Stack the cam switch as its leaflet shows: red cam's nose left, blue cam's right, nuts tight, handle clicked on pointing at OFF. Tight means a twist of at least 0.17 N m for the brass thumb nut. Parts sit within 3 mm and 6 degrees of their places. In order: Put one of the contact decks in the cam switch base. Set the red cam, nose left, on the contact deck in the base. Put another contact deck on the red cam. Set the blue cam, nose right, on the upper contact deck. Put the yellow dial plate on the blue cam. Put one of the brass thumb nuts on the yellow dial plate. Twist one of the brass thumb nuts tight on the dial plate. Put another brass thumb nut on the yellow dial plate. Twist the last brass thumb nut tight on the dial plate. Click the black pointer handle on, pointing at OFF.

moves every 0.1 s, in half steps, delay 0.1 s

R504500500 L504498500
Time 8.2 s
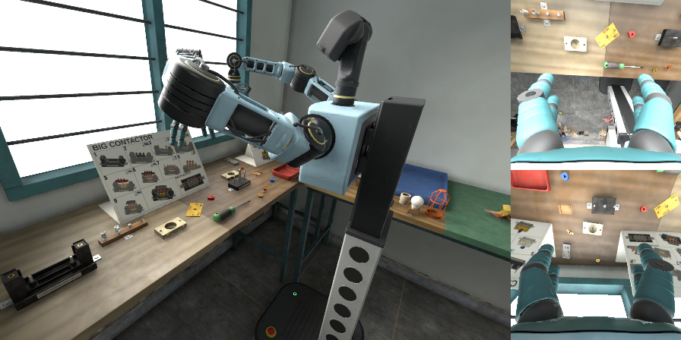C523 R478549524500600500443500418112t519434631i519566631m481566631r481434631e554507523 L455553429500600500557500582112t519566631i519434631m481434631r481566631e475511356

B504502498
B514509492
B526516485
B536522479
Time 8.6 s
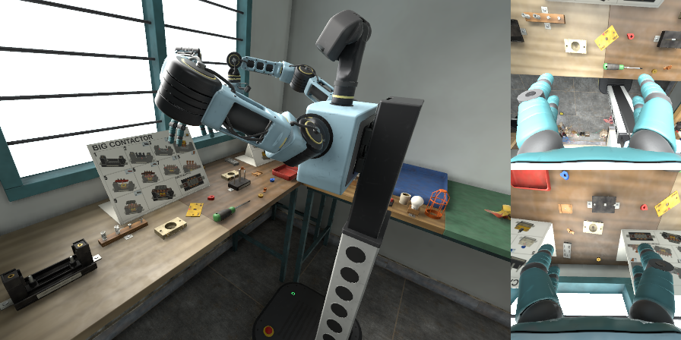C523 R477548525500600500441500419112t519434631i519566631m481566631r481434631e552507523 L452552431500600500558500581112t519566631i519434631m481434631r481566631e471511357

L488506501 B542525476
B542525476
B537522479
B527516485
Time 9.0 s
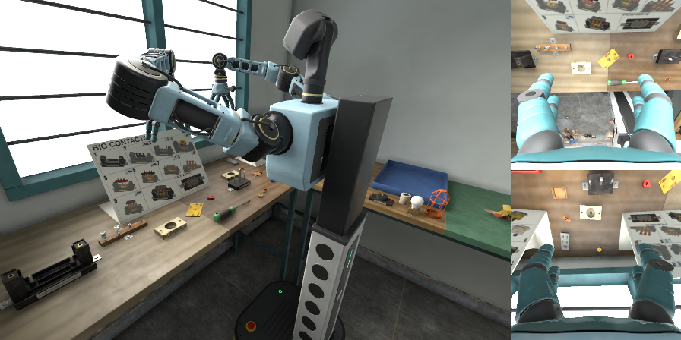C523 R461550534501600500436500423112t519434631i519566631m481566631r481434631e539508526 L429553442501600500564500577112t519566631i519434631m481434631r481566631e447511367

B513508492
hold
R514494497
hold
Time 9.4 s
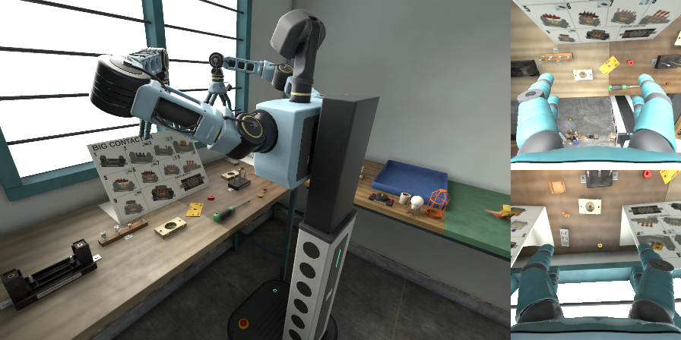C523 R459549537500600500434500425112t519434631i519566631m481566631r481434631e535507529 L426552445500600500565500576112t519566631i519434631m481434631r481566631e438511371

hold
hold
hold
hold
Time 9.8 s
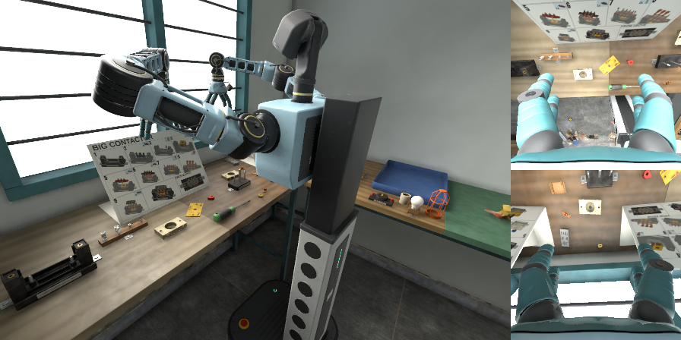C523 R458549537501600500434500425112t519434631i519566631m481566631r481434631e534507528 L425553445501600500565500576112t519566631i519434631m481434631r481566631e438511371

hold
hold
hold
hold
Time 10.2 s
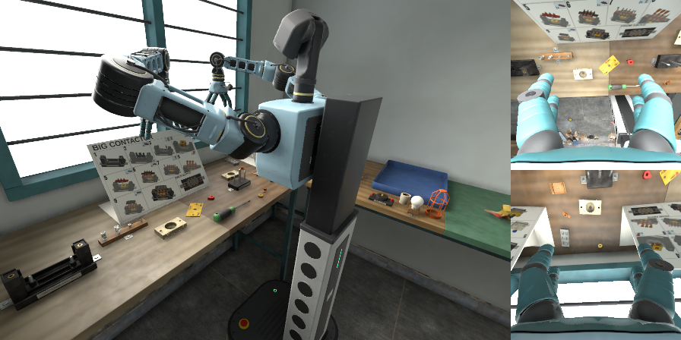C523 R459549537500600500434500425112t519434631i519566631m481566631r481434631e534507528 L426553445500600500565500576112t519566631i519434631m481434631r481566631e438511371

hold
L506512494500510500500t500492500i500508500m500508500r500492500
L509530485500522500500t500488500i500512500m500512500r500488500
L512564471500542500500t500489500i500512500m500512500r500488500
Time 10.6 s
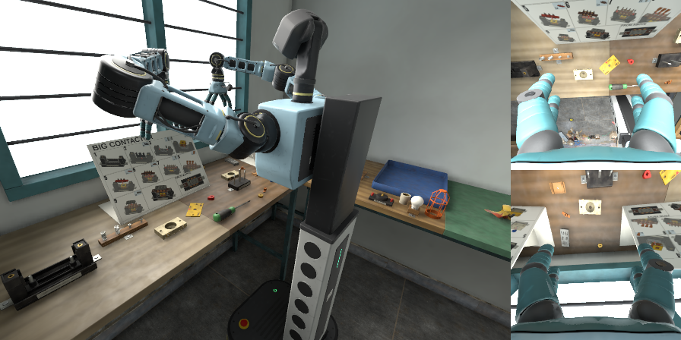C523 R459549537500600500434500425112t519434631i519566631m481566631r481434631e534507528 L426555444500600500569500572102t519559631i519440631m481440631r481560631e438512370

L513592459500562500500t500489500i500511500m500511500r500489500
L516616447500578500500t500489500i500511500m500511500r500489500
L520630440500588500500t500497501i500505501m500505501r500495501
L522636438500592500500t500487500i500521500m500521500r500479500
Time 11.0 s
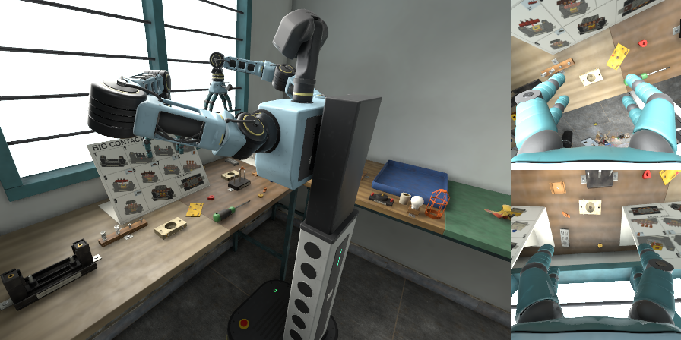C523 R459549537500600500434500425112t519434631i519566631m481566631r481434631e534507528 L428571437500600500590500543079t519547631i519452631m481452631r481548631e437520363

L524638438500594500500t500499500i500502500m500502500r500498500
L524638438500596500500t500487498i500519498m500519498r500481498
L522638438500594500500t500503499i500495499m500495499r500505499
L522630442500590500500i500494499m500494499r500506499
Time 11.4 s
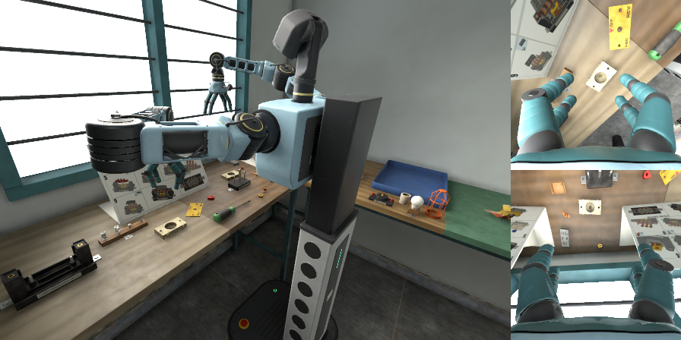C523 R459549537500600500434500425112t519434631i519566631m481566631r481434631e534507528 L431596427500600500599500486057t519538631i519465632m481465632r481535632e441534352

L518616447500582500500
L515590459500564500500
L512560471500544502500
L507532485500524502500
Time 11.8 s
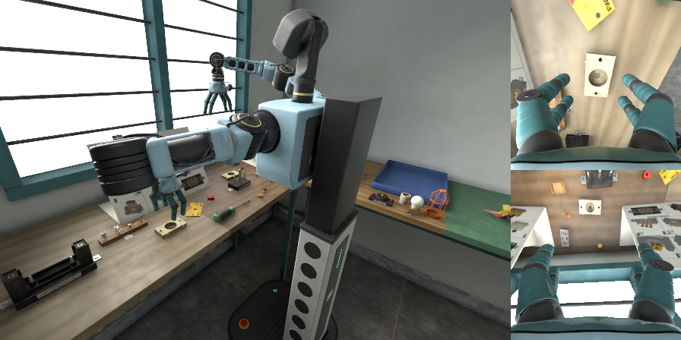C523 R459549537500600500434500425112t519434631i519566631m481566631r481434631e534507528 L434615418501600500582499443071t519544631i519457631m481457631r481543631e447541345

hold
L504502498500502500500
L502498500
hold
hold
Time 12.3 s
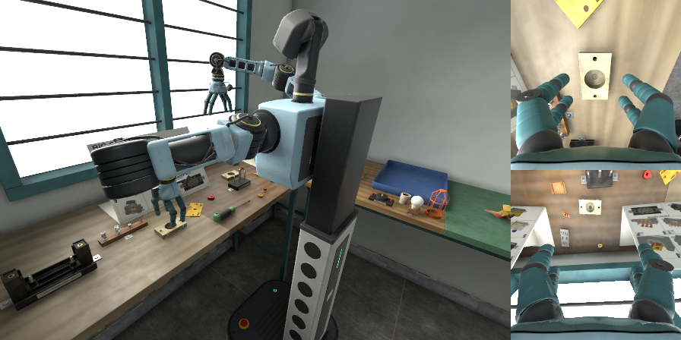C523 R459549537500600500434500425112t519434631i519566631m481566631r481434631e534507528 L434618417500600500578500438072t519544631i519456631m481456631r481544631e448542344

hold
hold
L504496502
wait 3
L504508500
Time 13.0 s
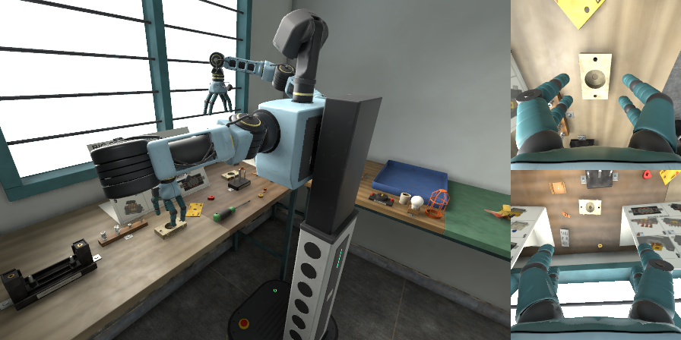C523 R459549537500600500434500425112t519434631i519566631m481566631r481434631e534507528 L434618417500600500578500438072t519544631i519456631m481456631r481544631e448542344

L502518498
L502532498
L502540500
L502544500
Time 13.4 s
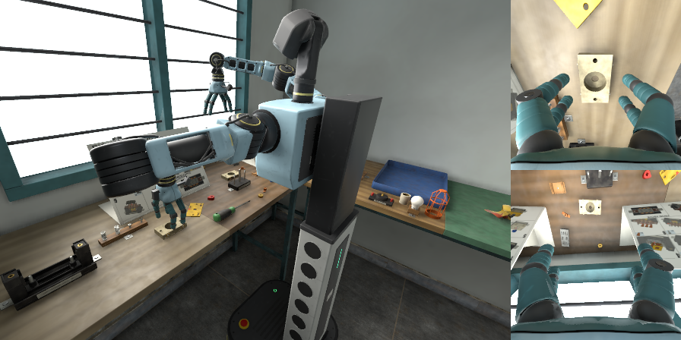C523 R459549537500600500434500425112t519434631i519566631m481566631r481434631e534507528 L434623417500600500578500438072t519544631i519456631m481456631r481544631e446542346

L502540500
L502528500
L502518500
L504510500
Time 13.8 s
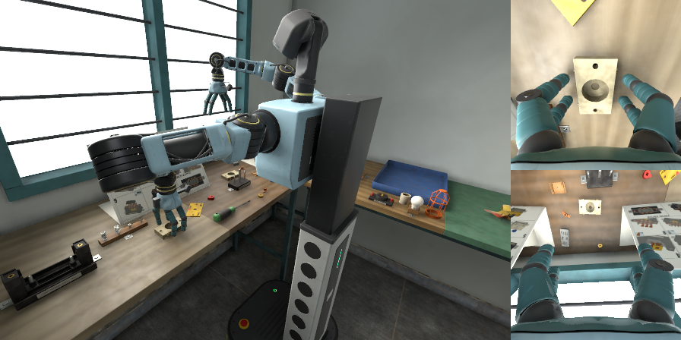C523 R458549537500600500434500425112t519434631i519566631m481566631r481434631e534507528 L434629417500600500578500438072t519544631i519456631m481456631r481544631e444542348

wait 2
L502498500
hold
Lt500494500i500506500m500506500r500494500
Lt500488500i500512500m500512500r500488500
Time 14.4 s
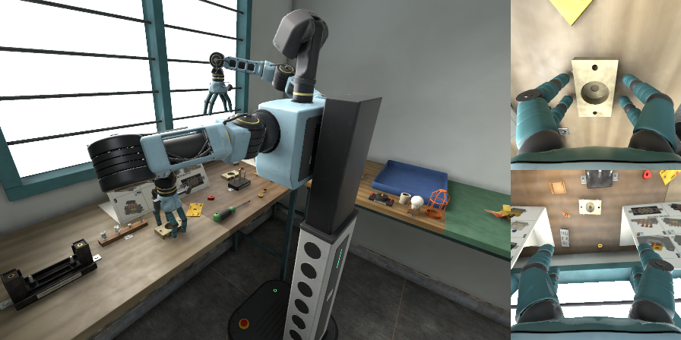C523 R459549537500600500434500425112t519434631i519566631m481566631r481434631e534507528 L434630417500600500578500438071t519544631i519456631m481456631r481544631e444542348

Lt500488500i500512500m500512500r500488500
Lt500499500i500502500m500502500r500498500
Lt500492499i500513498m500513498r500488498
Lt500481495i500529492m500529492r500471492
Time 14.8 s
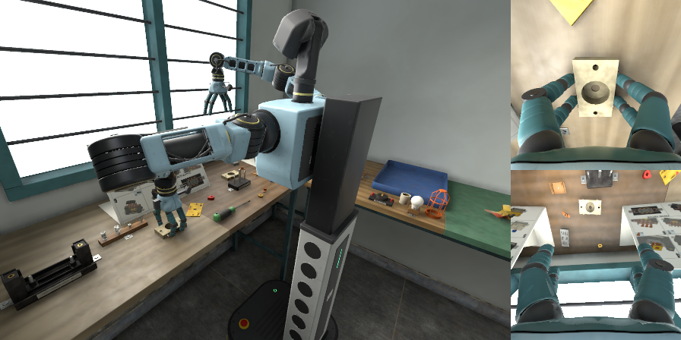C523 R459549537500600500434500425112t519434631i519566631m481566631r481434631e534507528 L434629417500600500578500438053t519535631i519465631m481465631r481535631e444542348

Lt500470490i500543482m500543482r500457482
Lt500471490i500543481m500543481r500457481
L502496500t500474491i500542482m500541482r500460483
L502488500t500475492i500540484m500539484r500462484
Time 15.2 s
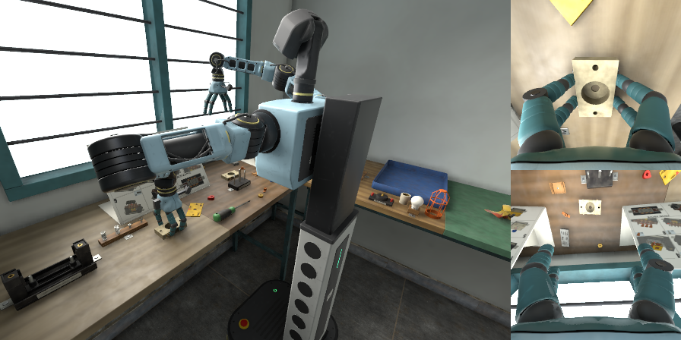C523 R459549537500600500434500425112t519434631i519566631m481566631r481434631e534507528 L434630417500600500578500438047t519531630i519468631m481468631r481531631e444542348

L504476502t500476493i500538485m500538485r500463486
L504452504500502500500t500477494i500537486m500537486r500464487
L507426508500506500500r500465487
L515406521500522500500t500478494
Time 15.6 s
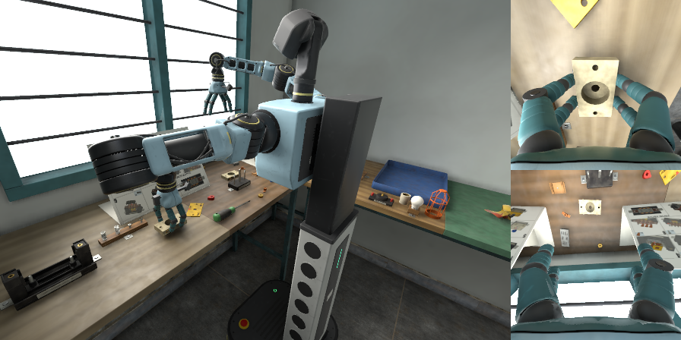C523 R458549537500600500434500425112t519434631i519566631m481566631r481434631e534507528 L434622417500600500578500437047t519531630i519468631m481468631r481531631e446542346

L529400540500542500500
L545410567500568500500
L556426590498590500500i500536487m500536487r500466488e435466581
L568448608498606500500e426460611
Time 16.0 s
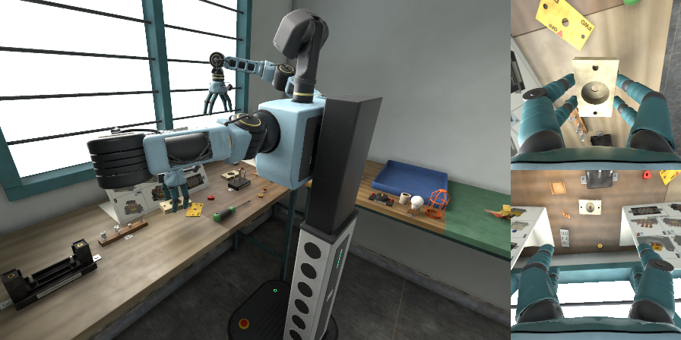C523 R459549537500600500434500425112t519434631i519566631m481566631r481434631e534507528 L440606427500600500551500414047t519531630i519468631m481468631r481531631e441538352

L574468617500616500500e429462637
L579484623500622498500e438462653
L583494625502626498500e455470663
L583498625502628498500e473478666
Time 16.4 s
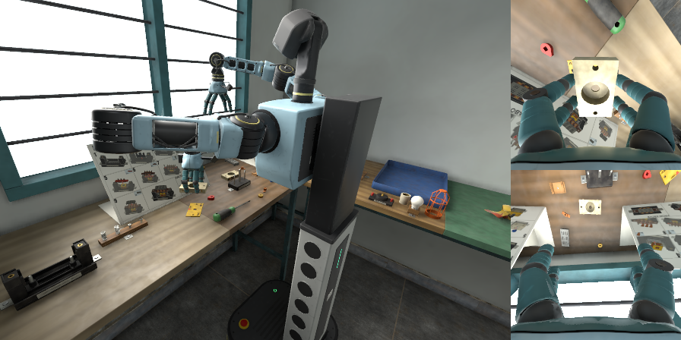C523 R458549537500600500434500425112t519434631i519566631m481566631r481434631e534507528 L452603448500600499482499402047t519531630i519468631m481468631r481531631e430531378

L583498625502628498500e491486665
L583498625502628500500e507492660
L583500627502628500500e523498657
L583500627502628498500
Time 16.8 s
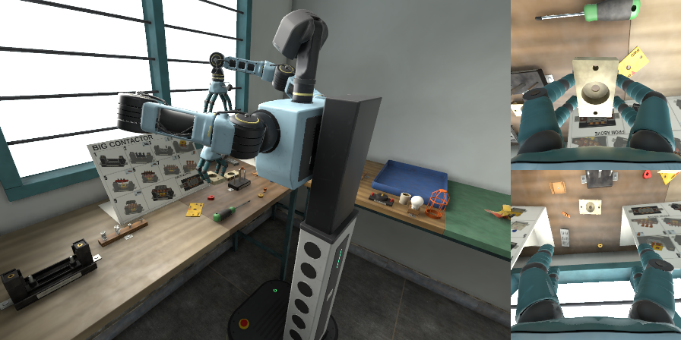C523 R459549537500600500434500425112t519434631i519566631m481566631r481434631e534507528 L464603467500600499424499435047t519531630i519468631m481468631r481531631e429529399

L583498627502626498500
L583498625504626498500
L581500621504624498500e569518622
L574500609504614500500e569518603
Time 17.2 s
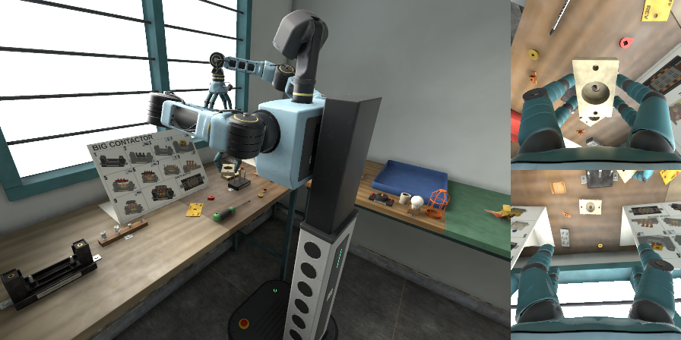C523 R459549537500600500434500425112t519434631i519566631m481566631r481434631e534507528 L478602490500600498400500506047t519531630i519468631m481468631r481531631e436531425

L562502592504596500500e564516582
L545502565504568500500e548514555
L529506538504540500500e530510532
L513506517502520500500
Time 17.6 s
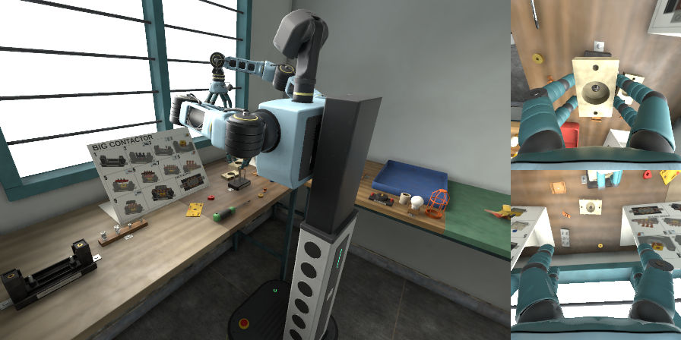C523 R459549537500600500434500425112t519434631i519566631m481566631r481434631e534507528 L488603506500600499419501558047t519531630i519468631m481468631r481531631e448534442

L506506506502508500500
L502506500
L502506498
L502506498502500500500
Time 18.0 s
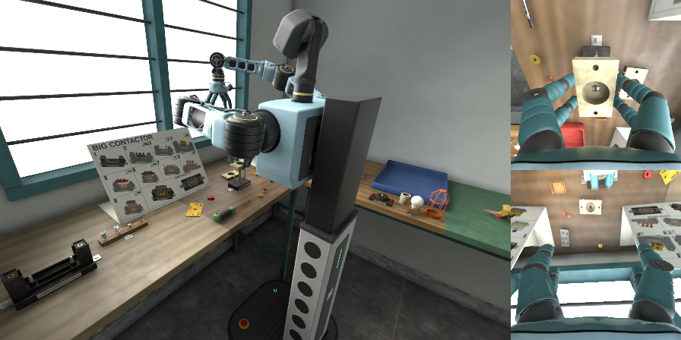C523 R459549537500600500434500425112t519434631i519566631m481566631r481434631e534507528 L488604507500600499421500561047t519531630i519468631m481468631r481531631e449535443

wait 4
L500498498
hold
hold
hold
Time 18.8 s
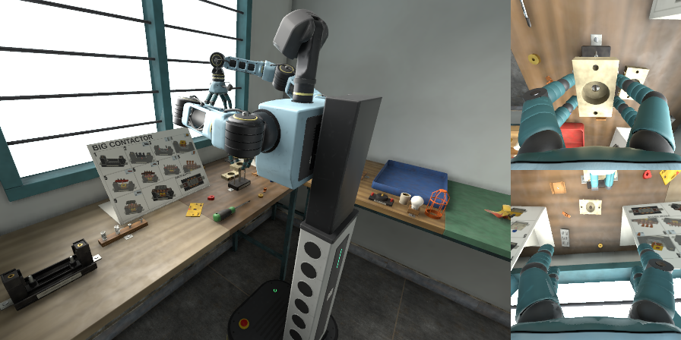C523 R459549537500600500434500425112t519434631i519566631m481566631r481434631e534507528 L488605507500600500421500561047t519531630i519468631m481468631r481531631e449535443

hold
L500500494
hold
hold
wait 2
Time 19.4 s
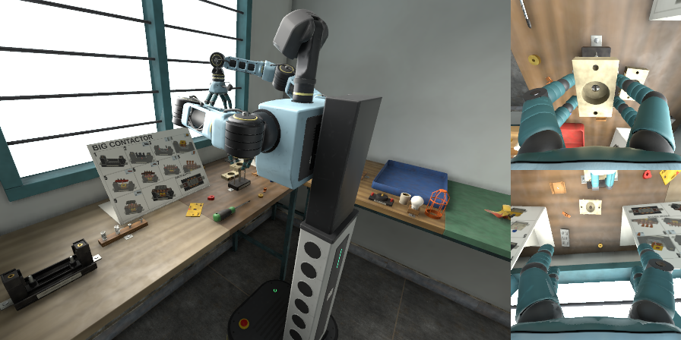C523 R459549537500600500434500425112t519434631i519566631m481566631r481434631e534507528 L488605506500600500421500561047t519531630i519468631m481468631r481531631e449535442

L500500498
L500502498498500500500
L500508496
L500514496
L500520496
L500522498
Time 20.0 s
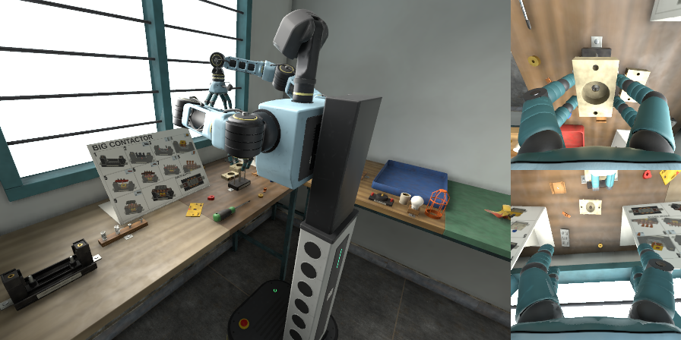C523 R459549537500600500434500425112t519434631i519566631m481566631r481434631e534507528 L488607506500600499421501561047t519531630i519468631m481468631r481531631e449536443

L500522498
L500520498
L502514498
L502508498
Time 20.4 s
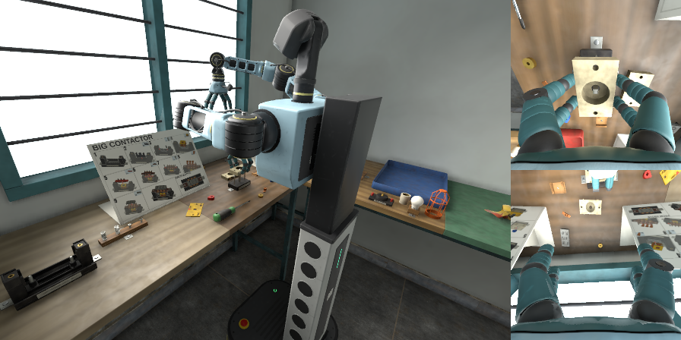C523 R459549537500600500434500425112t519434631i519566631m481566631r481434631e534507528 L488611506500600499421501561047t519531630i519468631m481468631r481531631e449539443

hold
hold
hold
L500514498
L500530498
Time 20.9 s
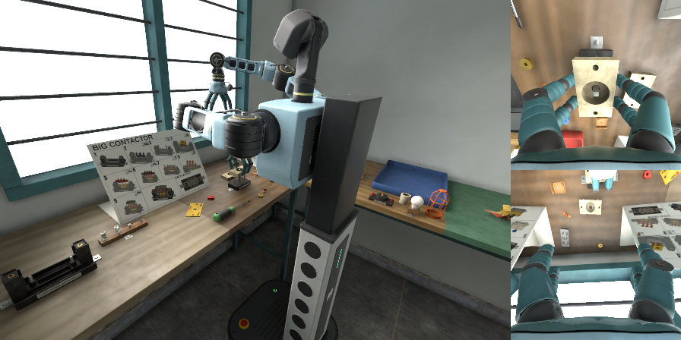C523 R459549537500600500434500425112t519434631i519566631m481566631r481434631e534507528 L488612506500600499421501561047t519531630i519468631m481468631r481531631e449539443

L502548498
L502558498
L500548498
L500532496e506514506
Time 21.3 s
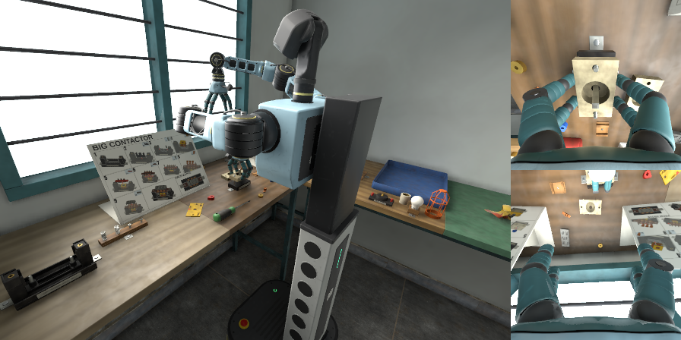C523 R459549537500600500434500425112t519434631i519566631m481566631r481434631e534507528 L488620506500600499421501561047t519531630i519468631m481468631r481531631e450543444

L500516496
hold
L502500498t500479495
hold
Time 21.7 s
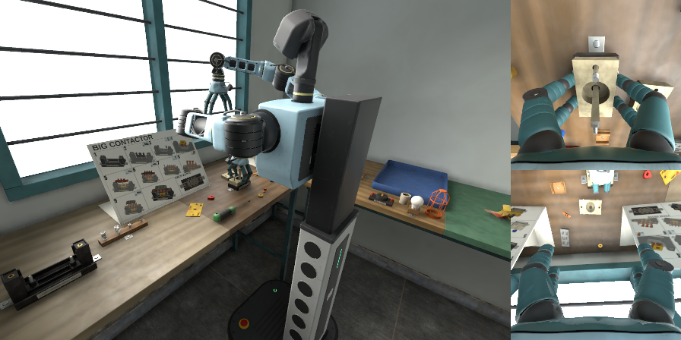C523 R459549537500600500434500425112t519434631i519566631m481566631r481434631e534507528 L488624506500600499421501561047t519531630i519468631m481468631r481531631e451545444

hold
Lt500489498i500519496m500519496r500482496
Lt500499500i500499500m500499500r500499500
Lt500502500i500498500m500498500r500502500
L500498498t500504500i500496500m500496500r500504500
Lt500507500i500494500m500494500r500507500
Lt500507500i500494500m500494500r500507500
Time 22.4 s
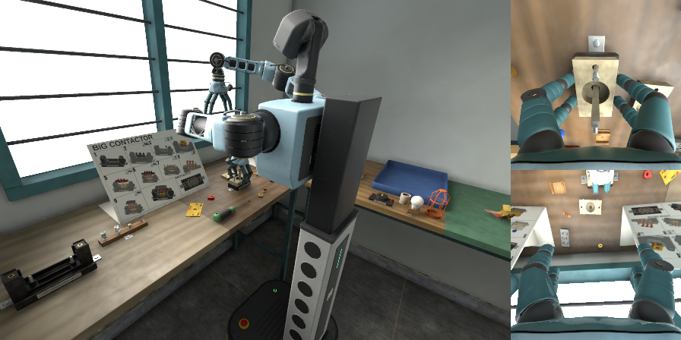C523 R459549537500600500434500425112t519434631i519566631m481566631r481434631e534507528 L488624506500600499421501561055t519535630i519464631m481464631r481535631e451545444

Lt500504500i500497500m500496500r500505500
Lm500499500r500502500
L502492498
L502480498
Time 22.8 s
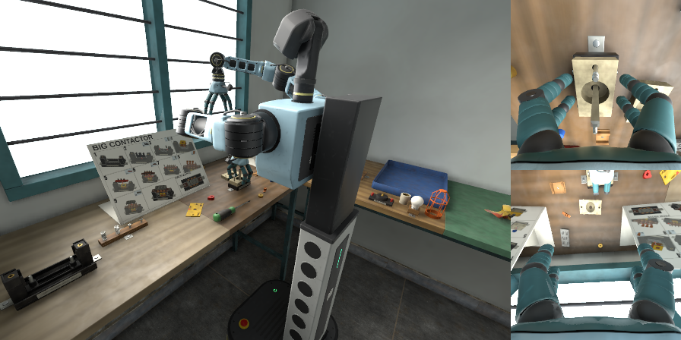C523 R459549537500600500434500425112t519434631i519566631m481566631r481434631e534507528 L488624506500600499421501561064t519540630i519460631m481460631r481540631e451545444

L500458498
L500434498t500500501
L495416490500504500500
L489408479500508500500e479452479
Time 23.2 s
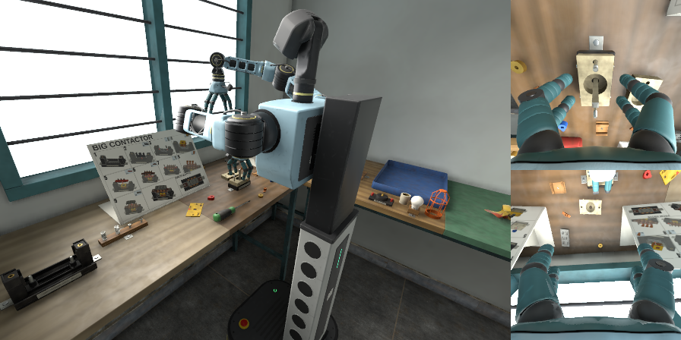C523 R459549537500600500434500425112t519434631i519566631m481566631r481434631e534507528 L488614506500600499421500561064t519540631i519460631m481460631r481540631e449540443

L473420458500516500500e461452457
L453440431498526500500e445462434
L433466406498538500500e434476410
L420484387498544500500e430486391
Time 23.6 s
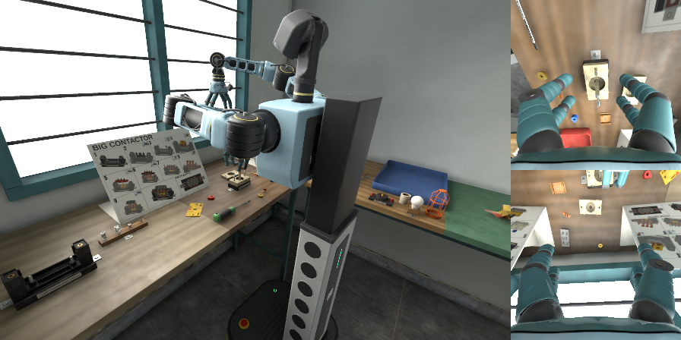C523 R459549537500600500434500425112t519434631i519566631m481566631r481434631e534507528 L482603498500600500428500569064t519540631i519460631m481460631r481540631e443534437

L418504383498546500500e436494380
L426524391498542500500
L442548414498534500500
L464572442498522500500
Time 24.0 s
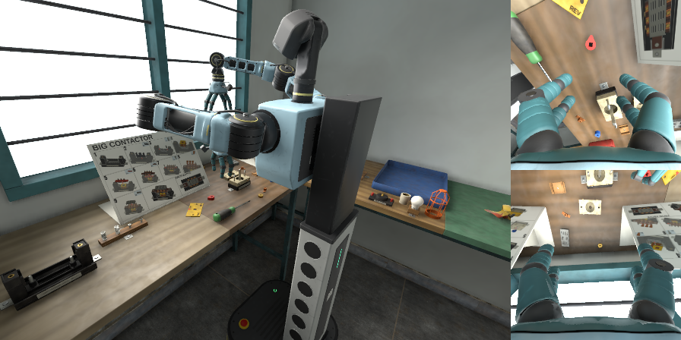C523 R459549537500600500434500425112t519434631i519566631m481566631r481434631e534507528 L469604479500600501448499586064t519540631i519460631m481460631r481540631e432532417

L480580467498512500500
L493570484498506500500
L500546494
L502522498
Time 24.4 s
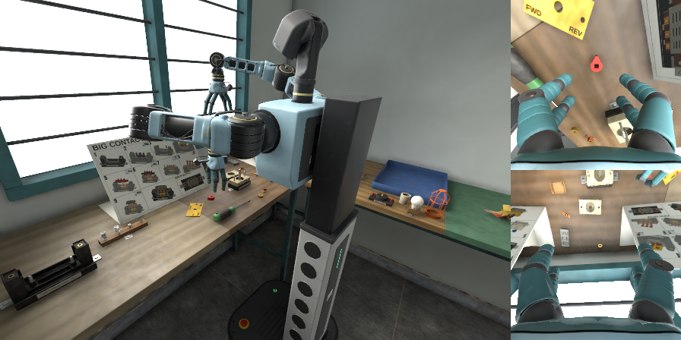C523 R459549537500600500434500425112t519434631i519566631m481566631r481434631e534507528 L465618473500600500455500590064t519540631i519460631m481460631r481540631e430539410

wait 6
L502500500
hold
hold
L502506500
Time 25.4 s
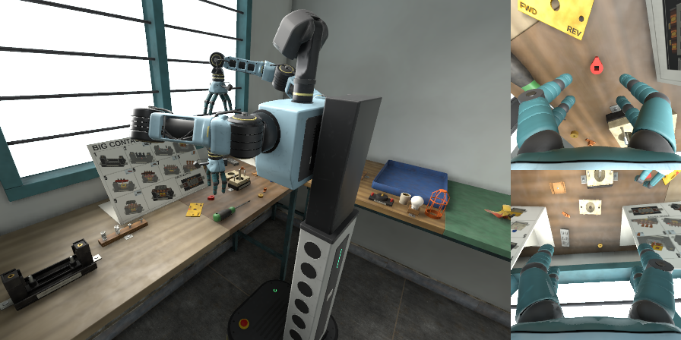C523 R459549537500600500434500425112t519434631i519566631m481566631r481434631e534507528 L465619473500600500456500590064t519540631i519460631m481460631r481540631e430540410

L502516500
L500530500
L498538500
L498540500
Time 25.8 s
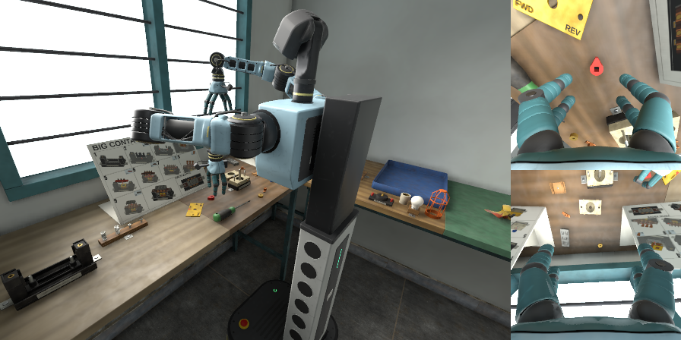C523 R459549537500600500434500425112t519434631i519566631m481566631r481434631e534507528 L465621474500600499456501590064t519540631i519460631m481460631r481540631e430541411

L500536500e503512508
L502528500
L502518498
L502510498
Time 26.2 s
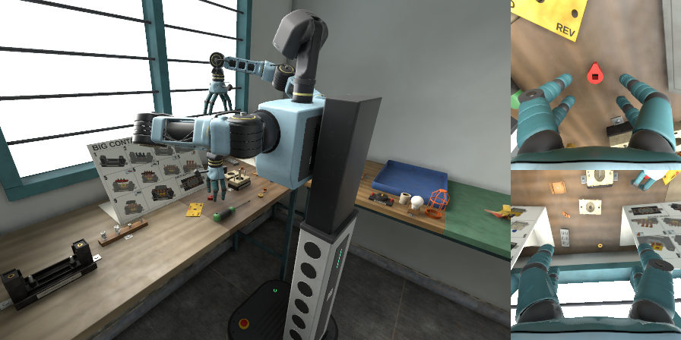C523 R459549537500600500434500425112t519434631i519566631m481566631r481434631e534507528 L464629474500600499456501590064t519540631i519460631m481460631r481540631e430544412

L502504498
hold
hold
Lt500495500i500505500m500505500r500495500
hold
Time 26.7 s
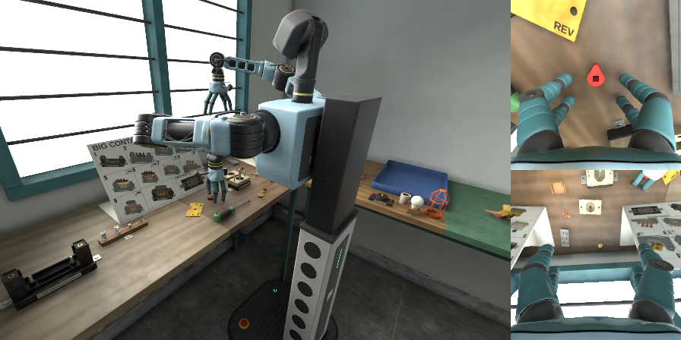C523 R459549537500600500434500425112t519434631i519566631m481566631r481434631e534507528 L464630474500600500456500590064t519540631i519460631m481460631r481540631e431544412

Lt500495500i500505500m500505500r500495500
Lt500495500i500505500m500505500r500495500
Lt500495500i500505500m500505500r500495500
Lt500495500i500505500m500505500r500495500
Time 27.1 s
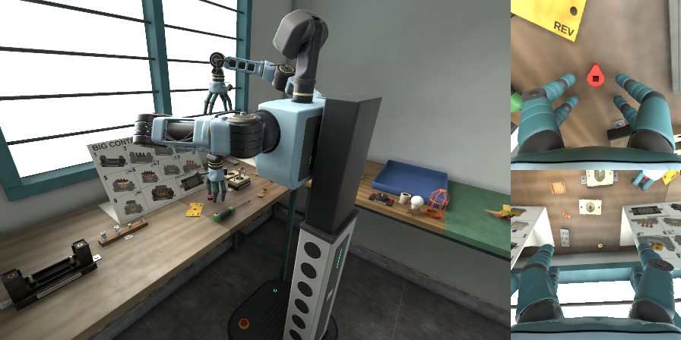C523 R459549537500600500434500425112t519434631i519566631m481566631r481434631e534507528 L464629474500600500456500590052t519534631i519465631m481465631r481535631e431544412

Lt500495500i500505500m500505500r500495500
Lt500495500i500505500m500505500r500495500
Lt500494500i500505500m500505500r500495500
Lt500494500i500505500m500505500r500495500
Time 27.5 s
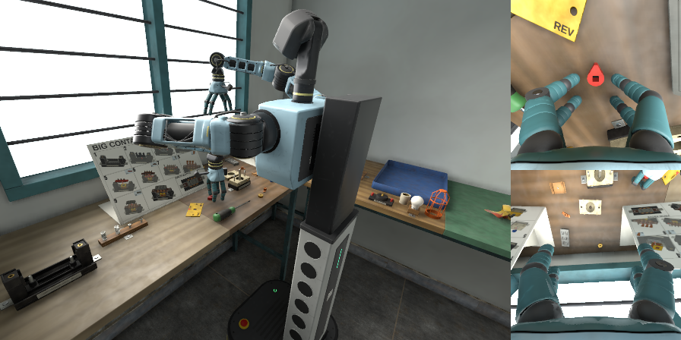C523 R459549537500600500434500425112t519434631i519566631m481566631r481434631e534507528 L464629474500600500456500590039t519527631i519472631m481471631r481528631e431544412

Lt500494500i500505500m500505500r500495500
Lt500494500i500505500m500505500r500495500
Lt500494500i500505500m500505500r500495500
Lt500494500i500505500m500505500r500496500
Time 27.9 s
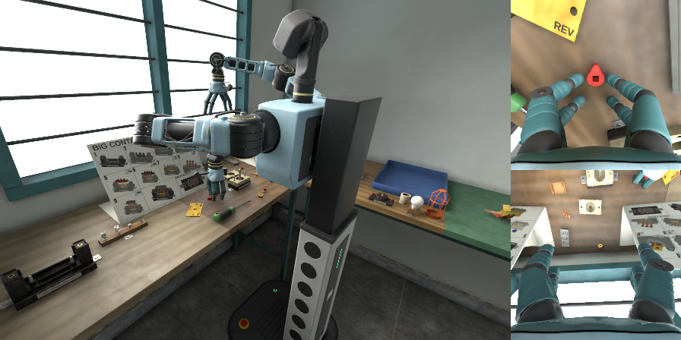C523 R459549537500600500434500425112t519434631i519566631m481566631r481434631e534507528 L464629474500600500456500590027t519520631i519477631m481476631r481523631e431544412

Lt500494500i500505500m500505500r500495500
Lt500499499i500502500m500505500r500496500
Lt500500499i500500499m500505500r500496500
Lm500505500r500496500
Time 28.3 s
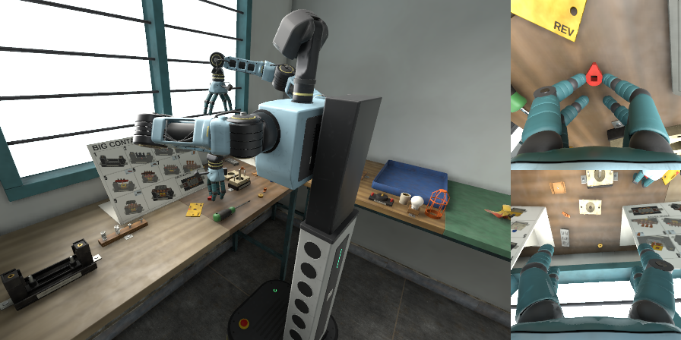C523 R459549537500600500434500425112t519434631i519566631m481566631r481434631e534507528 L464629474500600500456500590020t519516631i519479632m481483631r481518631e431544412

Lm500505500r500496500
Lm500505500r500496500
Li500499500m500505500r500496500
Lm500505500r500496500
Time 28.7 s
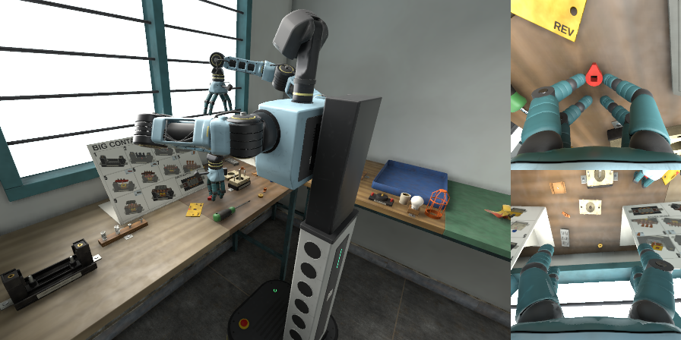C523 R459549537500600500434500425112t519434631i519566631m481566631r481434631e534507528 L464629474500600500456500590021t519516631i519479631m481488631r481514631e431544412

Lm500505500r500496500
Lm500505500r500496500
Lr500496500
Lr500496500
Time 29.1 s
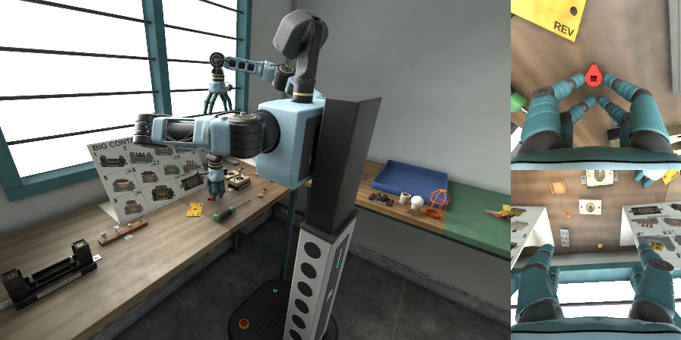C523 R459549537500600500434500425112t519434631i519566631m481566631r481434631e534507528 L464629474500600500456500590022t519516631i519478631m481494631r481509631e431544412

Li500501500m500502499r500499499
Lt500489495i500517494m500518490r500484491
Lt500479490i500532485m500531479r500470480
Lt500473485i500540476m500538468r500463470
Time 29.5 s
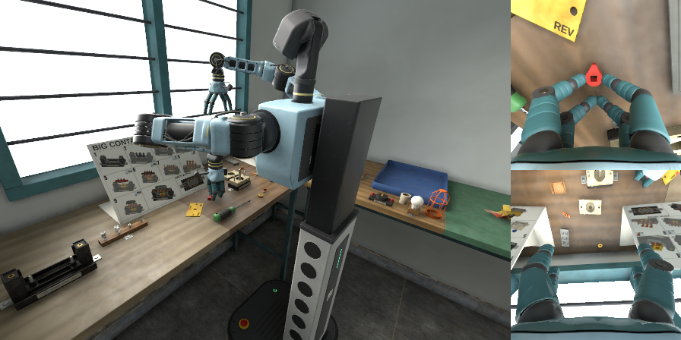C523 R459549537500600500434500425112t519434631i519566631m481566631r481434631e534507528 L464629474500600500456500590016t519513630i519481630m481496630r481507630e431544412

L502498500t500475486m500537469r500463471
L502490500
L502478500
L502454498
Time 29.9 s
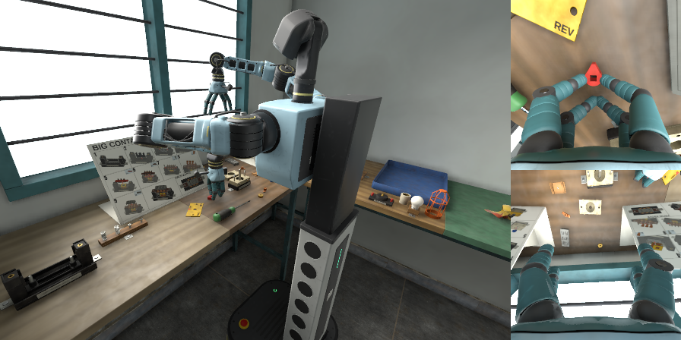C523 R459549537500600500434500425112t519434631i519566631m481566631r481434631e534507528 L464628474500600500456500590015t519512629i519481630m481497630r481506630e430544412

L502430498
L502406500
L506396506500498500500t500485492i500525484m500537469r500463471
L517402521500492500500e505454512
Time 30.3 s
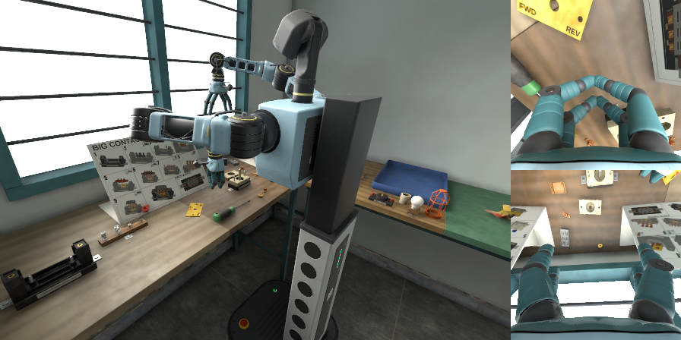C523 R459549537500600500434500425112t519434631i519566631m481566631r481434631e534507528 L465614474500600500455500589000t519503625i519493626m481497630r481506630e430537410

L524426528500490500500t500506506i500494505m500499501r500498501
L520458523i500495505
Lt500503504i500497504
Lt500498502i500501502
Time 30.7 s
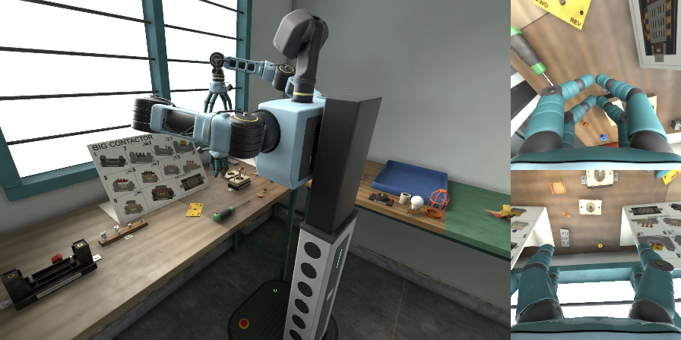C523 R459549537500600500434500425112t519434631i519566631m481566631r481434631e534507528 L467604478500600500451500587002t519508630i519490630m481494632r481507632e431533413

Lt500496500i500504500
Li500505500
Li500505500
Lt500492496i500512494m500514493r500486493
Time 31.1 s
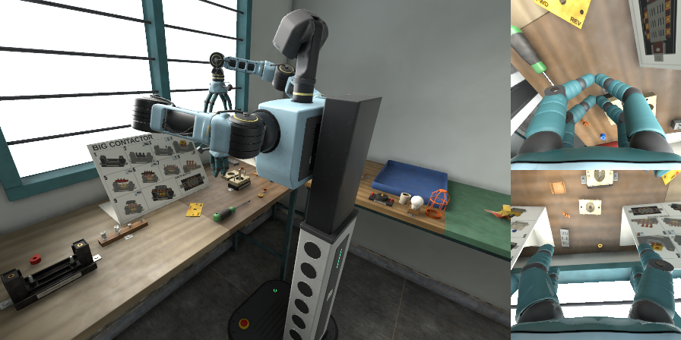C523 R459549537500600500434500425112t519434631i519566631m481566631r481434631e534507528 L467604478500600500451500587000t519505631i519492631m481494632r481507632e431533413

L500504498t500495497i500507495m500510494r500490495
L500512494t500507499i500495498m500496498r500504498
L495526490500502500500t500520501i500482501m500481500r500519500
L493542484500504500500t500521501i500480501m500478500r500522500
L489552483500506500500t500516500
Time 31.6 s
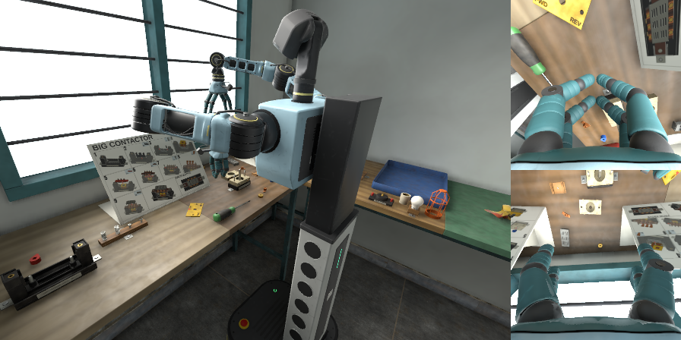C523 R459549537500600500434500425112t519434631i519566631m481566631r481434631e534507528 L467606477500600500452500588008t519512631i519488630m481489631r481511631e431534412

L489558481500506500500r500509500
L489552483t500503500
L493540486500504500500m500499500
L497522490
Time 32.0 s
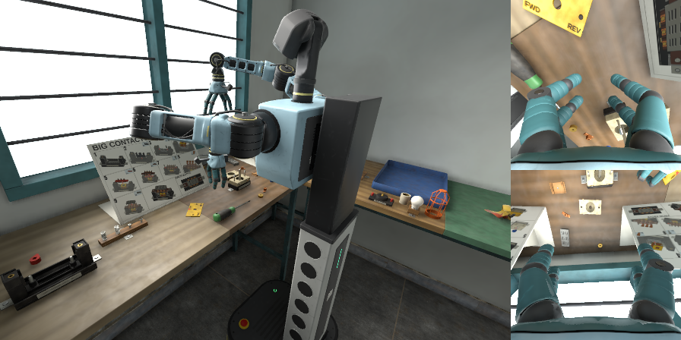C523 R459549537500600500434500425112t519434631i519566631m481566631r481434631e534507528 L465617474500600500455500589040t519528631i519472631m481472631r481528631e430539410

L500510496
hold
hold
hold
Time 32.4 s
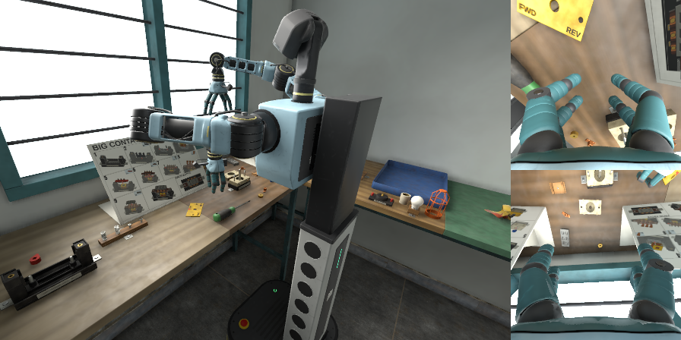C523 R459549537500600500434500425112t519434631i519566631m481566631r481434631e534507528 L464619473500600500456500590040t519528631i519472631m481472631r481528631e430540410

L501484492
L499466482
L498436468e494466464
L497410454e492452446
L496386442
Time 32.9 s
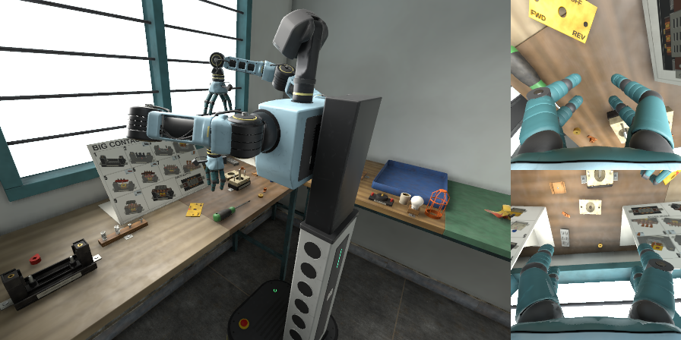C523 R459549537500600500434500425112t519434631i519566631m481566631r481434631e534507528 L464612470500600500456500590040t519528631i519472631m481472631r481528631e429535404

L495372434
L494372436
L494384442
L497410454
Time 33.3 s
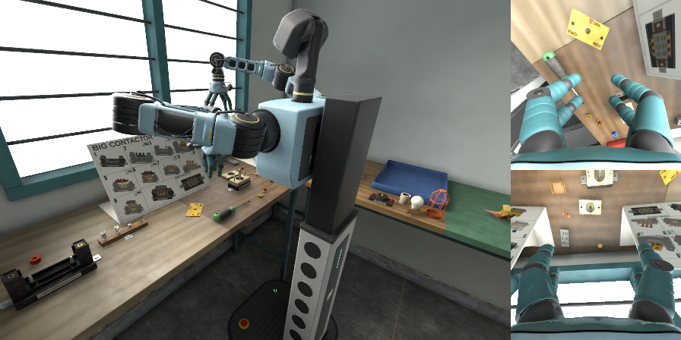C523 R459549537500600500434500425112t519434631i519566631m481566631r481434631e534507528 L463593461500600501455499589040t519528631i519472631m481472631r481528631e428528393

L500438468
L501466482e505486486
L501484492e504488496
hold
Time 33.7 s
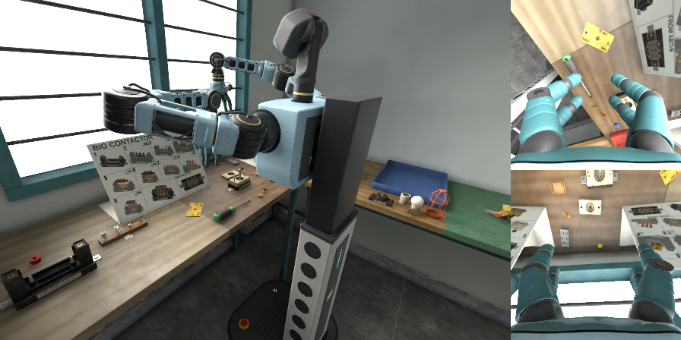C523 R459549537500600500434500425112t519434631i519566631m481566631r481434631e534507528 L462580454500600501456499590040t519528631i519472631m481472631r481528631e430524385

L502498500
hold
hold
L497496490500490500500
L489492481500478500500
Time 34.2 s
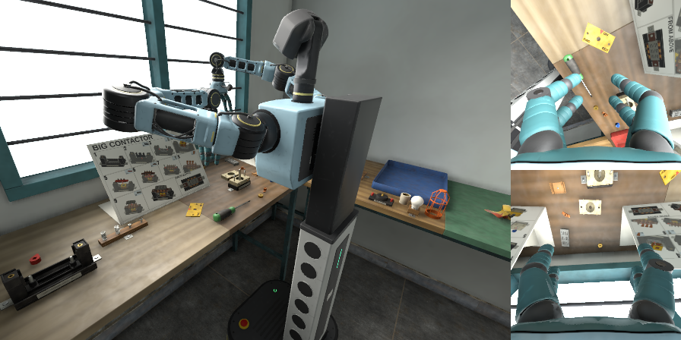C523 R459549537500600500434500425112t519434631i519566631m481566631r481434631e534507528 L462580454500600500456500590040t519528631i519472631m481472631r481528631e430523385

L475488462500454500500
L464482444500432500500
L453478427500412502500
L446474416498398500500
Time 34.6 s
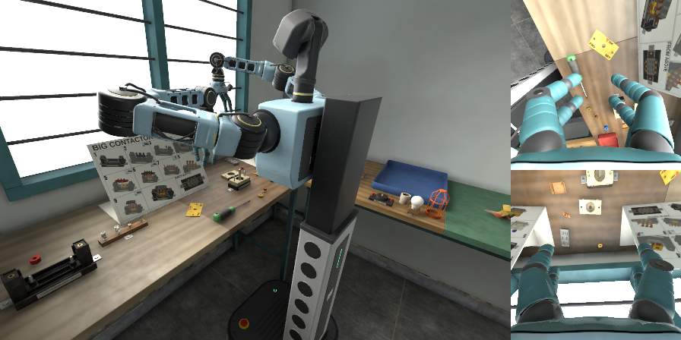C523 R459549537500600500434500425112t519434631i519566631m481566631r481434631e534507528 L457577447500600501431500572040t519528631i519472631m481472631r481528631e432526372

L442472410498392500500
L441470408498388500500
L441470408498388500500
L439470408498386500500
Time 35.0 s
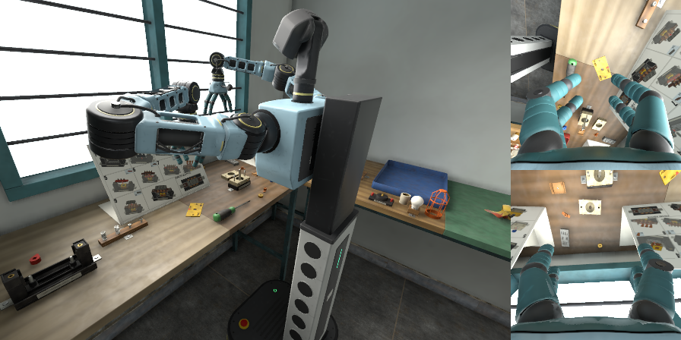C523 R459549537500600500434500425112t519434631i519566631m481566631r481434631e534507528 L448573433500600501403500524040t519528631i519472631m481472631r481528631e438530358

L439472408496386500500
L442472410496388500500
L446474416496396500500
L453476427498408502500
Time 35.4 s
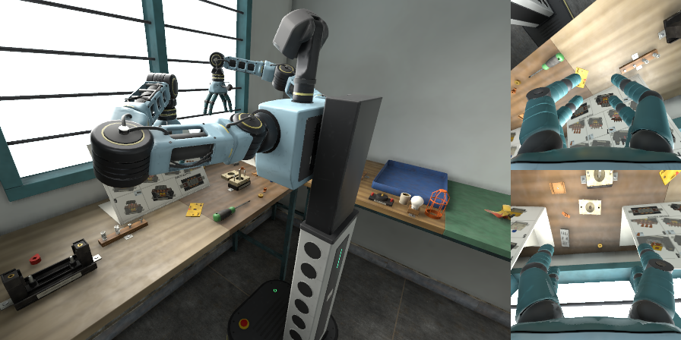C523 R459549537500600500434500425112t519434631i519566631m481566631r481434631e534507528 L437568417501600501410501457040t519528631i519472631m481472631r481528631e448537345

Re496502498 L464482444498430502500e521522481
L477488461498452500500
L489492479498474500500
hold
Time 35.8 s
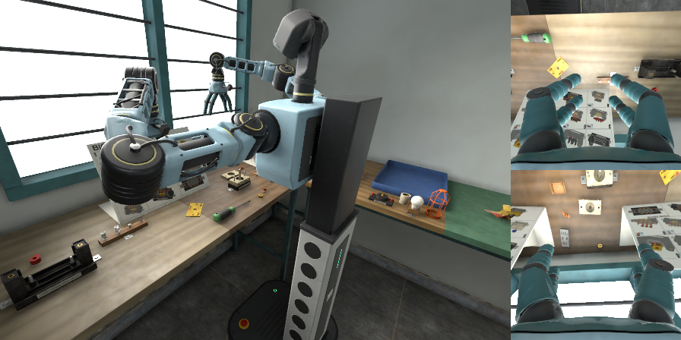C523 R459549537500600500434500425112t519434631i519566631m481566631r481434631e534507528 L430565406500600501441501419040t519528631i519472631m481472631r481528631e453542340

hold
L502498500
hold
hold
L490502501500508500500
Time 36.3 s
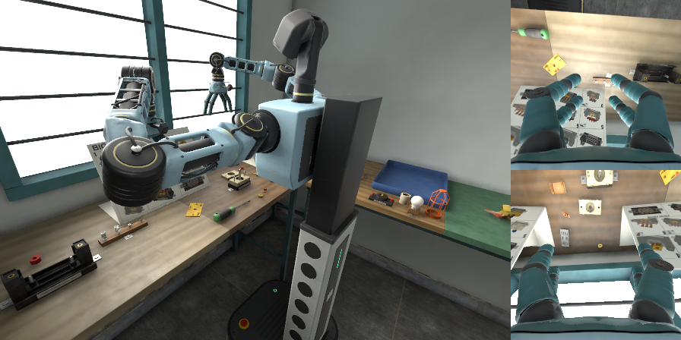C523 R459549537500600500434500425112t519434631i519566631m481566631r481434631e534507528 L429565405500600500443500418040t519528631i519472631m481472631r481528631e453542340

L474508498500520500500
L446516496500538500500
L417522494500554502500
L393530491500570502500
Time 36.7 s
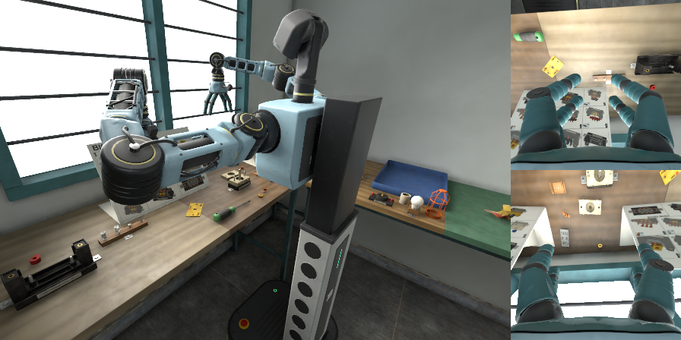C523 R459549537500600500434500425112t519434631i519566631m481566631r481434631e534507528 L423567404501600500431501427040t519528631i519472631m481472631r481528631e453541340

L377534490500582502500
L369536489500588502500
L365536487500590504500
L365538487500590506500
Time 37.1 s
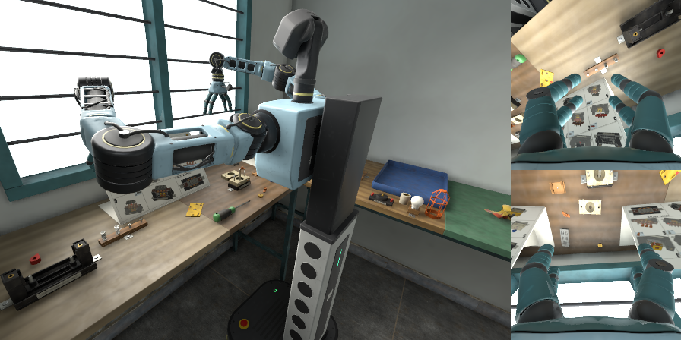C523 R458549537500600500434500425112t519434631i519566631m481566631r481434631e534507528 L401573403502600500405502468040t519528631i519472631m481472631r481528631e448538344

L365538487500590506500
L375534489500584506500
L389530490500574506500e457478569
L417522494500556506500
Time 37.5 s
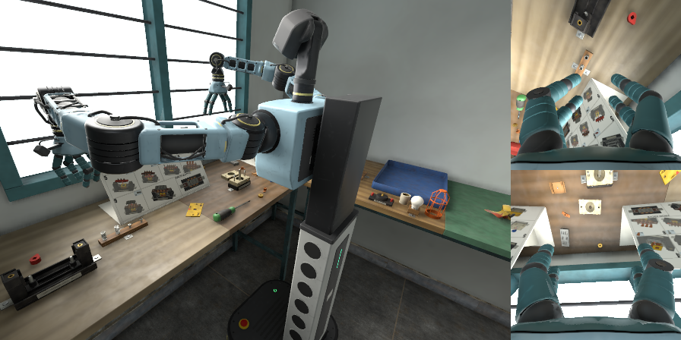C523 R458549537500600500434500425112t519434631i519566631m481566631r481434631e534507528 L375580400503600500403502525040t519528631i519472631m481472631r481528631e438534358

L443512494500538506500
L472504496500522506500
L490500499
hold
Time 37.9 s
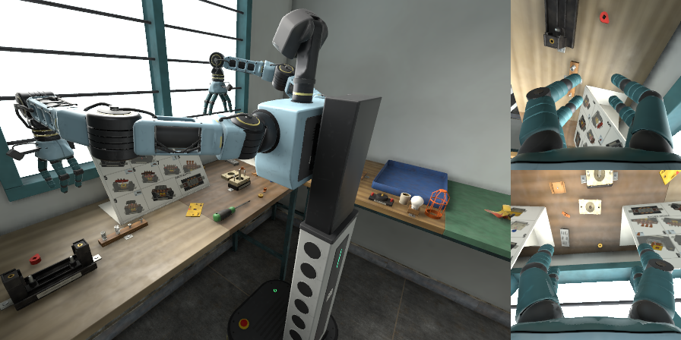C523 R459549537500600500434500425112t519434631i519566631m481566631r481434631e534507528 L368582399501600500409501542040t519528631i519472631m481472631r481528631e435532363

hold
hold
hold
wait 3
B500504500
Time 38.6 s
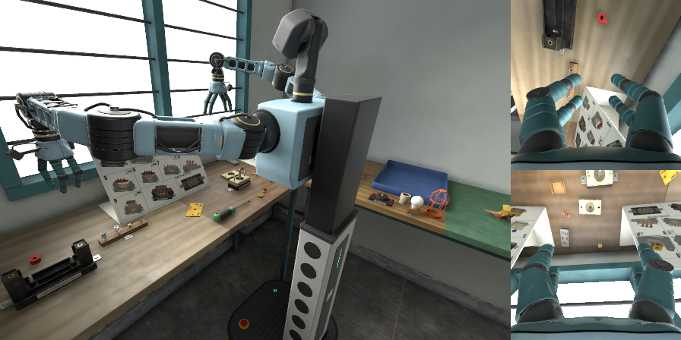C523 R459549537500600500434500425112t519434631i519566631m481566631r481434631e534507528 L368582400500600500409500542040t519528631i519472631m481472631r481528631e435532362

B501514500
B502528500
L498502494 B503538500
B503540500
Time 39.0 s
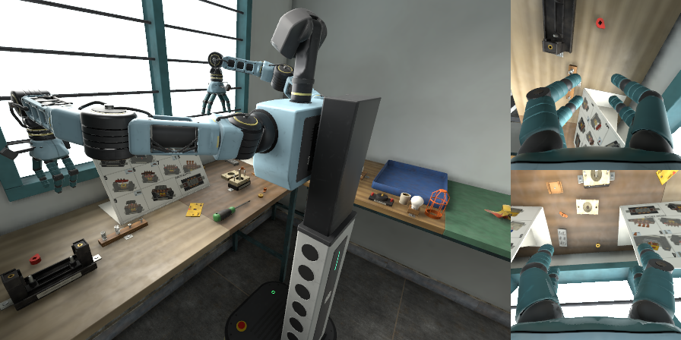C523 R456549534500600499434499425112t519434631i519566631m481566631r481434631e530507524 L365581396499600500409499542040t519528631i519472631m481472631r481528631e431532358

B503534500
B502521500
hold
hold
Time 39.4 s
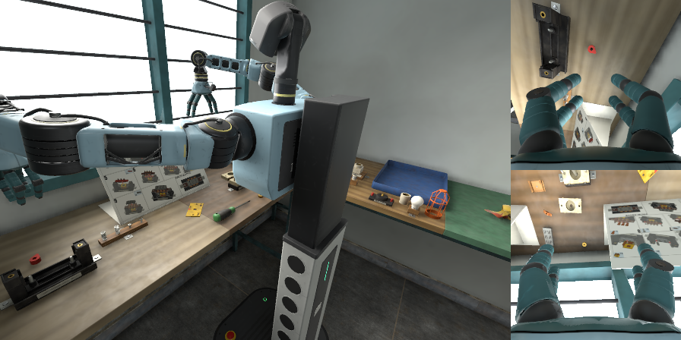C523 R442549521501600501434501425112t519434631i519566631m481566631r481434631e520507514 L352583384501600501409500542040t519528631i519472631m481472631r481528631e421532348

hold
hold
hold
hold
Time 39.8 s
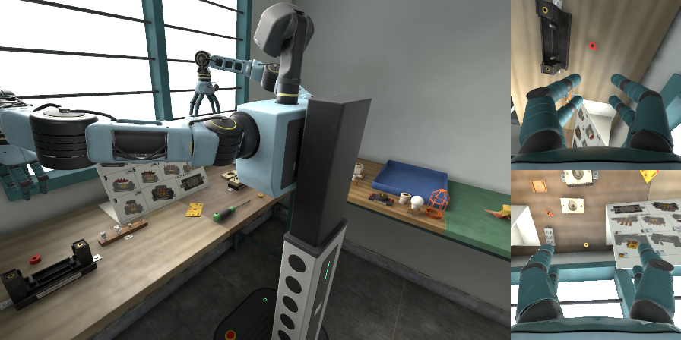C523 R445549523500600500434500425112t519434631i519566631m481566631r481434631e519507514 L354582386500600500409500542040t519528631i519472631m481472631r481528631e421532348

hold
hold
hold
hold
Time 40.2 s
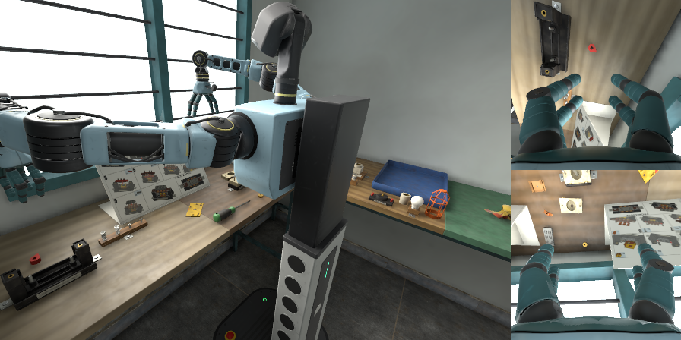C523 R444549523500600500434500425112t519434631i519566631m481566631r481434631e520507514 L353582385500600500409500542040t519528631i519472631m481472631r481528631e421532348

hold
hold
L502510498500492500500
L502526496500480500500
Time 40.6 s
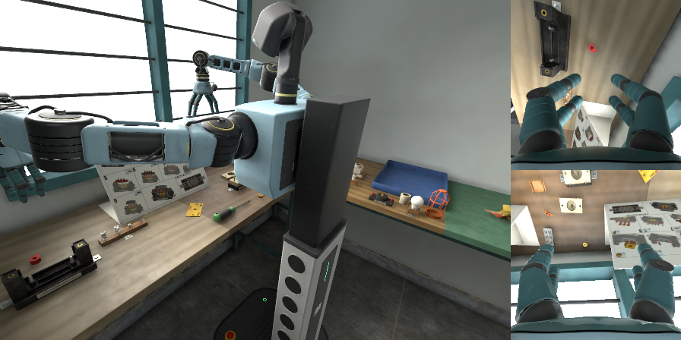C523 R444549523500600500434500425112t519434631i519566631m481566631r481434631e520507514 L353582385500600500409500542040t519528631i519472631m481472631r481528631e421532348

L499554492500462500500
L497580486500446500500
L493606482500428500500
L492620478500418500500
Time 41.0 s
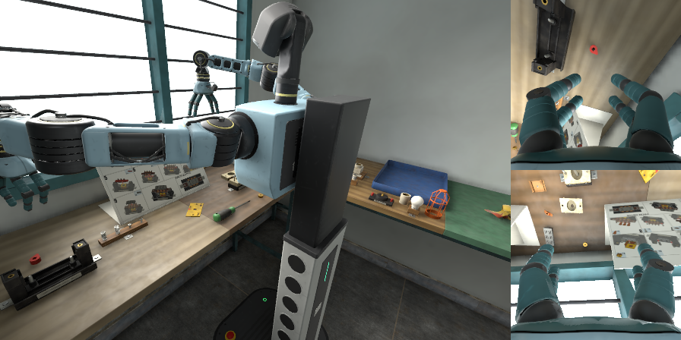C523 R444549523500600500434500425112t519434631i519566631m481566631r481434631e520507514 L353591384500600500403500524040t519528631i519472631m481472631r481528631e421534348

L493620480500420502500
L495606482500428502500
L497580488500444502500
L497554490500460502500
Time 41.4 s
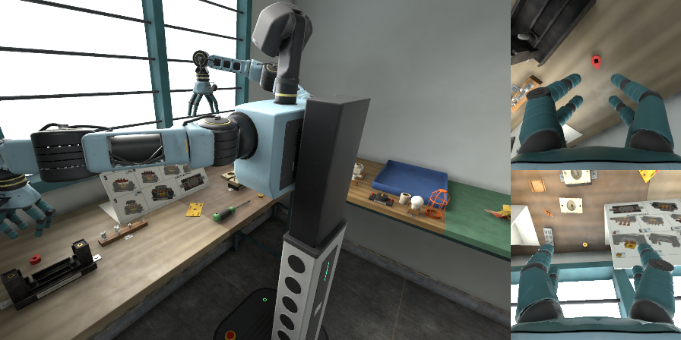C523 R444549523500600500434500425112t519434631i519566631m481566631r481434631e520507514 L351612381501600500403501477040t519528631i519472631m481472631r481528631e419540350

L500528496
L502510498
hold
hold
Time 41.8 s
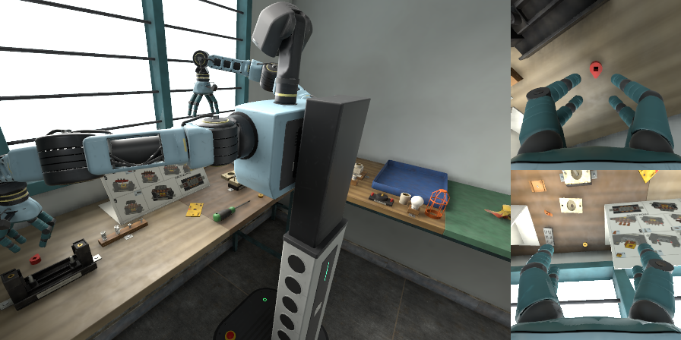C523 R444549523500600500434500425112t519434631i519566631m481566631r481434631e520507514 L350619380500600500408500460040t519528631i519472631m481472631r481528631e419542352

hold
L502504500e495496510
L502514500
L504528500500498500500
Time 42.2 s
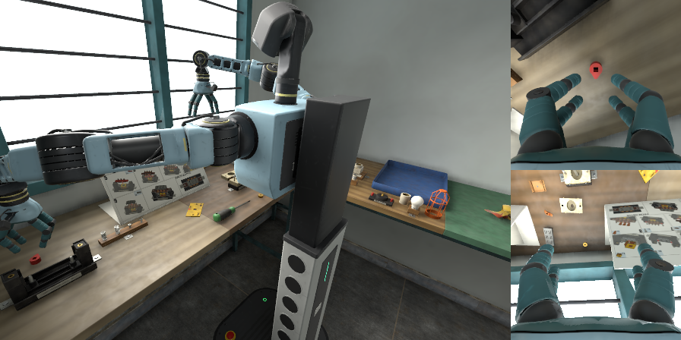C523 R444549523500600500434500425112t519434631i519566631m481566631r481434631e520507514 L350620380500600500408500460040t519528631i519472631m481472631r481528631e419542352

L504536500
L504540500
L504536500
L504526500
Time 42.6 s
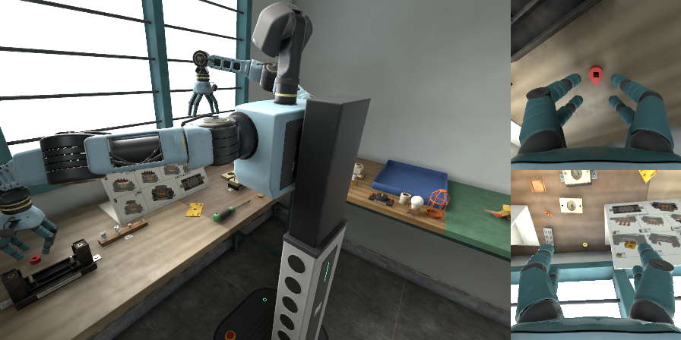C523 R444549523500600500434500425112t519434631i519566631m481566631r481434631e520507514 L350627379500600500409500459040t519528631i519472631m481472631r481528631e418544355

L504516500
L502508500
hold
hold
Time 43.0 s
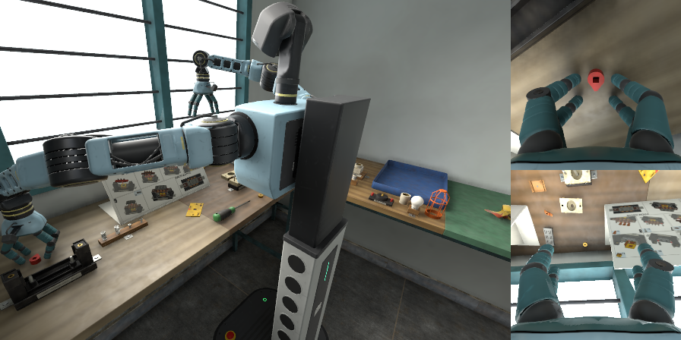C523 R444549523500600500434500425112t519434631i519566631m481566631r481434631e520507514 L350630379500600500409500459040t519528631i519472631m481472631r481528631e417545356

hold
L504498500t500495500i500505500m500505500r500495500
L504500500
Lt500495500i500505500m500505500r500495500
Lt500495500i500505500m500505500r500495500
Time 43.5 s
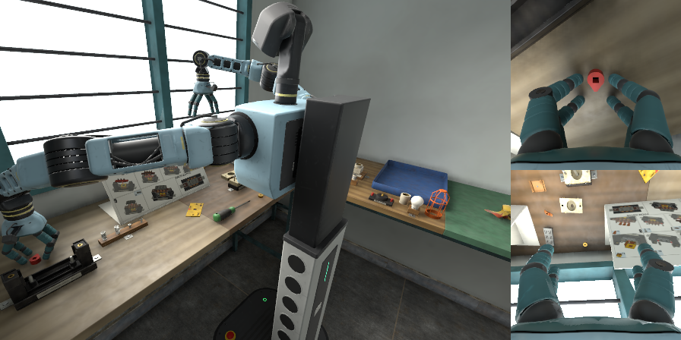C523 R444549523500600500434500425112t519434631i519566631m481566631r481434631e520507514 L350630379500600500409500459032t519524631i519476631m481476631r481524631e417546356

Lt500495500i500505500m500505500r500495500
Lt500495500i500505500m500505500r500495500
Lt500495500i500505500m500505500r500495500
Lt500495500i500505500m500505500r500495500
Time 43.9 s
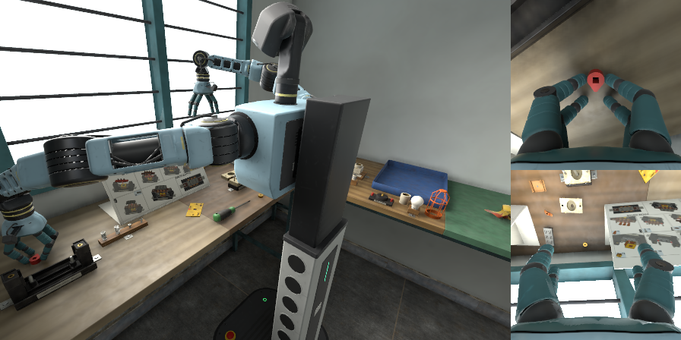C523 R444549523500600500434500425112t519434631i519566631m481566631r481434631e520507514 L350630379500600500409500459022t519519631i519481631m481481631r481519631e417546356

Lt500500499i500499500m500505500r500495500
Lm500505500r500495500
Lm500505500r500495500
Lm500505500r500495500
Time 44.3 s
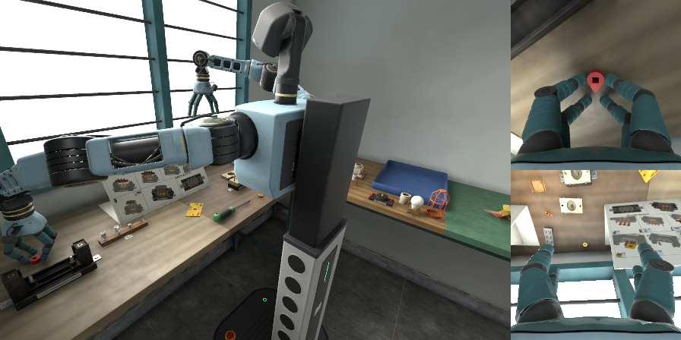C523 R444549523500600500434500425112t519434631i519566631m481566631r481434631e520507514 L350630379500600500409500459022t519518631i519481631m481487631r481513631e417546356

Lt500501501i500501500m500505500r500495500
Lm500505500r500495500
Lm500505500r500495500
L504496500t500496499i500506498m500504498r500495498
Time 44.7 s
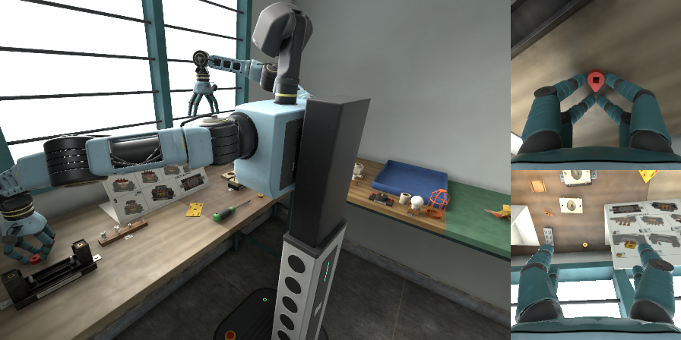C523 R444549523500600500434500425112t519434631i519566631m481566631r481434631e520507514 L350630380500600500409500459022t519519631i519481631m481493631r481507631e417546356

L504490500t500489496i500515494m500513493r500487493
L504478500t500484494i500523490m500521488r500479488
L504454502t500484494i500524490m500522487r500478487
L506430504t500485494i500524489
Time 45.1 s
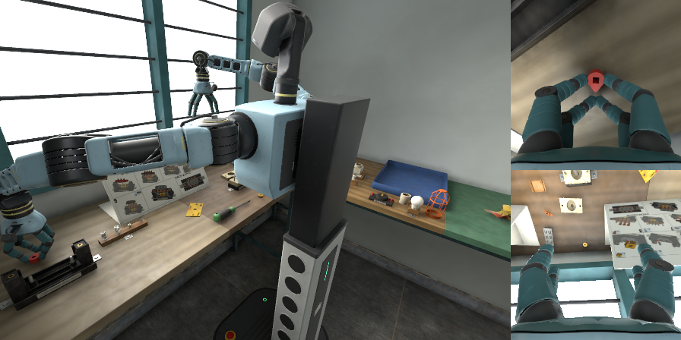C523 R444549523500600500434500425112t519434631i519566631m481566631r481434631e520507514 L350628379500600500409500459017t519517630i519483630m481495630r481505630e418545355

L519412515498494500500t500488495i500520492m500518490r500482490
L532402528500488500500t500486494i500523490m500520488r500480488
L553408544500478500500t500485494i500524489m500521487r500479487
L572420561500470500500
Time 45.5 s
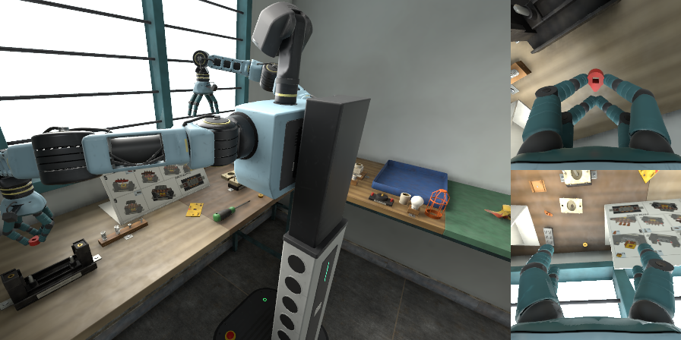C523 R444549523500600500434500425112t519434631i519566631m481566631r481434631e520507514 L353613383499600500411499455017t519516630i519483631m481495630r481505630e420540349

L589442576500462498500e515482479
L600462587500458498500
L607480593500454496500
L611492597500452498500
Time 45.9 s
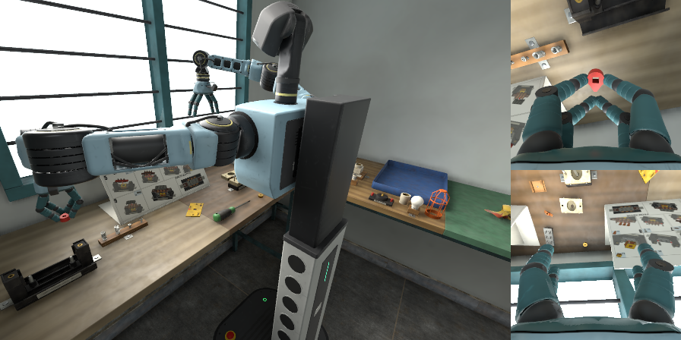C523 R444549523500600500434500425112t519434631i519566631m481566631r481434631e520507514 L370603398499600499425499434017t519516630i519483630m481495630r481505630e423537343

L613496598502452498500
L615498598502452498500
L615498600502452496500e481490539
L615500598502452496500e476486552
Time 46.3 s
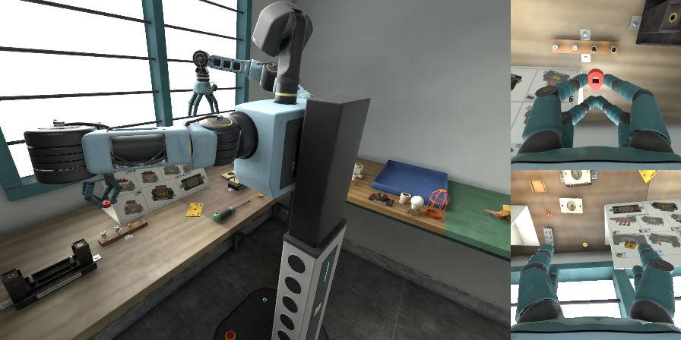C523 R444549523500600500434500425112t519434631i519566631m481566631r481434631e519507514 L389603415499600499448499415017t519516630i519483630m481495630r481505630e421537347

L615500598502452498500e474484560
L615500598502452498500
L615500598502452498500
L615500598502452498500
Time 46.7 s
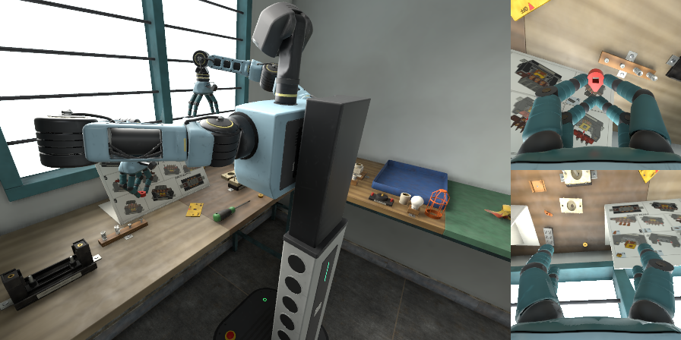C523 R444549523500600500434500425112t519434631i519566631m481566631r481434631e519507514 L406603431499600499471499404017t519516630i519483630m481495630r481505630e418534355

L615500598502452498500e479488604
L617500600502452498500e486488615
L617498600502452498500e494490623
L617500598502452498500e505494628
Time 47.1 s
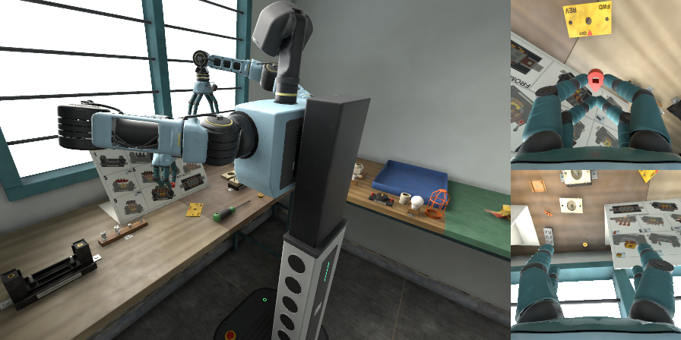C523 R444549523500600500434500425112t519434631i519566631m481566631r481434631e519507514 L427603450499600499503499400017t519516630i519483630m481495630r481505630e413532377

L615498598502452498500
L615500598502452498500
L615500598502452498500
L615500598502452498500e547504627
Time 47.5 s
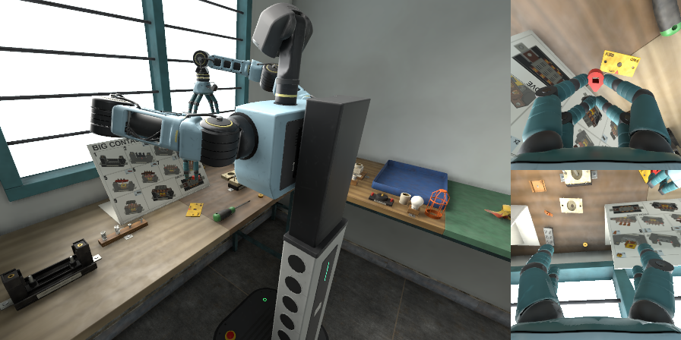C523 R444549523500600500434500425112t519434631i519566631m481566631r481434631e519507514 L444603466500600499528499404017t519516630i519483630m481495630r481505630e415531394

L615500598502450500500e559504624
L615500598502450500500e568506618
L617500598502452500500e580512613
L615500596504452498500e590514606
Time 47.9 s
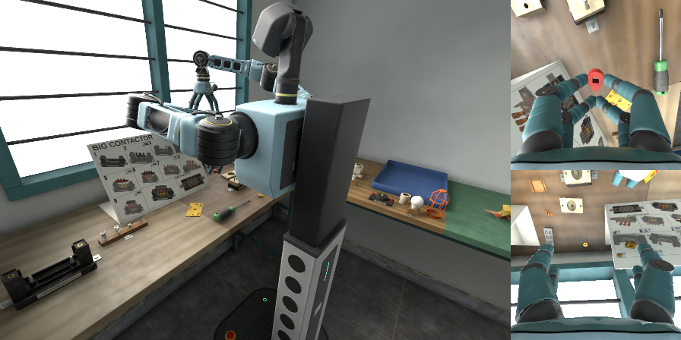C523 R444549523500600500434500425112t519434631i519566631m481566631r481434631e519507514 L463603483500600499555499417017t519516630i519483630m481495630r481505630e425532416

L608502589504456500500e593514592
L596504580504460500500e589516576
L574506559504470500500e574516557
L551510539504480498500e551512535
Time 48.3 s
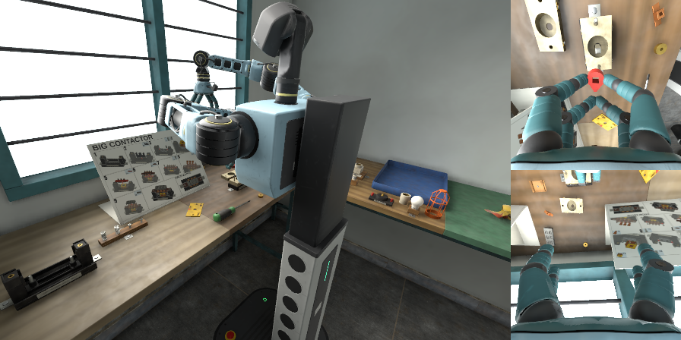C523 R445549523500600500434500425112t519434631i519566631m481566631r481434631e520507514 L482604500500600499576500435017t519516630i519483630m481495630r481505630e444535436

L529510520502488498500e529512518
L513510507
L504504500502498500500t500491497i500518493m500515492r500485492
L502502498t500495499i500512496m500509496r500491496
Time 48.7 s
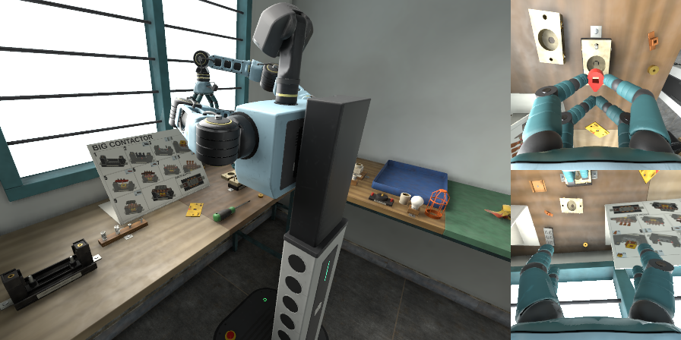C523 R444549523500600500434500425112t519434631i519566631m481566631r481434631e519507514 L485605503500600499579499439017t519516630i519483631m481495630r481505630e447536438

hold
hold
Li500511496
hold
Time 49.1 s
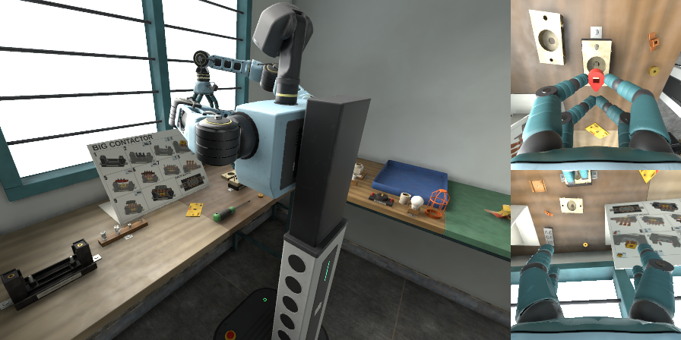C523 R445549523500600500434500425112t519434631i519566631m481566631r481434631e519507514 L485605503500600500579500439018t519518631i519483631m481494630r481506631e447536438

L500500494
L498500494
hold
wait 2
Lm500496500r500504500
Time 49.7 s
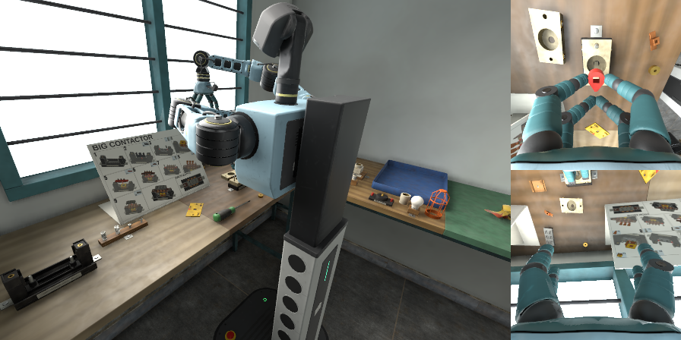C523 R444549523500600500434500425112t519434631i519566631m481566631r481434631e520507514 L485606503500600500579500439018t519518631i519483631m481494630r481506631e447536438

hold
Lm500495500r500505500
Lm500494501r500506501
Lm500493501r500507501
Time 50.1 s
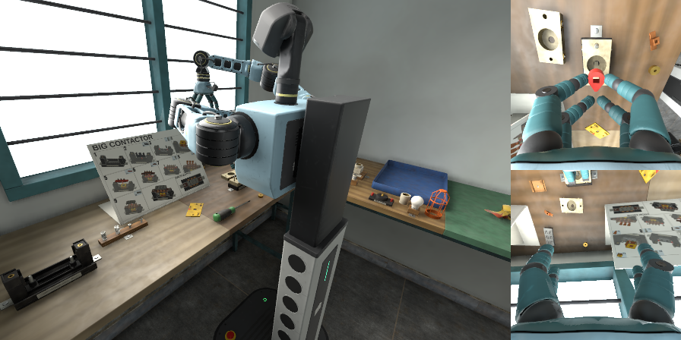C523 R444549523500600500434500425112t519434631i519566631m481566631r481434631e520507514 L485606503500600500579500439018t519518631i519483631m481489631r481511631e447536438

Lm500493501r500507501
Lm500493501r500507501
Lm500493501r500507501
hold
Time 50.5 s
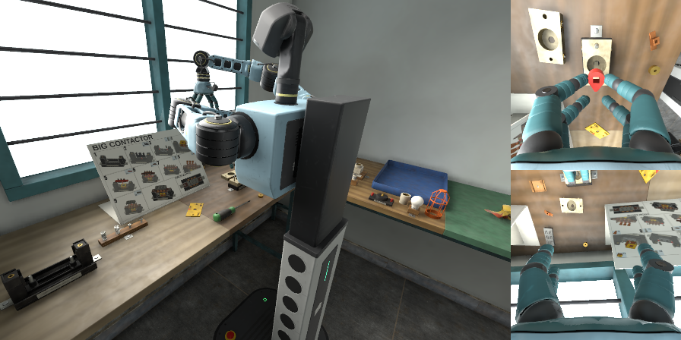C523 R444549523500600500434500425112t519434631i519566631m481566631r481434631e519507514 L485606503500600500579500439018t519518631i519483631m481482632r481518632e447536438

hold
hold
L502502496498500500500
L502504496498498500500
L502508496496498500500
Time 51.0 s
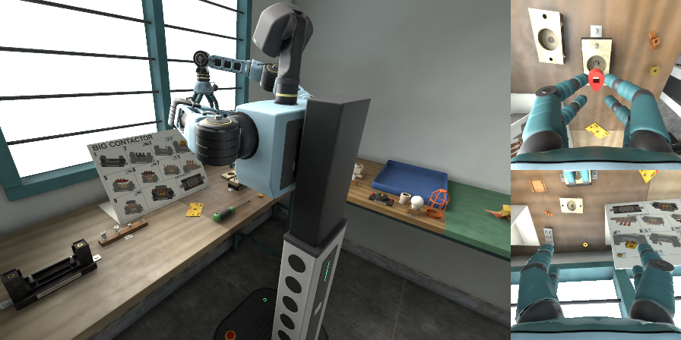C523 R444549523500600500434500425112t519434631i519566631m481566631r481434631e519507514 L485606503500600500579500439018t519518631i519483631m481478632r481522632e447536438

L500512496496496500500
L500522498
L500530498
L500542498
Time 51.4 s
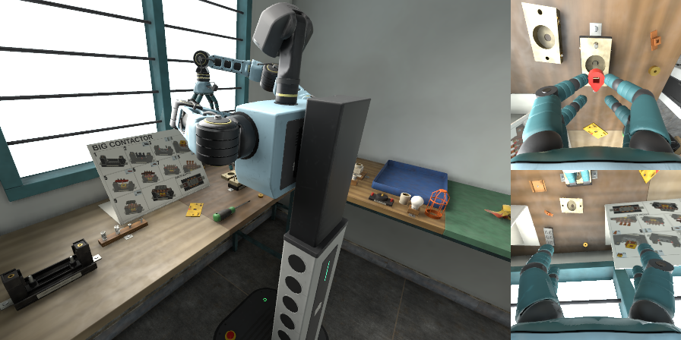C523 R445549523500600500434500425112t519434631i519566631m481566631r481434631e519507514 L485608502500600497581498441018t519518631i519483631m481478632r481522632e448538439

L500550496
L500550496
L502546496
L500532498
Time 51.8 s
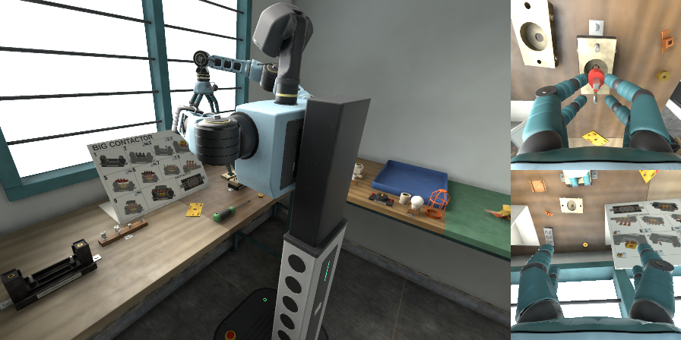C523 R444549523500600500434500425112t519434631i519566631m481566631r481434631e519507514 L485616502500600497581498441018t519518631i519483631m481478632r481522632e449542439

L500518498
hold
L502508496m500492501r500506500
Lm500491501
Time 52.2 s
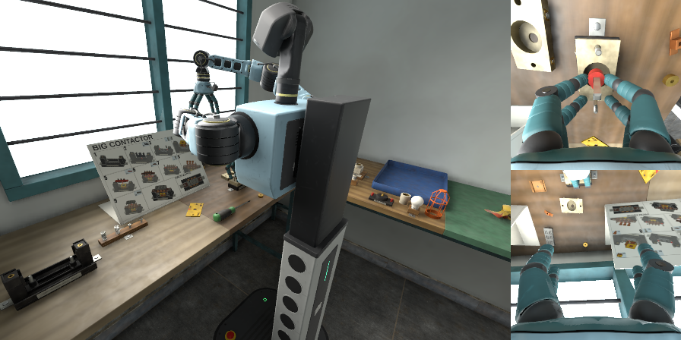C523 R445549523500600500434500425112t519434631i519566631m481566631r481434631e519507514 L485620502500600497581499441018t519518631i519483631m481479632r481522632e450544440

Lm500490501
L500506498r500507500
Lt500495498i500508497m500493501
Lt500498499i500503499m500498500r500501500
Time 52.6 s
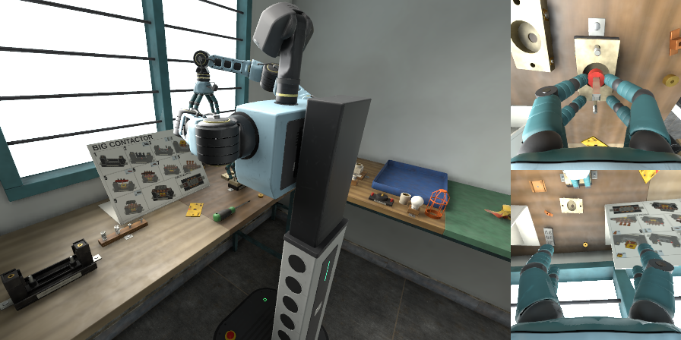C523 R445549523500600500434500425112t519434631i519566631m481566631r481434631e519507514 L485620502500600497581499441018t519518631i519483631m481477631r481525632e450545440

L500504498t500501500i500499500m500499500r500497500
Lt500503500i500497500m500497501r500499500
Lt500505500i500494500m500494501r500502500
Lt500520500i500479501m500481501r500513500
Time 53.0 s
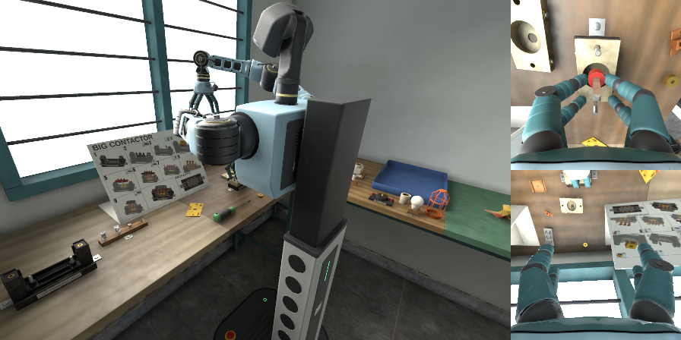C523 R444549523500600500434500425112t519434631i519566631m481566631r481434631e519507514 L485620502500600497581499441019t519519631i519483630m481478630r481527632e450545440

Lt500530499i500469500m500471500r500517499
Lt500531498i500466499m500470498r500512499
Lt500511499i500473498m500491499
Lt500498501i500495500m500503500
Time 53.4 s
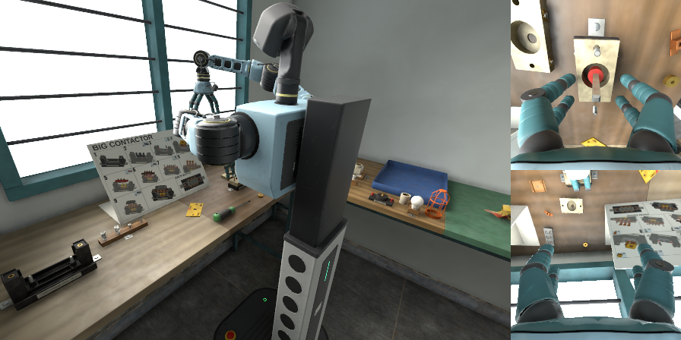C523 R445549523500600500434500425112t519434631i519566631m481566631r481434631e519507514 L485621502500600497581499441071t519546630i519459631m481454631r481541631e450545439

Lt500493502i500506501m500507501
Li500509502m500505501
hold
hold
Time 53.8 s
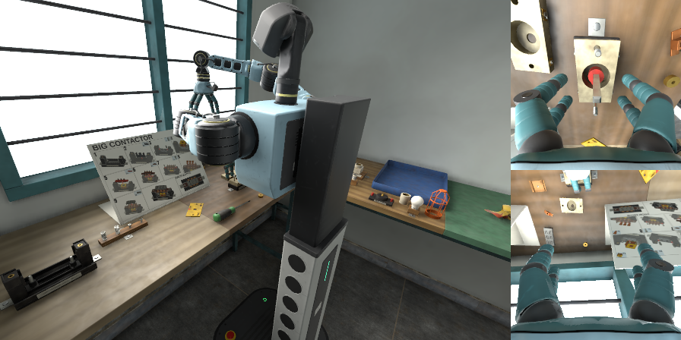C523 R445549523500600500434500425112t519434631i519566631m481566631r481434631e520507514 L485621502500600497581498441072t519543631i519455631m481456631r481542631e450545439

L500496498m500501500
L500486496
L500472496e498482502
L500446496500502500500e492468497
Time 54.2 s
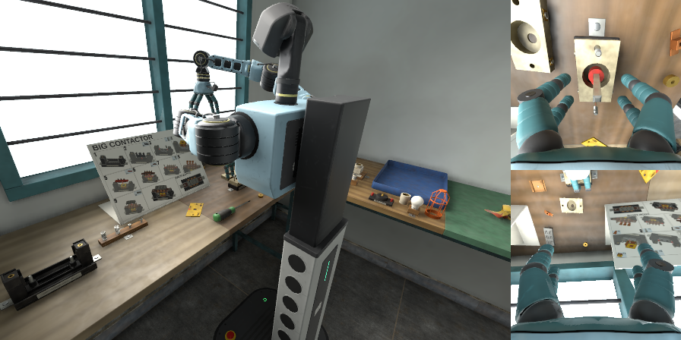C523 R444549523500600500434500425112t519434631i519566631m481566631r481434631e519507514 L485620503500600497581498441068t519542631i519458631m481458631r481542631e449545439

L497424492500504500500e486460495
L490416473500516500500e469454482
L478420449500530500500e450452467
L462438416500550498500e424458443
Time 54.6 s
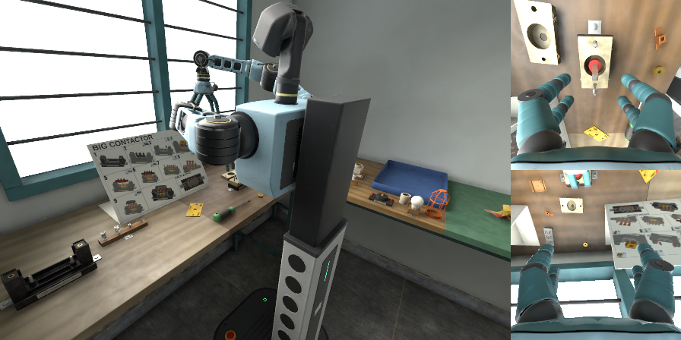C523 R445549523500600500434500425112t519434631i519566631m481566631r481434631e520507514 L485609501500600498579498438068t519542631i519458631m481458631r481542631e446538438

L448458389500568498500
L441474370500580498500
L436480360500586498500
L436484356500588498500e415488376
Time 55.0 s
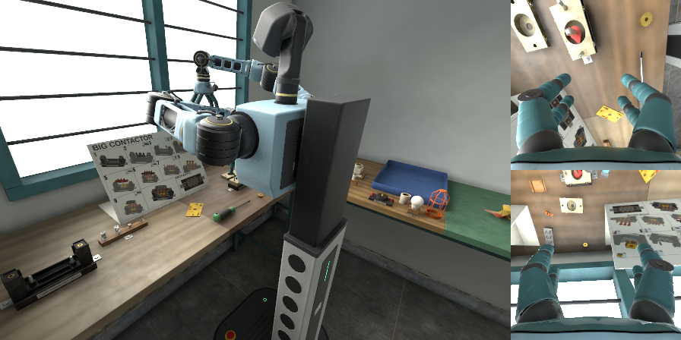C523 R444549523500600500434500425112t519434631i519566631m481566631r481434631e520507514 L477600484500600499551499414068t519542631i519458631m481458631r481542631e431531425

L436486356498588500500e429484369
L441486366498584500500
L447488377498576500500
L459490405498560500500
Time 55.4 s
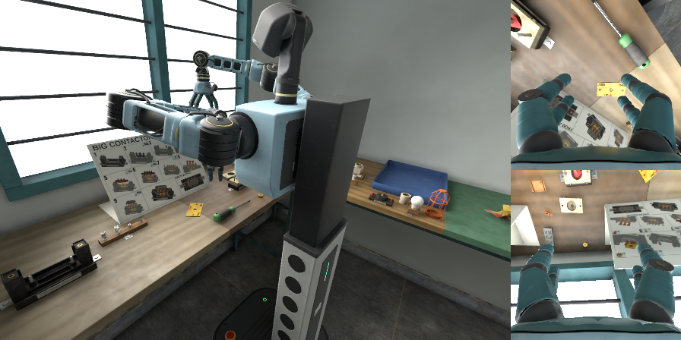C523 R444549523500600500434500425112t519434631i519566631m481566631r481434631e520507514 L466597460500600501501501400068t519542631i519458631m481458631r481542631e418528402

L473494434496542500500
L486498465496522500500
L495500484
hold
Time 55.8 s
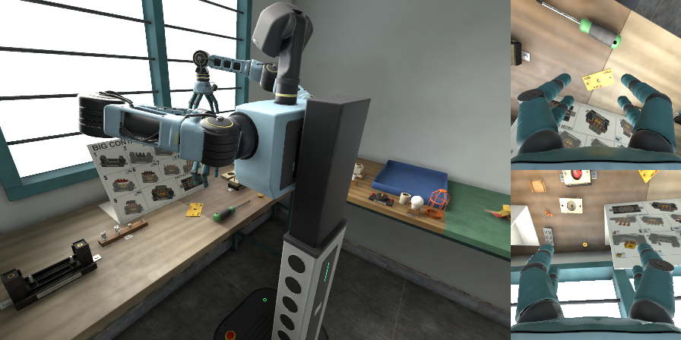C523 R444549523500600500434500425112t519434631i519566631m481566631r481434631e519507514 L460596447501600501472501404068t519542631i519458631m481458631r481542631e414529386

hold
hold
B500499500
B498490500
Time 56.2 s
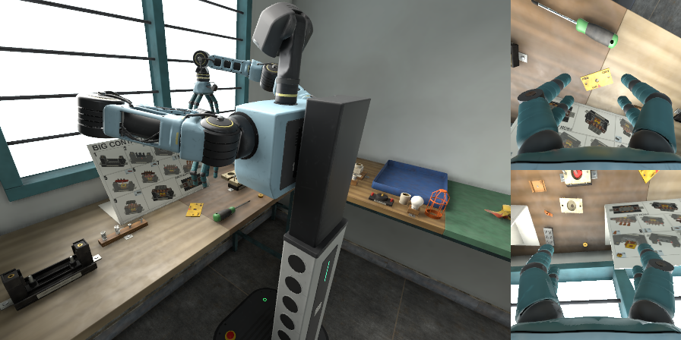C523 R444549523500600500434500425112t519434631i519566631m481566631r481434631e519507514 L460596446501600500471500404068t519542631i519458631m481458631r481542631e414529386

B496476500
B494463501
B493457501
B493461500
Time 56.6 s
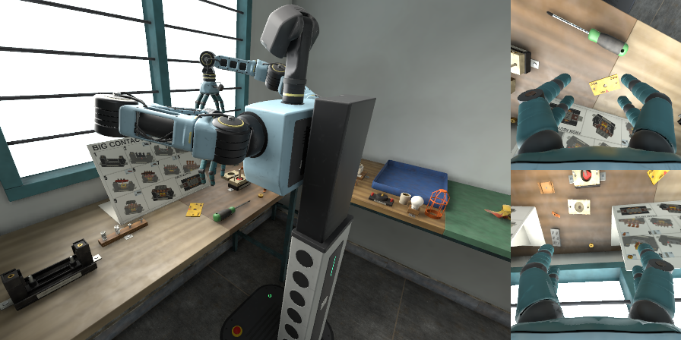C523 R453549530500600500434500425112t519434631i519566631m481566631r481434631e527507520 L468596453501600500472500404068t519542631i519458631m481458631r481542631e421529392

B496474500
hold
hold
hold
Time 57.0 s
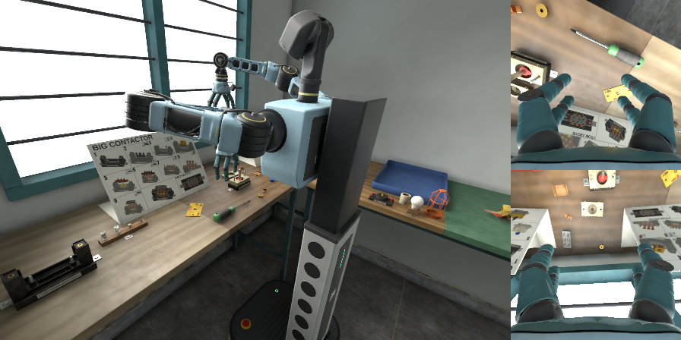C523 R460549536500600500434500425112t519434631i519566631m481566631r481434631e535507527 L476596459500600500472500404068t519542631i519458631m481458631r481542631e430529398

hold
hold
hold
hold
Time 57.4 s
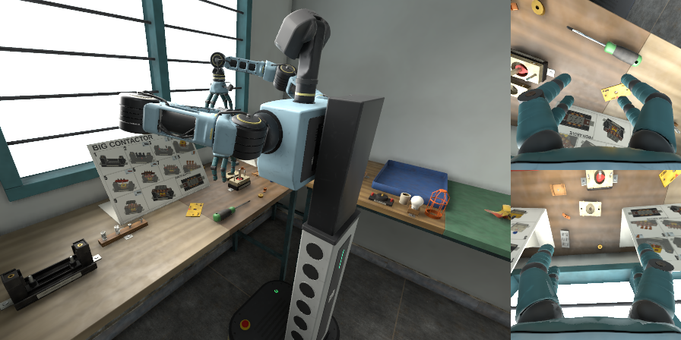C523 R460549536500600500434500425112t519434631i519566631m481566631r481434631e535507527 L476596459500600500472500404068t519542631i519458631m481458631r481542631e430529399

hold
R502514494500490500500t500502500i500498500m500498500r500502500 L489508493500512500500
R510534495500478500500t500512500i500488500m500488500r500512500 L477518490500528500500
R520566495500458500500 L457534483500556500500
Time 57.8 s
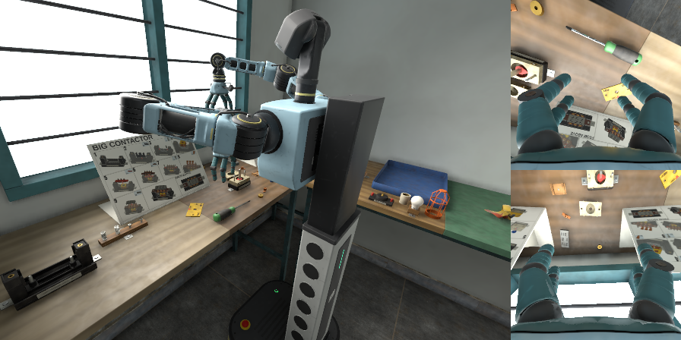C523 R460551536500600500439500421108t519438632i519562632m481562632r481438632e536508529 L474597459501600500465500406068t519542631i519458631m481458631r481542631e430530398

R525596490500438500500t500511500i500489500m500489500r500511500 L438550476500582500500
R529624486500422500500t500511499i500490499m500490499r500510499 L420564469502604500500e497526430
R533638484500412500500t500507500i500494500m500494500r500506500 L409572464502614502500
R535646484500406500500t500508501i500488501m500488501r500512501 L407572464502614502500
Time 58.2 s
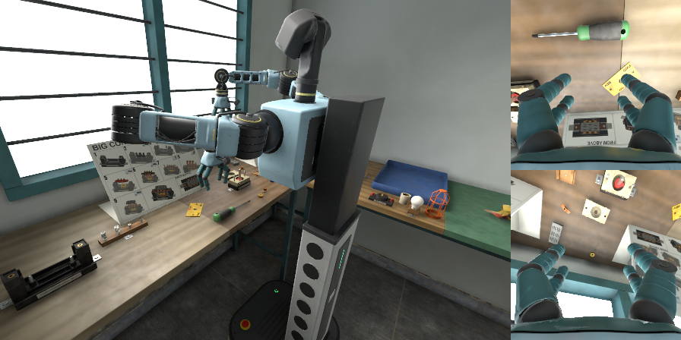C523 R465571534500600501477501403080t519453631i519549631m481549631r481451631e541514536 L461608454502600500420501440068t519542631i519458631m481458631r481542631e430535386

R535646484498404500500t500503500i500496500m500496500r500504500 L415566466500606504500
R535648486498404500500t500506500i500492500m500492500r500508500 L434550472500582504500
R535646486500406500500t500517498i500476497m500476497r500524497 L455536481500558502500
R533638486500412500500t500499499i500501499m500501499r500499499 L475518490500530502500
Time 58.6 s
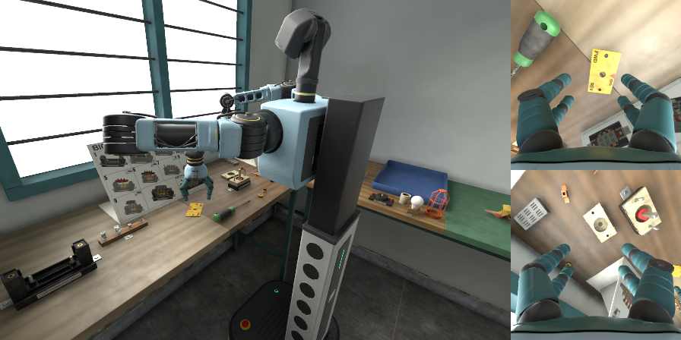C523 R470598532500600500535500406059t519462631i519537632m481537632r481463632e545526542 L448618449501600500401501489068t519542631i519458631m481458631r481542631e431538378

R531624486500420500500t500494500 L492508497500514502500
R525596490500438502500i500512500m500512500r500488500
R518566493500456502500
R510536495500476502500
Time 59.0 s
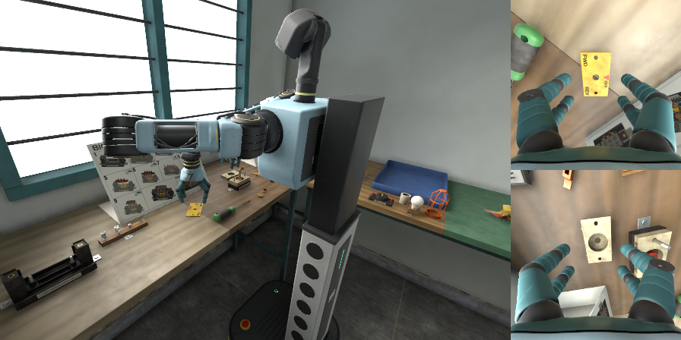C523 R474615530500600500568500427070t519457631i519542631m481542631r481458631e545533543 L447619448500600500400500496068t519542631i519458631m481458631r481542631e431539378

R506514498 L502498498
hold
hold
hold
hold
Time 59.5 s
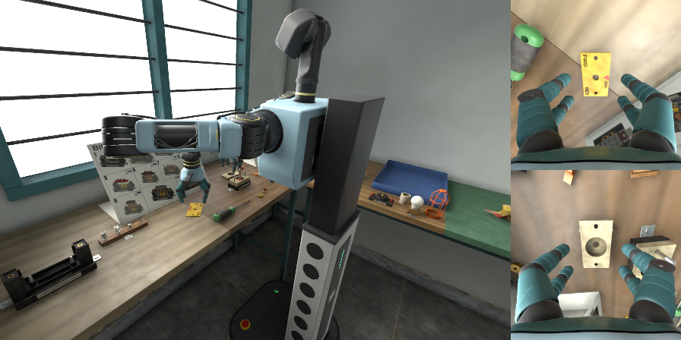C523 R475618530500600500573501432071t519456631i519544631m481544631r481456631e545535543 L447619448500600500400500495068t519542631i519458631m481458631r481542631e431539378

hold
L502498502
R504498500
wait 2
L504500500
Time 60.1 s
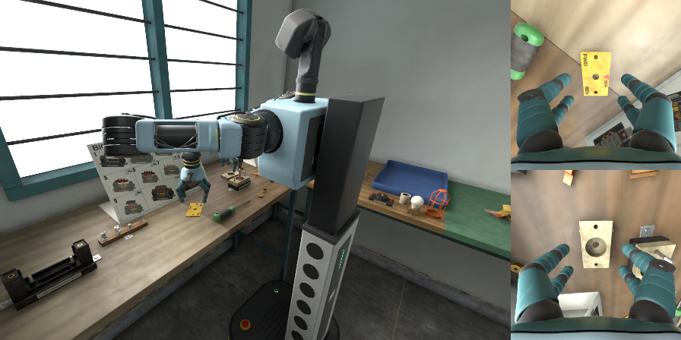C523 R475618530500600500573501432071t519456631i519544631m481544631r481456631e546535543 L447619449500600500400500495068t519542631i519458631m481458631r481542631e431539378

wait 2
R502506500e494496496
R504518500e492504497
R504532502498500500500
R504540502
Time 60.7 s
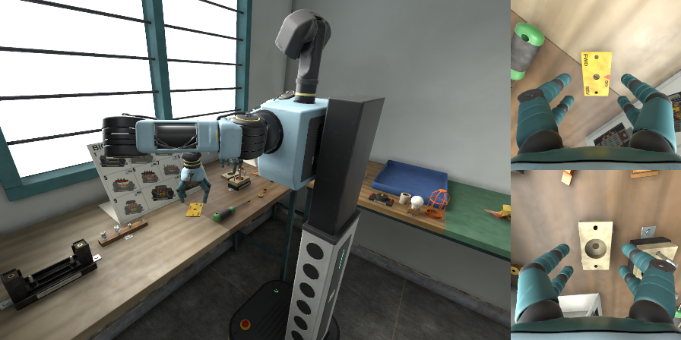C523 R475620530500600500573500432071t519456631i519544631m481544631r481456631e545535543 L447619449500600500400500495068t519542631i519458631m481458631r481542631e431539378

R504544502
R504540500500500500500
R504530500
R502520500
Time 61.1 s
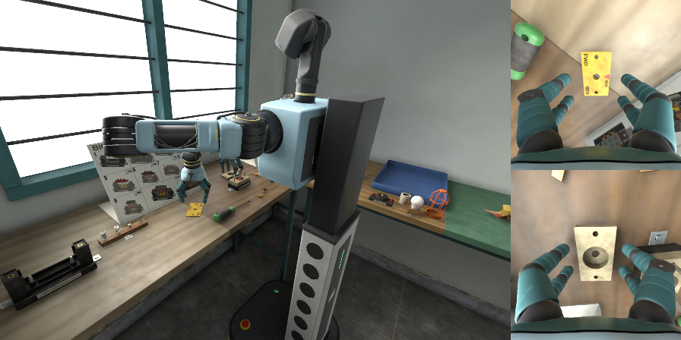C523 R476627530500600499573499431071t519456631i519544631m481544631r481456631e544539543 L447619449500600500400500495068t519542631i519458631m481458631r481542631e431539378

hold
R502504500
hold
hold
hold
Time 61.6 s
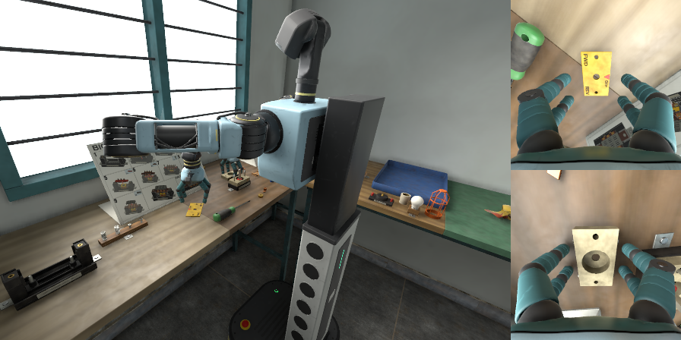C523 R476629530500600500573500432071t519456631i519544631m481544631r481456631e544540542 L447619449500600500400500495068t519542631i519458631m481458631r481542631e431539378

Rt500512500i500488500m500488500r500512500
hold
Rt500512500i500488500m500488500r500512500
Rt500504499i500493499m500493499r500507499
Rt500513497i500479495m500479495r500520495
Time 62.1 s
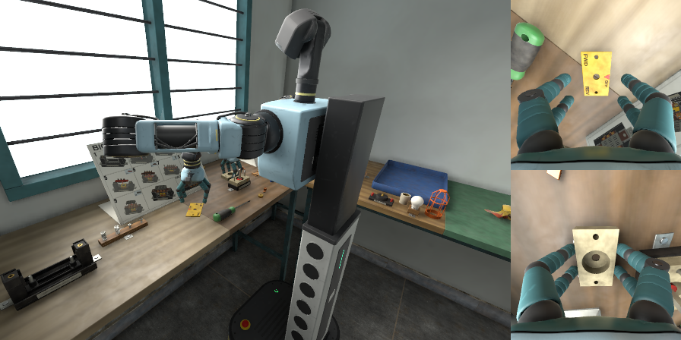C523 R476629530500600500573500432050t519467631i519534631m481533631r481467631e544540543 L447619449500600500400500495068t519542631i519458631m481458631r481542631e431539378

Rt500524493i500463487m500463487r500536487
Rt500529490i500456481m500456481r500543481
Ri500458482m500458482r500541482
R502494498t500526492i500460484m500460484r500539484
R502486498t500524493i500461485m500461485r500537486
R502466500i500462486m500462486r500536486
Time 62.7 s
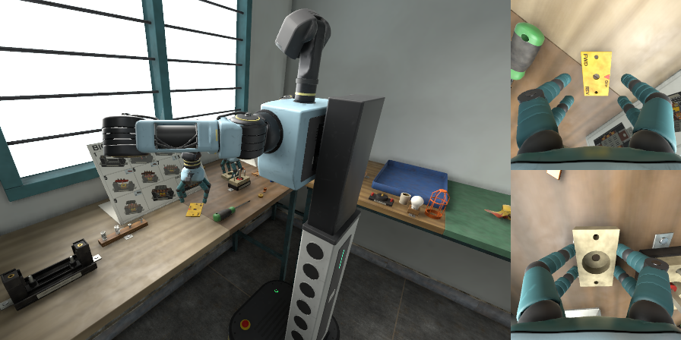C523 R476629530500600500573500432047t519469630i519532631m481532631r481469631e544540543 L447619449500600500400500495068t519542631i519458631m481458631r481542631e431539378

R502442500t500523493i500463486m500463486r500536487
R502416498m500464486r500535487
R504396496
R509394485500498500500t500522494i500464487m500464487
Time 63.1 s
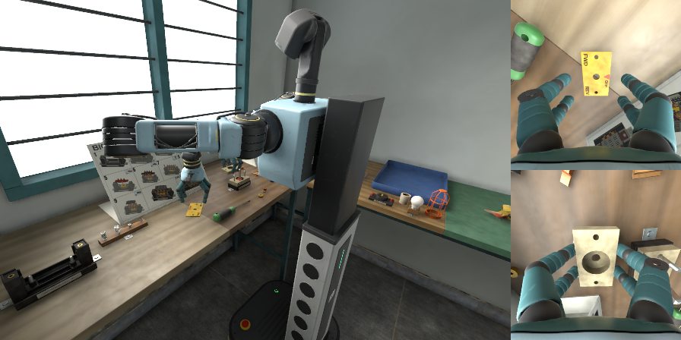C523 R476616530500600500573500432047t519469630i519532631m481532631r481469631e547534544 L447619449500600500400500495068t519542631i519458631m481458631r481542631e431539378

R520406467500496498500
R532432440500492498500r500534488e518460501
R546460413500490498500m500465487e512468499
R551484400500488498500e506478498
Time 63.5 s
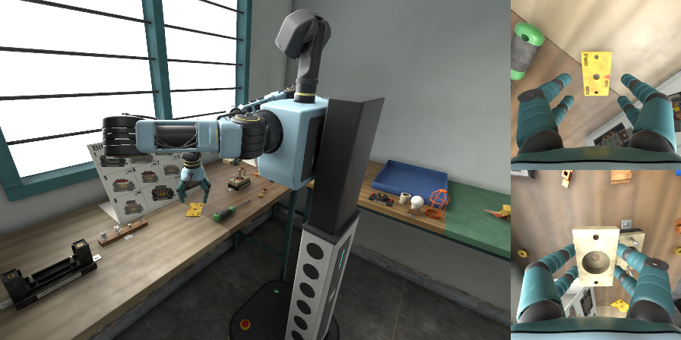C523 R479604523500600500575500434047t519469630i519532631m481532631r481469631e550528544 L447619449500600500400500495068t519542631i519458631m481458631r481542631e431539378

R549496402498490498500e502484498
R539504425498492498500
R527506452
R514508475
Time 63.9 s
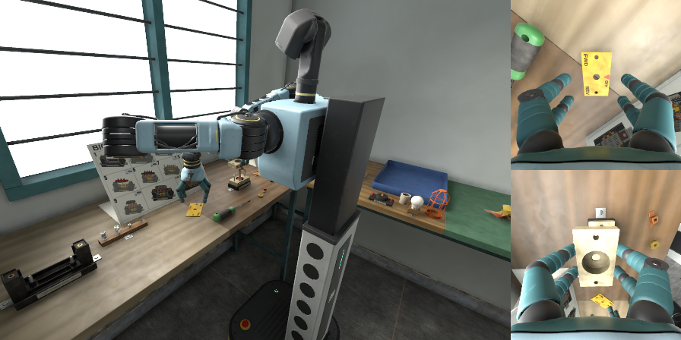C523 R487603507500600500579500438047t519469630i519532631m481532631r481469631e550524544 L447619449500600500400500495068t519542631i519458631m481458631r481542631e431539378

R507508489498498500500
R504508496
R504506498 L502498500
R502504498
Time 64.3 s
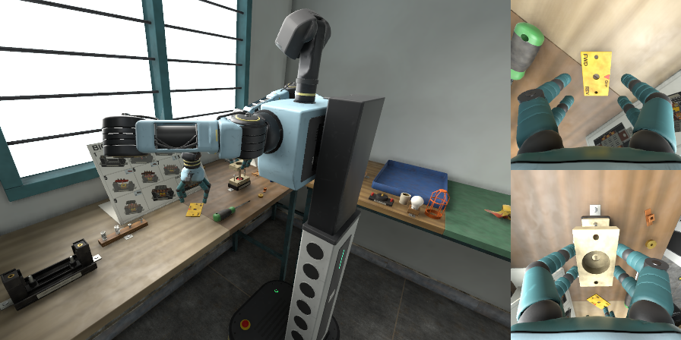C523 R488605506500600499579500439047t519469630i519532631m481532631r481469631e550525544 L447619449500600500400500495068t519542631i519458631m481458631r481542631e431539378

R502502500
R502502500
R502500500
hold
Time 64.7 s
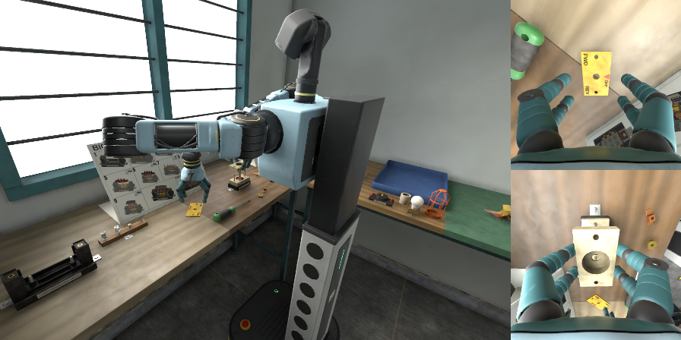C523 R488605506500600499579500439047t519469630i519532631m481532631r481469631e550525544 L447619449500600500400500495068t519542631i519458631m481458631r481542631e431539378

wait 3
R502500500
R504504500
R504510502502500500500
R504516502
R502520500
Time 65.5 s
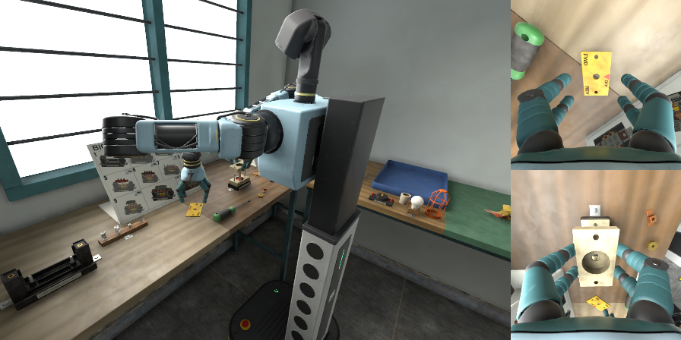C523 R488607506500600500579500439047t519469630i519532631m481532631r481469631e550526544 L447619449500600500400500495068t519542631i519458631m481458631r481542631e431539378

R502524500
R502524500
R502520500
R502514500
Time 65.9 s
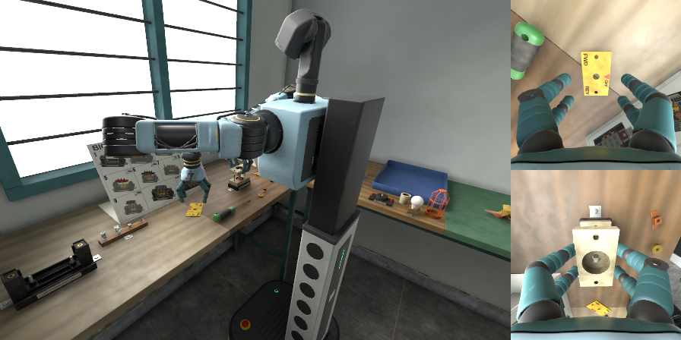C523 R488611506500600500579500439047t519469630i519532631m481532631r481469631e548528544 L447619449500600500400500495068t519542631i519458631m481458631r481542631e431539378

R502508500
R502504500
hold
hold
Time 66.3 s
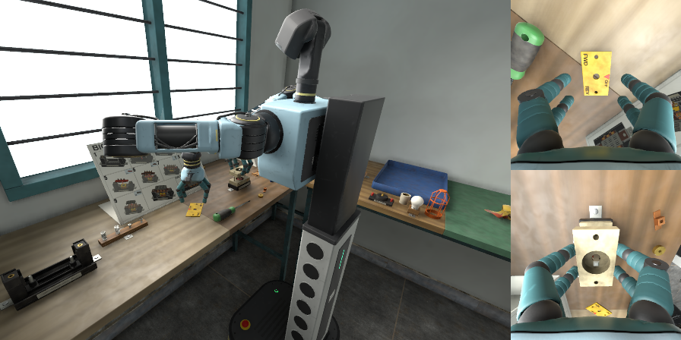C523 R488612507500600500579500439047t519469630i519532631m481532631r481469631e548529544 L447619449500600500400500495068t519542631i519458631m481458631r481542631e431539378

hold
R504508498
R504518498
R502530498
R502536500
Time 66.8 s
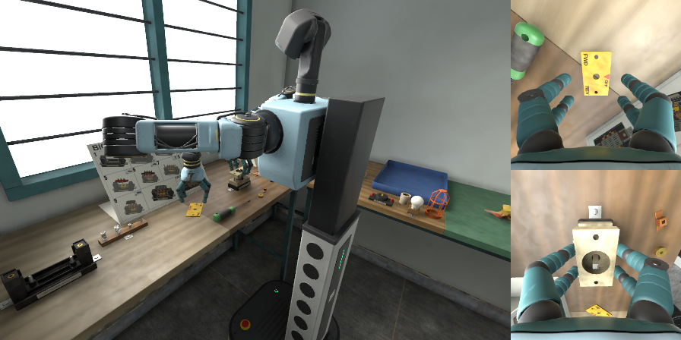C523 R488614506500600500579500439047t519469630i519532631m481532631r481469631e548529544 L447619449500600500400500495068t519542631i519458631m481458631r481542631e431539378

R502530500
R504520500500500500500
hold
hold
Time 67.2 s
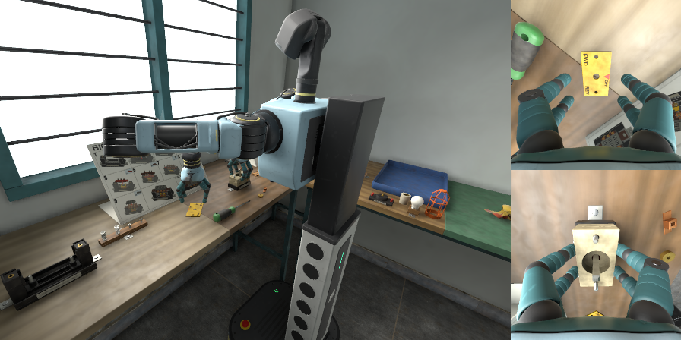C523 R488619506501600500579500439048t519469630i519532631m481532631r481469631e547532544 L447619449500600500400500495068t519542631i519458631m481458631r481542631e431539378

R502500500
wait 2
Rt500511498i500481496m500481496r500518496
Rt500499500i500499500m500499500r500499500
Rt500498500i500502500m500502500r500498500
Rt500497500i500504500m500504500r500496500
Rt500494500i500507500m500507500r500494500
Rt500493500i500507500m500507500r500494500
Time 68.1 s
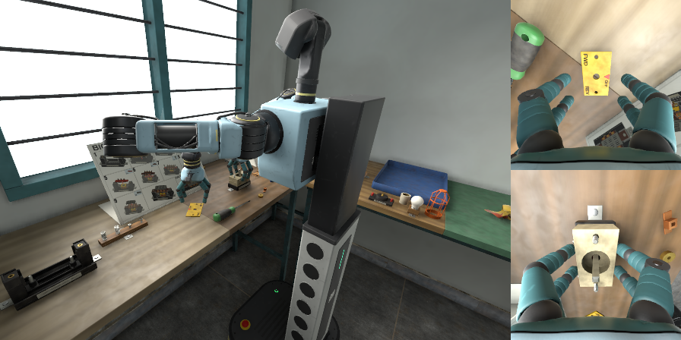C523 R488620506500600500579500439053t519466631i519535631m481535631r481466631e547532544 L447619449500600500400500495068t519542631i519458631m481458631r481542631e431539378

Rt500496500i500504500m500504500
Ri500501500
R502492498
R502484498
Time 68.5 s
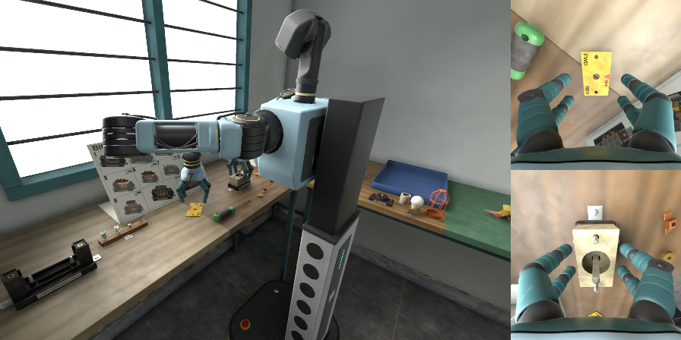C523 R488620506500600500579500439064t519460631i519540631m481540631r481460631e547532544 L447619449500600500400500495068t519542631i519458631m481458631r481542631e431539378

R502464500
R504442500
R516428505
R535424510
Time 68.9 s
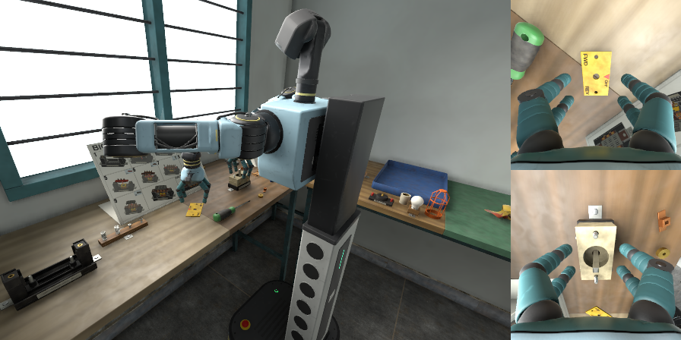C523 R488613506500600500579500439064t519460631i519540631m481540631r481460631e549528544 L447619449500600500400500495068t519542631i519458631m481458631r481542631e431539378

R564438520500502500500
R594458530500504498500e600478521
R617478536500506498500e622494520
R633492541500506498500e647508514
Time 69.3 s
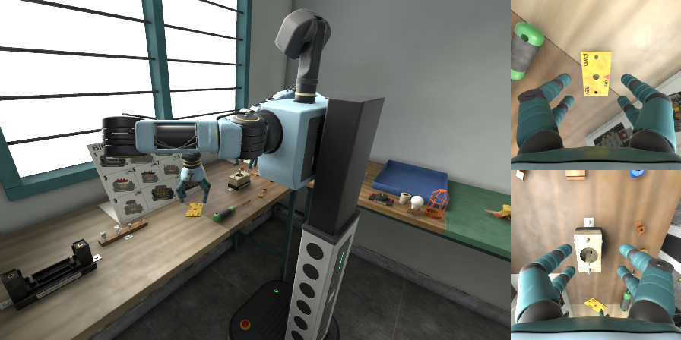C523 R497603509500600500578501438064t519460631i519540631m481540631r481460631e560525547 L447619449500600500400500495068t519542631i519458631m481458631r481542631e431539378

R631508539e649526504
R617528534500504498500
R590552524500504498500e597554489
R559574514
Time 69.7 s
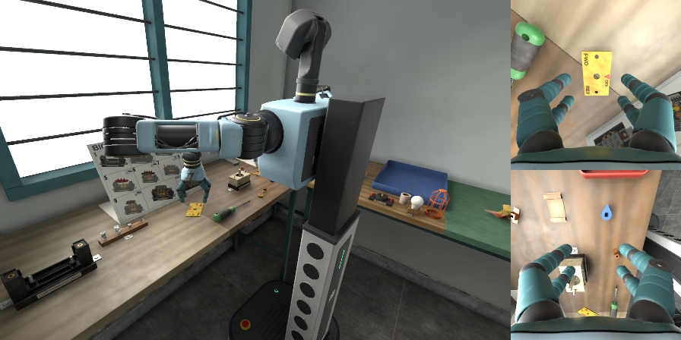C523 R519604517499600500577501436064t519460631i519540631m481540631r481460631e586528548 L447618449500600500400500495068t519542631i519458631m481458631r481542631e431539378

R533578508
R514566503e496536502
R506542500
R504520498
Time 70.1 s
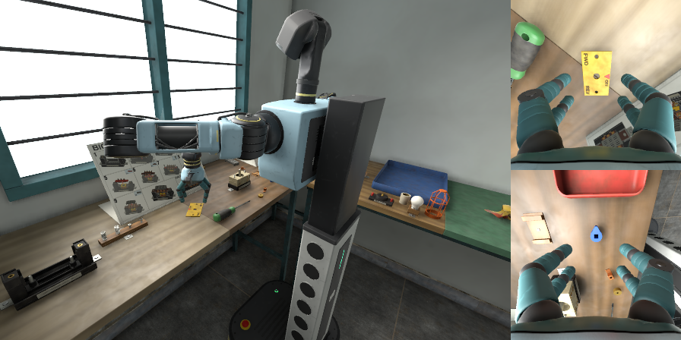C523 R527617519500600500576500435064t519460631i519540631m481540631r481460631e593537548 L447619449500600500400500495068t519542631i519458631m481458631r481542631e431539378

hold
hold
hold
hold
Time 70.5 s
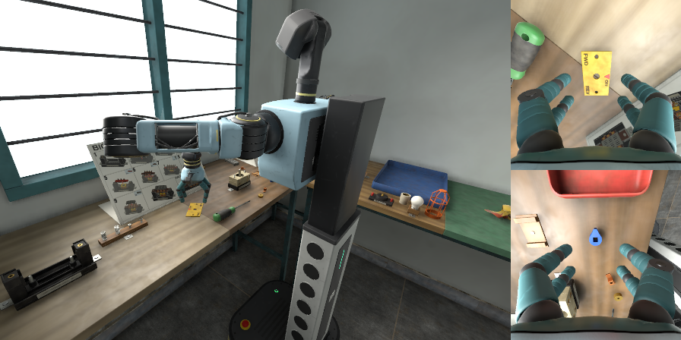C523 R527619519500600500576500435064t519460631i519540631m481540631r481460631e593538548 L447619449500600500400500495068t519542631i519458631m481458631r481542631e431539378

R502508498
R502518498
R500530498
R500538498
R500542498
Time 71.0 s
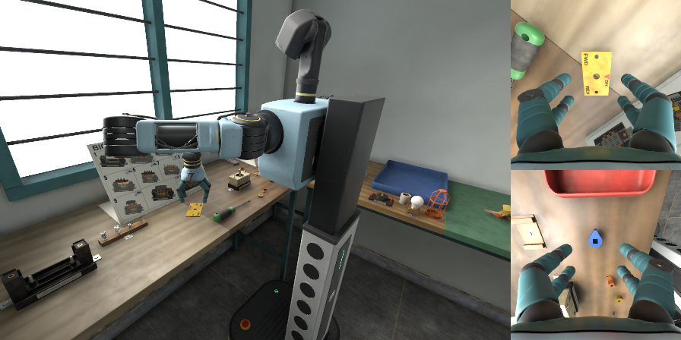C523 R527622519500600500576500435064t519460631i519540631m481540631r481460631e592539548 L447619449500600500400500495068t519542631i519458631m481458631r481542631e431539378

R502538498
R502528498
R502518498
hold
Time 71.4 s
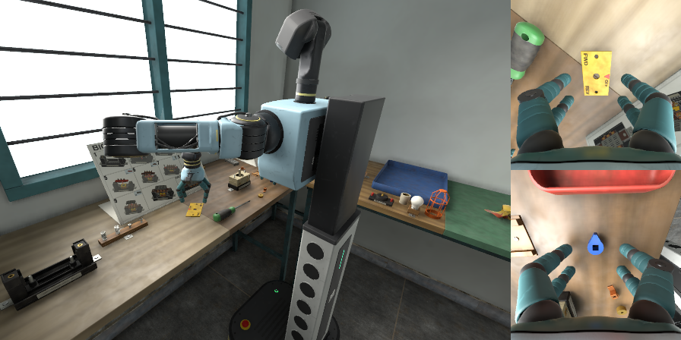C523 R527629519500600500576500435064t519460631i519540631m481540631r481460631e589541549 L447619449500600500400500495068t519542631i519458631m481458631r481542631e431539378

R502504500
hold
hold
hold
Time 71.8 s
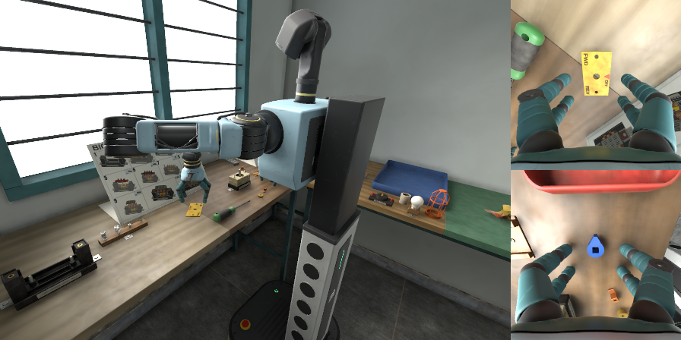C523 R527630519500600500576500435064t519460631i519540631m481540631r481460631e589541549 L447619449500600500400500495068t519542631i519458631m481458631r481542631e431539378

Rt500506500i500495500m500495500r500505500
hold
Rt500506500i500495500m500495500r500505500
Rt500505500i500495500m500495500r500505500
Rt500505500i500495500m500495500r500505500
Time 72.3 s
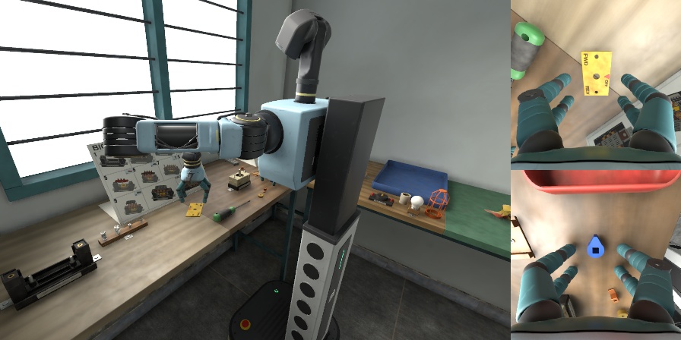C523 R527630519500600500576500435054t519466631i519536631m481536631r481464631e589541549 L447619449500600500400500495068t519542631i519458631m481458631r481542631e431539378

Rt500505500i500495500m500495500r500505500
Rt500504500i500495500m500495500r500505500
Rt500504500i500495500m500495500r500505500
Rt500504500i500495500m500495500r500505500
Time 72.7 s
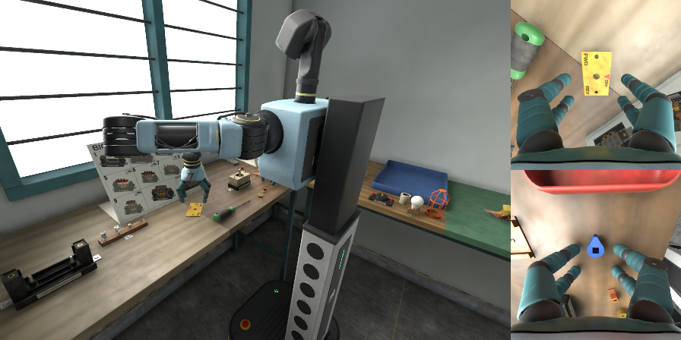C523 R527630519500600500576500435043t519472631i519531631m481531631r481469631e589541549 L447619449500600500400500495068t519542631i519458631m481458631r481542631e431539378

Rt500504500i500495500m500495500r500504500
Rt500504500i500495500m500495500r500504500
Rt500504500i500495500m500495500r500504500
Rt500504500i500495500m500495500r500504500
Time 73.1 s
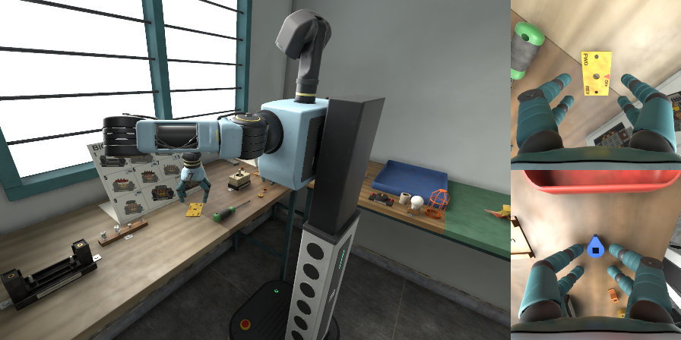C523 R527630519500600500576500435033t519476631i519525631m481525631r481474631e589541549 L447619449500600500400500495068t519542631i519458631m481458631r481542631e431539378

Rt500504500i500495500m500495500r500504500
Rt500504500i500495500m500495500r500504500
Rt500504500i500495500m500495500r500504500
Rt500504500i500495500m500495500r500504500
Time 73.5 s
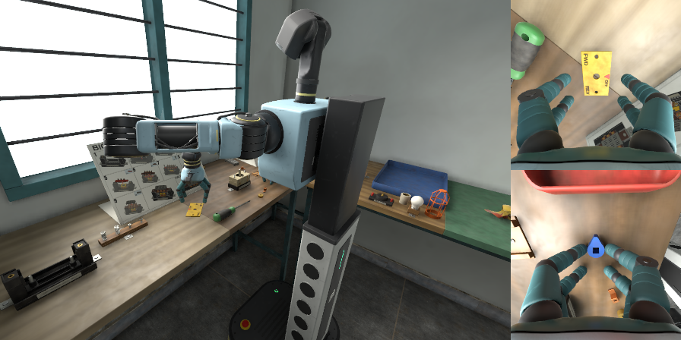C523 R527630519500600500576500435022t519481631i519520631m481519631r481479631e589541549 L447619449500600500400500495068t519542631i519458631m481458631r481542631e431539378

Rt500499500i500500499m500495500r500504500
Ri500500499m500495500r500504500
Rm500495500r500504500
Rm500495500r500498500
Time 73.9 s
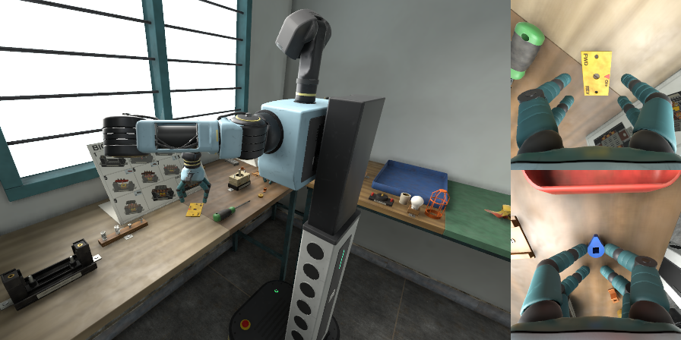C523 R527630519500600500576500435022t519481631i519519631m481513631r481484631e589541549 L447619449500600500400500495068t519542631i519458631m481458631r481542631e431539378

Rm500495500
Rm500495500
Ri500501500m500495500
Rt500503499i500496499m500496498r500505499
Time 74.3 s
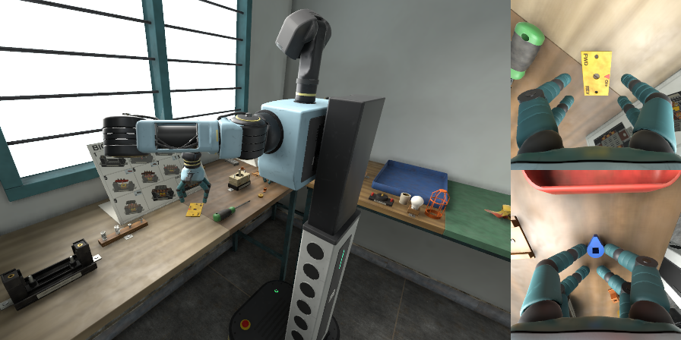C523 R527630519500600500576500435022t519481631i519519631m481508631r481482631e589541549 L447619449500600500400500495068t519542631i519458631m481458631r481542631e431539378

Rt500509497i500486495m500489493r500514495
Rt500514495i500478491m500482489r500522491
Rt500515494i500477490m500483489r500520490
R500494498m500484491r500517492
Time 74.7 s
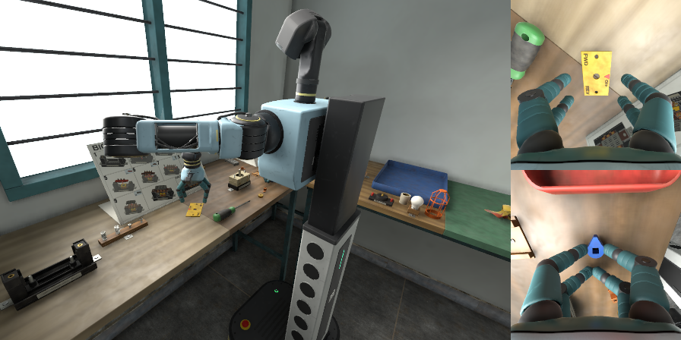C523 R527630519500600500576500435018t519483630i519517630m481501628r481489629e589541549 L447619449500600500400500495068t519542631i519458631m481458631r481542631e431539378

R500486498
R500468498
R502444498t500509497i500485494m500491495r500510496
R500418498t500505499i500491497m500497499r500504499
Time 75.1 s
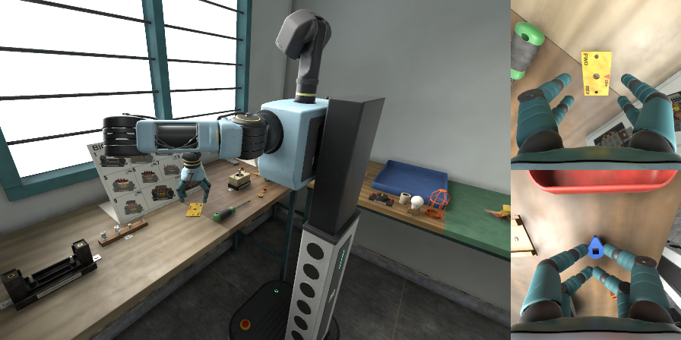C523 R527628519500600500576500435017t519484630i519517630m481500628r481490629e590541549 L447619449500600500400500495068t519542631i519458631m481458631r481542631e431539378

R500398498t500507498i500488496m500494497r500507497
R487396493t500509497i500485495m500492496r500510496
R467410484500498498500t500511496i500483493m500489494r500512494
R438434474t500513495i500481492m500487492r500514493
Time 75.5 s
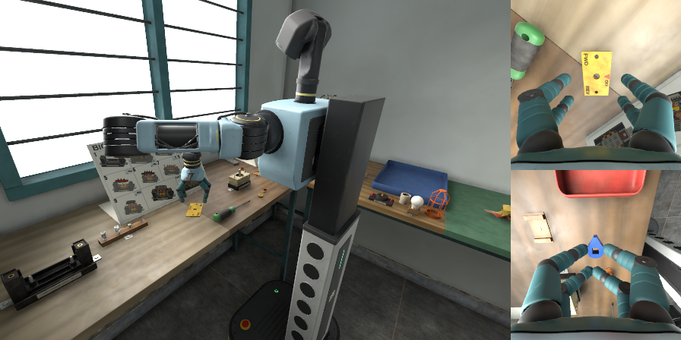C523 R526612519499600500576501435018t519483630i519517630m481501628r481489629e594537547 L447619449500600500400500495068t519542631i519458631m481458631r481542631e431539378

R407460464500496498500t500514495i500479491m500485491r500516492
R385482454500496500500t500515494i500478490m500484490r500517491
R372494447500494502500e343478495
R372500445
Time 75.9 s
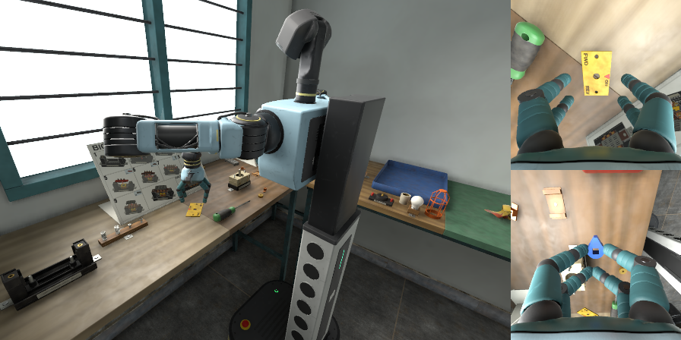C523 R512603514501600501577500436017t519484630i519517630m481500628r481490629e576532550 L447619449500600500400500495068t519542631i519458631m481458631r481542631e431539378

R380504448500496502500
R401508457
R428512469
R457512481498498504500
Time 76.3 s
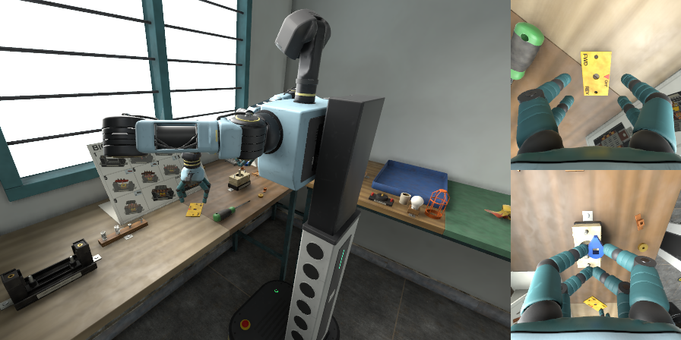C523 R489604504502600501579499438017t519484630i519517630m481500628r481490629e549531544 L447619449500600500400500495068t519542631i519458631m481458631r481542631e431539378

R481510491
R496508498
Rt500509497i500484494m500491495r500510496
Rt500505499i500490497m500497499r500504499
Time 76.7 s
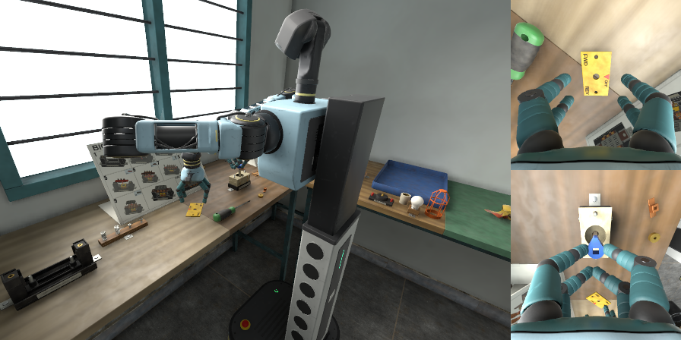C523 R485606502500600500579500439017t519484630i519517630m481500628r481490629e546532544 L447619449500600500400500495068t519542631i519458631m481458631r481542631e431539378

hold
Rm500496498r500505498
hold
Rm500504500r500493501
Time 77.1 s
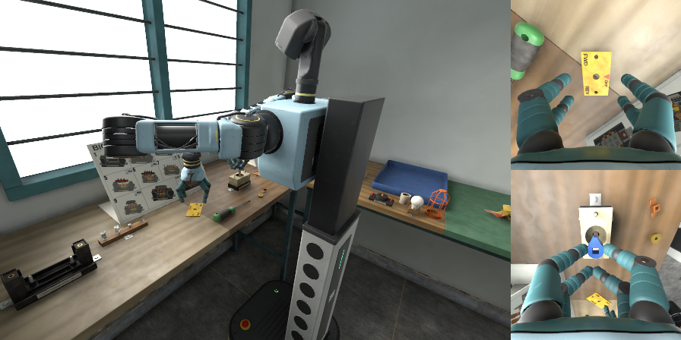C523 R485606502500600500579500439018t519483631i519517631m481501629r481489629e547532544 L447619449500600500400500495068t519542631i519458631m481458631r481542631e431539378

Rm500505501r500491503
Rm500507502r500491503
Rm500507502r500491502
Rm500507502r500493501
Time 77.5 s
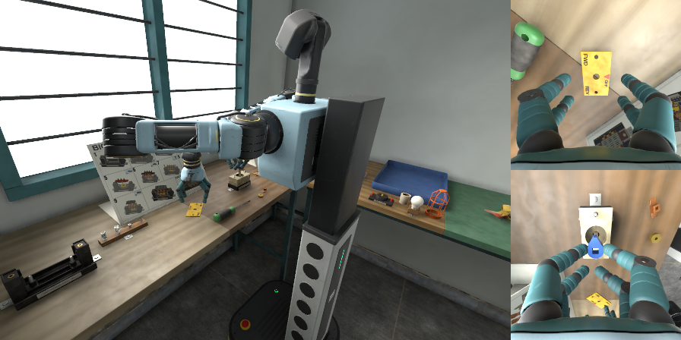C523 R485606502500600500579500439018t519483631i519517631m481507630r481481632e547532544 L447619449500600500400500495068t519542631i519458631m481458631r481542631e431539378

Rm500507501r500494500
Rm500507501r500494500
Rm500507501r500494500
hold
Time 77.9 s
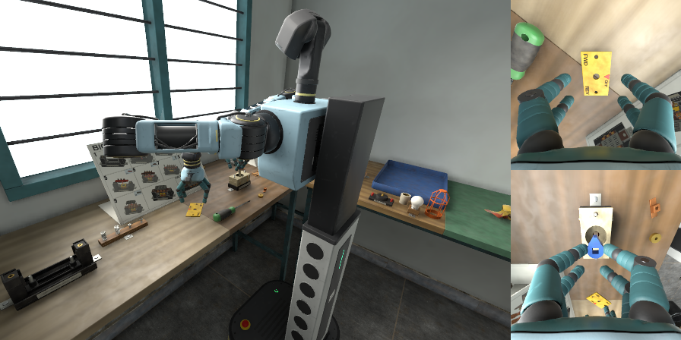C523 R485606502500600500579500439018t519483631i519517631m481515631r481473632e547532544 L447619449500600500400500495068t519542631i519458631m481458631r481542631e431539378

hold
hold
R504500500502500500500
R504502502504502500500
R506508502506502500500
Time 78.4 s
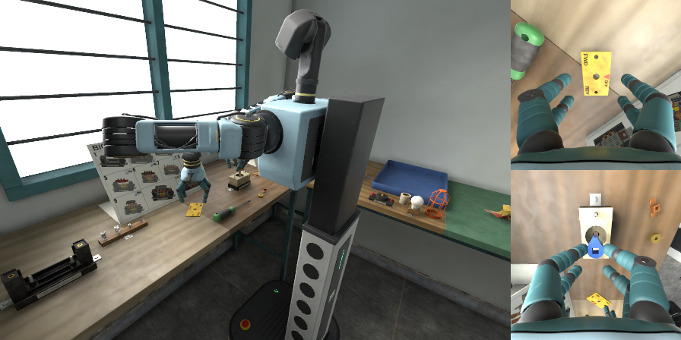C523 R485606502500600501579500439018t519483631i519517631m481518632r481470632e546532543 L447619449500600500400500495068t519542631i519458631m481458631r481542631e431539378

R506514502
R504524502
R502532502502500500500
R502538500
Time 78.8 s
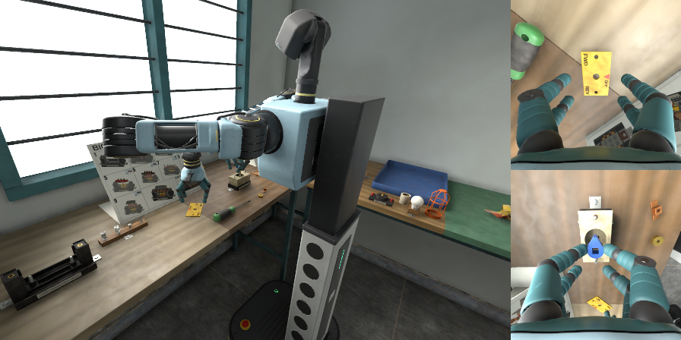C523 R485608503500600503579502438018t519483631i519517631m481518632r481470632e546532543 L447619449500600500400500495068t519542631i519458631m481458631r481542631e431539378

R502540500
R502532498
R504520500
R504510500
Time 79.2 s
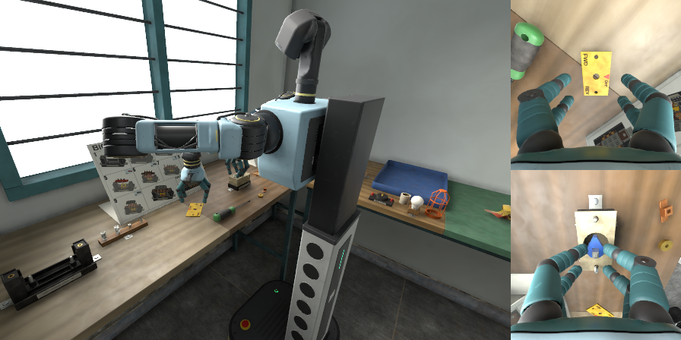C523 R485615503501600503579502438018t519483631i519517631m481518632r481470632e544536543 L447619449500600500400500495068t519542631i519458631m481458631r481542631e431539378

Rm500508501r500494499
Rm500510502
Rr500494499
Rr500493499
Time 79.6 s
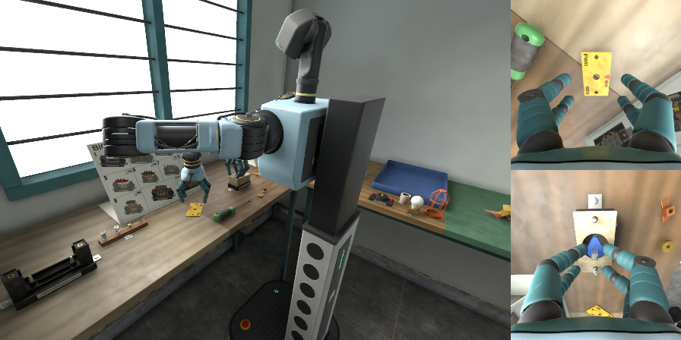C523 R485616503500600503579502438018t519482631i519517631m481518630r481466632e545536543 L447619449500600500400500495068t519542631i519458631m481458631r481542631e431539378

Rt500505499i500492498m500507502r500496500
Rt500502499i500497499m500502500r500501500
R502504500t500499500i500501500m500501500
Rt500497500i500503500m500503500r500500501
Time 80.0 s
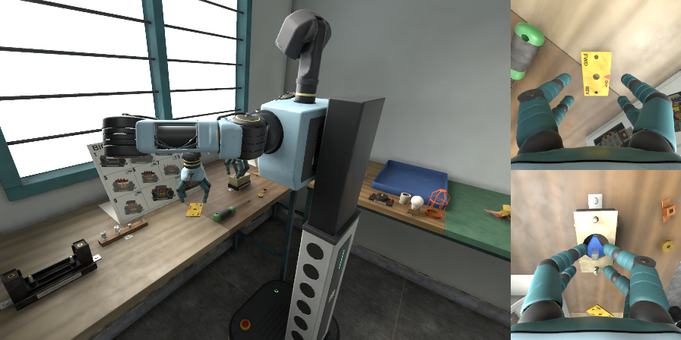C523 R486616503500600503579502438020t519482631i519518631m481519630r481462631e545536543 L447619449500600500400500495068t519542631i519458631m481458631r481542631e431539378

Rt500495500i500505500m500506501r500497500
Rt500490500i500511500m500510501r500498500
Rt500489500i500512500m500512502r500502500
Rt500495500i500513500m500513502r500506499
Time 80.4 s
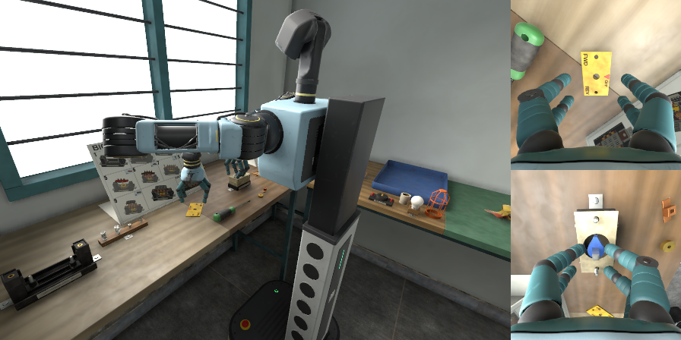C523 R485616503500600503579502438031t519474631i519521630m481521629r481461632e544536543 L447619449500600500400500495068t519542631i519458631m481458631r481542631e431539378

R506500498i500511500m500512502r500509499
R506492498i500505500m500511502r500509499
R504478500t500501500i500498500m500510502r500506500
R500452506m500500501
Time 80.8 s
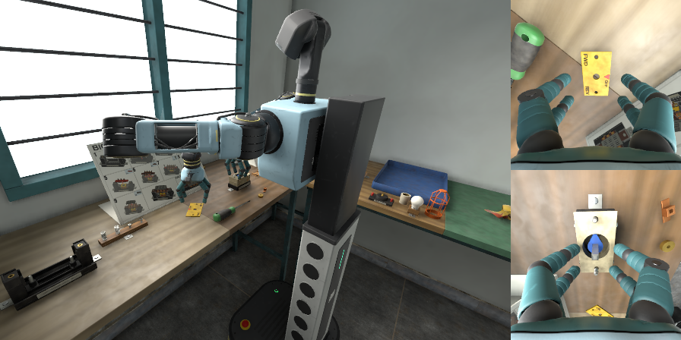C523 R486615503500600503579502438046t519471631i519533631m481532631r481470631e545535543 L447619449500600500400500495068t519542631i519458631m481458631r481542631e431539378

R499432518i500496500m500495499 L502500500
R497422542m500494499 L502508500
R495424571498500500500 L502518500
R491434603 L502532500e497504514
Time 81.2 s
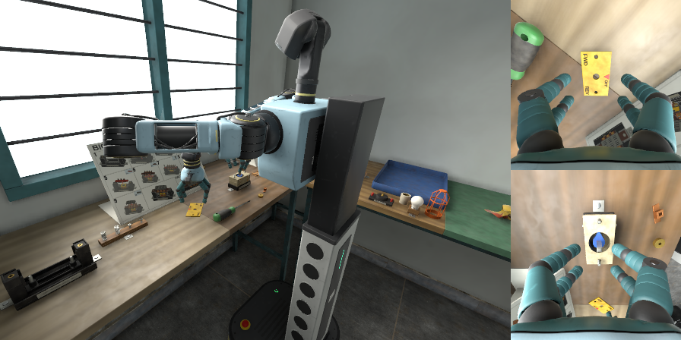C523 R485604507500600503579502438041t519472631i519529631m481529631r481472631e550530545 L447619449500600500400500495068t519542631i519458631m481458631r481542631e431540379

R487446627 L500542500e497508518
R486454639498500500500e531488508 L500544500500498502500e497512516
R486456641 L500540500
R487458635498500500500 L502530500
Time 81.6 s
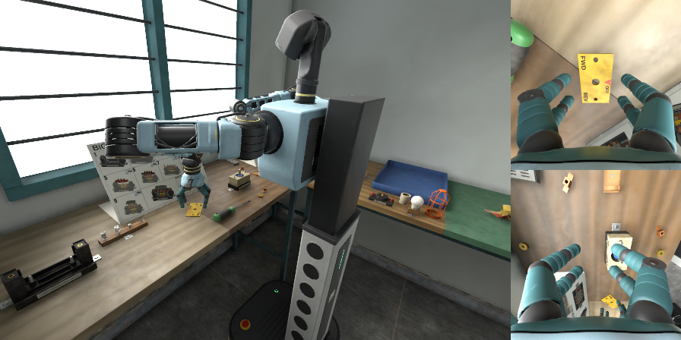C523 R483595526500600502579501438041t519472631i519529631m481528631r481472631e555529546 L447626449500600500400500495068t519542631i519458631m481458631r481542631e430541381

R488464621 L502520498500500500500
R493472595 L502510498
R494480565
R498490534
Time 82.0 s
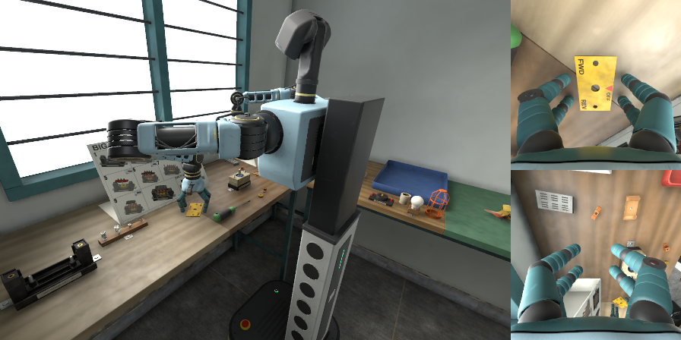C523 R480588550500600500579499438041t519472631i519529631m481528631r481472631e556528547 L447630449500600500400500495068t519542631i519458631m481458631r481542631e430543382

hold
hold
hold
R500498498500500500500
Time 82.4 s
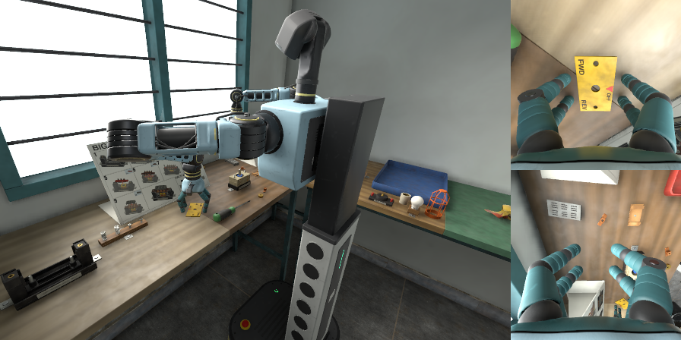C523 R480587553500600500579500438041t519472631i519529631m481528631r481472631e556528547 L447630449500600500400500495068t519542631i519458631m481458631r481542631e430543382

Lt500499500
hold
Lt500495500i500504500m500505500r500495500
hold
Lt500495500i500505500m500505500r500495500
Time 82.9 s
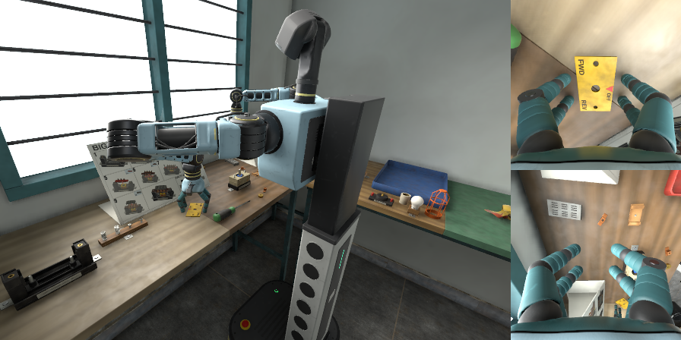C523 R479587553500600500579500438041t519472631i519529631m481528631r481472631e556528546 L447630449500600500400500495065t519540631i519459631m481460631r481540631e430543382

Lt500495500i500505500m500505500r500495500
Lt500495500i500505500m500505500r500495500
Lt500495500i500505500m500505500r500495500
Lt500495500i500505500m500505500r500495500
Lt500495500i500505500m500505500r500495500
Lt500495500i500505500m500505500r500495500
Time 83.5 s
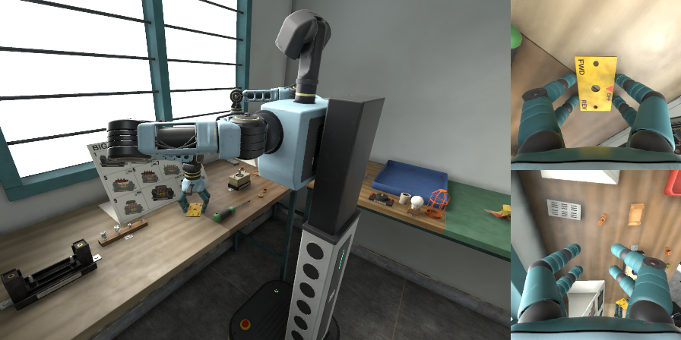C523 R479587552500600500579500438041t519472631i519529631m481528631r481472631e556528546 L447630449500600500400500495050t519533631i519466631m481467631r481532631e430542382

Lt500499500i500505500m500501500r500499500
Lt500497499i500504499m500504499r500496499
Lt500494498i500509498m500509498r500491498
hold
L502498500
L500492498t500495500i500508499m500508499r500491499
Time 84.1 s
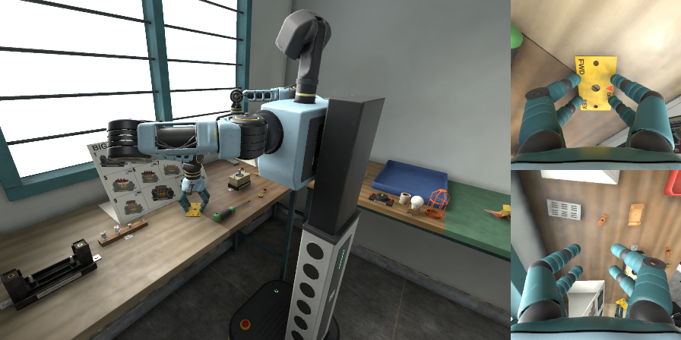C523 R479587552500600500579500438041t519472631i519529631m481528631r481472631e556528546 L447630449500600500400500495035t519526630i519474630m481475630r481525630e430542382

L500476498t500494500i500508499m500508499r500491499
L502456500i500509498m500509498r500490498
R504498498 L506430506500502500500t500493499i500511498m500511498r500489498
L515412515500506500500t500493498i500512497m500512497r500487497
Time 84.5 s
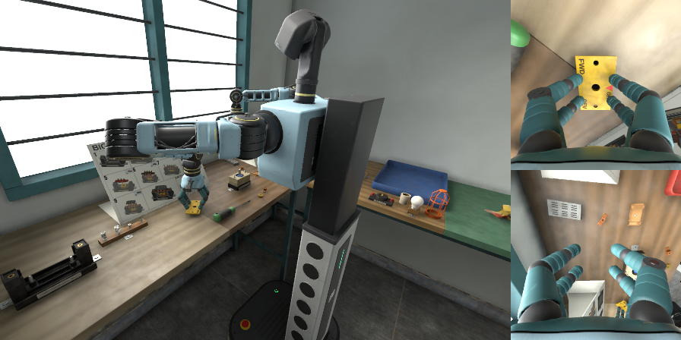C523 R479587552500600500579500438041t519472631i519529631m481528631r481472631e556528546 L447625449500600500400500495034t519525630i519475630m481475630r481525630e430541380

L526404534500512500500t500492498i500513497m500514497r500486496
L542408555498520500500i500514496m500514496
L560424578498528500500e494462593
L573442595500534500500e500470616
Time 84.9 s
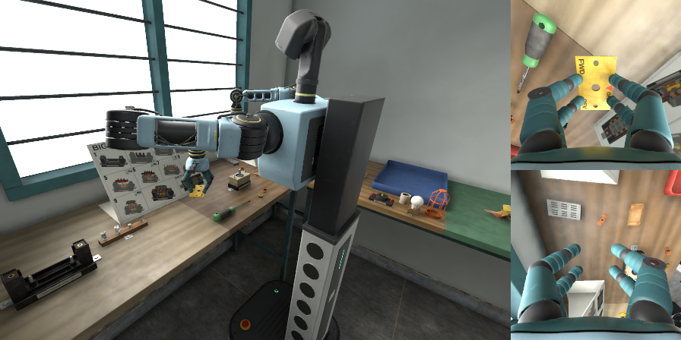C523 R479587552500600500579500438041t519472631i519529631m481528631r481472631e556528546 L452609456500600500400500503034t519525630i519475630m481475630r481525631e430536383

L582464609500538500500e512480638
L588482614500542498500e524494645
L590494618500544498500e536502644
L591498620502544500500e550506639
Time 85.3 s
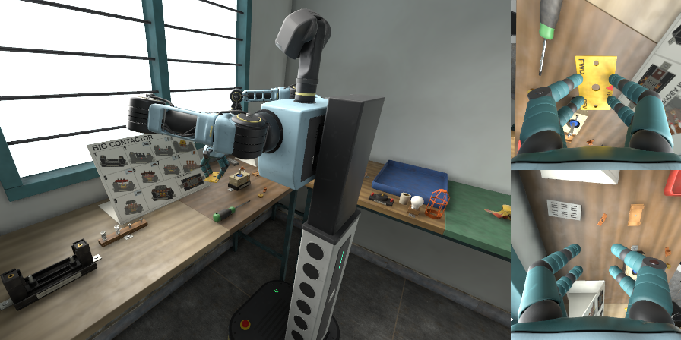C523 R479587553500600500579500438041t519472631i519529631m481528631r481472631e556528546 L467603478500600498404500530034t519525631i519475630m481475630r481525631e433532412

L591498620504542500500e561512632
L590500616504542500500e571514621
L579500603504538500500e571516603
L566502584504532500500e564516580
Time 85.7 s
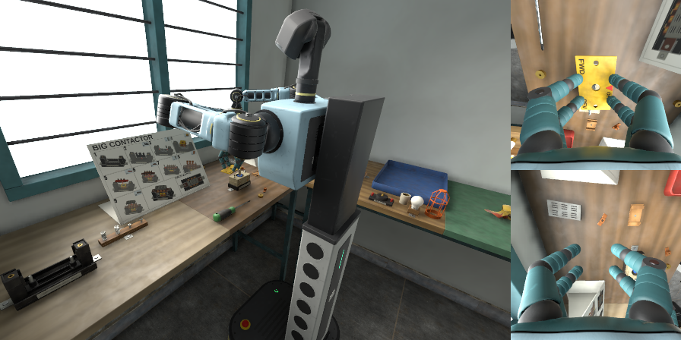C523 R480587553500600500579500438041t519472631i519529631m481528631r481472631e556528546 L481603496500600498414500550034t519525631i519475630m481475630r481525631e441533430

L544504557504522500500e546510551
L526506530e528510530
L509508513
L502508502502502500500
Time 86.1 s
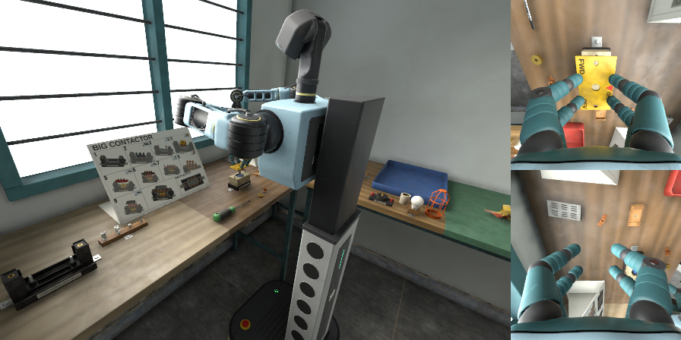C523 R480587553500600500579500438041t519472631i519529631m481528631r481472631e556528546 L488604507499600499420500561034t519525631i519475630m481475630r481525631e450535442

L500506498
L500506498
L500504498
L500504498
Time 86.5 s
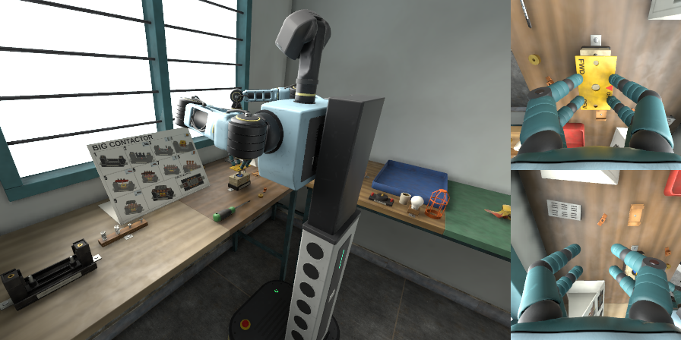C523 R480587553500600500579500438041t519472631i519529631m481528631r481472631e556528546 L488605507500600500421500561034t519525631i519475630m481475630r481525631e451536442

hold
hold
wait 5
L500498494
hold
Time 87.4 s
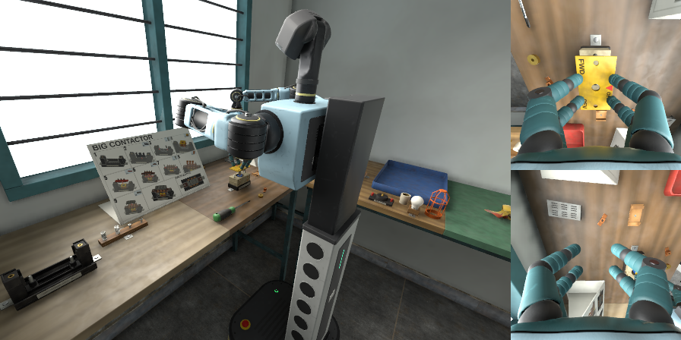C523 R480587553500600500579500438041t519472631i519529631m481528631r481472631e556528546 L488605507500600500421500561034t519525631i519475630m481475630r481525631e451536442

hold
hold
L500500498
L500504498500498500500
L502510498
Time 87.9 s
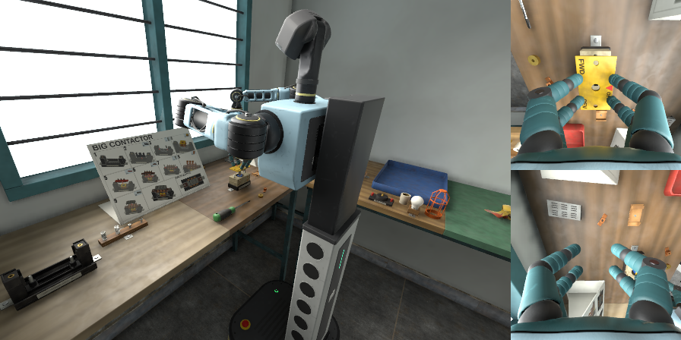C523 R480587553500600500579500438041t519472631i519529631m481528631r481472631e556528546 L488605507500600500421500561034t519525631i519475630m481475630r481525631e450536442

L502514498
L502520498
L502522498
L500522498
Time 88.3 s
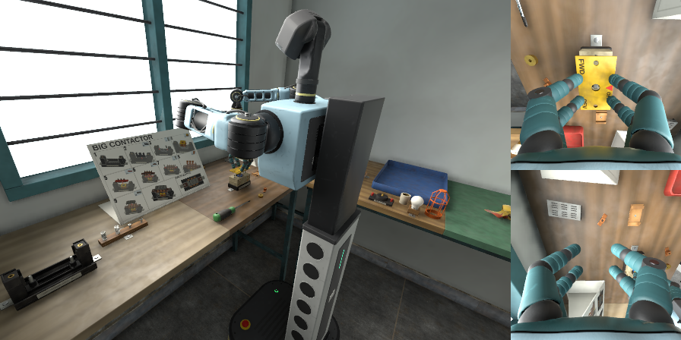C523 R480587553500600500579500438041t519472631i519529631m481528631r481472631e556528546 L488609507500600500420500561034t519525631i519475630m481475630r481525631e451538442

L500520498
L500514496
L500508496
hold
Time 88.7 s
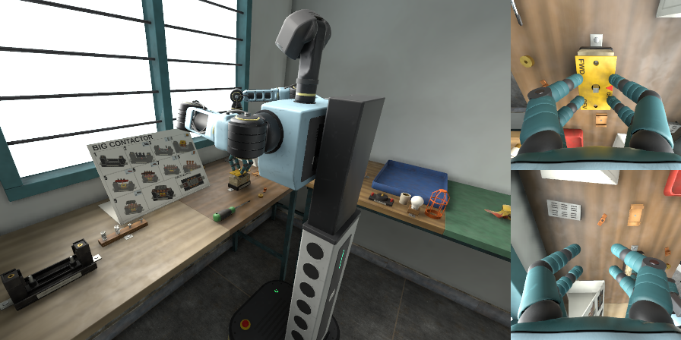C523 R480587552500600500579500438041t519472631i519529631m481528631r481472631e556528546 L488611507499600500420500561034t519525630i519475630m481475630r481525631e451539442

hold
L500504498
L500500498
L500490498
L500480496
L500470496
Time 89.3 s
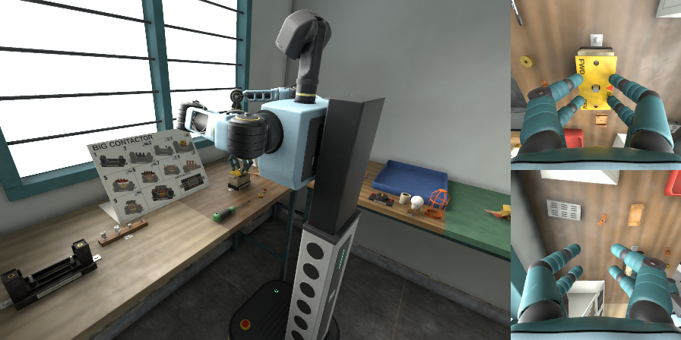C523 R480587553500600500579500438041t519472631i519529631m481528631r481472631e556528546 L488611507500600500420500561034t519525631i519475630m481475630r481525631e451539442

L502468496
L502474496
L500482498
hold
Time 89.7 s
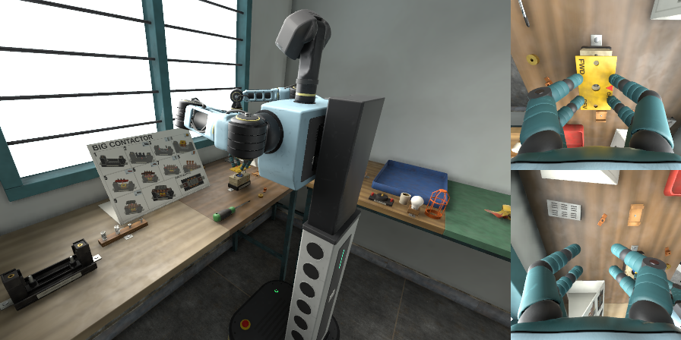C523 R480587553500600500579500438041t519472631i519529631m481528631r481472631e556528546 L489606507500600500420500561034t519525631i519475630m481475630r481525631e450537442

hold
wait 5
L500500496
L500504496
L500510496e502498502
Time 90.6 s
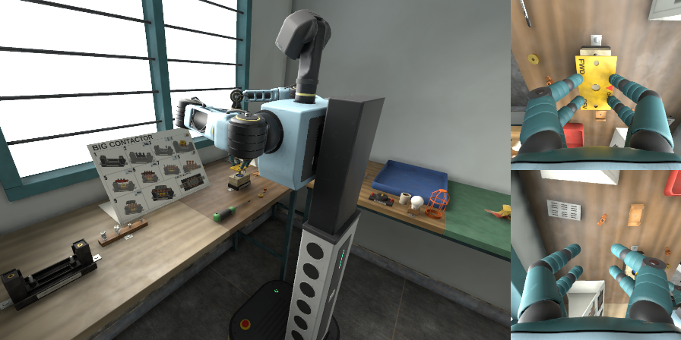C523 R480587553500600500579500438041t519472631i519529631m481528631r481472631e556528546 L488605507500600500420500561034t519525631i519475630m481475630r481525631e450537442

L500516496
L500520496
L500524496
L500524496
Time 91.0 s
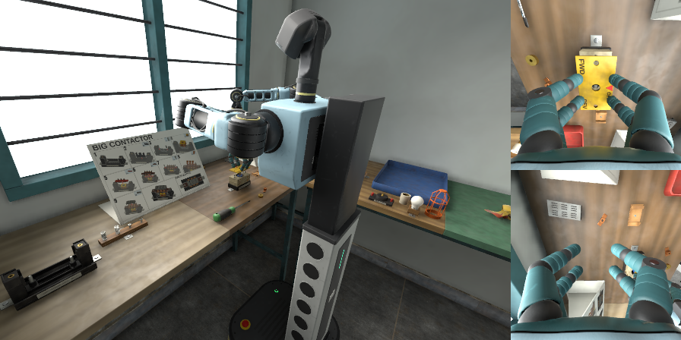C523 R480587553500600500579500438041t519472631i519529631m481528631r481472631e556528546 L488608507500600500420500561034t519525631i519475630m481475630r481525631e451537442

L500522496
L500514498
L500508498
hold
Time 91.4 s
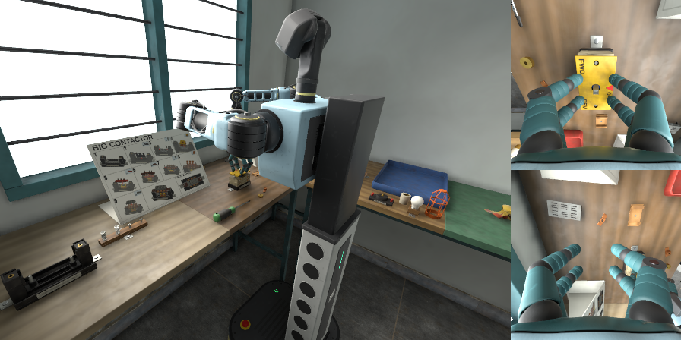C523 R480587553500600500579500438041t519472631i519529631m481528631r481472631e556528546 L488612506500600500420500561034t519525631i519475630m481475630r481525631e451539442

hold
hold
L502502496
L502506496
L500510498
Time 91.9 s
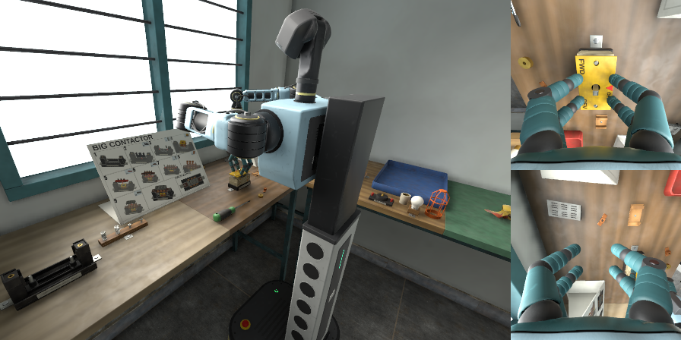C523 R480587553500600500579500438041t519472631i519529631m481528631r481472631e556528547 L488612506500600500420500561034t519525631i519475630m481475630r481525631e451539442

L500512498
L500512498
L500510496
hold
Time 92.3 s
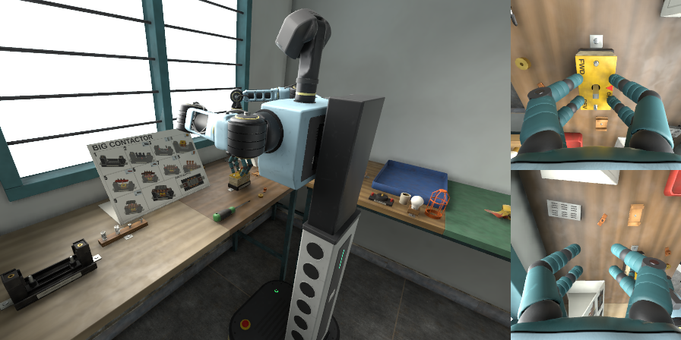C523 R480587553500600500579500438041t519472631i519529631m481528631r481472631e556528546 L488615506500600500420500560034t519525631i519475630m481475630r481525631e451541443

hold
R488508497502512504500
R472518496505526508500 L500498498t500497499i500507498m500508498r500492498
R444536496507552518500 L500488498t500506500i500495500m500496500r500504500
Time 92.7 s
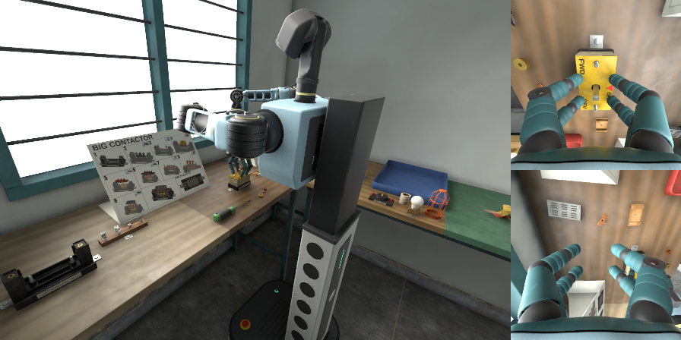C523 R479588553500600500578500437041t519472631i519529631m481528631r481472631e556528546 L488615506499600500420500561034t519525631i519475630m481475630r481525631e451541442

R420550496510574527500 L502476496t500513501i500487501m500487501r500513501
R397564495509594537500 L503454490500498500500t500514501i500485501m500485501r500515501
R385572494505604544500 L507438479500496500500t500509500i500490500m500489500r500511500
R383576494499604548500 L517428459500492500500t500503500m500495500e480456477
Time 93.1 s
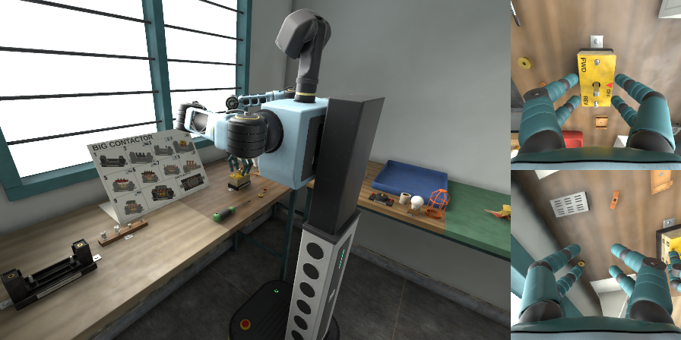C523 R464598553486599509539514409041t519472631i519528631m481528631r481472631e546533543 L488610506499600500420500560058t519538631i519464631m481464631r481536632e450538441

R385574494496600552500 L528428434500488500500
R397566495491590551500 L540436405500482498500i500499500
R409558494491578547500 L550446382498478498500
R427546495491562539500e451536463 L555452370498476498500
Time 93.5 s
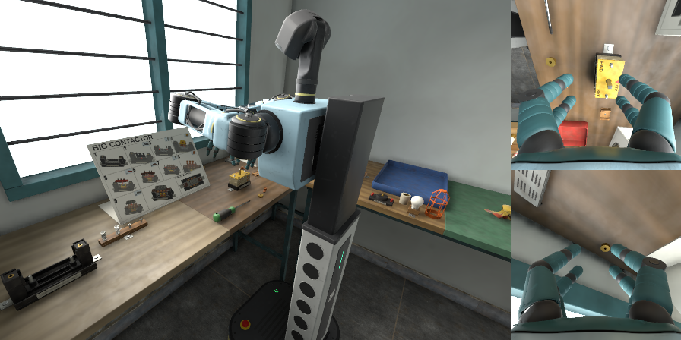C523 R446609552469593519483514402041t519472631i519528631m481528631r481472631e538540539 L492599496499600501416499555062t519539631i519461631m481461631r481539631e446531437

R445536494492546533500 L555456368498476498500
R464522497494530524500 L552458376498476498500
R478514498497518516500 L546464389496478498500e490470471
R490506501499510508500 L536472413496484500500
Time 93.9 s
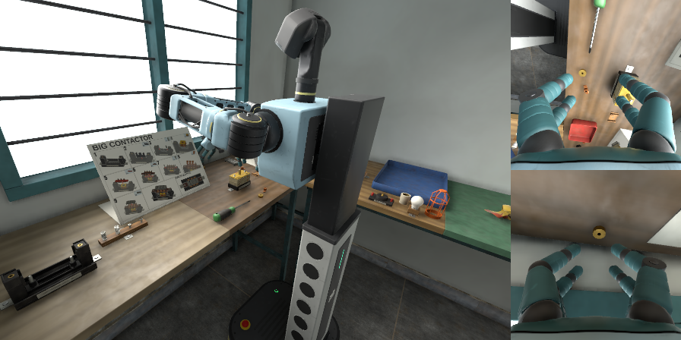C523 R434616552458587525452502412041t519472631i519528631m481528631r481472631e531545534 L502591474500600502409499542062t519539631i519461631m481461631r481539631e441525429

L526482440496488500500
L516490467
hold
hold
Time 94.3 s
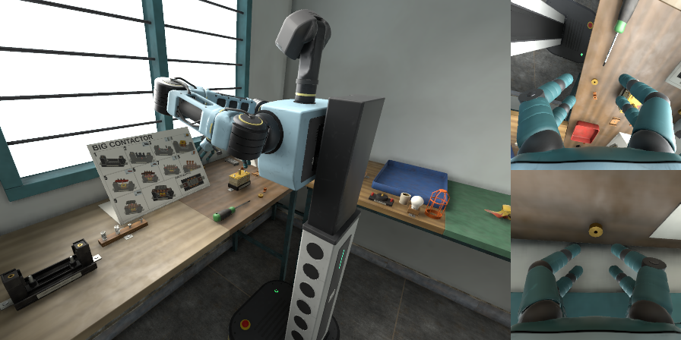C523 R433617552456586526448500414041t519472631i519528631m481528631r481472631e530546533 L507587462500600501406500534062t519539631i519461631m481461631r481539631e441521427

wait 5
L502500500
hold
hold
hold
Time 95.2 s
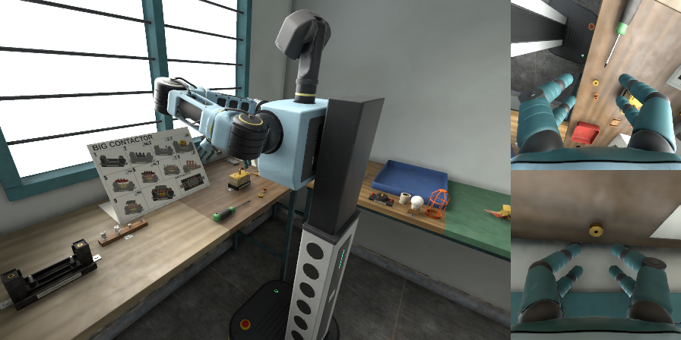C523 R433617552456586526448500414041t519472631i519528631m481528631r481472631e530546533 L507587462500600500406500534062t519539631i519461631m481461631r481539631e441521427

R500506498
R498516498500498500500
R494528500
R494538502502498502500
R496542500502498502500
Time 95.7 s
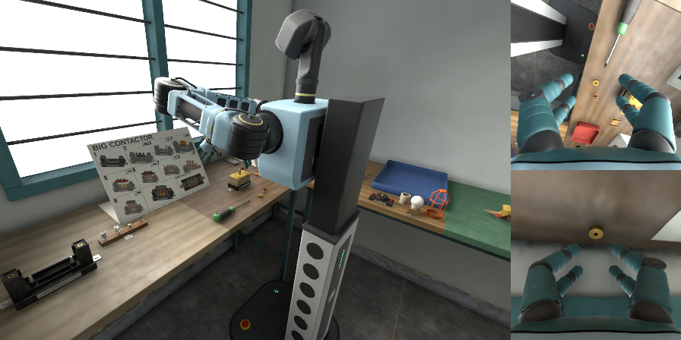C523 R432620552456586526449500414041t519472631i519528631m481528631r481472631e528549531 L507587462500600500406500534062t519539631i519461631m481461631r481539631e441521427

R498538500
R500528498
R502518498
hold
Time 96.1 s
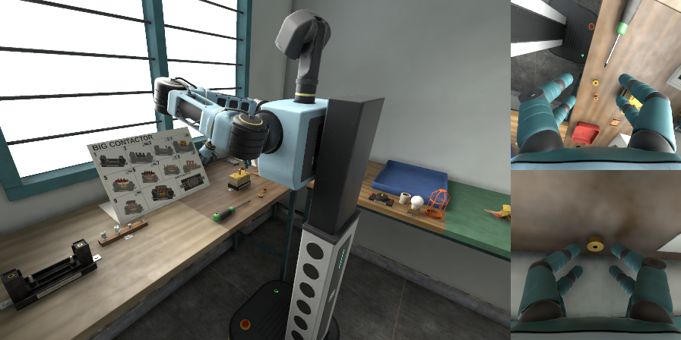C523 R431627553455586526450500413041t519472631i519528631m481528631r481472631e527553529 L507587462500600500406500534062t519539631i519461631m481461631r481539631e441521427

hold
hold
R502500498t500505500i500496500m500495500r500505500
hold
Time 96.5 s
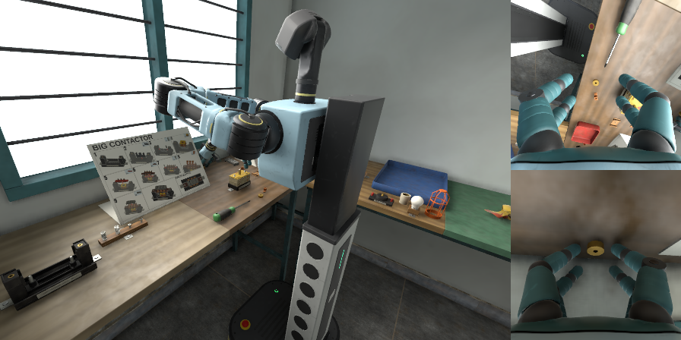C523 R431628553455586526450500414040t519472631i519528631m481528631r481472631e527553529 L507587462500600500406500534062t519539631i519461631m481461631r481539631e441521427

Rt500505500i500496500r500505500
Rt500505500i500496500m500495500r500505500
Rt500505500i500496500r500505500
Rt500505500i500496500m500496500r500505500
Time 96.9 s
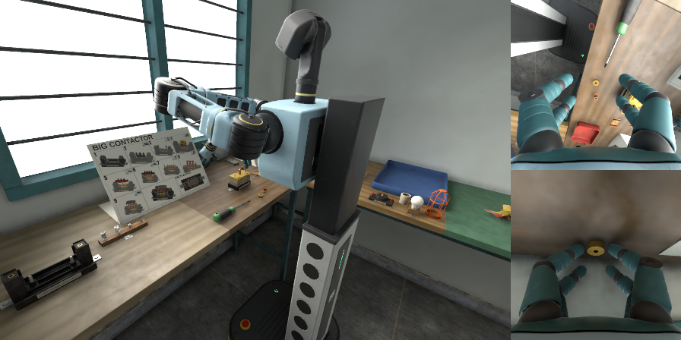C523 R431628553455586526450500414029t518478631i519523631m481521631r481479631e527553529 L507587462500600500406500534062t519539631i519461631m481461631r481539631e441521427

Rt500505500i500496500m500496500r500505500
Rt500505500i500496500m500496500r500505500
Rt500505500i500496500m500496500r500505500
Rt500501500i500496500m500496500r500505500
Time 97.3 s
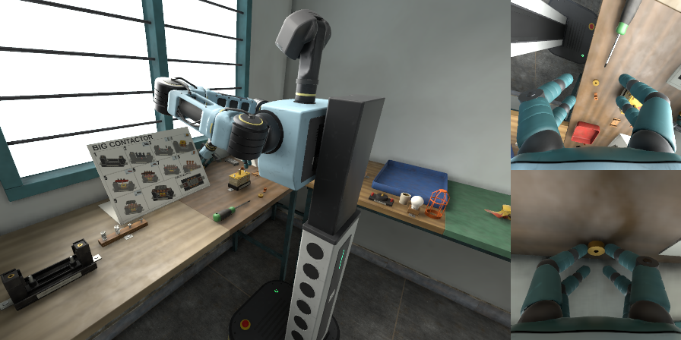C523 R431628553455586526450500414022t518482631i519519631m481518631r481484631e527553529 L507587462500600500406500534062t519539631i519461631m481461631r481539631e441521427

Ri500501500m500496500r500505500
Rm500496500r500505500
Rm500496500r500505500
Rm500496500r500505500
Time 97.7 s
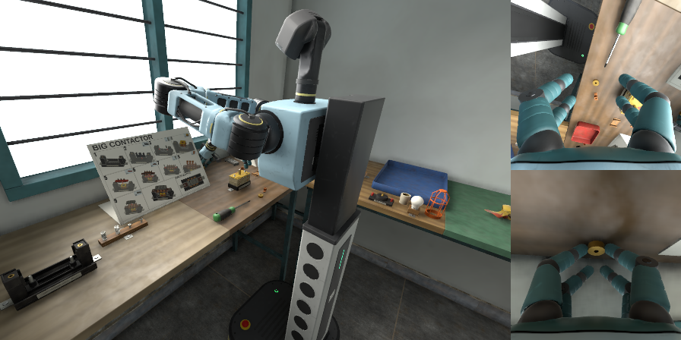C523 R431628553455586526450500413022t518482631i519520631m481513631r481490631e527553529 L507587462500600500406500534062t519539631i519461631m481461631r481539631e441522427

Rm500496500r500505500
Rm500496500r500504500
R502498498m500496500
R502494498m500495500
R506486496t501503499i500497499m500496498r500505498
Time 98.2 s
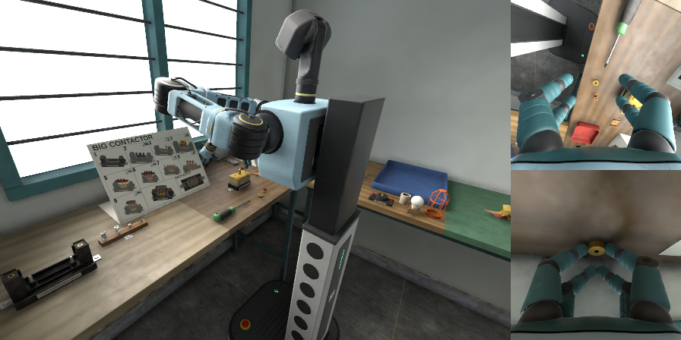C523 R431628553455586526450500413022t518482631i519520631m481509631r481494631e527553529 L507587462500600500406500534062t519539631i519461631m481461631r481539631e441521427

R512478493t501510497i500487496m500488494r500514493
R521468489t500511496i500485495m500486493r500516492
R529462482500498498500t500506498i500490497m500489495r500512494
R538452473500492496500t500502499i500495499m500488495r500512494
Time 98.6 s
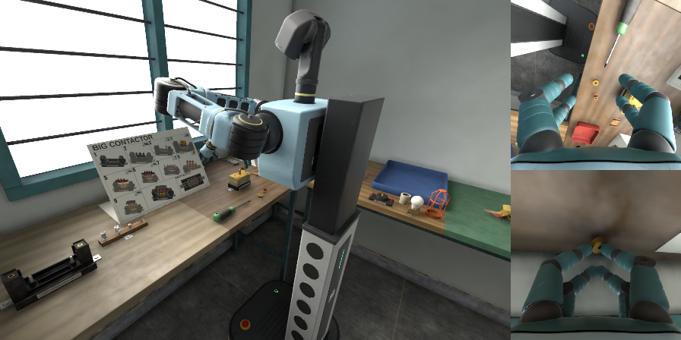C523 R433625552455585526450500414005t519490629i519511628m481507631r481496631e529551531 L507587462500600500406500534062t519539631i519461631m481461631r481539631e441521427

R544446465499482490500t500498503i500504504m500497500r500500501
R549438453501462482500i500504504r500501500e538450531
R543446453501458480500t500500502i500502503r500501500e530458522
R526466468499470486500t500503501i500498501e517472511
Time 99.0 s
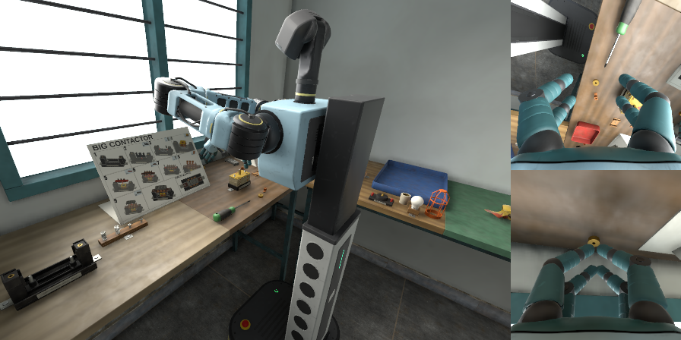C523 R440616546457587522459503409004t519490630i519510630m481507632r481494632e536543538 L507587462500600500406500534062t519539631i519461631m481461631r481539631e441521427

Rt500504500i500496500r500502499
Rt500505500i500496500
Ri500496500
R502498498500500500500t500501500i500498500m500498499
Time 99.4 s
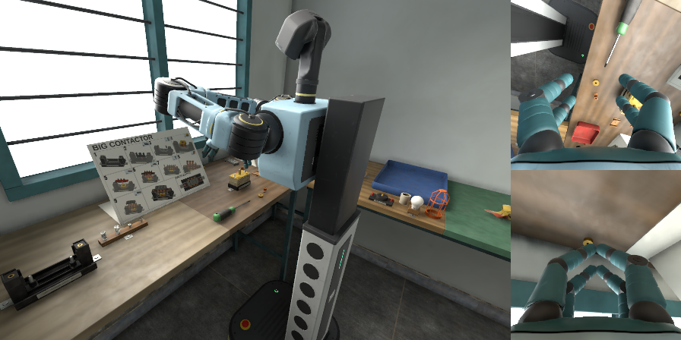C523 R443612543460590517471505404000t519494631i519508631m481507632r481494632e538539539 L507587462500600500406500534062t519539631i519461631m481461631r481539631e441522427

R496500502500508502500t500496500i500502500m500502499r500499499
R491504509500516504500t500487500i500511500m500511500r500488500
R477512520500530506500t500480500i500518500m500519500r500480500
R468518528501544508500t500482500i500517500m500518500r500481500
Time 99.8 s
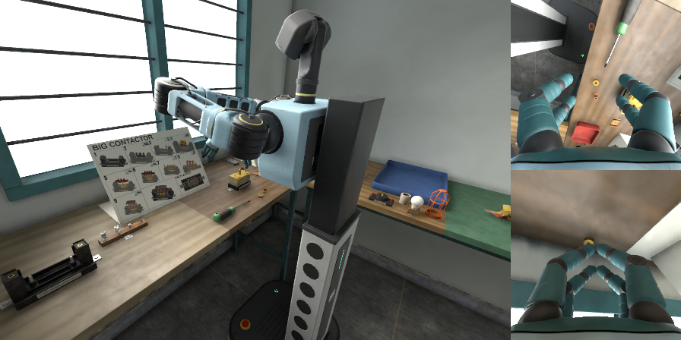C523 R442612544460589519466504406011t519486632i519513632m481513632r481488632e536540538 L508587462500600500406500534062t519539631i519461631m481461631r481539631e441522427

R462520533501550510500r500487499
R462518533503550512500r500494499
R470514524503540512500
R481508517503528510500
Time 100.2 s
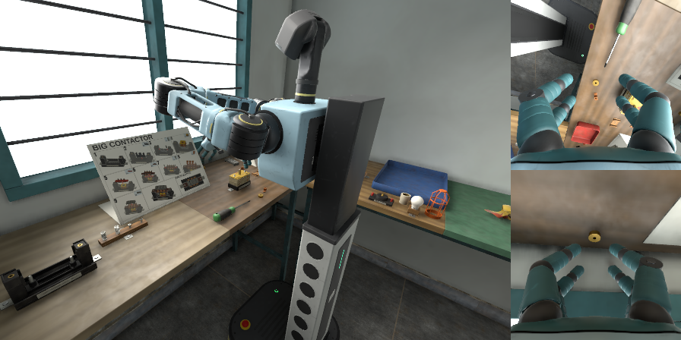C523 R436616549462588529443502418039t519472632i519527632m481527632r481473632e530543533 L507587462500600500406500534062t519539631i519461631m481461631r481539631e441521427

R491504509502516506500
hold
hold
hold
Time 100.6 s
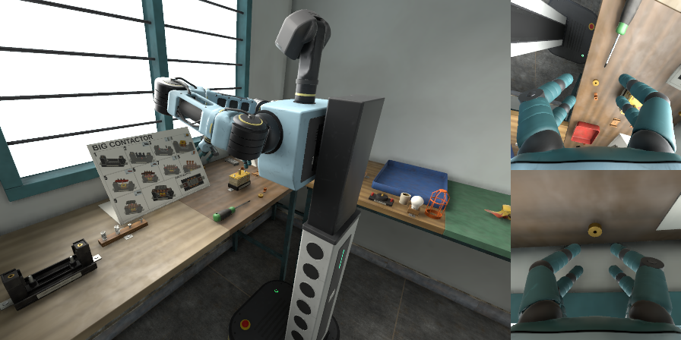C523 R433617552462586535433500426040t519472632i519528632m481528631r481472631e527545530 L507587462500600500406500534062t519539631i519461631m481461631r481539631e441521427

hold
hold
R500506500
R500514502500500502500
R498528504
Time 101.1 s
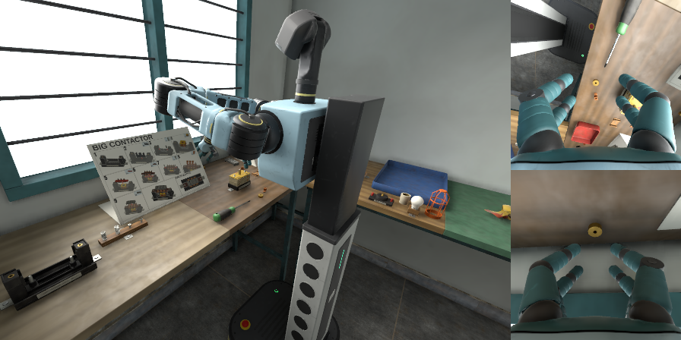C523 R433618552462586535433500426040t519472632i519528632m481528631r481472631e527546530 L507587462500600500406500534062t519539631i519461631m481461631r481539631e441522427

R496538506
R496540504
R500538502
R500528500
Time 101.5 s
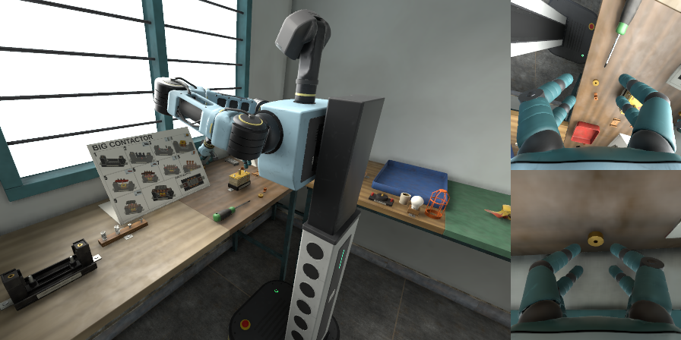C523 R432625553462586535433500426040t519472632i519528632m481528631r481472631e525551527 L507587462500600500406500534062t519539631i519461631m481461631r481539631e441522427

R502518498
R502508498
hold
hold
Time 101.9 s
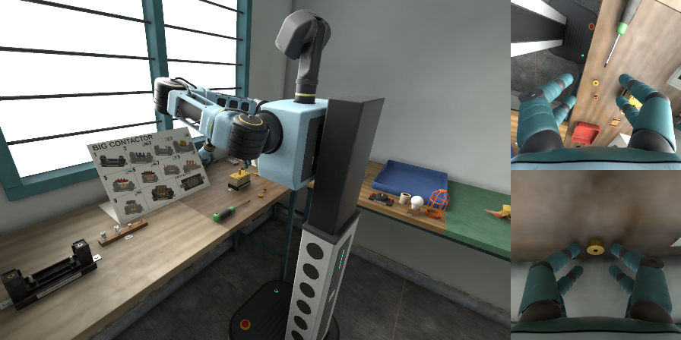C523 R432627553462585535433500426040t519472632i519528632m481528631r481472631e524552526 L507587462500600500406500534062t519539631i519461631m481461631r481539631e441521427

hold
hold
hold
R502500496t500501500
Rt500501499i500501499
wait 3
Rt500504500i500496500m500494499r500505499
Rm500494500r500505500
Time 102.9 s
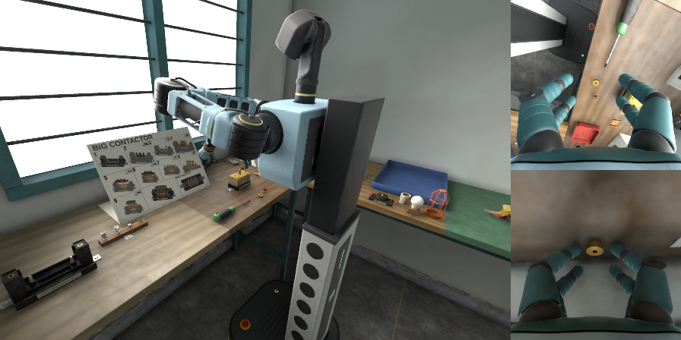C523 R432628553462585535433500426040t519472631i519528630m481528631r481472631e524553526 L507587462500600500406500534062t519539631i519461631m481461631r481539631e441522427

Rr500505500
Rt500504500i500496500m500495500r500505500
Ri500496501m500495500r500505500
Rt500504501m500494500r500505500
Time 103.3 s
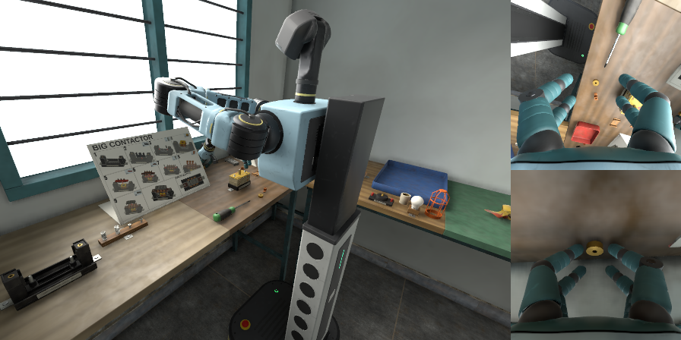C523 R432628553462585535433500426032t518476631i519524631m481522631r481478631e524553526 L507587462500600500406500534062t519539631i519461631m481461631r481539631e441522427

Rt500504500i500496500m500495500r500505500
Rt500504500i500495500m500495500r500505500
Rt500505500i500495500m500495500r500505500
Rt500505500i500495500m500495500r500505500
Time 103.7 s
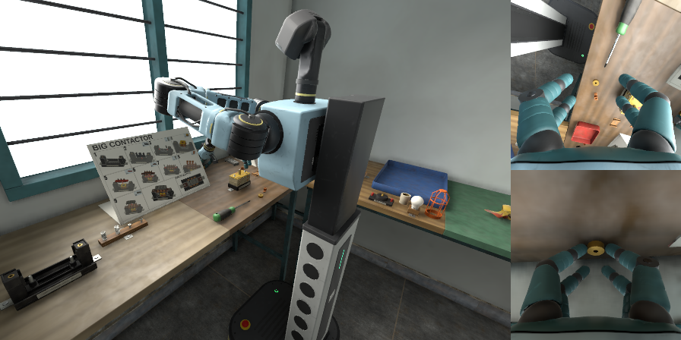C523 R432628553461585535433500426022t518482631i519520631m481515631r481484631e524553526 L507587462500600500406500534062t519539631i519461631m481461631r481539631e441522427

R504500500t500499500i500499500m500495500r500505500
Rt500499500m500495500r500505500
Rm500495500r500505500
Rm500495500r500505500
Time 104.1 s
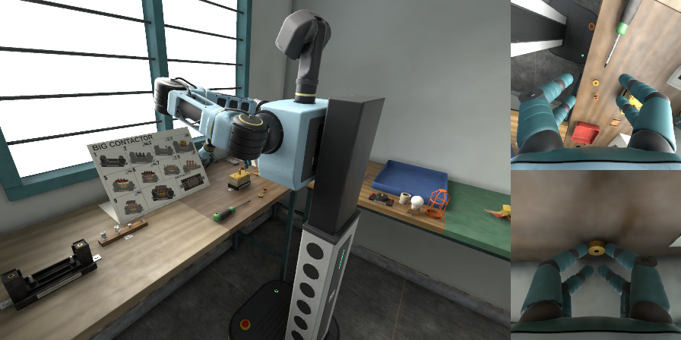C523 R432627553461585535433500426022t518482631i519520632m481510631r481489631e524552526 L507587462500600500406500534062t519539631i519461631m481461631r481539631e441522427

Rm500495500r500505500
Rt500506498i500490497m500492496r500507497
Rt500517493i500474489m500478486r500522487
Rt500526486i500462477m500466473r500534474
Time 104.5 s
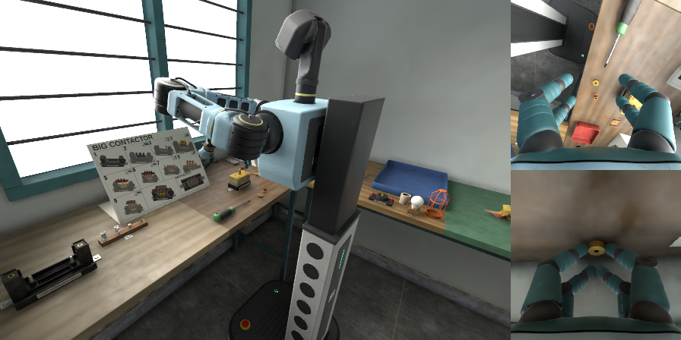C523 R432627553461585535433500426021t518482631i519519631m481506632r481493631e524552526 L507587462500600500406500534062t519539631i519461631m481461631r481539631e441522427

Rt500527485i500459473m500464470r500536470
hold
Rt500524487i500459472
hold
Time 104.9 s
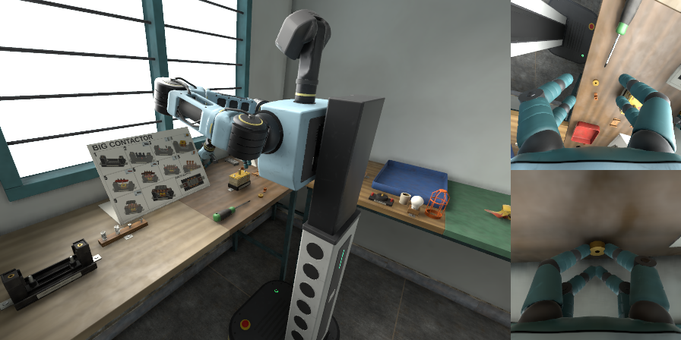C523 R432628553461585535433500426016t519486629i519518631m481504630r481495630e524553526 L507587462500600500406500534062t519539631i519461631m481461631r481539631e441522427

hold
R502496498
R504490498
R508482493500500500500t500522489i500461475m500467474r500533474
R515472487t500516493i500468483m500474482r500526482
R525460478t500511496i500477489m500481489r500518489
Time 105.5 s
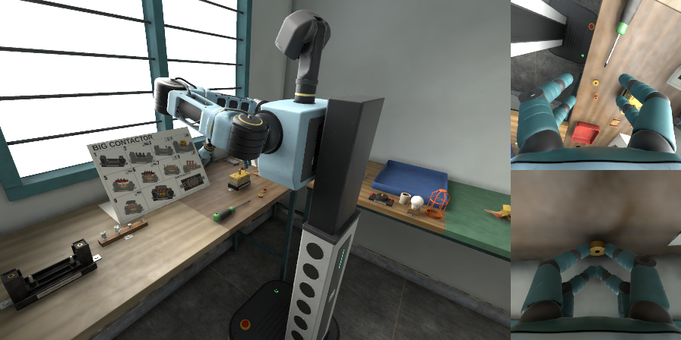C523 R433626552462586535433500426016t519486629i519518631m481504630r481495630e525552527 L507587462500600500406500534062t519539631i519461631m481461631r481539631e441522427

R532450470500496498500i500476489r500519489
R541442459499482490500t500515494i500472486m500477485r500523485
R547438451499466482500t500518492i500468483m500473482r500527482e537444536
R550436444496442472500t500520490i500465479m500470478r500530478
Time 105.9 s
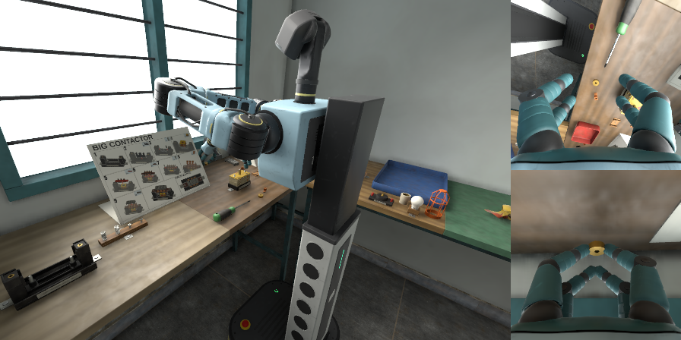C523 R439616546462587531440503420016t519485630i519517631m481504630r481494630e532542535 L507587462500600500406500534062t519539631i519461631m481461631r481539631e441522427

R552436438496420464500t500523489i500462476m500467475r500533475
R556438434493402462500t500525487i500459472m500465471r500536471
R557444430490392467500
R563454423486388473500
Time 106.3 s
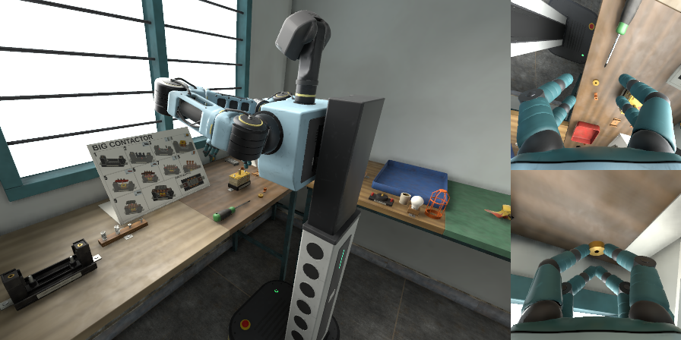C523 R449606534470595511490508401016t519486630i519517631m481504630r481495630e539535540 L507587462500600500406500534062t519539631i519461631m481461631r481539631e441522427

R566466417483386479500
R574480411481386487500
R580490406478384496500
R584496404474386504500
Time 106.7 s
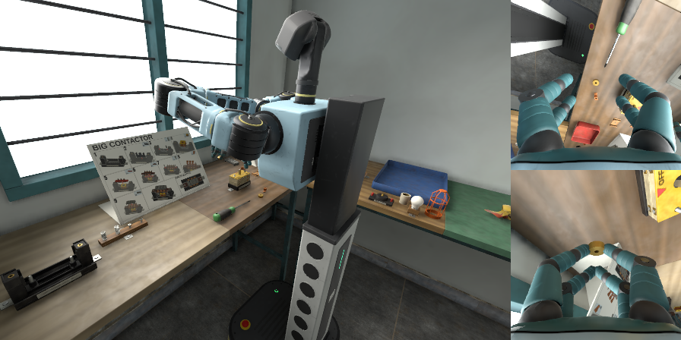C523 R460602521479597487548499412015t519486630i519517631m481504630r481495630e544535543 L507587462500600500406500534062t519539631i519461631m481461631r481539631e441522427

R584498404471388510500
R582502406469392516500
R576506413469402520500e531534510
R561512428473420520500
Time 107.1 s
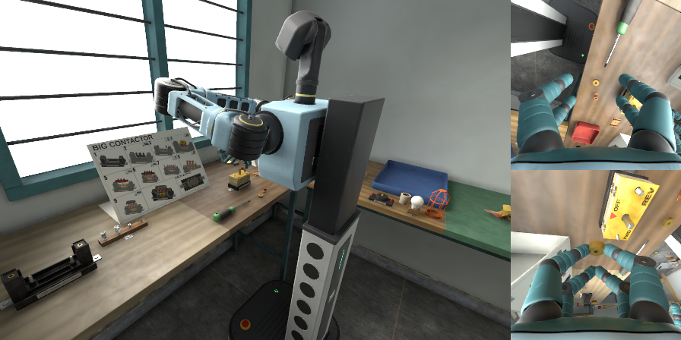C523 R476602503492591459595494468015t519486630i519517631m481504630r481495630e553542547 L507587462500600500406500534062t519539631i519461631m481461631r481539631e441522427

R544516447477442516500
R526518468485466509500
R513516483492484505500
R506512494t500523489i500462475m500467474r500533475
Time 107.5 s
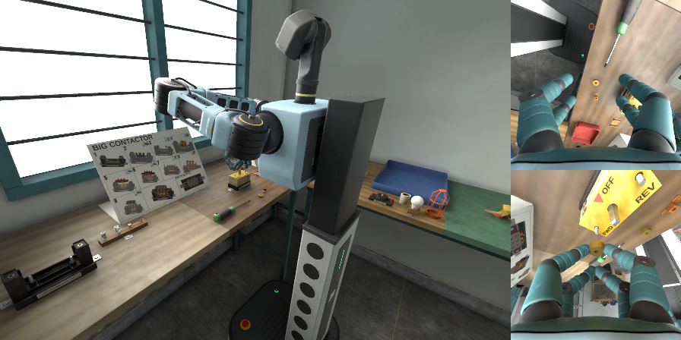C523 R482605496498586449600499494015t519486630i519517631m481504630r481495630e555546547 L507587462500600500406500534062t519539631i519461631m481461631r481539631e441522427

R502508496t500517493i500469483m500474482r500526483
R502506498t500511496i500477489m500482489r500519489
R502506498t500510497i500478490m500483490r500517491
hold
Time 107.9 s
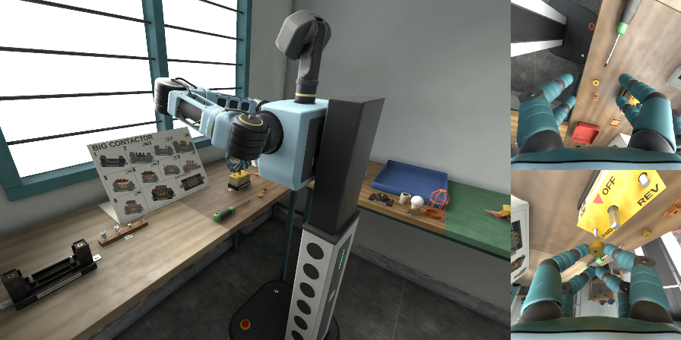C523 R482606495498585448600500495017t519485630i519517631m481505630r481494630e555547547 L507587462500600500406500534062t519539631i519461631m481461631r481539631e441522427

R500502498
hold
hold
R502500498
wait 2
R502502498
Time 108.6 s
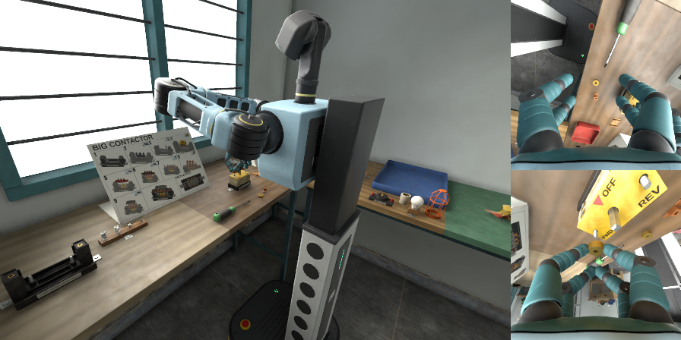C523 R482607495498585448600500495017t519484631i519517631m481505630r481494630e555547547 L507587462500600500406500534062t519539631i519461631m481461631r481539631e441522427

R500504500500498502500
R500510500
R502512500
R502516500500502502500
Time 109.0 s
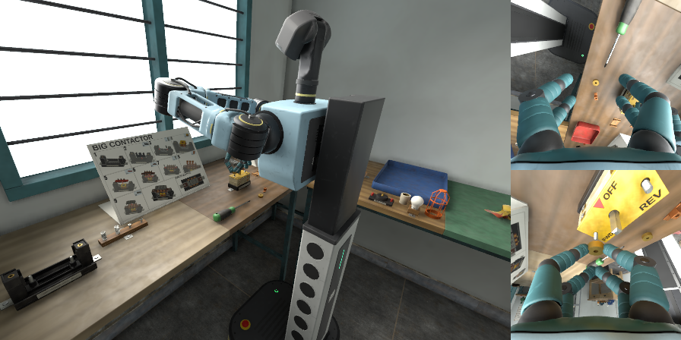C523 R482608496498585448600500496017t519484631i519517631m481505630r481494630e555548547 L507587462500600500406500534062t519539631i519461631m481461631r481539631e441522427

R502516500500508502500t500513495i500480491r500518490
R500514498500518502500
R500510498502530500500
R498506498502546500500
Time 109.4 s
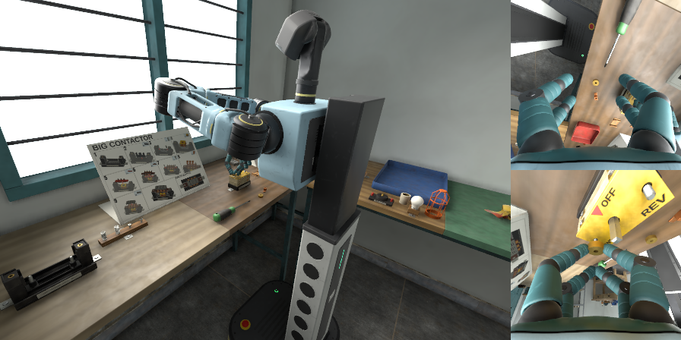C523 R482611496493585448599501489017t519484631i519517631m481505630r481494630e557549547 L507587462500600500406500534062t519539631i519461631m481461631r481539631e441522427

R498502498502556500500t500514495i500477490m500480489r500520489
R498502500500562500500
R498500500500560500500t500517493i500474486m500477485r500523485
R498500500498550500500t500520491i500470484m500473482r500527482
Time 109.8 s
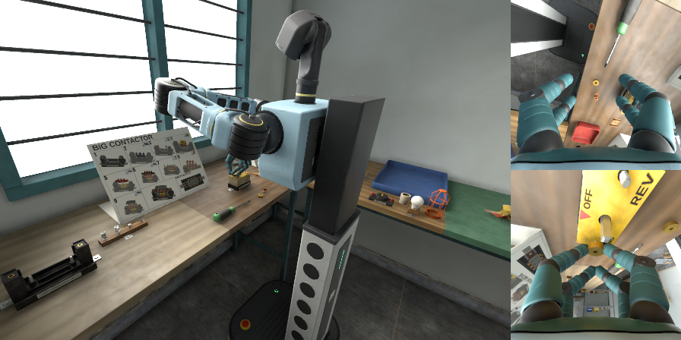C523 R481611496477586454590501457017t519484631i519516631m481505630r481494630e562548548 L508587462500600500406500534062t519539631i519461631m481461631r481539631e441522427

R498502498498536500500t500522489i500467480m500470478r500530478
R500500498498520500500t500525487i500464477m500467474r500533475
Rt500527485i500461473m500464470r500536471
Rt500526486
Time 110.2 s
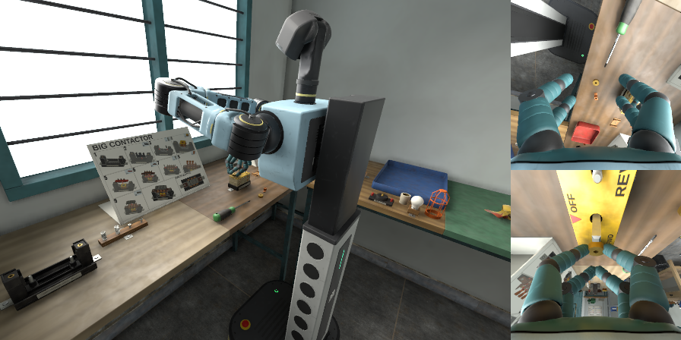C523 R480611496468585459580501440016t518484630i519516630m481504630r481495630e566547549 L508587462500600500406500534062t519539631i519461631m481461631r481539631e441522427

hold
Rm500465471
Rt500520490i500468482m500472480r500529480
Rt500507498i500488496m500489495r500511495
Rt500499500i500501500m500501500r500499500
Rt500497500i500503500m500503500r500497500
Rt500496500i500505500m500505500r500495500
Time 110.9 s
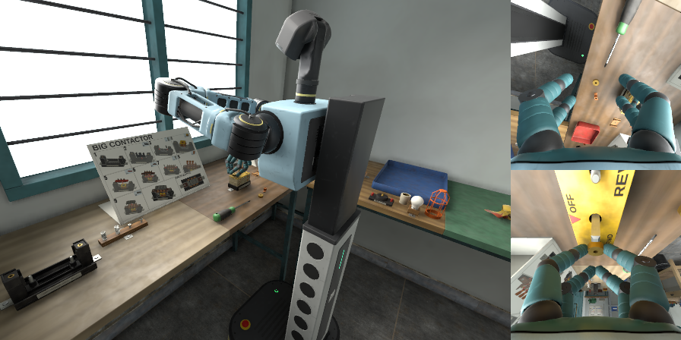C523 R481611496468585459580501440020t518482631i519518631m481506631r481492631e566547549 L508587462500600500406500534062t519539631i519461631m481461631r481539631e441522427

Rt500494500i500507500m500513500r500488500
R500500498t500494500i500504500m500513500
Rt500500501i500499500r500491500
Ri500498500m500505500
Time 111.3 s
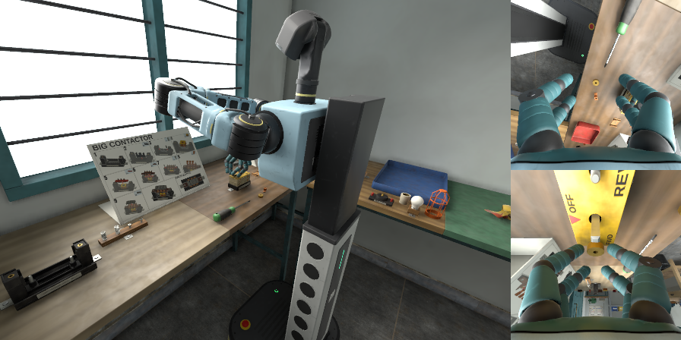C523 R481612496468585459580501440031t518476631i519523631m481519631r481481631e566547549 L507587462500600500406500534062t519539631i519461631m481461631r481539631e441522427

R500500498508500495500t500503500
R498502496517500487500
R497504492528500476500
R495504490540500467500e408460480
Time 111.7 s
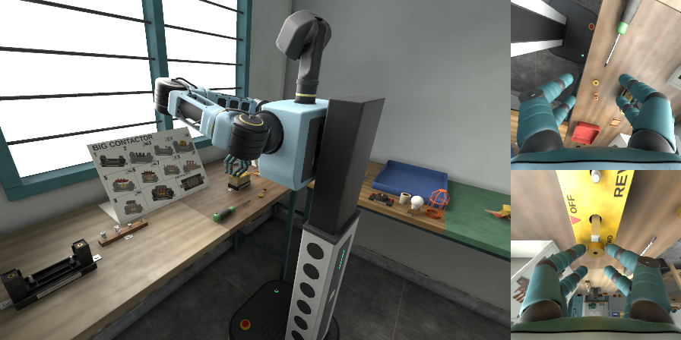C523 R480612496474590466580500440026t518479631i519521631m481520631r481479631e561545548 L508587462500600500406500534062t519539631i519461631m481461631r481539631e441522427

R493504488546500465500
R493504490548502465500
R495504490542502469500
R500504494532500476500
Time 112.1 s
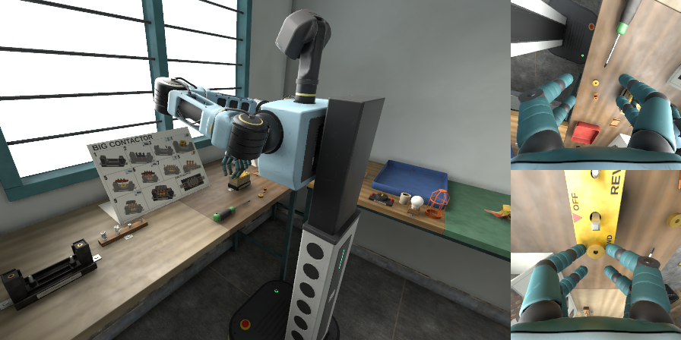C523 R480614495492599489580500439026t518479631i519521631m481520631r481479631e547540544 L507587462500600500406500534062t519539631i519461631m481461631r481539631e441522427

R509502507519500485500
R518500523
R506498536
R490500535
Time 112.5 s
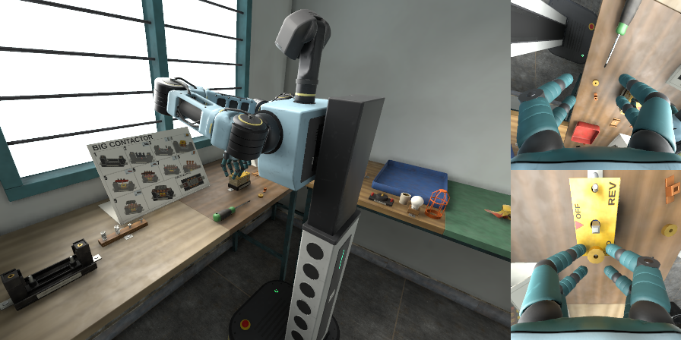C523 R481614498500600500579500439026t518479631i519521631m481520631r481479631e540538540 L507587462500600500406500534062t519539631i519461631m481461631r481539631e441522427

R473500510
R466500478
R463498456
R464498444
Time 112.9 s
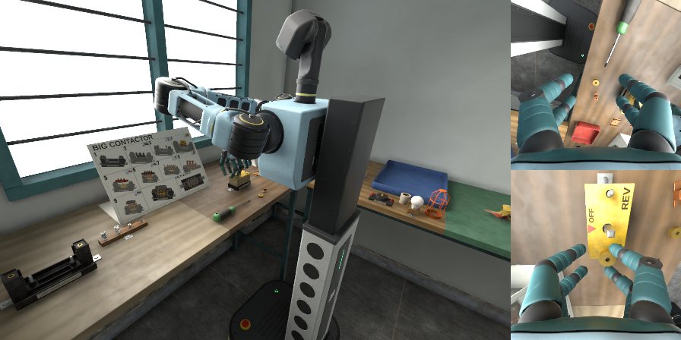C523 R477614498501600500580499439036t518479631i519531632m481521631r481479631e537538539 L508587463500600500406500534062t519539631i519461631m481461631r481539631e441522427

R494498440i500488498
R532500444i500486498
R554498476i500495499
R555498512i500499500
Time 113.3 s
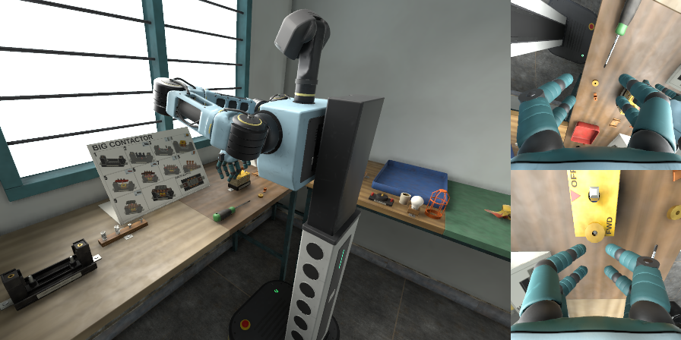C523 R477614490501600500579500439024t518479631i519520631m481521631r481479631e534539536 L507587462500600500406500534062t519539631i519461631m481461631r481539631e441522427

R549498539i500502500
R540502549e546492527
R510502557t502509499e531494518
R474500552t502512498
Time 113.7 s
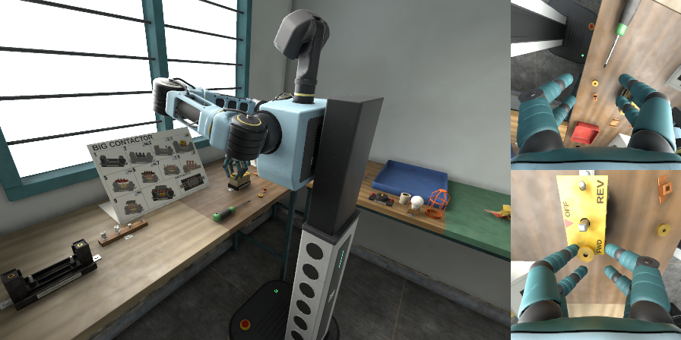C523 R484614497500600500580500440029t518476632i519521631m481521631r481479631e542537542 L507587462500600500406500534062t519539631i519461631m481461631r481539631e441522427

R450498524t501505499
R447498486t500501500
R455500459t499498500
R462498446
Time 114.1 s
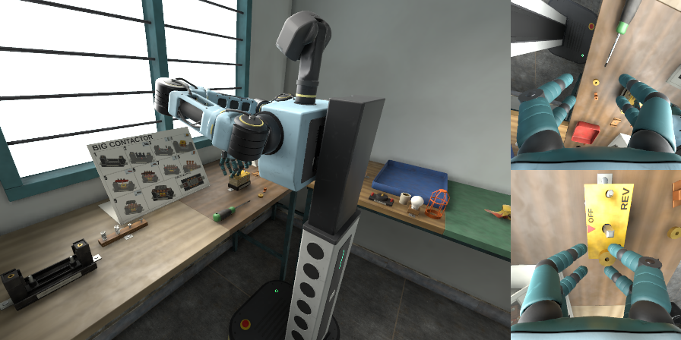C523 R478614499501600500580499439033t519480631i519529632m481521631r481479631e539538540 L508587463500600500406500534062t519539631i519461631m481461631r481539631e441522427

R496500440t500499500i500488498
R534500445i500487498
R556498474i500495499
R555498512i500499500
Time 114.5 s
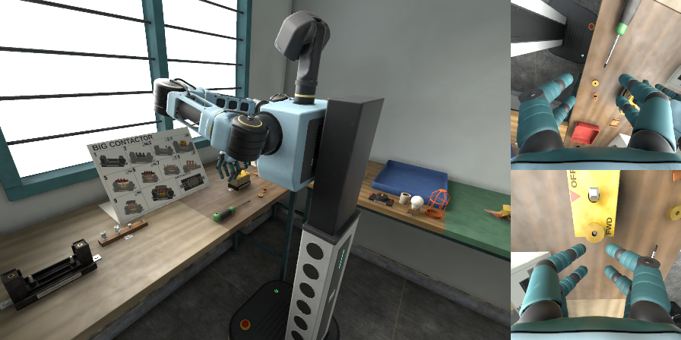C523 R478614490501600500579500439025t519479631i519520631m481521631r481479631e534538536 L507587462500600500406500534062t519539631i519461631m481461631r481539631e441522427

R547498537
R538502552i500501501
R510502559t501509499
R474500554t501512498e500496500
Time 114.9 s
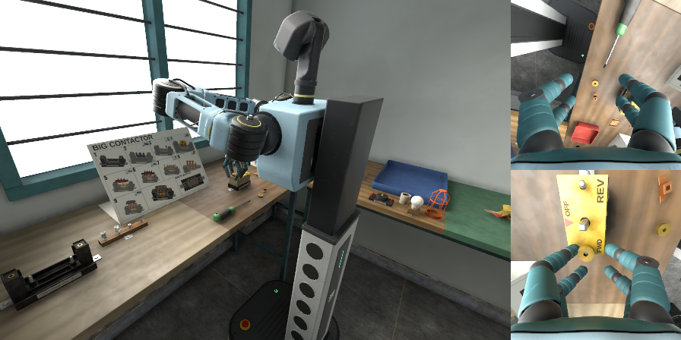C523 R484614496500600500580500440032t518473632i519520631m481521631r481479631e541537541 L507587462500600500406500534062t519539631i519461631m481461631r481539631e441522426

R451498521t501505499e471502484
R449500485t500501500e460502477
R455500459t500498501
R462498446t500498500i500497499
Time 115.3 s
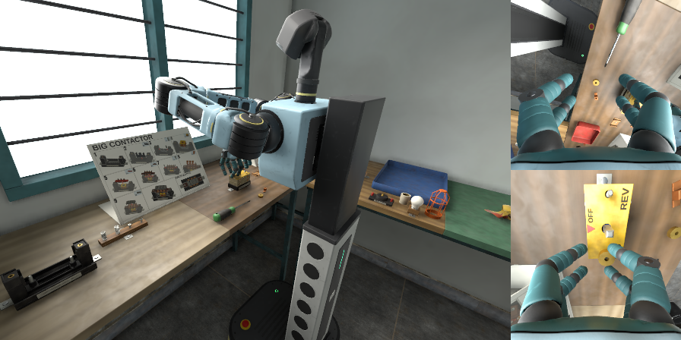C523 R477614498501600500580499439035t519480631i519531633m481521631r481479631e537538539 L508587463500600500406500534062t519539631i519461631m481461631r481539631e441522427

R494498440t500499500i500488498
R532500444i500487497
R554500474i500495499
R555498512i500499500
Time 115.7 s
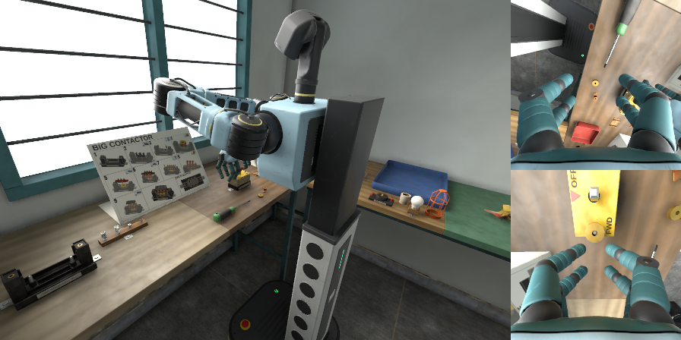C523 R478614490501600500579500439025t519479631i519520631m481521631r481479631e534538536 L507587462500600500406500534062t519539631i519461631m481461631r481539631e441522427

R549498539i500501501
R540500551
R510502557t502509498i500501500
R472500552t501512498
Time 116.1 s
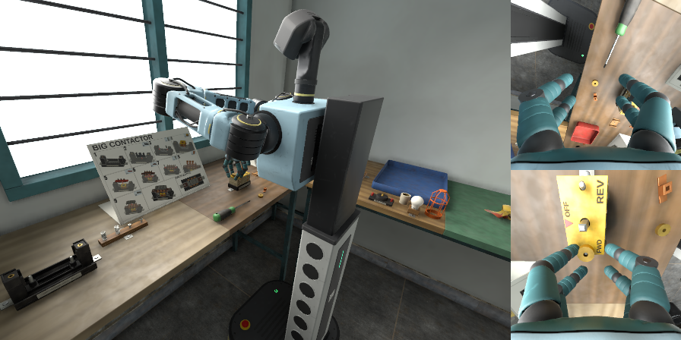C523 R484614497500600500580500440029t518476632i519521631m481521631r481479631e542537542 L507587462500600500406500534062t519539631i519461631m481461631r481539631e441522427

R449498522t500505499
R449500485t500501500
R455500459t500498500
R462498446
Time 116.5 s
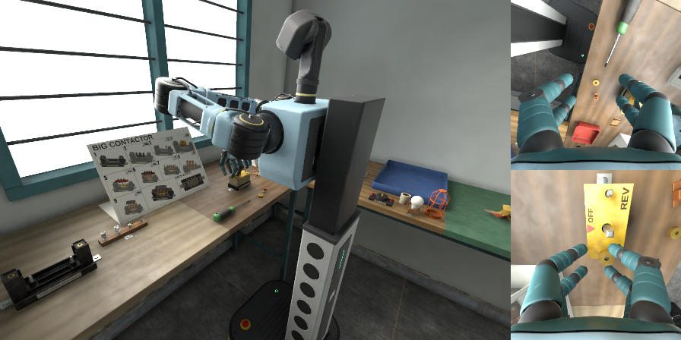C523 R478614499501600500580499439032t519481631i519529632m481521631r481479631e539538540 L508587463500600500406500534062t519539631i519461631m481461631r481539631e441522427

R494498440i500488498
R534500445i500487497e498490498
R556500476i500495499
R555498512i500499500
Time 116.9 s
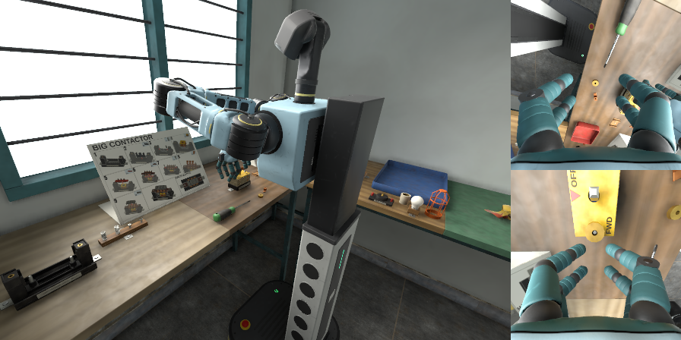C523 R479614489500600500579500439025t519479631i519520630m481521631r481479631e535537537 L507587462500600500406500534062t519539631i519461631m481461631r481539631e441522427

R547498537i500501500
R540500549i500501501
R510502557t501510499
R474500554t501512498
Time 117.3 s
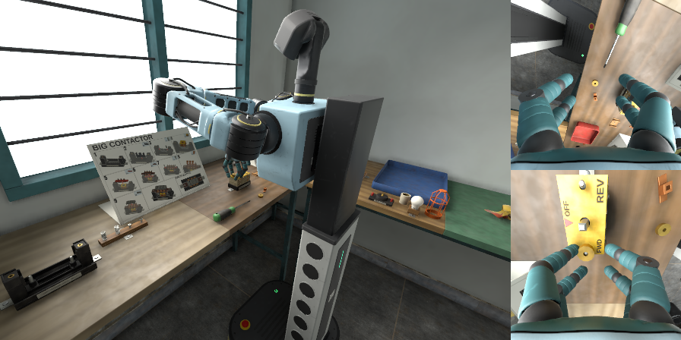C523 R484614497500600500580500440029t518476632i519521631m481521631r481479631e542536542 L507587462500600500406500534062t519539631i519461631m481461631r481539631e441522427

R452498523t501506499
R449500485t501500500
R455500459t500498501
R462498446i500497499
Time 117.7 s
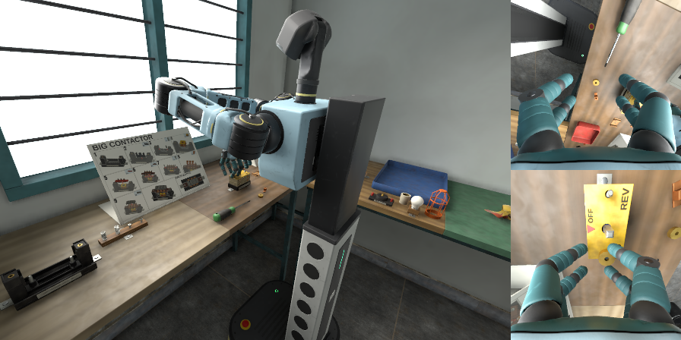C523 R477614498501600500580499439035t519480631i519531633m481521631r481479631e537538539 L508587463500600500406500534062t519539631i519461631m481461631r481539631e441522427

R494498440t499499500i500488497
R532498446i500487497
R554498474i500495499
R555498512i500499500
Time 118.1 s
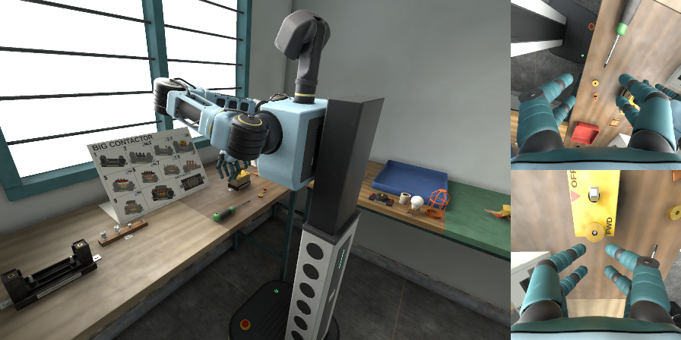C523 R478614490501600500579500439025t518479631i519520631m481521631r481479631e534538536 L507587462500600500406500534062t519539631i519461631m481461631r481539631e441522427

R549500537i500502501
R543502547e546490527
R539502537t503509498
Rt502513498
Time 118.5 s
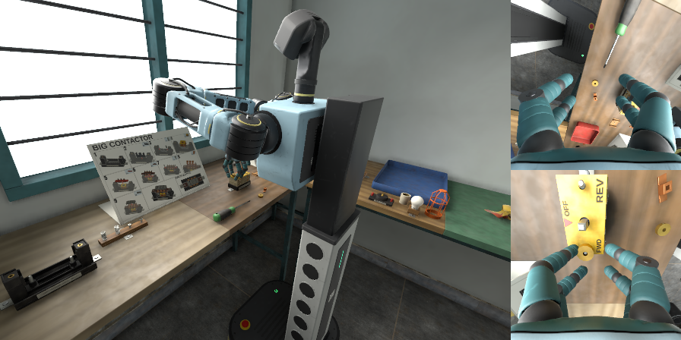C523 R484614495500600500580500440033t518471632i519521631m481521631r481479631e541537541 L507587462500600500406500534062t519539631i519461631m481461631r481539631e441522427

hold
Rt500501500r500501500
Rt500498500r500503500
R498500506
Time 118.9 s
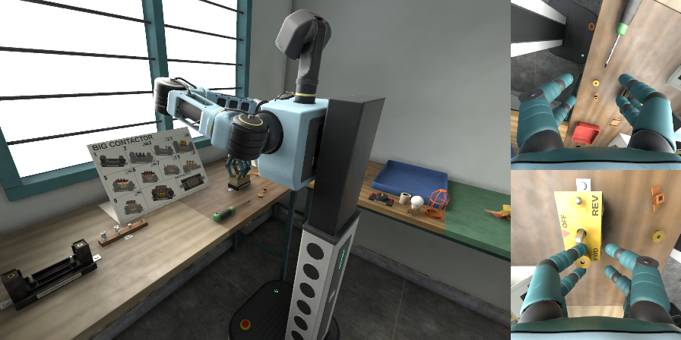C523 R486614496500600500580500439025t519480631i519521631m481521631r481477631e543536542 L507587462500600500406500534062t519539631i519461631m481461631r481539631e441522427

R476500524r500503500
R452500535
R443500518
R449498485r500499500
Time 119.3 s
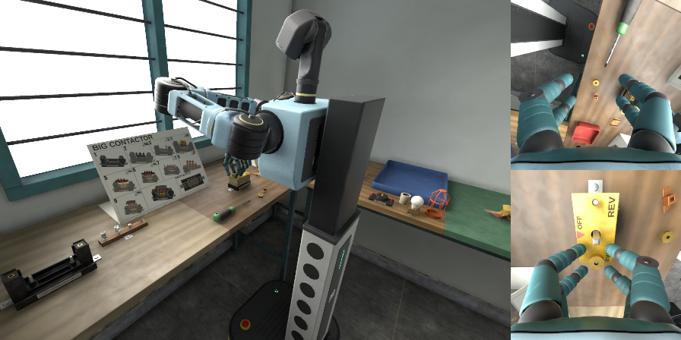C523 R481614500501600500579499439026t519479631i519521631m481521631r481480631e542536542 L508587462500600500406500534062t519539631i519461631m481461631r481539631e441522427

R457498459r500499500
R464498444i500496499
R494498440i500488498
R532500446i500487497
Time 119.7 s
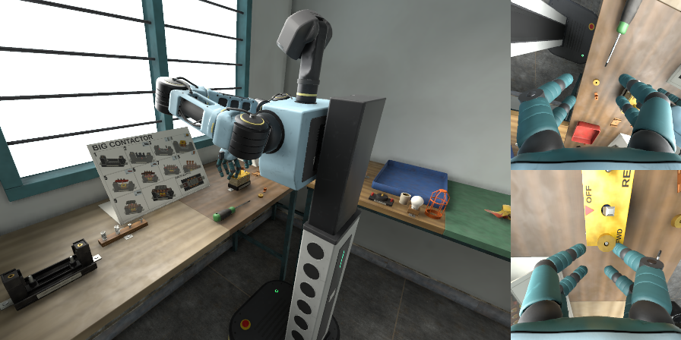C523 R475614494501600500579499439032t519479631i519527632m481521631r481479631e535537537 L508587462500600500406500534062t519539631i519461631m481461631r481539631e441522427

R554498476i500495499
R555498512i500499500
R547498537i500502500
R540502549
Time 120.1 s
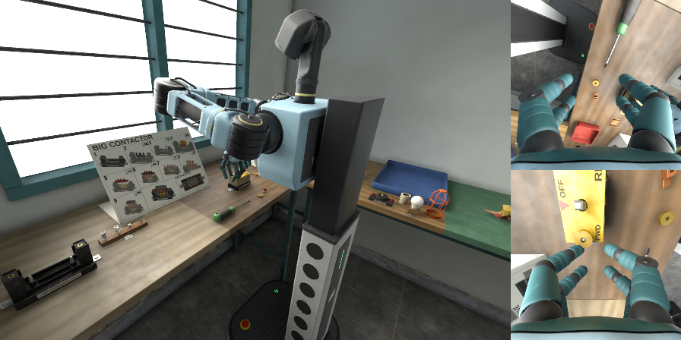C523 R482614492499600500580501440033t517471632i519520631m481521631r481479631e538537539 L507587462500600500406500534062t519539631i519461631m481461631r481539631e441522427

R510502557t501510499i500501500
R474500554t501512498
R452498523t500505499
R449500485t500500499
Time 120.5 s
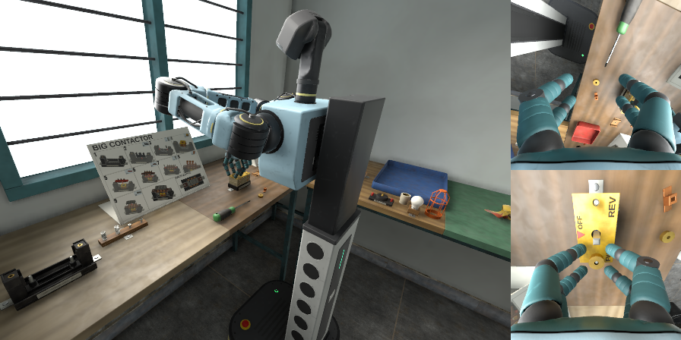C523 R480614501500600500579499439024t519481631i519521631m481521631r481479631e541537541 L508587463500600500406500534062t519539631i519461631m481461631r481539631e441521427

R455500459t500498500e452502469
R462498446e452498467
R494498440i500488499
R532500446i500487498
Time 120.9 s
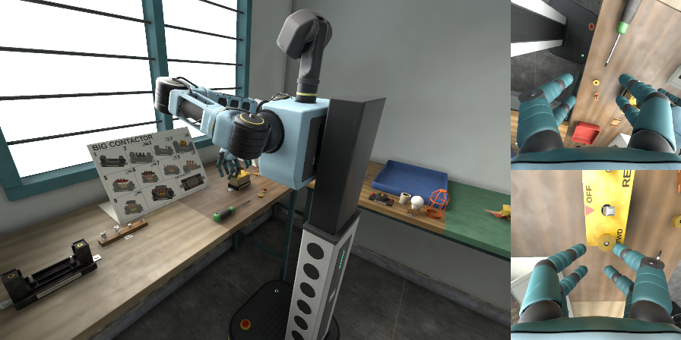C523 R475614494501600500579499439032t519479631i519527632m481521631r481479631e535537537 L508587462500600500406500534062t519539631i519461631m481461631r481539631e441521427

R556500476i500495499
R555498512i500499500
R547498537i500501500
R540500549t501503500
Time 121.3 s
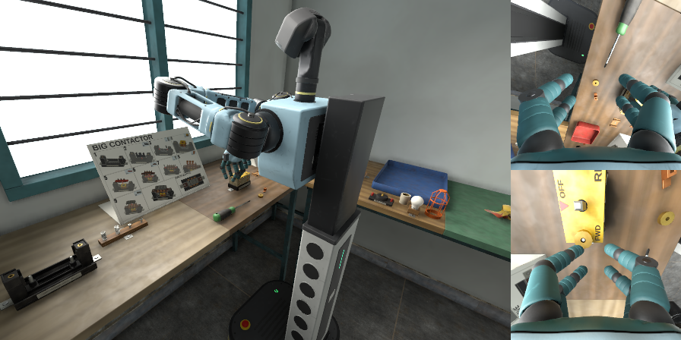C523 R482614492499600500580501440033t517471632i519520631m481521631r481479631e538536539 L507587462500600500406500534062t519539631i519461631m481461631r481539631e441521427

R510502557t501510499i500501500
R474500554t501512498i500501500
R450498524t500505499
R449500485t500500499
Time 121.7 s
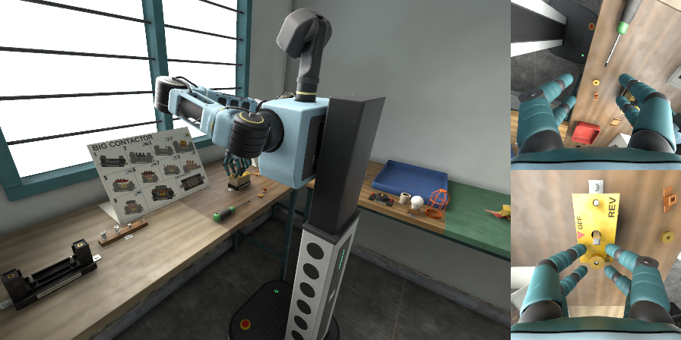C523 R481614501500600500579500439024t519481631i519521631m481521631r481479631e542536542 L508587463500600500406500534062t519539631i519461631m481461631r481539631e441521427

R455500459t500498500
R462498444
R494498440i500488498
R532500444i500487498
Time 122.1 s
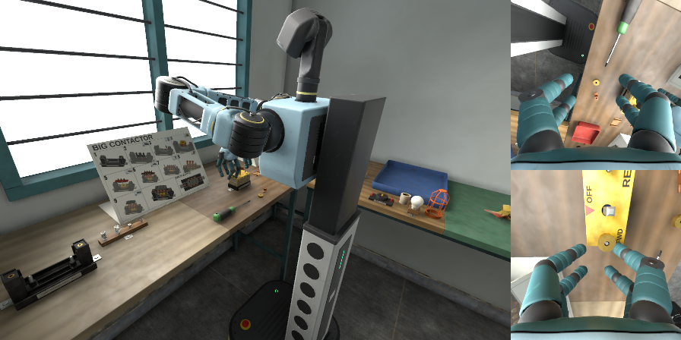C523 R475614494501600500579499439032t519479631i519528632m481521631r481479631e535537537 L508587462500600500406500534062t519539631i519461631m481461631r481539631e441521427

R556500476i500495499
R555498512i500499500e536488524
R547498537i500501500
R540500551t501502500
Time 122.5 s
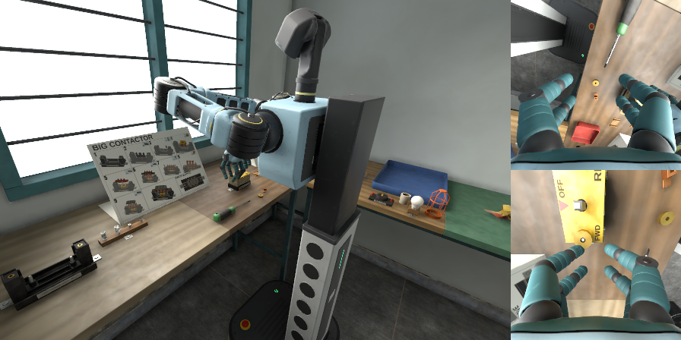C523 R481614491499600500580501440030t517474632i519520631m481521631r481479631e536536538 L507587462500600500406500534062t519539631i519461631m481461631r481539631e441521427

R510500557t501509499i500501500
R474498554t501512498
R451498521t501505499
R449500485t500501500
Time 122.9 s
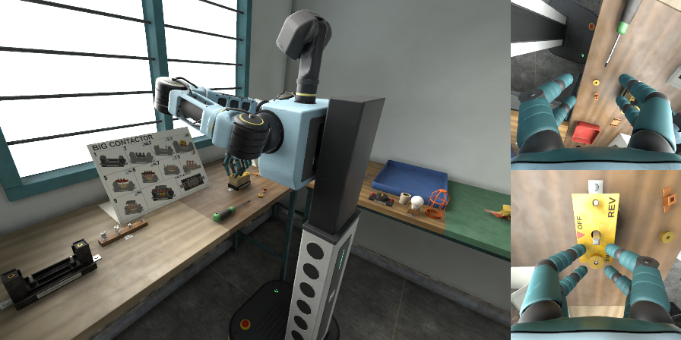C523 R482614501500600500579500439024t518480631i519521631m481521631r481479631e542536541 L508587463500600500406500534062t519539631i519461631m481461631r481539631e441521427

R455500459t500498500
R460498449
R481500453t500499500i500489498
R512500467500496502500i500487498
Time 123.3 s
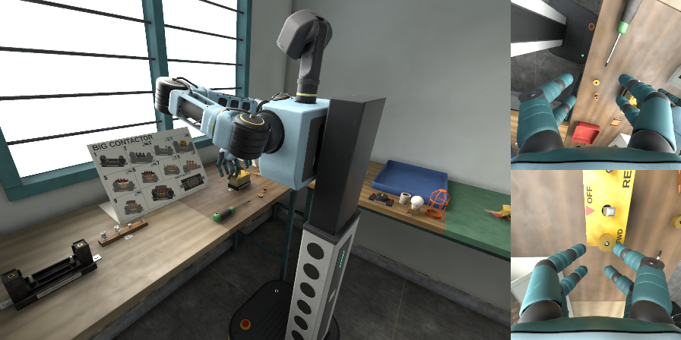C523 R474614494501600500579499439030t519479631i519525632m481521631r481479631e533537536 L507587462500600500406500534062t519539631i519461631m481461631r481539631e441522427

R538500493500476502500i500494499
R545500515500458502500i500499500
R533500518500462500500
hold
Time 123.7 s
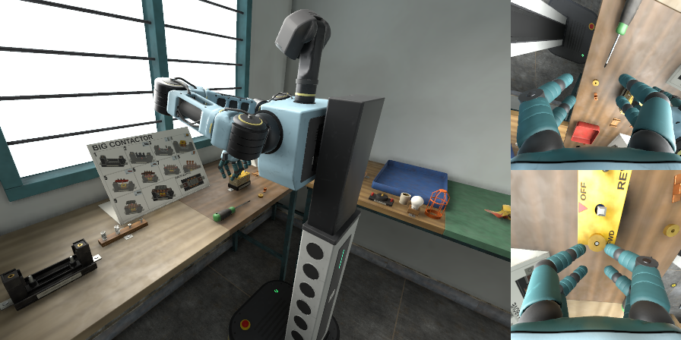C523 R479614494500600500588500452025t519479631i519520631m481521631r481479631e536537538 L507587462500600500406500534062t519539631i519461631m481461631r481539631e441522427

R504500502i500501500
hold
hold
Rt500504500i500495500m500496500r500505500
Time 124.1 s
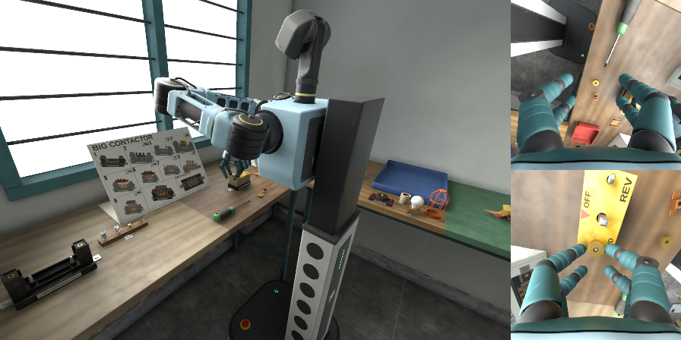C523 R480614495500600500590500457026t519479631i519521631m481521631r481479631e538537539 L507587462500600500406500534062t519539631i519461631m481461631r481539631e441522427

Ri500495500
Rt500505500r500505500
Rt500499500i500501500m500496500r500505500
Rt500499500m500496501r500505500
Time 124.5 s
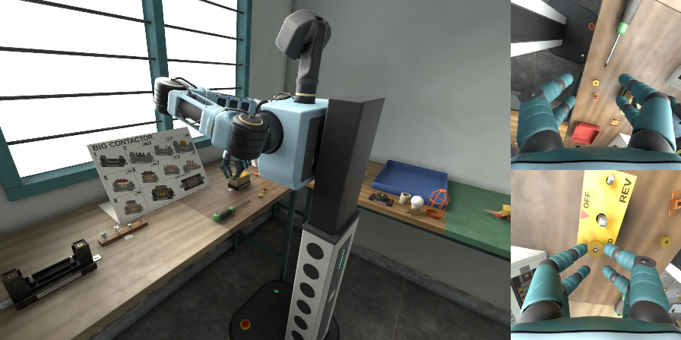C523 R480614495500600500590500457020t519482631i519518631m481517631r481484631e538537539 L507587462500600500406500534062t519539631i519461631m481461631r481539631e441521427

Rr500505500
Ri500499500m500496500r500505500
Rm500494500r500505500
Rr500505500
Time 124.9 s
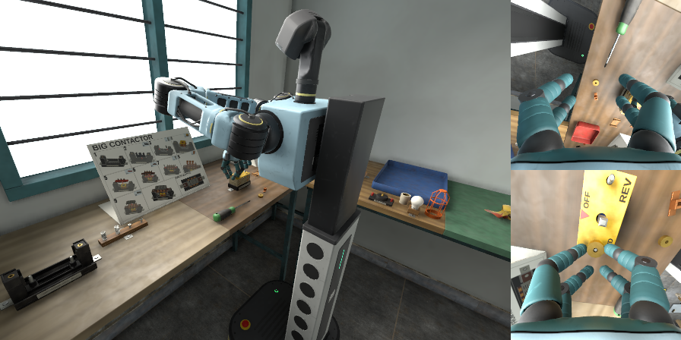C523 R480614495500600500590500457022t519481631i519519631m481513631r481490631e538537539 L507587462500600500406500534062t519539631i519461631m481461631r481539631e441521427

Rm500495500r500505500
Rm500495500r500504500
Rt500506498i500490497m500491496r500508496
Rt500517493i500474488m500477486r500523486
Rt500526487i500462477m500465473r500535473
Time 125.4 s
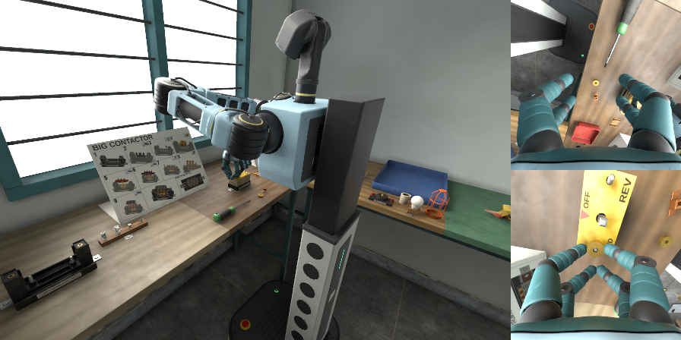C523 R480614495500600500590500457020t519481631i519518631m481507631r481494631e538537539 L507587462500600500406500534062t519539631i519461631m481461631r481539631e441521427

R500500498500502500500t500527485i500461473m500464470r500536469
R500498500500510500500t500527486r500536470
R498498500500522500500i500461473
R496498502500540500500
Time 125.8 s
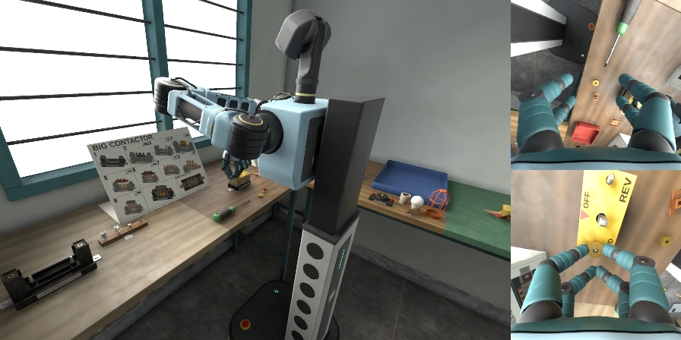C523 R480614495501600500589500454016t518484630i519516631m481505630r481496630e538537539 L507587462500600500406500534062t519539631i519461631m481461631r481539631e441521427

R494498504500556500500e498498498
R494498504500566502500
R494498506502568502500
R494498506502568500500
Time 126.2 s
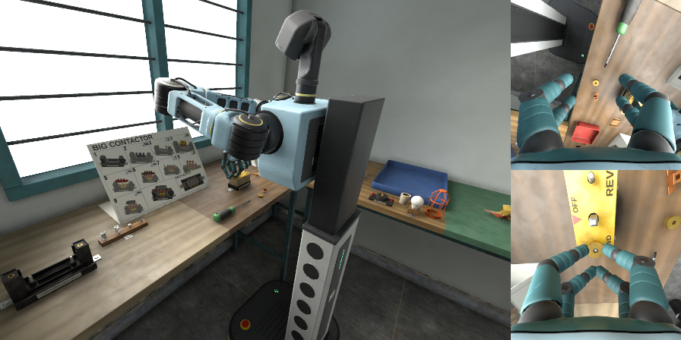C523 R479614496500600500569500428016t518484630i519516631m481505630r481496630e538537539 L507587462500600500406500534062t519539631i519461631m481461631r481539631e441522427

R494498506500566500500
R496498506500556500500
R498498504500544500500
R500498502500526500500
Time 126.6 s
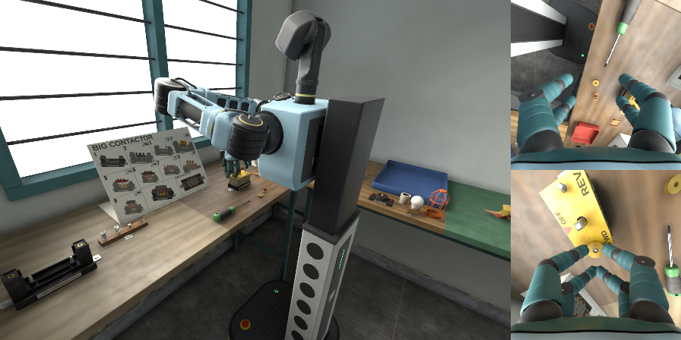C523 R478614497500600500538500408016t518484630i519516631m481505630r481496630e538537539 L507587462500600500406500534062t519539631i519461631m481461631r481539631e441522427

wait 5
R500498498
hold
hold
R500496500502510500500
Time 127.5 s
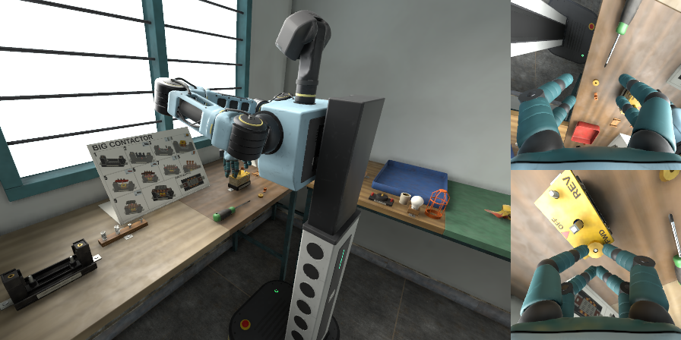C523 R478614497500600499531499405016t518484630i519516631m481505630r481496630e538537539 L507587462500600500406500534062t519539631i519461631m481461631r481539631e441522427

R498496502502520500500
R498498502502526500500
R498498502500526500500t501526487i499460472
R500498502500518500500i499460472
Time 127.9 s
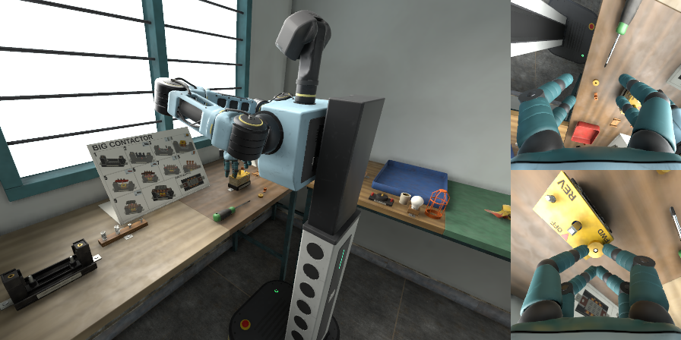C523 R478614498500600500520500402016t518484630i519516631m481505630r481496630e538537539 L508587462500600500406500534062t519539631i519461631m481461631r481539631e441522427

Ri499460473
Ri499460473
Ri499460472
Ri499460472
Rt501520491i499468481m500471480r500529479 Lt500494500i500506500m500506500r500494500
R500496498t500507498i499488496m500489495r500511495 Lt500499500i500502500m500502500r500498500
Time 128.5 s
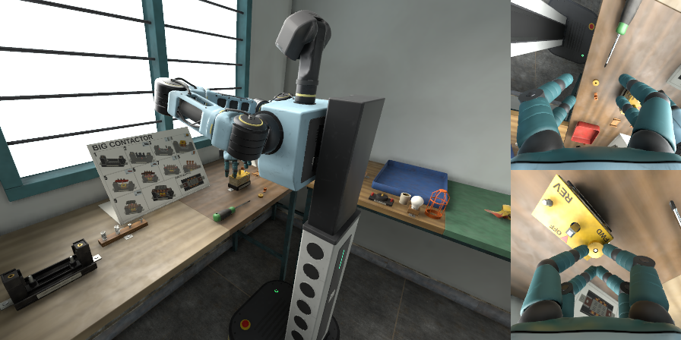C523 R478614498500600500516500401016t518484630i519516631m481505630r481496630e538537539 L507587462500600500406500534062t519539631i519461631m481461631r481539631e441522427

Rt500499500i500501500m500501500r500499500 Lt500495499i500509499m500508499r500492499
Rt500497500i500503500m500503500r500497500 Lt500495500i500505500m500505500r500495500
Rt500495500i500504500m500505500r500495500 Li500505500m500505500r500495500
Rt501488500i500510499m500517500r500482500 Lt500495500i500504500m500505500r500495500
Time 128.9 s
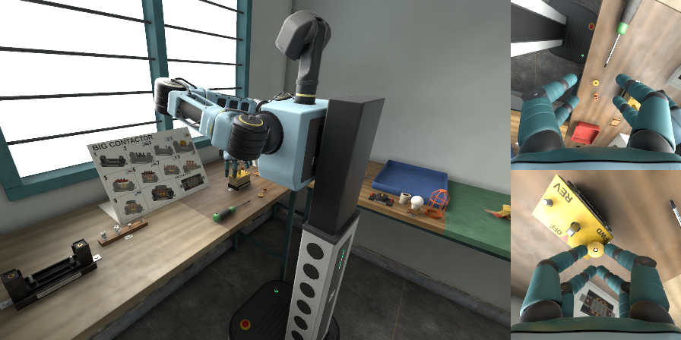C523 R478614498500600500516500401021t517481630i519519631m481508631r481493631e538537539 L507587462500600500406500534050t519534631i519467630m481467631r481533631e441522427

Rt501490500m500517500r500482500 Lt500498500i500504500
Rt501497501i500504500m500513500r500486500 Lt500493498i500510498m500511498r500490498
Lt500498500i500503500m500503500r500497500
Lt500494499i500508499m500508499r500492499
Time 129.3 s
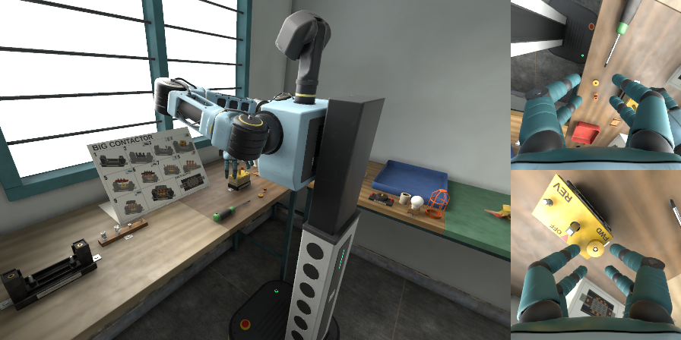C523 R478614498500600500515500401040t518471631i519527631m481523631r481477631e538537539 L507587462500600500406500534039t519528631i519473630m481473631r481528630e441522427

R502496500 Lt500502501i500497501m500496501r500503501
R502486500t500501500m500501500 Li500496501
R502474500 L502502500
R510456505500494500500 L504510506
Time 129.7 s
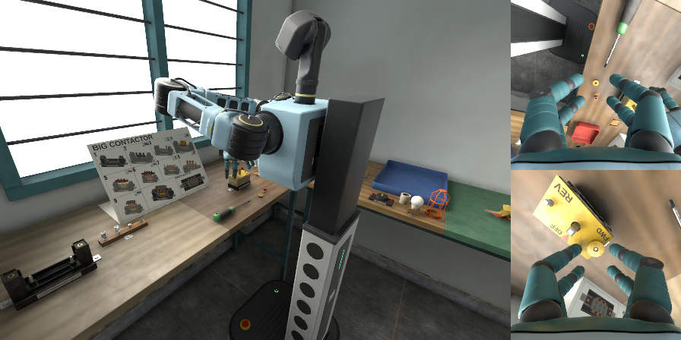C523 R478613498500600500515500401036t519474631i519526631m481526631r481474631e538536540 L507587462500600500406500534038t519528631i519474631m481473631r481526631e441522427

R521444515500484500500e529466514 L509524515
R546446533500464500500 L516548533
R570456553500446500500 L523570548
R595474572500428500500 L529592564
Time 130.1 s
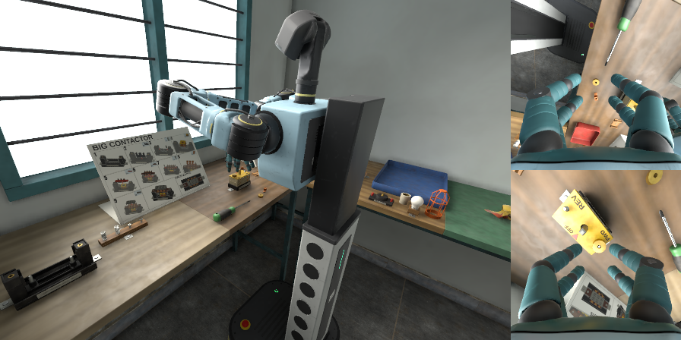C523 R483604502500600500529500404036t519474631i519526631m481526631r481474631e547531544 L509593466500600499406500534040t519528631i519472631m481472631r481528631e444525432

R610488585500414500500 L531604572
R621498592500406498500 L531604570
R623500592502404498500 L528594562
R622500590502404498500 L521572547e537540536
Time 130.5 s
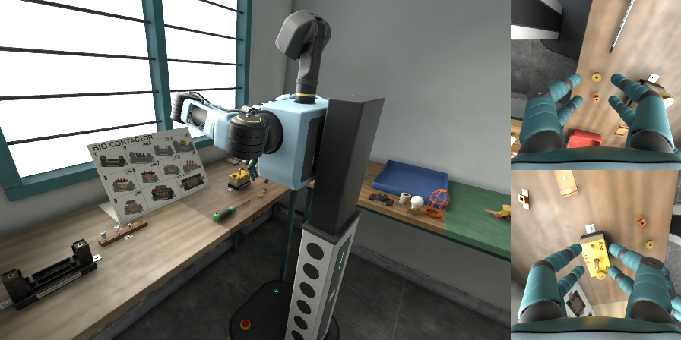C523 R501602517499600499572500431036t519474631i519526631m481526631r481474631e573532550 L514611479500600498406500534040t519528631i519472631m481472631r481528631e452536443

R620500590502404498500 L514548531e523524520
R622500590502404498500 L507526516e511512511
R623500592502402498500
R623500592502402498500
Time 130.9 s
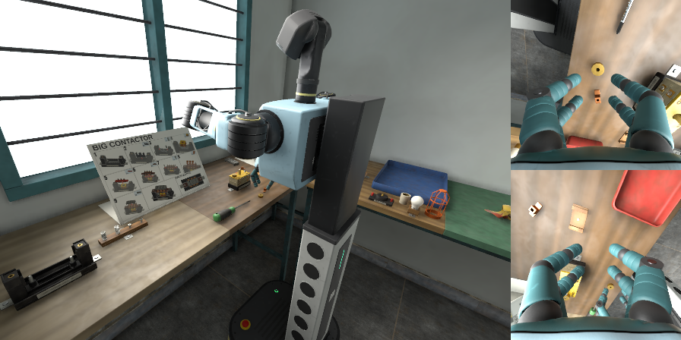C523 R522602534499600500598501482036t519474631i519526631m481526631r481474631e601536545 L516619484500600499406500534040t519528631i519472631m481472631r481528631e455539446

R623500592502404498500
R623500592502404498500
R623500592502404498500e585532430
R623500594502404498500e570530435
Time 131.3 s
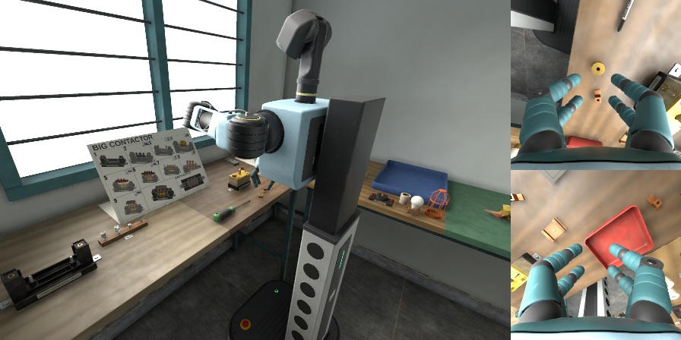C523 R543602551499600499592501539036t519474631i519526631m481526631r481474631e620542533 L516619484500600500406500534040t519528631i519472631m481472631r481528631e455539446

R623500594502404498500e554528442
R623500594502404498500
R623502592502404498500
R616510586504408498500
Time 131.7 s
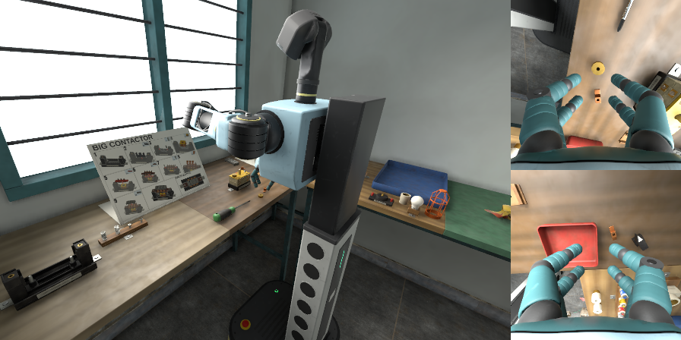C523 R562602565499600499561501579036t519474631i519526631m481526631r481474631e627545526 L516619485500600500406500534040t519528631i519472631m481472631r481528631e455539446

R606520577504418498500e513504483
R584540560502436498500e504506494
R559556542502454498500
R534558524502474498500
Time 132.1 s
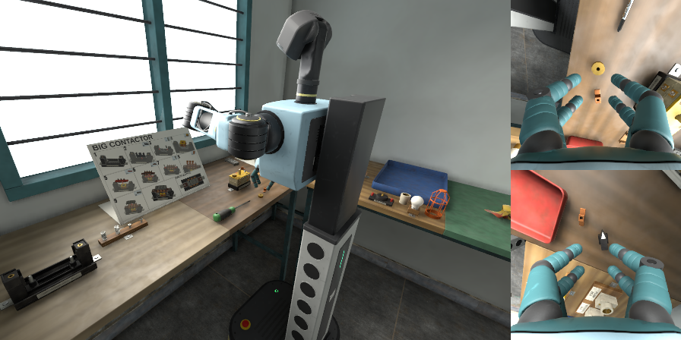C523 R580605580499600499515501599036t519474631i519526631m481526631r481474631e630546522 L516619484500600500406500534040t519528631i519472631m481472631r481528631e455539446

R517550509
R506530502
R502514498
hold
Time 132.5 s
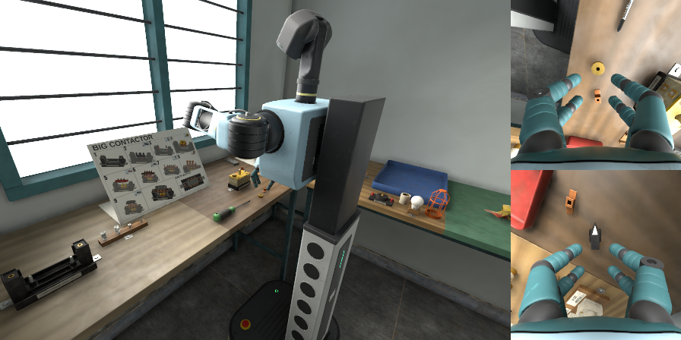C523 R584615583500600499504501600036t519474631i519526631m481526631r481474631e630546523 L516619485500600500406500534040t519528631i519472631m481472631r481528631e455539446

hold
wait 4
L498500496
hold
hold
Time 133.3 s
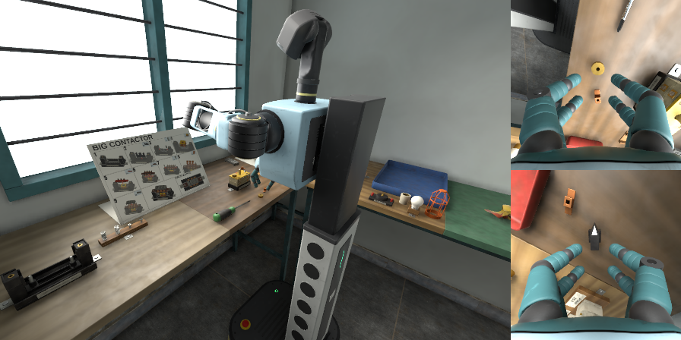C523 R584615583500600500504500600036t519474631i519526631m481526631r481474631e630546523 L516619484500600500406500534040t519528631i519472631m481472631r481528631e455539446

hold
L498506498500496500500
L496514498502490500500
L492528499502484500500
L492538499502482500500
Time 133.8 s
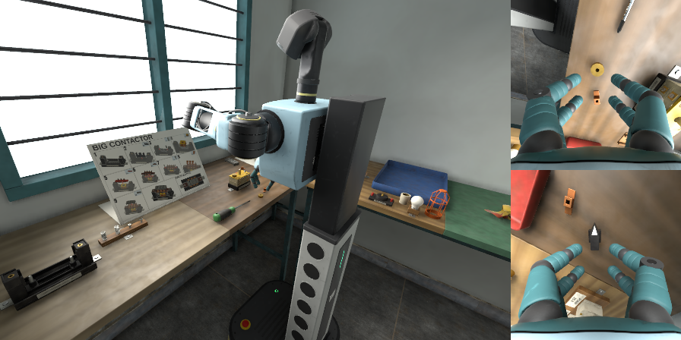C523 R584615583500600500504500600036t519474631i519526631m481526631r481474631e630546523 L516620484500600500405500532040t519528631i519472631m481472631r481528631e455540446

L492542499500486500500
L496538498500492500500
L498528498500496500500
L500518498
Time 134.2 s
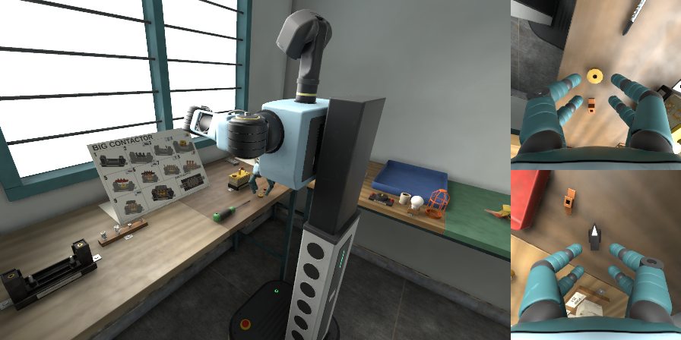C523 R584615583500600500504500600036t519474631i519526631m481526631r481474631e630546523 L514627485500600500403500523040t519528631i519472631m481472631r481528631e455543446

hold
hold
hold
L502502498t500495500i500505500m500505500r500495500
L504504498
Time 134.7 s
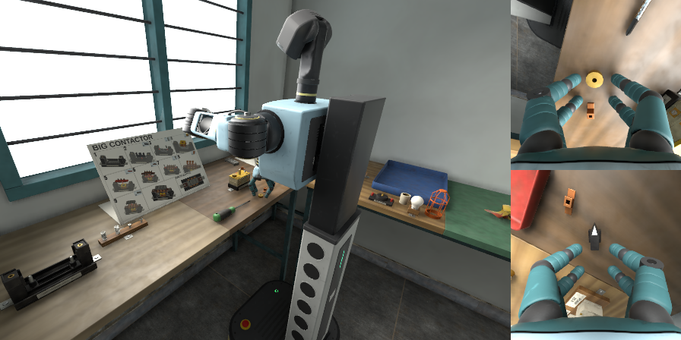C523 R584615583500600500504500600036t519474631i519526631m481526631r481474631e630546523 L514630485500600500403500523040t519528631i519472631m481472631r481528631e455545446

Lt500495500i500505500m500505500
Lt500495500i500505500m500505500r500495500
Lt500495500i500505500m500505500
Lt500495500i500505500m500505500r500496500
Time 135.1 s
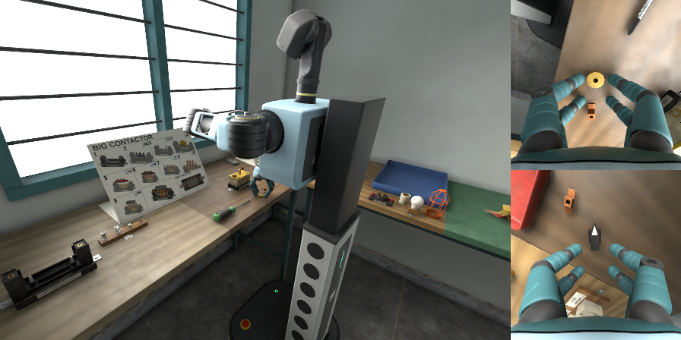C523 R584615583500600500504500600036t519474631i519526631m481526631r481474631e630546523 L515630485500600500403500523028t519522631i519478631m481478631r481522631e456545446

Lt500495500i500505500m500505500r500496500
Lt500495500i500505500m500505500r500496500
Lt500497500i500499500m500505500r500496500
Lt500500499i500499500m500505500r500496500
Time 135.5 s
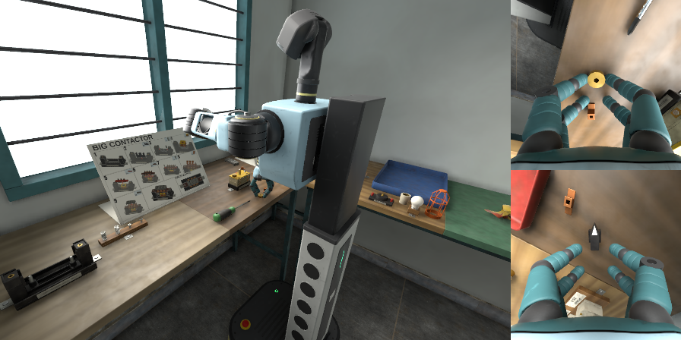C523 R584615583500600500504500600036t519474631i519526631m481526631r481474631e630546523 L515630485500600500403500523021t519519632i519482631m481483631r481518631e456545446

Lm500505500r500496500
Lm500505500r500496500
Lm500505500r500496500
Lm500505500r500496500
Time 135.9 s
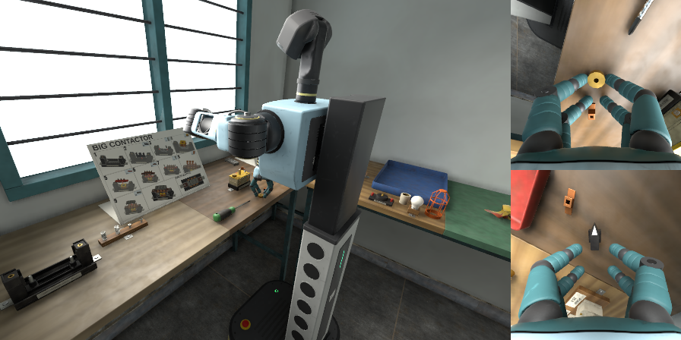C523 R584615583500600500504500600036t519474631i519526631m481526631r481474631e630546523 L515630485500600500403500523022t519519631i519481631m481489631r481513631e456545446

Lt500501500m500505500r500496500
Lm500505500r500496500
Lr500496500
L498500498r500496500
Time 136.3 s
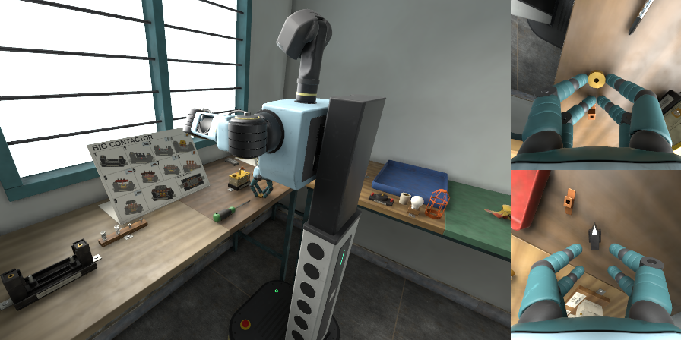C523 R584615583500600500504500600036t519474631i519526631m481526631r481474631e630546523 L515630485500600500403500523023t519520631i519481631m481493631r481509631e456545446

L498492498t500490497i500516494m500515492r500486493
L498480496t500479491i500531484m500529480r500472481
L500454496t500472486i500540474m500538468r500463470e494468498
L500428498
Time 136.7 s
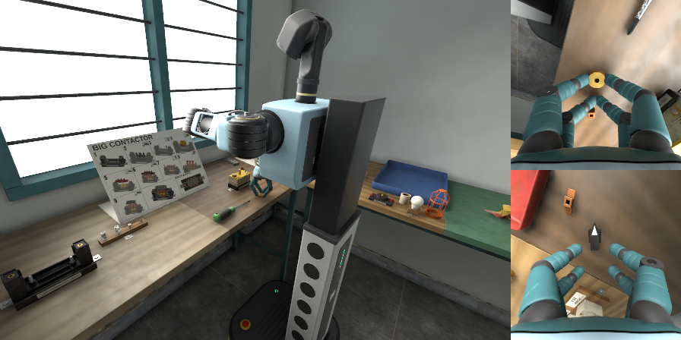C523 R584615583500600500504500600036t519474631i519526631m481526631r481474631e630546523 L515628485500600500403500523016t519517630i519485630m481496630r481506630e455543446

L500404500t500475487
L496390506500498500500
R500498496 L486400523500496500500
L469420548500492500500
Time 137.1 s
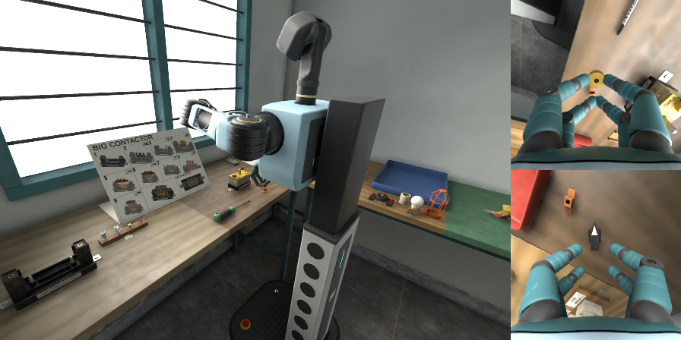C523 R584615583500600500504500600036t519474631i519526631m481526631r481474631e630547523 L514614485500600501403500522015t519516629i519485630m481496630r481505630e453536444

L451452580500488500500
L439476602500484500500e517498515
L430496615500482500500
L428504617500482500500
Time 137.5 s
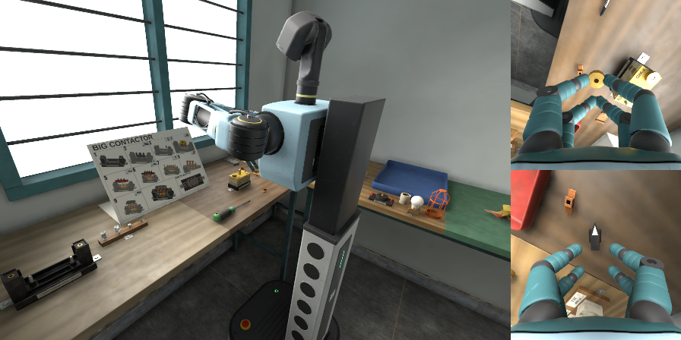C523 R584615583500600500504500600036t519474631i519526631m481526631r481474631e630546523 L506603500500600500401500515015t519516629i519485630m481496630r481505630e455534445

L439512598502486500500
L451516576502488502500
L469520546
L484518523
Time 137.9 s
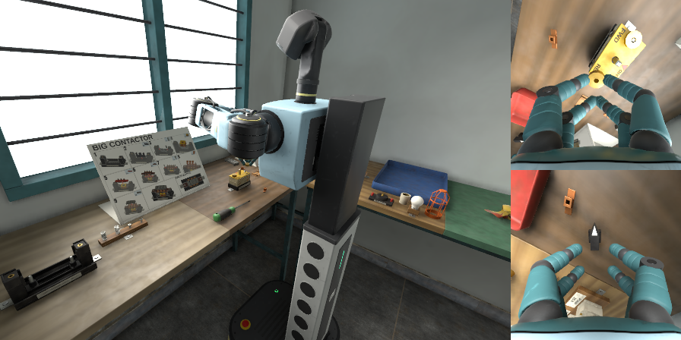C523 R584615583500600500504500600036t519474631i519526631m481526631r481474631e630546523 L496605516501600499400501507015t519516629i519485630m481496630r481505630e460537449

L494516506
L500510500
L500508498
hold
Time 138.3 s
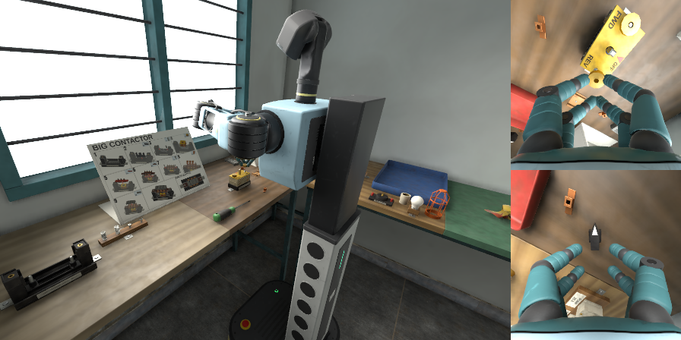C523 R584615583500600500504500600036t519474631i519526631m481526631r481474631e630546523 L494608519500600500400500505015t519516629i519485630m481496630r481505630e462539451

L500504498
hold
hold
hold
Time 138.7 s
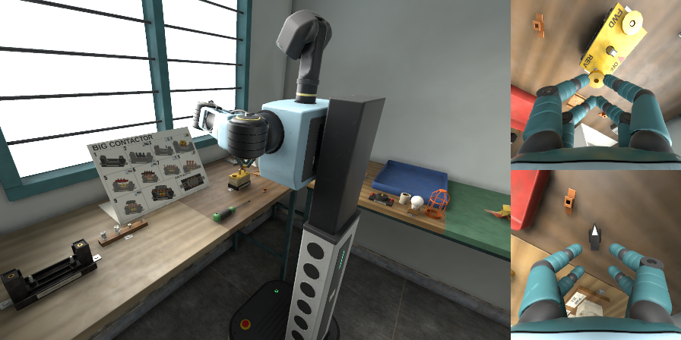C523 R584615583500600500504500600036t519474631i519526631m481526631r481474631e630546523 L494609519500600500400500505015t519516629i519485630m481496630r481505630e462540451

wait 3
L500502496502500498500
L500504494502498496500
L499510492502498496500
L501514492502500494500
L502516494500502496500
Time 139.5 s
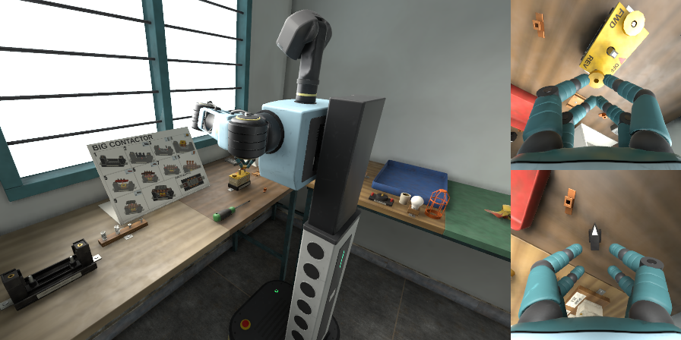C523 R584615583500600500504500600036t519474631i519526631m481526631r481474631e630546523 L494610518502600501400502504015t519516629i519485630m481496630r481505630e460541450

L502516496500506498500
L502514496500516500500e506502504
L506510496500528500500
L508506495500544500500
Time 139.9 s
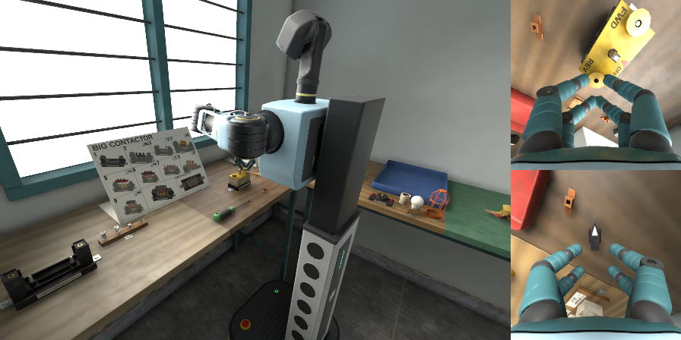C523 R584615583500600500504500600036t519474631i519526631m481526631r481474631e630546523 L494613518503600501400503508015t519516629i519485630m481496630r481505630e460542450

L508502493500554500500
L509502491502562500500
L509502491500562500500
L507502491500552500500
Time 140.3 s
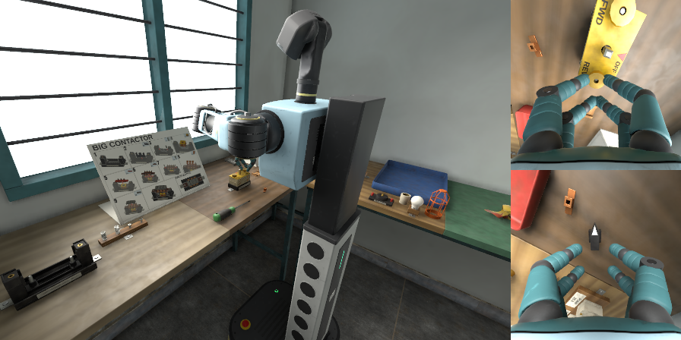C523 R584615583500600500504500600036t519474631i519526631m481526631r481474631e630546523 L496614518504600500407503537015t519516629i519485630m481496630r481505630e461543450

L506502494500538500500
hold
L502502496500510500500
hold
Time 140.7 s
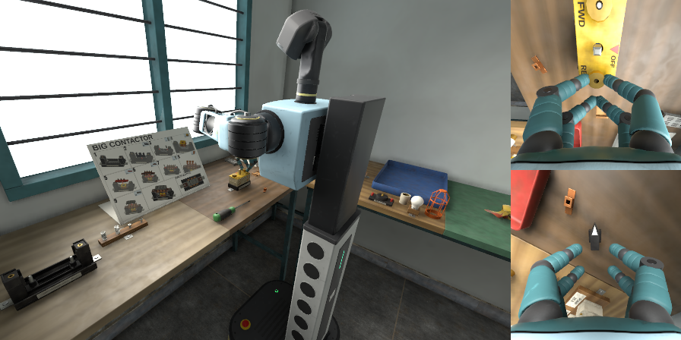C523 R584615583500600500504500600036t519474631i519526631m481526631r481474631e630546523 L497614517503600499420503560015t519516629i519485630m481496630r481505630e462543450

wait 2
Lt500481492i500531482m500530479r500471480
Lt500494498i500512496m500511495r500489495
Lt500501500i500499500m500499500r500501500
Lt500503500i500497500m500497500r500503500
Lt500504500i500495500m500496500r500504500
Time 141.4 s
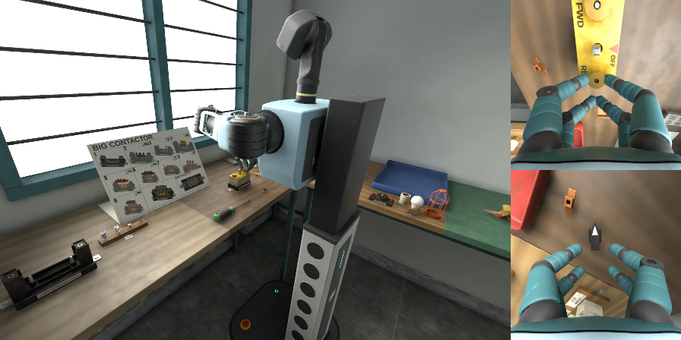C523 R584615583500600500504500600036t519474631i519526631m481526631r481474631e630546523 L497614517503600498421503561018t519518629i519484630m481495631r481507631e462543451

L500500496
Li500498500m500495500r500505500
Lt500499501m500488500r500510500
L498498496r500510500
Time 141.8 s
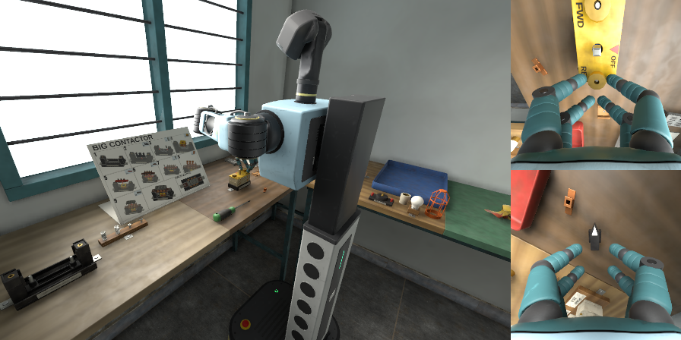C523 R584615583500600500504500600036t519474631i519526631m481526631r481474631e630546523 L497614517503600498421503561026t519522630i519480630m481489631r481512631e462544450

L489498485502500502500t500499501e487488493
L484496473504500506500m500496500
L493496460
L511498461
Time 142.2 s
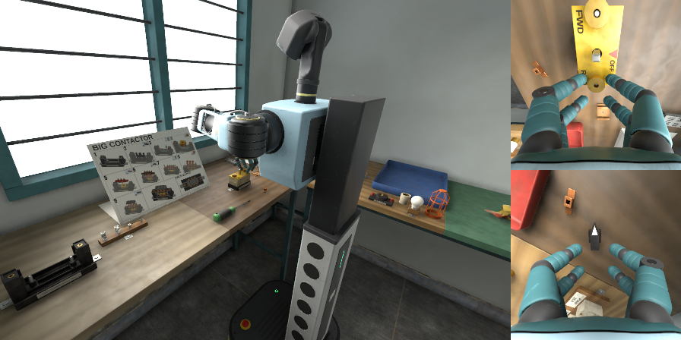C523 R584615583500600500504500600036t519474631i519526631m481526631r481474631e630546523 L495614515501600500421501561025t519521631i519480630m481480631r481520631e458541448

L527498486
L537500517
L541500537
L540498549t499499500
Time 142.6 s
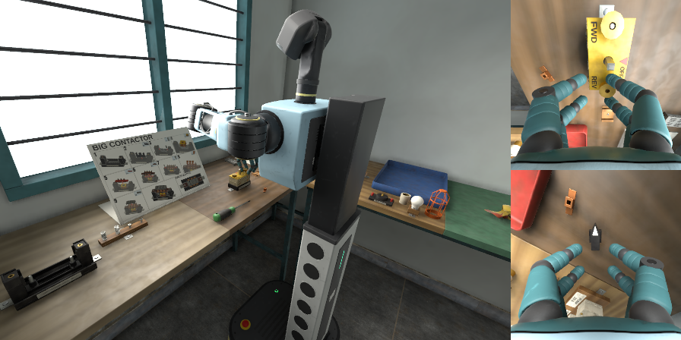C523 R584615583500600500504500600036t519474631i519526631m481526631r481474631e630546523 L498614512500600500421500561026t520522631i519480630m481479631r481521631e459541449

L512500555t498492499
L473498550t498489498
L447498518t499496499
L445498484t501500500e467490482
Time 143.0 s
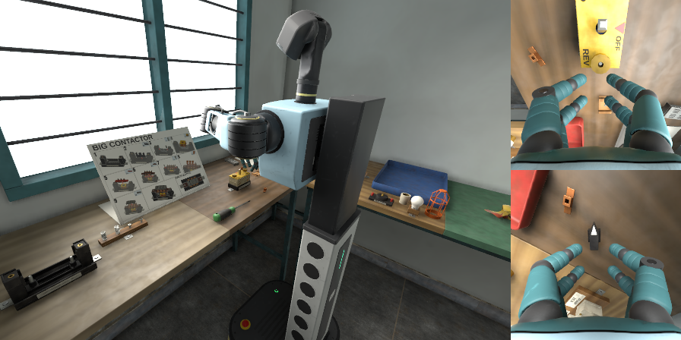C523 R585615583500600500504500600036t519474631i519526631m481526631r481474631e630546522 L500614522500600499421501561025t518521631i519480630m481479631r481521631e467544454

L453500459t501501500
L458500449i500503500
L492500440t500501500i500511499
L532500444i500512498
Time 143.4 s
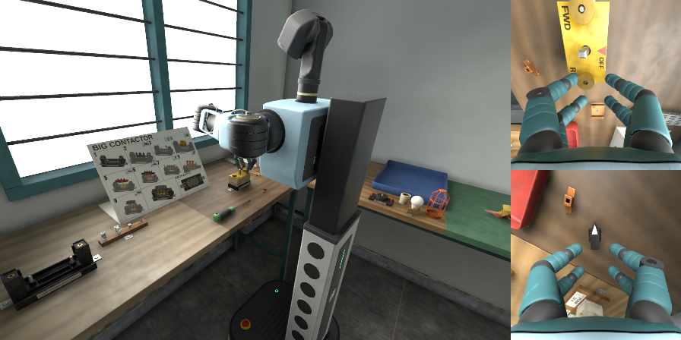C523 R585615583500600500504500600036t519474631i519526631m481526631r481474631e630546523 L492614518501600501421500561034t519520631i519470632m481479631r481521631e460542449

L554500474i500504499
L555498510
L547498535i500499500
L539498547t499498500
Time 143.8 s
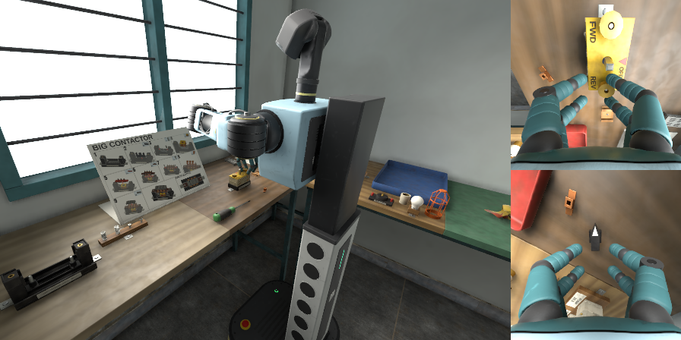C523 R584615583500600500504500600036t519474631i519526631m481526631r481474631e630546523 L498614513500600500420500561030t520526632i519480631m481479631r481521631e461542450

L510500553t498491499
L473498550t498489498e535506520
L447498520t499495499
L445498484t500499500
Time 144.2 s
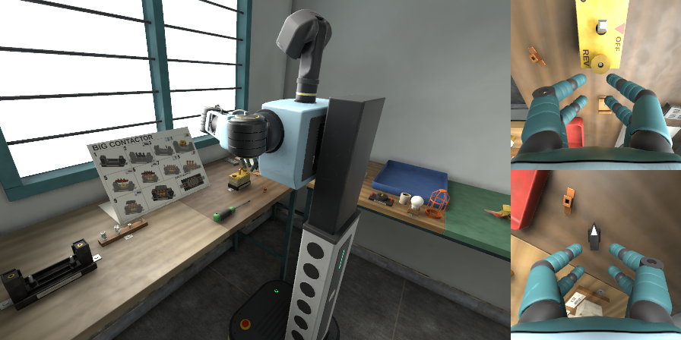C523 R585615583500600500504500600036t519474631i519526631m481526631r481474631e630546523 L500614522501600499421501561025t518521631i519479631m481479631r481521631e467544454

L451498459t501502500
L458500447
L492500442t500501500i500511498
L532500446i500512498
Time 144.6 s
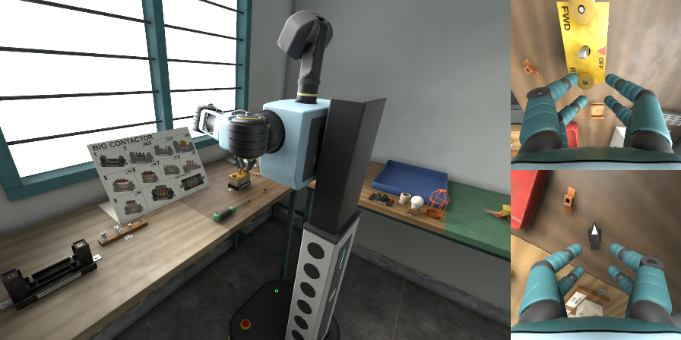C523 R585615583500600500504500600036t519474631i519526631m481526631r481474631e630546523 L492614518501600501421500561034t519521631i519470632m481479631r481521631e460542449

L554500474i500504499e513492509
L555498508
L547498535i500499500
L539498547
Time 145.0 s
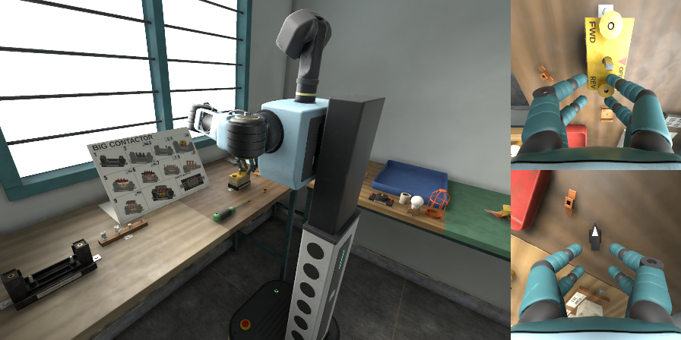C523 R584615583500600500504500600036t519474631i519526631m481526631r481474631e630546523 L498614513500600500420500561030t520526632i519480630m481479631r481521631e461541450

L512500553t499491499
L473498550t499489498
L447498520t500496499
L445498484t499500500
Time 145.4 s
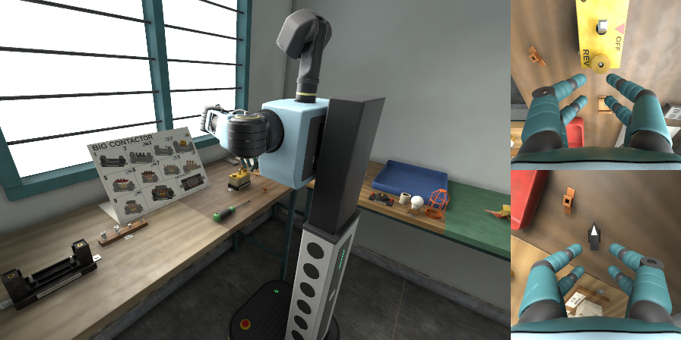C523 R585615583500600500504500600036t519474631i519526631m481526631r481474631e630546523 L499614523500600499421501561024t519520631i519479631m481479631r481521631e467544454

L451500457t500502500
L458500447e444486466
L492500442i500510499e458484473
L532500446i500512498e481488487
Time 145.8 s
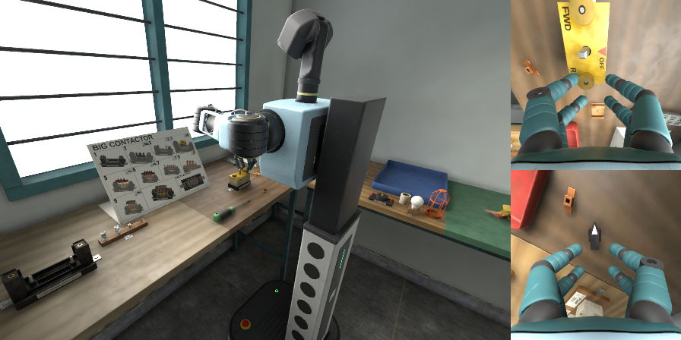C523 R585615583500600500504500600036t519474631i519526631m481526631r481474631e630546523 L492614518501600501421500561034t518521631i519471632m481479631r481521631e460543449

L554498474i500504499e511496507
L555498510i500501500e538506525
L547498535i500499500e552510532
L539498547500500498500e561512536
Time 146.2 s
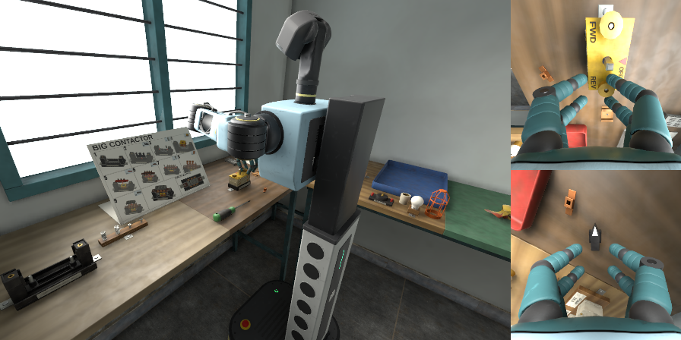C523 R584615583500600500504500600036t519474631i519526631m481526631r481474631e630547523 L498614512500600500421500561027t519523631i519480631m481479631r481521631e459541449

L510500553t499491499
L471500550t499489498
L447498520t500495499
L445498484t500499500
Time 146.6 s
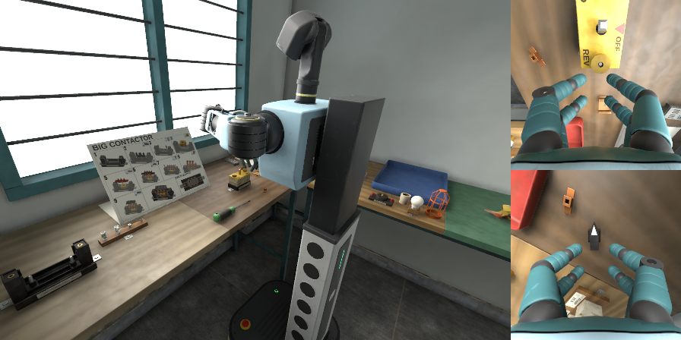C523 R585615583500600500504500600036t519474631i519526631m481526631r481474631e630546522 L500614522501600499421501561025t519521631i519479631m481479631r481521631e467543454

L451498459t500502501
L458500447i500503500
L492500440i500511499e458482473
L532500444i500512498
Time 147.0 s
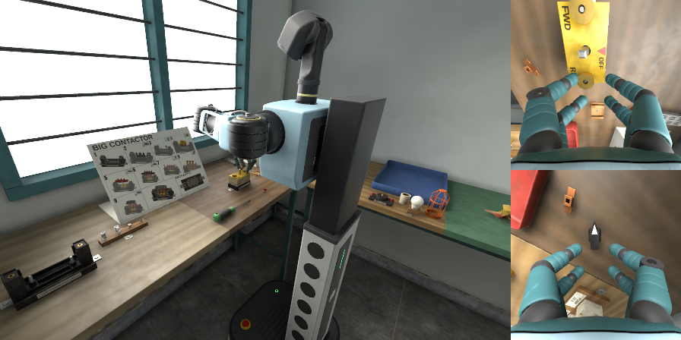C523 R585615583500600500504500600036t519474631i519526631m481526631r481474631e630546523 L492614518501600500420500561035t519521631i519470632m481479631r481521631e460543449

L554500474i500504499
L555500510
L547498535i500499500
L539498547t499498499
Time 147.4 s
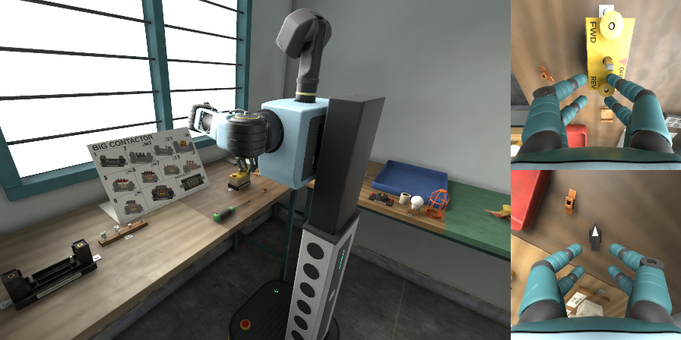C523 R584615583500600500504500600036t519474631i519526631m481526631r481474631e630545523 L498614513500600500420500560030t520526632i519480631m481479631r481521631e461542450

L510500553t498491498
L473498550t499489498
L447498520t500495499
L445498484t500499500
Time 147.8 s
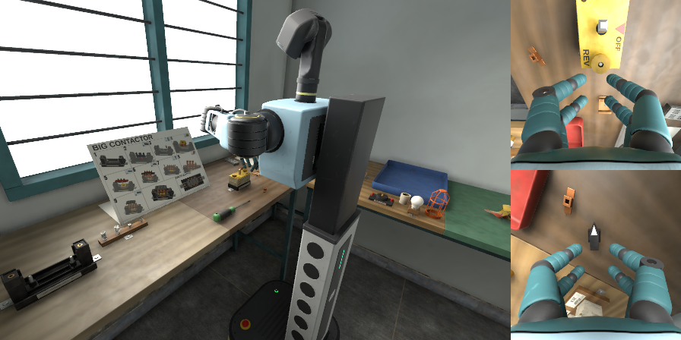C523 R585615583500600500504500600036t519474631i519526631m481526631r481474631e630546523 L499614523501600499421501561024t518520631i519479631m481479631r481521631e467544454

L451500459t500501500e446490470
L458500447e444484466
L492500442i500510498e458484473
L532498444t500501500i500512498
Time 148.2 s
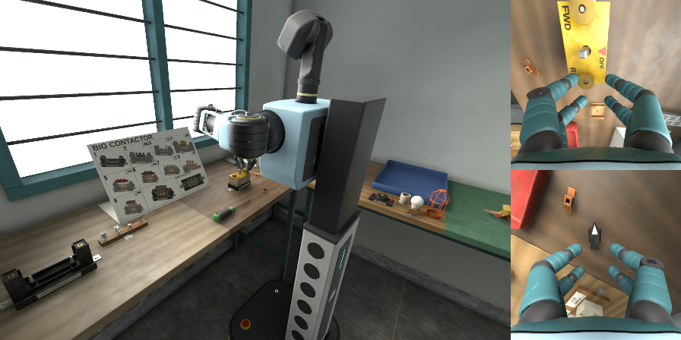C523 R584615583500600500504500600036t519474631i519526631m481526631r481474631e630546523 L492614516501600501420500561031t518520631i519473632m481479631r481521631e458542448

L554498474i500505499
L553498510i500501500
L547498535
L543498543t499498500
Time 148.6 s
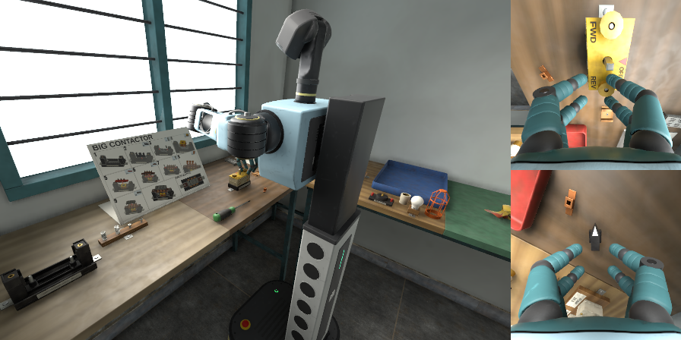C523 R584615583500600500504500600036t519474631i519526631m481526631r481474631e630546523 L498614513500600500420500560030t520526632i519480631m481479631r481521631e461542450

L538500531t499491499i500499500
L525500514t499488498
hold
Lt500499500
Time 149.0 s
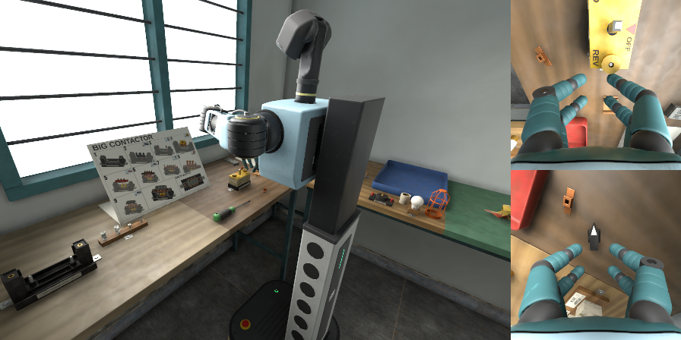C523 R585615583500600500504500600036t519474631i519526631m481526631r481474631e630546522 L504614519500600500421501561024t519520631i519479631m481479631r481521631e467543453

Lt500502500
hold
hold
L502498498
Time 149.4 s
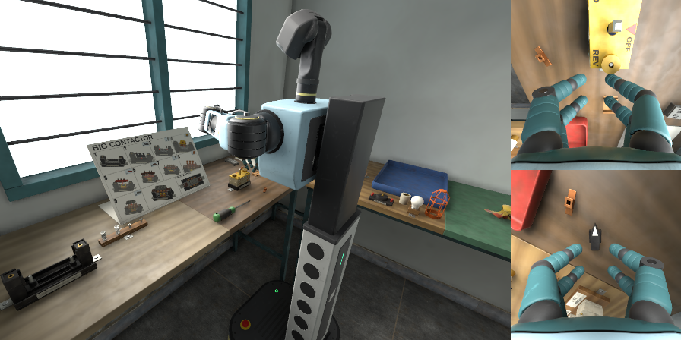C523 R584615583500600500504500600036t519474631i519526631m481526631r481474631e630546523 L503614519501600500421501561025t518520631i519479631m481479631r481521631e466543453

hold
L500498498
hold
hold
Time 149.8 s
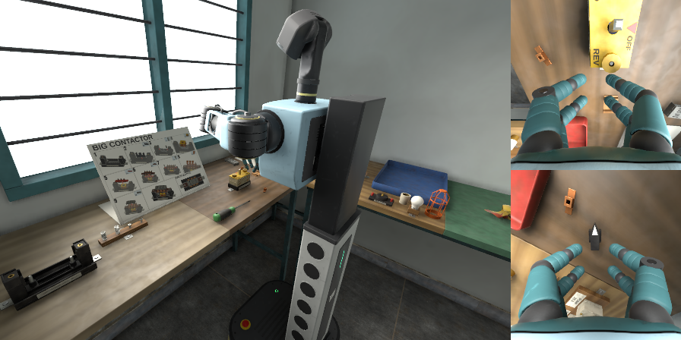C523 R584615583500600500504500600036t519474631i519526631m481526631r481474631e630546523 L504614519501600500421501561025t518521631i519479631m481479631r481521631e467543453

L473498518
L448498534
L439500516
L447500484e465492480
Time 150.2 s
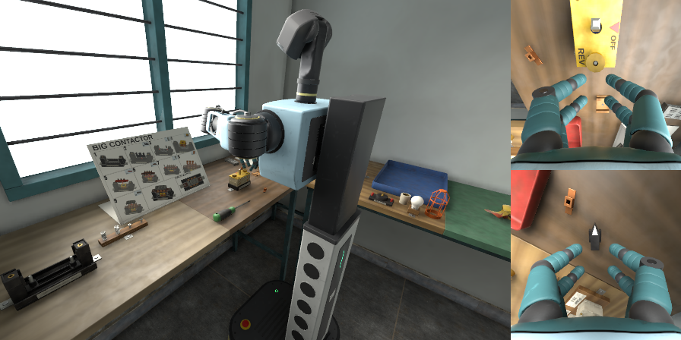C523 R584615583500600500504500600036t519474631i519526631m481526631r481474631e630546523 L498614523501600500421501561025t518521631i519479631m481479631r481521631e467544454

L455498459e448484472
L460498447i500503500
L490500439i500511499
L530500444i500513498
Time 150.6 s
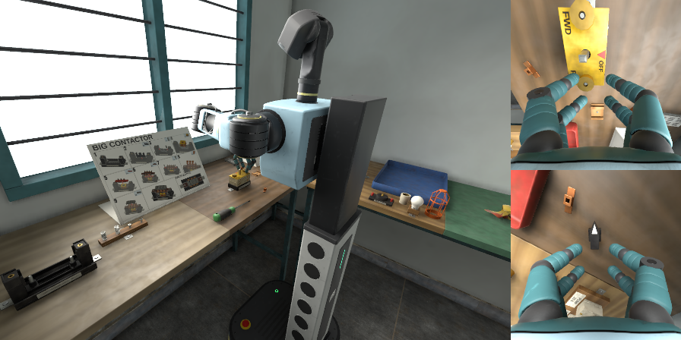C523 R584615583500600500504500600036t519474631i519526631m481526631r481474631e630546523 L492614515501600501420500561029t518521631i519475632m481479631r481521631e458542448

L554500474i500505499
L557498510i500501499
L549498535i500499500
L541498545t499497500
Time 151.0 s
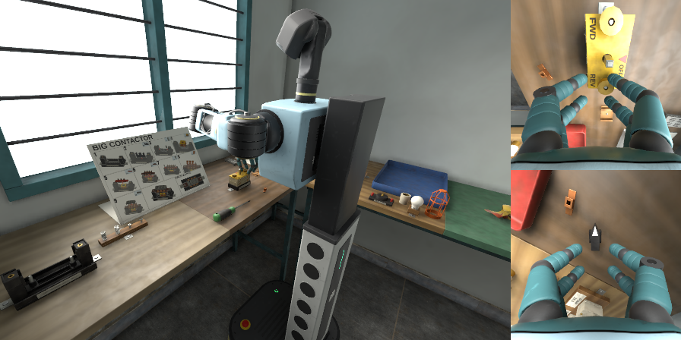C523 R584615583500600500504500600036t519474631i519526631m481526631r481474631e630546523 L499614515500600500420500560033t520529632i519480631m481479631r481521631e461542450

L510500551t499491499
L471500548t499489498
L447498520t500496499i500499500e498496498
L445498484t500500501e467488484
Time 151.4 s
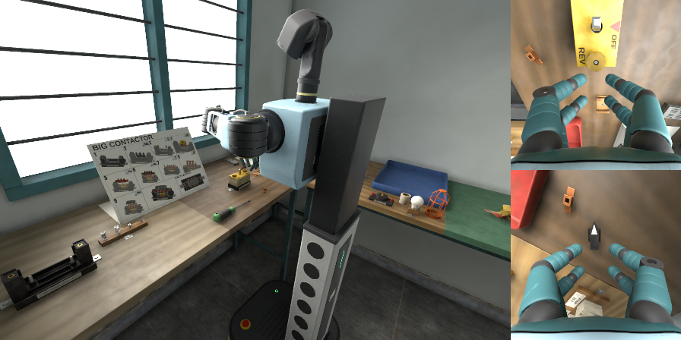C523 R585615583500600500504500600036t519474631i519526631m481526631r481474631e630546523 L498614523501600499421501561023t518519630i519480631m481479631r481521631e467544454

L451498459t500502500e448488474
L460500447
L492500440t500501500i500511498
L532500444i500513498
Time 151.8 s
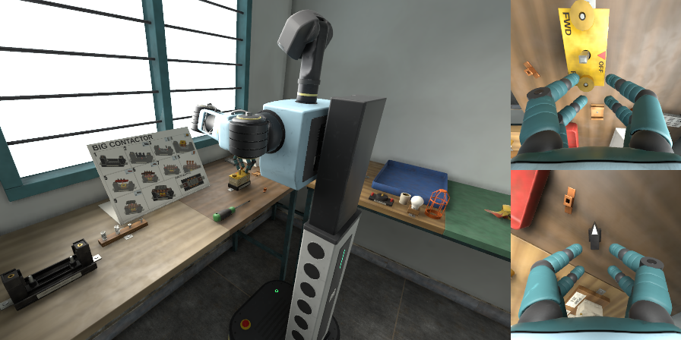C523 R584615583500600500504500600036t519474631i519526631m481526631r481474631e630546523 L492614517501600501420500561032t518521631i519473632m481479631r481521631e460542449

L554498474i500505499
L555498510i500501500
L547498535i500499500
L539498547
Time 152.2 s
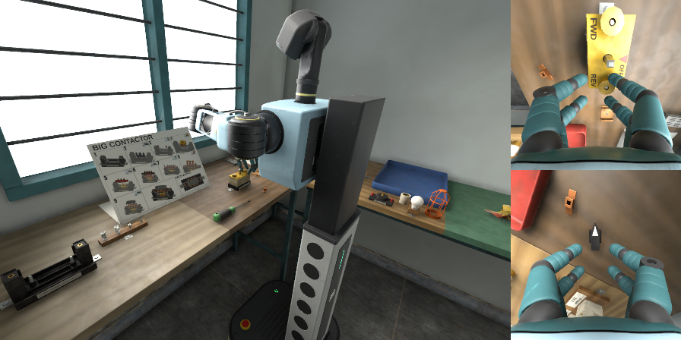C523 R584615583500600500504500600036t519474631i519526631m481526631r481474631e630546523 L499614515500600500420500560033t520529632i519480631m481479631r481521631e461542450

L510500553t499490498
L471500550t499489498e535504518
L447498520t500496499e498496498
L445498484t500501500
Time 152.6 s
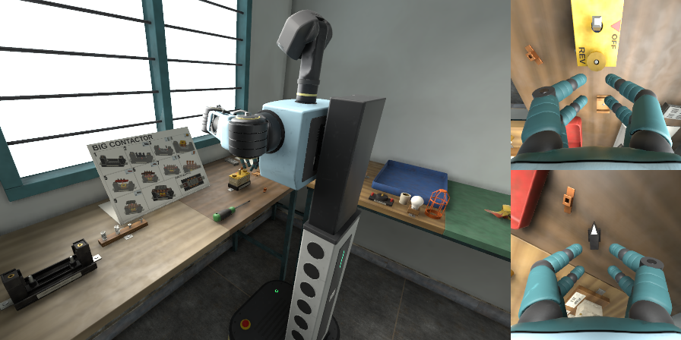C523 R585615583500600500504500600036t519474631i519526631m481526631r481474631e630546522 L499614523501600499421501561024t518520631i519480631m481479631r481521631e468544454

L451498459
L460500447i500502500
L492500440i500510499
L532500444i500513498
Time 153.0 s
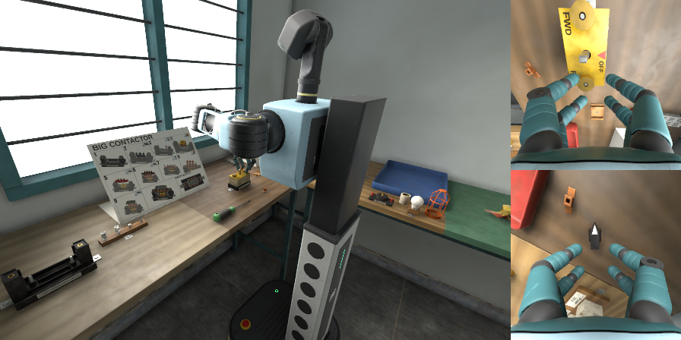C523 R584615583500600500504500600036t519474631i519526631m481526631r481474631e630546523 L492614515501600501420500561030t519521631i519475632m481479631r481521631e458542448

L554500474i500505499
L555498510i500501500
L547498535i500499500
L539498547t499497500
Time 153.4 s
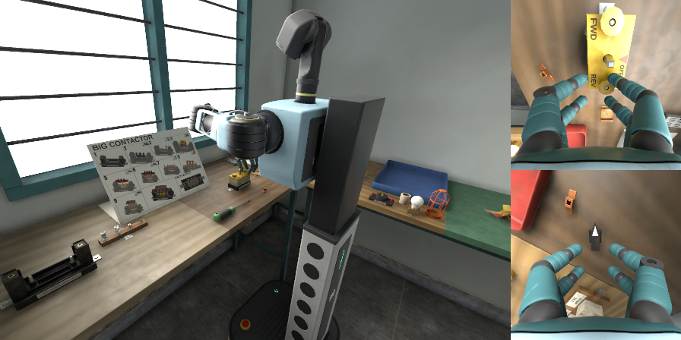C523 R584615583500600500504500600036t519474631i519526631m481526631r481474631e630546523 L498614513500600500420500560030t520526632i519480631m481479631r481521631e459542449

L512500555t498491499i500499500
L474500552t498488498e535506518
L447498520t499495499
L445498484t500500499
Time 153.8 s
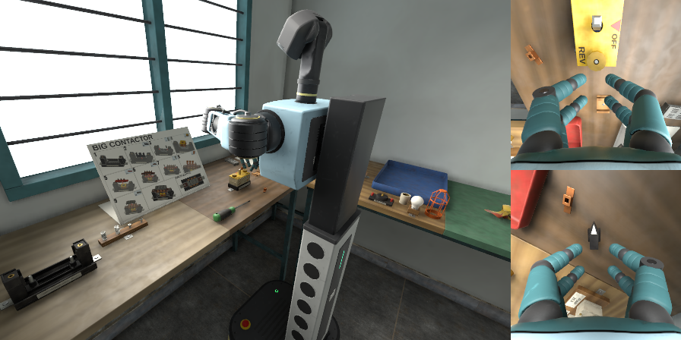C523 R585615583500600500504500600036t519474631i519526631m481526631r481474631e630546523 L498614523501600499421501561023t518519631i519479631m481479631r481521631e467544454

L451498457t501502500
L456500449
L474500446i500507499
L505500464500498500500i500513498
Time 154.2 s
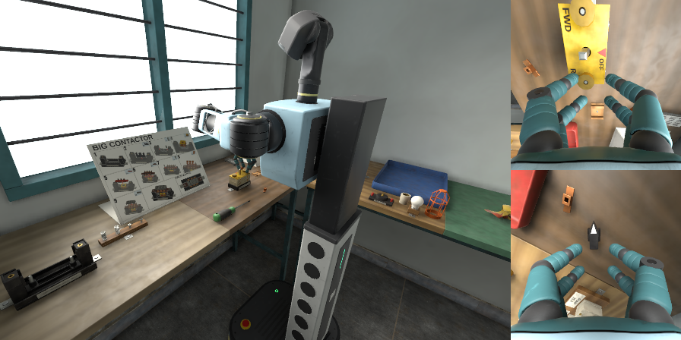C523 R585615583500600500504500600036t519474631i519526631m481526631r481474631e630546523 L492614517501600501420500560033t519521631i519471632m481479631r481521631e460543450

L528502496498478500500
L533502520498460500500i500502499
L522500523500462500500i500499500
hold
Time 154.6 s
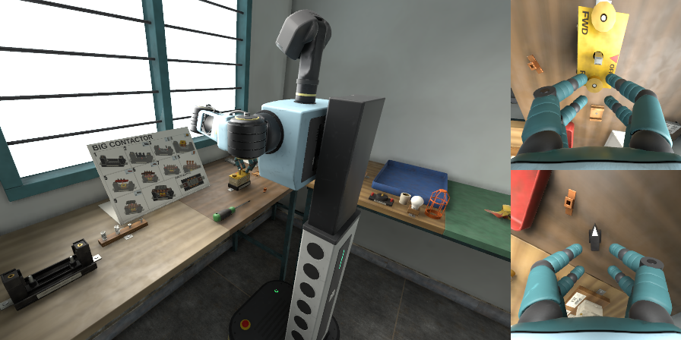C523 R584615583500600500504500600036t519474631i519526631m481526631r481474631e630546523 L495614517501600500412501548024t519521631i519480631m481479631r481521631e460543449

hold
hold
L500500498500500500500
hold
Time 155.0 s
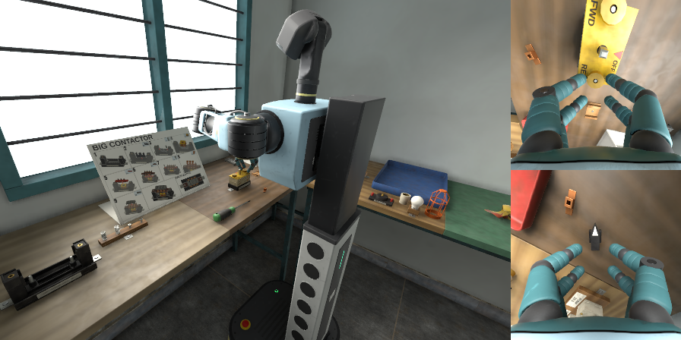C523 R584615583500600500504500600036t519474631i519526631m481526631r481474631e630546523 L496614518501600500410500543025t519521631i519479631m481479631r481521631e461543450

hold
Lt500496500i500505500m500505500r500496500
L500498496
Lt500496500m500505500r500496500
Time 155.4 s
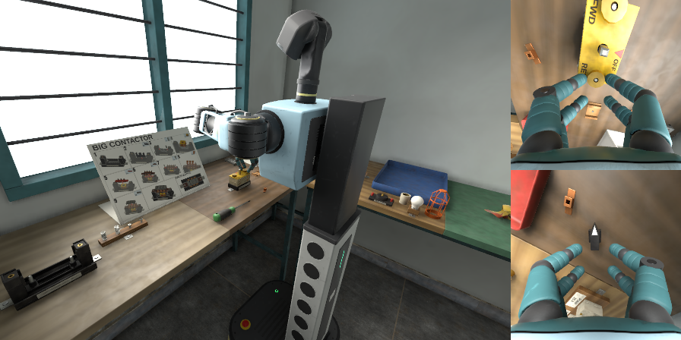C523 R584615583500600500504500600036t519474631i519526631m481526631r481474631e630546523 L496614518501600500410501543020t519518631i519482631m481482631r481519631e462543450

Lt500501500i500499500m500505500r500496500
Li500499500m500505500r500496500
Lm500505500r500496500
Lm500505500r500496500
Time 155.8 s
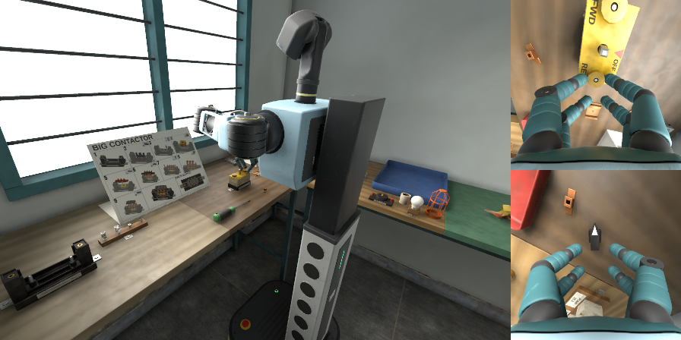C523 R584615583500600500504500600036t519474631i519526631m481526631r481474631e630546523 L496614518501600500410500543022t519519631i519481631m481487631r481515631e462543450

Lm500505500r500496500
Lm500505500r500496500
Lm500505500r500496500
Lr500496500
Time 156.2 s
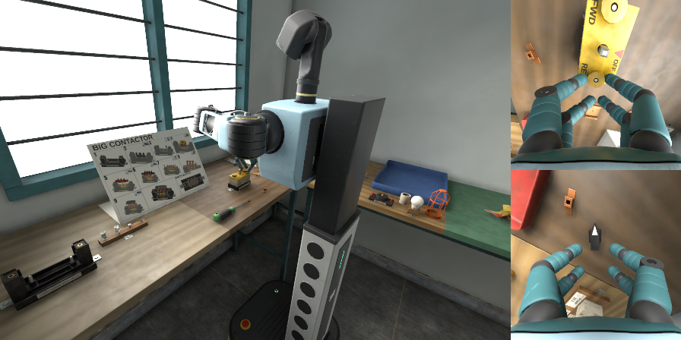C523 R584615583500600500504500600036t519474631i519526631m481526631r481474631e630546523 L496614518501600500410500543022t519519631i519481631m481493631r481510631e462543450

Lr500496500
Lr500496500
Lt500495499i500509497m500509496r500492497
Lt500484493i500526488m500525485r500477486
Lt499500500i500502500m500503499r500497499
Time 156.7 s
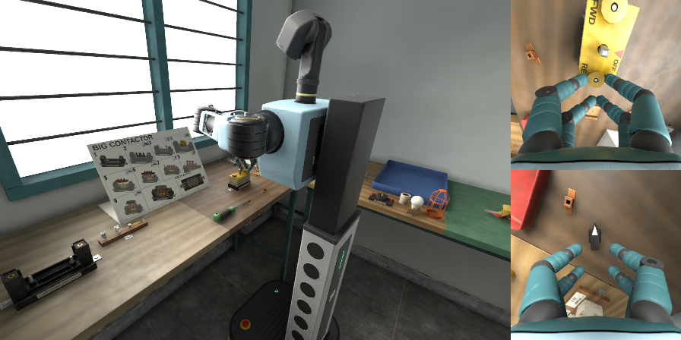C523 R584615583500600500504500600036t519474631i519526631m481526631r481474631e630546523 L496614518501600500410500543017t519517630i519484631m481496631r481506631e462543450

Lt500490496i500517493m500518490r500482491
Lt500480491i500531483m500531478r500469479
L500498498500502500500t500473486i500540474m500538468r500461469
L502498496500512500500i500539474m500538468e506494506
L504498496500524500500
L506498494500540500500
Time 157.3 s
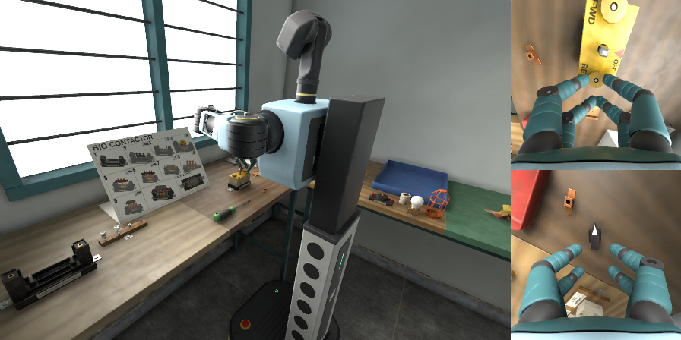C523 R584615583500600500504500600036t519474631i519526631m481526631r481474631e630546523 L496614518501600500411501546015t519516630i519484631m481496631r481505631e462543451

L507498491500554500500
L507498489500564500500
L507498487502570500500
L505498488502570500500
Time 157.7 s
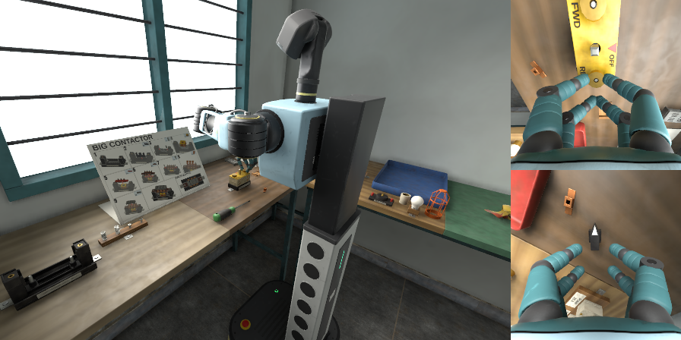C523 R584615583500600500504500600036t519474631i519526631m481526631r481474631e630546523 L497614517501600500431501572016t520516630i519484631m481496631r481505631e461543450

L505498488500568500500e500494500
L503498490500556502500
L503498492500544502500
L502498494500526500500
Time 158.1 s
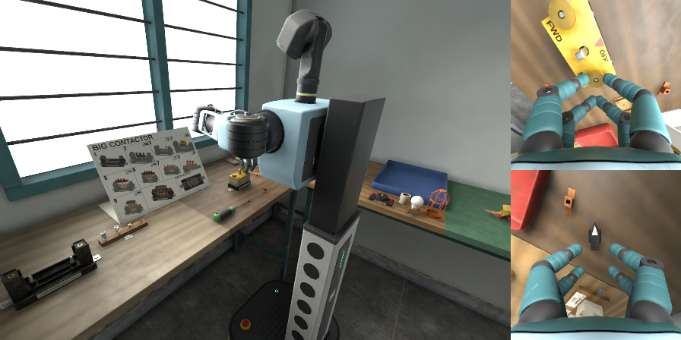C523 R584615583500600500504500600036t519474631i519526631m481526631r481474631e630546523 L498614516501600500459501591016t520516630i519484631m481496631r481505631e461543450

L500498494500514500500
L500498496
hold
hold
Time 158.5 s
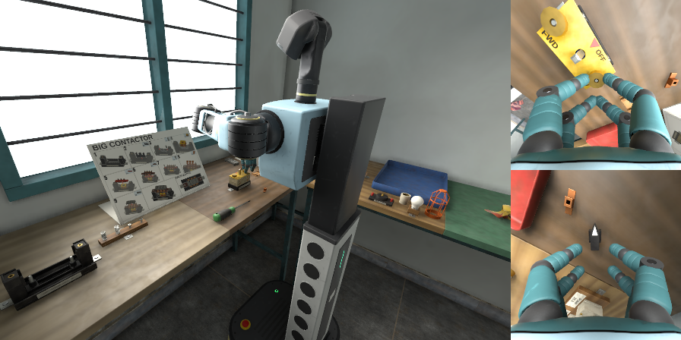C523 R584615583500600500504500600036t519474631i519526631m481526631r481474631e630546523 L498614515501600499469501595016t520516630i519484631m481496631r481505631e461542450

L506498498502510500500
L508498495502518500500
L508496495500524500500
L508496495500524498500
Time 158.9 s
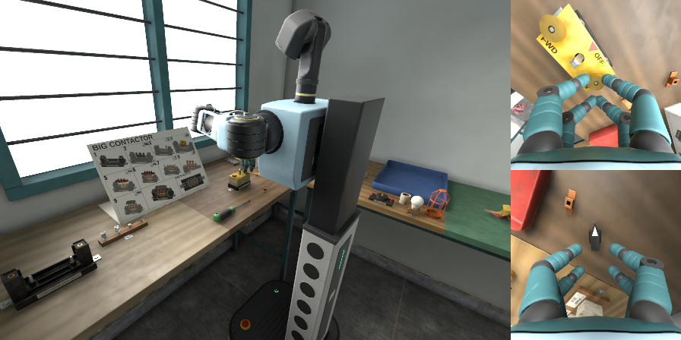C523 R584615583500600500504500600036t519474631i519526631m481526631r481474631e630546523 L497615515500600500474500597014t519515629i519485630m481496631r481505631e460542450

L510496495500518498500
hold
L510498497
hold
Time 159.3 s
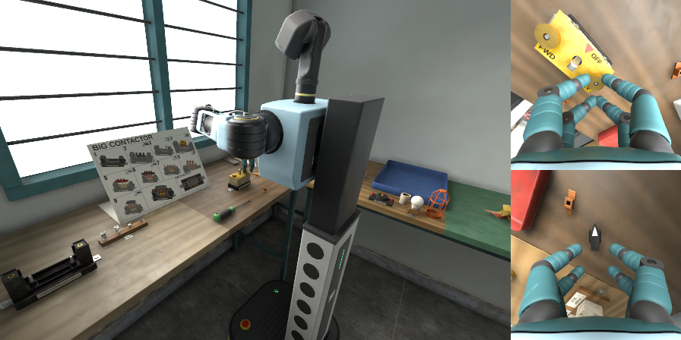C523 R584615583500600500504500600036t519474631i519526631m481526631r481474631e630546523 L497615514500600499485501599013t520515629i519485630m481496631r481505631e460543449

Lt499477488i501538473
Lt499482492i501531482m500531478r500470479
Lt500494497i500511495m500512494r500489494
Lt500501500i500499500m500499500r500501500
Lt500503500i500497500m500497500r500503500
Lt499504500i500496500m500495500r500504500
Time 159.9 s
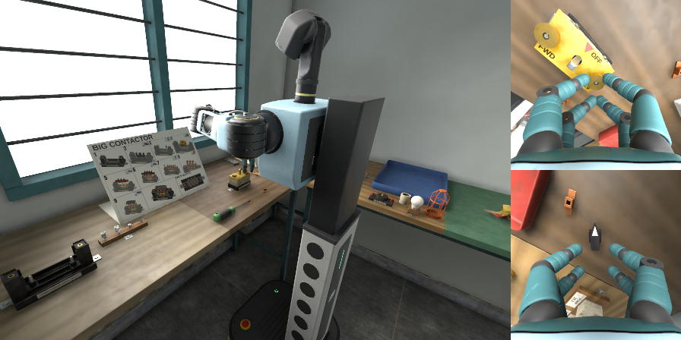C523 R584615583500600500504500600036t519474631i519526631m481526631r481474631e630546523 L498614514500600499485501599017t520517629i519484631m481495631r481507631e460543450

L504498498t499508501i500493500m500484500r500513500
Lt499509501i500493500r500513500
Lt499504501i500497500
L498498498500496500500t499497501i500501501
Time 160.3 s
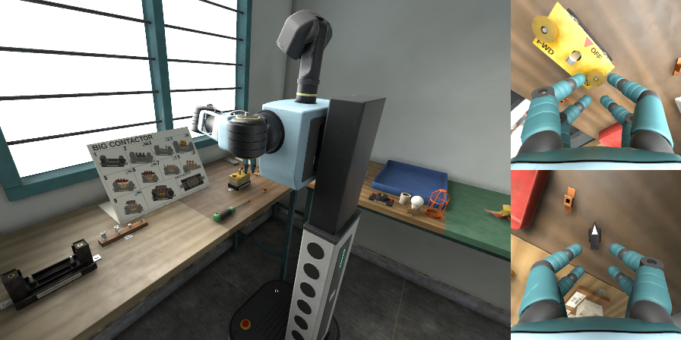C523 R584615583500600500504500600036t519474631i519526631m481526631r481474631e630546523 L499614514501600499486501599034t519526631i519476631m481481632r481519631e460543450

L500498500500482500500i500502500
L500498502500462500500t500497500i500502500
L498500506500434500500
L495500510500412500500e513498509
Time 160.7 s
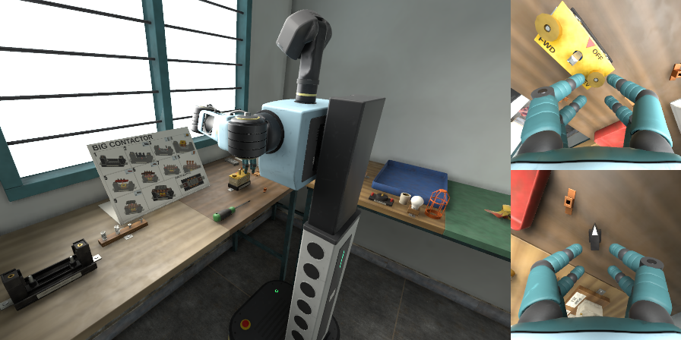C523 R584615583500600500504500600036t519474631i519526631m481526631r481474631e630546523 L498614515501600499471501596028t518522631i519477631m481478632r481522631e461543450

L493500513500398500500
L491498511502398502500
L490498507502412502500
L490498505500432500500
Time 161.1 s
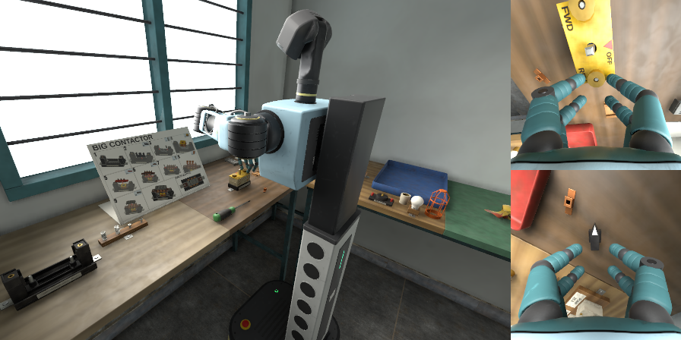C523 R584615583500600500504500600036t519474631i519526631m481526631r481474631e630546523 L497614517501600500427501569028t519522631i519478631m481478632r481522631e462543451

L494498500500460500500
L498498498500482500500
hold
hold
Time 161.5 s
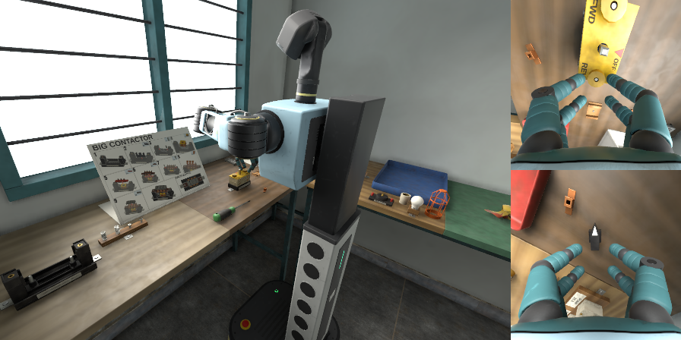C523 R584615583500600500504500600036t519474631i519526631m481526631r481474631e630546523 L496614518500600500410500543028t519522631i519478631m481478632r481522631e462543451

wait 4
L500500496
hold
hold
L500498496t500495500i500505500m500506499r500495500
hold
Lt500495500i500505500m500506500r500495500
Lt500501500i500505500m500505500r500495500
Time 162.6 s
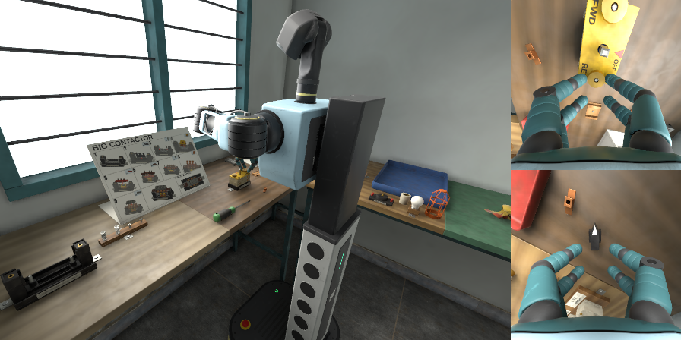C523 R584615583500600500504500600036t519474631i519526631m481526631r481474631e630546523 L496614518500600500410500543022t519519631i519481631m481481631r481519631e462543451

Lt500501500i500500499m500505500r500495500
Lm500505500r500495500
Li500499500m500505500r500495500
Lm500505500r500495500
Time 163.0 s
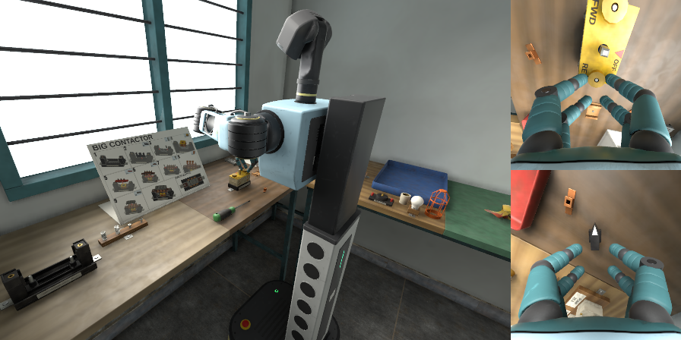C523 R584615583500600500504500600036t519474631i519526631m481526631r481474631e630546523 L496614518500600500410500543023t519520631i519481631m481487631r481513631e462543451

Lm500505500r500495500
Lm500505500r500495500
Lm500505500r500495500
Lt500488496i500517494m500515493r500485493
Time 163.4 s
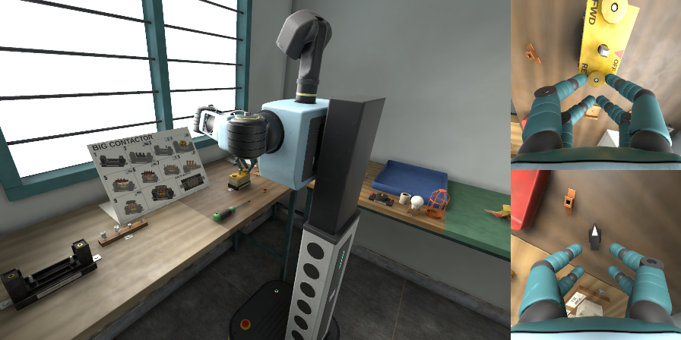C523 R584615583500600500504500600036t519474631i519526631m481526631r481474631e630546523 L496614518500600500410500543023t519520631i519481631m481493631r481508631e462543451

Lt500477490i500533483m500529480r500471480
Lt500471484i500541472m500537468r500463468
L500498498500504500500t500472485i500540473m500536470r500464470
L502498498500512500500i500540473
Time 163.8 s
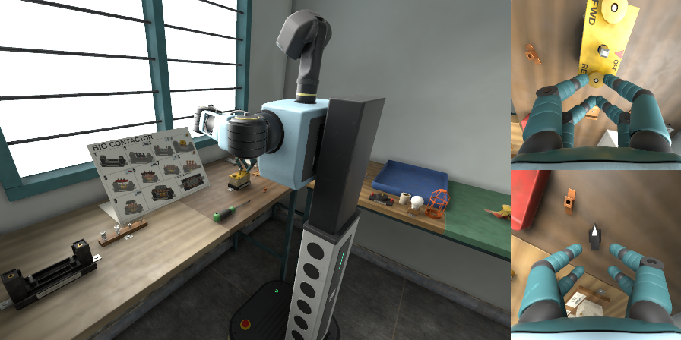C523 R584615583500600500504500600036t519474631i519526631m481526631r481474631e630546523 L496614518500600500410500543016t519516630i519484631m481496630r481505630e462543451

L504498496500524500500e506494506
L506498494500540502500
L508498493502550502500
L510496495502556500500
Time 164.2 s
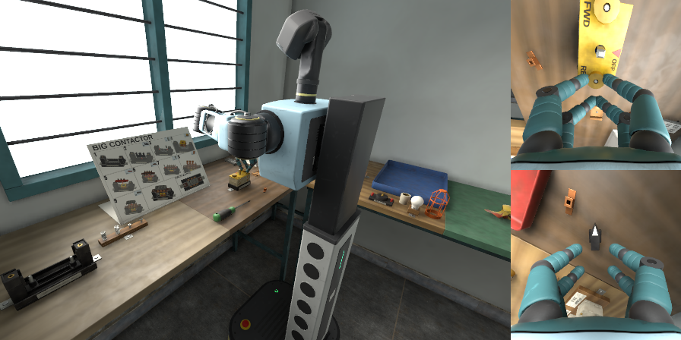C523 R584615583500600500504500600036t519474631i519526631m481526631r481474631e630546523 L496615517500600500418500557015t519515630i519484631m481496630r481505630e462542451

L510496495500552500500
L510496497500542500500
L510496499500528500500t498475487
L508496499
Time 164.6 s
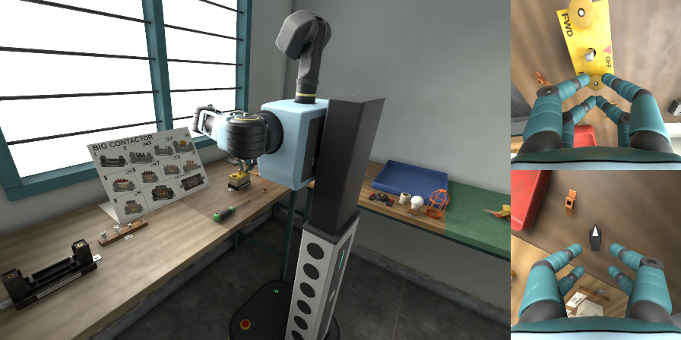C523 R584615583500600500504500600036t519474631i519526631m481526631r481474631e630546523 L496615516500600500435500576014t520515629i519484631m481496630r481505630e461543450

hold
hold
hold
Lt500480491i501532482m500529480r500471480
Lt500493498i500512496m500511495r500489495
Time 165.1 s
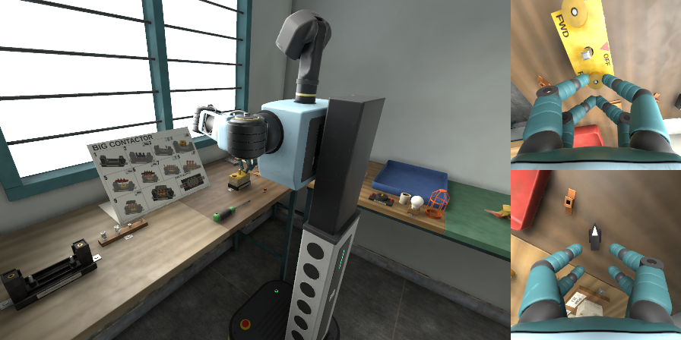C523 R584615583500600500504500600036t519474631i519526631m481526631r481474631e630546523 L497614516500600500440500580016t519516630i519484631m481495631r481505631e461543450

Lt500501500i500499500m500499500r500501500
Lt500503500i500497500m500497500r500503500
Lt500505499i500496499m500495499r500505499
Lt500508500i500493500m500486500r500514500
Li500495500
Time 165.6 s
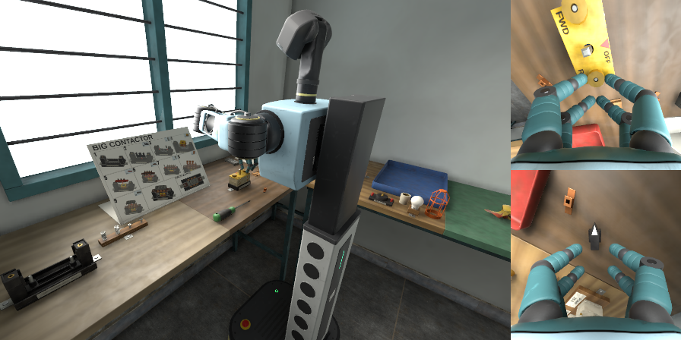C523 R584615583500600500504500600036t519474631i519526631m481526631r481474631e630546523 L498614517500600500440500580024t519520630i519480631m481491631r481509630e462543451

Lt499501501i500499500m500490500
Lt499497501m500495500r500505500
L500500500500488500500t500497501
L498500502500472500500
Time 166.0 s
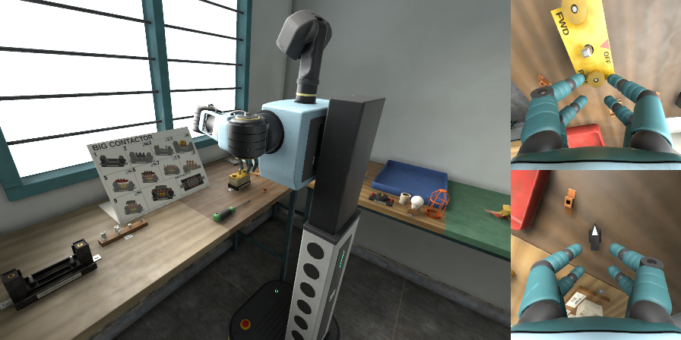C523 R584615583500600500504500600036t519474631i519526631m481526631r481474631e630546523 L497614516500600500440500580029t518523631i519477631m481479631r481521631e462543450

L496500504500450500500m500499500
L492498505502434500500e504498504
L492498505502438500500e506492506
L492498503500450500500e504496502
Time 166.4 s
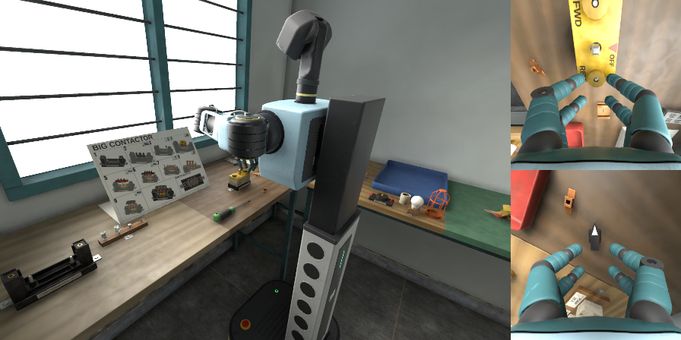C523 R584615583500600500504500600036t519474631i519526631m481526631r481474631e630546523 L496614518500600500416500554028t519522631i519478631m481478631r481522631e462543451

L496498500500472500500
hold
L500498498500496500500
hold
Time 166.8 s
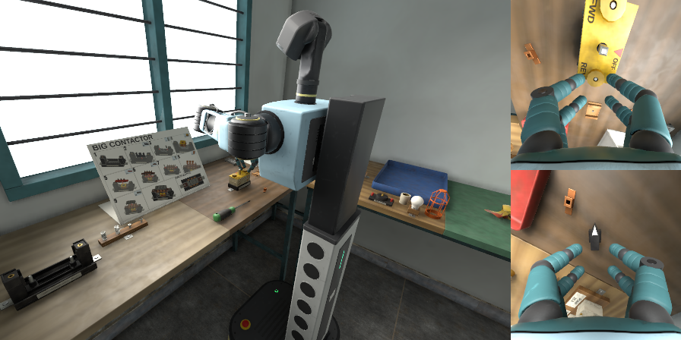C523 R584615583500600500504500600036t519474631i519526631m481526631r481474631e630547523 L496614518500600500410500543028t519522631i519478631m481478631r481522631e462543451

hold
Lt500494500i500504500m500505500r500495500
hold
Lt500494500i500504500m500505500r500495500
Lt500499499i500504500m500505500r500495500
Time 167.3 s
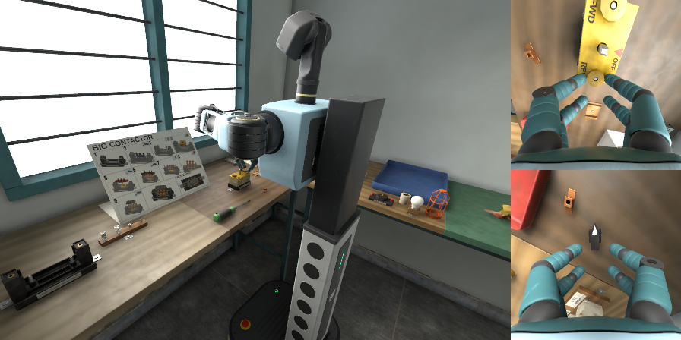C523 R584615583500600500504500600036t519474631i519526631m481526631r481474631e630547523 L496614518500600500410500543022t519518632i519480631m481481631r481519631e462543451

Li500499500m500505500r500495500
Lm500505500r500495500
Li500499500m500505500r500495500
Lt499500500m500505500r500495500
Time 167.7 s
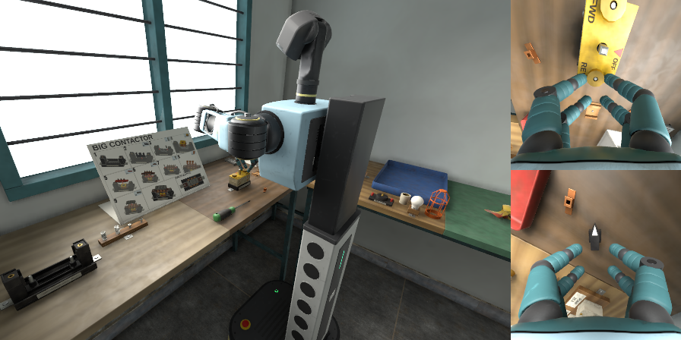C523 R584615583500600500504500600036t519474631i519526631m481526631r481474631e630547523 L496614518500600500410500543022t519518631i519480631m481487631r481513631e462543451

Lm500505500r500495500
Lm500505500r500495500
Lm500505500r500495500
Lt501494498i500510497m500508496r500492496
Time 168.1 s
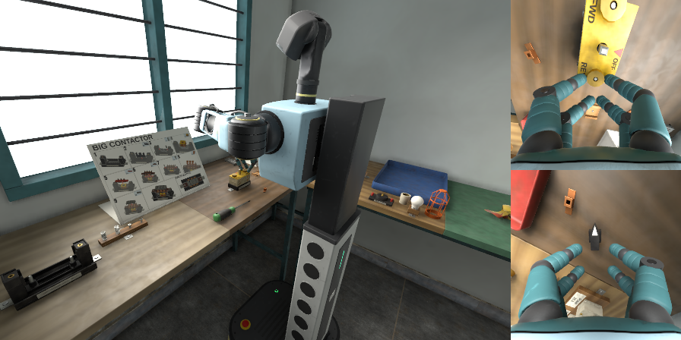C523 R584615583500600500504500600036t519474631i519526631m481526631r481474631e630547523 L496614518500600500410500543023t518519631i519480631m481492631r481508631e462543451

Lt501483493i500526489m500522486r500478486
Lt500474487i500538478m500534474r500466474
L500498496500502500500t500473485i500539475m500535471r500465471
L502498494500508500500t500473485m500535471r500465471
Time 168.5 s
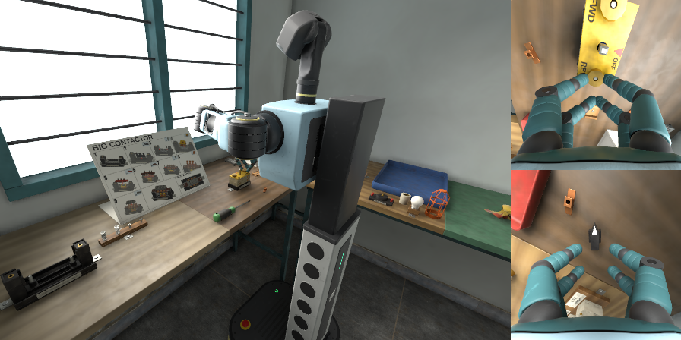C523 R584615583500600500504500600036t519474631i519526631m481526631r481474631e630547523 L496614518500600500410500543017t519516630i519483630m481495630r481505630e462543451

L504498494500518502500t500474486
L505498490500532502500i500538475
L505498488500544500500
L505498486500552500500
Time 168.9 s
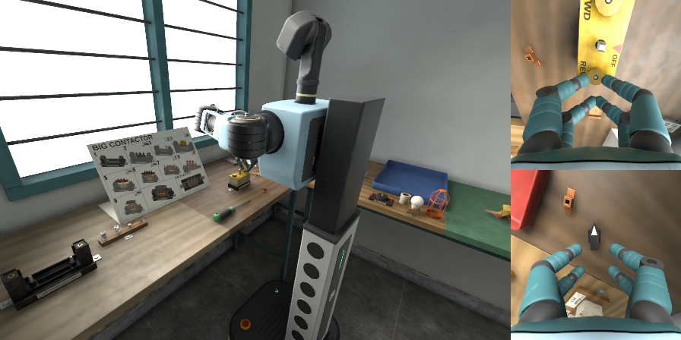C523 R584615583500600500504500600036t519474631i519526631m481526631r481474631e630547522 L497614519500600500414500552014t518515629i519484630m481495630r481505630e463543451

L503498486500554500500
L501498486500546502500e502496502
L499498486500536500500
hold
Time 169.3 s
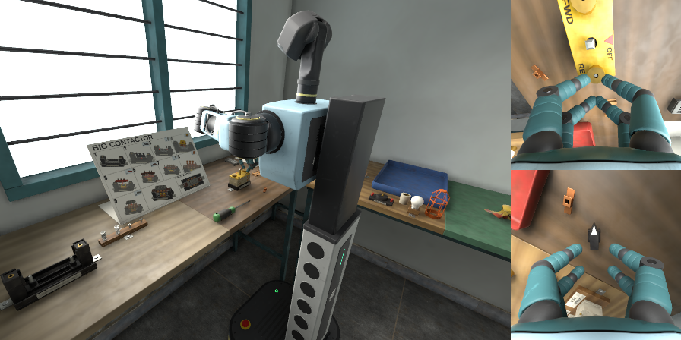C523 R584615583500600500504500600036t519474631i519526631m481526631r481474631e630546522 L499614518501600501436500576012t518514629i519486630m481495630r481505630e462543451

L487498487500510502500
Lt502483491i500527481
Lt502485492m500536471r500464471
Lt502506505i500490505m500501501r500499501
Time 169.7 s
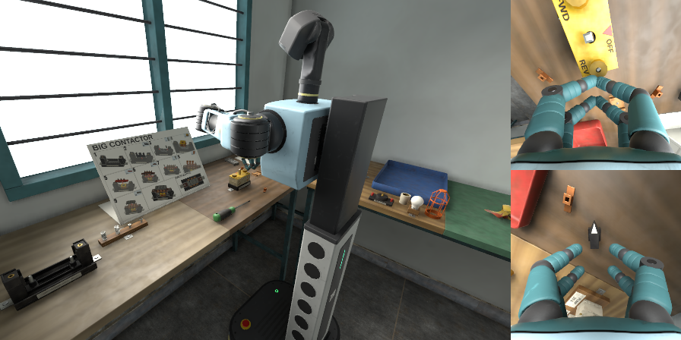C523 R585615583500600500504500600036t519474631i519526631m481526631r481474631e630546523 L501614518501600501441500581000t517506625i519495626m481495630r481505630e462542451

Lt502514505i500486505m500488501r500512501
Lt502517505i500484505m500483501r500517501
Lt503520504i500488502
Lt503521505
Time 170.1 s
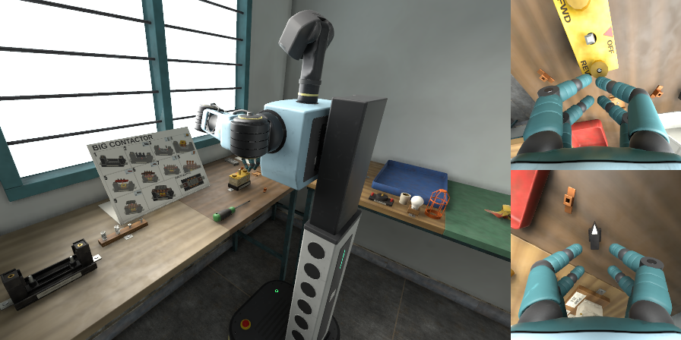C523 R585615583500600500504500600036t519474631i519526631m481526631r481474631e630546523 L501613517501600501441500581007t516508627i519484630m481487631r481513631e462542451

Lt504523505i500497500
Lt504524505
Lt505526505
Lt505527505
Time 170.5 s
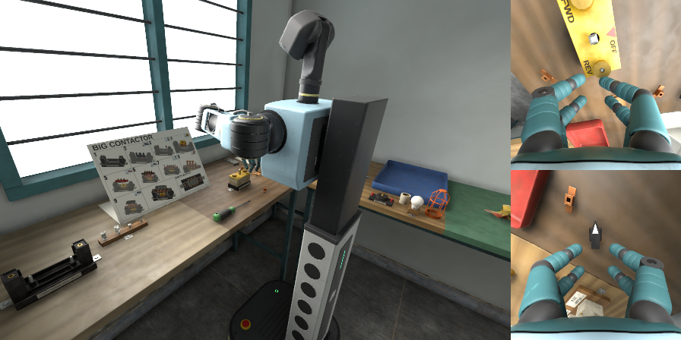C523 R585615583500600500504500600036t519474631i519526631m481526631r481474631e630546523 L501613517501600501442500581019t516513628i519478631m481478631r481522631e462542450

L486508499500496500500t504517502
L498500500500488500500t499493499
L504498500500474500500t498486499
L498496500500450500500t498487499
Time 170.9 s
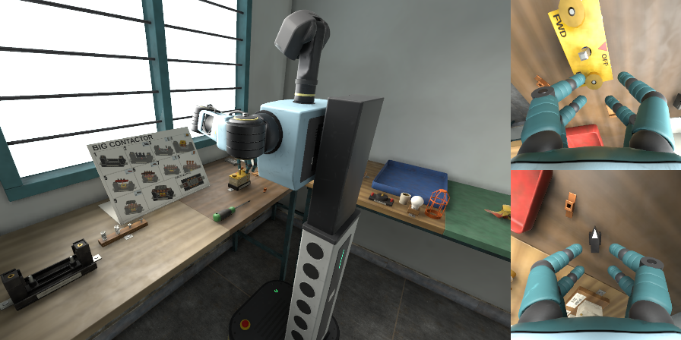C523 R583615583500600500504500600036t519474631i519526631m481526631r481474631e629546523 L497615517500600501439500579041t521536632i519478631m481478631r481522631e461543450

L490498503500434500500t499493499
L488500503500436500500e504496502
L492500503500450500500
L496498500500472500500
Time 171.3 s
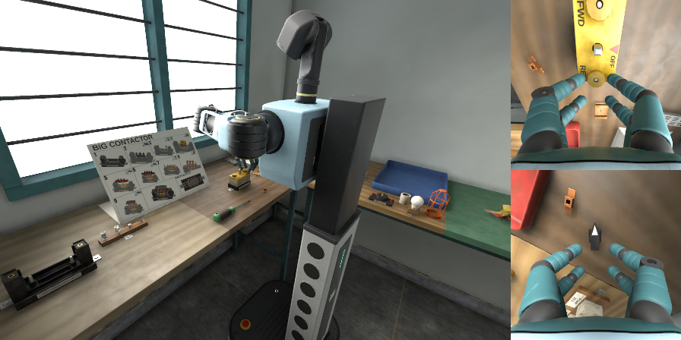C523 R584615583500600500504500600036t519474631i519526631m481526631r481474631e630546523 L496614518500600500414500551028t519522631i519478631m481478631r481522631e462542451

hold
L500498498500496500500
hold
hold
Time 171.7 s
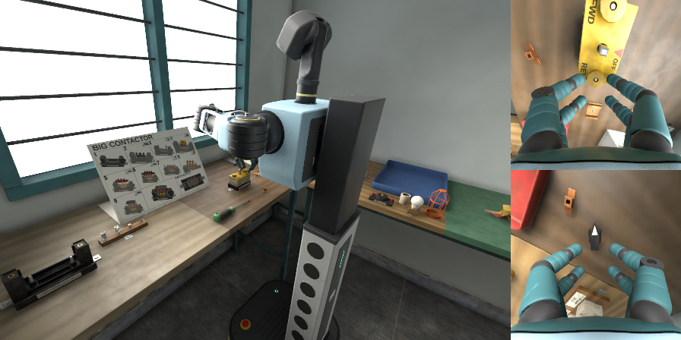C523 R584615583500600500504500600036t519474631i519526631m481526631r481474631e630546523 L496614518500600500410500543028t519522631i519478631m481478631r481522631e462542451

hold
Lt500495500i500505500m500505500r500495500
hold
Lt500495500i500505500m500505500r500495500
Lt500501500i500501500m500505500r500495500
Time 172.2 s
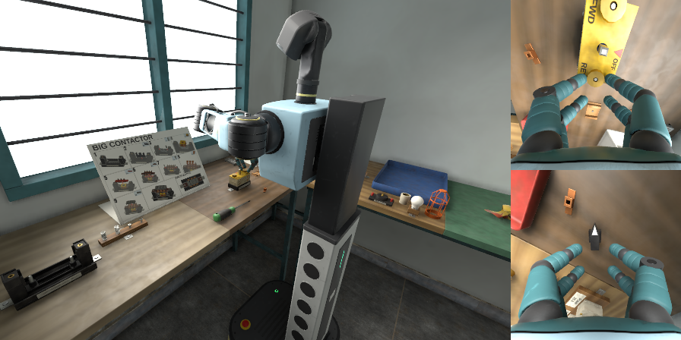C523 R584615583500600500504500600036t519474631i519526631m481526631r481474631e630546523 L496614518500600500410500543022t519519631i519481631m481481631r481519631e462542451

Lt500501500i500499500m500505500r500495500
Lm500505500r500495500
Lm500505500r500495500
Lm500505500r500495500
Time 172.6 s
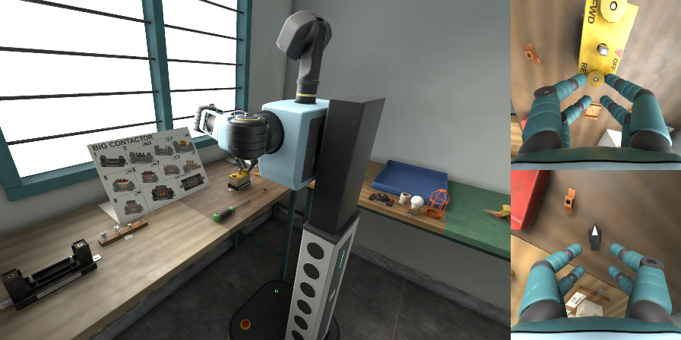C523 R584615583500600500504500600036t519474631i519526631m481526631r481474631e630546523 L496614518500600500410500543023t519519631i519480631m481487631r481513631e462542451

Li500501500m500505500r500495500
Lm500505500r500495500
Lm500505500r500495500
Lt500488496i500517494m500515492r500485492
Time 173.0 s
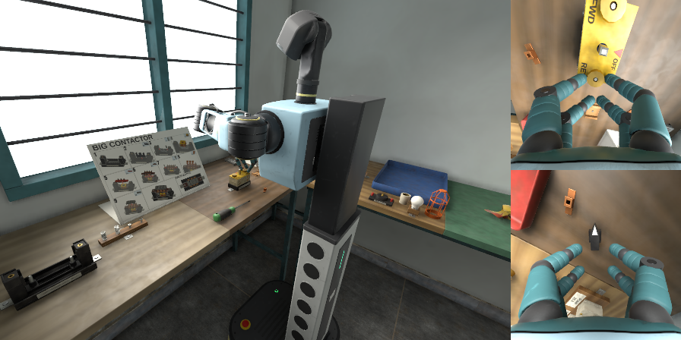C523 R584615583500600500504500600036t519474631i519526631m481526631r481474631e630546523 L496614518500600500410500543023t519519631i519480631m481492631r481507631e462542451

Lt500478490i500533483m500529480r500471480
Lt500471485i500541473m500537469r500463469
L502498496500504500500t500473485
L504498494500512500500
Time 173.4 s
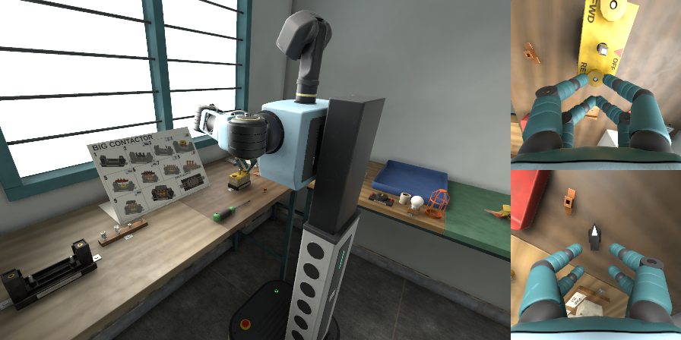C523 R584615583500600500504500600036t519474631i519526631m481526631r481474631e630546523 L496614518500600500410500543017t519516630i519483631m481495630r481505630e462542451

L503498492500526502500t500474486
L505498490500540502500
L507498487500550500500
L505498486500556500500
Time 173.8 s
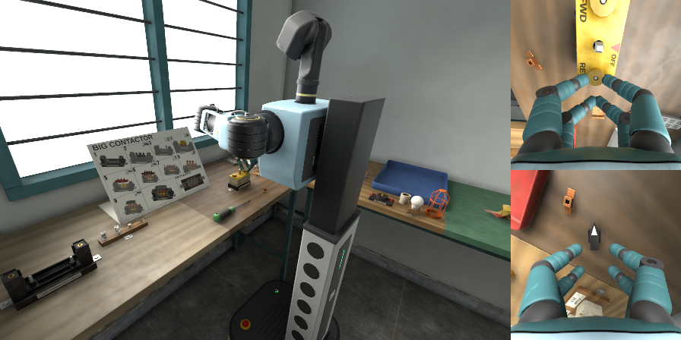C523 R584615583500600500504500600036t519474631i519526631m481526631r481474631e630546522 L497614518500600500418500558015t519515629i519484630m481495630r481505630e462543451

L503498486500552500500
L501498488500542500500
L501498490500526500500
L502498494500514500500
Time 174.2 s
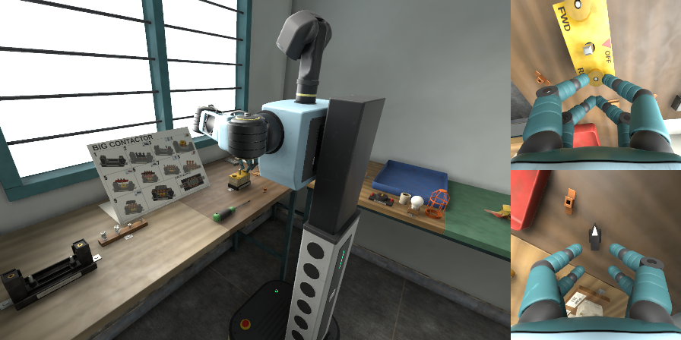C523 R584615583500600500504500600036t519474631i519526631m481526631r481474631e630546522 L498614517500600500438500578015t519515630i519484630m481495630r481505630e462543450

L500498494
hold
hold
L500498494500508502500
L501498492500516502500e506492506
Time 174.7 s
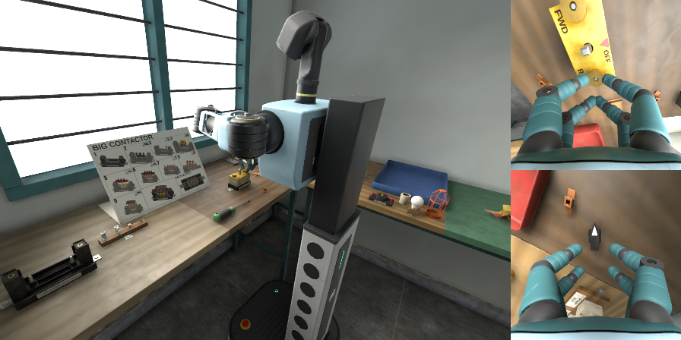C523 R584615583500600500504500600036t519474631i519526631m481526631r481474631e630546523 L498614517500600500441500581015t519515630i519484630m481495630r481505630e461543450

L501498492500522502500
L501498492500522500500
L502498494500516500500
hold
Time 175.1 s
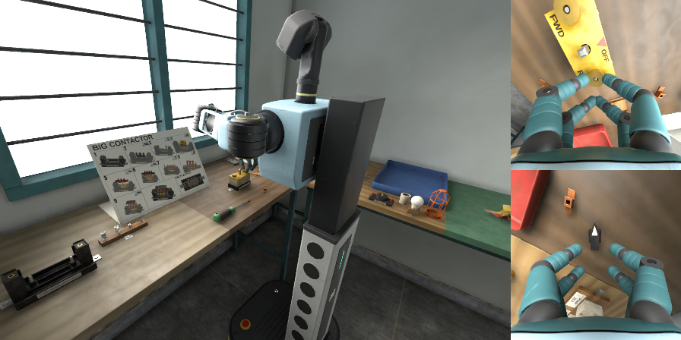C523 R584615583500600500504500600036t519474631i519526631m481526631r481474631e630546523 L498614516500600500450500587015t520516630i519484630m481495630r481505630e461542450

hold
hold
L500498494500510500500
L501498492500518500500
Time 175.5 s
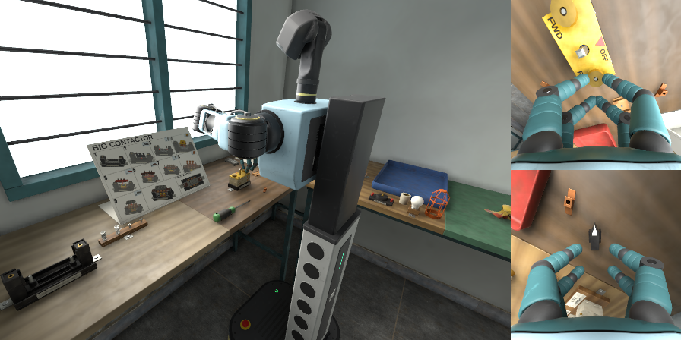C523 R584615583500600500504500600036t519474631i519526631m481526631r481474631e630546523 L498614516500600500452500588015t520515630i519484630m481495630r481505630e462542450

L501498492500524500500
L501498492500522500500
L502498494500516500500
hold
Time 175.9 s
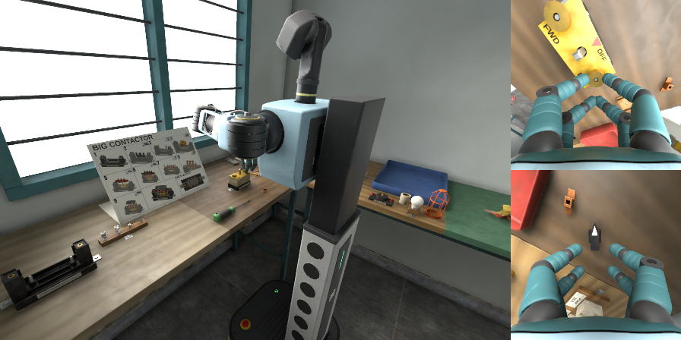C523 R584615583500600500504500600036t519474631i519526631m481526631r481474631e630546523 L498614516500600500463500593016t520516630i519484630m481495630r481505630e461543450

Lt498474487i501539474
Li501539474
Li501539474
Lt499480491i501531482m500529480r500471480
Lt499493498i501512496m500511495r500489495
L502496496t500501500i500499500m500499500r500501500
Lt500503500i500497500m500497500r500503500
Lt500504500i500495500m500495500r500505500
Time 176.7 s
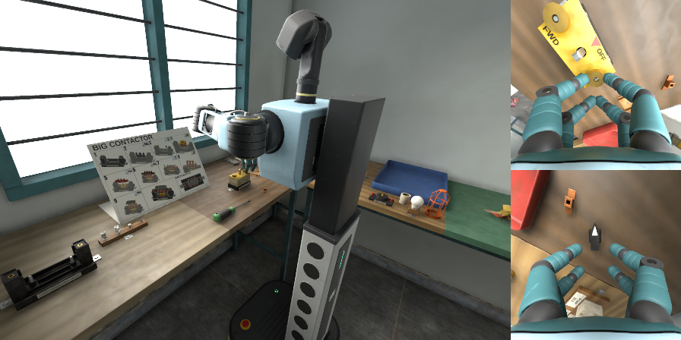C523 R584615583500600500504500600036t519474631i519526631m481526631r481474631e630546523 L498614515500600500465500593018t520517630i519483631m481494631r481506631e461543450

Lt499517500i500483500m500477500r500523500
Lt498521500m500476500r500524500
Lt499511500i500490500
Lt499500500m500490500r500510500
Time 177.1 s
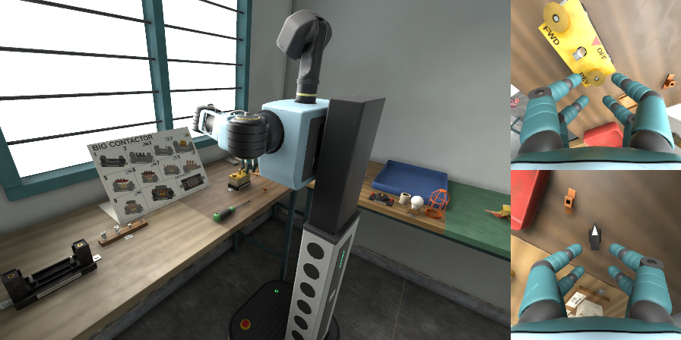C523 R584615583500600500504500600036t519474631i519526631m481526631r481474631e630546523 L499614515500600500465500594046t520533631i519470631m481477631r481523631e461542450

hold
L500498498
L500486496r500501500
L498470496
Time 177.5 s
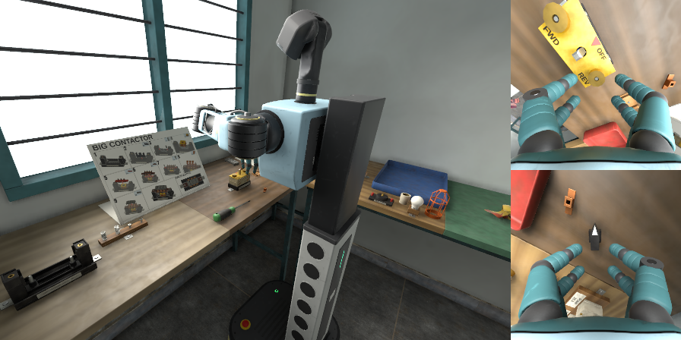C523 R584615583500600500504500600036t519474631i519526631m481526631r481474631e630546523 L498614515500600500465500594050t519533631i519467631m481468631r481532631e461542450

L487448489
L471432482
R500506496 L441430464e449460461
R500516496 L414436448e432458441
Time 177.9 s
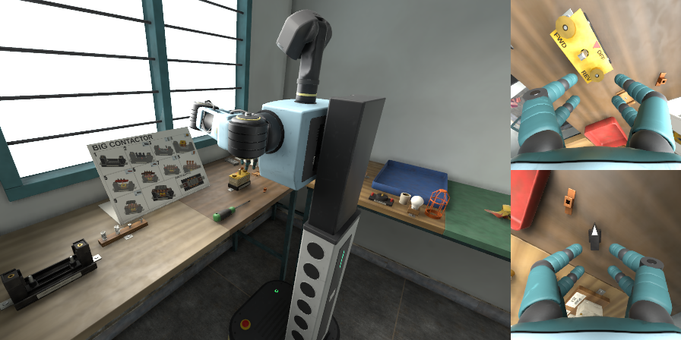C523 R584615583500600500504500600036t519474631i519526631m481526631r481474631e630546523 L495605514500600500465500594050t519533631i519467631m481467631r481533631e456537446

R500530494 L389446434e423464425
R500538494 L375454426e419472407
R502542496 L368458421e425478399
R502538496 L366458421e435482396
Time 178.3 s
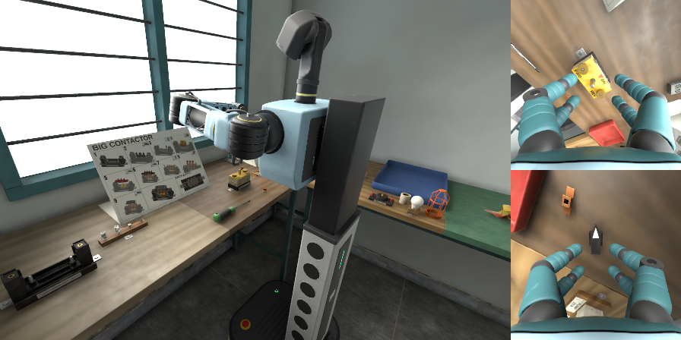C523 R584620582500600500504500600036t519474631i519526631m481526631r481474631e629546523 L479597504500600501465499594050t519533631i519467631m481467631r481533631e445532435

R502528498 L374462422e447488401
R502518498 L385464430e460490411
L410474444e473494432
L437482460e485494455
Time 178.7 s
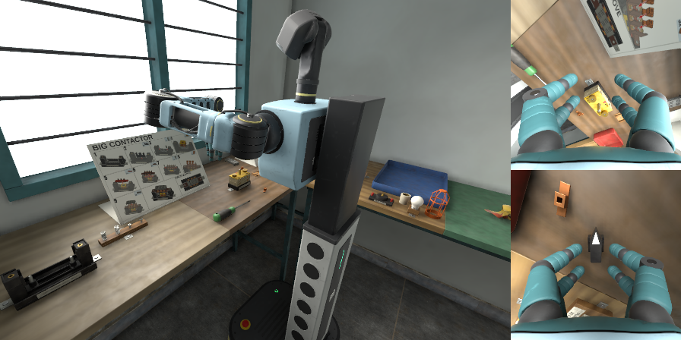C523 R584626582500600500504500600036t519474631i519526631m481526631r481474631e628546525 L457590491500600501465499594050t519533631i519467631m481467631r481533631e435530417

R500500498 L464490478
hold
L496498494
hold
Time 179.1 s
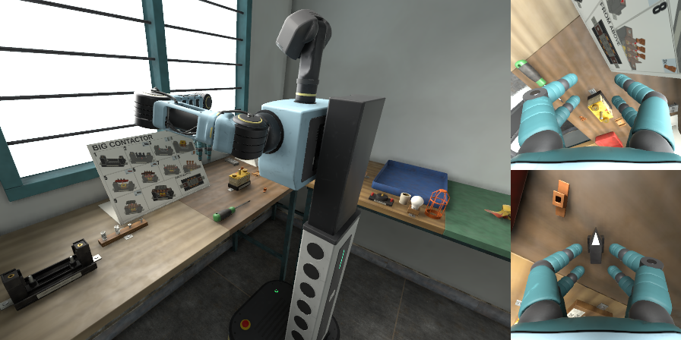C523 R584626582500600500504500600036t519474631i519526631m481526631r481474631e628546525 L449587486500600500465500594050t519533631i519467631m481467631r481533631e433529411

hold
hold
hold
Rt500506500i500495500m500495500r500505500
hold
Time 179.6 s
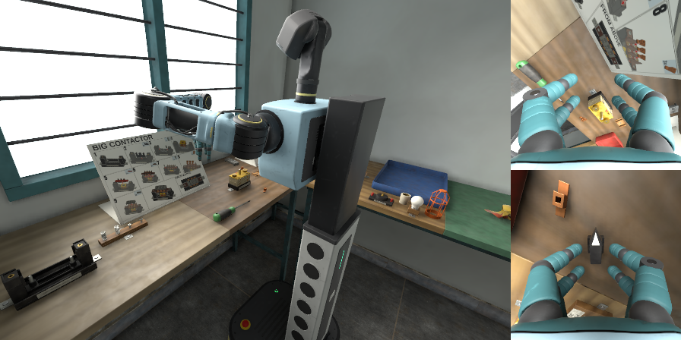C523 R584626582500600500504500600034t519475631i519525631m481525631r481475631e628546525 L449587486500600500465500594050t519533631i519467631m481467631r481533631e433529411

Rt500506500i500495500
Rt500506500i500495500m500495500r500505500
Rt500506500i500495500m500495500r500505500
Rt500506500i500495500
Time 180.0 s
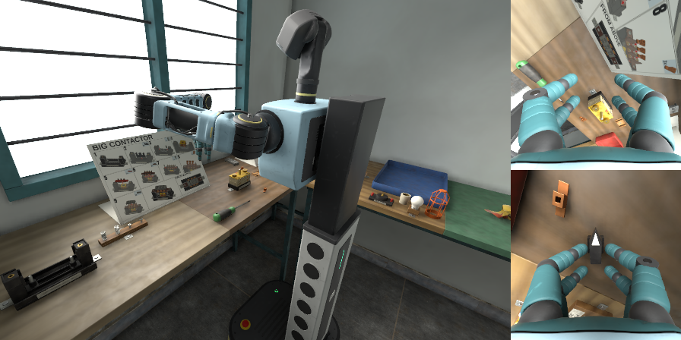C523 R584626582500600500504500600021t519483631i519520631m481520631r481480631e628546525 L449587486500600500465500594050t519533631i519467631m481467631r481533631e433529411

Rt500506500i500495500m500496500r500505500
Rt500506500i500495500m500496500r500505500
Rt500500499i500501500m500496500
Ri500500499m500496500r500505500
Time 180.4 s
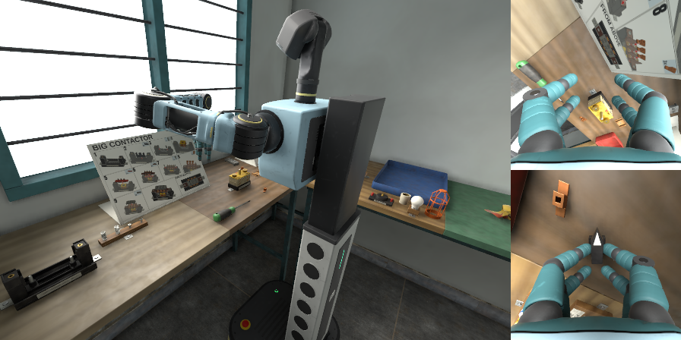C523 R584626582500600500504500600013t519488632i519517632m481515631r481486631e628546525 L449587486500600500465500594050t519533631i519467631m481467631r481533631e433529411

Ri500500499m500496500r500505500
Rm500496500
Rm500496500r500505500
Rt500499500m500496500r500505500
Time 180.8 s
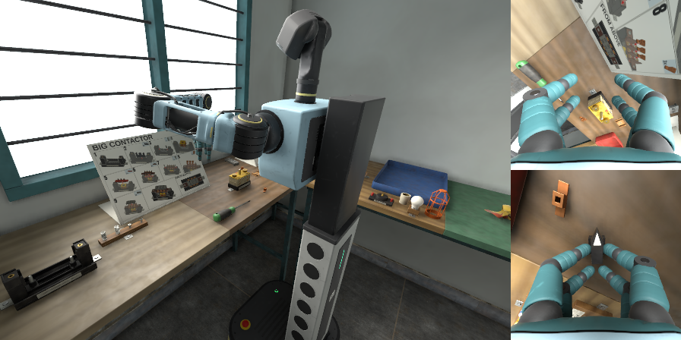C523 R584626583500600500504500600015t519486631i519517631m481511631r481491631e628546525 L449587486500600500465500594050t519533631i519467631m481467631r481533631e433529411

Rm500496500
Rm500495500r500503500
Rt500505499i500492498m500493497r500508497
Rt500516493i500476489m500478487r500523486
Rt500501499i500498499m500496498r500504498
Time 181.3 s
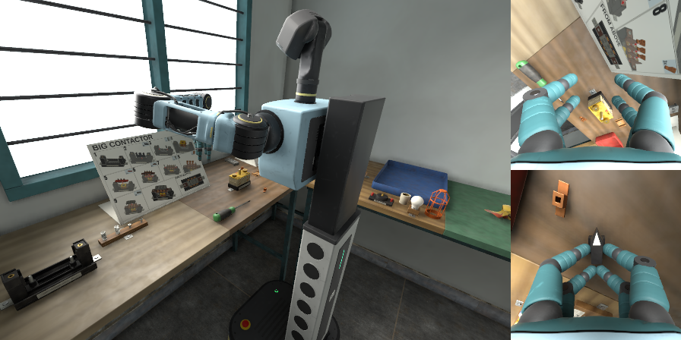C523 R584626582500600500504500600012t519487631i519515631m481507631r481495631e628546525 L449587486500600500465500594050t519533631i519467631m481467631r481533631e433529411

Rt500511495i500483492m500481490r500519489
Rt500520490i500469482m500468478r500532477
Rt500526485i500462474m500461469r500538468
R500492496
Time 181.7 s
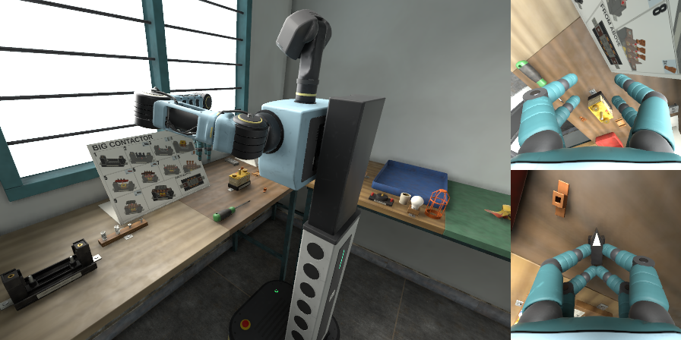C523 R584626582500600500504500600010t519488630i519514630m481505630r481496631e628546525 L449587486500600500465500594050t519533631i519467631m481467631r481533631e433529411

R500484496t500524486
R498466494
R495442492500502500500
R483418483500504500500
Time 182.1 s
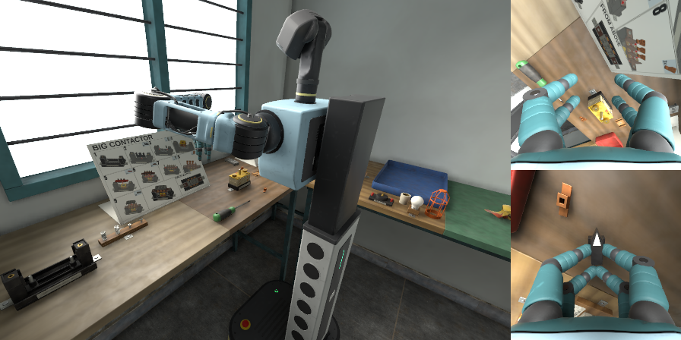C523 R584623582500600500504500600009t519489629i519514630m481505630r481496631e629546524 L449587486500600500465500594050t519533631i519467631m481467631r481533631e433529411

R468402470500508500500e509504487
R447402452500510500500e505506492
R427414437500514500500e498504502
R410436422500516500500e489498515
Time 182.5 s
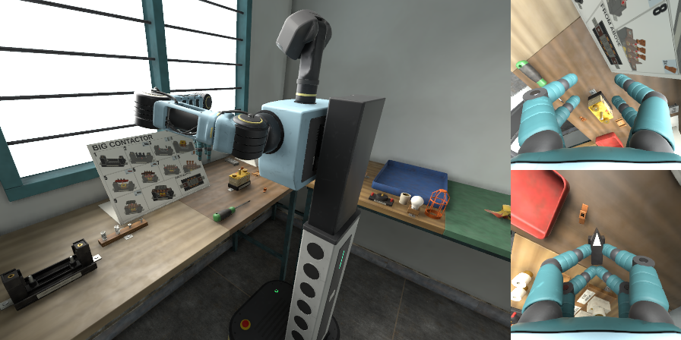C523 R578607577500600501509499600009t519489629i519514630m481505630r481496631e631546521 L449587486500600500465500594050t519533631i519467631m481467631r481533631e433529411

R398458413498520500500 L500500498
R391478405498520500500
R387490402498522500500
R385496398498522502500
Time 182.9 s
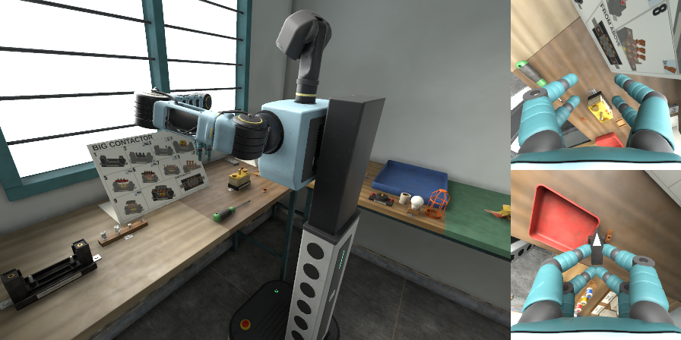C523 R560600562500600501520499598009t519489629i519514630m481505630r481496631e628545525 L449587486500600500465500594050t519533631i519467631m481467631r481533631e433529411

R383498396498522502500
R383498396498522502500
R383498396498522502500
R383498396498522502500e383464570
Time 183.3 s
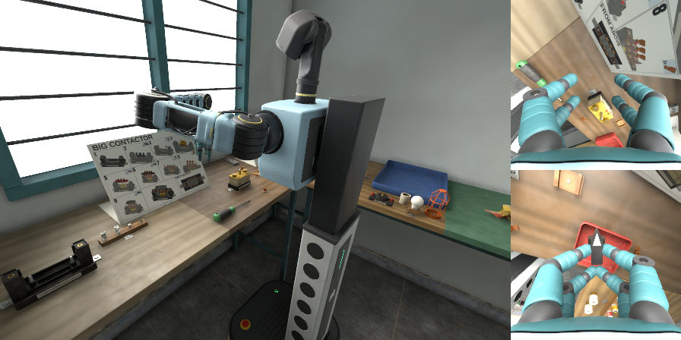C523 R540600545501600501533498594009t519489629i519514630m481505630r481496631e618541536 L449587486500600500465500594050t519533631i519467631m481467631r481533631e433529411

R385500396498522502500e364460564
R385498398498522502500
R385498398498524502500
R383498398498524502500
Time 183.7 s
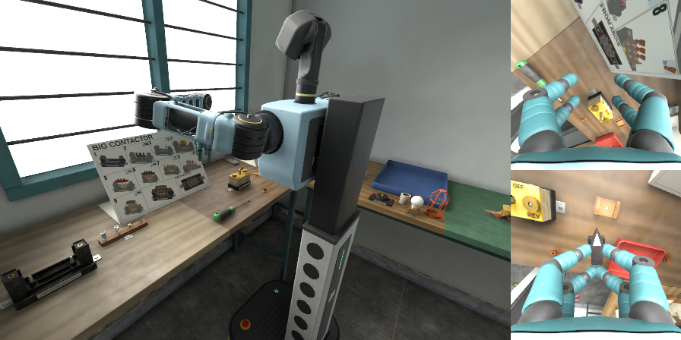C523 R519600527501600501545499589009t519489629i519514630m481505630r481496631e595534547 L449587486500600500465500594050t519533631i519467631m481467631r481533631e433529411

R385500396498522502500
R391500403498520502500e347484491
R406500414498518502500e370488481
R429502433498514502500e400492477
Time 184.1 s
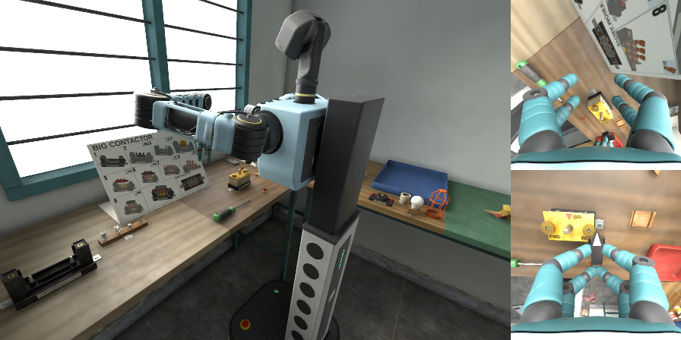C523 R500600511501600501556499583009t519489629i519514630m481505630r481496631e567530549 L449587486500600500465500594050t519533631i519467631m481467631r481533631e433529411

R455504455500510504500
R478506475
R491508491
R500508496
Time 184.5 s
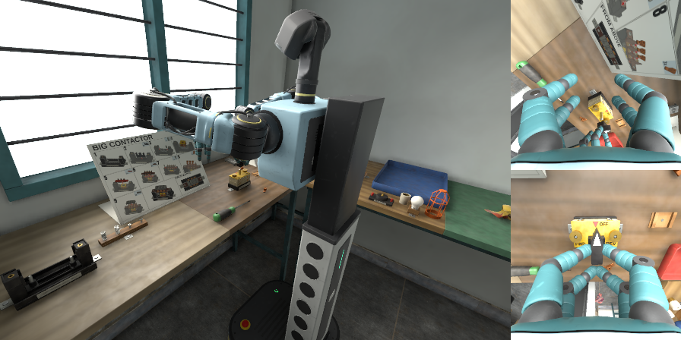C523 R492600503500600501561499579009t519489629i519514630m481505630r481496631e553529546 L449587486500600500465500594050t519533631i519467631m481467631r481533631e433529411

R500506498
R502504498
R502504498
hold
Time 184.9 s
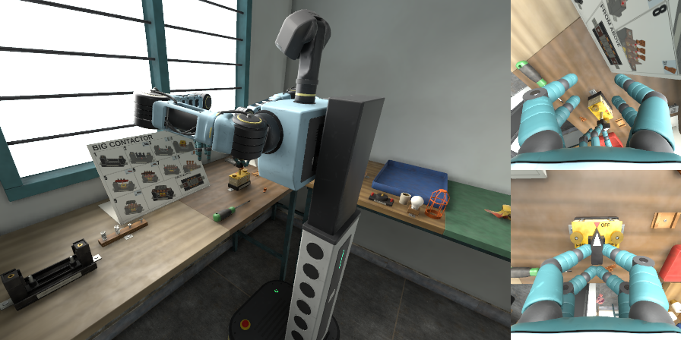C523 R492602503500600501561500579009t519489629i519514630m481505630r481496631e553530546 L449587486500600500465500594050t519533631i519467631m481467631r481533631e433529411

hold
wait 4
R500502500500500498500
R502504500
R502508500502500498500
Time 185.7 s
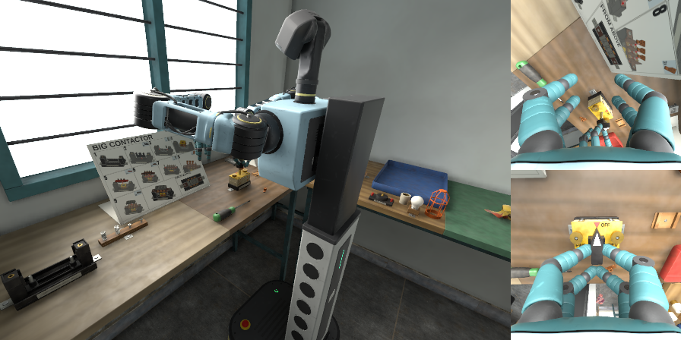C523 R492602503500600501561500579009t519489629i519514630m481505630r481496631e553530546 L449587486500600500465500594050t519533631i519467631m481467631r481533631e433529411

R502512500502500498500
R502516500502500498500
R502520498
R502522498
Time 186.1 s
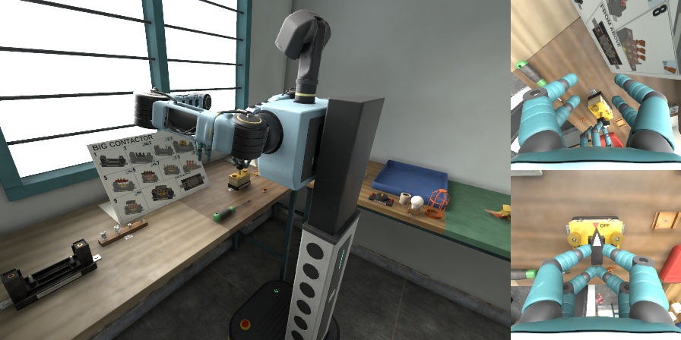C523 R492605503502600501561498579009t519489629i519514630m481505630r481496631e551531545 L449587486500600500465500594050t519533631i519467631m481467631r481533631e433529411

R502524498t500523487i500462473
R502524498
R502520498
hold
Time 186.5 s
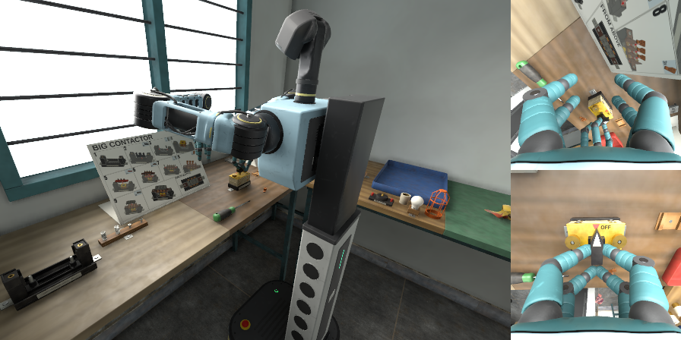C523 R492608503501600502561498579009t519489629i519514630m481505630r481496631e551533545 L449587486500600500465500594050t519533631i519467631m481467631r481533631e433529411

R502514500
R502506500t500523486i500463475
R502498500
R502494500
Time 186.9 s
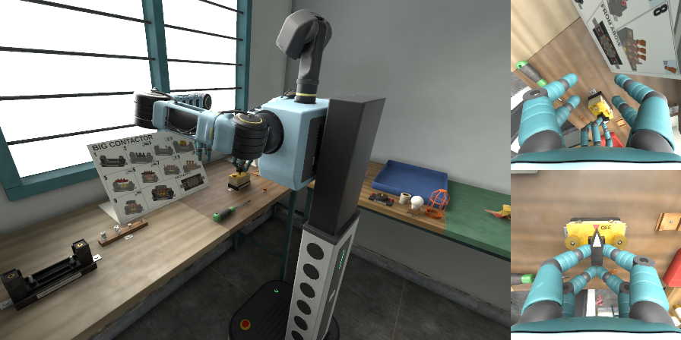C523 R492608503501600502561498579009t519489629i519514630m481505630r481496631e551533545 L449587486500600500465500594050t519533631i519467631m481467631r481533631e433529411

R502492500
hold
hold
Rt500519491i500471483m500470479r500530478
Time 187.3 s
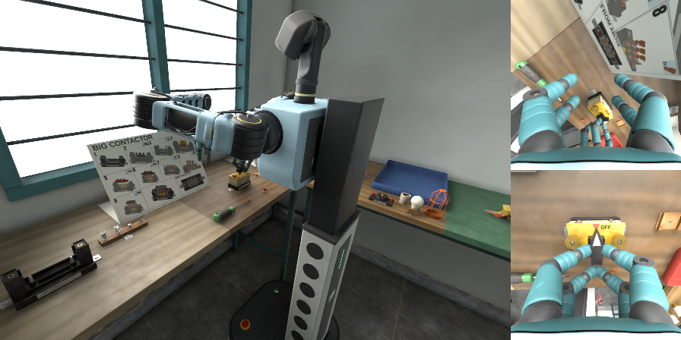C523 R492608503502600502561498579009t519489629i519514630m481505630r481496631e551533545 L449587486500600500465500594050t519533631i519467631m481467631r481533631e433529411

Rt500507498i500489496m500489495r500511495
Rt500499500i500501500m500501500r500499500
R502494498t500497500i500503500m500503500r500497500
Rt500496499i500505499m500505499r500495499
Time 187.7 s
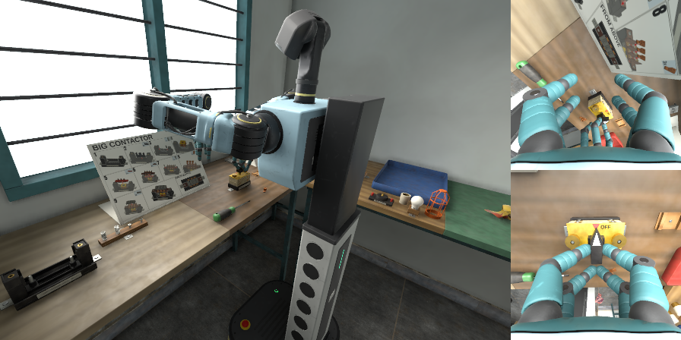C523 R492607503502600501561498579014t519486630i519516630m481508631r481493631e551533545 L449587486500600500465500594050t519533631i519467631m481467631r481533631e433529411

Rt500482501i500518500m500521500r500477500
Rt500480501i500519501m500524500r500475500
Rt500487501i500512501
hold
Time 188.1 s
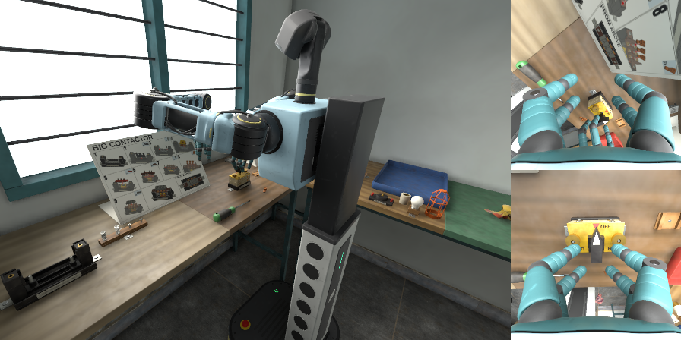C523 R492607503502600502561498579046t519469631i519531631m481526631r481474631e551532545 L449587486500600500465500594050t519533631i519467631m481467631r481533631e433529411

hold
R502498500m500502500r500498500
R502490500
R502476500
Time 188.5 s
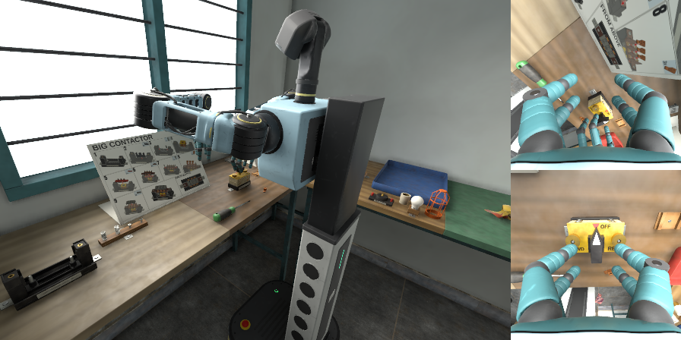C523 R492607503502600502561498579050t519467631i519533631m481532631r481467631e551532545 L449587486500600500465500594050t519533631i519467631m481467631r481533631e433529411

R512456499
R526436500
R550420503
R570410503498500500500
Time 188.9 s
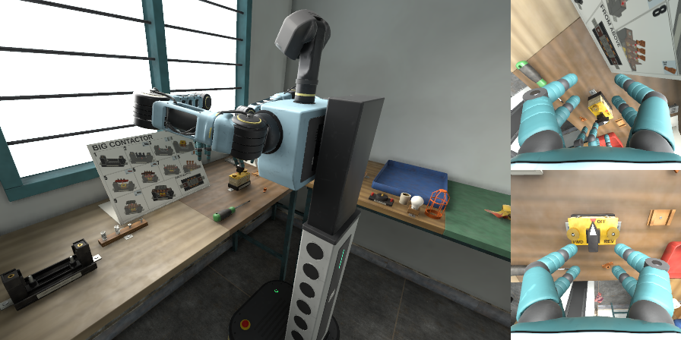C523 R496597504501600502561498579050t519467631i519533631m481533631r481467631e556528547 L449587486500600500465500594050t519533631i519467631m481467631r481533631e433529411

R584412504
R586422504498500500500
R572440503498498500500e576484503
R550460503e554490500
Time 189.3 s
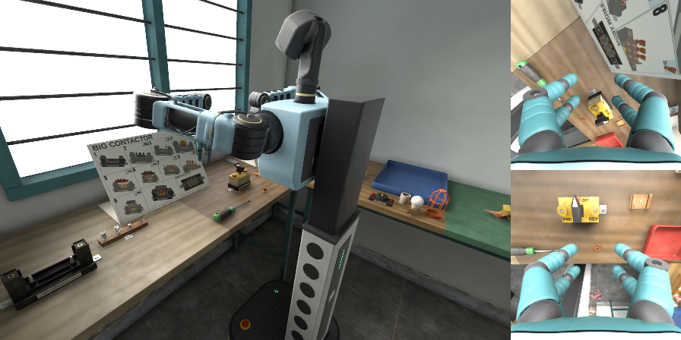C523 R510583505499600500561500579050t519467631i519533631m481533631r481467631e572524548 L449587486500600500465500594050t519533631i519467631m481467631r481533631e433529411

R528478500e528490498
Re508496499
hold
hold
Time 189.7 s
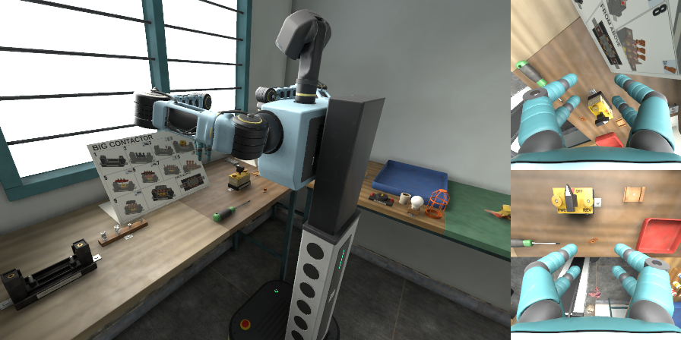C523 R513580505500600500560500580050t519467631i519533631m481533631r481467631e576523548 L449587486500600500465500594050t519533631i519467631m481467631r481533631e433529411

hold
hold
hold
hold
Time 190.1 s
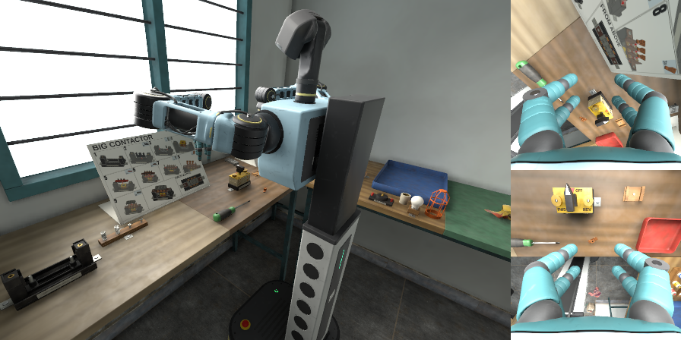C523 R513580505500600500560500580050t519467631i519533631m481533631r481467631e576523548 L449587486500600500465500594050t519533631i519467631m481467631r481533631e433529411

hold
hold
hold
hold
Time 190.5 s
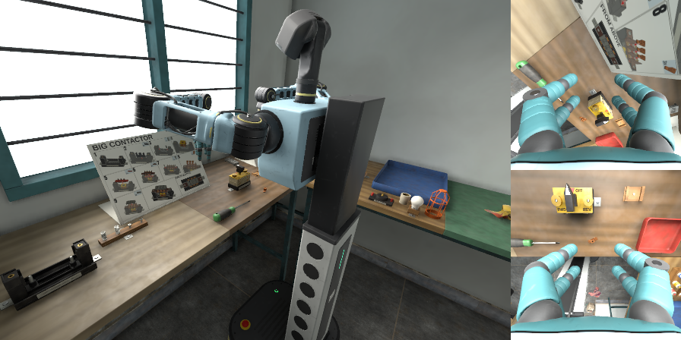C523 R513580505500600500560500580050t519467631i519533631m481533631r481467631e576523548 L449587486500600500465500594050t519533631i519467631m481467631r481533631e433529411

done
